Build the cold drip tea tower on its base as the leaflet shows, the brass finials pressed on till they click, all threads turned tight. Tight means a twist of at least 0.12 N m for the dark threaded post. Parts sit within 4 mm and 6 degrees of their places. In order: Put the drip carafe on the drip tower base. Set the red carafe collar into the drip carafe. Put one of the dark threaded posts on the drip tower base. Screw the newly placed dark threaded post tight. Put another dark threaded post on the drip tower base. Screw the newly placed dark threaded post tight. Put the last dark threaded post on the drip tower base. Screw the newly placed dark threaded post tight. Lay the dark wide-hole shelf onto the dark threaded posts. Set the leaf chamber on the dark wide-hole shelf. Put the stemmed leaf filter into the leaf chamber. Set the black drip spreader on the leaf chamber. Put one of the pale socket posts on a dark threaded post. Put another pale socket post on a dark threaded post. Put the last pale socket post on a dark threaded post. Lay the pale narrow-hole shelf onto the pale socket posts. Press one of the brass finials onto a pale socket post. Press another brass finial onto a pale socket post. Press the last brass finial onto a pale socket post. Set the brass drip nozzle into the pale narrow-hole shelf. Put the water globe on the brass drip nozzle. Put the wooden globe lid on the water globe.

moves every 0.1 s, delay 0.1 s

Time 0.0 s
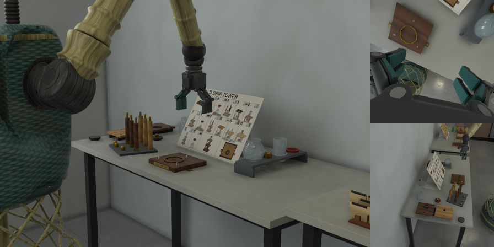C511 R508583723499600499576500435112e476436647

hold
B503500504
B510500515
B519500529
R500502504 B527501542
B535502554
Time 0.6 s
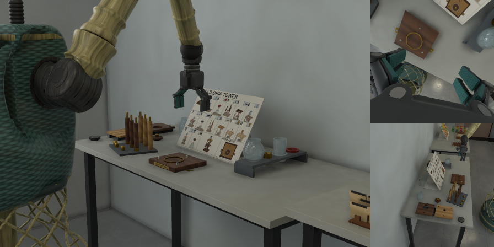C511 R505582736499600500580500440112e478436656

R499500502 B541502561
B545503567
R499500501 B547503571
B547503570
B544503567
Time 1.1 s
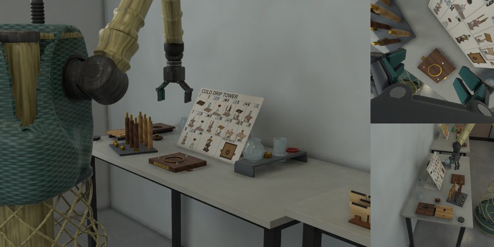C511 R486583789499600499592500462112e480436702

B540503560
B535502550
R500499498 B527501539
B518501527
R501498497 B509501514
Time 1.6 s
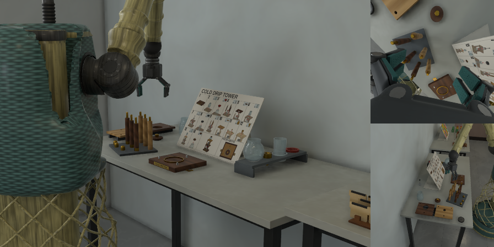C511 R462583825500600499598500481112e472436742

R501498498
hold
hold
hold
hold
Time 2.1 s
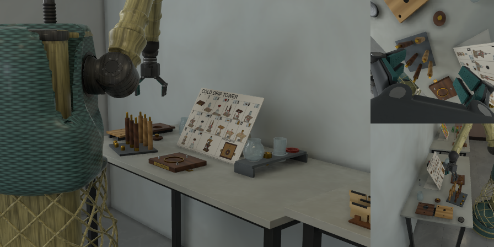C511 R460583827500600499598500482112e471436746

R500499499
hold
hold
R502502505500500500485 B500500500
R506504511
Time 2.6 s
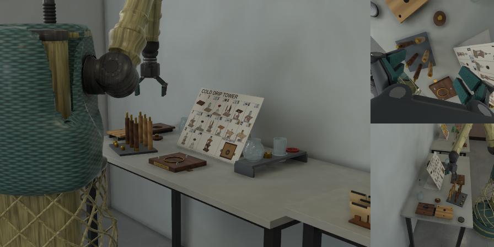C511 R460583827500600499598500482112e471436746

R512507520
R518510529
R523514538
R526517545
R528518548
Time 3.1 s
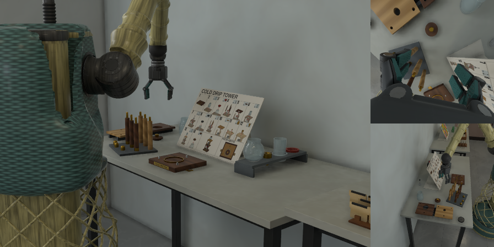C511 R470588842499600499598500482097e476444755

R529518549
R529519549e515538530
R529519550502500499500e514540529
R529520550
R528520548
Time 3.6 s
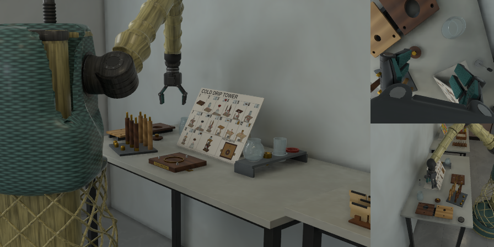C511 R487599869500600499598500482097e484465772

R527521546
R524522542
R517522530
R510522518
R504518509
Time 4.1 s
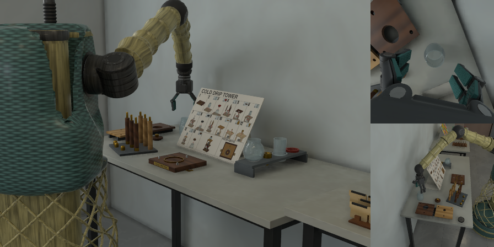C511 R500611890500600499598500482097e488490786

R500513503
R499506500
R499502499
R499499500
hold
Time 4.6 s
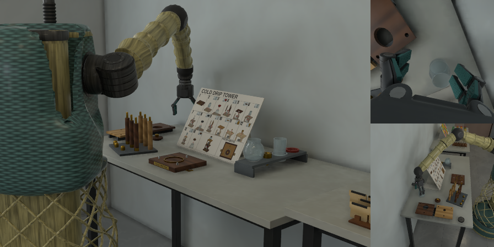C511 R501616891500600500598500482097e488495789

hold
hold
R502497497
R505494493
R509489486
R512487481500501500500
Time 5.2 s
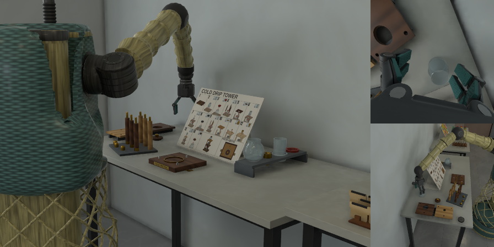C511 R503615889500600500598500482097e489494788

R513488479
R512494480500501500500
R508503487
R504511494
R501514498
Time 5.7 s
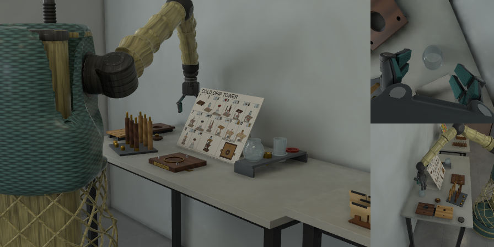C511 R508612880500600501598500480097e494485781

R500511499
hold
R500500500
Re504502499
hold
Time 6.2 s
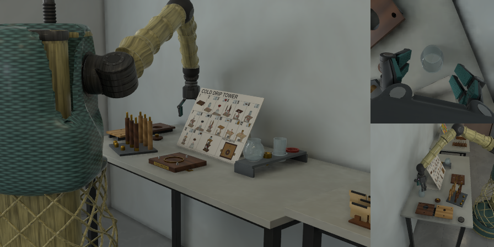C511 R508616879500600500598500480097e494487782

hold
R499504500
R499510500
R500519500
R500526500
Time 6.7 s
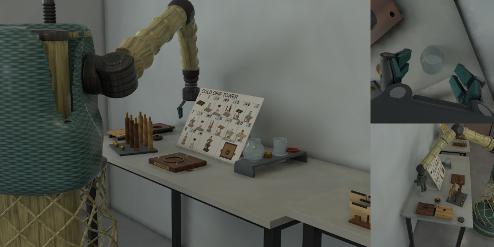C511 R508619880500600500598500480097e495489783

R500528500
R499525500
R499518500
R500512500
R500505500
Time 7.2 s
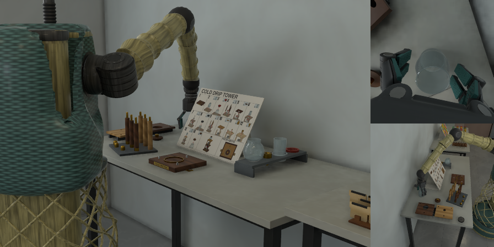C511 R508632880500600500598500480097e495498787

hold
R499499499500500499500
R500499499500500499460
R500499500500500500460
R500499500500500500460
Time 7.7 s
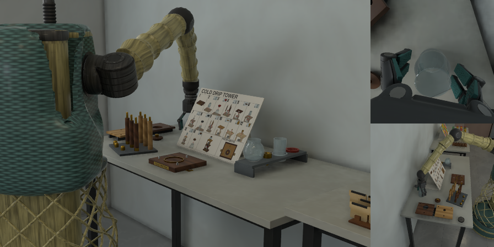C511 R509633879501600500598499480090e495498787

R499500500500500500460
R499501500500500500490
R499500500500500500490
R500500500500500500490
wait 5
R499495500
R498488499
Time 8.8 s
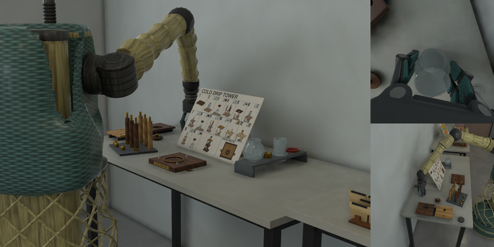C511 R509633879501600500598499480070e495498787

R494481497
R487478493
R476480483
R467482473
R465483463
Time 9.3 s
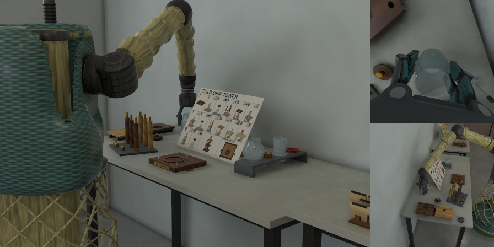C511 R502624876501600500598499480070e492488784

R467484454e488459480
R469486450e489460478
R472488448e488463478
R476490446e488465478
R480491447e489469478
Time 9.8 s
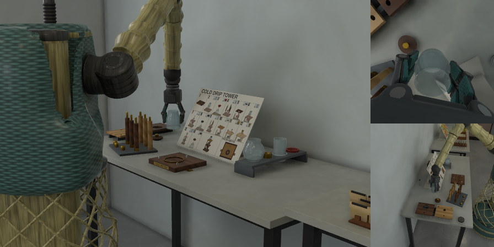C511 R484616852501600501598499480070e484466773

R485492453e492475481
R490495461e494481484
R494497473499501500500e497488489
R496498484e498493494
R498498493e499497498
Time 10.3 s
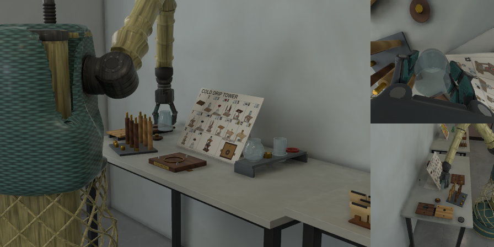C511 R476613828501600501598499480070e479453764

hold
R500500500
hold
B499500499
B491500491
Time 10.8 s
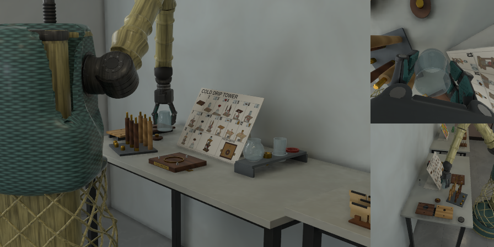C511 R476613827501600500598499480070e478452763

B477500476
R501497496 B464501462
B454502451
R500497497 B448503446
B450502449
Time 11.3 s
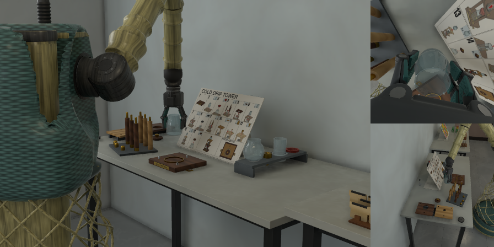C511 R490613801501600500595499469070e485452737

B457502457
B468501468
B483500484
R499501504
hold
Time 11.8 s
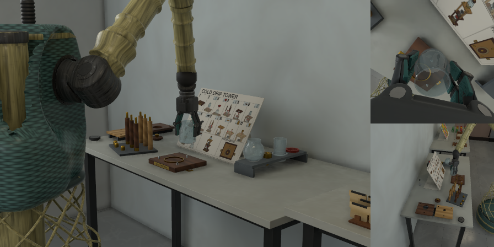C511 R502612765501600501590499456070e489452703

hold
hold
hold
hold
hold
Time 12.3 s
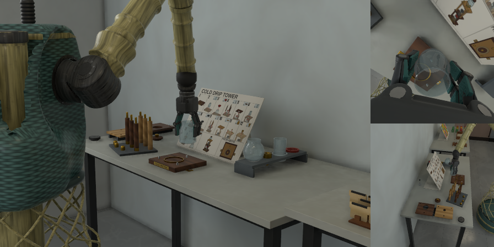C511 R502613765501600500590499456070e488452703

hold
R496499495
R492500491500501500500
R485501483501504500500
R478502475501506499500
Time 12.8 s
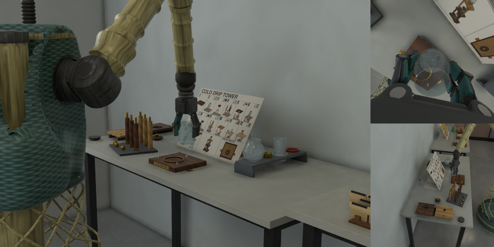C511 R501613764501600500589499455070e487451703

R475504471501507499500
R476507472501507500500
R483513480500506500500
R492517490500503500500
R496517497
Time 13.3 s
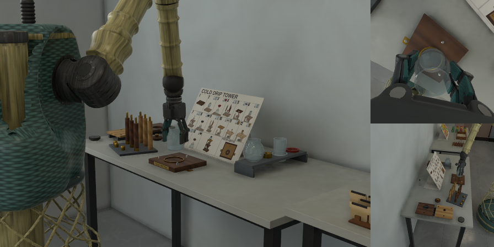C511 R489617750502600502583499445070e476447706

R498513499
R500506499
hold
hold
hold
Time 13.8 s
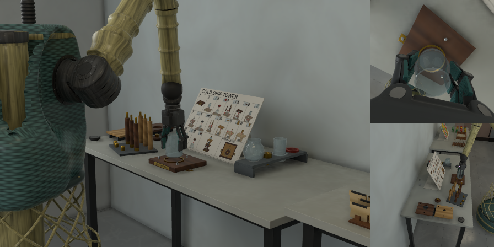C511 R488623749502600502583499444070e476450710

R498505500
R497510500
R498512501
R499510501
R499506500
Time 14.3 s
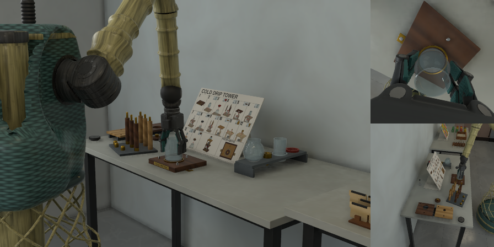C511 R487627750502600502583499444070e476453713

hold
hold
R500501499500501500522
hold
hold
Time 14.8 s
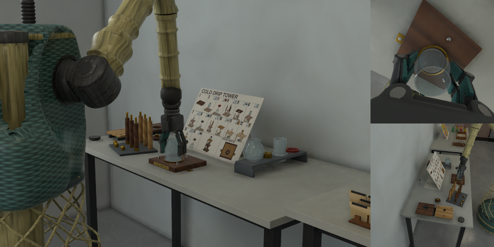C511 R487628749502600502582499443081e476454714

hold
hold
hold
R500494501
R499488500
R499480499
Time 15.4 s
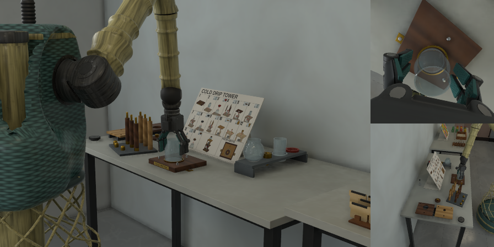C511 R487627750502600502582499443092e476454714

R499475499
R500472500
R500473500
R504474500
R510477498
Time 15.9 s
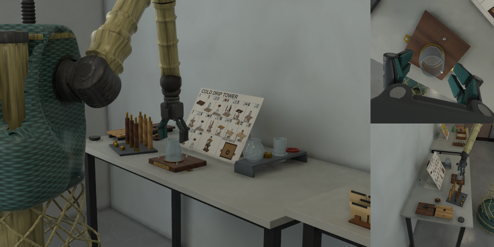C511 R487614750502600502582499443092e474444704

R523480496e517491476
R537484494499500500486e527495474
R549487492
R556489491
R558490490
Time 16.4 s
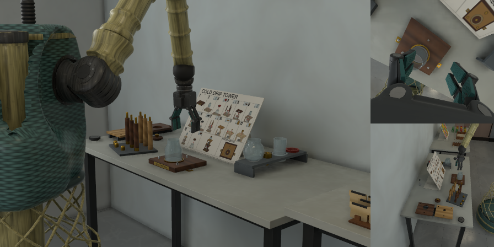C511 R503603747502600501582499443077e484440689

R559491490
R560493491
R559494492
R560495493499500500500e534514478
R560495495e534517480
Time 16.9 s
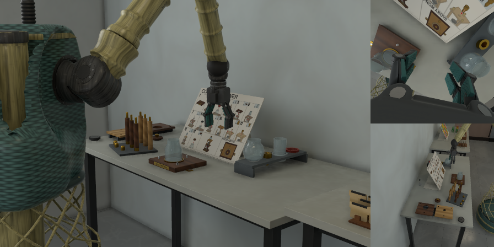C511 R536599741502600501583499444078e503444675

R560496498
R559497502
R559499507
R559501511
R558505516500501500500
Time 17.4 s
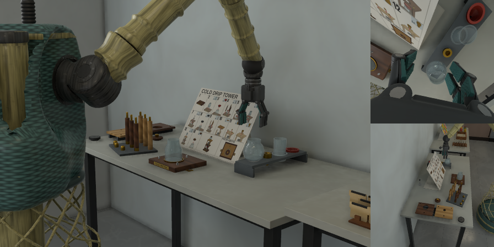C511 R569597740501600500583500444078e521456667

R555509521
R551513527
R546518531e520546525
R540527532
R533534530
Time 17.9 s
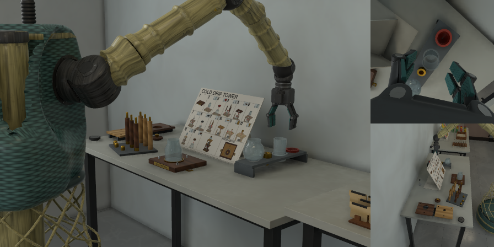C511 R600603751500600500582500443078e534478675

R522537523
R510535514
R502525507501500499500
R499515504
R498507502
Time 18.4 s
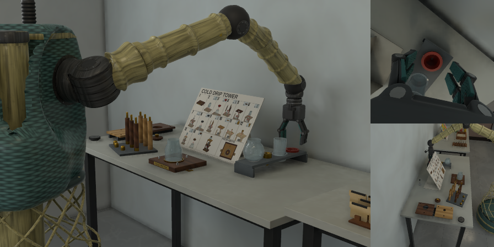C511 R611621760500600499582500443078e539500687

hold
hold
hold
hold
hold
R498499500
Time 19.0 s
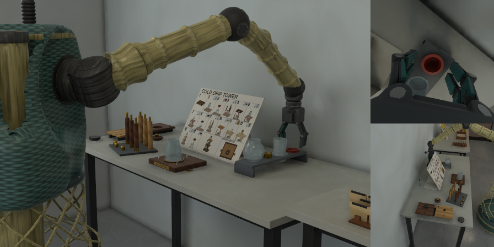C511 R611623761500600500582500443078e539501688

hold
hold
hold
R499503498499500500500
R500507497498500501500
R500510497
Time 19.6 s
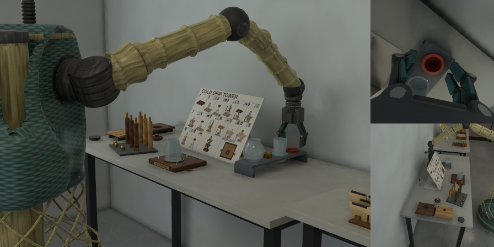C511 R611624761500600500582500443078e539501688

R500510498
R500505499
R499500500
hold
R499499500500500500460
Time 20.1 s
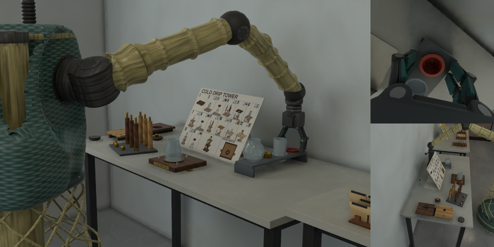C511 R611628760499600498582500443078e540503689

R500500500500500500460
R500499500500500500460
R499499500500500500460
R499500500500500500490
R499499500500500500490
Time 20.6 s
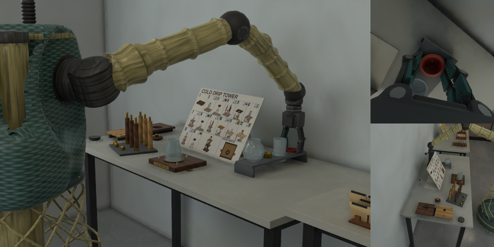C511 R611628760499600499582500443055e540504689

R499499500500500500490
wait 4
R500494500
R500487500
R499479500
R498474499
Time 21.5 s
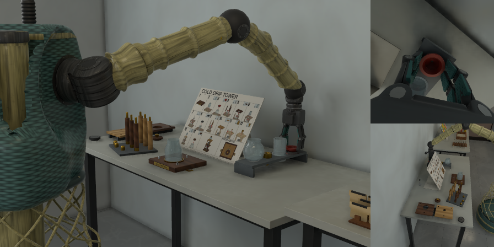C511 R611624760499600499582500443055e540502688

R497468498
R494462495500501500500e495473487
R485456489499502500500e492462480
R474454482499503500500e487453476
R463459479500504500500
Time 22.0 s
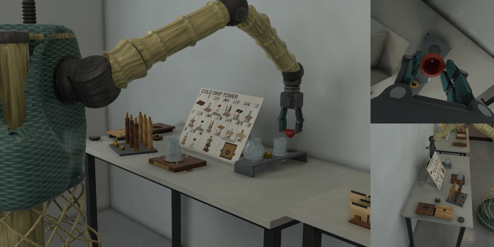C511 R606605756499600499581500441055e537488682

R454468476500504500500
R448477478499504501500
R445484480499504501500
R443491484499503501500
R440495487499503501500
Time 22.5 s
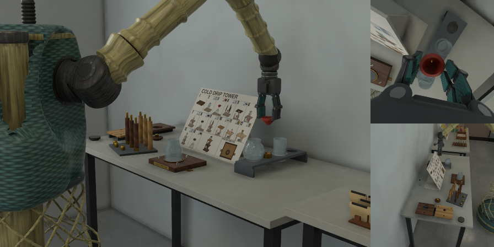C511 R580591745500600500576500435055e524460669

R439498491499503501500e472472499
R438499494499503501500e472475502
R438501498500504501500e470478507
R438503501500504500500e469481511
R438504503500503500500e469483514
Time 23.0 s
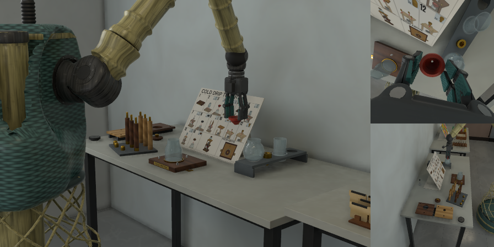C511 R546590742500600500572500430055e507445670

R439504505500503501500
R440504506500503501500
R440505507500503501500
R439506508500503501500
R440507508500503501500
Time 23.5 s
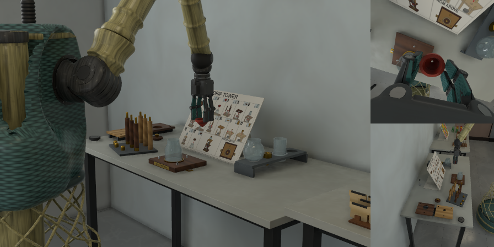C511 R513592746500600500567499426055e488436680

R446508506500503501500
R453510505500503501500
R466513504
R479515503
R490515501
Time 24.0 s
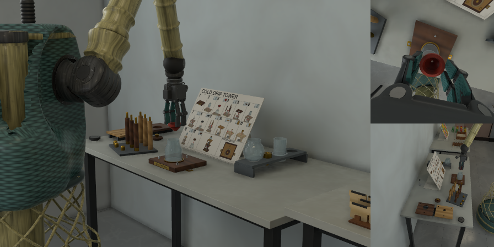C511 R488598749500600499564499423055e471435691

R497512500
R500507500
hold
hold
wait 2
R500500500500501500500
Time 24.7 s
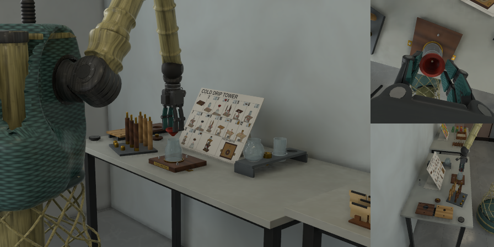C511 R487602749499600499564500423055e472438696

hold
hold
R500504501
R500509502499500500500e503507508
R500515502e504511513
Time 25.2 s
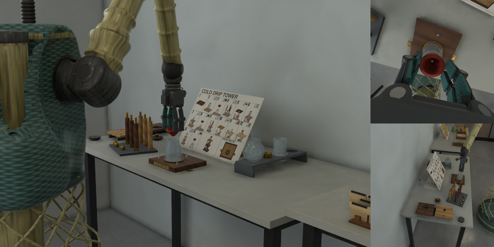C511 R487603750499600499563500423055e472438696

R500518501499500500500e504512515
R500516500e503511513
R500511500e502508509
R500506500e501504504
Re500501501
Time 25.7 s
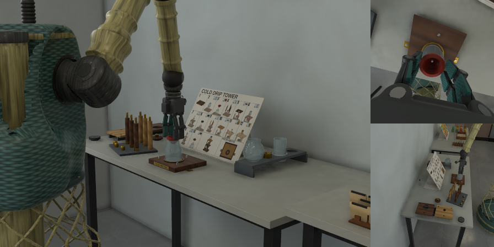C511 R487611750499600498563499423055e474444703

hold
hold
R499500500500500500519
hold
hold
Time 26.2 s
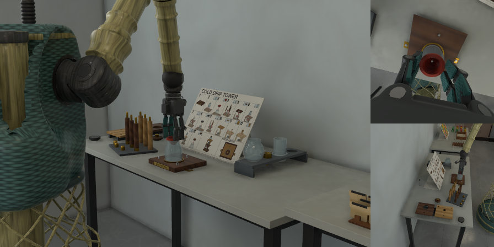C511 R487612750499600498563499423060e474444703

hold
hold
hold
R500495500
R500489500
R500482501
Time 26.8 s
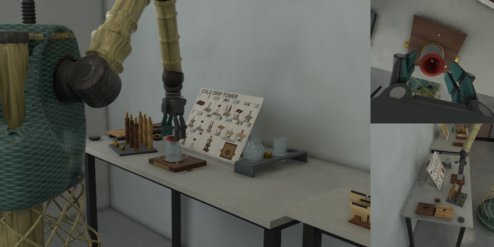C511 R487610750499600498563499423074e474443703

R500477505
R500476514
R501478524500500500470
R501482529
R501485529
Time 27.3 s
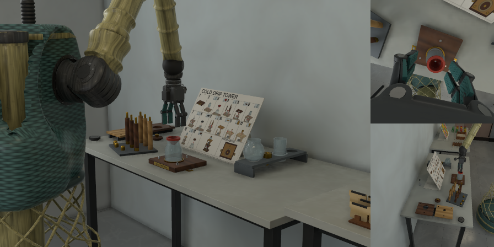C511 R488599758499600498563499423067e471438697

R501490521
R501494512e502502502
R500497505e503501500
Re501501500
hold
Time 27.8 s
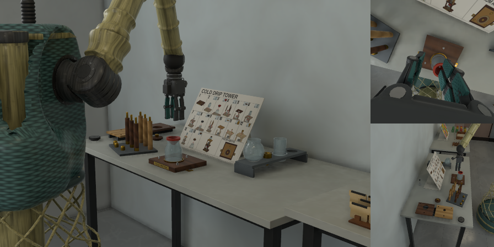C511 R488595766499600498563499423044e471439698

R500500500
B499500501
R500500500 B497500510
B494500526
R498499501 B491500542
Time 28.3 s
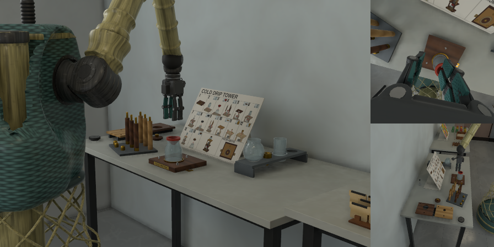C511 R485595768499600498565499424044e470439699

R497500501 B488499553
R498500501 B487499558
B488499555
B489500546
B492500532
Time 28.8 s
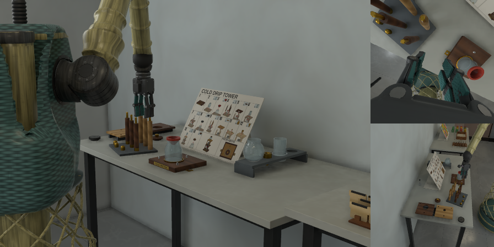C511 R453595782500600498579499439044e453439711

R501499499 B497500515
R502500499
hold
hold
hold
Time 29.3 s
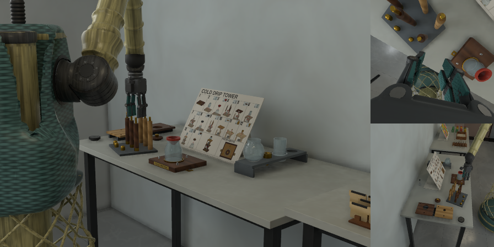C511 R447595784500600498582499442044e448439713

R499496503 B500500500
R498493508500498500500
R496489517501495500500
R495487524501494500500
R495490527501493500500
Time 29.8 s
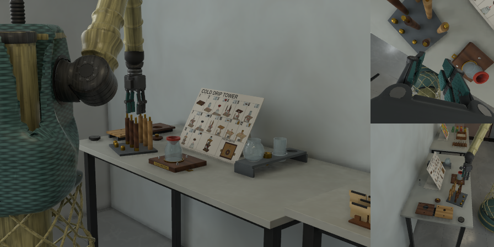C511 R446591789500600499584500446044e448439713

R496495525501493500500
R497504517501495500500
R498511509
R499513503500499500500
R500510501
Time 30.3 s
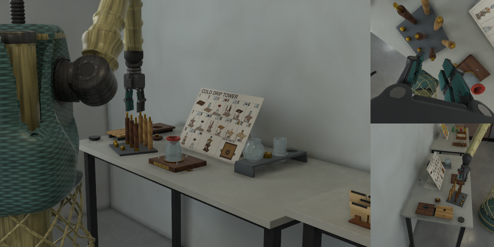C511 R445592799500600500589500454044e449443718

R500506499
hold
hold
hold
R500504501
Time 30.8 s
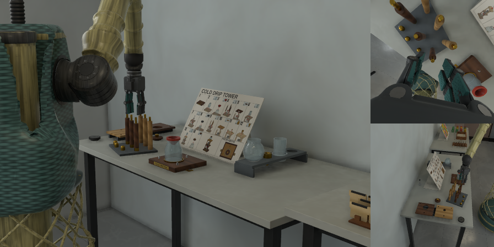C511 R445595798500600500589500454044e449445720

R500510501
R500519502
R501526502
R501529501
R500526500
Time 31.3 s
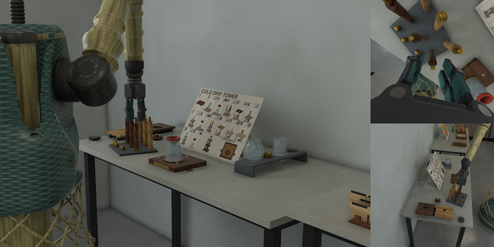C511 R445604799500600499589500454044e449449725

R500520500500500500500
R500512500
R500506500
hold
hold
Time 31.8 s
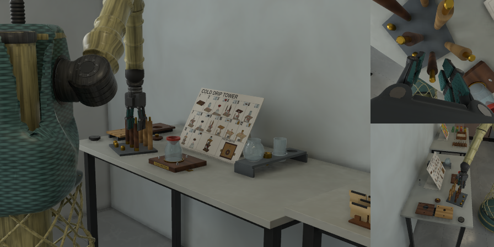C511 R445612799500600499589500454044e449455731

R499499499500500500460
R500499499500500500460
R500499500500500500460
hold
hold
hold
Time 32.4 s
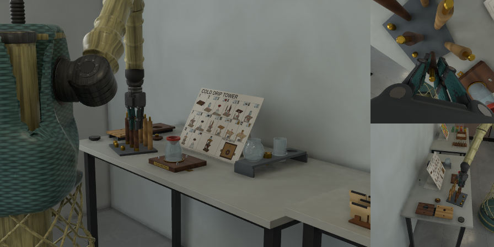C511 R445612799500600499589500454018e449455731

R500494500
R500488499
R500482498500498500500e506490489
R501479496500494500500
R505481489500485500500
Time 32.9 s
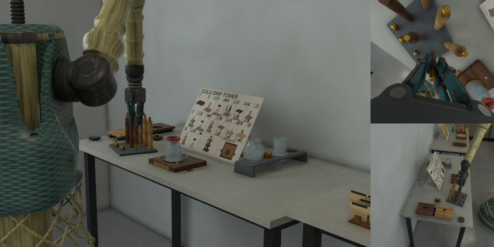C511 R445606799500600499590500456018e450452728

R508486480500476500500
R512489472500467500500
R515490466499459500500
R518491461499456500500
R519493458500456500500e552495465
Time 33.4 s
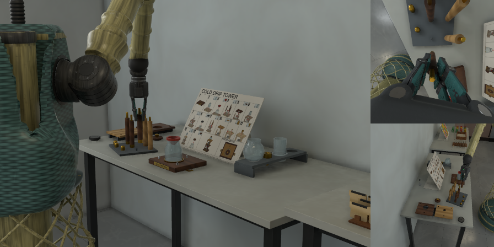C511 R451599785500600500599500514018e464445715

R520493456500455500500e554498462
R521493456499455500500
R522494456499455500500
R522494456499456500500
R523495455499456500500
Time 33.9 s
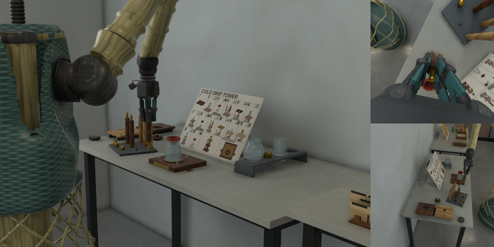C511 R463595760499600500553501585018e493444693

R524495457500455500500e552516448
R525497461500455499500e550521448
R527499465499456499500
R529501472499455499500
R529503480499456499500e537530460
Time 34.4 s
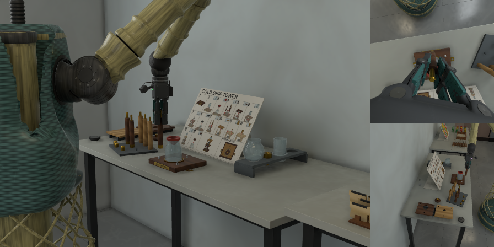C511 R476594738499600500469500595018e521454663

R528505487499459499500e532531468
R526508494499464499500e525528477
R522513498500473499500
R516517500500483499500
R508516500500492499500
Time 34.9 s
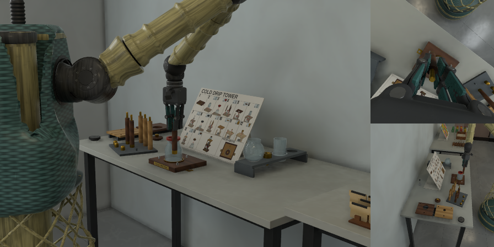C511 R490599733499600499417500556018e537471647

R502512500
R499506500
hold
hold
R500500500
hold
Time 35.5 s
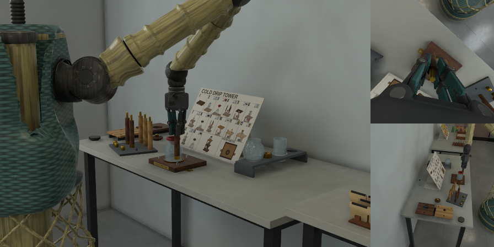C511 R491603733500600499415500552018e538473649

hold
R499502499
R500506499499500500500
R500508499
R500509500e502504506
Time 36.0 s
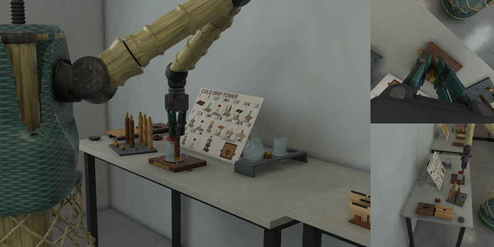C511 R491605733500600499415500552018e538473650

R500508500e502504505
R499506500e501503504
Re501502502
R499502500500500500500
hold
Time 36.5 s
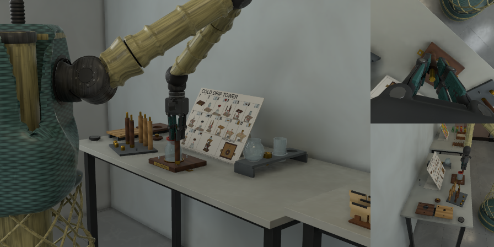C511 R492608733500600499415501552018e538474653

hold
R500502500500523500500e496495504
R500502500500546500500
R499502500500553500500e487484510
R499502500500553500500
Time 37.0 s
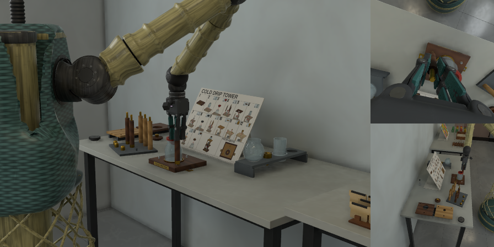C511 R492608733500600499445501584018e536471654

R500502500500554501500e484483512
R499502500500554501500e483482513
R499502500500553500500e480480515
R500502500499553501500
R500502500499555501500e474477520
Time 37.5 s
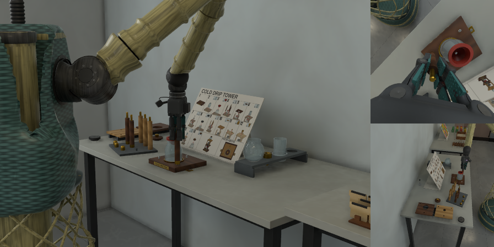C511 R492608733499600500542500591018e527461660

R499502500499555500500
R500502500500556500500e465475526
R500502500500558501500
R500502500500559501500
R500502500499559500500
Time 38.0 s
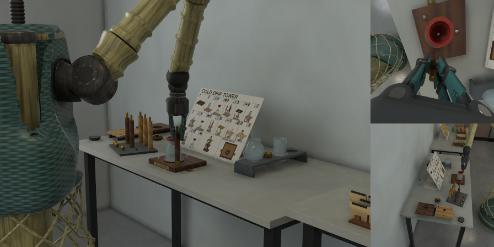C511 R492608733498600502600502506018e511447672

R500502500499559500500e453482534
R500502500500559500500
R500502500500558500500e459490529
R500502500500559500500
R501502500500559500500
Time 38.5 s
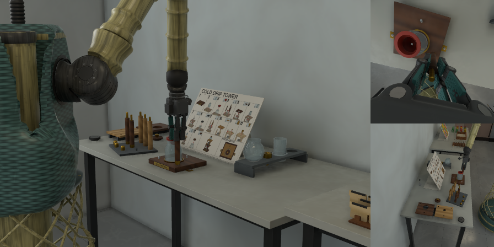C511 R491608733500600502549502413018e488438688

R501502500499559500500e469497523
R501502500499559499500
R501502500500559499500e472500520
R501502500500559499500
R501502500500558500500
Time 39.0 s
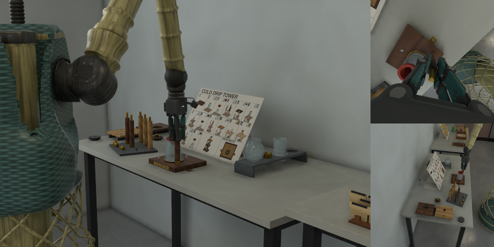C511 R491608733501600500442501418018e472436698

R501502500500553500500
R501501500500532499500
hold
R501501500500502499500
hold
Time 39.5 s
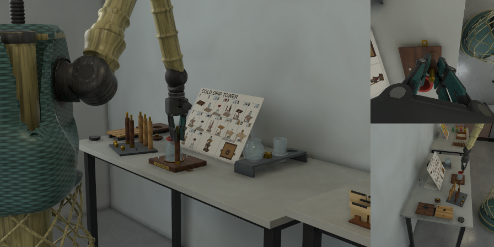C511 R491608733500600500406500467018e464436704

R501502500500500499516
hold
hold
hold
R499498500500494500500
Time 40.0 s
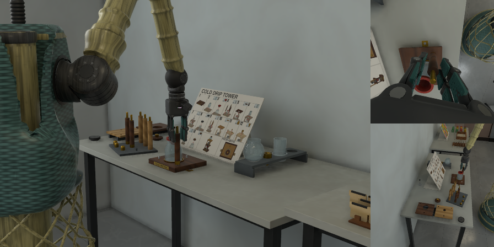C511 R492609733501600499406501467034e463437705

R499497500500472500500
R500497500500452499500
R500498499500443499500e523498484
R499499500499442500500
R500500500499442500500
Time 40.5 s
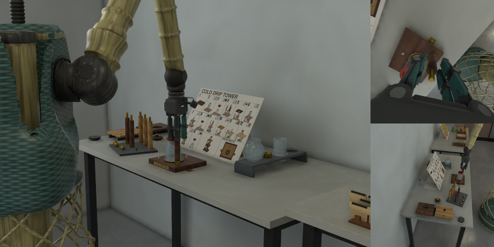C511 R491608733501600501452501412034e470436699

R500500500500442499500e527503482
R499500500500442499500
R499500500500443500500
R500500501500442500500
R500500500500442499500e538510475
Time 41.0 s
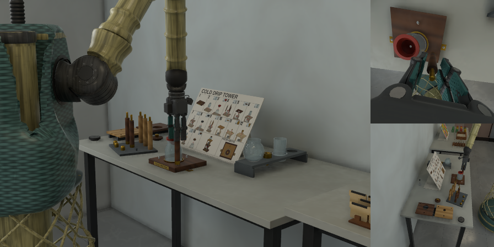C511 R491608733500600501559501419034e485437689

R499500500500442499500
R499500500500442500500
R500500500500443500500
R500500500500443499500e543524471
R499500500500444499500
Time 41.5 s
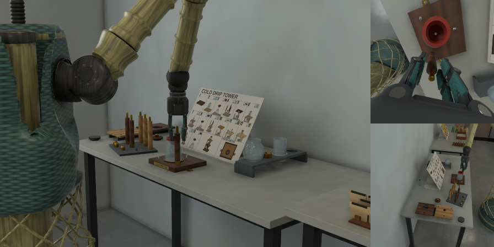C511 R492608733498600501598501518034e508446673

R499500500500445499500e536527477
R499500500500446499500
R499500500500447500500e526525483
R499500500499447500500e524525484
R499500499500447499500e521523486
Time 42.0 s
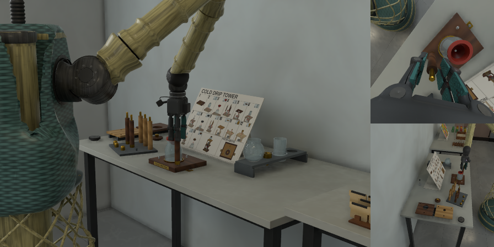C511 R491608733498600500533501594034e527460660

R500500500500446499500
R499499500500447500500e516519490
R499500500500447500500e516520489
R500500500500447500500e513518491
R499500500500454499466
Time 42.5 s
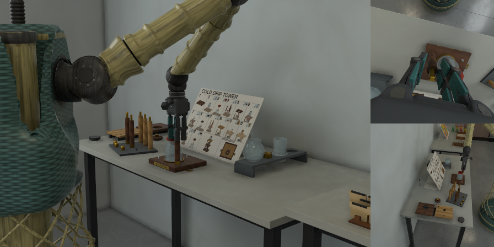C511 R492608733499600498436501577034e537472653

R499499500500474499500e505507497
R499499500
hold
hold
hold
R499500500500507500500
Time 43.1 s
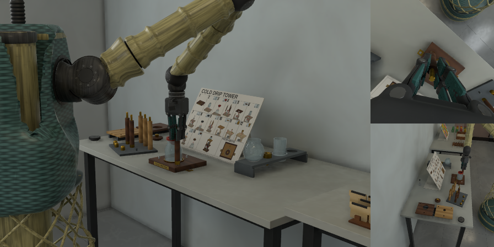C511 R492608733500600498415501552018e539476652

R499500500500527501500
R499500500500545501500e491487505
R499500500500552500500e489485507
R500500500500553500500
R500500500500553500500e485481511
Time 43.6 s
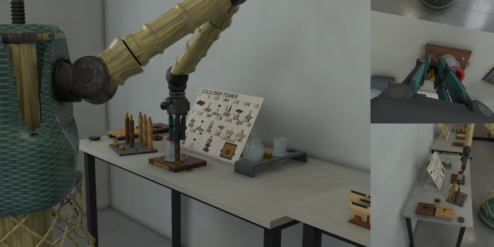C511 R492608733499600499458501591018e536471654

R499500500499553500500
R500500500500553500500e480478514
R499500500500553500500
R500500500499553500500e474477518
R500500500499555500500
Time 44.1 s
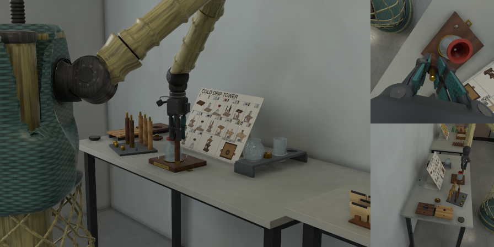C511 R492608733498600501556500583018e526459661

R500500500499556500500e466474524
R500500500500557500500
R500500500500558500500
R500500500499559500500e455478531
R500500500499559500500
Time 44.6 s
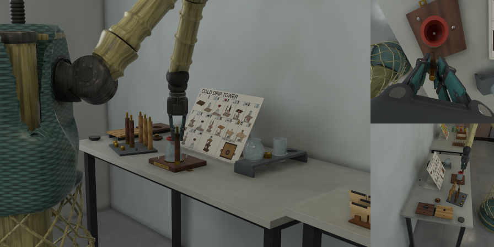C511 R492608733499600502600501490018e506445675

R500500500500558500500
R500500500500558500500e460488528
R500500500500558500500
R501500500500558500500
R501500500500558500500e468496521
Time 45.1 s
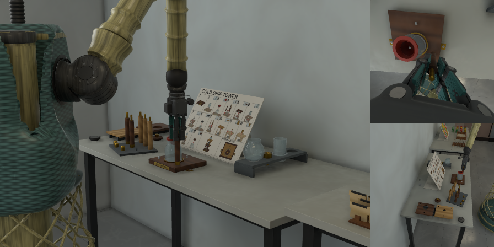C511 R491608733500600502534502406018e485437690

R501500500499557499500e470498519
R501500500499558499500
R501500500500558499500
R501500500500558499500
R501500500500549499500
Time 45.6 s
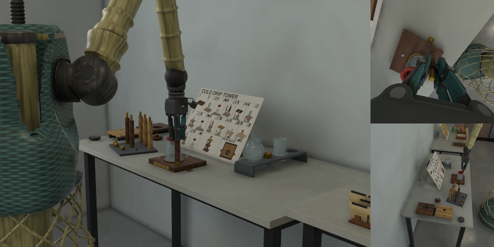C511 R491608733501600500430500429018e470436699

R501500500500525499500
R501500500500506499500
hold
hold
R501500500500499499516
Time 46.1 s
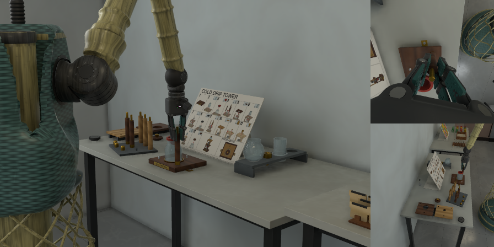C511 R491608733500600499405500467018e464436703

hold
hold
hold
R499500500500490499500
R499500500500468500500
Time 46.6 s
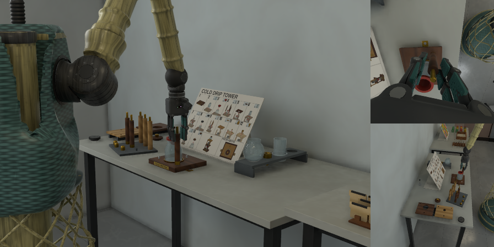C511 R492608733501600499406501467034e464436704

R499499499499449500500e524499485
R500500499500442500500
R500500500500441500500
R499499501500442499500
R499499500500443499500
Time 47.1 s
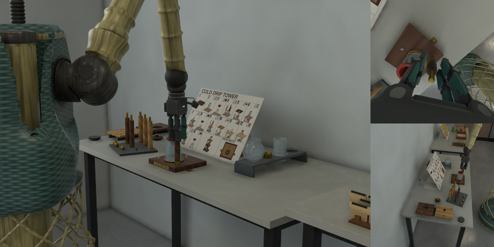C511 R492608733501600501467501406034e475436696

R499500499500442500500e531505480
R500500500500442500500e535507477
R500500501500443499500e537509476
R499500501500442499500
R499500500500443499500
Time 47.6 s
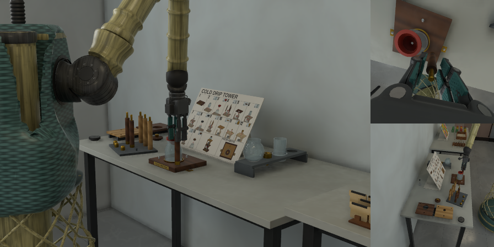C511 R492608733500600502571501430034e492439685

R500500499500442500500
R500500500500442500500e548525468
R500500500500442499500e544528471
R499500500500444499500
R498499501500445499500e532527479
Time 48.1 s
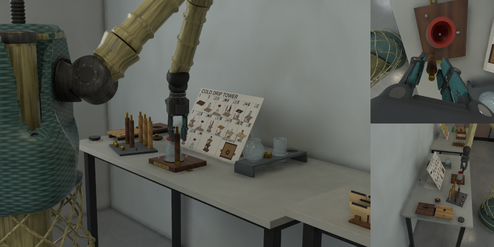C511 R492608733499600501594501534034e516451668

R499500500500446499500
R500501499500447500500e525525484
R499500500499447500500e523524485
R499499500500447499500
R499499500500448499500e516519490
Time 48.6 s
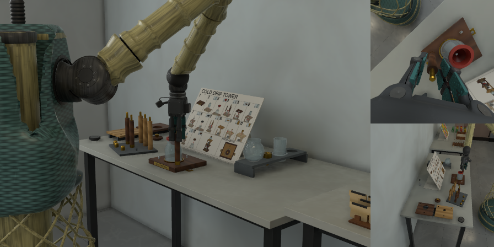C511 R492608733498600499519501598034e531465658

R499500500500447500500
R500501500500447500500e514518492
R500500500500447499500e512517492
R499499500500457499466
R499499500500479500500
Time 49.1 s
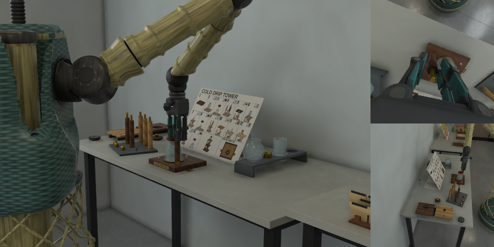C511 R492608733500600498426501568034e539475652

R499500500500495500500
hold
R499500500500511500500
R499500500500532500500e495492504
R499500500500547501500
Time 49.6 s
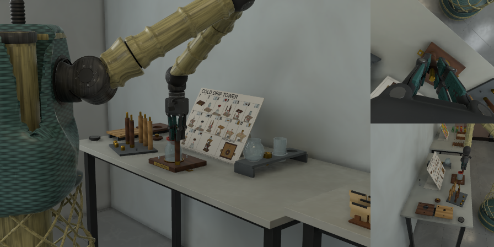C511 R492608733500600499418501558018e539476652

R499500500500552501500e489485507
R499500500500553500500e488484509
R499500500500553500500
R499501500500553501500e482479512
R499501500499553501500e481480513
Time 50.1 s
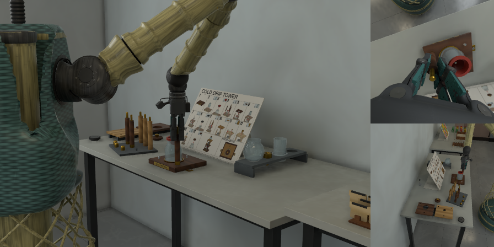C511 R492608733499600500502500600018e533467656

R499501500499554500500e479479516
R499501500499554500500
R500500500500555501500e471475521
R500500500500556500500e467474523
R500500500499557500500
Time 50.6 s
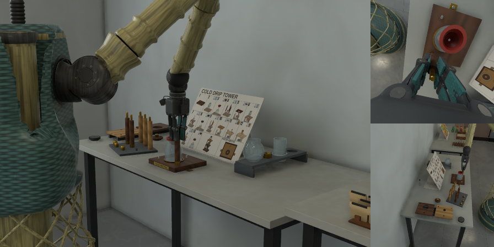C511 R492608733498600501587501549018e520454665

R500500500499558500500
R500500500499558500500e454476532
R500500500500558500500
R500500500500558500500e456484530
R500500500500558500500
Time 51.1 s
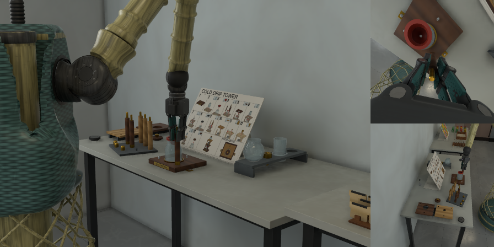C511 R492609733499600502583502444018e498441681

R500500500500558500500
R500500500499558500500e466494523
R501500500499558500500
R501500500500558500500
R501500500500558499500e471498519
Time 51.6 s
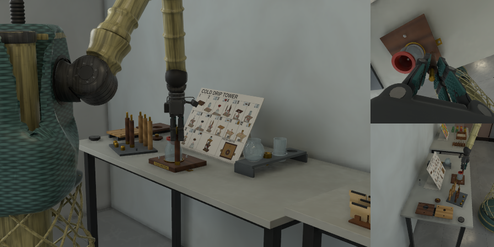C511 R491609733500600501485501401018e479437694

R501500500500557499500
R501500500500558499500
R501500500500545499500
R501500500500520499500
hold
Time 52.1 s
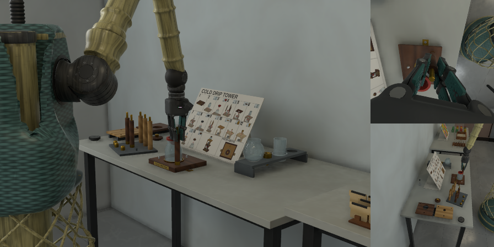C511 R491609733500600500407500463018e467436702

hold
R501500500500499499516
hold
hold
hold
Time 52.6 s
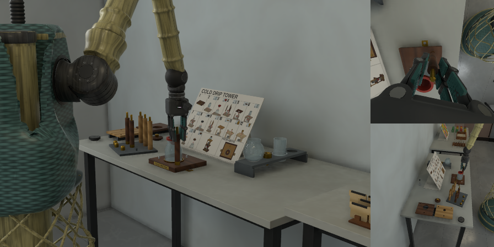C511 R492609733501600500405501467034e466436703

R499500500499496499500
R499500500499475499500
R499500500500453500500e522499485
R500499499500443500500
R500500499500442500500
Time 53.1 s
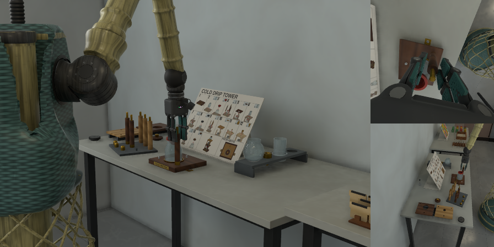C511 R491609733502600500424501435034e469436700

R499500501500442500500
R499500501500442499500e529503482
R500499499500443499500
R500499500500442500500
R499500500499442500500
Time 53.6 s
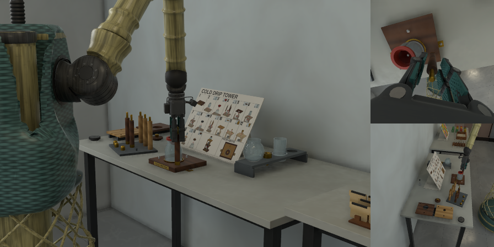C511 R492609733501600502526501404034e484437690

R499500500500442499500e540513475
R500500501500442499500
R500500500500443500500
R499500500500443500500e545525469
R499500500500442499500
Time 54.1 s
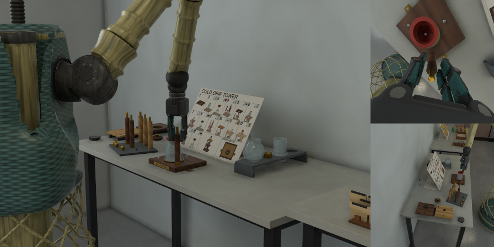C511 R492609733499600501598501482034e507446675

R499500499500443499500e537528475
R499499500500444500500
R500500500500446500500e529526481
R499501500500447499500e524524485
R498500501500447499500
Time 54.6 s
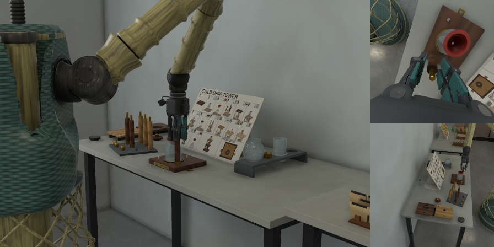C511 R492609733498600500561501579034e527460661

R499500500500447500500e518521488
R500499500500448500500e518521489
R500500499500448499500e515519491
R499500500500447499500
R499500500500447500500e511516493
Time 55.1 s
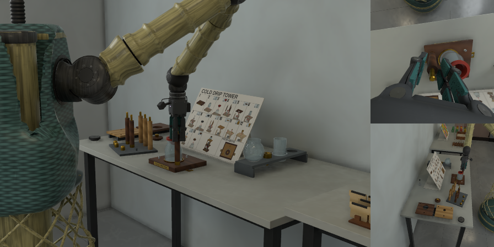C511 R492609733499600499465501594034e537472654

R499499500500452500466e511515492
R500500500500472500500
R500500500500491500500
R499500500
R499500499500505500500
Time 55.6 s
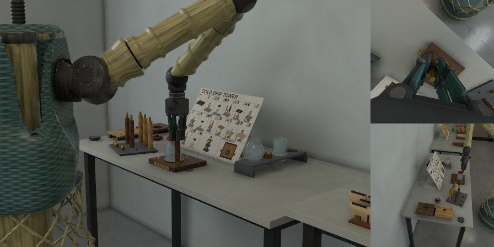C511 R492609733500600498415501552018e540478651

R499500500500524500500e495493503
R499500500500543500500e492489506
R499500500500551500500
R499500500500553500500e488483509
R499500500499553500500
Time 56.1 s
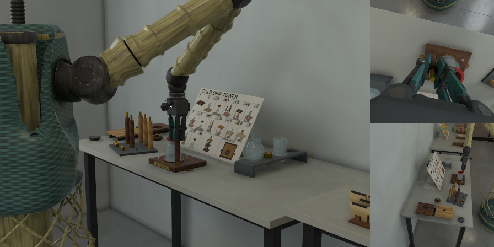C511 R492609733499600499454500589018e537473654

R500500500500553501500e485482510
R499500500499553500500e484481511
R499500500499553500500
R499500500499553501500e478478515
R499500500500553501500e477478516
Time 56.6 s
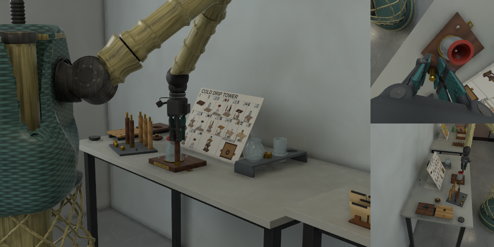C511 R492609733499600500552501585018e528462660

R500500500500553501500e474477519
R500500500499554501500e469476522
R500500500499555500500e464476526
R500500500499556500500
R500500500500558500500
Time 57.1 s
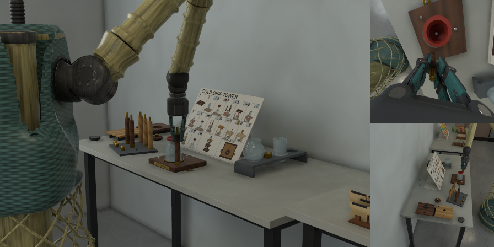C511 R492609733499600501600501498018e512449671

R500500500500558500500e454480531
R500500500500558500500
R500500500500558500500
R500500500500558500500e462491526
R500500500499558499500
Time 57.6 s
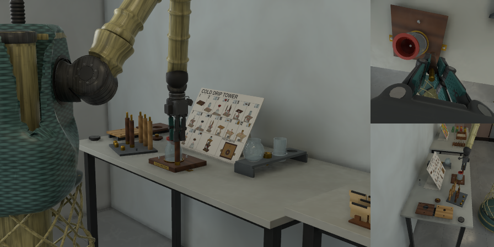C511 R491609733500600502542502409018e489439687

R501500500500558499500
R501500500500557500500e472497518
R501500500500558500500
R501500500500558499500e473499517
R501500500500555499500
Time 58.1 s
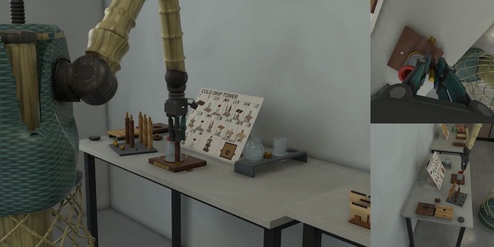C511 R491609733500600500436500423018e474437698

R501500500500536499500
hold
hold
R501500500500500499516
hold
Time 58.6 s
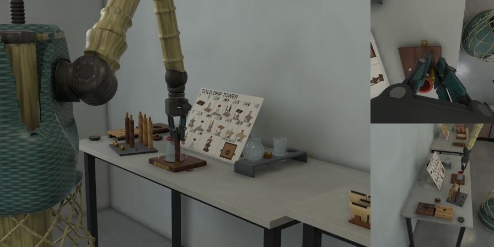C511 R491609733500600500406500467018e468437702

hold
hold
R499499499500496500500
R499499499499477500500
R500500500499454499500
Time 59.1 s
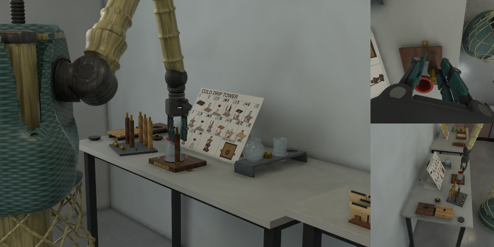C511 R492609733501600500406501466034e468437702

R500500500500444499500
R499500500500441500500e528501482
R499500500500442500500
R500500500500442500500
R499500500500442500500e531505479
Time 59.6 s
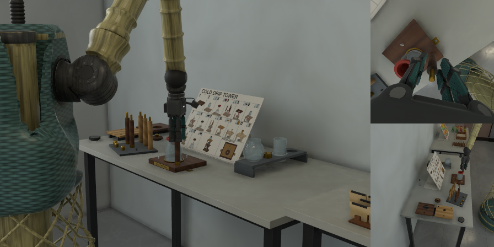C511 R492609733501600501480501402034e479437694

R499499501500442499500e534507477
R500499500500442499500
R500500500500443500500
R500500500500443500500e544518471
R499500500500442499500e545522470
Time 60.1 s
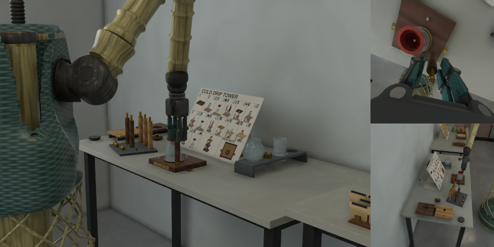C511 R492609733500600502580501439034e499442681

R499500500500443499500
R499500500500445499500e540526474
R499500500500446500500
R500500500500446500500e530526479
R499500500500447499500e526525482
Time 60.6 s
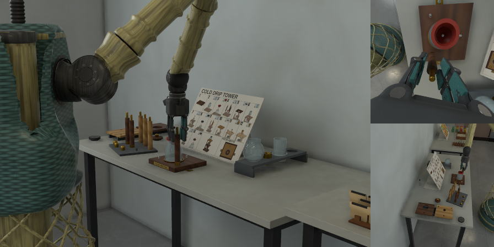C511 R492609733498600501591501542034e522455665

R499500500500448499500
R499500500500447500500e520522488
R499500500500447500500e518521488
R500500500500447499500e516520490
R500500500500447499500
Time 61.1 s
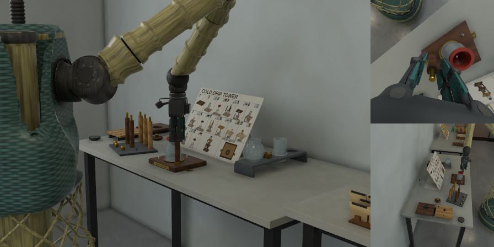C511 R491609733498600499511501599034e534468656

R499499500500448500500e512516492
R499500499500448500500e512517492
R499500500500449499466e510515494
R499500500500465499500
R499500500500486500500
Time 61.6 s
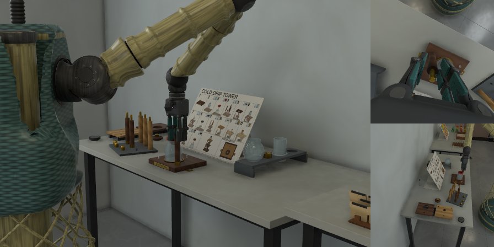C511 R492609733500600498422501563033e540478652

hold
hold
R499500500500516500500
R499500500500537500500e494490504
R499500500500548500500
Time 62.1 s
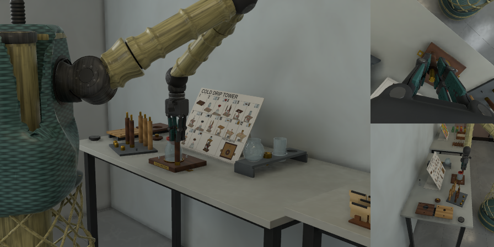C511 R492609733500600498420501561018e540477652

R500500500500550501500e491486506
R500500500500551500500e490486507
R499501500500552500500
R499501500500553500500e485482510
R500501500500553501500
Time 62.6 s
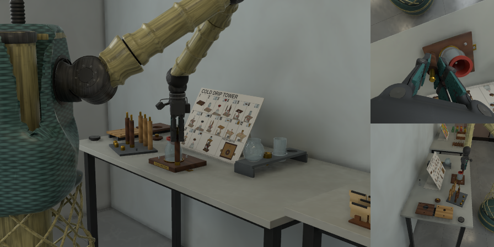C511 R492609733499600500504501600018e534469656

R500501500500553501500e481480514
R500501500499553500500e479478518
R500501500499553500500
R500501500500553500500e472476521
R500501500500554500500
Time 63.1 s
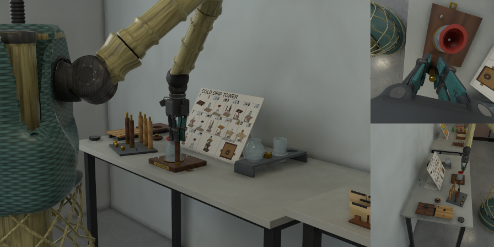C511 R492609733499600501587501549018e523457664

R500501500500556501500
R500501500499557500500e458475530
R500501500499558500500
R500501500500558500500
R500501500500558500500e454484532
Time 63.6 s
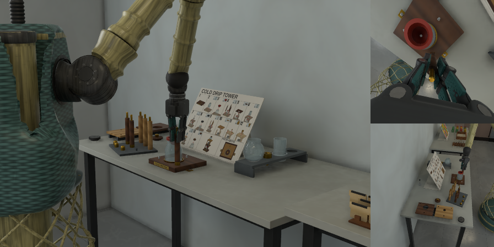C511 R492609733499600502584502446018e504444678

R500501500499559500500
R500501500499559500500e462491526
R500501500500559500500
R501500500501559500500
R501500500500559500500e474497518
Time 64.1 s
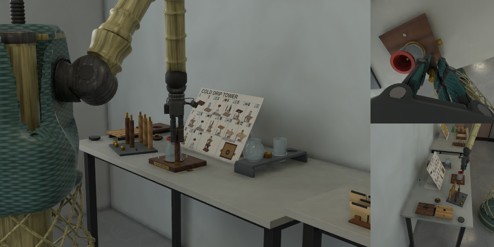C511 R491610733501600501488501401019e482438693

R501500500500560500500
R501500500500559500500
R501500500500547499500e480500512
R501500500500524499500
hold
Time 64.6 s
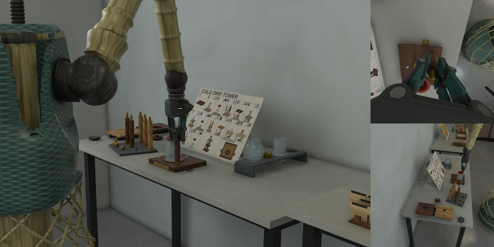C511 R491610733501600499408501461019e470437701

hold
R501500500500500499522
hold
hold
R499500499500500500500
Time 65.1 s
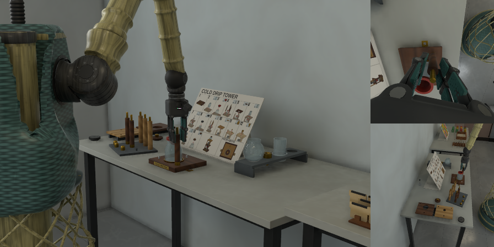C511 R492610733501600499406501467040e469437702

hold
hold
hold
R499493500
R499486500
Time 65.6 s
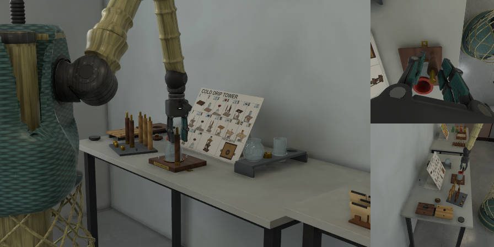C511 R492610733501600499406501467040e469437702

R500479500
R500474500
R500472500
R499472500500499500500
R497475504500496500500
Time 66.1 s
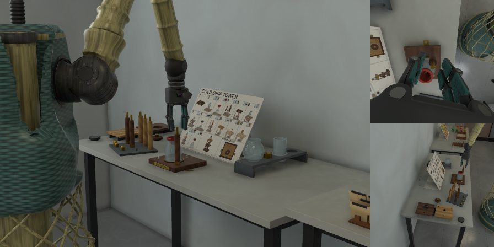C511 R492597733501600499406501467040e463430692

R493479509500491500500
R485485521499481500500
R477490534499472500504
R471495545499465500500e506506510
R467497549500463501500
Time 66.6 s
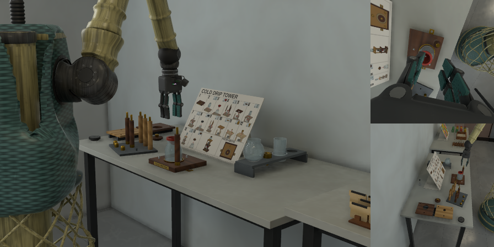C511 R484587745502600499423501436044e458426687

R466497551500463501500
R464498552500463501500
R464499553500464501500
R464500553501464501500e514518525
R465500552501464501500e515521527
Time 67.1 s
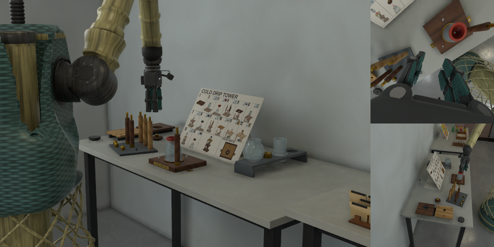C511 R465586774501600499483499401044e462432698

R465501552501464501500e513524529
R464502553500464501500e511527531
R464503552500463501500e510529533
R467504549501463501500e509530532
R472506543501467501500e507529529
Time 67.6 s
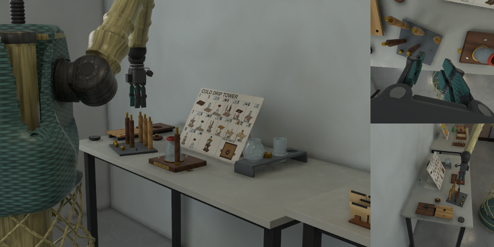C511 R446587803500600499551499414044e467446715

R479510531501477500500e503525524
R486515520501487500500e500519518
R493516509501494501500e499512512
R498513502e500506507
R500507500501500500500e500503503
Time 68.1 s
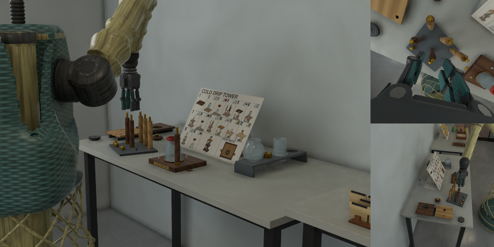C511 R438594815500600499575500434044e469458727

hold
hold
hold
R500504499
R500510500
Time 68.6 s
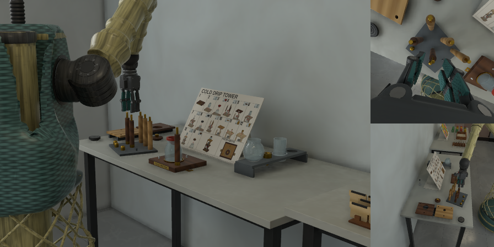C511 R438595815500600500575500434044e469459728

R501519501
R501526501499500501500
R501528500
R501526500
R500519500e500510508
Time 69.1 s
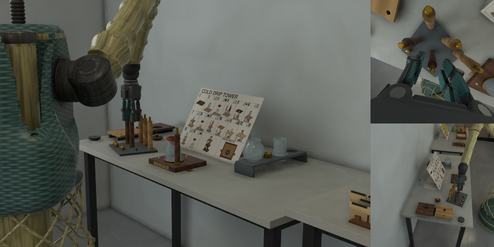C511 R439608815499600499575500434044e468465733

R499511500e501507505
R500505500e500503502
hold
hold
R499499499500500500460
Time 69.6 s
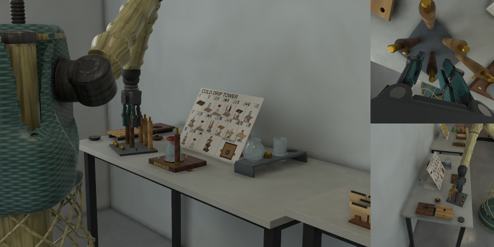C511 R439612815499600499575500434044e468468736

R500500499500500500460
R500500500500500500460
R500500500500500500472
hold
hold
hold
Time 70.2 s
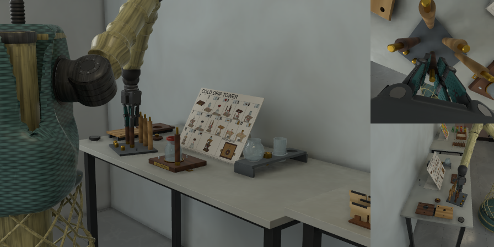C511 R439612815499600499575500434018e468468736

hold
R499493500
R500487500
R501480498500497500500
R502477496500491500500
R505480491500481500500e520492485
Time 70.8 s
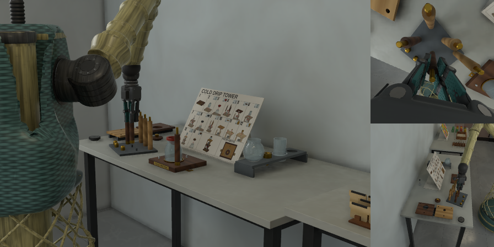C511 R439606815499600499578500437018e469465733

R509484485500470500500e531496483
R514487479500462500500e539500480
R518488476500457500500e544503476
R520489474500454500500e547506474
R523491474500453500500e547508473
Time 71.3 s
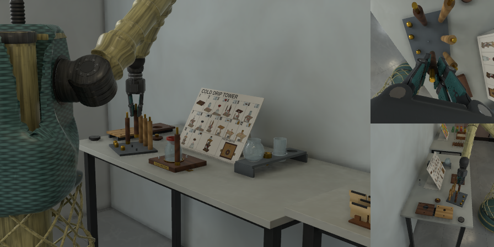C511 R446598805499600500600501499018e486463722

R526493474500453500500e547511472
R527494475500453500500e546514470
R529495475499453500500e544516470
R531496475499453499500e543519469
R532498477500454499500e541520467
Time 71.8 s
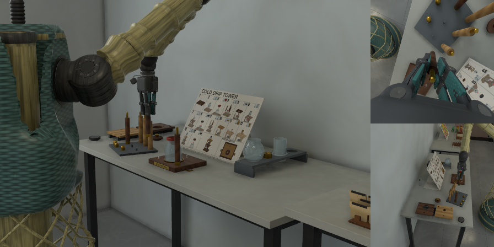C511 R461594790499600499562501579018e512470705

R533499478500453500500e539522466
R534499478500453500500e537522465
R535500478500453499500e533523466
R534501478500453499500e531524465
R532502478500454499500e528525465
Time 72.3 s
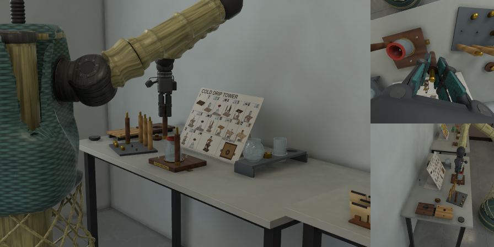C511 R480594777500600500476500597018e533482685

R531503478500453499500e525525465
R529504478499453499500e523525466
R526505478499456499500
R522506480500461499500
R516510484500470500500
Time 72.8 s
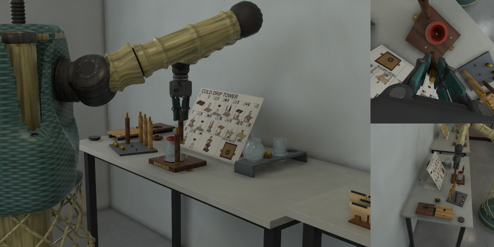C511 R497596765500600500411500545018e547496665

R511514488499481500500
R506515494499491499500
R501513498500497499500e502507501
R499507499
hold
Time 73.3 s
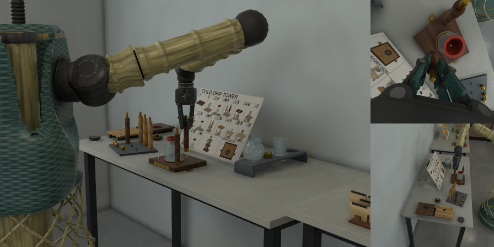C511 R501603760501600499402501521018e551503659

R499499500
hold
hold
hold
R500503500
R501506501
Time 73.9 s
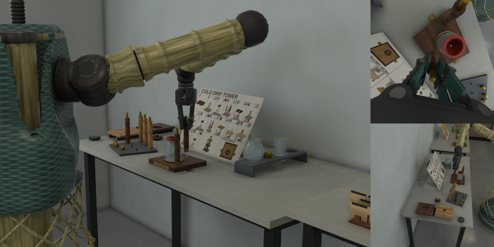C511 R501603760500600500402501521018e551504659

R501509501500500501500
R500509500
R500508500
R500506500
R499503500
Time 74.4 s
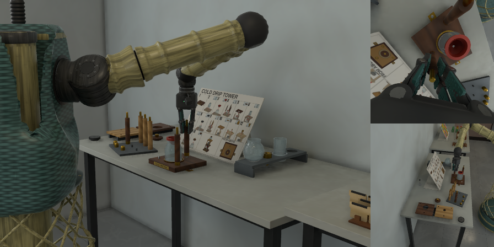C511 R501608760500600500402500521018e551505660

hold
hold
R499501501500522500500
R499501501500544500500e499497502
R499501501500551501500
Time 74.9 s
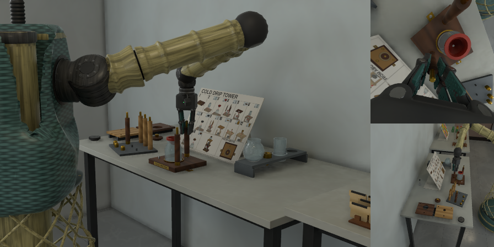C511 R501608760500600499406500534018e550504661

R499501501500551501500
R499501501500551501500e492481505
R499501501500551500500
R500501501500551500500
R500501501500551500500e495489504
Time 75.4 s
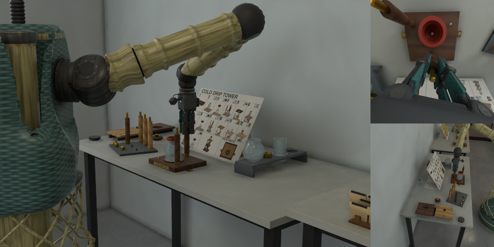C511 R501608760499600500474500597018e548497663

R500501501500552500500
R500501501500551501500e494488504
R500501501500551501500e495490503
R500501501500552500500e494490505
R500501501500552500500
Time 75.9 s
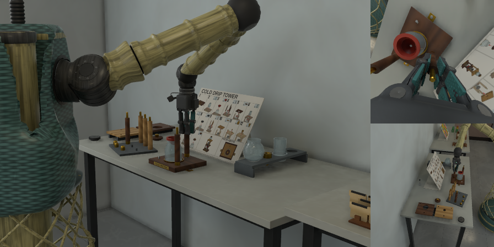C511 R501608760499600500565500576018e545491664

R500501501500552500500e492487506
R500501501500551500500
R500501501500551501500e490485507
R500501501500551501500e490485508
R500501501500552500500e489484509
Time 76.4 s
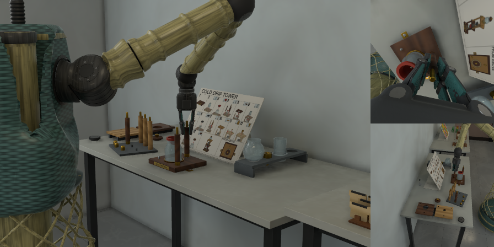C511 R501609760500600501599500488018e540483668

R500501501500552500500
R500501501500553500500e484481511
R500501501500554500500
R500501500500554500500e480478513
R500501500500554500500
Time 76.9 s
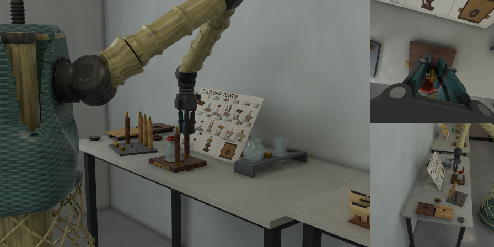C511 R501609760500600500543500410018e532473673

R500501500500555500500e475476517
R500501500500556500500
R500501500500557500500e467475522
R500501501499552500500e470480520
R500501500499531500500
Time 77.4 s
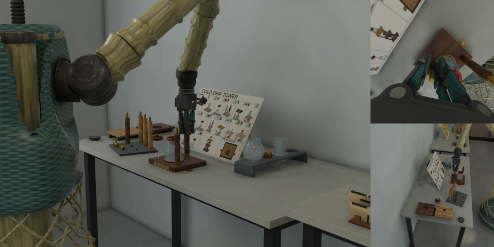C511 R501609760500600500442500418018e518460682

hold
R501501500500501499500
hold
hold
R500501500500499499516
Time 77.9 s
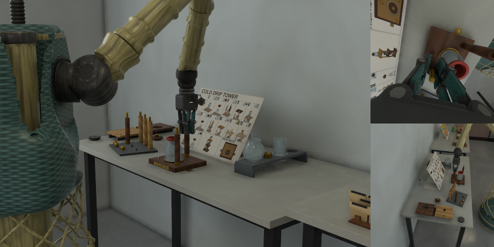C511 R501609760500600500422500438018e513457685

hold
hold
hold
R499499500500494500500
R500498500500472500500e519512488
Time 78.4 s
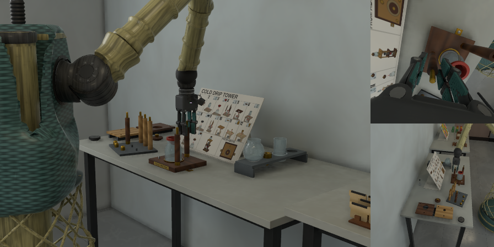C511 R501609760500600500422500437034e513457686

R500497500500452500500e531521479
R500498500500445500500e532524479
R500499500500444499500e529525482
R499499501500445499500e526525484
R499500500500447500500
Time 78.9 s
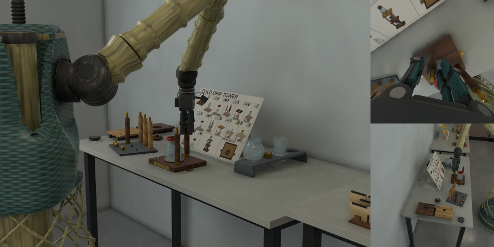C511 R502608760501600500494500400034e527467677

R499500499500448500500e520522487
R499500500500447499500e519523488
R499500500500448499500
R499500500500449500500e514519491
R499500500500449500500
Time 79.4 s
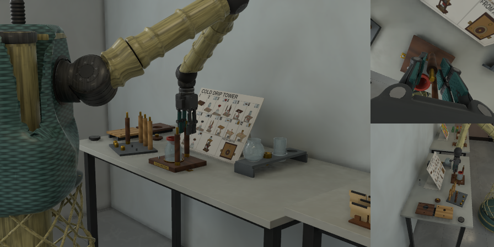C511 R501608760500600500582500442034e537479670

R500500500500449499500e511517493
R500500500500449499500
R499500500500450500500e509515494
R499499501500450500500e509515494
R500500500500449500500
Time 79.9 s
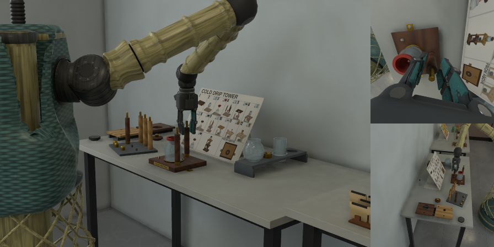C511 R501608760500600500593500536034e543488665

R499500500500449499500e507512496
R499500500500450499500
R499499500500450500500e505511497
R499500500500449500500e506513495
R499500500500449500500e508518495
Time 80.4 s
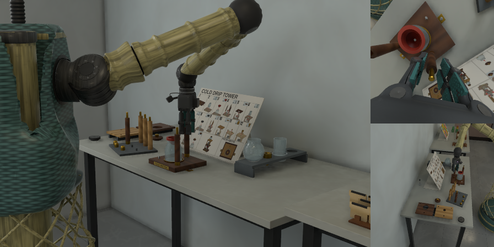C511 R501608760499600500523500597034e546495663

R500500500500449499500
R500500500501449500500e504510497
R498499500500450500500e504509497
R499499500500449499500
R499500500500449500500e502506499
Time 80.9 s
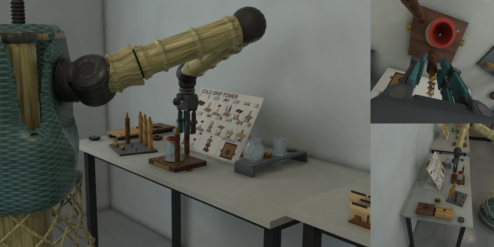C511 R501608760499600499432500573034e549501662

R499500500500456500466
R500500499500475500500
hold
hold
R499499501500507500500
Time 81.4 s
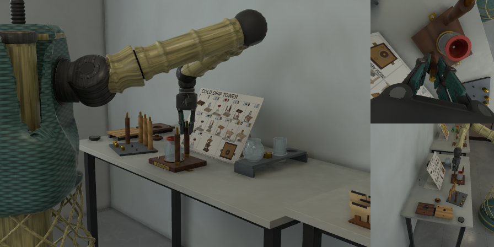C511 R501608760500600499402500520018e550503661

R499499501500526500500e500499500
R499499501500543500500e494484504
R500499501500551500500
R499499501500552500500
R500499501500551500500
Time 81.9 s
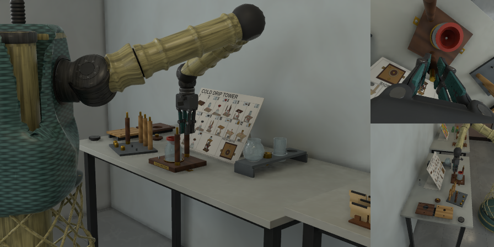C511 R501608760499600499428500569018e548498663

R500499501500551500500
R500499501500552500500e495489503
R500499501500552500500
R500499501500552500500e494488504
R500499501500551500500
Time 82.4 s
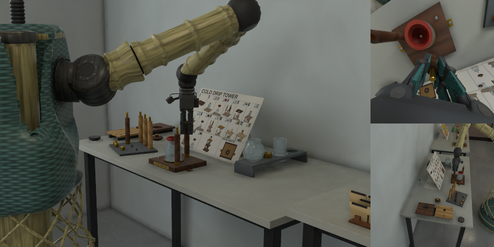C511 R501608760499600500517500599018e545491665

R500499501500551500500e493487504
R500499501500551500500
R500499501500552501500e490484506
R500499501500552500500e490484506
R500499501500551500500
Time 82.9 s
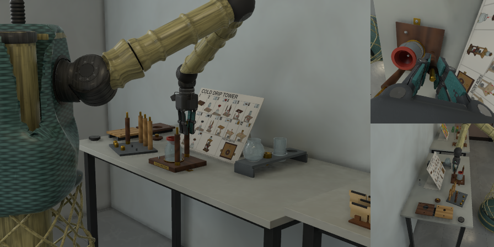C511 R501608760500600500591500541018e540483668

R500499501500551501500e486481509
R500499501500553500500e485480510
R500499500500554500500
R500499500500554500500e480477512
R500499501500554500500
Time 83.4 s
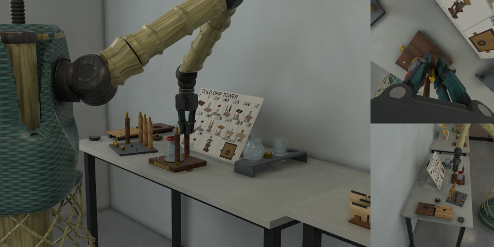C511 R501609760500600500584500446018e532473673

R500499500500555500500e474475516
R500499500500555500500e472476518
R500499500500556500500e468475520
R500499500500558500500e463474523
R500499501499558499500e461476524
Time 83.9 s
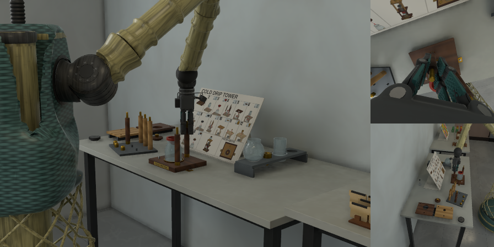C511 R501609760500600500494500400018e519460682

R500499501499558499500
R500499500500542499500
R500499500500518499500e486493508
R501499500500504499500
hold
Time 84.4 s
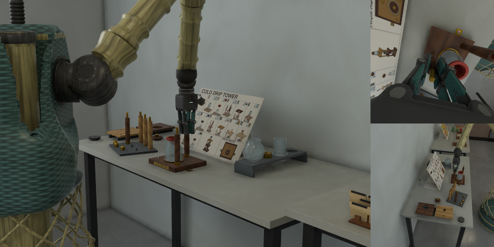C511 R501609760500600499422500437018e503451692

R500499501500500499516
hold
hold
R500500499
hold
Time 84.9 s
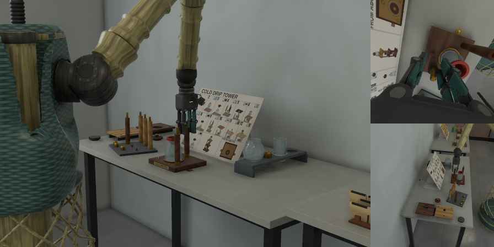C511 R501608761500600500422500437034e503451692

R499500500500484500500
R499500500500460500500e528513484
R500500499500446500500e538520477
R501500499500442500500e539524476
R500500500500442499500e536525478
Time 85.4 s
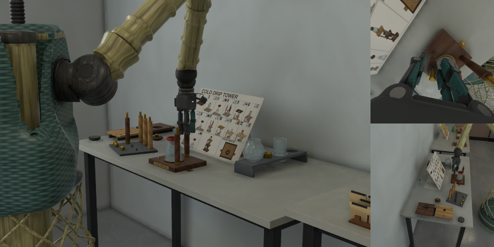C511 R501609760500600500463500407034e512456686

R499499501500444499500
R499499500500445500500e529525482
R499500500500446500500e527526483
R500500500500447499500e523525485
R499500500500447499500
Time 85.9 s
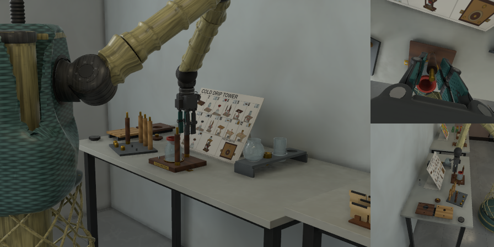C511 R501608760500600500564500423034e529470675

R498500500500447500500e518522489
R499500500500448500500e517522490
R500500500500449500500e514520491
R500500500500449499500e512518492
R499499500500449499500
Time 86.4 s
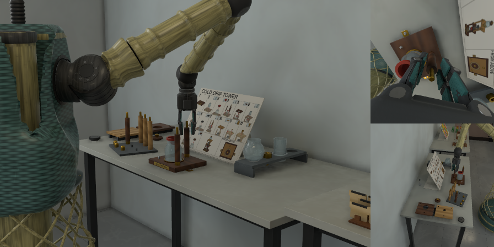C511 R502609760500600500599500513034e539481668

R499499500500450500500e510515494
R499500500500450500500
R499501500500449500500e508515495
R499500500500449499500
R499499500501450499500e507514495
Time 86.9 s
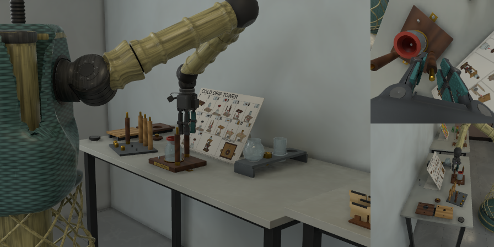C511 R501609760499600500544500590034e544490665

R499499500500449500500
R500500500500449500500e505511498
R500500500500450500500
R499500500500450500500e508518495
R499499500500449499500
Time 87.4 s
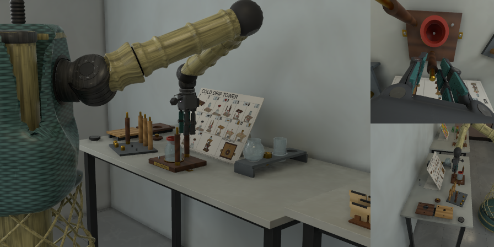C511 R502609760499600499451500587034e547496663

R499500500500449499500e505511497
R498499500500453500466
R499500500500471500500
R500499500501490500500
hold
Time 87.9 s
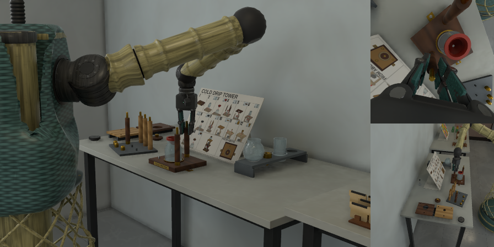C511 R501609760500600499402500522019e549501662

R499500500500504500500
R499500501500522500500e491481508
R500500501500541500500
R499500501500550500500
R500500500500551500500e495490503
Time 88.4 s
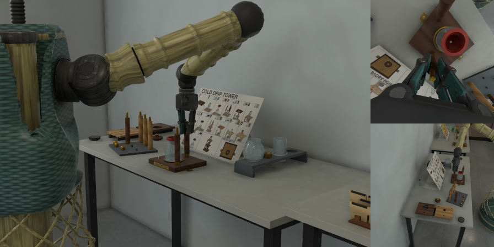C511 R501609760500600500414500551018e547496663

R500500500500551501500
R500500500500552501500
R499500501500552500500e493487505
R499500501500551500500
R500500501500550501500e493487504
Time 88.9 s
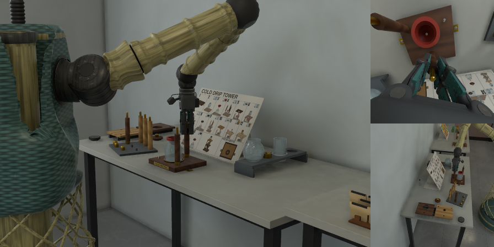C511 R501609760500600500495500600018e544489665

R500500501500551501500e492487505
R500500501500551500500e490485507
R500500501500551500500
R500500501500551500500e487482509
R500500501500552500500
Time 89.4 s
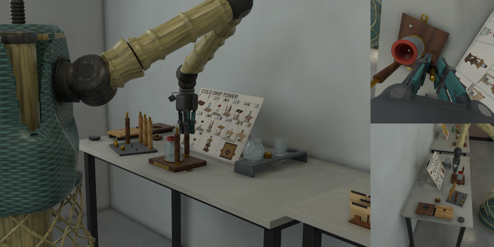C511 R501609760499600501579500561018e538481669

R500500501500552501500e484480511
R500500501500553500500e483480512
R500500501500553500500
R500500501500553500500e476476515
R500500501500554500500
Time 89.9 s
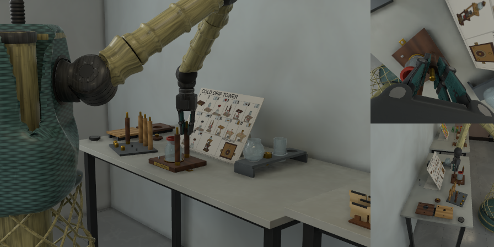C511 R501609760500600501594500465018e529470675

R500500501500555500500e470475519
R500500501500556500500
R501500500500557500500e464475523
R500500501500559500500
R500500501499559500500e458478526
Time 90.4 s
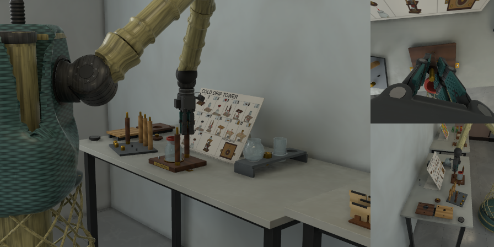C511 R501609760500600501515501401018e513457685

R501500501499559500500
R501500500500558499500e459484525
R501500500500541499500
R501500501500516499500
R501499500500503499500
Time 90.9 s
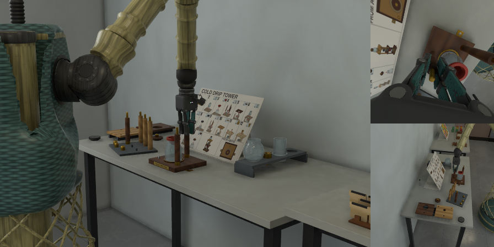C511 R501609760500600500424500435018e495448697

hold
R501499501500500499516
hold
R500500500
hold
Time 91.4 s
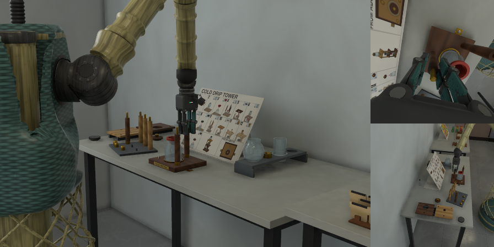C511 R501609760500600500422500438034e494448698

R499500500500499500500
R500499500500482500500
R500499500500458500500e527509484
R500500499500445500500e537515478
R500501499500442499500e540519476
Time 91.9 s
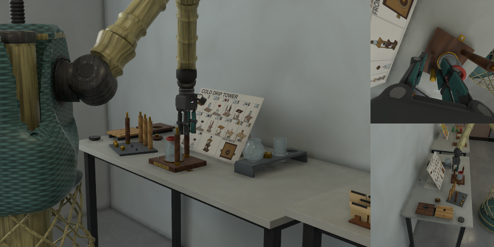C511 R501609760500600500445500417034e499449695

R499500500500442499500
R499499501500442500500e539523477
R499500500500442500500e538526478
R500500500500444499500e533526480
R499500500500445499500
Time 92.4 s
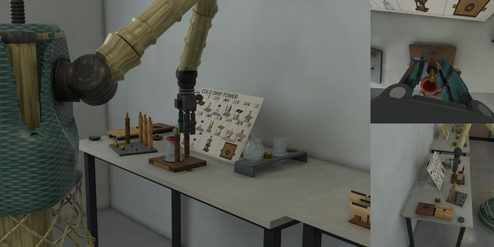C511 R501609760500600500551500414034e520461681

R499500500500447500500e526525484
R499500500500447500500e524525485
R500500500500447499500e521524487
R499500500500448499500
R499500500500448500500e516520489
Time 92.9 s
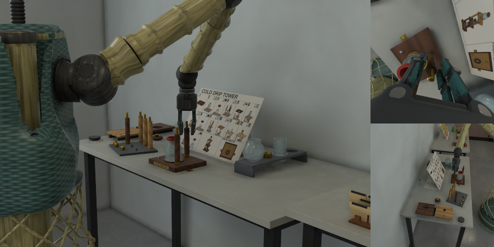C511 R502609760500600501600500501034e534475672

R499499500500449500500e515520490
R500500500500450499500e513518492
R499500500500450499500
R498500500500449500500e509516494
R499499500500449500500
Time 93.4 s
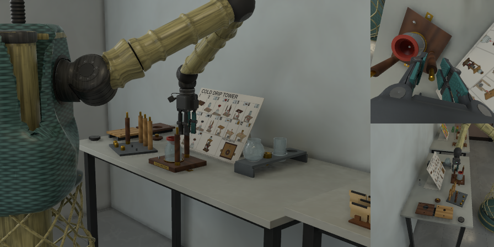C511 R502609760500600500555500584034e541485668

R500500500500449500500e509515494
R500500500500450499500
R499500500500450499500e506512497
R498499500500449500500
R499499500500449500500
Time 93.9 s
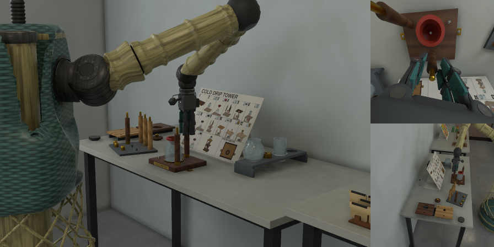C511 R502609760500600499461501592034e545492665

R500500500500449500500e506512496
R499500500500450500500e509519494
R499500500500460500466
R499500500500479500500e504508497
hold
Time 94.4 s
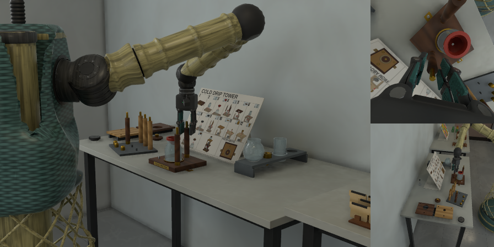C511 R502609760500600499403500526033e548499663

hold
R499500500501511500500e494486504
R499500500500531500500e489475507
R499500500500546500500
R500500500500551500500
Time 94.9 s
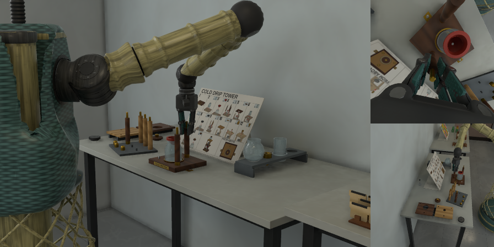C511 R501609760500600499409500541018e546495664

R500500500500551500500e494489504
R499500500500551500500
R499500500500550501500e493488504
R499500501500551501500e493487505
R500500501500551500500
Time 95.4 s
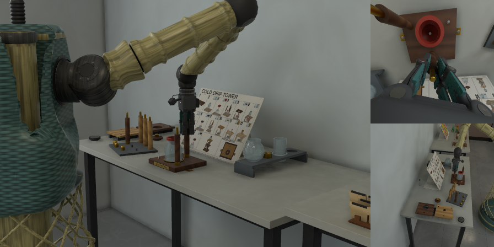C511 R501609760499600500482500598018e542487666

R500500501500551500500e490484507
R500500501500551500500
R500500501500551500500e487483509
R500500501500552500500
R500500501500552500500e483479511
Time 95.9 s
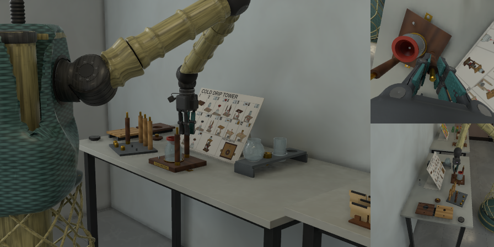C511 R501609760500600500572500569018e537478670

R500500501500553500500
R500500501500553500500e479477514
R500500501500553500500
R500500501500554500500e472475518
R500500501500556500500
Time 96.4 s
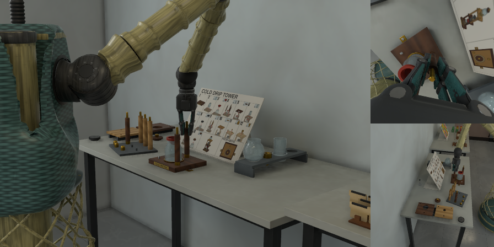C511 R501609760500600501597501475018e526466678

R500499501500558500500e464474522
R500499501499558500500
R501499500499558500500e459477525
R500499500500559499500e459479525
R500499501500558499500
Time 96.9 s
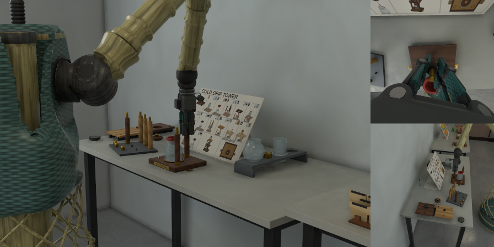C511 R501609760499600500521500402018e507453689

R501499501500558500500
R501499500500558500500e458488524
R501499501500547499500e466492519
R501499501499523499500
hold
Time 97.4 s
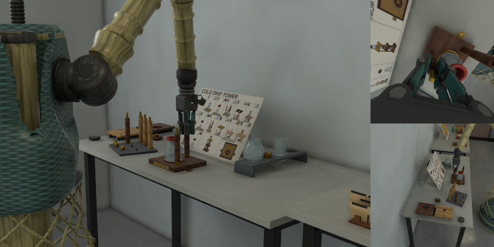C511 R501609760499600500425499433018e488447701

R501499500500500499500
hold
hold
R501499501500499499516
hold
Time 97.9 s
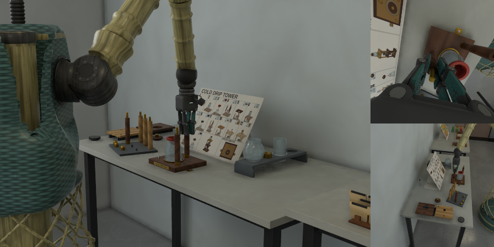C511 R501609760499600499422499438018e487446702

hold
R499500499
R499500499500489500500
R499500500500465500500
R500500500500448499500e533508481
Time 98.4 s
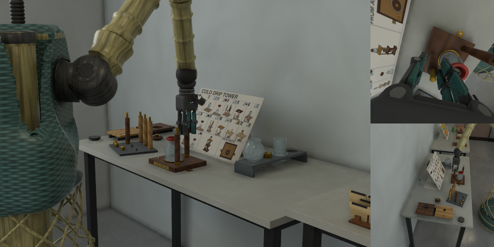C511 R501609760500600499432500427034e487446702

R500500499500442499500
R500500500500441500500
R499500500500442500500e542519475
R499499500500442500500
R500500500500442500500e540524475
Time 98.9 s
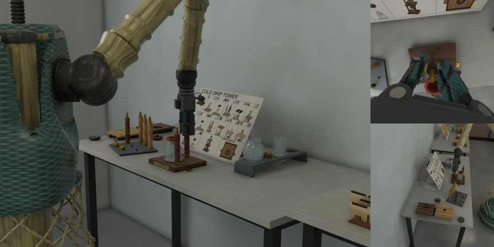C511 R501609760500600500535500406034e507453690

R499500500500443499500e537526477
R499500500500444499500
R499499500500445500500e529525482
R499500500500446500500e527526483
R500501500500447499500e523524486
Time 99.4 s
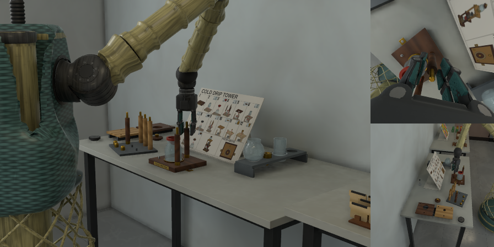C511 R501609760500600501599500488034e527467677

R500500500500447499500
R499499500500448500500e518522489
R498499500500448500500
R499500500500449500500e514520491
R500500500500449499500
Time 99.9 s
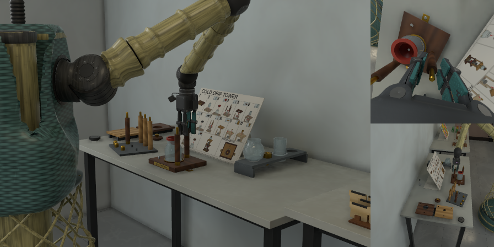C511 R501609760499600500563500578034e537479670

R499500500500449499500e511517493
R499500500500449500500
R499500500500450500500e509515494
R499499501501450500500
R499500500500450500500e507513496
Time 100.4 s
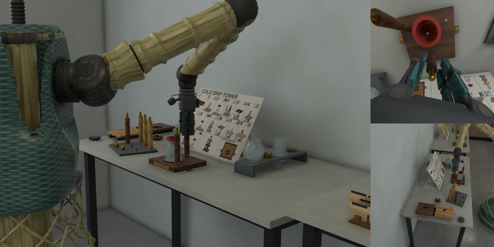C511 R501609760499600500470500596034e543488666

R499500500500450499500
R500500499500449499500e506511497
R499499500500449500500
R499500499500459500466
R499500500500480500500
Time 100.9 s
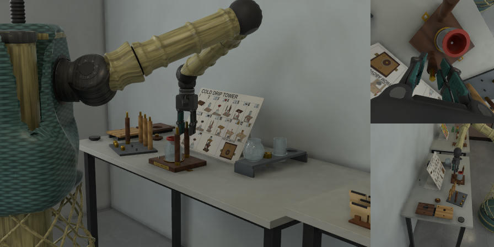C511 R501609760500600499405500531034e546494664

R499499500500495500500
Re501503499
hold
hold
R499499500500510500500
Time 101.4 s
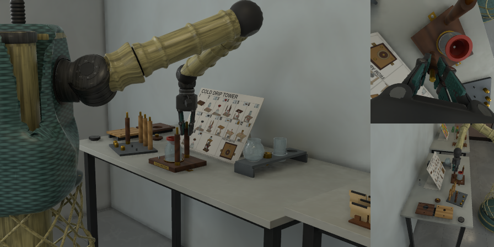C511 R501609760500600499402500521018e547496664

R499499500500530500500e498495501
R499500501500545500500
R500500501500550500500e495490503
R500500500500551500500
R500500500500551500500e494489503
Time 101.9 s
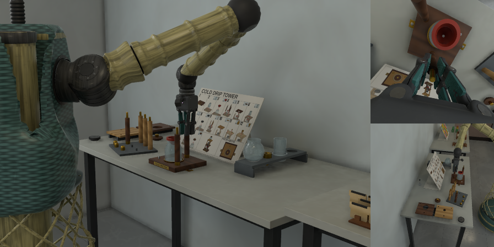C511 R501609760499600499438500579018e545492665

R500501501500551500500
R499501501500551500500e493488506
R500501501500551500500
R500501501500550500500e491486506
R500501501500551500500
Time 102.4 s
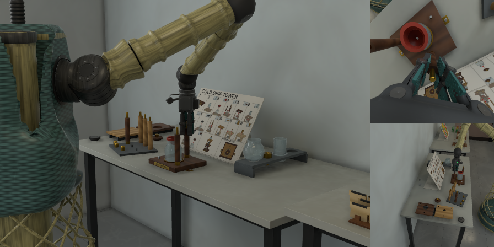C511 R501609760499600500531500595018e541485668

R500501501500551500500e488483509
R500501501500552500500
R500501501500552500500e485480511
R500501501500553500500
R500501501500553500500e480478513
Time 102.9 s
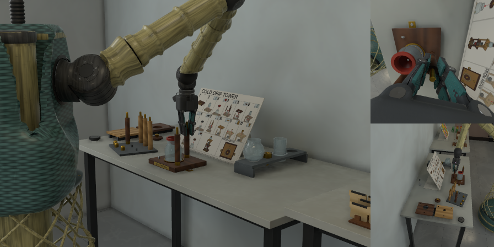C511 R501610760500600501597500526018e534476672

R500501501500553500500
R500501501500554500500e474476518
R500501501500556500500
R500501501500558500500e466474522
R500501501500559500500
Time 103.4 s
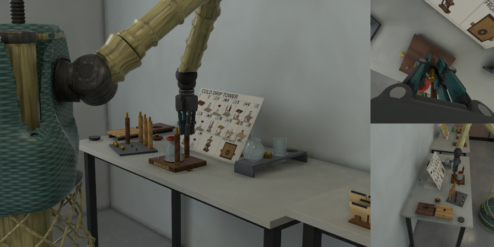C511 R501610760500600501571500430019e521462681

R500501500500560500500e461477525
R500500500500559500500
R501500500500559500500
R501500501500560500500e461485524
R500500501500560500500
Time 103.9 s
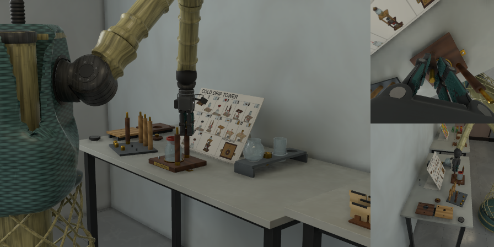C511 R501610760500600500467500406019e500450694

R501500501500547500500
R501500501500524500500
hold
hold
R501499500501500499516
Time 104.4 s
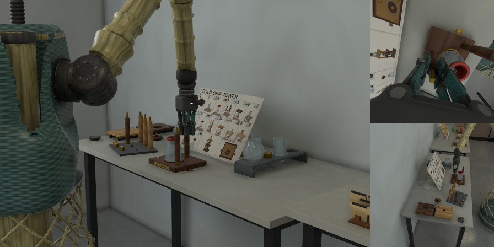C511 R501610760500600499422499437018e489447702

hold
R500500500
hold
R499500500500497500500
R499499500499477500500e517504489
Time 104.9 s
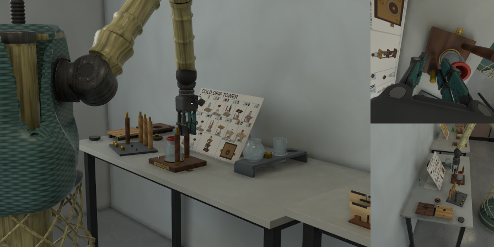C511 R501610760501600500422500437034e488447702

R500498499499454500500
R501499499500444500500e538511477
R500499500500442500500
R499499501500442500500e540518476
R499500500500442499500e541522475
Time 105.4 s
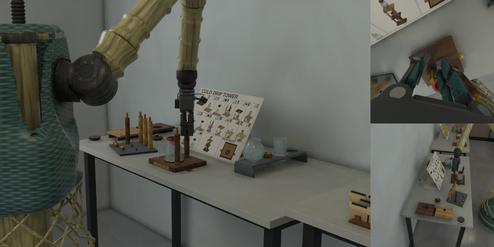C511 R501609760500600500502500400034e503451692

R499500500500442499500
R499500500500442500500e536525478
R499500500500443500500
R500500500500444500500e531527481
R499500500500445500500e528527483
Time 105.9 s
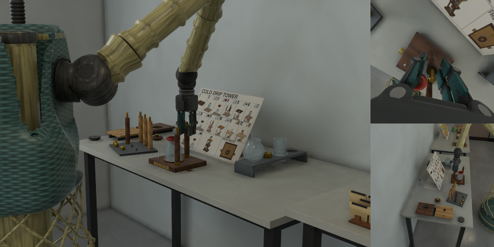C511 R502609760500600500591500458034e523464679

R499500500500447499500e523525486
R499500500500448499500
R499500500500447500500e518522488
R499499500500448500500
R500500500500449500500e514519491
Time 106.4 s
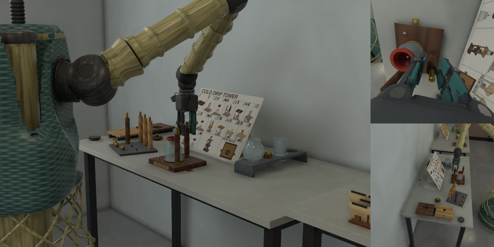C511 R501610760499600500583500556034e536478671

R499500500500449499500
R499500500500449499500e511517493
R499499500500450500500
R500500500500450500500e509515494
R499500501500449500500
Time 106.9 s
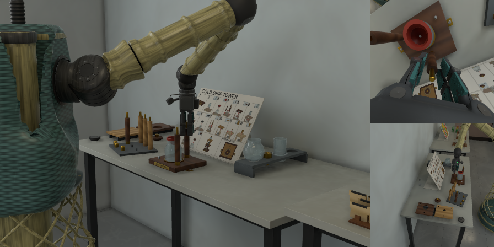C511 R502609760499600500499500600034e542487667

R499500500500449500500e507513496
R499499500501450500500
R499500499500450499500e506512497
R499500500500449499500
R499500500500452500466
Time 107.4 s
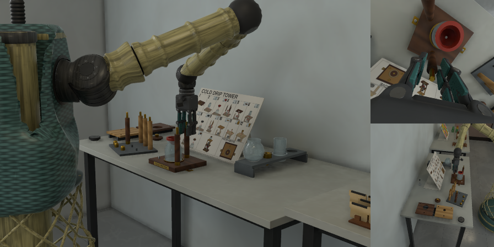C511 R501610760500600499417500556034e546494665

R499499500500469500500
R500499499500489500500
R499500500500498500500
R499500500500502500500e502503498
R499500500500520500500
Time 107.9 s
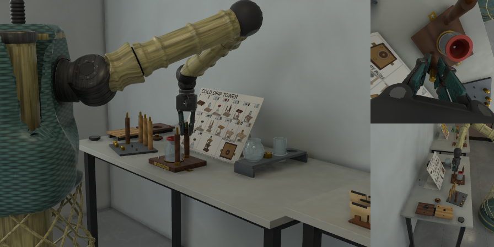C511 R501610760500600499402500521018e547496664

R500500500500541500500e497494502
R500500501500550500500
R500500501500551500500e495490503
R500500501500552500500
R500501501501552500500e495489503
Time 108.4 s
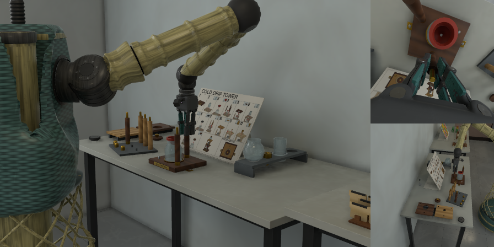C511 R501610760499600499446500584019e545493665

R500501501501551500500
R500501501500552500500e493487505
R500501501500552500500
R500501501500552501500e491486505
R500500501500551500500e490485507
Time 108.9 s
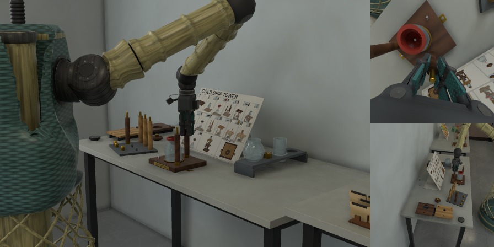C511 R501610760499600500539500592019e541486668

R500500501500552500500
R500500501500551500500e487481509
R500500501501552500500
R500500500501553500500e483479510
R500499500500553500500
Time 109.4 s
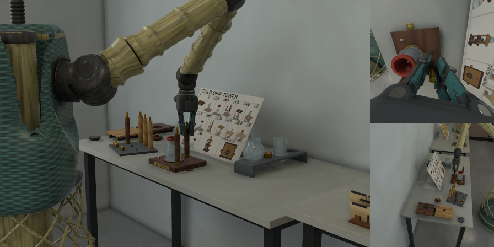C511 R501610760500600501598500518019e535476673

R500499501500554500500e477477515
R500499501500556500500
R500499500500557500500e471474519
R500499500500559500500
R500500500500559500500e464475523
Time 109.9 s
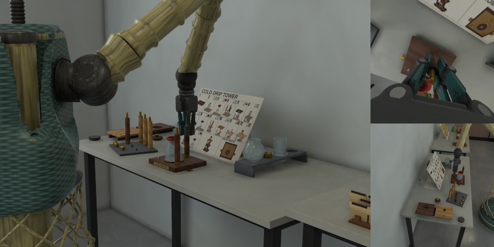C511 R501610760500600500564500423019e522463681

R500499500500559500500
R500499500500560500500e461479524
R500499501500559500500
R501499500500559500500
R501499500500558500500e462488522
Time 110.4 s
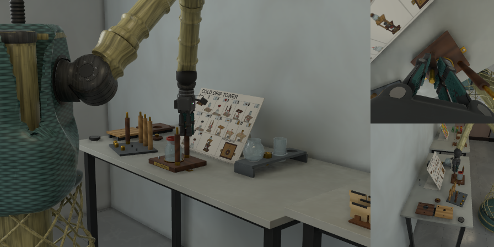C511 R501610760500600500459500409019e502451694

R501499501500539500500
R501500500500515500500
hold
hold
R501500501500500499516
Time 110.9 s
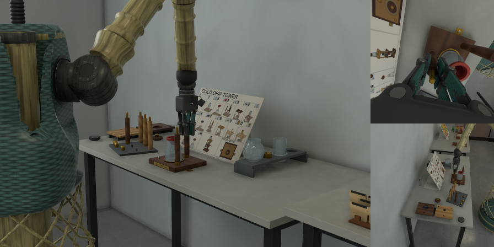C511 R501610760500600499422499437018e491448700

hold
R500500500
hold
R499499499500490500500
R499498500500467500500e522505486
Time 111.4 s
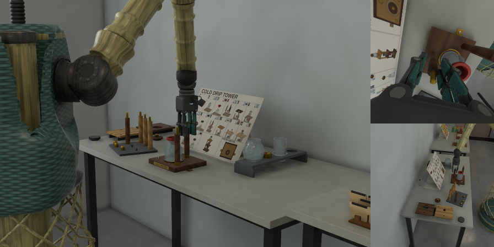C511 R501610760500600499423500436034e491448701

R499498500500449500500e535510478
R500499499500443500500e539514476
R500500500500441499500e540518475
R499500501500441499500
R499500500500442500500e538523476
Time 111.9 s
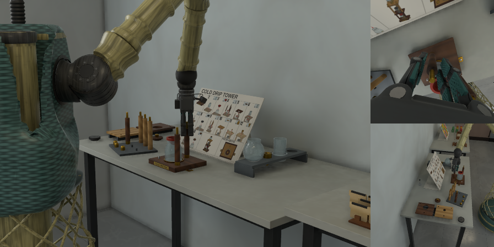C511 R501610760501600500512500401034e508454690

R500500500500442500500e538525476
R500500500500443500500
R499500500500444500500e530526481
R499500500500445499500e528526482
R500500500500446499500
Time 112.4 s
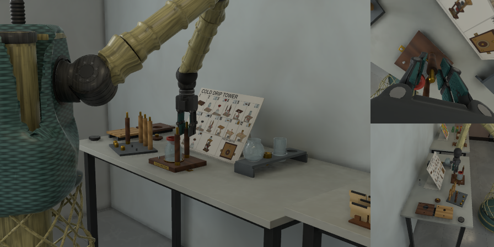C511 R501610760500600500594500466034e527467677

R499500500500446500500e521523487
R499500500500448500500
R500499500500450499500e515520490
R499499500500449499500
R499500500500449500500e512518492
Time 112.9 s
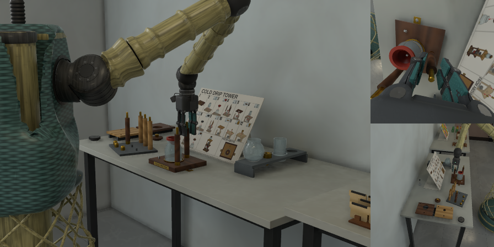C511 R502610760500600500579500561034e537480670

R499500500500449500500
R499500500500449500500e510516494
R499499500500449500500
R499500500500450499500e508514495
R499500500500450499500
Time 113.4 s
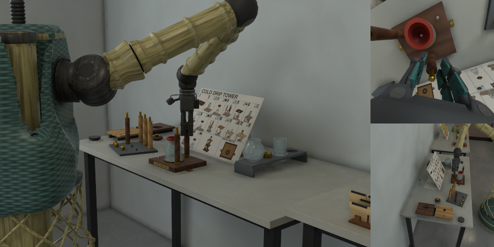C511 R502610760499600500493500600034e543488666

R499500500500449500500e507512496
R500499500500449500500
R499500500500450500500e505510497
R499500500500450500500
R499500500501456500466e508517493
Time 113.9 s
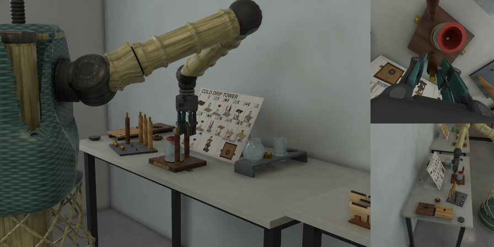C511 R501610760500600499414500551034e546495665

R499499500501475500500
R500500499500492500500
hold
R499499501500507500500e496492503
R499499500500527500500e490479508
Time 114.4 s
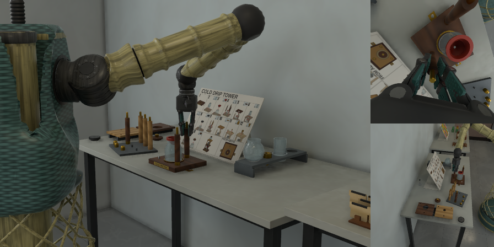C511 R501610760500600499402500521018e548499663

R499500501500544500500
R500500501500551500500
R500500501500552500500e494489504
R500500501500552500500
R500500501500552500500e493487504
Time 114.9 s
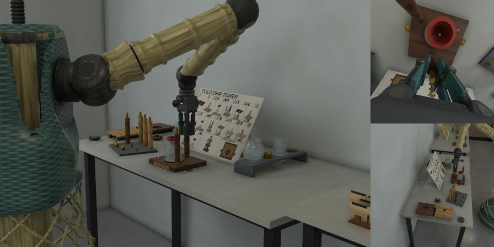C511 R501610760499600499450500587019e544490666

R500500501500552500500
R500500501501552500500e491485505
R500500501501552500500
R500500501500552500500e488483508
R500500501500553500500
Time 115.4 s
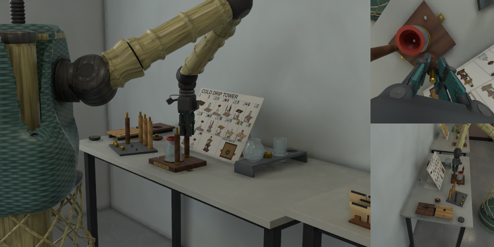C511 R501610760499600500544500590019e539482669

R500500501500553500500e485480510
R500500501500554500500
R500500501501555500500e480477512
R500500501501554500500
R500499500500554500500e475476516
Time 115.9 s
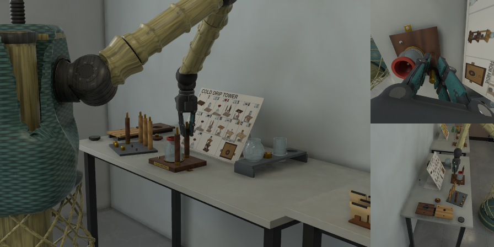C511 R501611760500600501599500511019e530471675

R500499501500556501500
R500499500500557500500e468474520
R500499500500558500500
R500499500500559500500e460475525
R500499500500559500500
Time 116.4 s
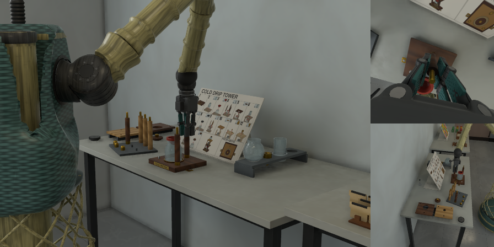C511 R501611760500600500557500418019e514458686

R500499501500560500500e459481525
R500499501500559500500
R501499500500558500500e461487523
R501499500500559500500
R501500500500552500500e468493519
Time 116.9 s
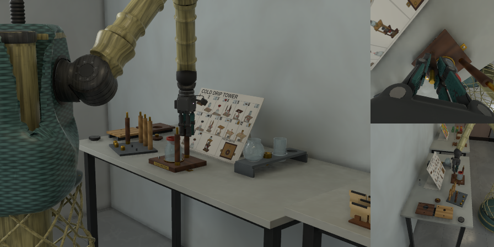C511 R501611760500600500451500413019e493448699

R501500501500529499500
R501500501500509499500
hold
hold
R501499500501500500522
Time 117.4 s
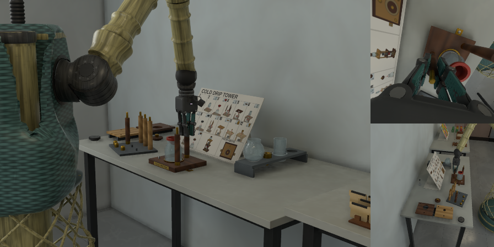C511 R501611760500600499422500437018e484447705

hold
R500500500
hold
hold
hold
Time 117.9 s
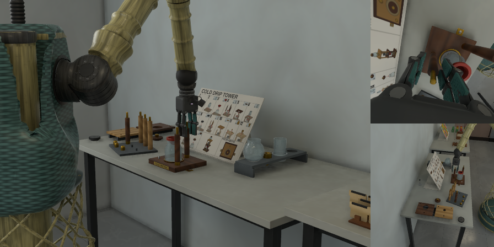C511 R501611760500600500422500437040e485447704

R499494499
R499486500
R499478500
R500474499e497486481
R500472499e497486479
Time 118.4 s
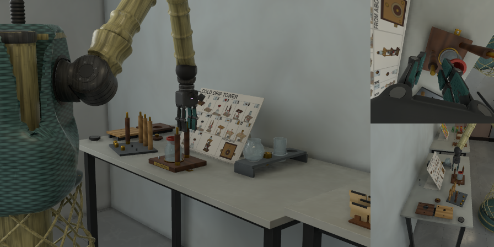C511 R501603760500600500422500437040e483443701

R499472500e496486481
R496474504499496500500e496489485
R491479509499491500500e497493489
R481485519500481500500e500499497
R470490529500472500504e502504506
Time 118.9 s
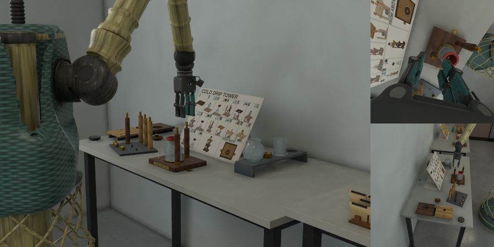C511 R498590763500600500429500429040e481437691

R461494537499467499500e503509515
R457496543500464499500e503513520
R455497545500464500500
R455498544500466501500
R454499544500466501500e501520527
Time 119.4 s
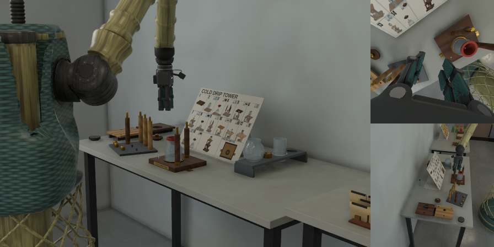C511 R477587786501600499487499401044e481442700

R454499544500465500500e501522529
R455500544501466500500
R455501545501466501500
R454502545500465501500
R455502544500464500500e492530533
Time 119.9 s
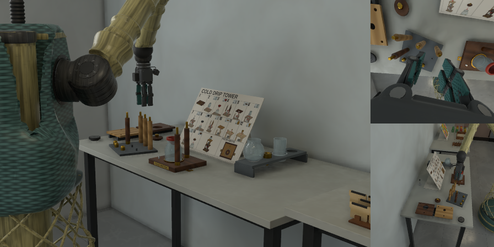C511 R452587811501600499551499414044e480454717

R458504541501466500500e492531531
R463506536501469501500
R472510527501477501500
R482514517501487500500
R492515508501495500500
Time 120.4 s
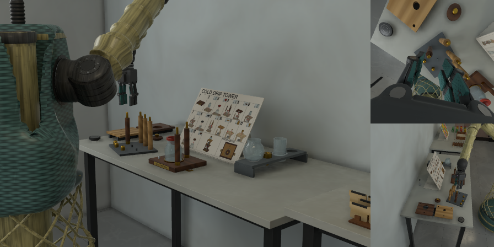C511 R433591830501600500588499453044e474470734

R498513502
R500507500
R500503499
hold
hold
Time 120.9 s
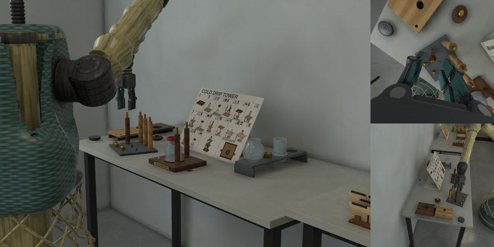C511 R432595831501600500589499455044e472473737

R500504500
R500510500
R500518501499499501500e504513507
R501525501e505517509
R501528501e501516509
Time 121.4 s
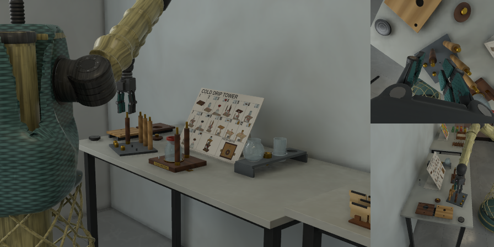C511 R432601832500600499590500456044e473476739

R500526500
R499518500
R500511499
R500505499
hold
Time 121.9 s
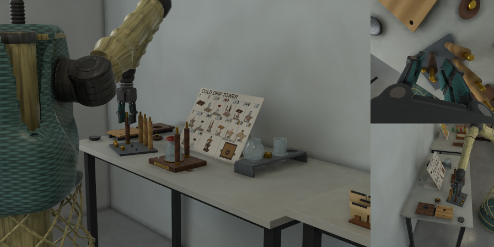C511 R433612832500600499590500456044e472482743

hold
R500500500500500500460
R500500500500500500460
R500500500500500500460
R500500500500500500472
R500500500
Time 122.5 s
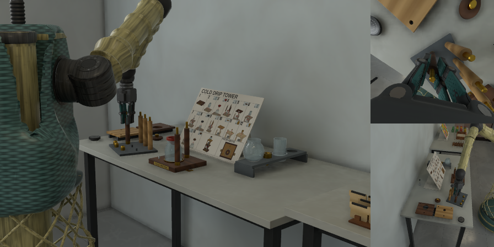C511 R433612832500600499590500456018e472483743

hold
hold
hold
R500494500
R500488500
R500481498500498500500
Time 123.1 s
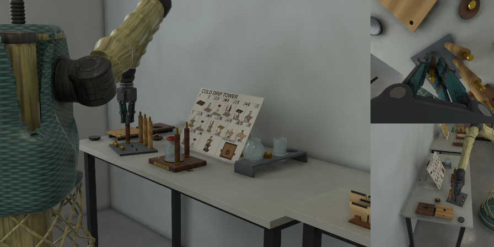C511 R433611832500600499590500456018e472482743

R501478496500494500500
R503482491500485500500e516494490
R506487486499475500500
R510491480499465500500
R512492475500459500500e534500483
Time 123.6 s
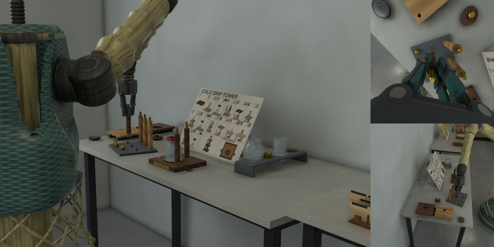C511 R435602827500600499599500484018e478478738

R514494471500456500500e538503480
R515495470500456500500e537504479
R515495469499455500500e537504477
R515495468499455500500e536506477
R516496467499455500500e537507475
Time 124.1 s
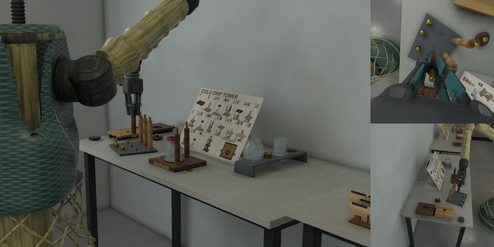C511 R443598810500600500577500564018e498478726

R518496467499455500500e536508474
R518497467500455500500e534509473
R518497467500455500500e533510471
R518497467499455500500e532511471
R519498467499455499500e531513471
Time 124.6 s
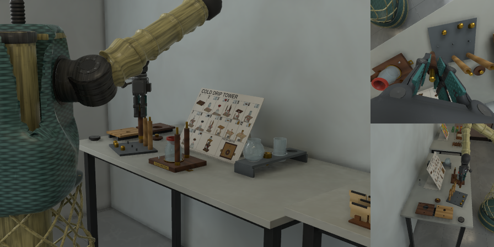C511 R452597792500600500500500600018e518483710

R518499468500455499500e529513470
R518499468500455500500e528514469
R518499469499455500500e527514468
R519499469499455499500e525515468
R518500470499455499500e524516468
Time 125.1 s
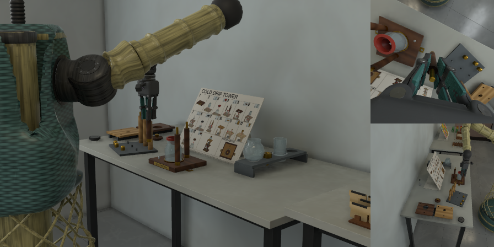C511 R462596774500600500424500565018e534490692

R517501472499456500500e522518469
R515503474500459500500
R513505477500464499500
R510508483499474499500
R507512488499483499500
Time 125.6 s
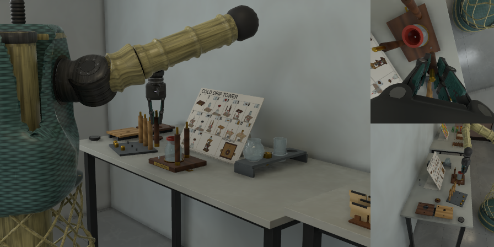C511 R471598759500600500400500494018e545499675

R503514493500492500500
R501512498500498500500e502508501
R500507500
hold
hold
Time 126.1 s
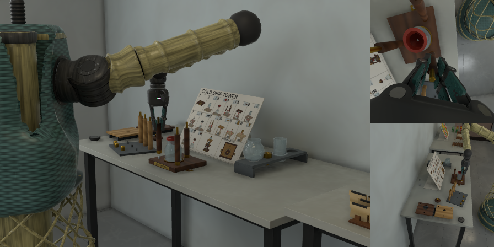C511 R473604757501600500401501483018e547504673

hold
R499502501
R499506501
R500508501500500501500
R500508501
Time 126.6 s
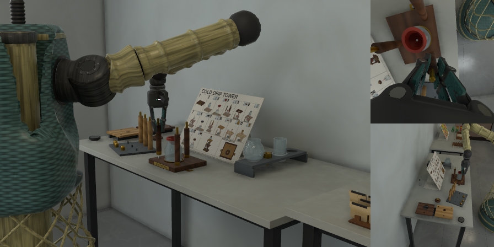C511 R472605757501600500401501484018e547504674

R500507500
R499505500
R499503500
R499501500
hold
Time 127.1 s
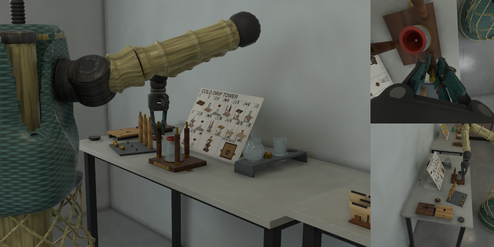C511 R473608757500600500401500484018e547505675

hold
R499501500500522500500
R499501500500543501500e499499501
R499501500500550501500
R499501500500551501500e499499501
R499501500500552501500
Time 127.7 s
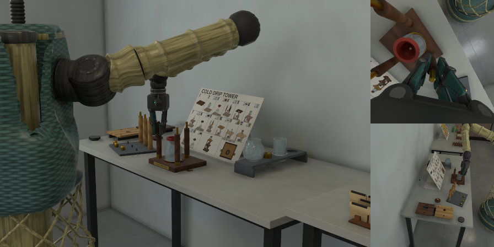C511 R473608757500600500406500534018e546503675

R499501500500552501500e499499500
R499501501500551501500
R499501500500551501500e500499499
R499501500501552501500
R499501500501551501500e499498500
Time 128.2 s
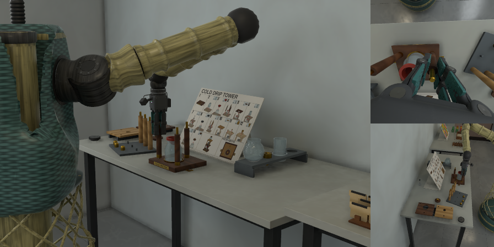C511 R473608757500600500476500597018e546502675

R499501501500551501500
R499501501500551501500e499498500
R499501500501552501500
R499501500501551501500e499496499
R499501501500551501500e499497501
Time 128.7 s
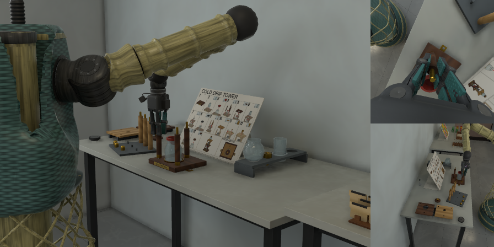C511 R473608757500600500567500574018e545499676

R499501501500551501500
R499501500501552501500e498496500
R499501500501551501500e498498501
R499501500500551501500e498497501
R499501500500551501500
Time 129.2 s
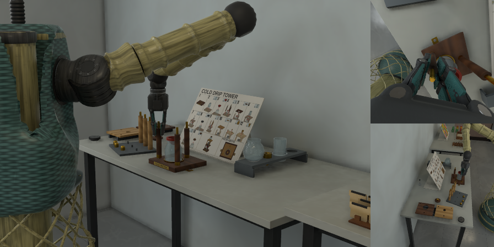C511 R473608757500600500599500486018e543496676

R499501500500551501500
R499501500500551501500e489479506
R499501500500552501500
R499501500500551500500e491486505
R500501500500551500500
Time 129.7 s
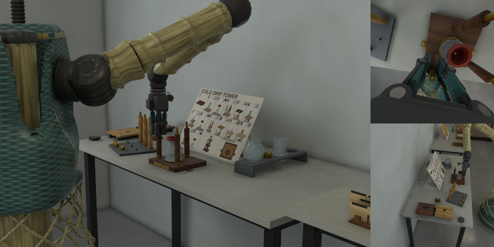C511 R473608757500600500543500410018e539488679

R500501500500551501500e493491503
R499501500500551500500e494491504
R499501500500541500500
R500501500500520500500
R499501500500505500500
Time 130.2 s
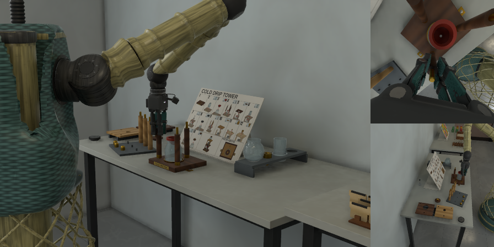C511 R473608757500600500455500411018e535482681

hold
hold
R500501500500500500516
hold
hold
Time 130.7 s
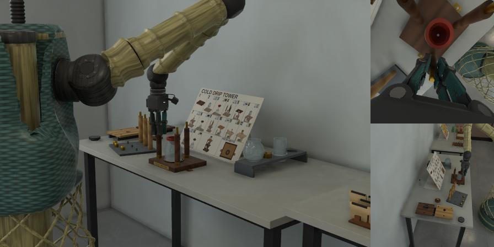C511 R473609757501600500450500413023e535482681

hold
R499499500500490500500e503504498
R499498500500469500500e506509496
R499497500500454500500e508510495
R500498500500450500500e507510496
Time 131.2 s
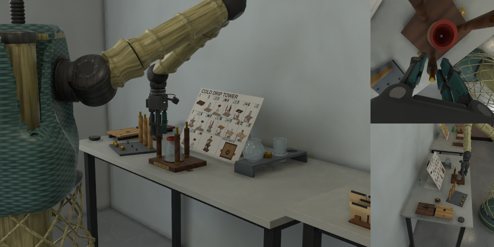C511 R472608757500600500470500404034e536484680

R500499500500449499500e506509497
R499499500500449499500e506510497
R499500500500450500500
R500500500500450500500e506509497
R500500500500449500500
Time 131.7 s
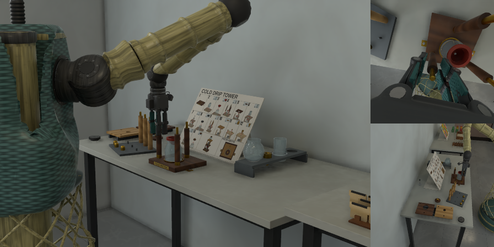C511 R473608757500600500562500422034e539489678

R499500500500449499500e505509498
R499500500500450499500
R499500500500449500500e505508497
R499500500500449500500
R500500500500450500500e504507498
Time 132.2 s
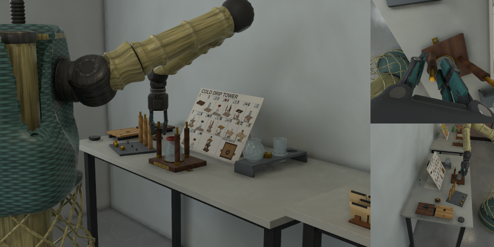C511 R473608757500600500600500508034e542493677

R499499500500450500500
R499500500500450499500e504507498
R499500500501449499500
R500500500500449500500e503507498
R500499500500449500500
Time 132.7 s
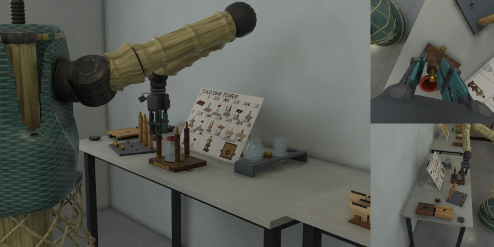C511 R472608757500600500550500587034e544497676

R499500500500449500500e503506499
R499499500500449499500
R499500500500450499500e503504499
R499500499500450500500
R500500499500450500500e503506498
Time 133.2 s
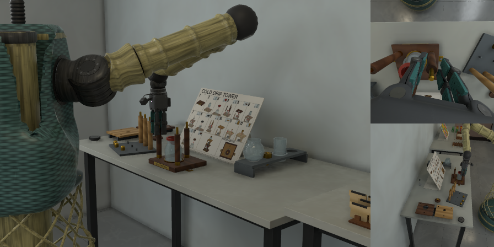C511 R472608758500600500455500589034e545500676

R500499500500449500500
R499500500500449500500e502505499
R499500500500449500500
R500500500500451500466e502505499
R500499500500467500500
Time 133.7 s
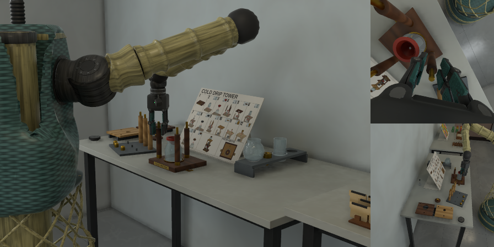C511 R472608757500600499401500513034e546502675

R499500500500488500500
hold
R499500500501501500500
R499500500500518500500
R499500500500539500500e499497501
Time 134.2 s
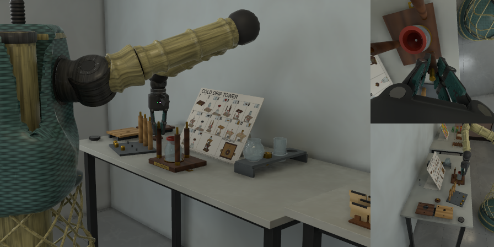C511 R473608757500600499401500484018e546503675

R499500500500548500500
R499500500500550500500e499497501
R499500500500552500500
R499500500500551501500e499496499
R499500500500550501500e498496500
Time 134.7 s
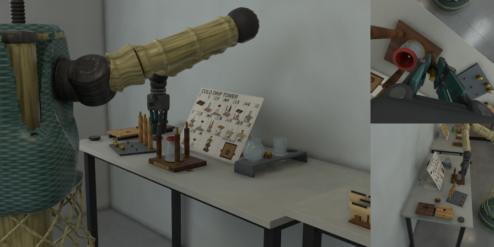C511 R473608757500600500424500565018e545501675

R499500500500550501500e499497500
R499500500500551501500e499498500
R499500500500551501500
R499500500500551501500e498496500
R499500501500551501500e498497501
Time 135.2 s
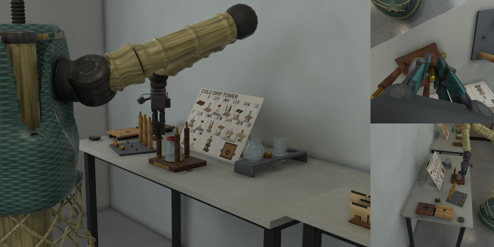C511 R473608757500600500511500599018e544498676

R499500501500551501500e498496501
R499500500500551500500e498496501
R499500500500551500500
R499500501500550501500
R499500500500551501500e489479505
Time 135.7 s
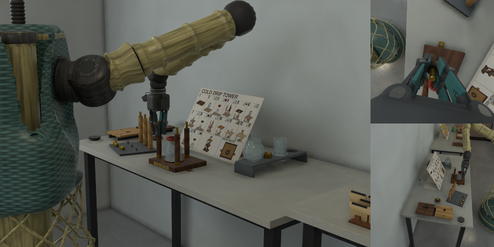C511 R473608757500600500589500546018e543495676

R499500500500551500500
R499500500500551500500
R500500500500551500500e493489503
R500500500500550500500
R500500500500551500500e493489504
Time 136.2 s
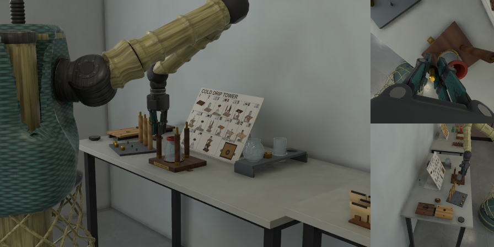C511 R473608757500600500588500452018e537485679

R500500500500551500500
R500500500500550501500e492489504
R499500500500550501500e492489503
R499500500500551500500e491488504
R500500500500551500500
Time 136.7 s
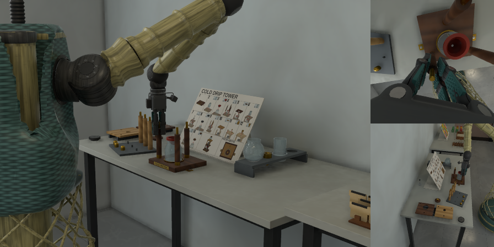C511 R473608757500600500510500401018e533479682

R500500500500544500500e490488504
R499500500500525500500
R500500500
R500500500500501500500
hold
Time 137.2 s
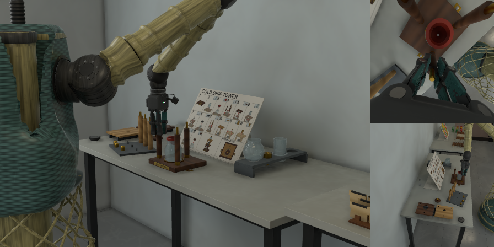C511 R473608757500600500451500413018e529474683

hold
R500500500500500500516
hold
hold
hold
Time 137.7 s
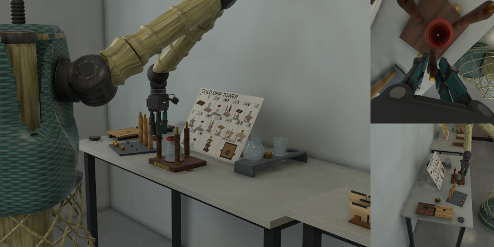C511 R473608757500600500450500413034e529474683

R499499500500493500500
R499500500500474500500e506507498
R499500500500457499500e511513496
R500500500500450499500
R500500500500449500500e511514495
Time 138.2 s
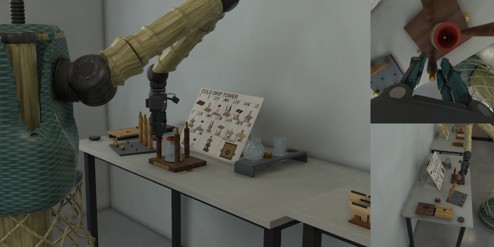C511 R472608757501600500485500401034e531477682

R499500500500449500500
R499500500500449500500e510513495
R499499500500449500500
R500499500500450499500e508512496
R500500500500450499500
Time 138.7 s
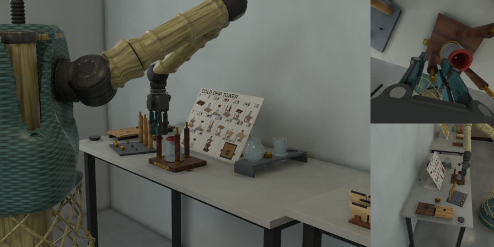C511 R472608757500600500574500433034e536484680

R499501500500449500500e507511497
R499500500500449500500
R500500500500450500500e506510497
R499499500500450500500
R499500500500450499500e506508497
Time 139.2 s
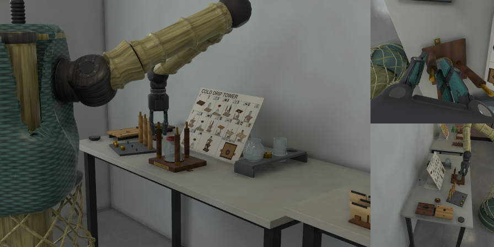C511 R473608757500600500597500523034e540490678

R499500500501449499500
R499500500500449500500e505508497
R500499500500449500500
R500500500500449500500e504507498
R499499500500450499500e504508499
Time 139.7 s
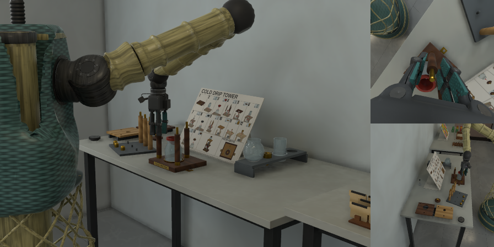C511 R473608757499600500535500594034e542494677

R499500500500450499500
R499500500500449500500
R499500500500449500500e504507498
R500500499500450500500
R500500499500449500500e503506498
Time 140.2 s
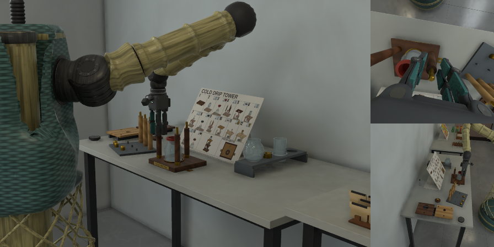C511 R472608757500600500442500582034e544497676

R499499500501450500500
R499499500500449499500e503505499
R500499500500449499466
R500501500500463500500
R499500500500484500500
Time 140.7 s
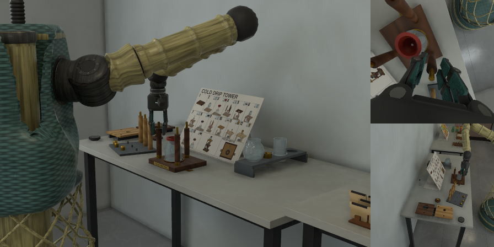C511 R473608757500600499400500498033e545500676

hold
hold
R499499500500514500500
R499499500500535500500e501500499
R499500500500547501500
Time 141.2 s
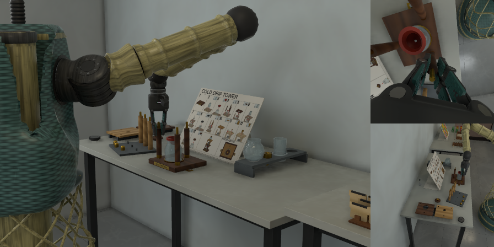C511 R473608757500600499400500492018e545500676

R499500500500551501500
R499500500500551500500e498495501
R499500500500551500500
R499500500500551501500e498496500
R499500500500551501500
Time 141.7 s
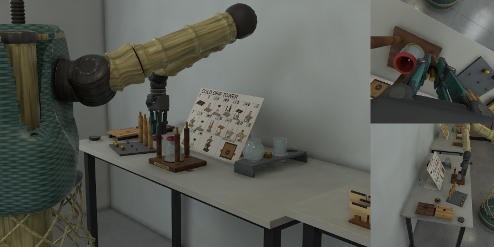C511 R473608757500600499435500576018e544497676

R499500500500551501500e498496500
R499500500500550500500e500498500
R499500500500551500500
R499500501500550501500e490481504
R499500501500551501500e486474506
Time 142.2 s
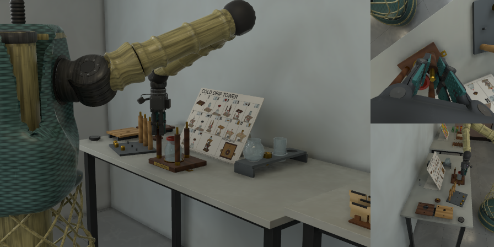C511 R473608757500600500527500596018e542494677

R499500500500551500500
R499500500500550500500e492487504
R500500500500550500500
R500500500500551500500e493490504
R499500500500551500500
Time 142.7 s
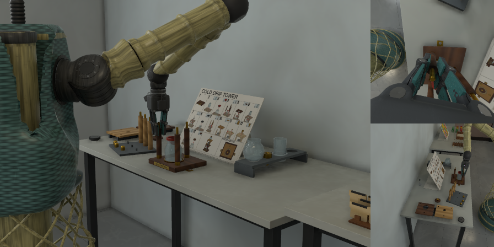C511 R473608757500600501595500532018e536484680

R500500501500550501500e492489504
R500500500500550501500e491489504
R500500500500551500500e490488504
R500500500500551500500
R500500500500550500500e488485505
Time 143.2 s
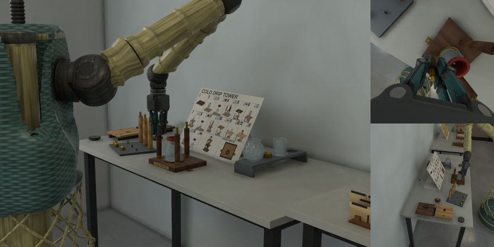C511 R473609757501600500579500439018e531477682

R500500500500551500500e488485506
R500500500500552500500
R500500500500553500500e482481508
R500500500500554500500e481482507
R500500500500546500500e481483507
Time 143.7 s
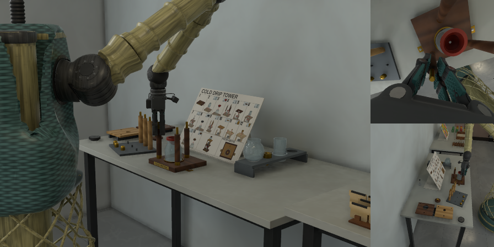C511 R472609757500600500492500400018e524468686

R500500500500525500500
R500500500500508499500
hold
hold
R500500500500500500516
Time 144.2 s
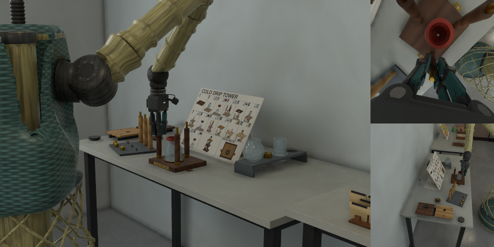C511 R472609757500600500450500413018e518464688

hold
hold
R499499500
R499499500500493499500
R499499500500473499500e512511496
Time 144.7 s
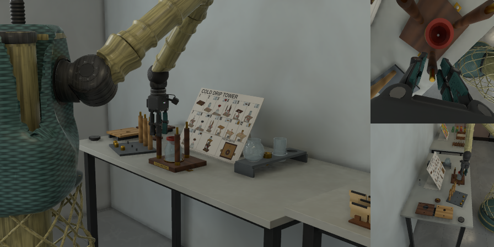C511 R473609757500600500452500412034e518464688

R500500500500455500500
R501501500500447500500e521520492
R499500500500447500500e519520493
R498500500500448499500e517518493
R499500500500449499500
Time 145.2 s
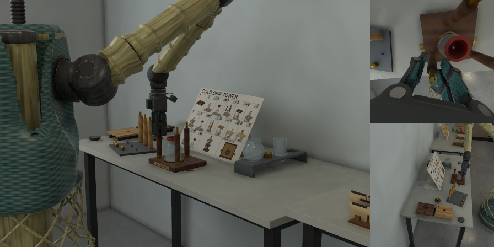C511 R472608757500600500537500407034e527472684

R500500500500450500500e512515494
R500500500500450500500e513516493
R500500500500449500500
R499500500500449499500e509512497
R498499500500449499500
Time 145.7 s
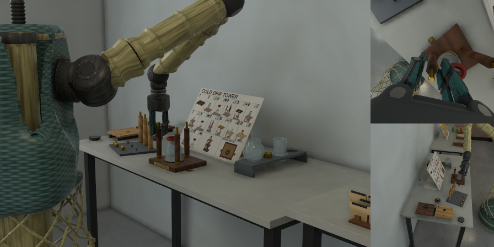C511 R473609757500600500598500479034e534480681

R499500500500450500500e509512496
R500500500500449500500
R500500500500449500500e508512496
R499499500500450500500
R499499500500450499500e507512497
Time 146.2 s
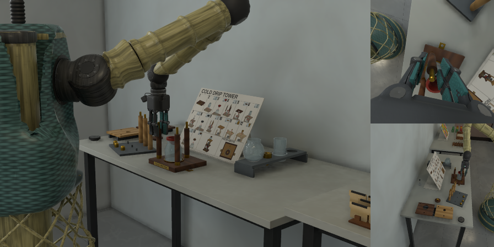C511 R472609757499600500572500569034e538487679

R499500500500449499500e511518495
R499501500500449500500
R500500500500450500500e506510497
R499499500500449500500
R499499500500449500500e504508498
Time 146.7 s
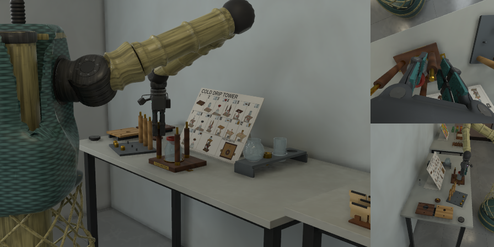C511 R473609757500600500483500599034e542494677

R500500500501450500500
R500501499500450500500e504508498
R499500500500449499500
R499500500500449499500
R499499500500449500500e503506498
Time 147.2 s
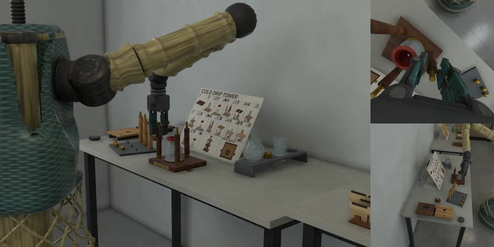C511 R473609757500600499409500541034e544497677

R499499500500451500466
R500500500500467500500
R500500500500487500500
hold
R499500500500502500500
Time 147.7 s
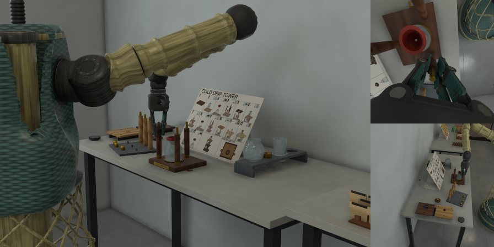C511 R473609757500600499401500483018e544499676

R499500500500518500500e501501500
R499500500500538500500
R499500500500548500500e498495501
R499500500500551500500
R499500500500551501500e498496500
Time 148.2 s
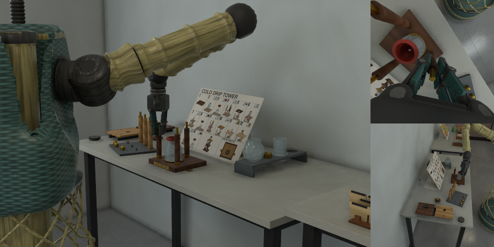C511 R473609757500600499409500540018e544498677

R499500500500550501500
R499500500500550501500e498496500
R499500500500551500500e499497500
R499500500500551501500e493486503
R499500500500550501500e486474506
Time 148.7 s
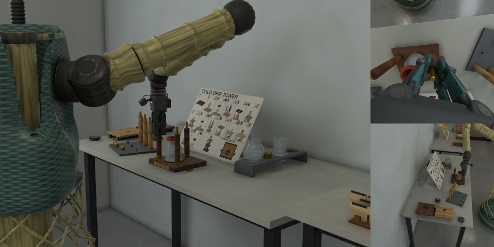C511 R473609757500600500482500598018e543495677

R499500500500551500500
R499500500500551500500e492487504
R499500501500551500500e494491504
R499500501500550500500
R499500501500550500500e492488504
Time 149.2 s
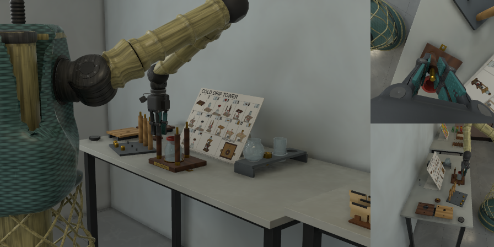C511 R473609757500600500572500570018e537485679

R499500501500551500500
R500500501500550501500e491488504
R500500501500551501500e492489503
R500500501500551500500e490488505
R500500501500551500500
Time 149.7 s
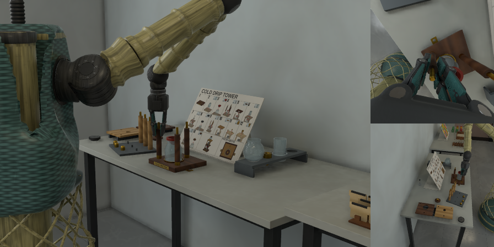C511 R473609757500600500598500480018e532478682

R500500501500551500500e487485506
R500500501500551500500
R500500500500553500500e484482507
R500500500500554500500
R500500500500553500500e479480509
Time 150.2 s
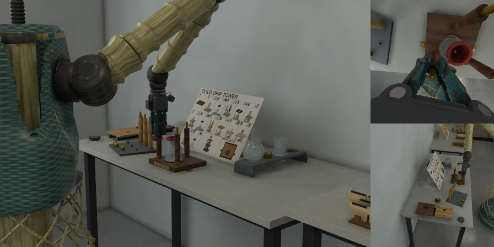C511 R472609757500600500536500407018e524469686

R500500500500554500500
R500500500500555500500e473478511
R500500500500541500500
R500500500500518499500
hold
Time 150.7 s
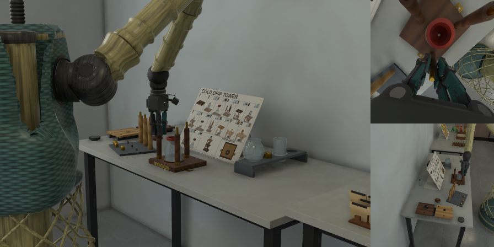C511 R472609757500600500451500413018e512459690

hold
R500500500500499500516
hold
R500500500500500499500
hold
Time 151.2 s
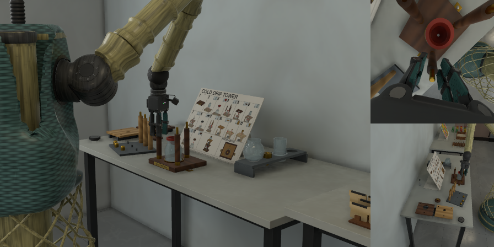C511 R473609757500600500451500413034e512458691

R499499500500495500500
R500499500500474500500e517513493
R500500500500454500500e527521489
R500501500500447500500e527523490
R499500500500446499500e523521491
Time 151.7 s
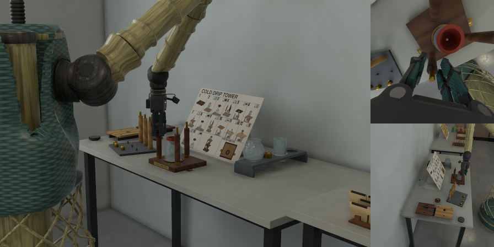C511 R473609757500600500496500400034e517463688

R499500500500447499500
R499500500500447500500e519519492
R500500500500447500500e519520491
R500500500500449500500e516518493
R499500500500450499500e513516495
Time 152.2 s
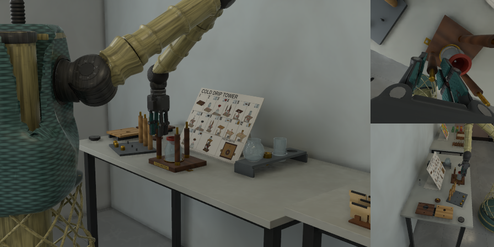C511 R473609757500600500583500445034e528474684

R499499500500450499500
R499500500500449500500e511513495
R500500500500449500500
R500500500500450500500e509513496
R499500500500449500500
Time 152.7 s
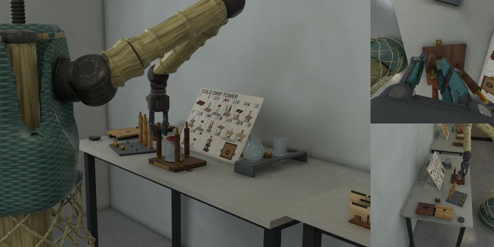C511 R473609757500600500593500538034e534481681

R499500500500449500500e508512496
R499500500501450499500
R499500500501449499500e507511497
R499499500500449500500
R500500500500449500500e510517495
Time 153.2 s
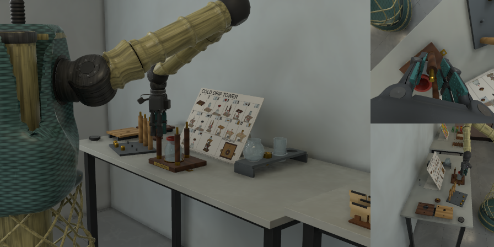C511 R472609757500600500520500598034e539488679

R499500500500449500500e511520495
R500500499500449499500
R500500500500450499500e503508500
R498499500500450500500
R499500500500450500500
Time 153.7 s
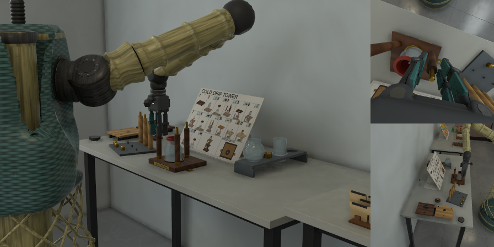C511 R472609757500600499430500572034e542495677

R500500499500449500500e503506498
R500500500500449500500
R500500500500452500466e503507499
R499499500500469500500
R499500500501489500500
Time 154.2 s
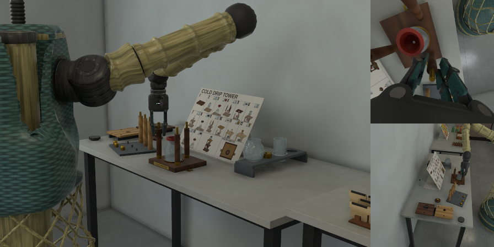C511 R473609757500600499401500488020e544498677

hold
R499499500500503500500
R499500500500520500500
R499500500500540500500e499498501
R499500500500549500500
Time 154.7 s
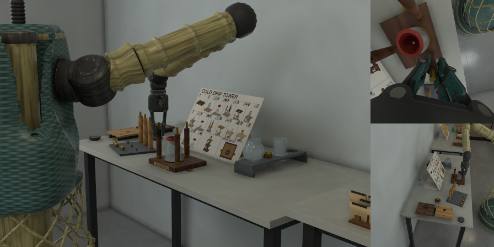C511 R473609757500600500400500505018e544497677

R499500500500550501500
R499500500500550501500e497495501
R499501500500551501500e492486504
R499501500500551501500e487477506
R499501500500551500500
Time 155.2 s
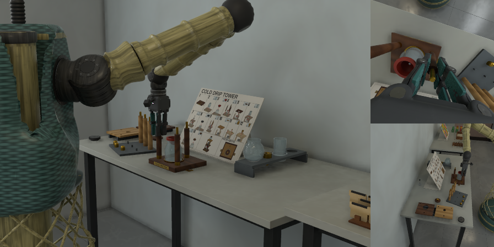C511 R473609757499600500448500585018e541493678

R499501500500551500500e492488504
R499501500500551500500
R499501501500551501500e493490504
R499501501500551501500e494491504
R499501500500551501500
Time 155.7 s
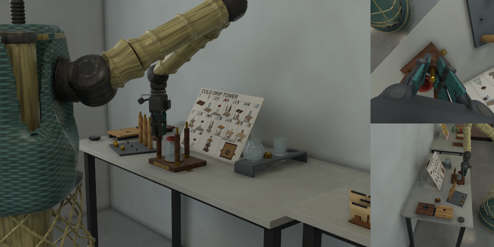C511 R473609757500600500542500591018e536484680

R500501500500550501500e491489504
R500501500500551501500e491491504
R499501500500551500500e490489506
R500501500500550500500
R500501501500550501500e488486506
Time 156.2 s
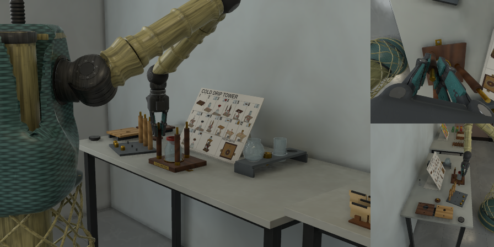C511 R472609757500600501599499516018e531477682

R500501500500551501500
R500501500500551501500e484485508
R500501500499551501500e484485508
R500501500500553500500e482483509
R500501500500554500500
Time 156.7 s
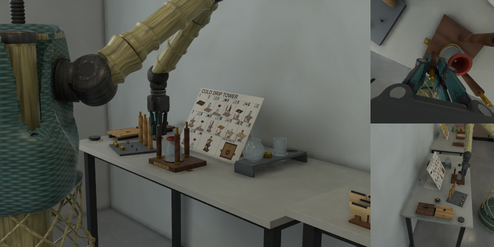C511 R473609757500600500569500428019e523468686

R500501500500555500500e474478511
R500500500500556500500
R500500500500558500500e467476514
R500500500500556500500
R500500500500536500500e476485509
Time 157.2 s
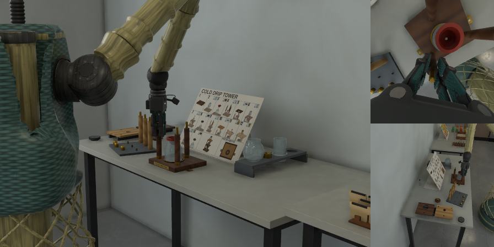C511 R472610757500600500471500404019e509457693

R500499500500514500500
hold
hold
R500499500500500499522
hold
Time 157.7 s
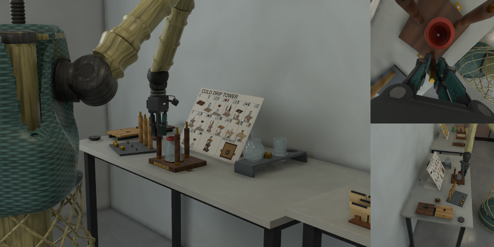C511 R472610757500600500451500413018e503453695

hold
hold
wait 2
R499494500
R499487500
R500479499e506494482
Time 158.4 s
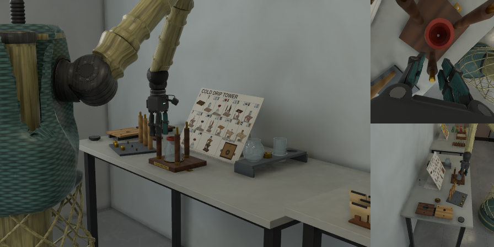C511 R473609757501600500451500413040e502452694

R500473499e508492477
R500472500e506491477
R499473501e504492479
R499476505500498499500
R500481511501496498500
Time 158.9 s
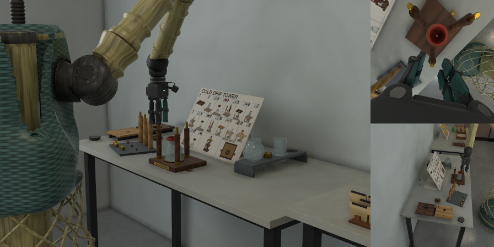C511 R472595757501600500451500413040e505448683

R499489525503492497500
R499496540504488495500e488503523
R499501553504485492500e483507536
R499505560505484491500e479509542
R498507562505484491500e477512544
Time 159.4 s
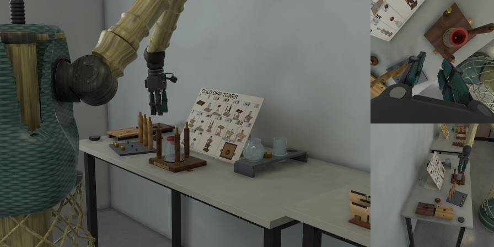C511 R473590774508599506468508406040e500448691

R497508562504485492500e476515544
R498510563504485491500e475517544
R498512563504486491500e475520542
R497512563504486491500e474522541
R497513562503486490500e474525540
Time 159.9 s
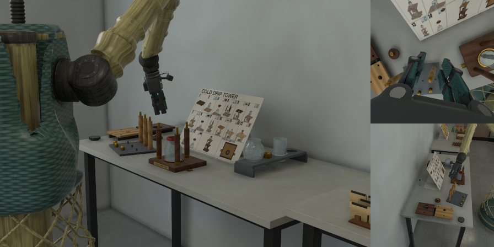C511 R473595809521597516497516401040e488457715

R497513562503486490500e474527539
R497514562503486490500e473530538
R496514562503486490500e473532537
R496514562502487489500e473536535
R496514563502487489500e471540535
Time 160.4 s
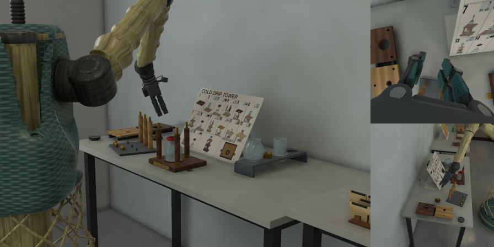C511 R472603843533591525526517405040e475474737

R496516562502486488500e471543533
R495516562502486488500e470547531
R495516561501487487500e469553529
R496517558501487487500e470557527
R496519552501488488500e470558523
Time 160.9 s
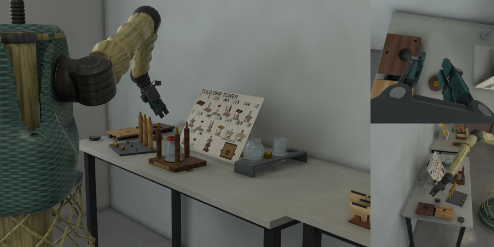C511 R470611877544583534552508415040e460501755

R497520539501492491500e476552515
R498519525501495495500
R500516512
R500513504
R499507501
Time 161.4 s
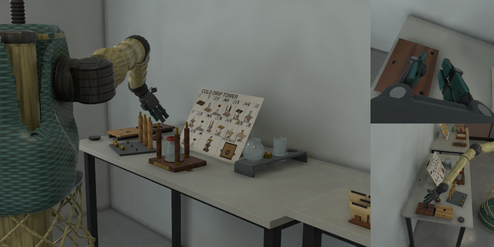C511 R470622895549578539563499422040e450526763

R499502500501500499500
hold
hold
hold
hold
R501499500
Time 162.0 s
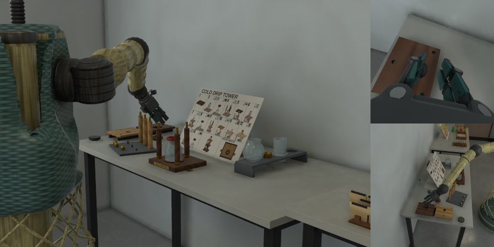C511 R469624896550577540563500422040e449528764

hold
R501500500
hold
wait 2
R502503499
R504506499499501500500
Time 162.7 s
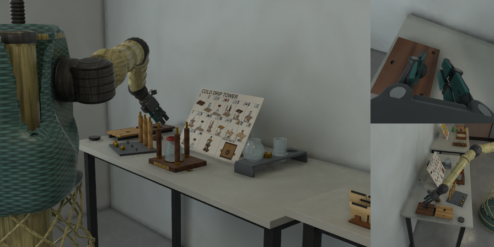C511 R470624896550577540563500422040e449528764

R505511500
R504513500500501500500
R502512499
R500508500
R499505500
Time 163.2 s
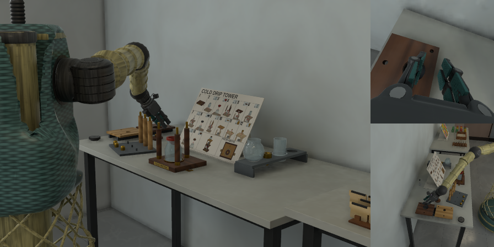C511 R472630895550577539562499421040e449533764

hold
hold
R500499499500500500460
hold
hold
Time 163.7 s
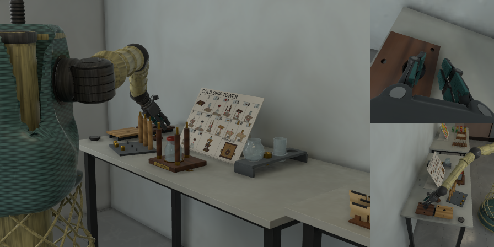C511 R472631895550577539562499421040e449534764

hold
hold
hold
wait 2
R500494500
R499487499
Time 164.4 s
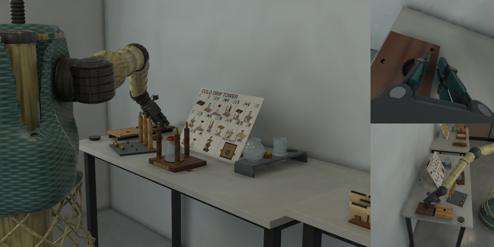C511 R472631895550577539562499421022e449534764

R497476494
R493467486e509457493
R486462473
R480463462
R476464456
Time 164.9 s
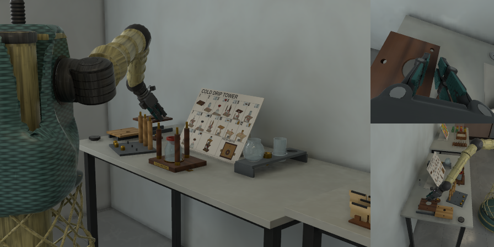C511 R467616887550577540562500422022e451515761

R475466453e497437478
R476468451e497443477
R477470451e493447475
R476472450e491450474
R476474448e490453473
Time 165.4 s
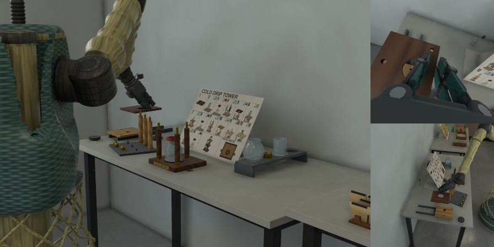C511 R454598861550577540562500422022e448480749

R479476446e490456471
R481479444e490459470
R481481444e490462470
R481483443e489465470
R483485443e489467469
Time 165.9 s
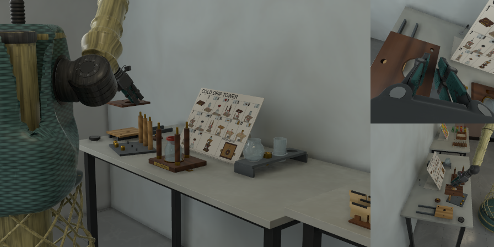C511 R442586831550577540562500422022e441455732

R484486442e489469468
R484487442e490471468
R484488444499501500500e490474469
R487490451e491479472
R489492461e493484477
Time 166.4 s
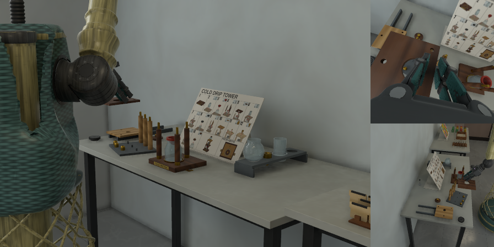C511 R433579800550577540562500422022e434438714

R493495472
R495496483
R497498492
hold
hold
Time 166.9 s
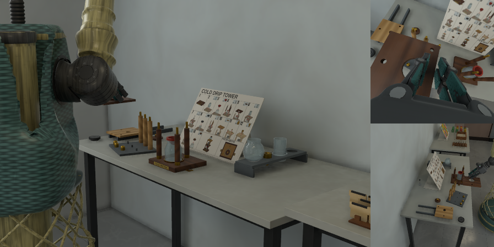C511 R429577789551577539562499421022e431432706

hold
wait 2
R498500500
hold
hold
R500499500
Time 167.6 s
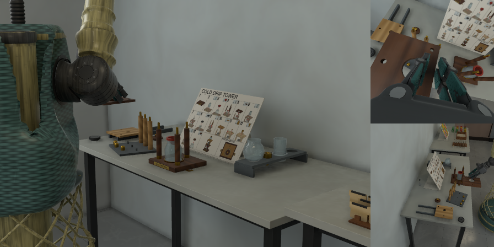C511 R429577790551577539562499421022e431432706

hold
B502500496
B507500487
B515500473
R502500500 B523499459
B529499447
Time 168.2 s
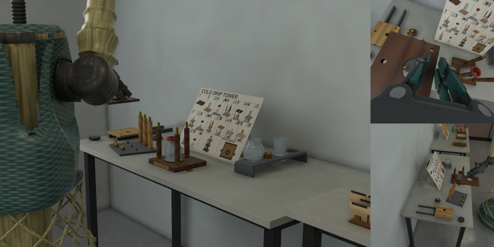C511 R436576790552577537559499419022e435432707

R502500500 B535498439
B539498431
B541497429
R500500499 B541497428
B540497432
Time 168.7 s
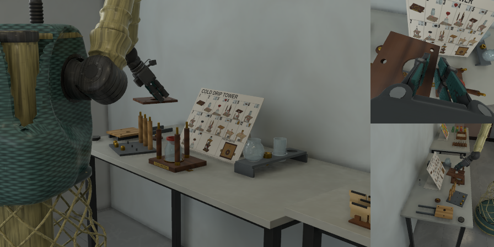C511 R479577789559577523537499407022e457432708

B536498439
B531498447
B526499456
R499498500 B519499469
R498499501 B510499481
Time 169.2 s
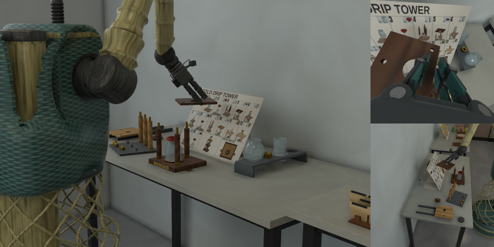C511 R517577778563577510516499401022e478432704

hold
R497498500
hold
hold
hold
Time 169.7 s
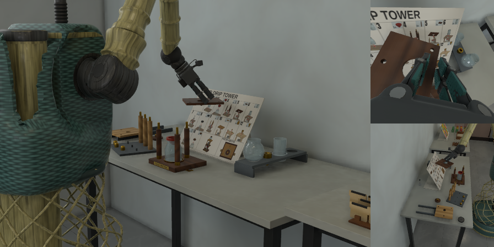C511 R522577776563577507513499401022e481432704

hold
hold
hold
R496501497500501500500 B500500500
R491502493500504500500
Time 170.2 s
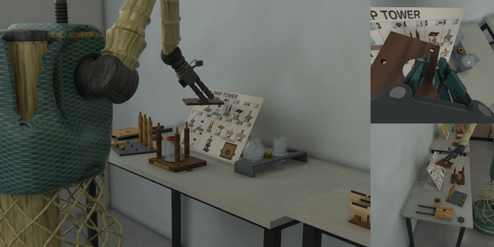C511 R522577776563577508513499401022e481432704

R483504488501513500500
R476507483501523500500e485504516
R470509477500532500500e485508521
R465511474500538500500e487511523
R464511473500540500500e490512522
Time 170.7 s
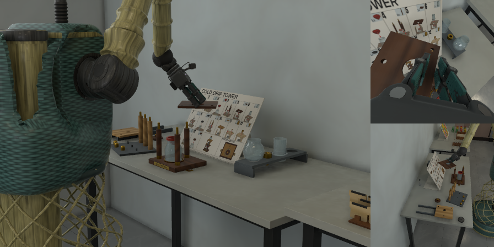C511 R512580768563577487480500402022e474434710

R464511473500539500500e495512519
R468510477500533500500e499510514
R474509480500525500500e500508510
R481507486500515500500
R488504491
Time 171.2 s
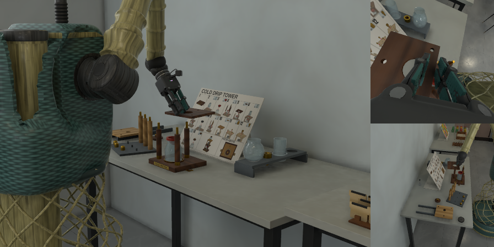C511 R494586755544576452425501434022e471439719

R494502496500502501500
hold
R500500500500500500500
hold
R499499499
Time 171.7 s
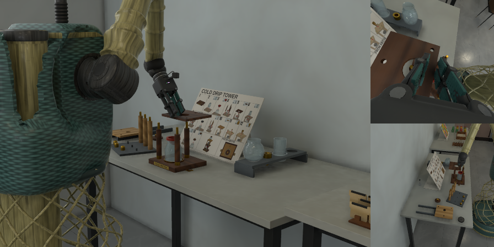C511 R491587753540576449422500438022e470439720

R497500497
R494501493
R488503487e496498498
R483504482500501500500e496497498
R483504481e494497498
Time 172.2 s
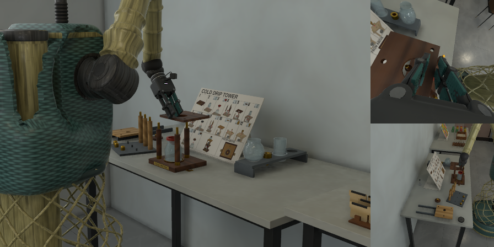C511 R487588750540576450422500438022e469438719

R486504484499500501500e494498498
R491506491e496501502
R496508496e499504506
R499508499
R500507500
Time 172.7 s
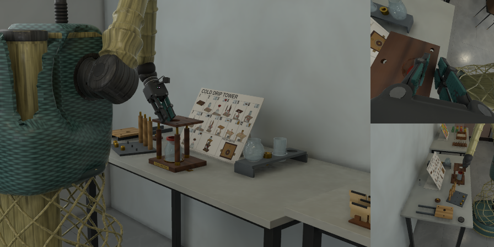C511 R481591743540576449422499438022e466438720

hold
hold
hold
R500505500
R500511500
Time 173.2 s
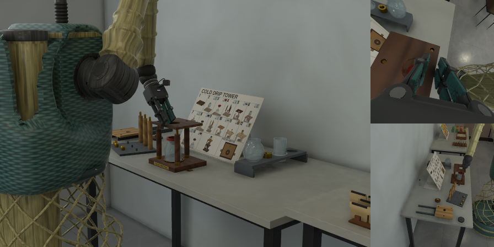C511 R481593743539576449422499438022e466440722

R500513500
R500511500e501508509
R500506500
R500502500
hold
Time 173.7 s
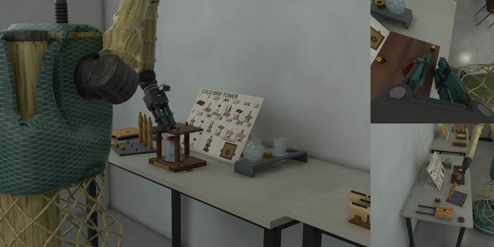C511 R481599743540576449422499438022e466443726

hold
R500501500500500500518
hold
hold
hold
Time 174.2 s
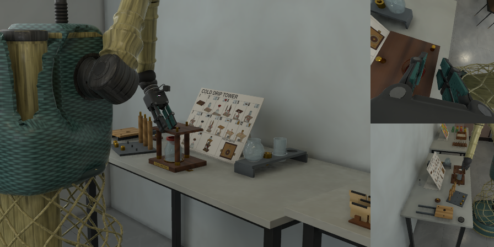C511 R481599743539576449422499438041e466443727

hold
hold
R499494500
R500488500
R501482499
R505480499501501502500e512487480
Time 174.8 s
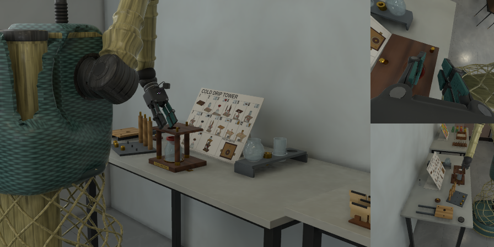C511 R481595743540576449422499438040e466442725

R516484499501501507500e533490475
R530491499502500511532e540493473
R544497498504500513500e534493473
R552499498505500515500e528494475
R556500498506499514500e541499470
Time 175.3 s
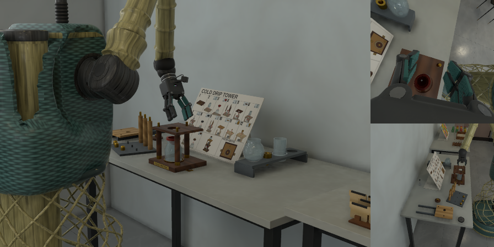C511 R497590742524585453422488438073e480436711

R559502499508499513500e559505462
R561504498509498512500e565510458
R561504498509497510500e562515457
R558504499509497508500e555518458
R559504500509497507500e550521459
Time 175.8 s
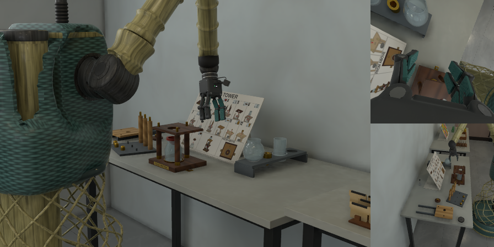C511 R530591740504594467428480433072e510440689

R561506500509497505500e545523462
R560507502509497504500e541525464
R559507504510496503500e537526469
R559508507510496502500e533527473
R559510510510496500500e530529480
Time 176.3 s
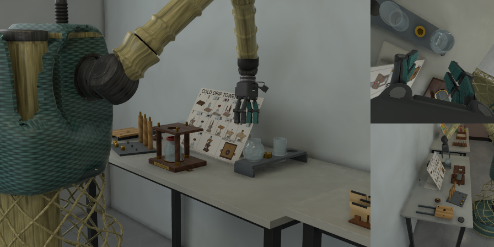C511 R563595740496599484434485426072e535453668

R558512512509496498500e527529486
R553512515508496497500e523528493
R545513515507496497500
R532515512505497497500
R519516509
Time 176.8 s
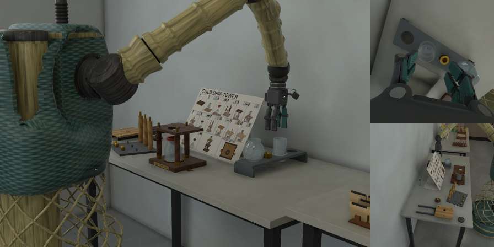C511 R592603746498600498440497420072e550470661

R508515506501499498500
R501512504
R498506502501500499500
hold
hold
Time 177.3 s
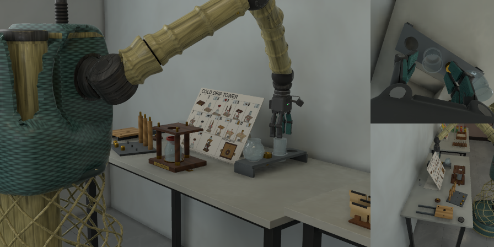C511 R596609747500600500441500420072e553475664

hold
hold
hold
R500504500
R499509500e504507501
R499516501500500501500
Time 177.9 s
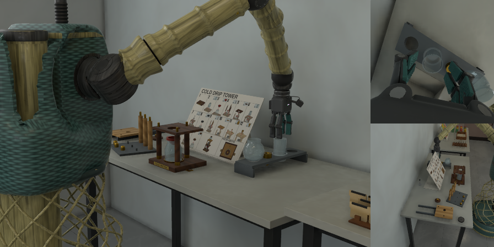C511 R596611747500600500441500420072e553475665

R499520500
R499517500
R499511500
R499505500
hold
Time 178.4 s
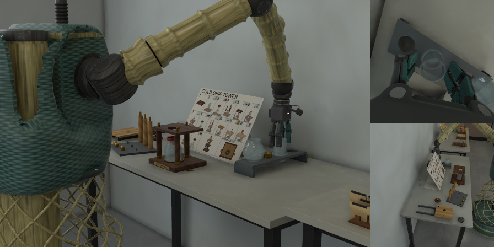C511 R595619747499600500441499420072e555480667

hold
R499499500500500500460
R499499500500500500460
R500499501500500500460
R500499501500500500460
R500501500500500500490
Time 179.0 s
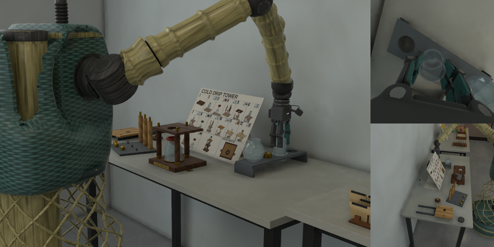C511 R595619747499600500441499420050e555480667

R499499500500500500490
R499499500500500500490
hold
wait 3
R500494500
R500487500
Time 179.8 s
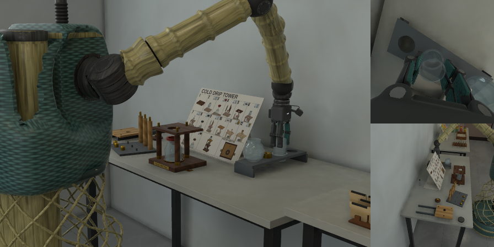C511 R595619747499600500441499420050e555480667

R499479500e497491492
R498475500e496489489
R493472498500497500500e493485488
R484471496499494500500e491482486
R469471493499490500500e489478482
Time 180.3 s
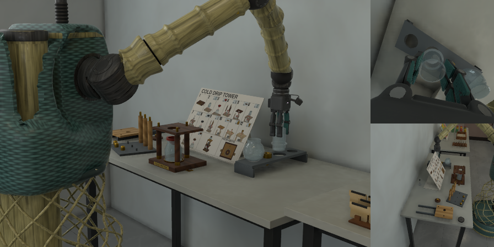C511 R593607747499600500443500418050e553475662

R456472491500485500500e486474479
R448474491500483500500e484474480
R444475494500484500500e483476483
R442477497500484500500e483478487
R441479499499484501500e484480491
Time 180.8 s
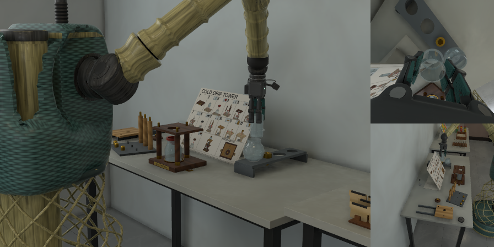C511 R567592744500600501468501405050e544461652

R440481501499484501500e485482495
R440482502500484500500e484483498
R439483503500484500500e485484500
R439484504499484501500e486486504
R439486505499484501500e486487507
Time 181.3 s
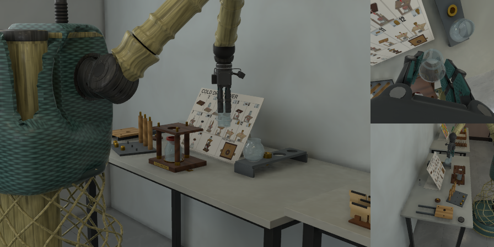C511 R535582745501600501499501400050e534449650

R438488506500484501500e485488509
R438489506500484501500e485489513
R439491505500483501500e486490516
R443494505500484501500e488492518
R450498505500486501500e490495520
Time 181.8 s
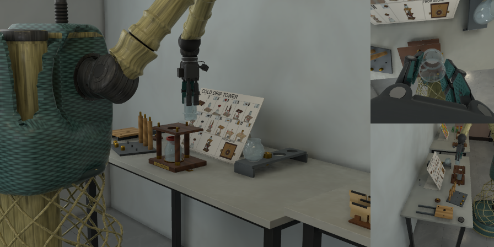C511 R502575748501600500530500404050e525442657

R464505504500490501500e493499519
R478511503500494501500e496501518
R490513502e500503515
R497512500e501503511
R499508500e501503505
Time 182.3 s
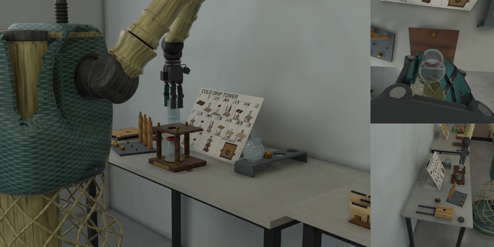C511 R488579750500600500542500409050e521440667

hold
hold
hold
R500504499499500501500
R501510499499500502500
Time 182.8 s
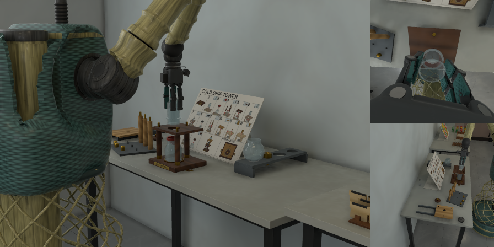C511 R488581750500600500542500409050e521441668

R501516500
R500519500
R499517500e501505515
R500512500
R500506499
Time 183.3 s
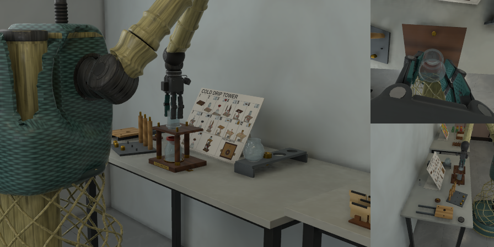C511 R488590750498600499542500409050e523444675

hold
hold
R500500501
hold
hold
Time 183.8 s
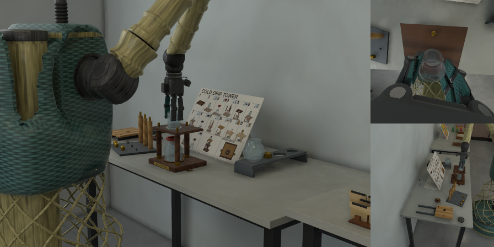C511 R488591750498600500542500409050e523444676

hold
hold
R500500501
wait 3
R500501500500500500520
hold
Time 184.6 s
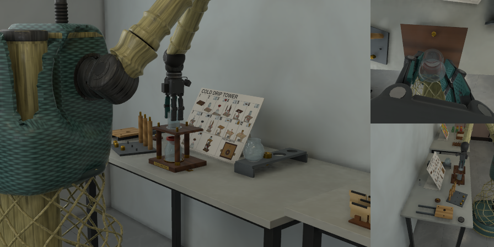C511 R488591750498600499542500409050e523444676

hold
hold
hold
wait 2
R499493500
R499486500
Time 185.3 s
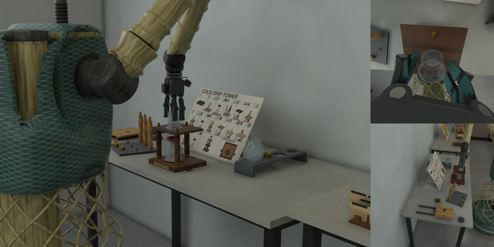C511 R488591750498600499542500409070e523444677

R500480500
R501475500e503497479
R503474505500497500500e507500481
R507477513500492500500e509505488
R515479527500485500500e514512497
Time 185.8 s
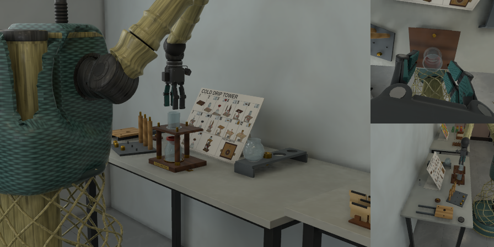C511 R489579752498600500545501411070e524442667

R521479538500480500462e519518506
R526481545500478500500e520521514
R529483550500476500500e518523520
R530484552500476499500e515523524
R530485552501478499500e512522526
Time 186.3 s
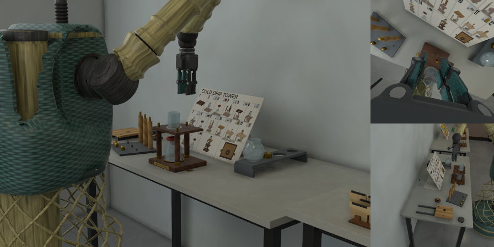C511 R503568774498600499576501435032e533452671

R530486553501478499500e510522529
R530487553501477499500e507522532
R530487554501477499500e504523533
R529488554501477499500e502524535
R528490554501476499500e499524538
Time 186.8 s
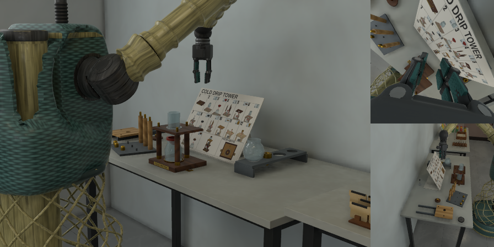C511 R521560803499600499596501473032e538465688

R528492555501475499500e497526541
R526499556501474499500e494530544
R525508555501474499500e492534546
R523522552501475498500e491539546
R519534548502476498500
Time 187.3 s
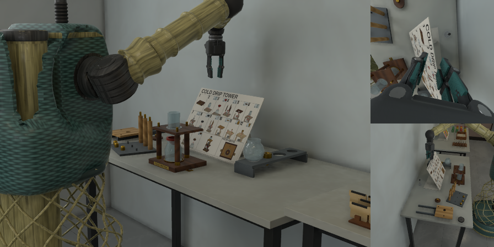C511 R536559832499600499598502521032e537481711

R515544541502478499500
R512550535501480499500
R509555529501484498500e491544530
R507558524501488498500e492543525
R505559518501491499500e493540520
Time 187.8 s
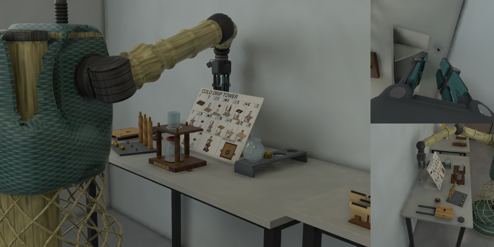C511 R544586851499600499583501555032e531505733

R504558513501494499500e494537516
R502552508502497499500e498531510
R500544505e499525507
R499530502e500517504
R499518500
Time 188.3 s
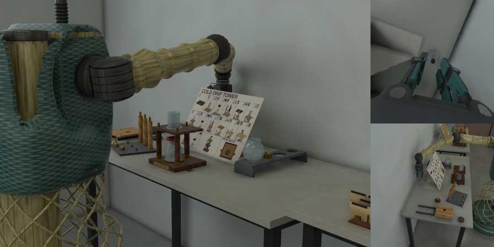C511 R546613856500600500579501561032e529525741

R500508500
R500502500500500500500
hold
hold
hold
hold
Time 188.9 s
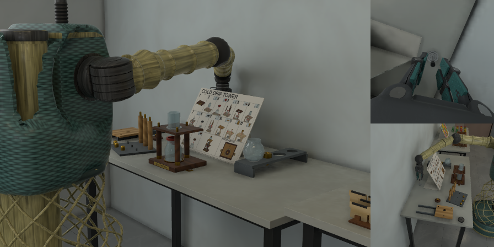C511 R546616856500600500579500561032e529527741

R500499499
hold
hold
hold
R501502499
R503504499
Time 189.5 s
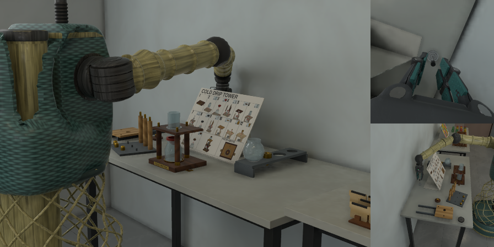C511 R546616856500600500579500561032e529527741

R504508498
R504512498
R503511499
R501507500
R499503500
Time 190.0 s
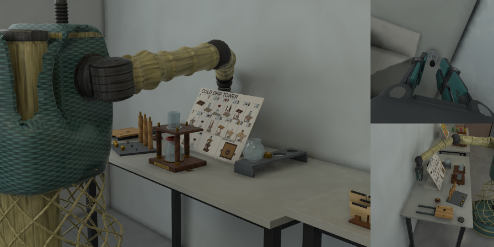C511 R548621855500600500579500561032e529530741

hold
R499500500500500500468
hold
hold
hold
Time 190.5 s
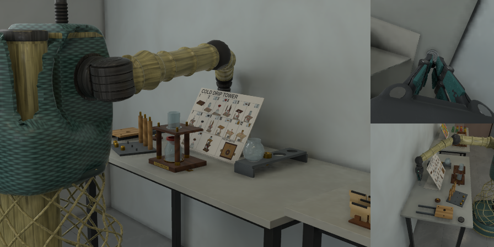C511 R548622855500600500579500561006e529530741

hold
hold
R500493500
R500485500
R500472499
R499461498e504479492
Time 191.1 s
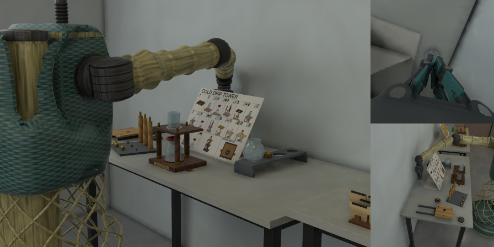C511 R548618855500600500579500561006e529528741

R498449495
R497443492
R497438489e505463485
R496438486499499501500e506466482
R495439483e505464480
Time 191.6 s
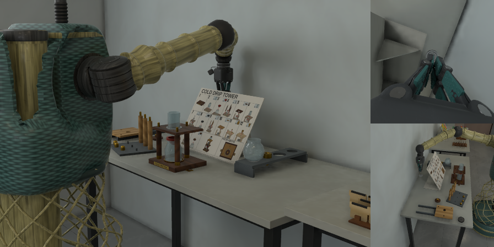C511 R546588851500600501579500562006e532511734

R494441480e505463478
R492441477e505463475
R492442473e506464472
R491446469500499500500e507465468
R489451464e508466464
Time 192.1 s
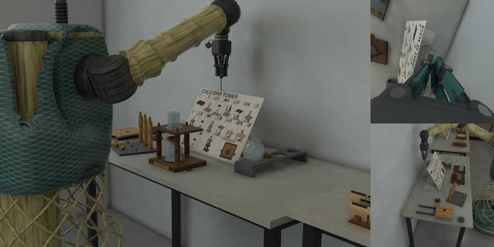C511 R543556839500600501578500562006e535491721

R485462457499499501500e511470458
R481474451499499501500e514474454
R476487446e515478451
R472498445499499501500e514483452
R468505445e513487455
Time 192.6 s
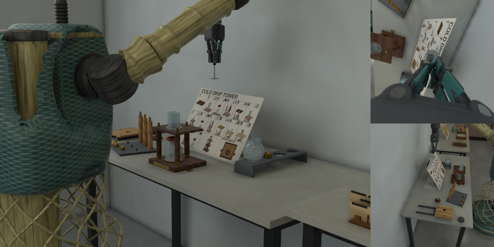C511 R532541813500600501577499564006e541474696

R467508446e511490458
R466510447499499501500e509492461
R465511448e507494463
R464512448e506495466
R464514449e505496468
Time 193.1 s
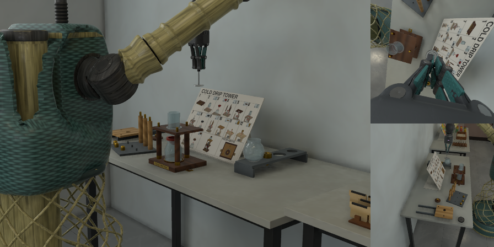C511 R513545785500600502576499565006e546468672

R464514449499499501500e504497470
R465516449e503498472
R468517452e502499476
R471518457e503501481
R478520468e503503489
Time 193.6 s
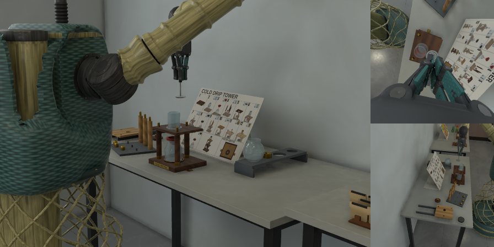C511 R494553758500600502576499566006e548466655

R486520480
R493518491
R497514497499499500500
R499508500
R500503500500500500500
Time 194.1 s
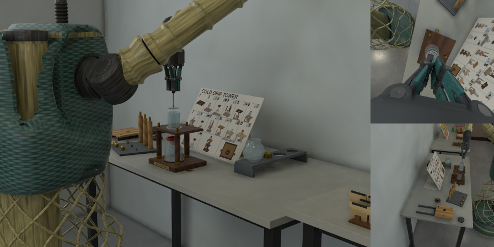C511 R488563750500600500575500566006e549467653

R500500500
hold
hold
R500504500
R501509500499500500500
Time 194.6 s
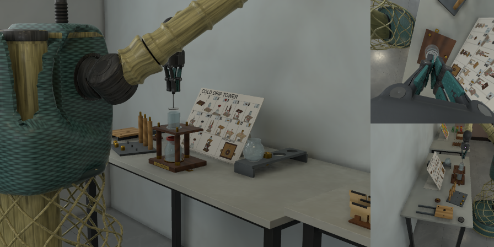C511 R488563750500600501575500566006e549467653

R501510500
R500508500
R499504500e503505501
R499501500e503504500
Re501501499
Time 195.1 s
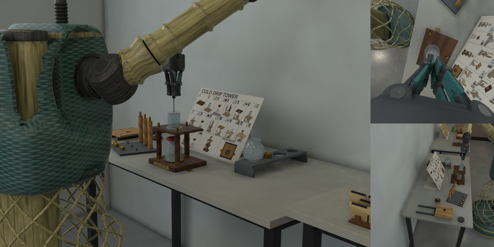C511 R488567750500600500575500566006e550469655

hold
hold
hold
R500505500
R499511500
R499517500
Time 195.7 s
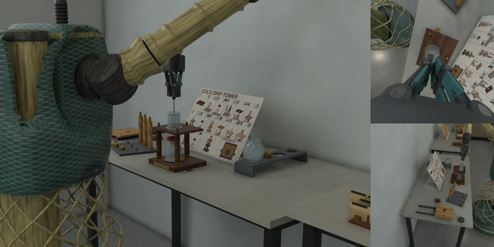C511 R488569750500600500575500566006e550469656

R500521500
R500523500
R500522501e506509509
R500518500
R500513500
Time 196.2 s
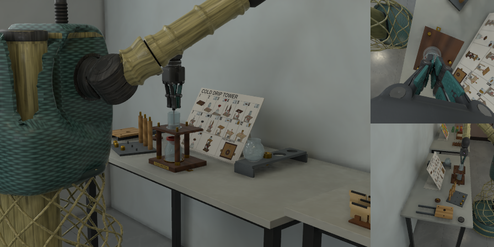C511 R488581750500600500575500566006e552473661

R499507500
hold
hold
hold
R500500500500500500514
hold
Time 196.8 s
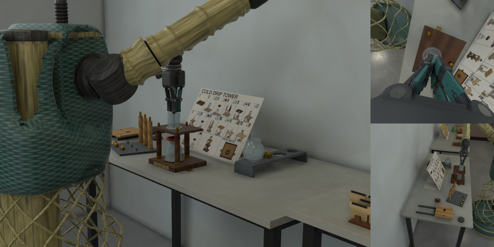C511 R488583750500600500575500566006e552474662

hold
hold
hold
hold
hold
R500494500
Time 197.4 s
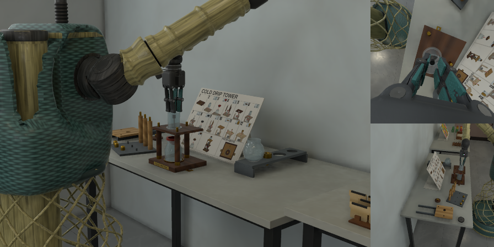C511 R488583750500600500575500566020e552474662

R500489500
R499483502
R500481507e498496496
R501487517
R501495527500500500540
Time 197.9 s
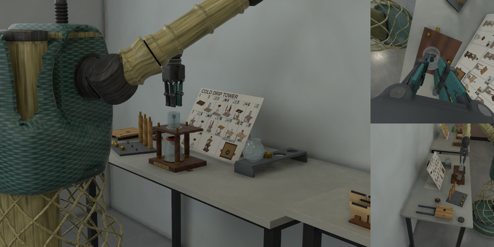C511 R488577751500600500575500566020e551472660

R501501539500500500540
R502505545500500500540e494505539
R502508543500500500539e495508537
R502508536e494507531
R501505525
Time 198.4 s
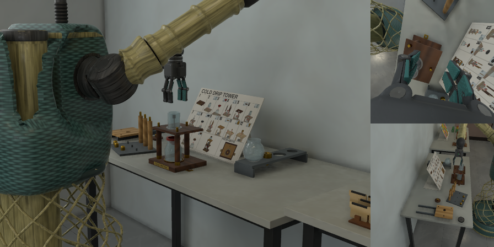C511 R490577772500600499575501566075e548473677

R500502515
R500501506
R500500502
hold
hold
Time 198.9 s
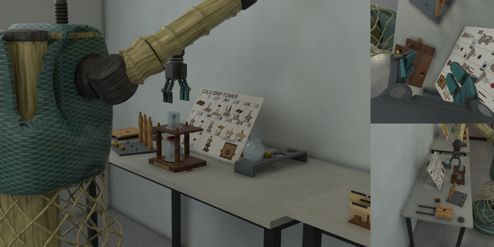C511 R491579779500600499575501566080e547474684

B498500504
B491500515
B481500530
R497498500 B472499545
B465498558
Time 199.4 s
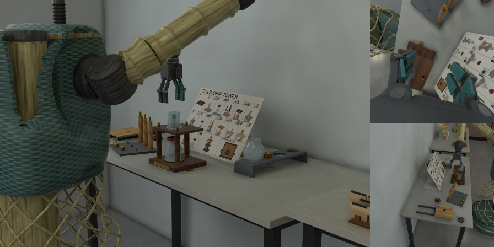C511 R483579781499600500572501569080e543474688

R498500501 B461498565
R499500500 B458497568
B457497568
B459498563
B465498554
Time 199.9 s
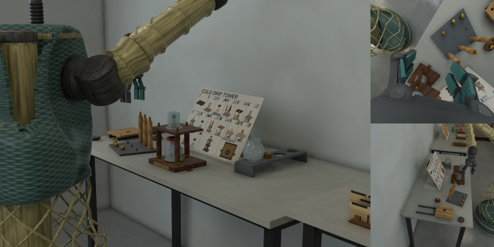C511 R440579783500600500553500585080e521474707

B472499544
B481499529
R502501500 B491500514
hold
R502501501
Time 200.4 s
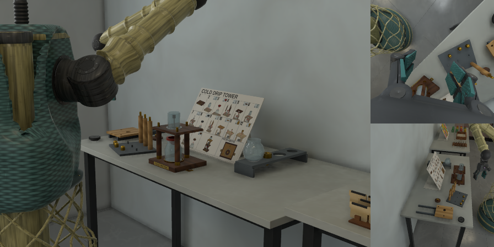C511 R415579778500600500540500592080e506474715

hold
hold
hold
hold
hold
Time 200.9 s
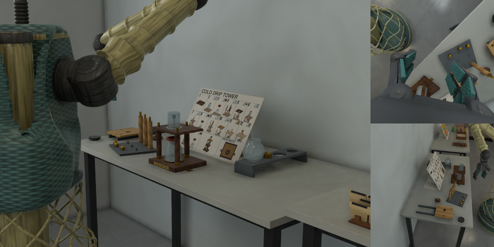C511 R416579778500600500540500592080e507474715

hold
R498502505
R495506512
R491512522
R487517532e482514526
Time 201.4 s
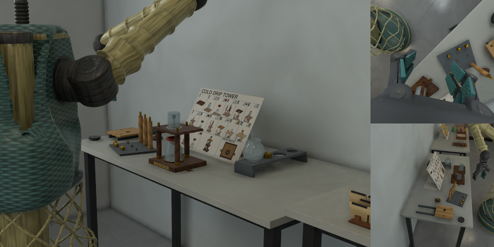C511 R415580780500600500540500592080e505475717

R484523542e477520532
R482526549e471522536
R480527552e469525536
R479527553e467527535
R480528552e467529532
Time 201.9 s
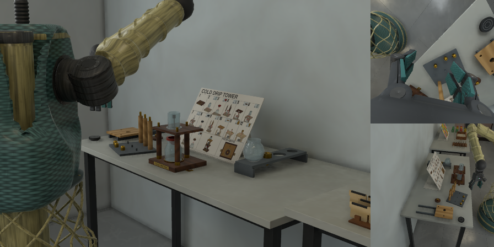C511 R407593804500600499540501592080e491486735

R480528553e465531531
R480528553e464533529
R480528553e463535527
R480529552e461538525
R480530552e458540523
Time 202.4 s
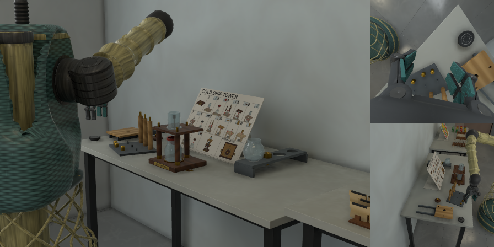C511 R396608833500600498540502592080e472504752

R481531550e457542520
R482531546e456543517
R486531534e463537512
R492529522e475530507
R497522510
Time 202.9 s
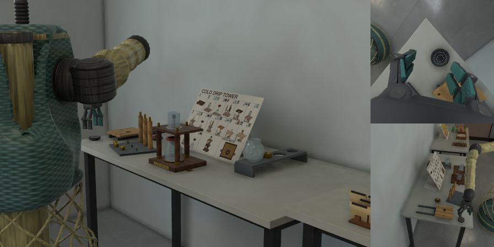C511 R387626858500600498540502592080e448528763

R499515503
R500507501
hold
hold
R500500499
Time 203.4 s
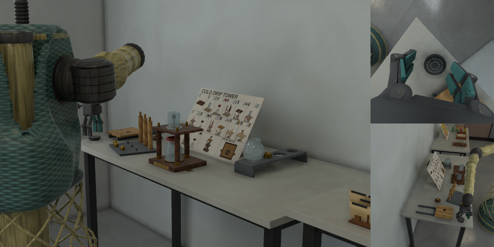C511 R386633861500600499540501591080e445534764

hold
R502502502501500500500
R504504504
R505508503
R504511502
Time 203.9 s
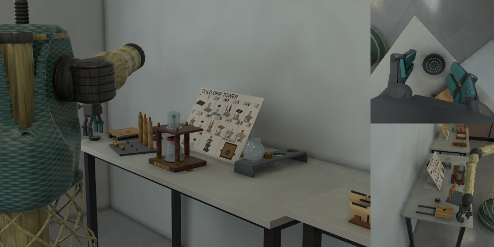C511 R387634862500600500540500591080e445534764

R502510501
R501507501
R500504500
hold
hold
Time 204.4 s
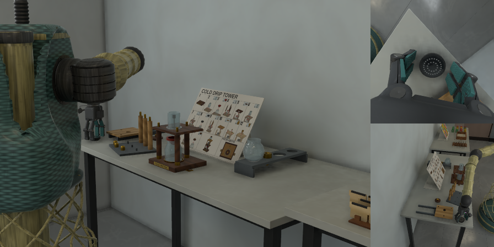C511 R389638862500600500540500591080e444537765

R500499500500500500460
R500499500500500500460
R500500500500500500460
R500500500500500500460
R500500500500500500490
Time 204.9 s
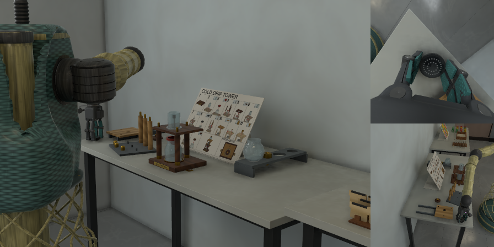C511 R389638862500600500540500591055e444537765

R500500500500500500490
R499500500500499500490
hold
hold
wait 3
R500494500
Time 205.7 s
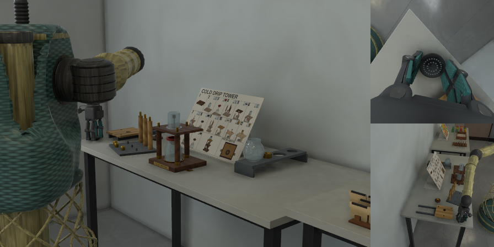C511 R388638862500600500540500592055e444537765

R501486499
R507477493e516482497
R514471485e528475495
R525469474500499500500e543465489
R533469465499498500500e551461484
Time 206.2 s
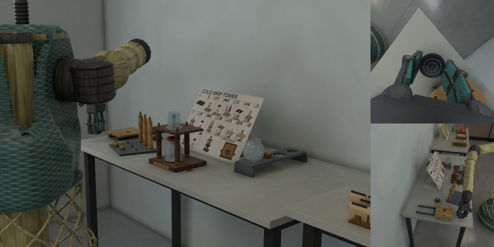C511 R393628858500600501539499592055e451529763

R537471460499497500500e555461478
R540474457e554464475
R541475456498498500500e552467472
R541475456498498500500e550469469
R541476456498498500500e548473467
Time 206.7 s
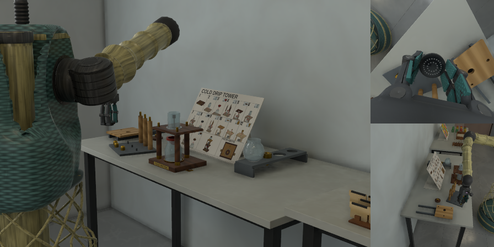C511 R413613835500600502535498594055e480508750

R541476456499498500500e547474464
R541476456499498500500e546477462
R541477455498498500500e544481460
R542478455498497500500e543483457
R541478456e542485454
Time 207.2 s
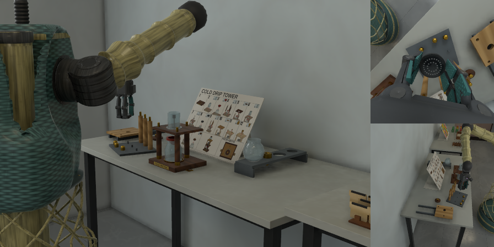C511 R435600810500600502531498595055e505494729

R541478456499498500500e540488452
R541478455e539491449
R541478455499498500500e538494447
R542479455499497499500e536497445
R542480455e534501443
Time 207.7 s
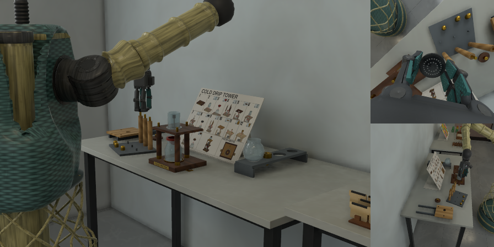C511 R457587785499600502527498596055e528488701

R542480455498498500500e532505440
R541479456498498500500e530509439
R540481456499498499500e528514439
R537484459499498499500
R533489465499498500500
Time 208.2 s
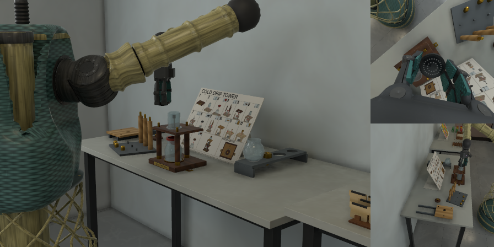C511 R479577761499600502523498597055e545492666

R524497475
R515505484499499499500
R507510493
R501511498
R499507500
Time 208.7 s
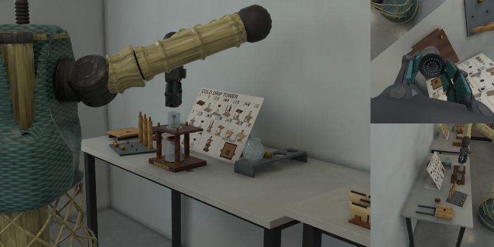C511 R488578751499600501521499598055e551500649

R500502500
hold
hold
R499505499499500500500
R500511498498500500500e501505504
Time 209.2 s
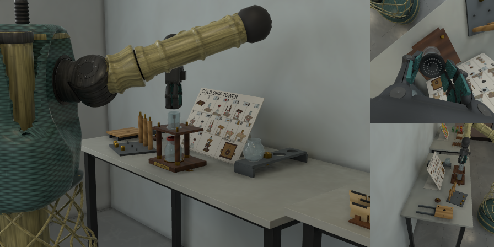C511 R489579750500600501521499598055e551500649

R500513499e501505504
R500512500e501504503
R499506500e501503501
hold
hold
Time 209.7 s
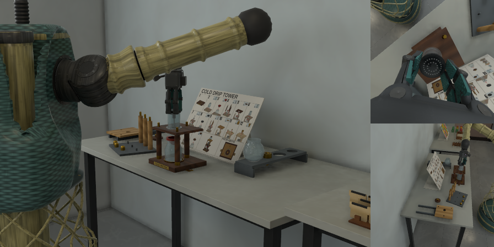C511 R489585750500600500521500598055e552502651

hold
R500501500500500500519
hold
hold
hold
R499499500
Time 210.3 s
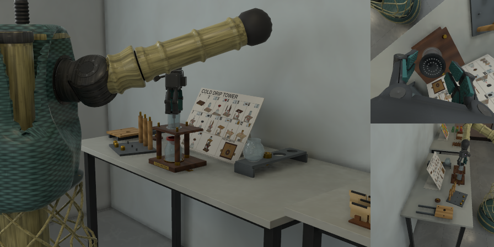C511 R489585750499600500521500598074e552502651

hold
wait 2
R499494500
R499488500
R498482502
R496479505
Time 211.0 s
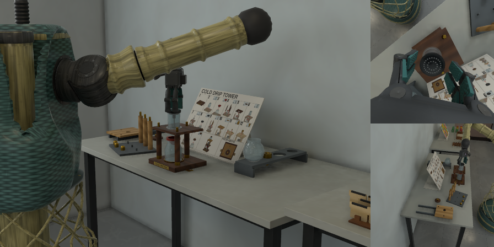C511 R489582750500600500521500598074e552501650

R491483515
R485490527500499499470
R478498540e482480546
R474504548500499500500e478484556
R472509551e475487558
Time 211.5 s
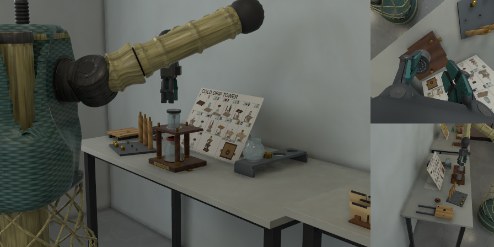C511 R483575762500600500520500598048e546492664

R472512552501499500500e473492558
R472516552501499500500
R472518551501499500500
R474519547e473506549
R477520542501499500500
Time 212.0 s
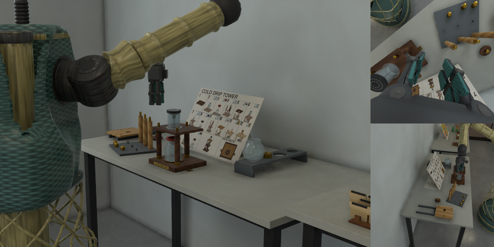C511 R468583790501600499518501598044e531488696

R484522530
R490522519
R496518508
R500513502
R501507499
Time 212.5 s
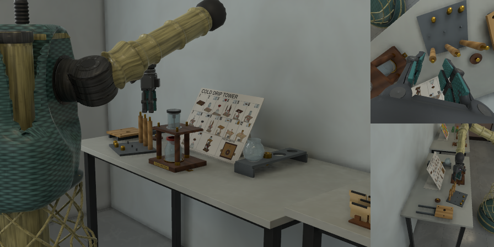C511 R460594805501600499517501598044e522492712

hold
hold
hold
R500504500
R500509501e502507502
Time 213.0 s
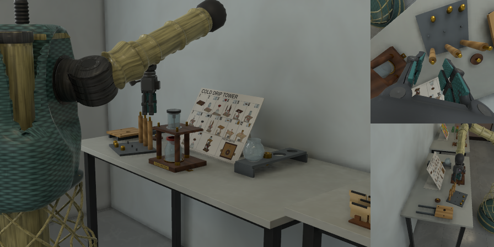C511 R461596805501600499517500598044e522493712

R500517501e502511504
R500523500e501511505
R500524500e500510506
R500523500e500510506
R500517500
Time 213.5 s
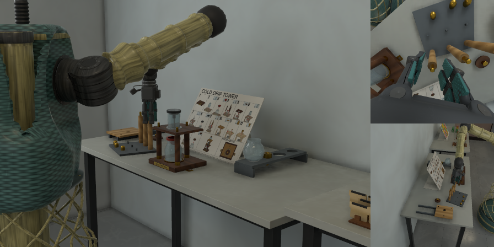C511 R461607805501600499517501598044e522498715

R500511500
R499505500501500500500
hold
hold
R500499500500500500460
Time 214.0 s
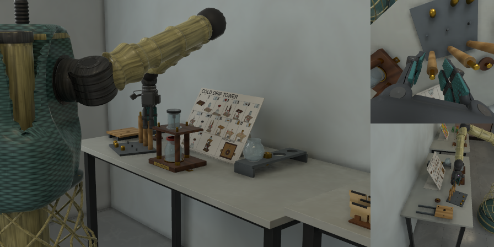C511 R461611805501600500517500598044e522501717

R500499500500500500460
R500500500500500500460
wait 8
R499501500
hold
hold
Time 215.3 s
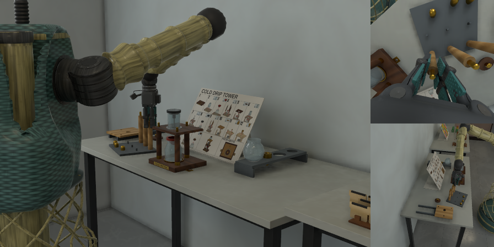C511 R461611805501600500517500598018e522500716

R499495500
R499487499
R500477498
R500470495500499500500e504489489
R501462484500497500500e510485479
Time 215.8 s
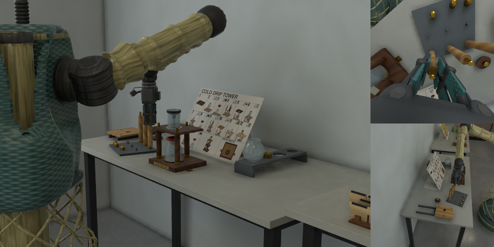C511 R461606805501600500517500598018e522497715

R502459470500495500500e515481469
R502457459500494500500e518480462
R503459453499494500500e520484458
R504461450499494500500e521486454
R506463448499493500500e521490452
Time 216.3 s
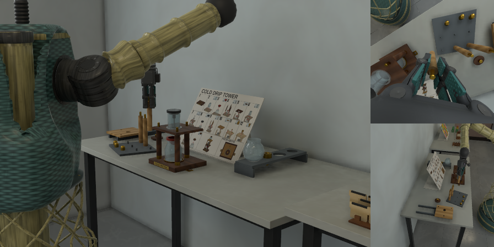C511 R462584788500600501509499600018e531488696

R508465447498493500500e521495451
R510468446498494500500e522500448
R514474444499494500500e523507444
R520479444499493500500e524515441
R528484446499493500500e525525438
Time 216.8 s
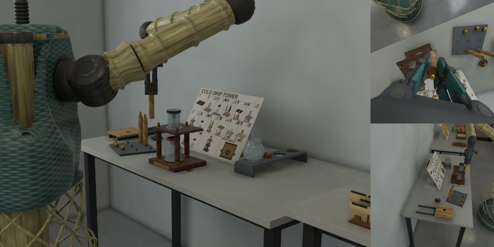C511 R466566758500600502496498600018e543487667

R534488451499493500500e524534438
R540494463498492500500e520538446
R543500475498493500500e515539456
R535507486499495499500
R523512494499497499500
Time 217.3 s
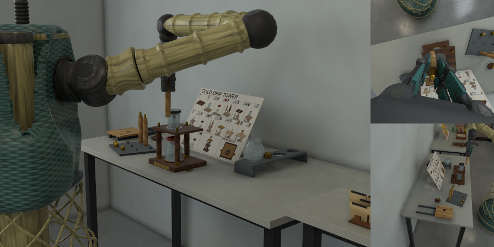C511 R486561735498600501483498598018e554506635

R510514499
R502513501
R500508500
hold
hold
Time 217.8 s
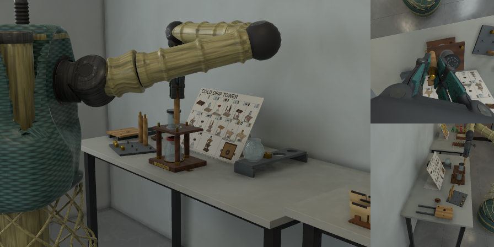C511 R492567733499600500480500598018e556512631

hold
hold
hold
R499499500
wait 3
R499504500500500499500
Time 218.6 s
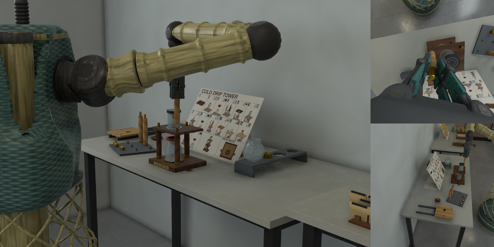C511 R492567733499600500480499598018e556512631

R499509500
R499510500500500499500
R499509500
hold
R499501500
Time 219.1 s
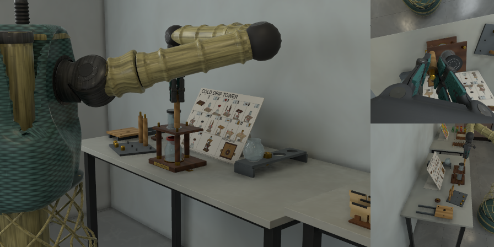C511 R492571733500600500480500598018e556513631

hold
hold
R499503500
R499507500
R500508500
R500507500
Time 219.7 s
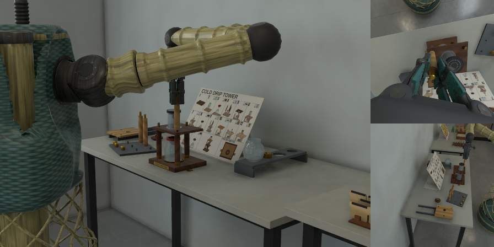C511 R492573733501600500480500598018e556513632

hold
R499501500
hold
hold
R500501500500500500522
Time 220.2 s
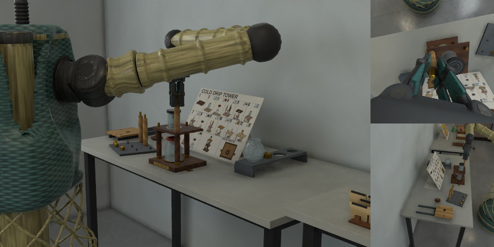C511 R492575733501600500480500598018e556513632

hold
hold
hold
R499499501
hold
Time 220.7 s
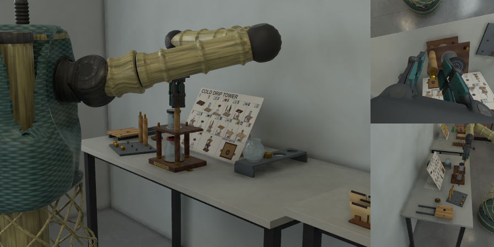C511 R492575733501600500480500598040e556514631

hold
hold
R499494499
R499487500
R499479500
R499474500
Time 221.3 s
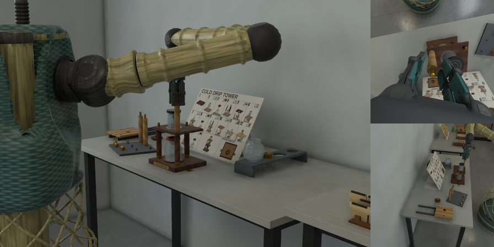C511 R492572733501600501480499598040e556513631

R499471500
R499473501e498492502
R496478507e497489509
R493486515
R486494528
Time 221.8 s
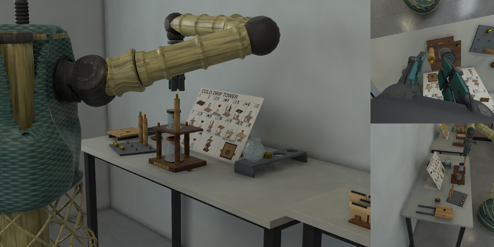C511 R491558734501600501480499598040e555508633

R481502540499500500504
R477509549
R475514554e481474557
R475518555e480482559
R475521554e478487559
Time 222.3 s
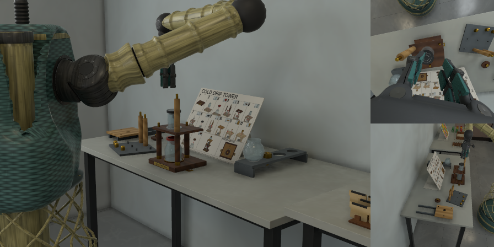C511 R481560757501600499480501598044e547491658

R476521554e477491556
R476522554e476496555
R476523553
R476524553502499501500
R476524553e472508550
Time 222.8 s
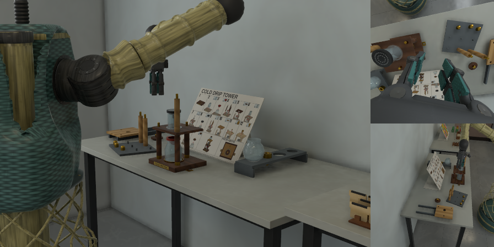C511 R469572787501600498480502598044e533486690

R476524553e471512550
R477525551e470514547
R479527546e472516542
R485527534e479516531
R491525521e487514521
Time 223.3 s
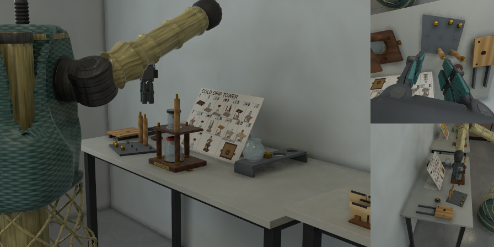C511 R457586815500600499479501598044e517493718

R496520510e495511511
R499515503
hold
R500502499
hold
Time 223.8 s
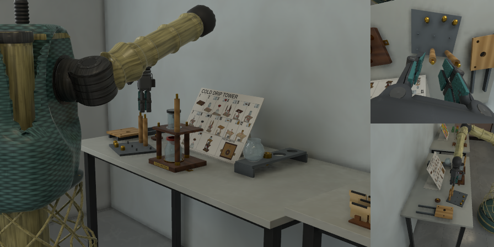C511 R454596821500600500479500598044e513498724

R500500500
hold
hold
hold
R500500500
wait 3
R500503500
R500509500
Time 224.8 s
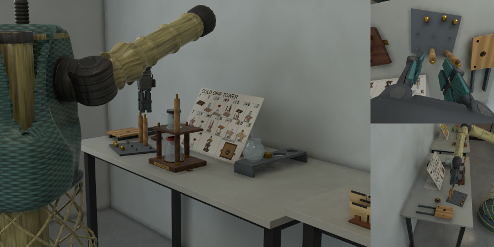C511 R454596821500600500479500598044e513498724

R500517500
R500523500
R500524500e499512506
R500523500500500499500e499513506
R500517500
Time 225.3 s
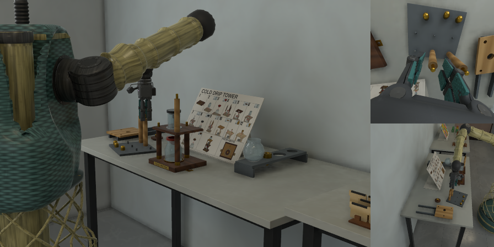C511 R455607821500600500479500598044e513502726

R500511500
hold
R500501500
R499500500500500500460
R499500500500500500460
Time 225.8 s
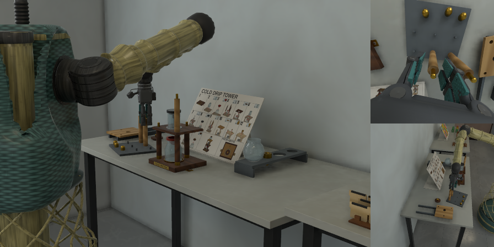C511 R455611821501600500479500598044e513505728

R500499500500500500460
R500499500
hold
hold
R500494500
R500488500
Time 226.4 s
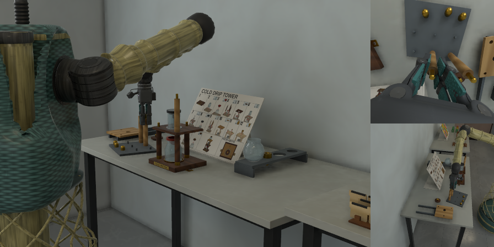C511 R455611821501600500479500598018e512505728

R500480499500501500500
R502475496500504500500e504489492
R509470488500512500500e511484483
R517467478500520500500e516479474
R524466469500526501500
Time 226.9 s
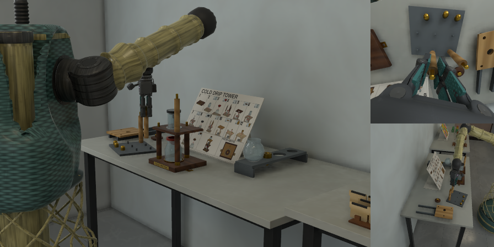C511 R457600819501600500488500599018e515498723

R529467463499529501500
R531467460499530500500e524477455
R532468459499530500500e524481453
R532470459499530500500e523483451
R532471459498530500500e521486451
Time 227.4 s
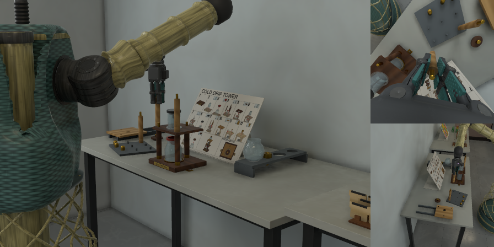C511 R472582799500600501541499591018e528486699

R532472458498530501500
R533473458499530500500
R534475457499530500500e518496446
R533477458499531500500e518502447
R529483463498529500500e515504454
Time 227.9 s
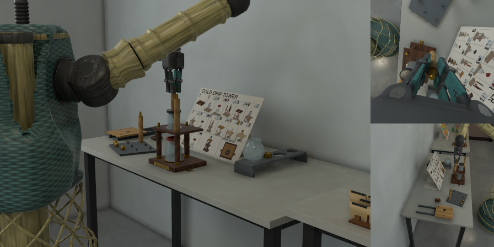C511 R490567776499600501584500554018e539481669

R525490469498524500500
R517499479499516500500
R510507487499509499500
R504511494499504499500
R500511499
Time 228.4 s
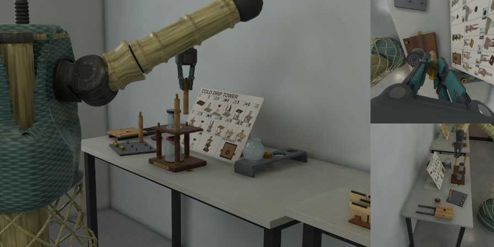C511 R501563761499600500598501519018e545484651

R499507500
hold
hold
hold
hold
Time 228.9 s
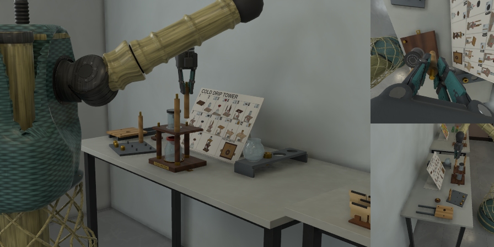C511 R501567760500600499598500518018e545485651

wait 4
R499505501499500500500
R499510501498500500500
R500511501e501504506
R500509500e502505503
R499505499e501503501
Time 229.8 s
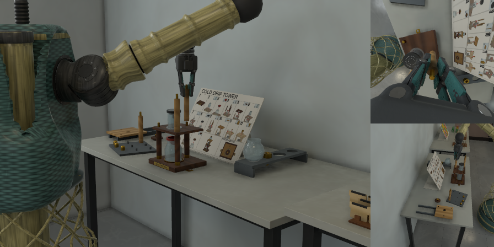C511 R501570761500600497598501518018e545485653

R499501500
hold
hold
R499503500
R499506500
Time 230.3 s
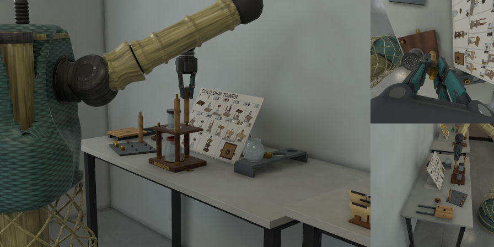C511 R501572760500600497598501518018e545486653

R500508500
R500507500
R499504500
hold
hold
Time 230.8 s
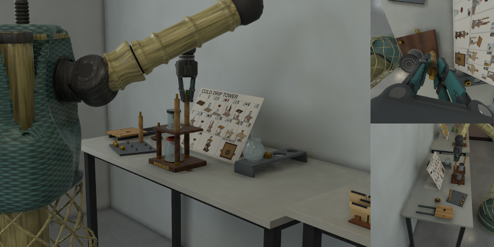C511 R502575760500600498598501518018e545486654

R499500500500500500522
hold
hold
hold
hold
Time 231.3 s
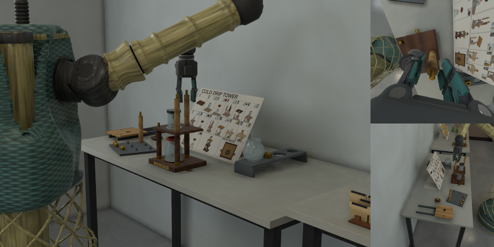C511 R501575760500600498598501518040e545486654

hold
R500494500
R500487500
R499479500
R499473500e498494495
R499471500e498495495
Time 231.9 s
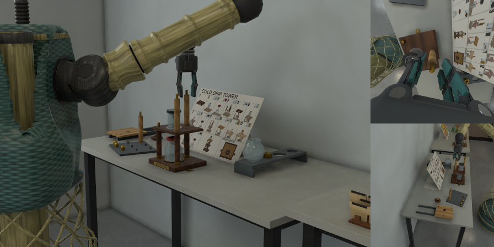C511 R502568761500600498598501518040e545485653

R499474500e497494497
R496479505
R490486513
R483497524
R476505534500500500504
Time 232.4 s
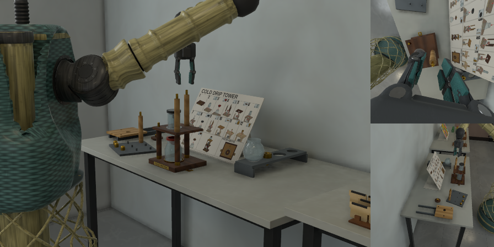C511 R499557765500600498598501518040e542480654

R470511542e479488549
R466515546e477492554
R465519548501500500500e474495556
R465520548e472498555
R464521548502499500500e471502553
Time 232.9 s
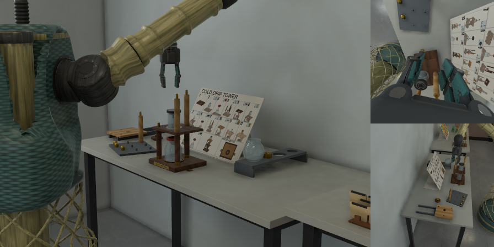C511 R482565789500600497598500518044e530474681

R464521547e471506552
R465522547e470509551
R466522547e468512549
R465523547502500500500e467515547
R465523547e466518545
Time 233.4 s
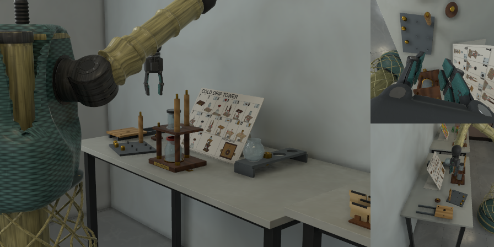C511 R463577815500600498598500519044e513477711

R467524544e467520542
R470525540
R478525530502500500500
R487524519
R495520508
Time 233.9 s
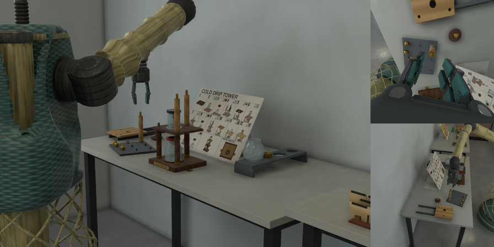C511 R448591836500600499598500519044e495488733

R499515502
R500508500
hold
hold
hold
hold
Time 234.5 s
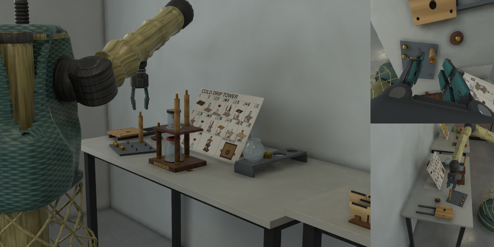C511 R448596838500600500598500519044e493491737

hold
Re504503499
R501500500
hold
hold
hold
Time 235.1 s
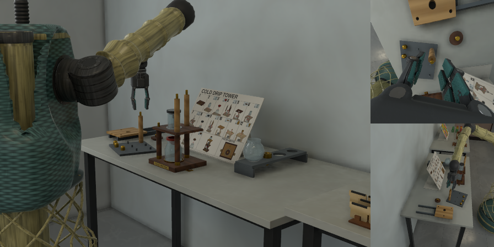C511 R448596838500600500598500519044e494492736

R499503499
R500509499
R500517500
R499523501499500501500
R499526500
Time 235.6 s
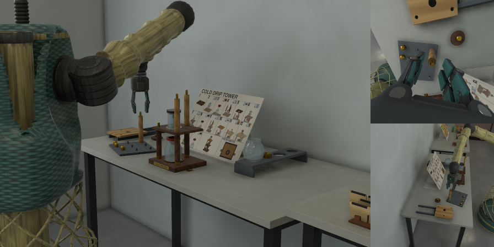C511 R448602837500600500598500519044e494494737

R499524500e500513505
R499517500e501511504
R500511499
R500504500
hold
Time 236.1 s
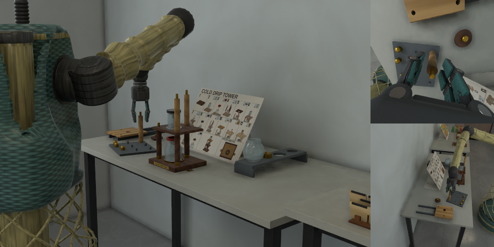C511 R448612837499600499598501519044e494500740

R499500500500500500460
R499500500500500500460
R500500500500500500460
R500499500500500500468
hold
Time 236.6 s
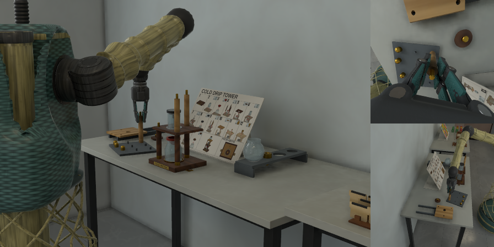C511 R448612838499600499598501519018e494500740

hold
hold
R500500499
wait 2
R500494500
R500487500
R500478498
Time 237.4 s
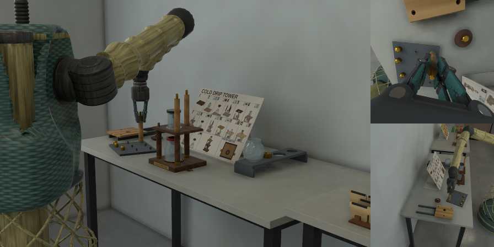C511 R448611837499600499598501519018e494500740

R501473494
R505470482e513480482
R510469469500501500500e522476473
R514469458e527471464
R517468450500501500500e530470458
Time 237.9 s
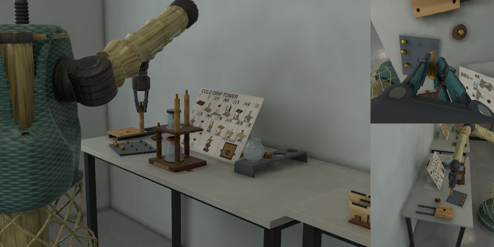C511 R450597830500600500598500518018e499489731

R517470447e530473455
R517471447499501500500e529476454
R518472446498502500500e528479452
R518472446e528482450
R518473446499501500500e527485448
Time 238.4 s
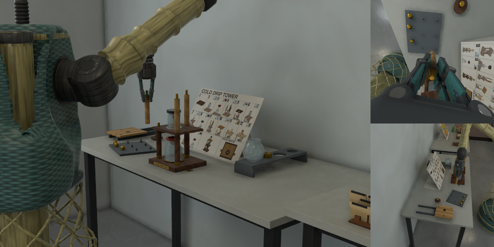C511 R459580801500600501599500516018e515474706

R518474446499501500500e526488446
R518475445499501500500e525493444
R517476446e524497444
R515480451499501500500e521501449
R513485458e518504457
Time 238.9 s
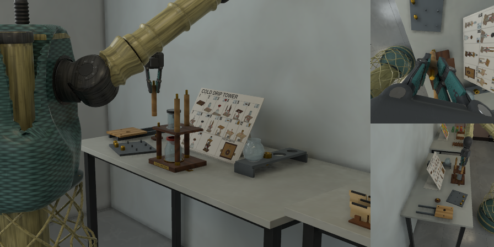C511 R468566771499600502599500515018e529469674

R510495471498501500500e513506472
R506505482e508506486
R502512492e504505496
R501512498e501503502
R500507500e500501503
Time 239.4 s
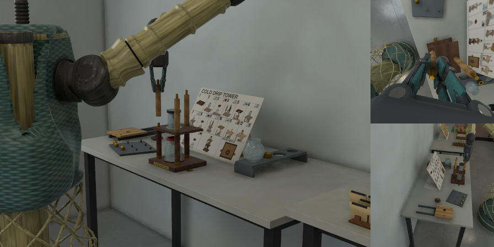C511 R473565757499600500599501513018e536472660

R499502500e500500501
hold
hold
hold
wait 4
R499505501
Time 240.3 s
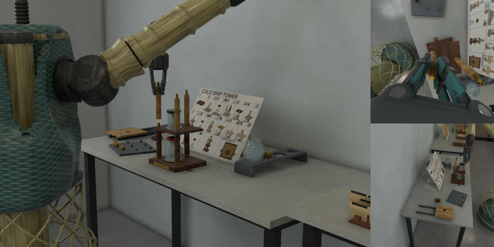C511 R473567757499600500599501513018e536472661

R499510502499500499500
R499511502
R499509501
hold
R500501500
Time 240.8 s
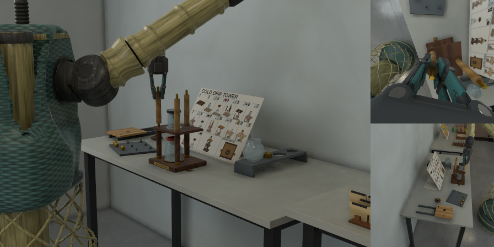C511 R473571757500600499599500513018e535472664

hold
hold
R499503500
R500506500e503505503
R500508500e503506503
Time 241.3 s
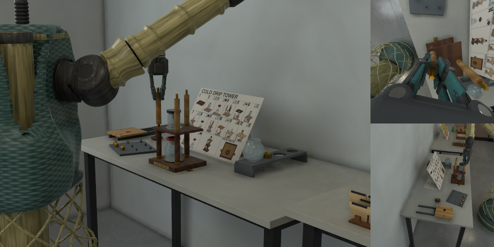C511 R473572758500600499599500513018e535472664

R500507500
R500504500
hold
R499500500
hold
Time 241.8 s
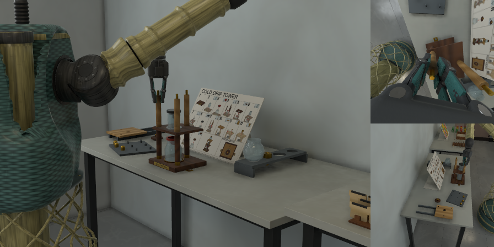C511 R473575758500600499599500513018e536474665

R500500500500500500522
hold
hold
hold
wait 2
R499495500
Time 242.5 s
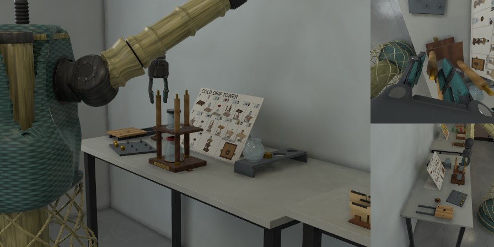C511 R473575758500600499599500513040e536474665

R499489500
R499482500
R499476500
R499474500e499495491
R500476500
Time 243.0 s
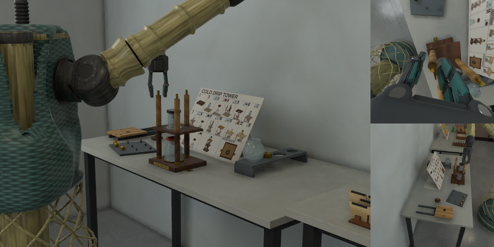C511 R473568758500600499599500513040e535472662

R500481500
R499487500
R499493500
hold
hold
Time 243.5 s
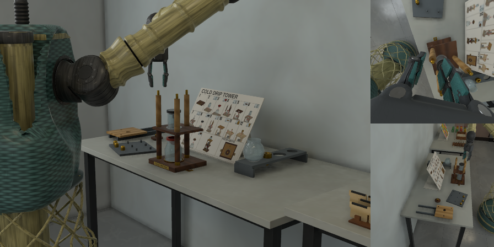C511 R472559758500600499599500513040e534470659

hold
R499498500
R499493500e501494501
R500486500e502487501
R500480500e501480500
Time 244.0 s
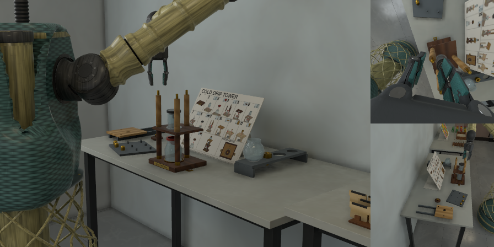C511 R473556758500600499599500513040e534469659

R499475500e499477499
R499473500e499477498
R499477500e500479499
R499481500e500480500
R500480500e500480500
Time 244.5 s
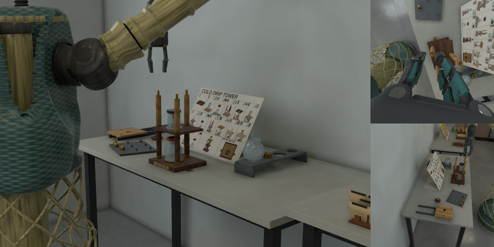C511 R473543758500600499599500513040e534457659

R500480500e500480500
R499479500e500480500
R499480500e500480500
R499482500e500480501
R499486500e501482502
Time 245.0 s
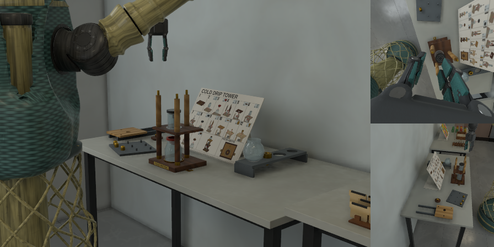C511 R473532758500600499599500513040e534446659

R500492500e501488502
hold
hold
hold
R499498500
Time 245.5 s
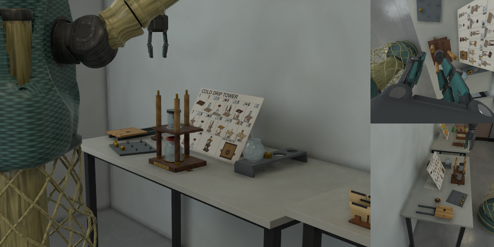C511 R473530758500600499599500513040e535441660

R499499500500500500506
R498502503
R496506508
R494511516501501499500
R491516524501503499500
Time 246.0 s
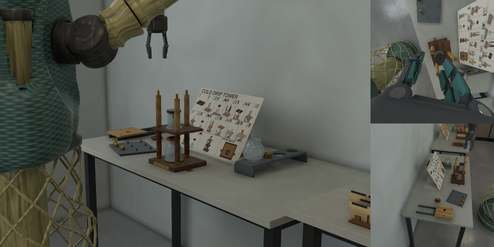C511 R472531760500600499599500513046e534440662

R487522532502505498500e483495538
R484528539504508496500e477494546
R484531544506510495500e470493551
R483532546507512494500e466494552
R482533547507513494500e463497553
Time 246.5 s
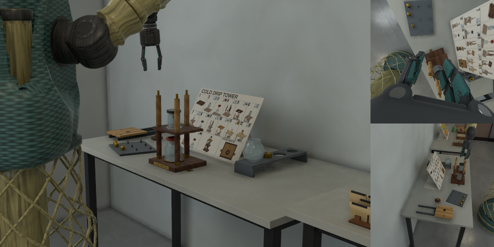C511 R465546780507600504600493499046e523437684

R482533547508512495500e461500552
R482533547509512495500e459503550
R483533546509513495500e458506548
R483533546510513495500e457510547
R483533547510512495500e456513545
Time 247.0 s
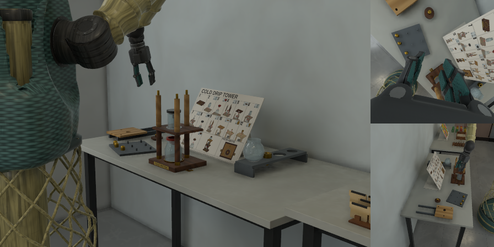C511 R456565806520597514595484473046e501438714

R482533547510512496500e454517544
R482533547511512496500e454521542
R483534546511512496500e454525540
R483534546511512496500e454528537
R483534546512512496500e455532535
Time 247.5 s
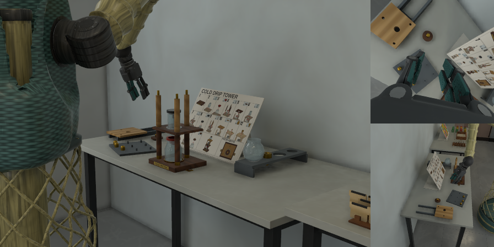C511 R447584832533591524584483449046e477449738

R483535545513512497500e456536532
R483535545513511497500e456539529
R484536544513511497500e456544527
R484538543514511498500e458548524
R485540539513510498500e461553521
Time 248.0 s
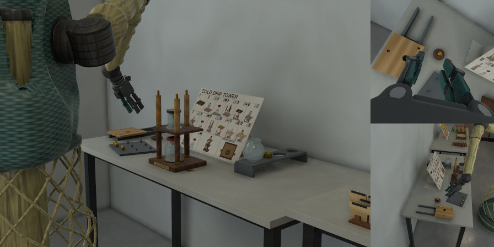C511 R439604857545583534569492429046e454471756

R488539530511508498500e470550515
R493537519507504499500
R497529509
R499519503502500500500
R500509501
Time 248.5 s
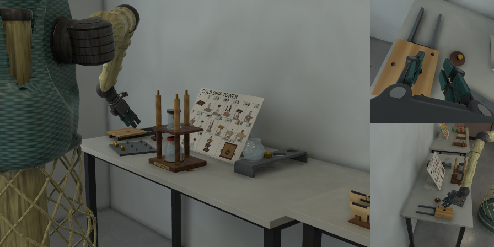C511 R435623869550577539562500421046e440496764

hold
hold
hold
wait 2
R501500499
hold
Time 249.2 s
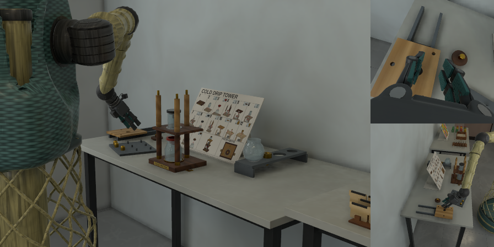C511 R435625869550577540562500422046e439498764

hold
hold
R500503501
R500506502
R500509502499500500500
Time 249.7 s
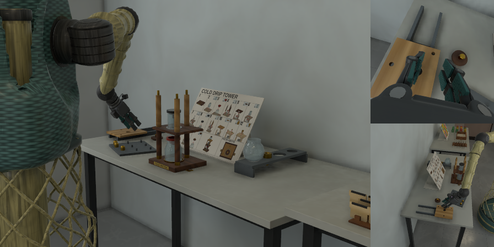C511 R435626869550577540562500421046e439498764

R500511501
R500511500
R500508500
R500503500
hold
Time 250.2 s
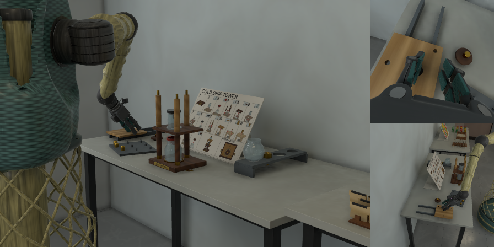C511 R435631869550577539562500421046e438503765

hold
R500499500500500500460
R500500500500500500460
R500500500500500500460
R500500500500500500463
hold
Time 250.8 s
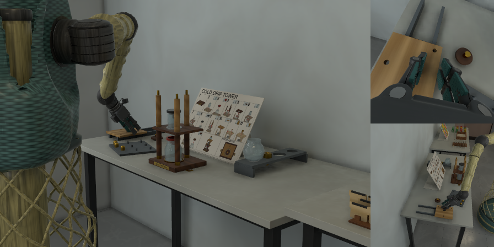C511 R435631869550577539562500422036e438503765

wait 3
R500494500
R500487499500501500500
R502476495500503500500e506479497
R505466489500506500500e510471496
R511459479500513500500
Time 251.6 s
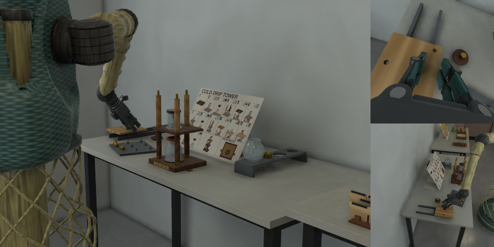C511 R436626868551577538560499420036e439498764

R516458469500518500500
R520459462500521500500
R523460457499522500500e516460488
R523462456499522500500e519462486
R523464456499521500500e518464485
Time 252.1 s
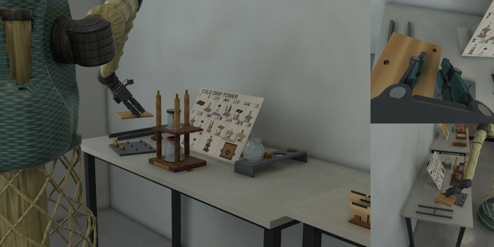C511 R444603851560577521533500406036e445475759

R522465455499521500500e517464484
R523465454500521500500e519465482
R523464454500521500500e520465480
R523466454499520500500e520468479
R524466454499520500500e521469478
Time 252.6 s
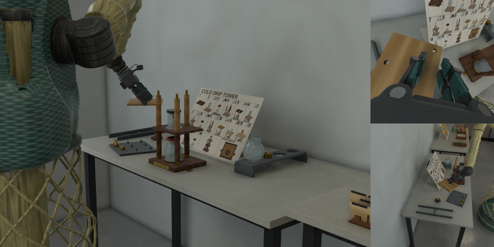C511 R456584826564577498495501400036e455455749

R523467454499520500500e522470476
R523467453499520500500e523471475
R524469452499520499500e523473473
R525471451499521499500e524474471
R524473451499521500500e525476470
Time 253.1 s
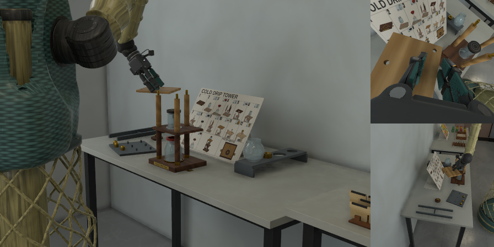C511 R469566801559577475460500408036e468438735

R525475450500521500500e527477468
R526480449500521500500e514474469
R527485448499519500500e487467473
R526489450499516500500e466465479
R521493457500510499500e462471485
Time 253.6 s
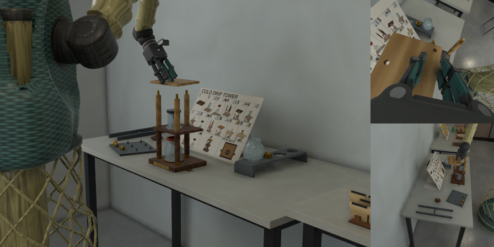C511 R483555773545577454429500430036e474422718

R517497466500505499500e465480491
R514500476e471488496
R510501485e484494498
R504500492
hold
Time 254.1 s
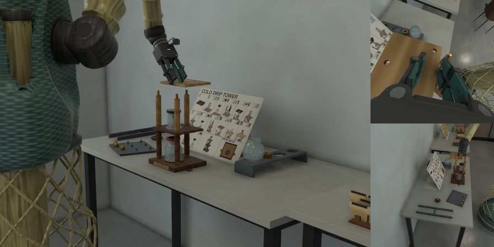C511 R492554756540577450422500437036e459412713

R500499500
hold
hold
R497500497500501499500e493499501
R493501492e483497502
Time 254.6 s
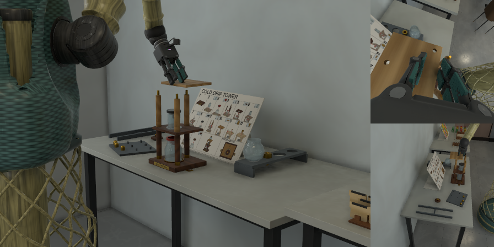C511 R492554755540577450422500437036e459412713

R487503485e475494501
R483504480500501500500e468493500
R483504480e465494500
R486504483e476496499
R492506489e490499501
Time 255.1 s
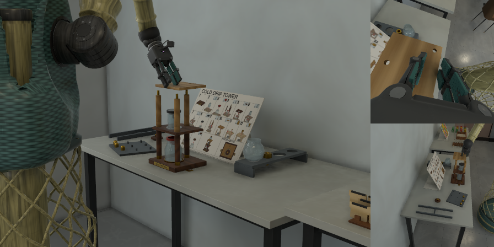C511 R485556747540576449421500438036e445410714

R497508495e498503504
R499509498e500504506
R499507500e500504505
R499503501e500502503
Re499501500
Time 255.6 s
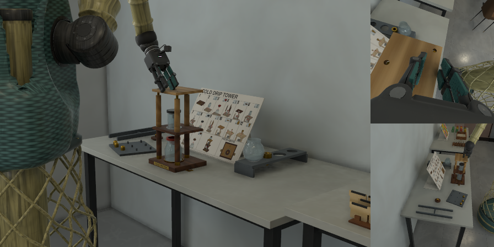C511 R483560744540576449421500438036e443411716

hold
hold
R500503500
R499507500
R499508500e494505508
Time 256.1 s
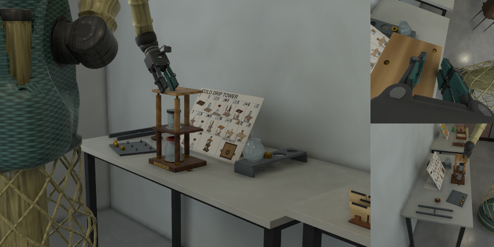C511 R483561744540576449421500438036e442412716

R500507500e491504507
Re493503505
R499501500
hold
hold
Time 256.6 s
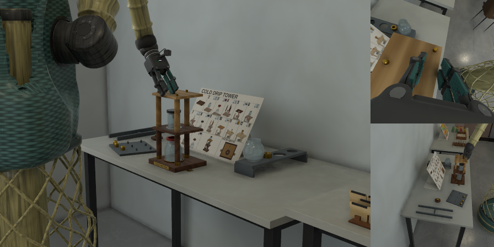C511 R483564744540576449421500438036e440414719

R500501500500500500510
hold
hold
hold
hold
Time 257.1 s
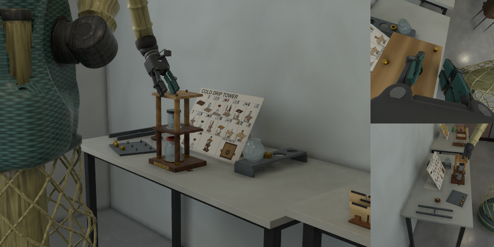C511 R483564744540576449421499438046e440414720

hold
R500494500
R500487500
R498481500501500501500
R495479503
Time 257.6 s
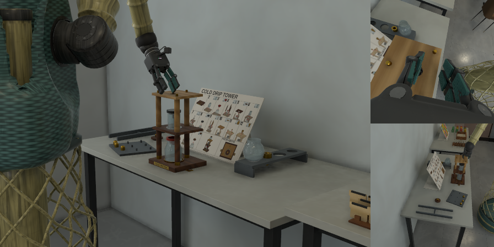C511 R483561744540576449421499438046e439412718

R488484513503500503500
R479492524505499505491e508494490
R471501534507499507500e511500497
R465510540509499509500e510505505
R461520542510498510500e508510514
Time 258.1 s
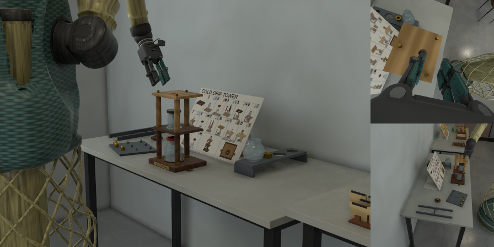C511 R472556756533584457422499437037e441408712

R462528540510498509500e508516519
R464535537509498509500
R467539534509498509500e491523527
R468543533510498508500
R468545531510498508500
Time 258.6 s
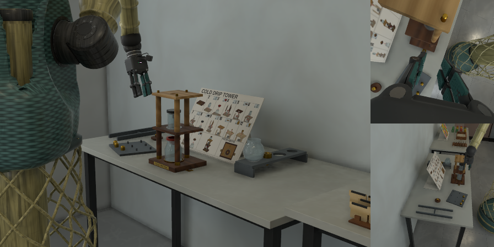C511 R453574777520594473425497434037e441417723

R471547529509499508500
R474548528509499508500e506533528
R473549527510498508500e507535527
R474550526510498508500e505536526
R475552524509498507500e503540527
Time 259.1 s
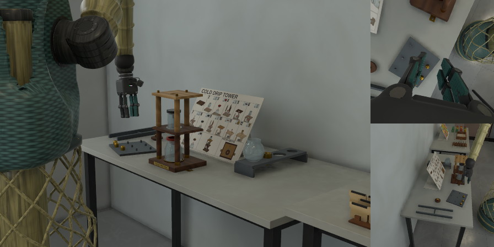C511 R438600793507599490427498432037e442435739

R479552521508498506500e502541526
R486548514506499504500e500538522
R493541507504500502500e498533517
R497528502502500501500e497523511
R499517500
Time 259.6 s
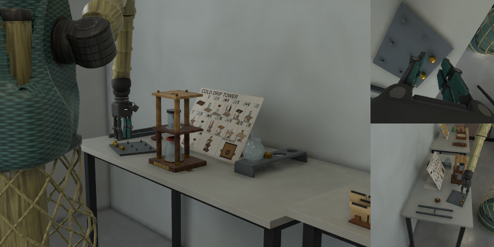C511 R430625802500600499428499430037e442456752

R500508499
hold
hold
hold
R500503500
R500507500
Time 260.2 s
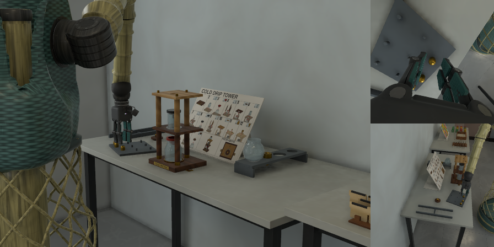C511 R430628802500600500428500430037e441459754

R499513500500500501500
R499516500
R500514500
R500508500
R500503500
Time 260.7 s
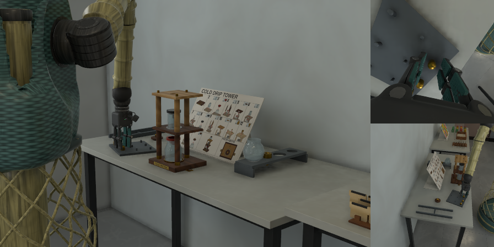C511 R430634802499600500428499430037e441465756

hold
hold
R500500500500500500463
hold
hold
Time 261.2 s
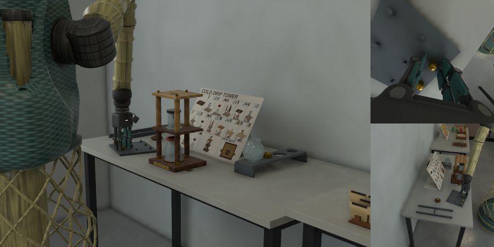C511 R430635802499600500428499430033e441466756

hold
hold
hold
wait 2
R499494499
R500486499
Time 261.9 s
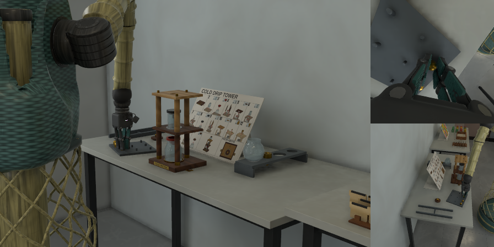C511 R430635802499600500428499430016e441466756

R501474498500499500500
R504462496e509468485
R509452489500498500500e514458478
R513446483499496500500e518453472
R516446478499496500500e520453468
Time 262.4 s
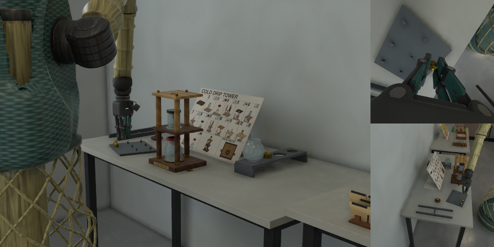C511 R432619799499600501430500429016e444451749

R519446476499496500500e522453464
R521447474499495500500e523455461
R522448473499495500500e524457458
R523449471499496499500e525460455
R524451470499496499500
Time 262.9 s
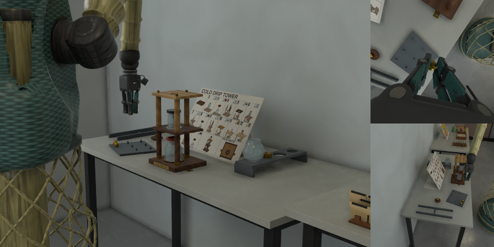C511 R442589786499600501436500423016e455425728

R526453469499495500500
R528455467499495500500
R532460465499495500500e529474447
R535464462499495499500e532478445
R537470461499495499500
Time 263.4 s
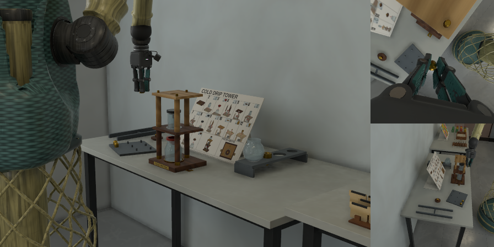C511 R457564768499600501443500418016e469407699

R540476460499495499500
R543482458499495499500e530492446
R544487458499495499500
R542494461499495500500
R537500466499495499500e522502465
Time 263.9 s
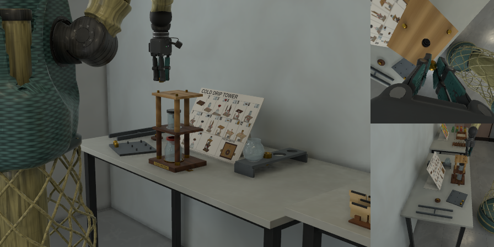C511 R479551745499600501452501412016e486400668

R527507476e514504481
R516512485499499499500e507504497
R508514493499499499500
R502513498
hold
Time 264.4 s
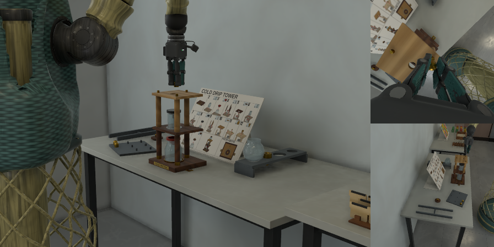C511 R491555733500600500457500410016e494402659

R499502500
hold
hold
hold
hold
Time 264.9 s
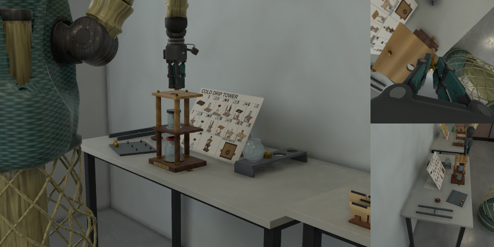C511 R491557733500600500457500410016e493402661

hold
hold
R499500501
hold
hold
hold
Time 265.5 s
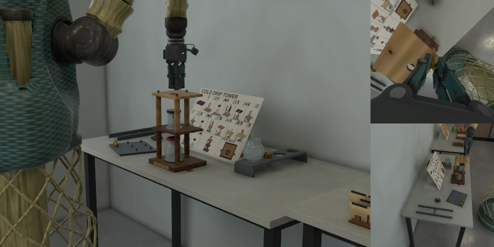C511 R491558734500600500457500410016e493402662

R500504499499500501500
R501509499
R501511500
R500509500
R499504500500500500500
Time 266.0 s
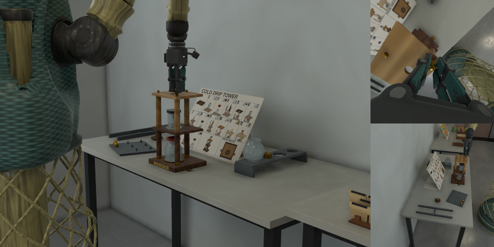C511 R492562733499600499457499410016e494404665

hold
hold
R500500500
hold
R500503500
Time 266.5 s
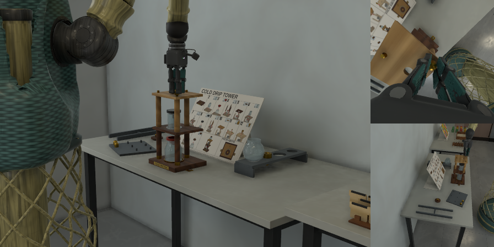C511 R492562733499600499457499410016e494404666

R500507500e505504504
R500508500e505505506
R500508500e501503507
R499508500e500503508
Re500503507
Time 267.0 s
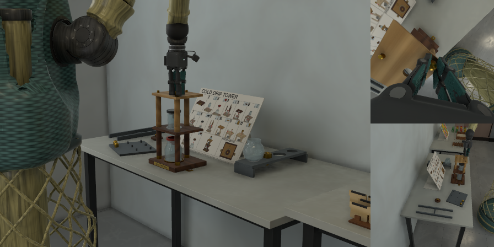C511 R492564733499600500457499410016e496405667

hold
hold
hold
R500504499
R500502499
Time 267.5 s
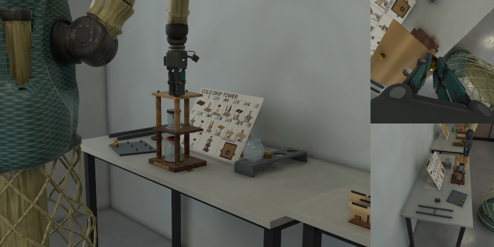C511 R491564733499600500457499410015e496405667

R500499500
R500496500
hold
hold
hold
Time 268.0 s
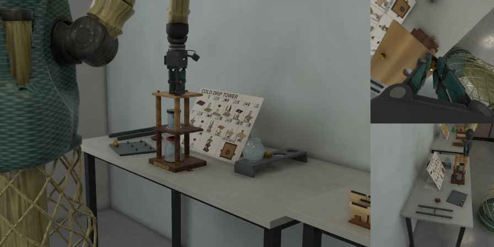C511 R492563733499600499457499410015e496405666

R499500500
R499502500500500500520
hold
R500500500
hold
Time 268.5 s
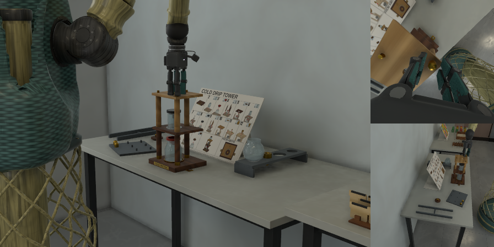C511 R491564733499600499457499410036e496405667

hold
hold
R499494500
R499487500
R499480500
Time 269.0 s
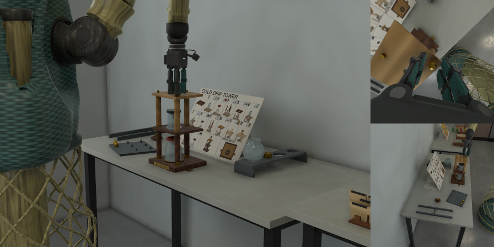C511 R492562733499600499457499410036e495405666

R498477501500498500500
R492480510500492500500e504500487
R485487521500485500503
R476494533500476500500
R467499542500470500500e510515532
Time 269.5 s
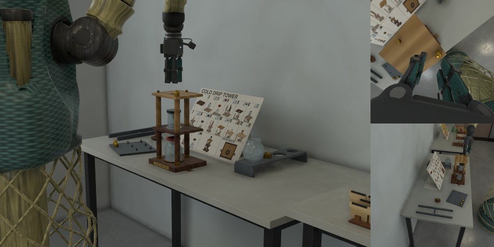C511 R487552740499600499473499404038e496404659

R463505547500468500500e509519542
R461510548501468500500e505521548
R461516547501468501500
R461521546501469501500
R462527544501470501500e495528554
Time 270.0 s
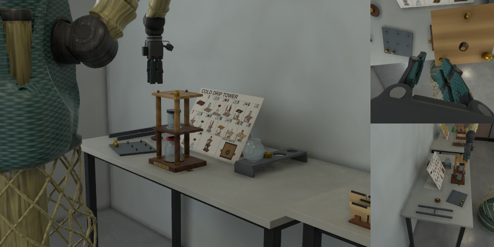C511 R467557766499600499533499406039e499414683

R463530542501471500500e494532554
R464534539501471500500e492534552
R465537537501471501500e489535551
R465540535502472501500e488538549
R466542534502473501500e486540547
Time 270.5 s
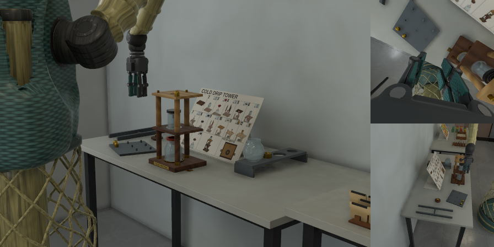C511 R447575788500600498578499437039e494431713

R467544533501472500500e484543545
R468545532501472500500e483545542
R468547531501472500500e482547539
R469547530502472500500e481548536
R472549527502474500500e481547532
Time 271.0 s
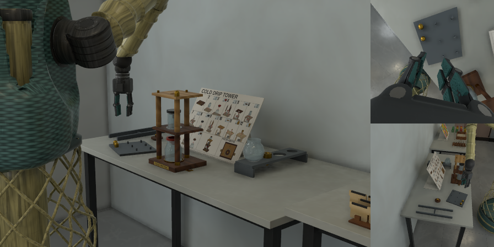C511 R430600806500600498599500486039e486456738

R476550524501478500500e481546528
R483548516501486500500e484542522
R490542509501493501500
R497530504
R500518501501499500500
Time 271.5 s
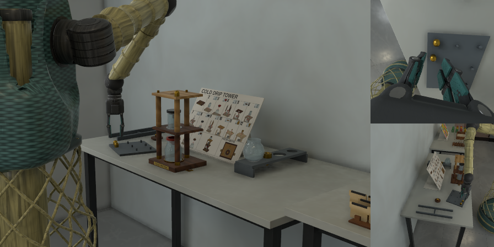C511 R420625816500600499599500515039e477480752

R500508500
hold
hold
hold
hold
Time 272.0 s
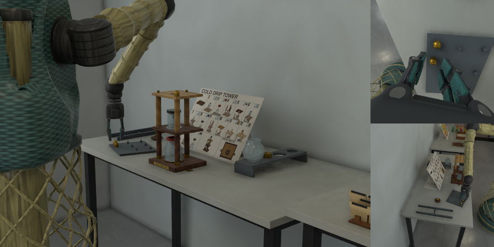C511 R420628816500600499599500515039e475483753

hold
R500500499
hold
hold
R500500500
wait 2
R500503500
R500507500
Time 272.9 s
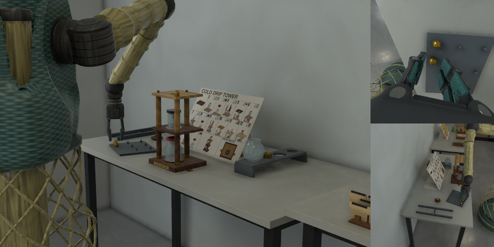C511 R421628816500600499599500515039e476483753

R501513501
R501516502
R500513502
R500508500e500508502
R500504499
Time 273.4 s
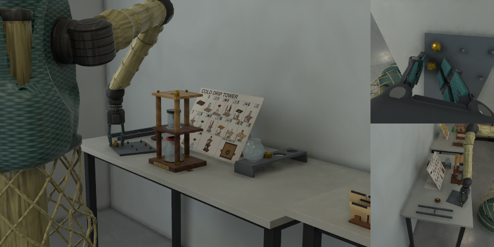C511 R421635816500600499599500515039e474488755

hold
hold
R499499500500500500461
hold
hold
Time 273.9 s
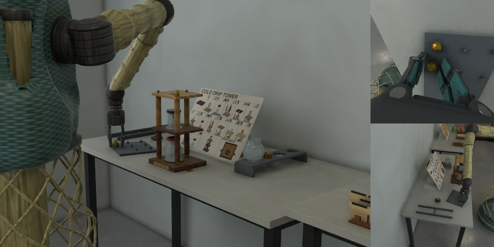C511 R421636816500600499599500515032e475489755

hold
hold
hold
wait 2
R500494500
R500486500
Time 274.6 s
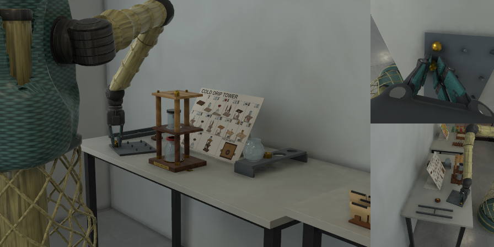C511 R421636816500600499599500515015e475489755

R503474498
R507464494e514474488
R516455490e522468482
R524451484499501500500e527462476
R531450480e532461470
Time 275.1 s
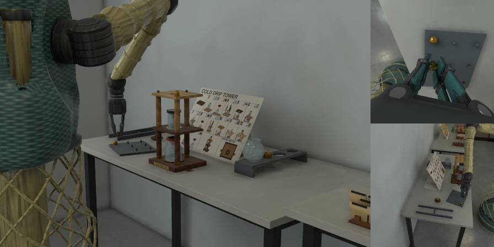C511 R424620814500600500599500515015e480476749

R534453479e534464467
R535455477499501500500e534467464
R537455477e534468461
R537456476e533471459
R537456476e533474457
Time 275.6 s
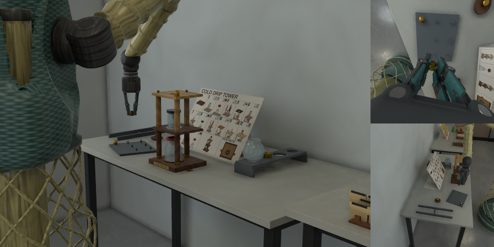C511 R443594802500600500599500514015e498456730

R539458475500501499500e533476454
R540459474e532479451
R540461472e531483450
R542463472499501500500e531486448
R544466471e530490446
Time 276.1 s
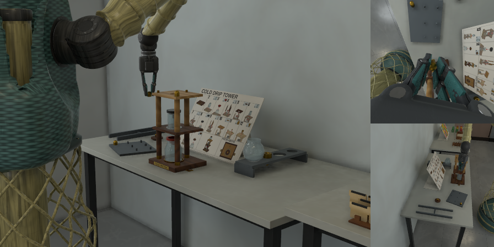C511 R464570788500600501599500513015e516443703

R544469469e529495445
R546473467e528499444
R546478467499501499500e527503445
R543485469e524508449
R538492473e520510457
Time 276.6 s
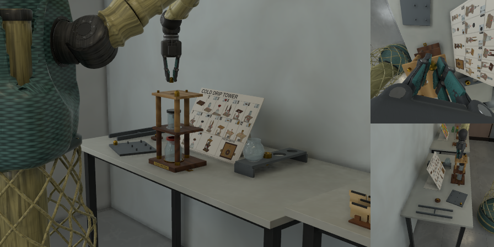C511 R488554770499600501599501512015e532442671

R527501480
R517508487
R508513494
R502512499
R499507500
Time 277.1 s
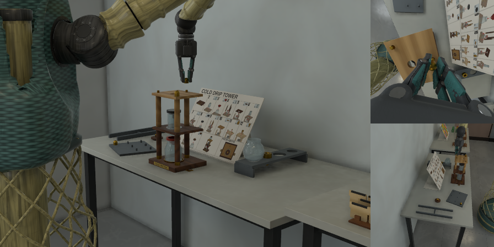C511 R501556760500600500599500511015e539446658

hold
hold
hold
R500500500
hold
R500502500501500500500
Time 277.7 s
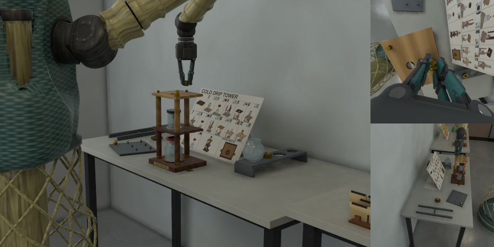C511 R501558760500600500599500511015e539446658

R499506501
R499509501501500500500
R500509501
R500506500
hold
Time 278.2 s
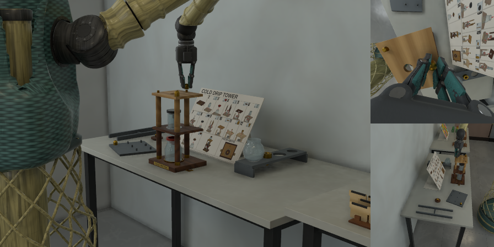C511 R501561760500600501599500511015e539447660

R499500500
hold
R499500500
hold
hold
R499503500e503504500
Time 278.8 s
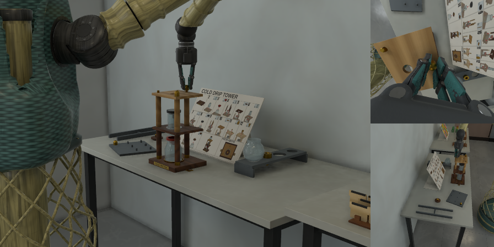C511 R501562760500600501599500511015e539448660

R499507500
R500508500
R500507500
R499507500
hold
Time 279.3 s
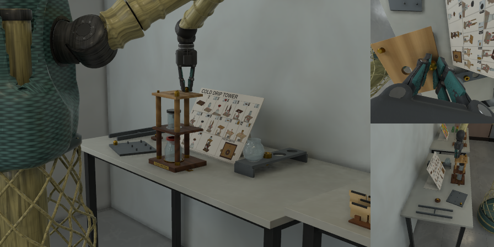C511 R501564760500600502599500511015e540449661

hold
hold
R500504499
R500501500
R500499500
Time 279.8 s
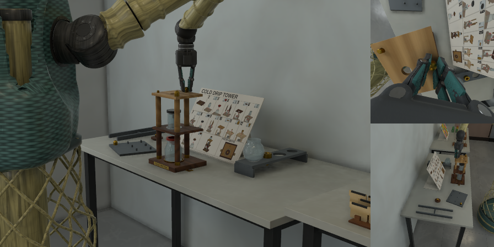C511 R501564760500600501599500511015e540449661

R500497500
hold
hold
hold
R499500500
R499502500501500500520
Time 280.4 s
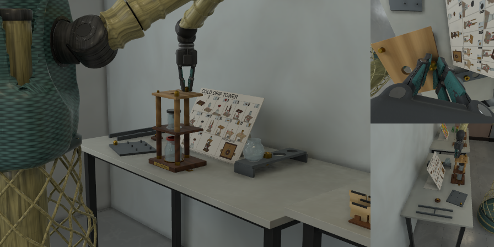C511 R501564760500600501599500511015e539448661

hold
hold
hold
hold
hold
R500494500
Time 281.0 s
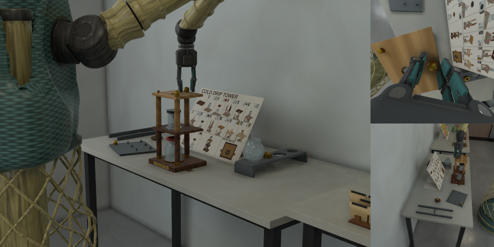C511 R501564760500600502599500511035e540449660

R500487500
R499481500e499496493
R497477501e498495493
R490480507e494492504
R482488515499499500503e489490518
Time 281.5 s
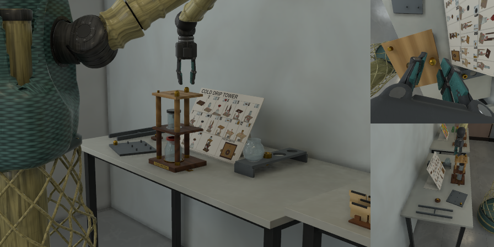C511 R500555761500600502599500511035e539447657

R472498524e483489534
R462505531499498500500e478489546
R457512534500498500500e475492553
R455519535500498500500e473498556
R456525534500498500500e472503556
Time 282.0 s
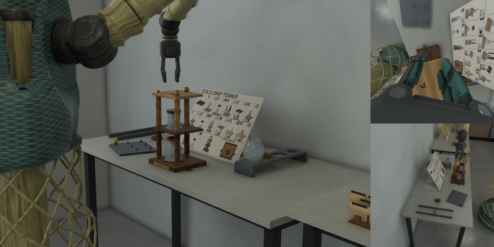C511 R482557776500600501599500514038e529441678

R457528533501498500500e472507554
R458531532501498501500e472511552
R458533531501498501500e471515551
R460534531e470518549
R460534531501498500500e469520547
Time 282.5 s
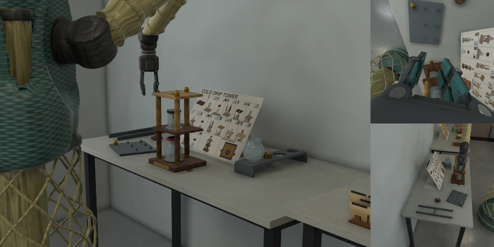C511 R459574795500600500598500518038e513445709

R460536530e467524546
R461537529500498500500e467526543
R462537529e467528540
R462538530501498501500e466530538
R463539529e467533535
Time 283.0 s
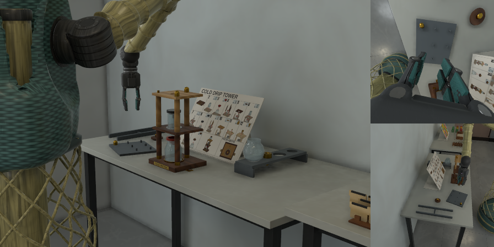C511 R438594812500600499598500521038e495459734

R464540527501498500500e467536532
R466542526501498500500e467537529
R469544523e469539526
R479542517501499500500e477535519
R489538509e485530513
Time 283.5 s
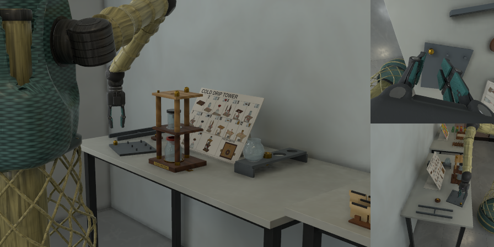C511 R420617826500600498597500524038e477480752

R496527504
R500516501
R501507500
hold
hold
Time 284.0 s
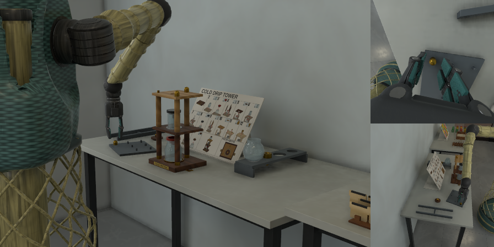C511 R418628827500600499597500524038e472490756

R501503500
R501507500
R501513500
R501516500
R501514500
R500508500
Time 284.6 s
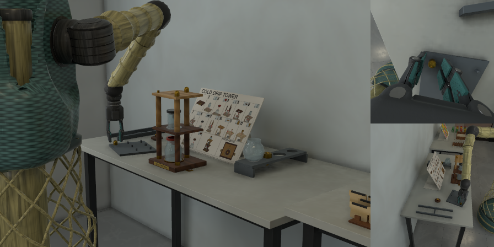C511 R418633827500600499597500524038e471493757

R500504500
hold
hold
R499499500500500500461
hold
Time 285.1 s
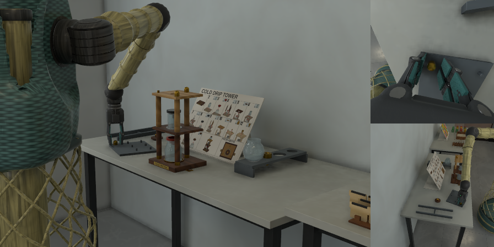C511 R419636827500600499597500524038e471495758

hold
hold
hold
hold
R500494500
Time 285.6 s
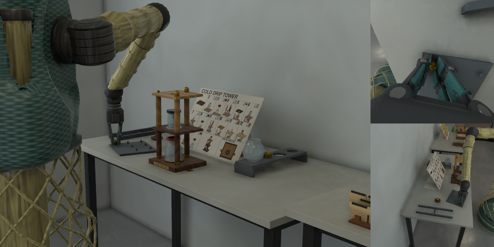C511 R418635827500600499597500524016e470494758

R501486499e506492497
R503473495500501500500e511481493
R508463490500503500500
R515455481500505500500
R522452472499507500500e526454477
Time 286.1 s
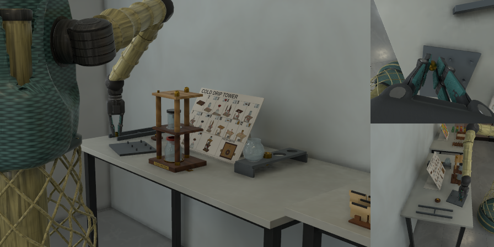C511 R421622824500600500598500521015e474486754

R526453467499508500500e530455472
R529455465499509500500e530456468
R529457463499509500500
R529457462499508500500
R530458462498508500500e529462460
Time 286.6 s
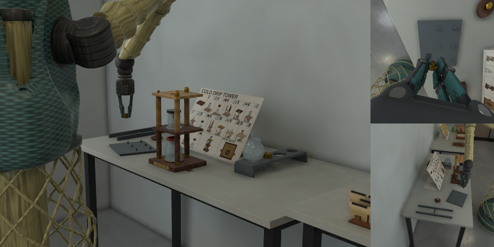C511 R435597805500600501600500506015e489459738

R531458462498508500500e531466457
R531459462499508500500e530468453
R531459461499508500500e528469450
R531461460499508500500e527472448
R532461460499509500500e526475444
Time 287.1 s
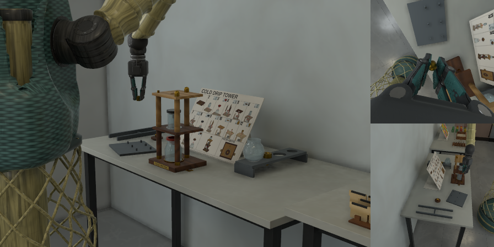C511 R452574784500600501600500490015e504440712

R532462459499509500500e526479441
R532464460498509499500e524483442
R530470464499508499500
R525478469499507500500
R518489477499506500500
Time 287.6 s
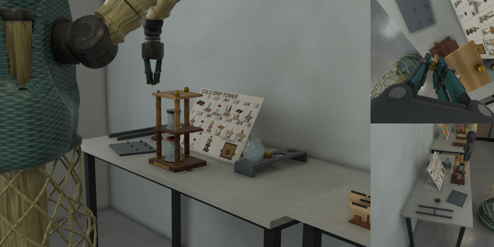C511 R469556763499600501597501475015e518428680

R512500485
R506509494499501499500e504503499
R501512499e502505506
R499508500
hold
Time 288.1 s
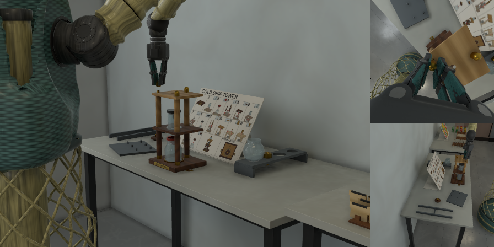C511 R473558757500600500596500470015e521429672

hold
hold
hold
hold
hold
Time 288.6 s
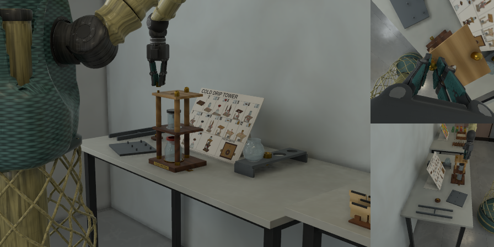C511 R473558757500600500596500470015e521429672

R499499501
hold
hold
hold
hold
R500505500499500500500
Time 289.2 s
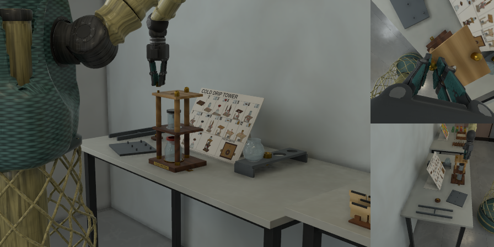C511 R473558757500600500596500470015e521429673

R499510500498500501500
R499510501
R500508500
R500504499
R499501500
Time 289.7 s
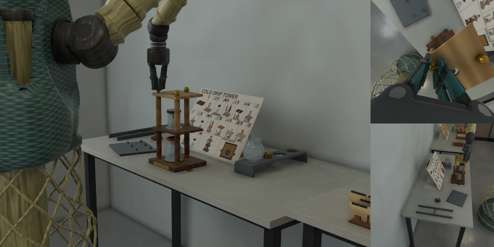C511 R473562757499600498596501470015e521430676

hold
hold
R500503500
R499506500
R499508500
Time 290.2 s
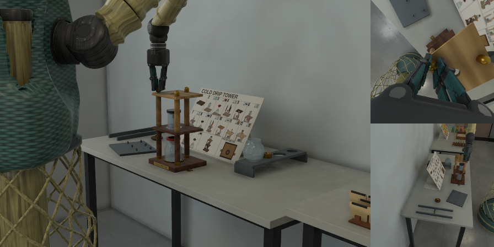C511 R473563757499600498596501470015e521430676

R500508500
R500509499e502504505
Re502504504
hold
hold
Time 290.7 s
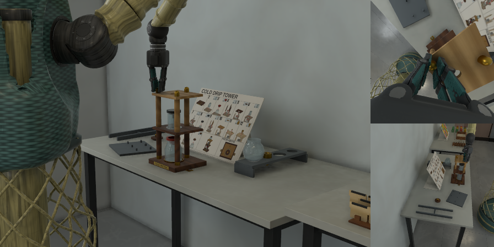C511 R473564757499600499596500471015e521431678

hold
R501505499
R501502499
R500499499
R500497499
R499496500
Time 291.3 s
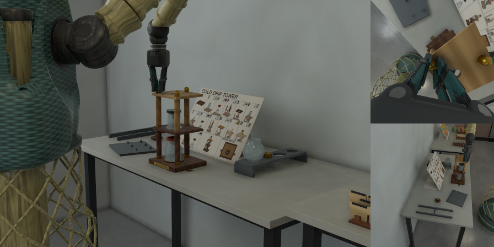C511 R473564757499600498596501470015e521431677

hold
hold
R499500500
R499502500500500499520
hold
hold
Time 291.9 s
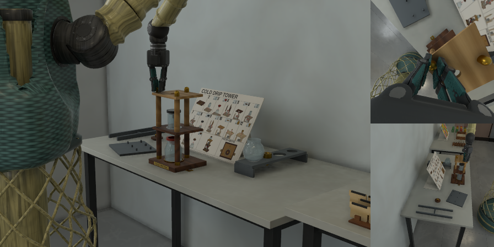C511 R473564757499600498596500470017e521430677

hold
hold
hold
hold
R500494500e504501495
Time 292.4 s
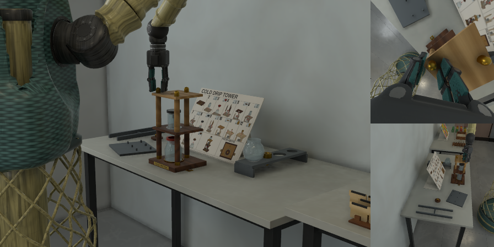C511 R473564757499600498596500470036e520430678

R500486499
R500478499
R501473500
R510475501e507499480
R521479502500500500520
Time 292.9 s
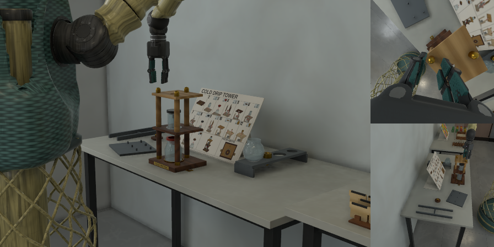C511 R474554757500600499596500471036e521428672

R531483502
R535486502e514509479
R528491502
R517495501
R507498501
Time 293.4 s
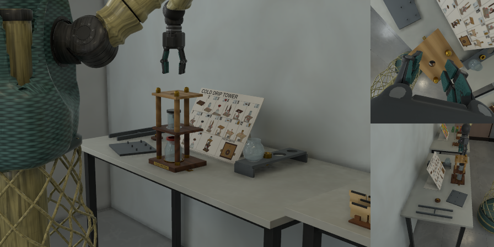C511 R489546758499600499596501470056e528432660

hold
hold
hold
hold
B503500495
B513500482
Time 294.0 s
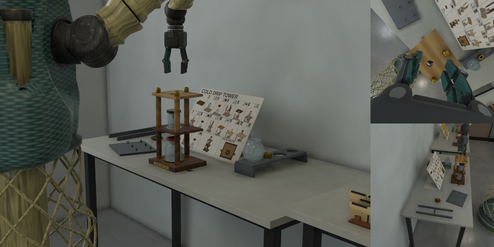C511 R490546758499600498596500470056e528432659

R501500500 B525499464
B535498447
R503501500 B540498439
B540497439
B536498446
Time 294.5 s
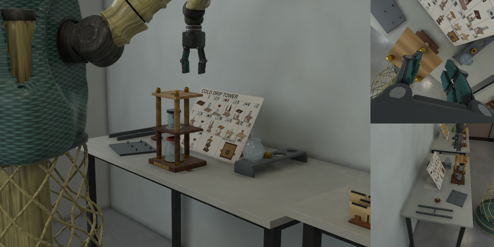C511 R512546754499600498590500457056e535432650

B527499462
B514499480
R497499500
R496498500
hold
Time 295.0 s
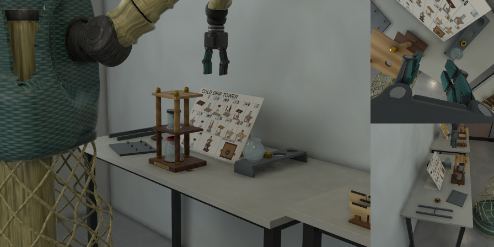C511 R529546747499600499585501447056e540432641

hold
hold
hold
hold
hold
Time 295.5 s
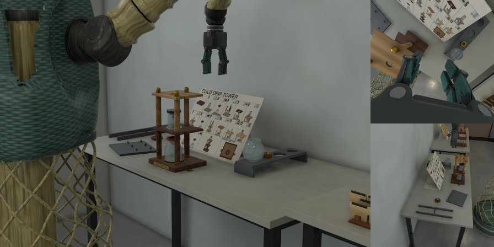C511 R529546747499600499585500447056e540432642

hold
R504504499 B500500500
R509510498
R516519497500501500500
R524528496500503500500e511515501
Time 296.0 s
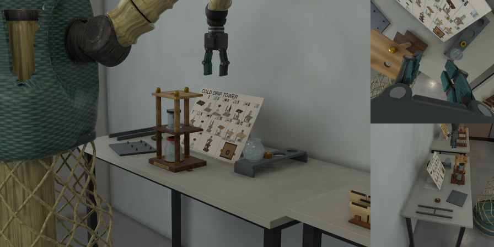C511 R530548747499600499585500447056e540433642

R532537495500505500500e515520502
R538543493501506499500e516522503
R541546492501507499500e515523504
R540546492501507499500e515525504
R539546493501506499500e514525507
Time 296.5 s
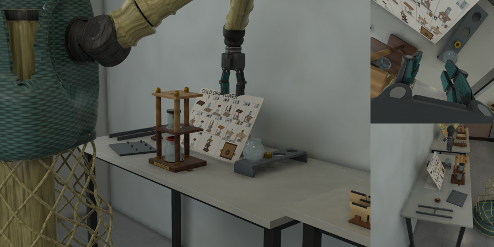C511 R549569743499600499579500439056e548444644

R539546493501506499500e514525509
R539548493500507499500e514527509
R538548493501507499500e513528510
R535549493501507499500e512529511
R531549493501507499500e511529513
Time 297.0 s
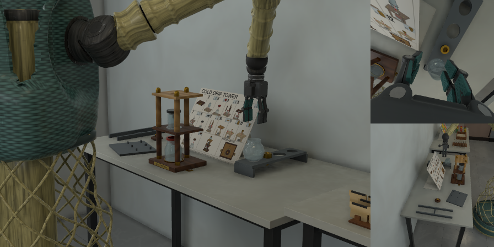C511 R570596739499600499571500430056e556459648

R522546495501505499500e509526515
R512539498e507522514
R504528499e504515512
R501516500e502509508
R499506501e501504504
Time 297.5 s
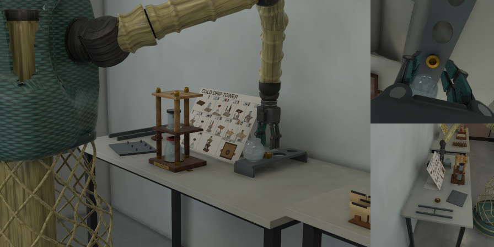C511 R581619735499600500566500425056e561473656

Re500500501
hold
hold
hold
R500506499
R500512499499500501500
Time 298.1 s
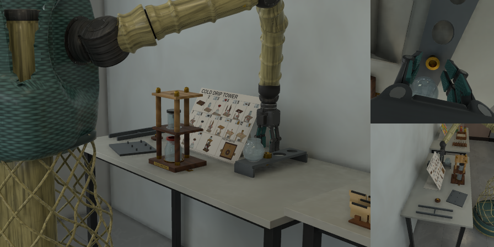C511 R581621736500600500566500425056e561473657

R500515500
R500514500
R499508500
Re501503499
hold
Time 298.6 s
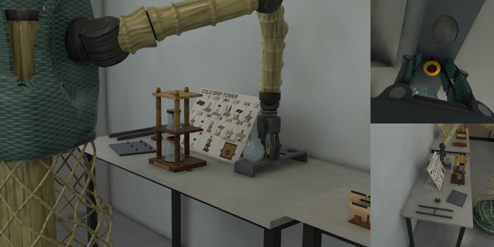C511 R581627735499600499566500425056e562477660

R499499499500500500460
R499500500500501500460
R499500500500501500460
R499499500500500500460
hold
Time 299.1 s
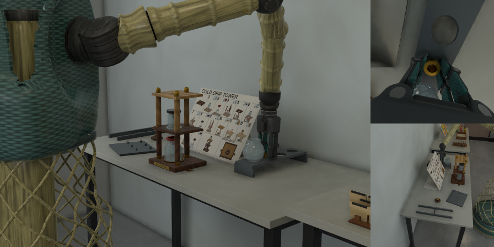C511 R581627735499600499565500424033e562478660

R500499500
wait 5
R499498500
hold
hold
hold
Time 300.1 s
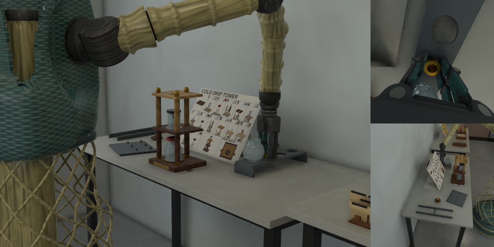C511 R581627735499600499566500425032e562478659

R499493500
R499487499
R499480500
R499474500e498488488
R499470500e497486486
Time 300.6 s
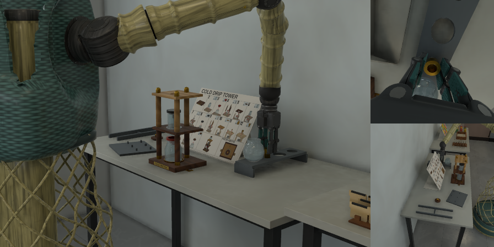C511 R581621735499600500566501425032e561474657

R497468500e496484486
R491461501e493479486
R483454503e491474485
R473450503e488470486
R465449504e486468488
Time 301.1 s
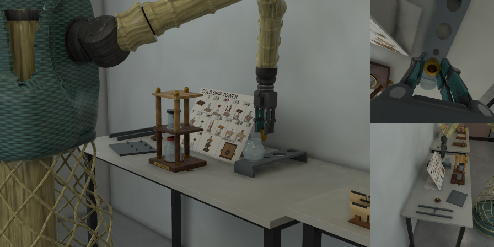C511 R576600736499600500566501424032e558464648

R460452504499501500500e485469490
R457455504e484469492
R455457503e483470492
R453458503e483471493
R452460503500500500500e482472495
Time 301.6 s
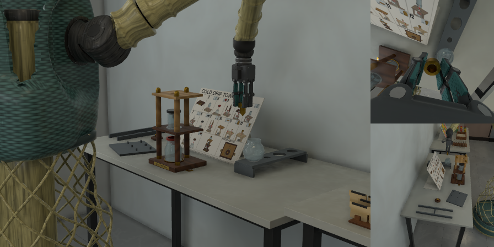C511 R553575738500600500565500424032e549446642

R451461504e481473498
R449464505e481474500
R447466505499501501500e480475504
R446470506e480475508
R445473508e479476512
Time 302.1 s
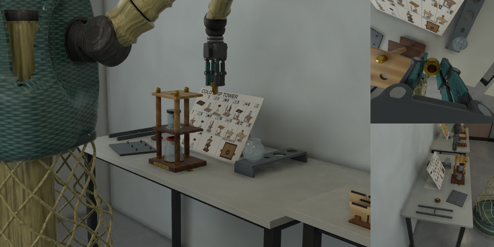C511 R526555741500600500564499423032e538430642

R442478511500501500500e478477519
R441484512e478478524
R445492512e479481529
R452499512e481486530
R465507509e487493527
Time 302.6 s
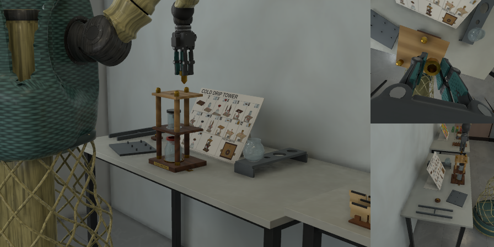C511 R496546747501600499563499423032e526417654

R478513506
R489514503
R496512501
R499507500
hold
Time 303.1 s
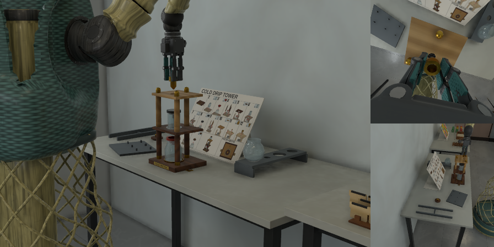C511 R488552749500600499563499423032e521415665

hold
R500503501
R500508501500500501500
R500514502
R500517501499500501500e505508513
R500518501e505508514
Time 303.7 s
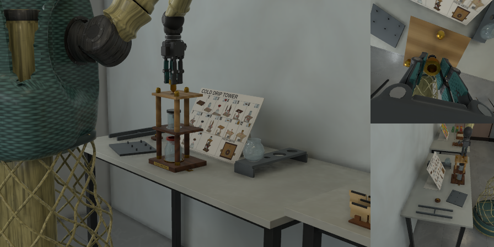C511 R488556750499600499563500423032e522416668

R500517500e502506513
R499514500
R499509500
R499504500
hold
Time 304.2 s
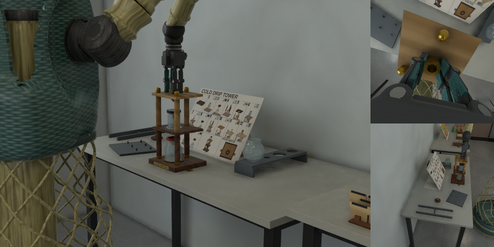C511 R488565750499600498563500423032e523419675

hold
R500501500500500500519
hold
hold
hold
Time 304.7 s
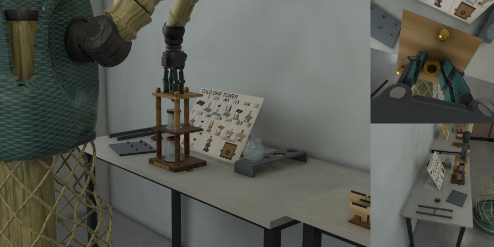C511 R488565750499600499563500423052e523419675

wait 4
R500500500
hold
hold
R500494500
R500487500
R500480499
R503477498e503497478
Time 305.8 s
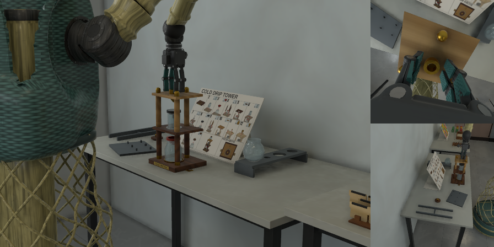C511 R488562750499600499563500423052e523418673

R514482495500501500500e509501473
R528490489500501500540e514505469
R542498484500501500540e519510464
R551505480500502500540e521515461
R556511478500502499529e522519462
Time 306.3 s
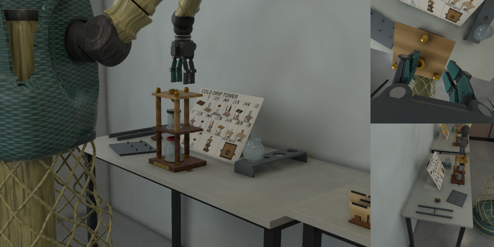C511 R500555745499600499562500422077e528420657

R557516478e521520466
R556522479500502499500e519521473
R554527481e518522480
R552532483e517523487
R550536485500502498500e517524493
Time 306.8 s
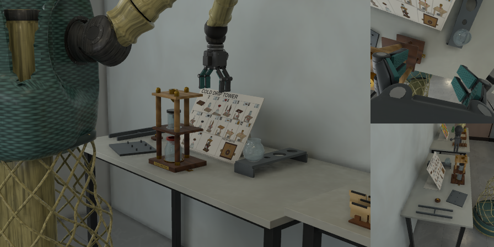C511 R531565733498600500560501420106e540433638

R548540487e517526497
R547543488500502498500e518527501
R544546489e518528504
R539546490500501499500e516528508
R528545493500501499500e514526511
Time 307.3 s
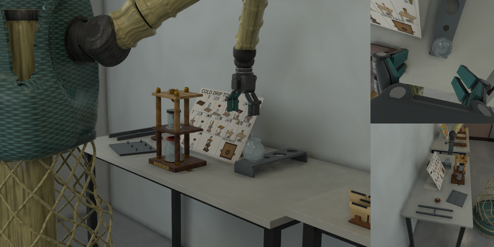C511 R557588725499600500558501418106e551449636

R517540496e511521515
R507529498e507514514
R501518500e504508510
R499508501
hold
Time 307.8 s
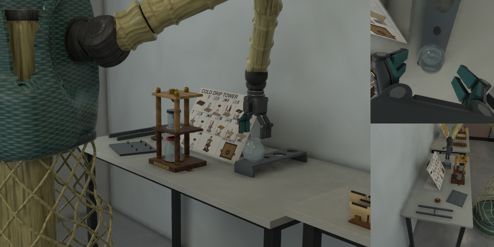C511 R566607722499600500557500418106e556459642

hold
hold
R500506500
R499513501
R499523501499500500500
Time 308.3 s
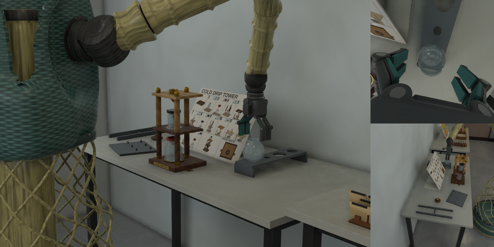C511 R565609722500600500557500418106e557460643

R499529501499500501500e506517518
R499525501e506517512
R500516500500500500500e503509509
R499506500e501504505
R498501500
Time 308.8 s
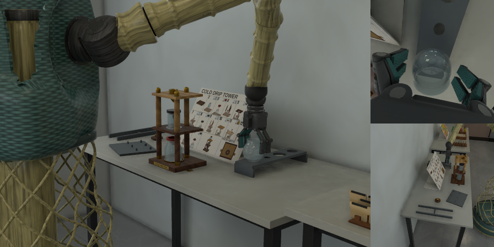C511 R566621723499600498557499418106e559467651

hold
R500500500500500500460
R500500500500500500460
R499499500500500500460
R499499500500500500460
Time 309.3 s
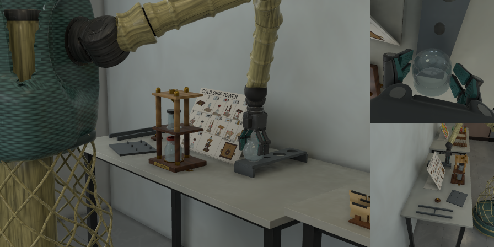C511 R565621723499600499557499418082e559467651

R499499500500500500490
R500499500500500500490
R500499500500500500490
hold
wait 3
R499493500
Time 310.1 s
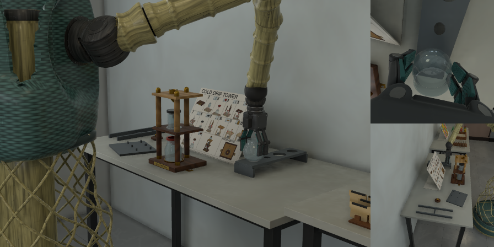C511 R565621723499600499557500418082e559467651

R499486500
R498477500e496488488
R497470501e495485485
R491460503e491478484
R482453504e488473484
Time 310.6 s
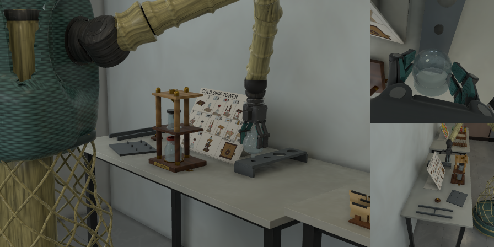C511 R565612723499600499557500418082e558462646

R473449506500499499500e484468486
R465449508e482467490
R461449509e481468493
R459450510500499500500e481469494
R458452511e481471496
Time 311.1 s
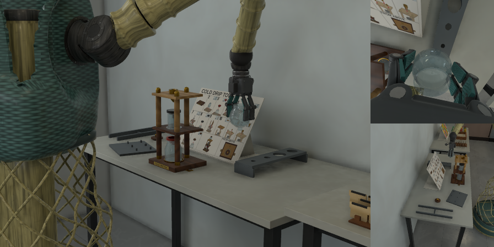C511 R550585727500600500558500418082e548445639

R457454511e480473498
R455455514500499500500e479474501
R453457515e479474504
R451460516500499501500e479475509
R449464517500499501500e479476513
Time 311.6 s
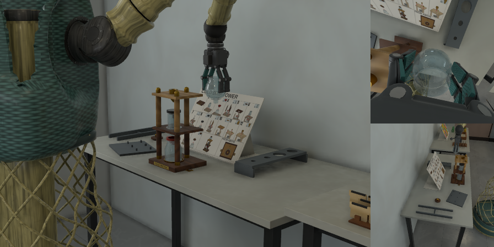C511 R526560734502600500559499419082e537428639

R447468520e478477519
R446473522500499500500e478478524
R449480522e479482528
R454487521501499501500
R466498516
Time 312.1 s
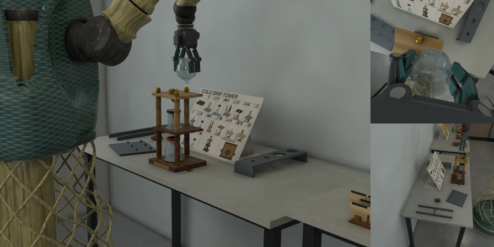C511 R499543745503600500560499420082e523415651

R478507510
R489512505500499501500
R497512502e503504510
R499507500e504504504
hold
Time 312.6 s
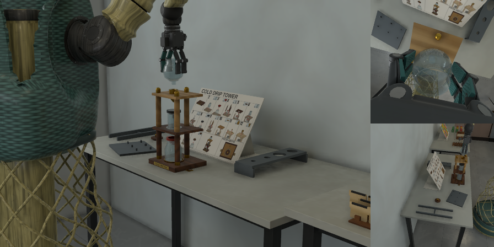C511 R488546750502600501561500421082e519412662

R499500500
hold
hold
hold
R500504500
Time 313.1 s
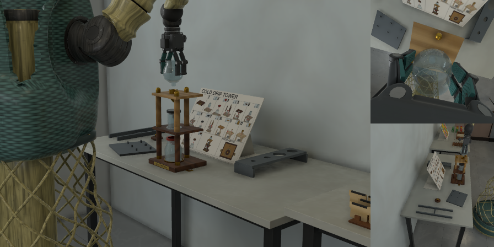C511 R488547750502600501561500421082e519413662

R500509501499500501500
R500511501
R501510501
hold
hold
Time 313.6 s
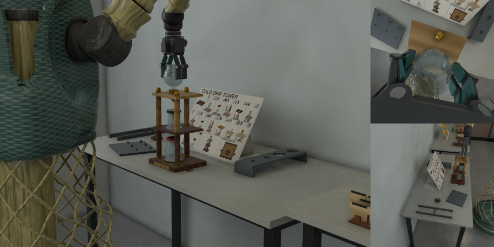C511 R488552751500600500561500421082e520414666

R499499500
hold
hold
R500502500
R500505500
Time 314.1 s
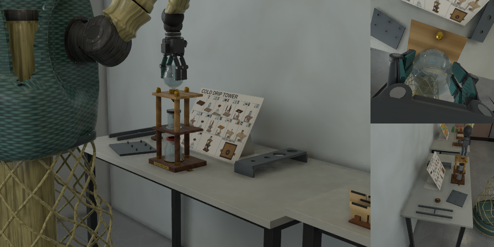C511 R488552751501600500561500421082e520414666

R500507500e502503505
R499506500e502503504
R499503500
hold
hold
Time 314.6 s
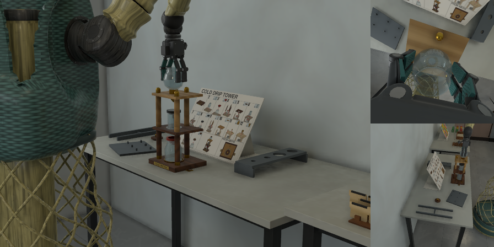C511 R488554750501600500561499421082e520415668

R500503500500500500521
hold
hold
hold
hold
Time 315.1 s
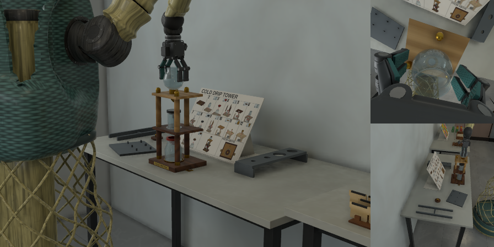C511 R488555751501600500561499421104e520415668

hold
R500493501
R500486501
R499479500
R499473499e501496480
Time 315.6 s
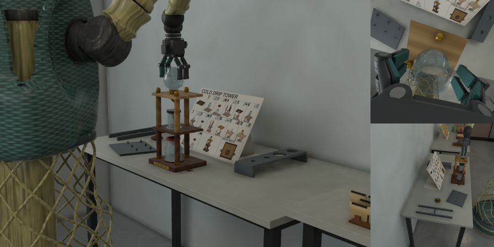C511 R489552751501600500561499421103e520414666

R499471499e502497478
R499472501e499496482
R498474509e497496492
R495476519500500500460
R491486535500499500460
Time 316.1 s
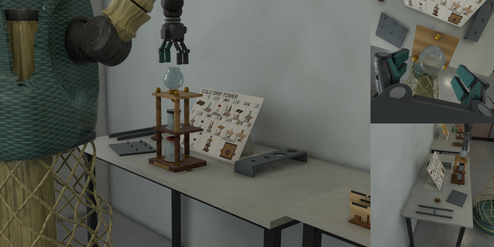C511 R488537752501600500561500421103e519412657

R488498549499499500460e490502546
R486511556499499500460e491508558
R486521557500499501500
R486528554501499501500
R486534551
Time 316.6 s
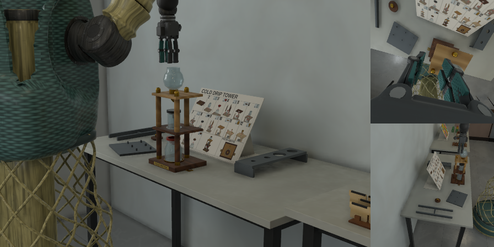C511 R482538778500600499563499422042e514414682

R487538550502499500500e489524558
R488540549e491529555
R489541547501499500500e489531553
R489542546e487533551
R488542546502499500500e486535548
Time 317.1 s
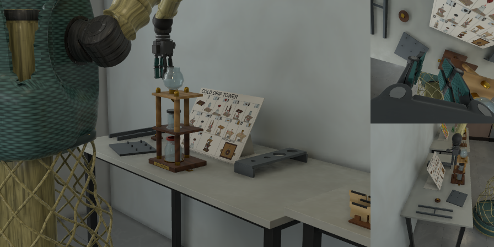C511 R476559805500600499564499423042e508428715

R488542547e486538546
R489543546501499500500e485541544
R489544545501499500500e484544542
R489544545e483545539
R489544545502499500500e482548537
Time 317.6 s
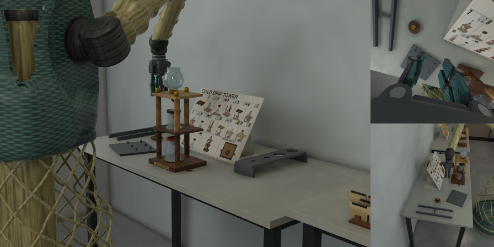C511 R470582831500600499565499424042e500451740

R489545543e482550534
R490547541502499499500e481553531
R491549538502499499500
R492551533501499500500
R495548524
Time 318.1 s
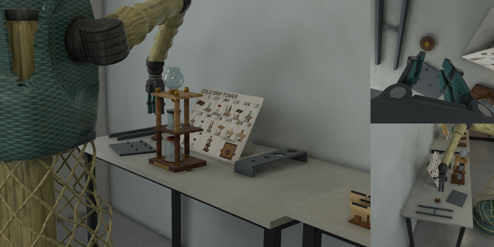C511 R465608854500600499566500425042e490480759

R497542513
R500530505e496524504
R501518501e500515502
R501508500
hold
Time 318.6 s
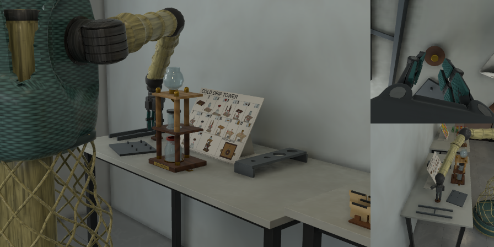C511 R463627861499600499567500425042e485500765

hold
hold
hold
R501501500
hold
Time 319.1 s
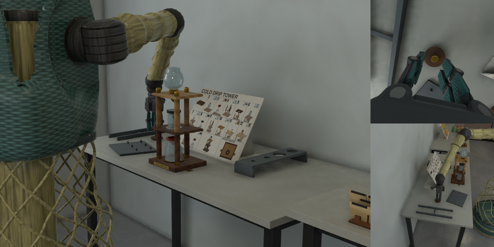C511 R463628861500600500567500425042e485500765

hold
hold
R502502500
R505506501
R505512502
R504515502
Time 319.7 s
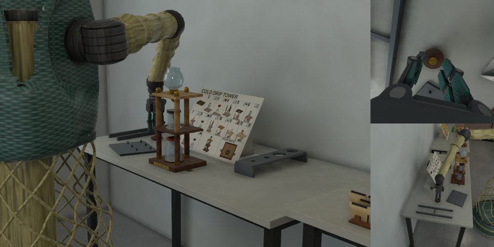C511 R465630861500600500567500425042e485501765

R502513501500500499500
R500509500
R499504500
R500501500
hold
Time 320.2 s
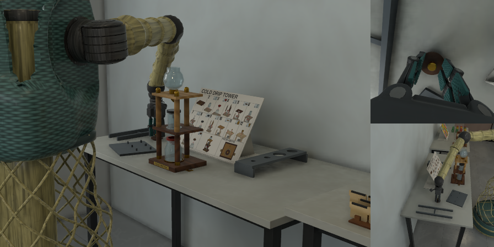C511 R465635862500600500567500425042e484506766

R500500500500500500460
R500500500500500500460
R500500500500500500460
hold
hold
hold
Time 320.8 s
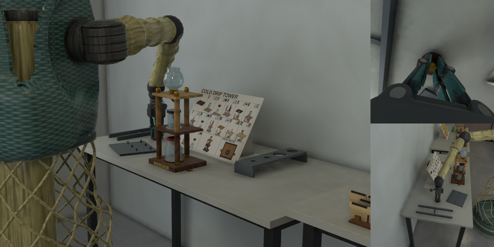C511 R466636862500600500567500425015e484507766

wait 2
R499493500
R500486499
R501474496
R501464491e512468492
R504453483e518456487
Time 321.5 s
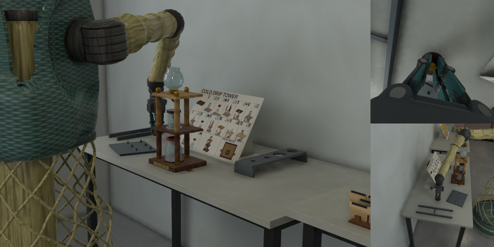C511 R466627861501600500567500426015e485501765

R506449474500499501500
R507449466
R508451461e521445473
R509452459e521448470
R510454458498499500500e519451468
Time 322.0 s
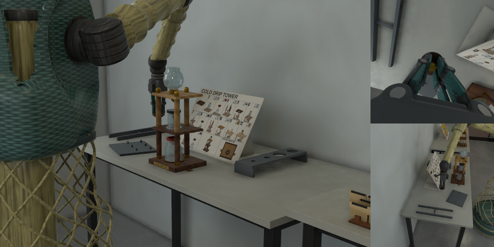C511 R469600844500600502567501426015e495471754

R510455457e518453465
R509456456e517455462
R509456456e517458460
R510456456e516460457
R510456455499499500500e515462455
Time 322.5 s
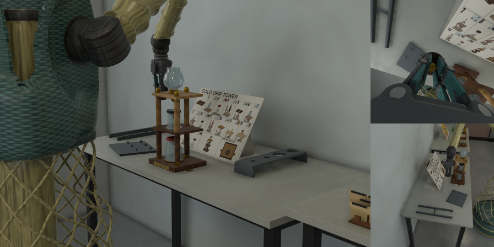C511 R474576820500600501568501427015e504444733

R510457455e515465453
R510457455e514468451
R510458455e514471449
R509458455
R510459453498499500500
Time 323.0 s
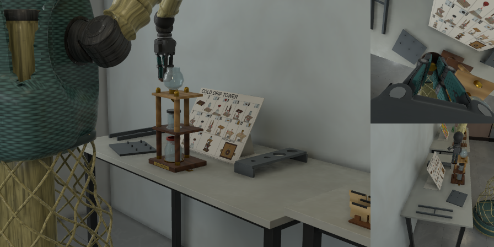C511 R479552795501600502569501427015e511425706

R510461451
R511464450499499500500e515485439
R512467449
R512471448
R510477451e511496443
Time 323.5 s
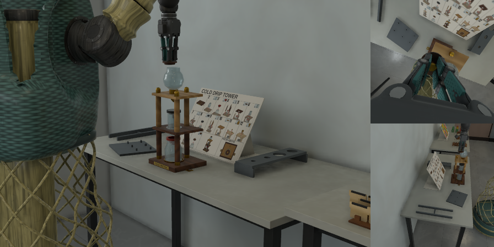C511 R485532768500600502570501429015e517413672

R508485457498499500500
R507496470
R505505482499500500500
R502510492
R499511497
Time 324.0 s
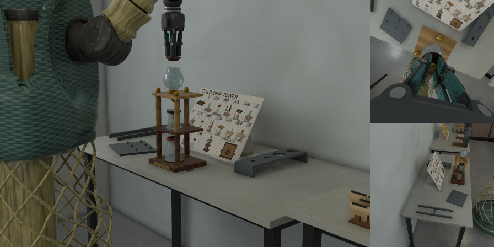C511 R488529750500600501571500429015e521413650

R499507499
R500502500
hold
hold
hold
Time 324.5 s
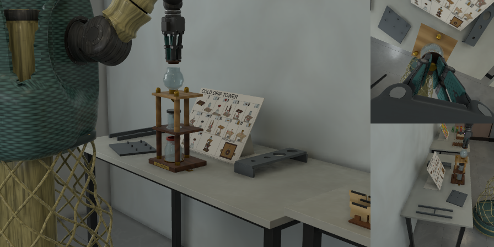C511 R488531750500600500570500429015e521413651

hold
R499500501
hold
hold
R499499500
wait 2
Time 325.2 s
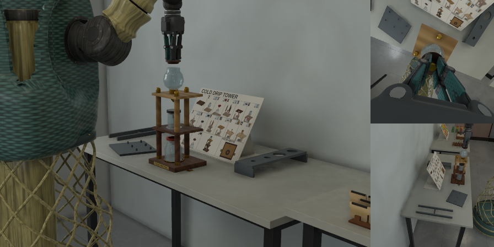C511 R488531750500600500570500429015e521413651

R500505500499500501500
R500510500498500501500e506506507
R500511501
R500509501
hold
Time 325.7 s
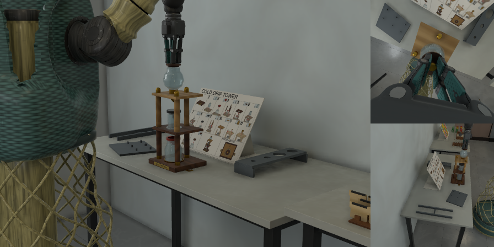C511 R488535750499600498570499429015e523415654

R499501499
hold
hold
R499501501
R499502501
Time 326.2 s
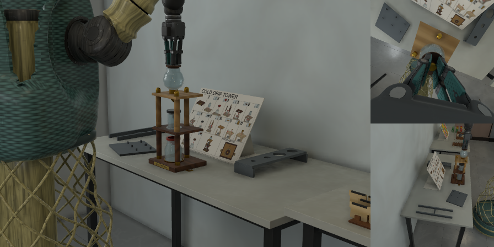C511 R488536750499600499570500429015e523415654

R499502500
hold
hold
hold
hold
R500500500500500500525
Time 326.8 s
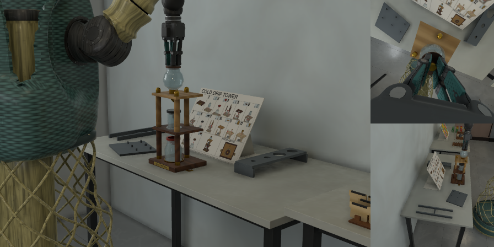C511 R488537750499600499570500429015e523415655

hold
hold
hold
hold
hold
R499495500
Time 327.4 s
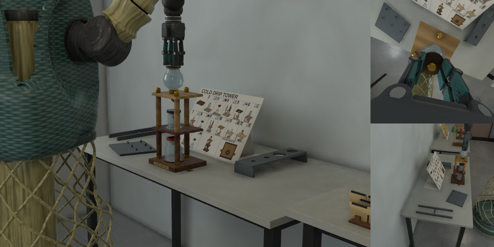C511 R488537750499600499570500429040e523415655

R499489500
R498483499
R495481496e499498488
R488485490
R481490483
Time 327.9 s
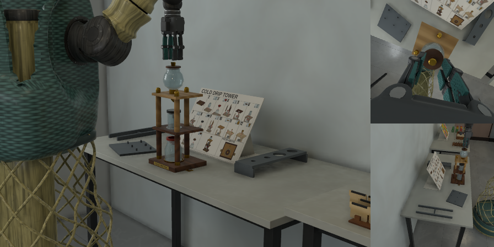C511 R487530749499600499570500429040e522414651

R473491476e501500483
R467490472e518515481
R471491473e525522485
R477493477e524522490
R482496485e518517496
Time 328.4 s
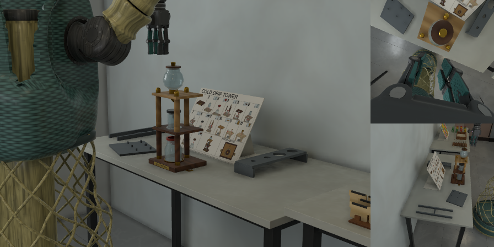C511 R473525737500600499570499429040e526417642

R488497492499500501500e511511499
R494499496e506506500
hold
R500500500
hold
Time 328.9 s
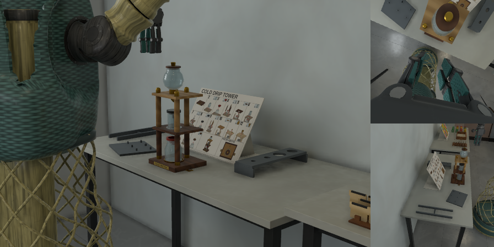C511 R467523732499600499570500429040e531422640

hold
hold
hold
hold
hold
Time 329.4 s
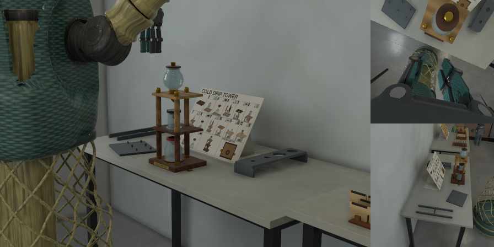C511 R467523732499600499570500429040e531422640

hold
hold
hold
hold
hold
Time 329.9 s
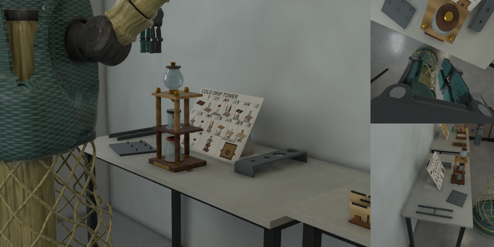C511 R467523732499600499570500429040e531422640

done
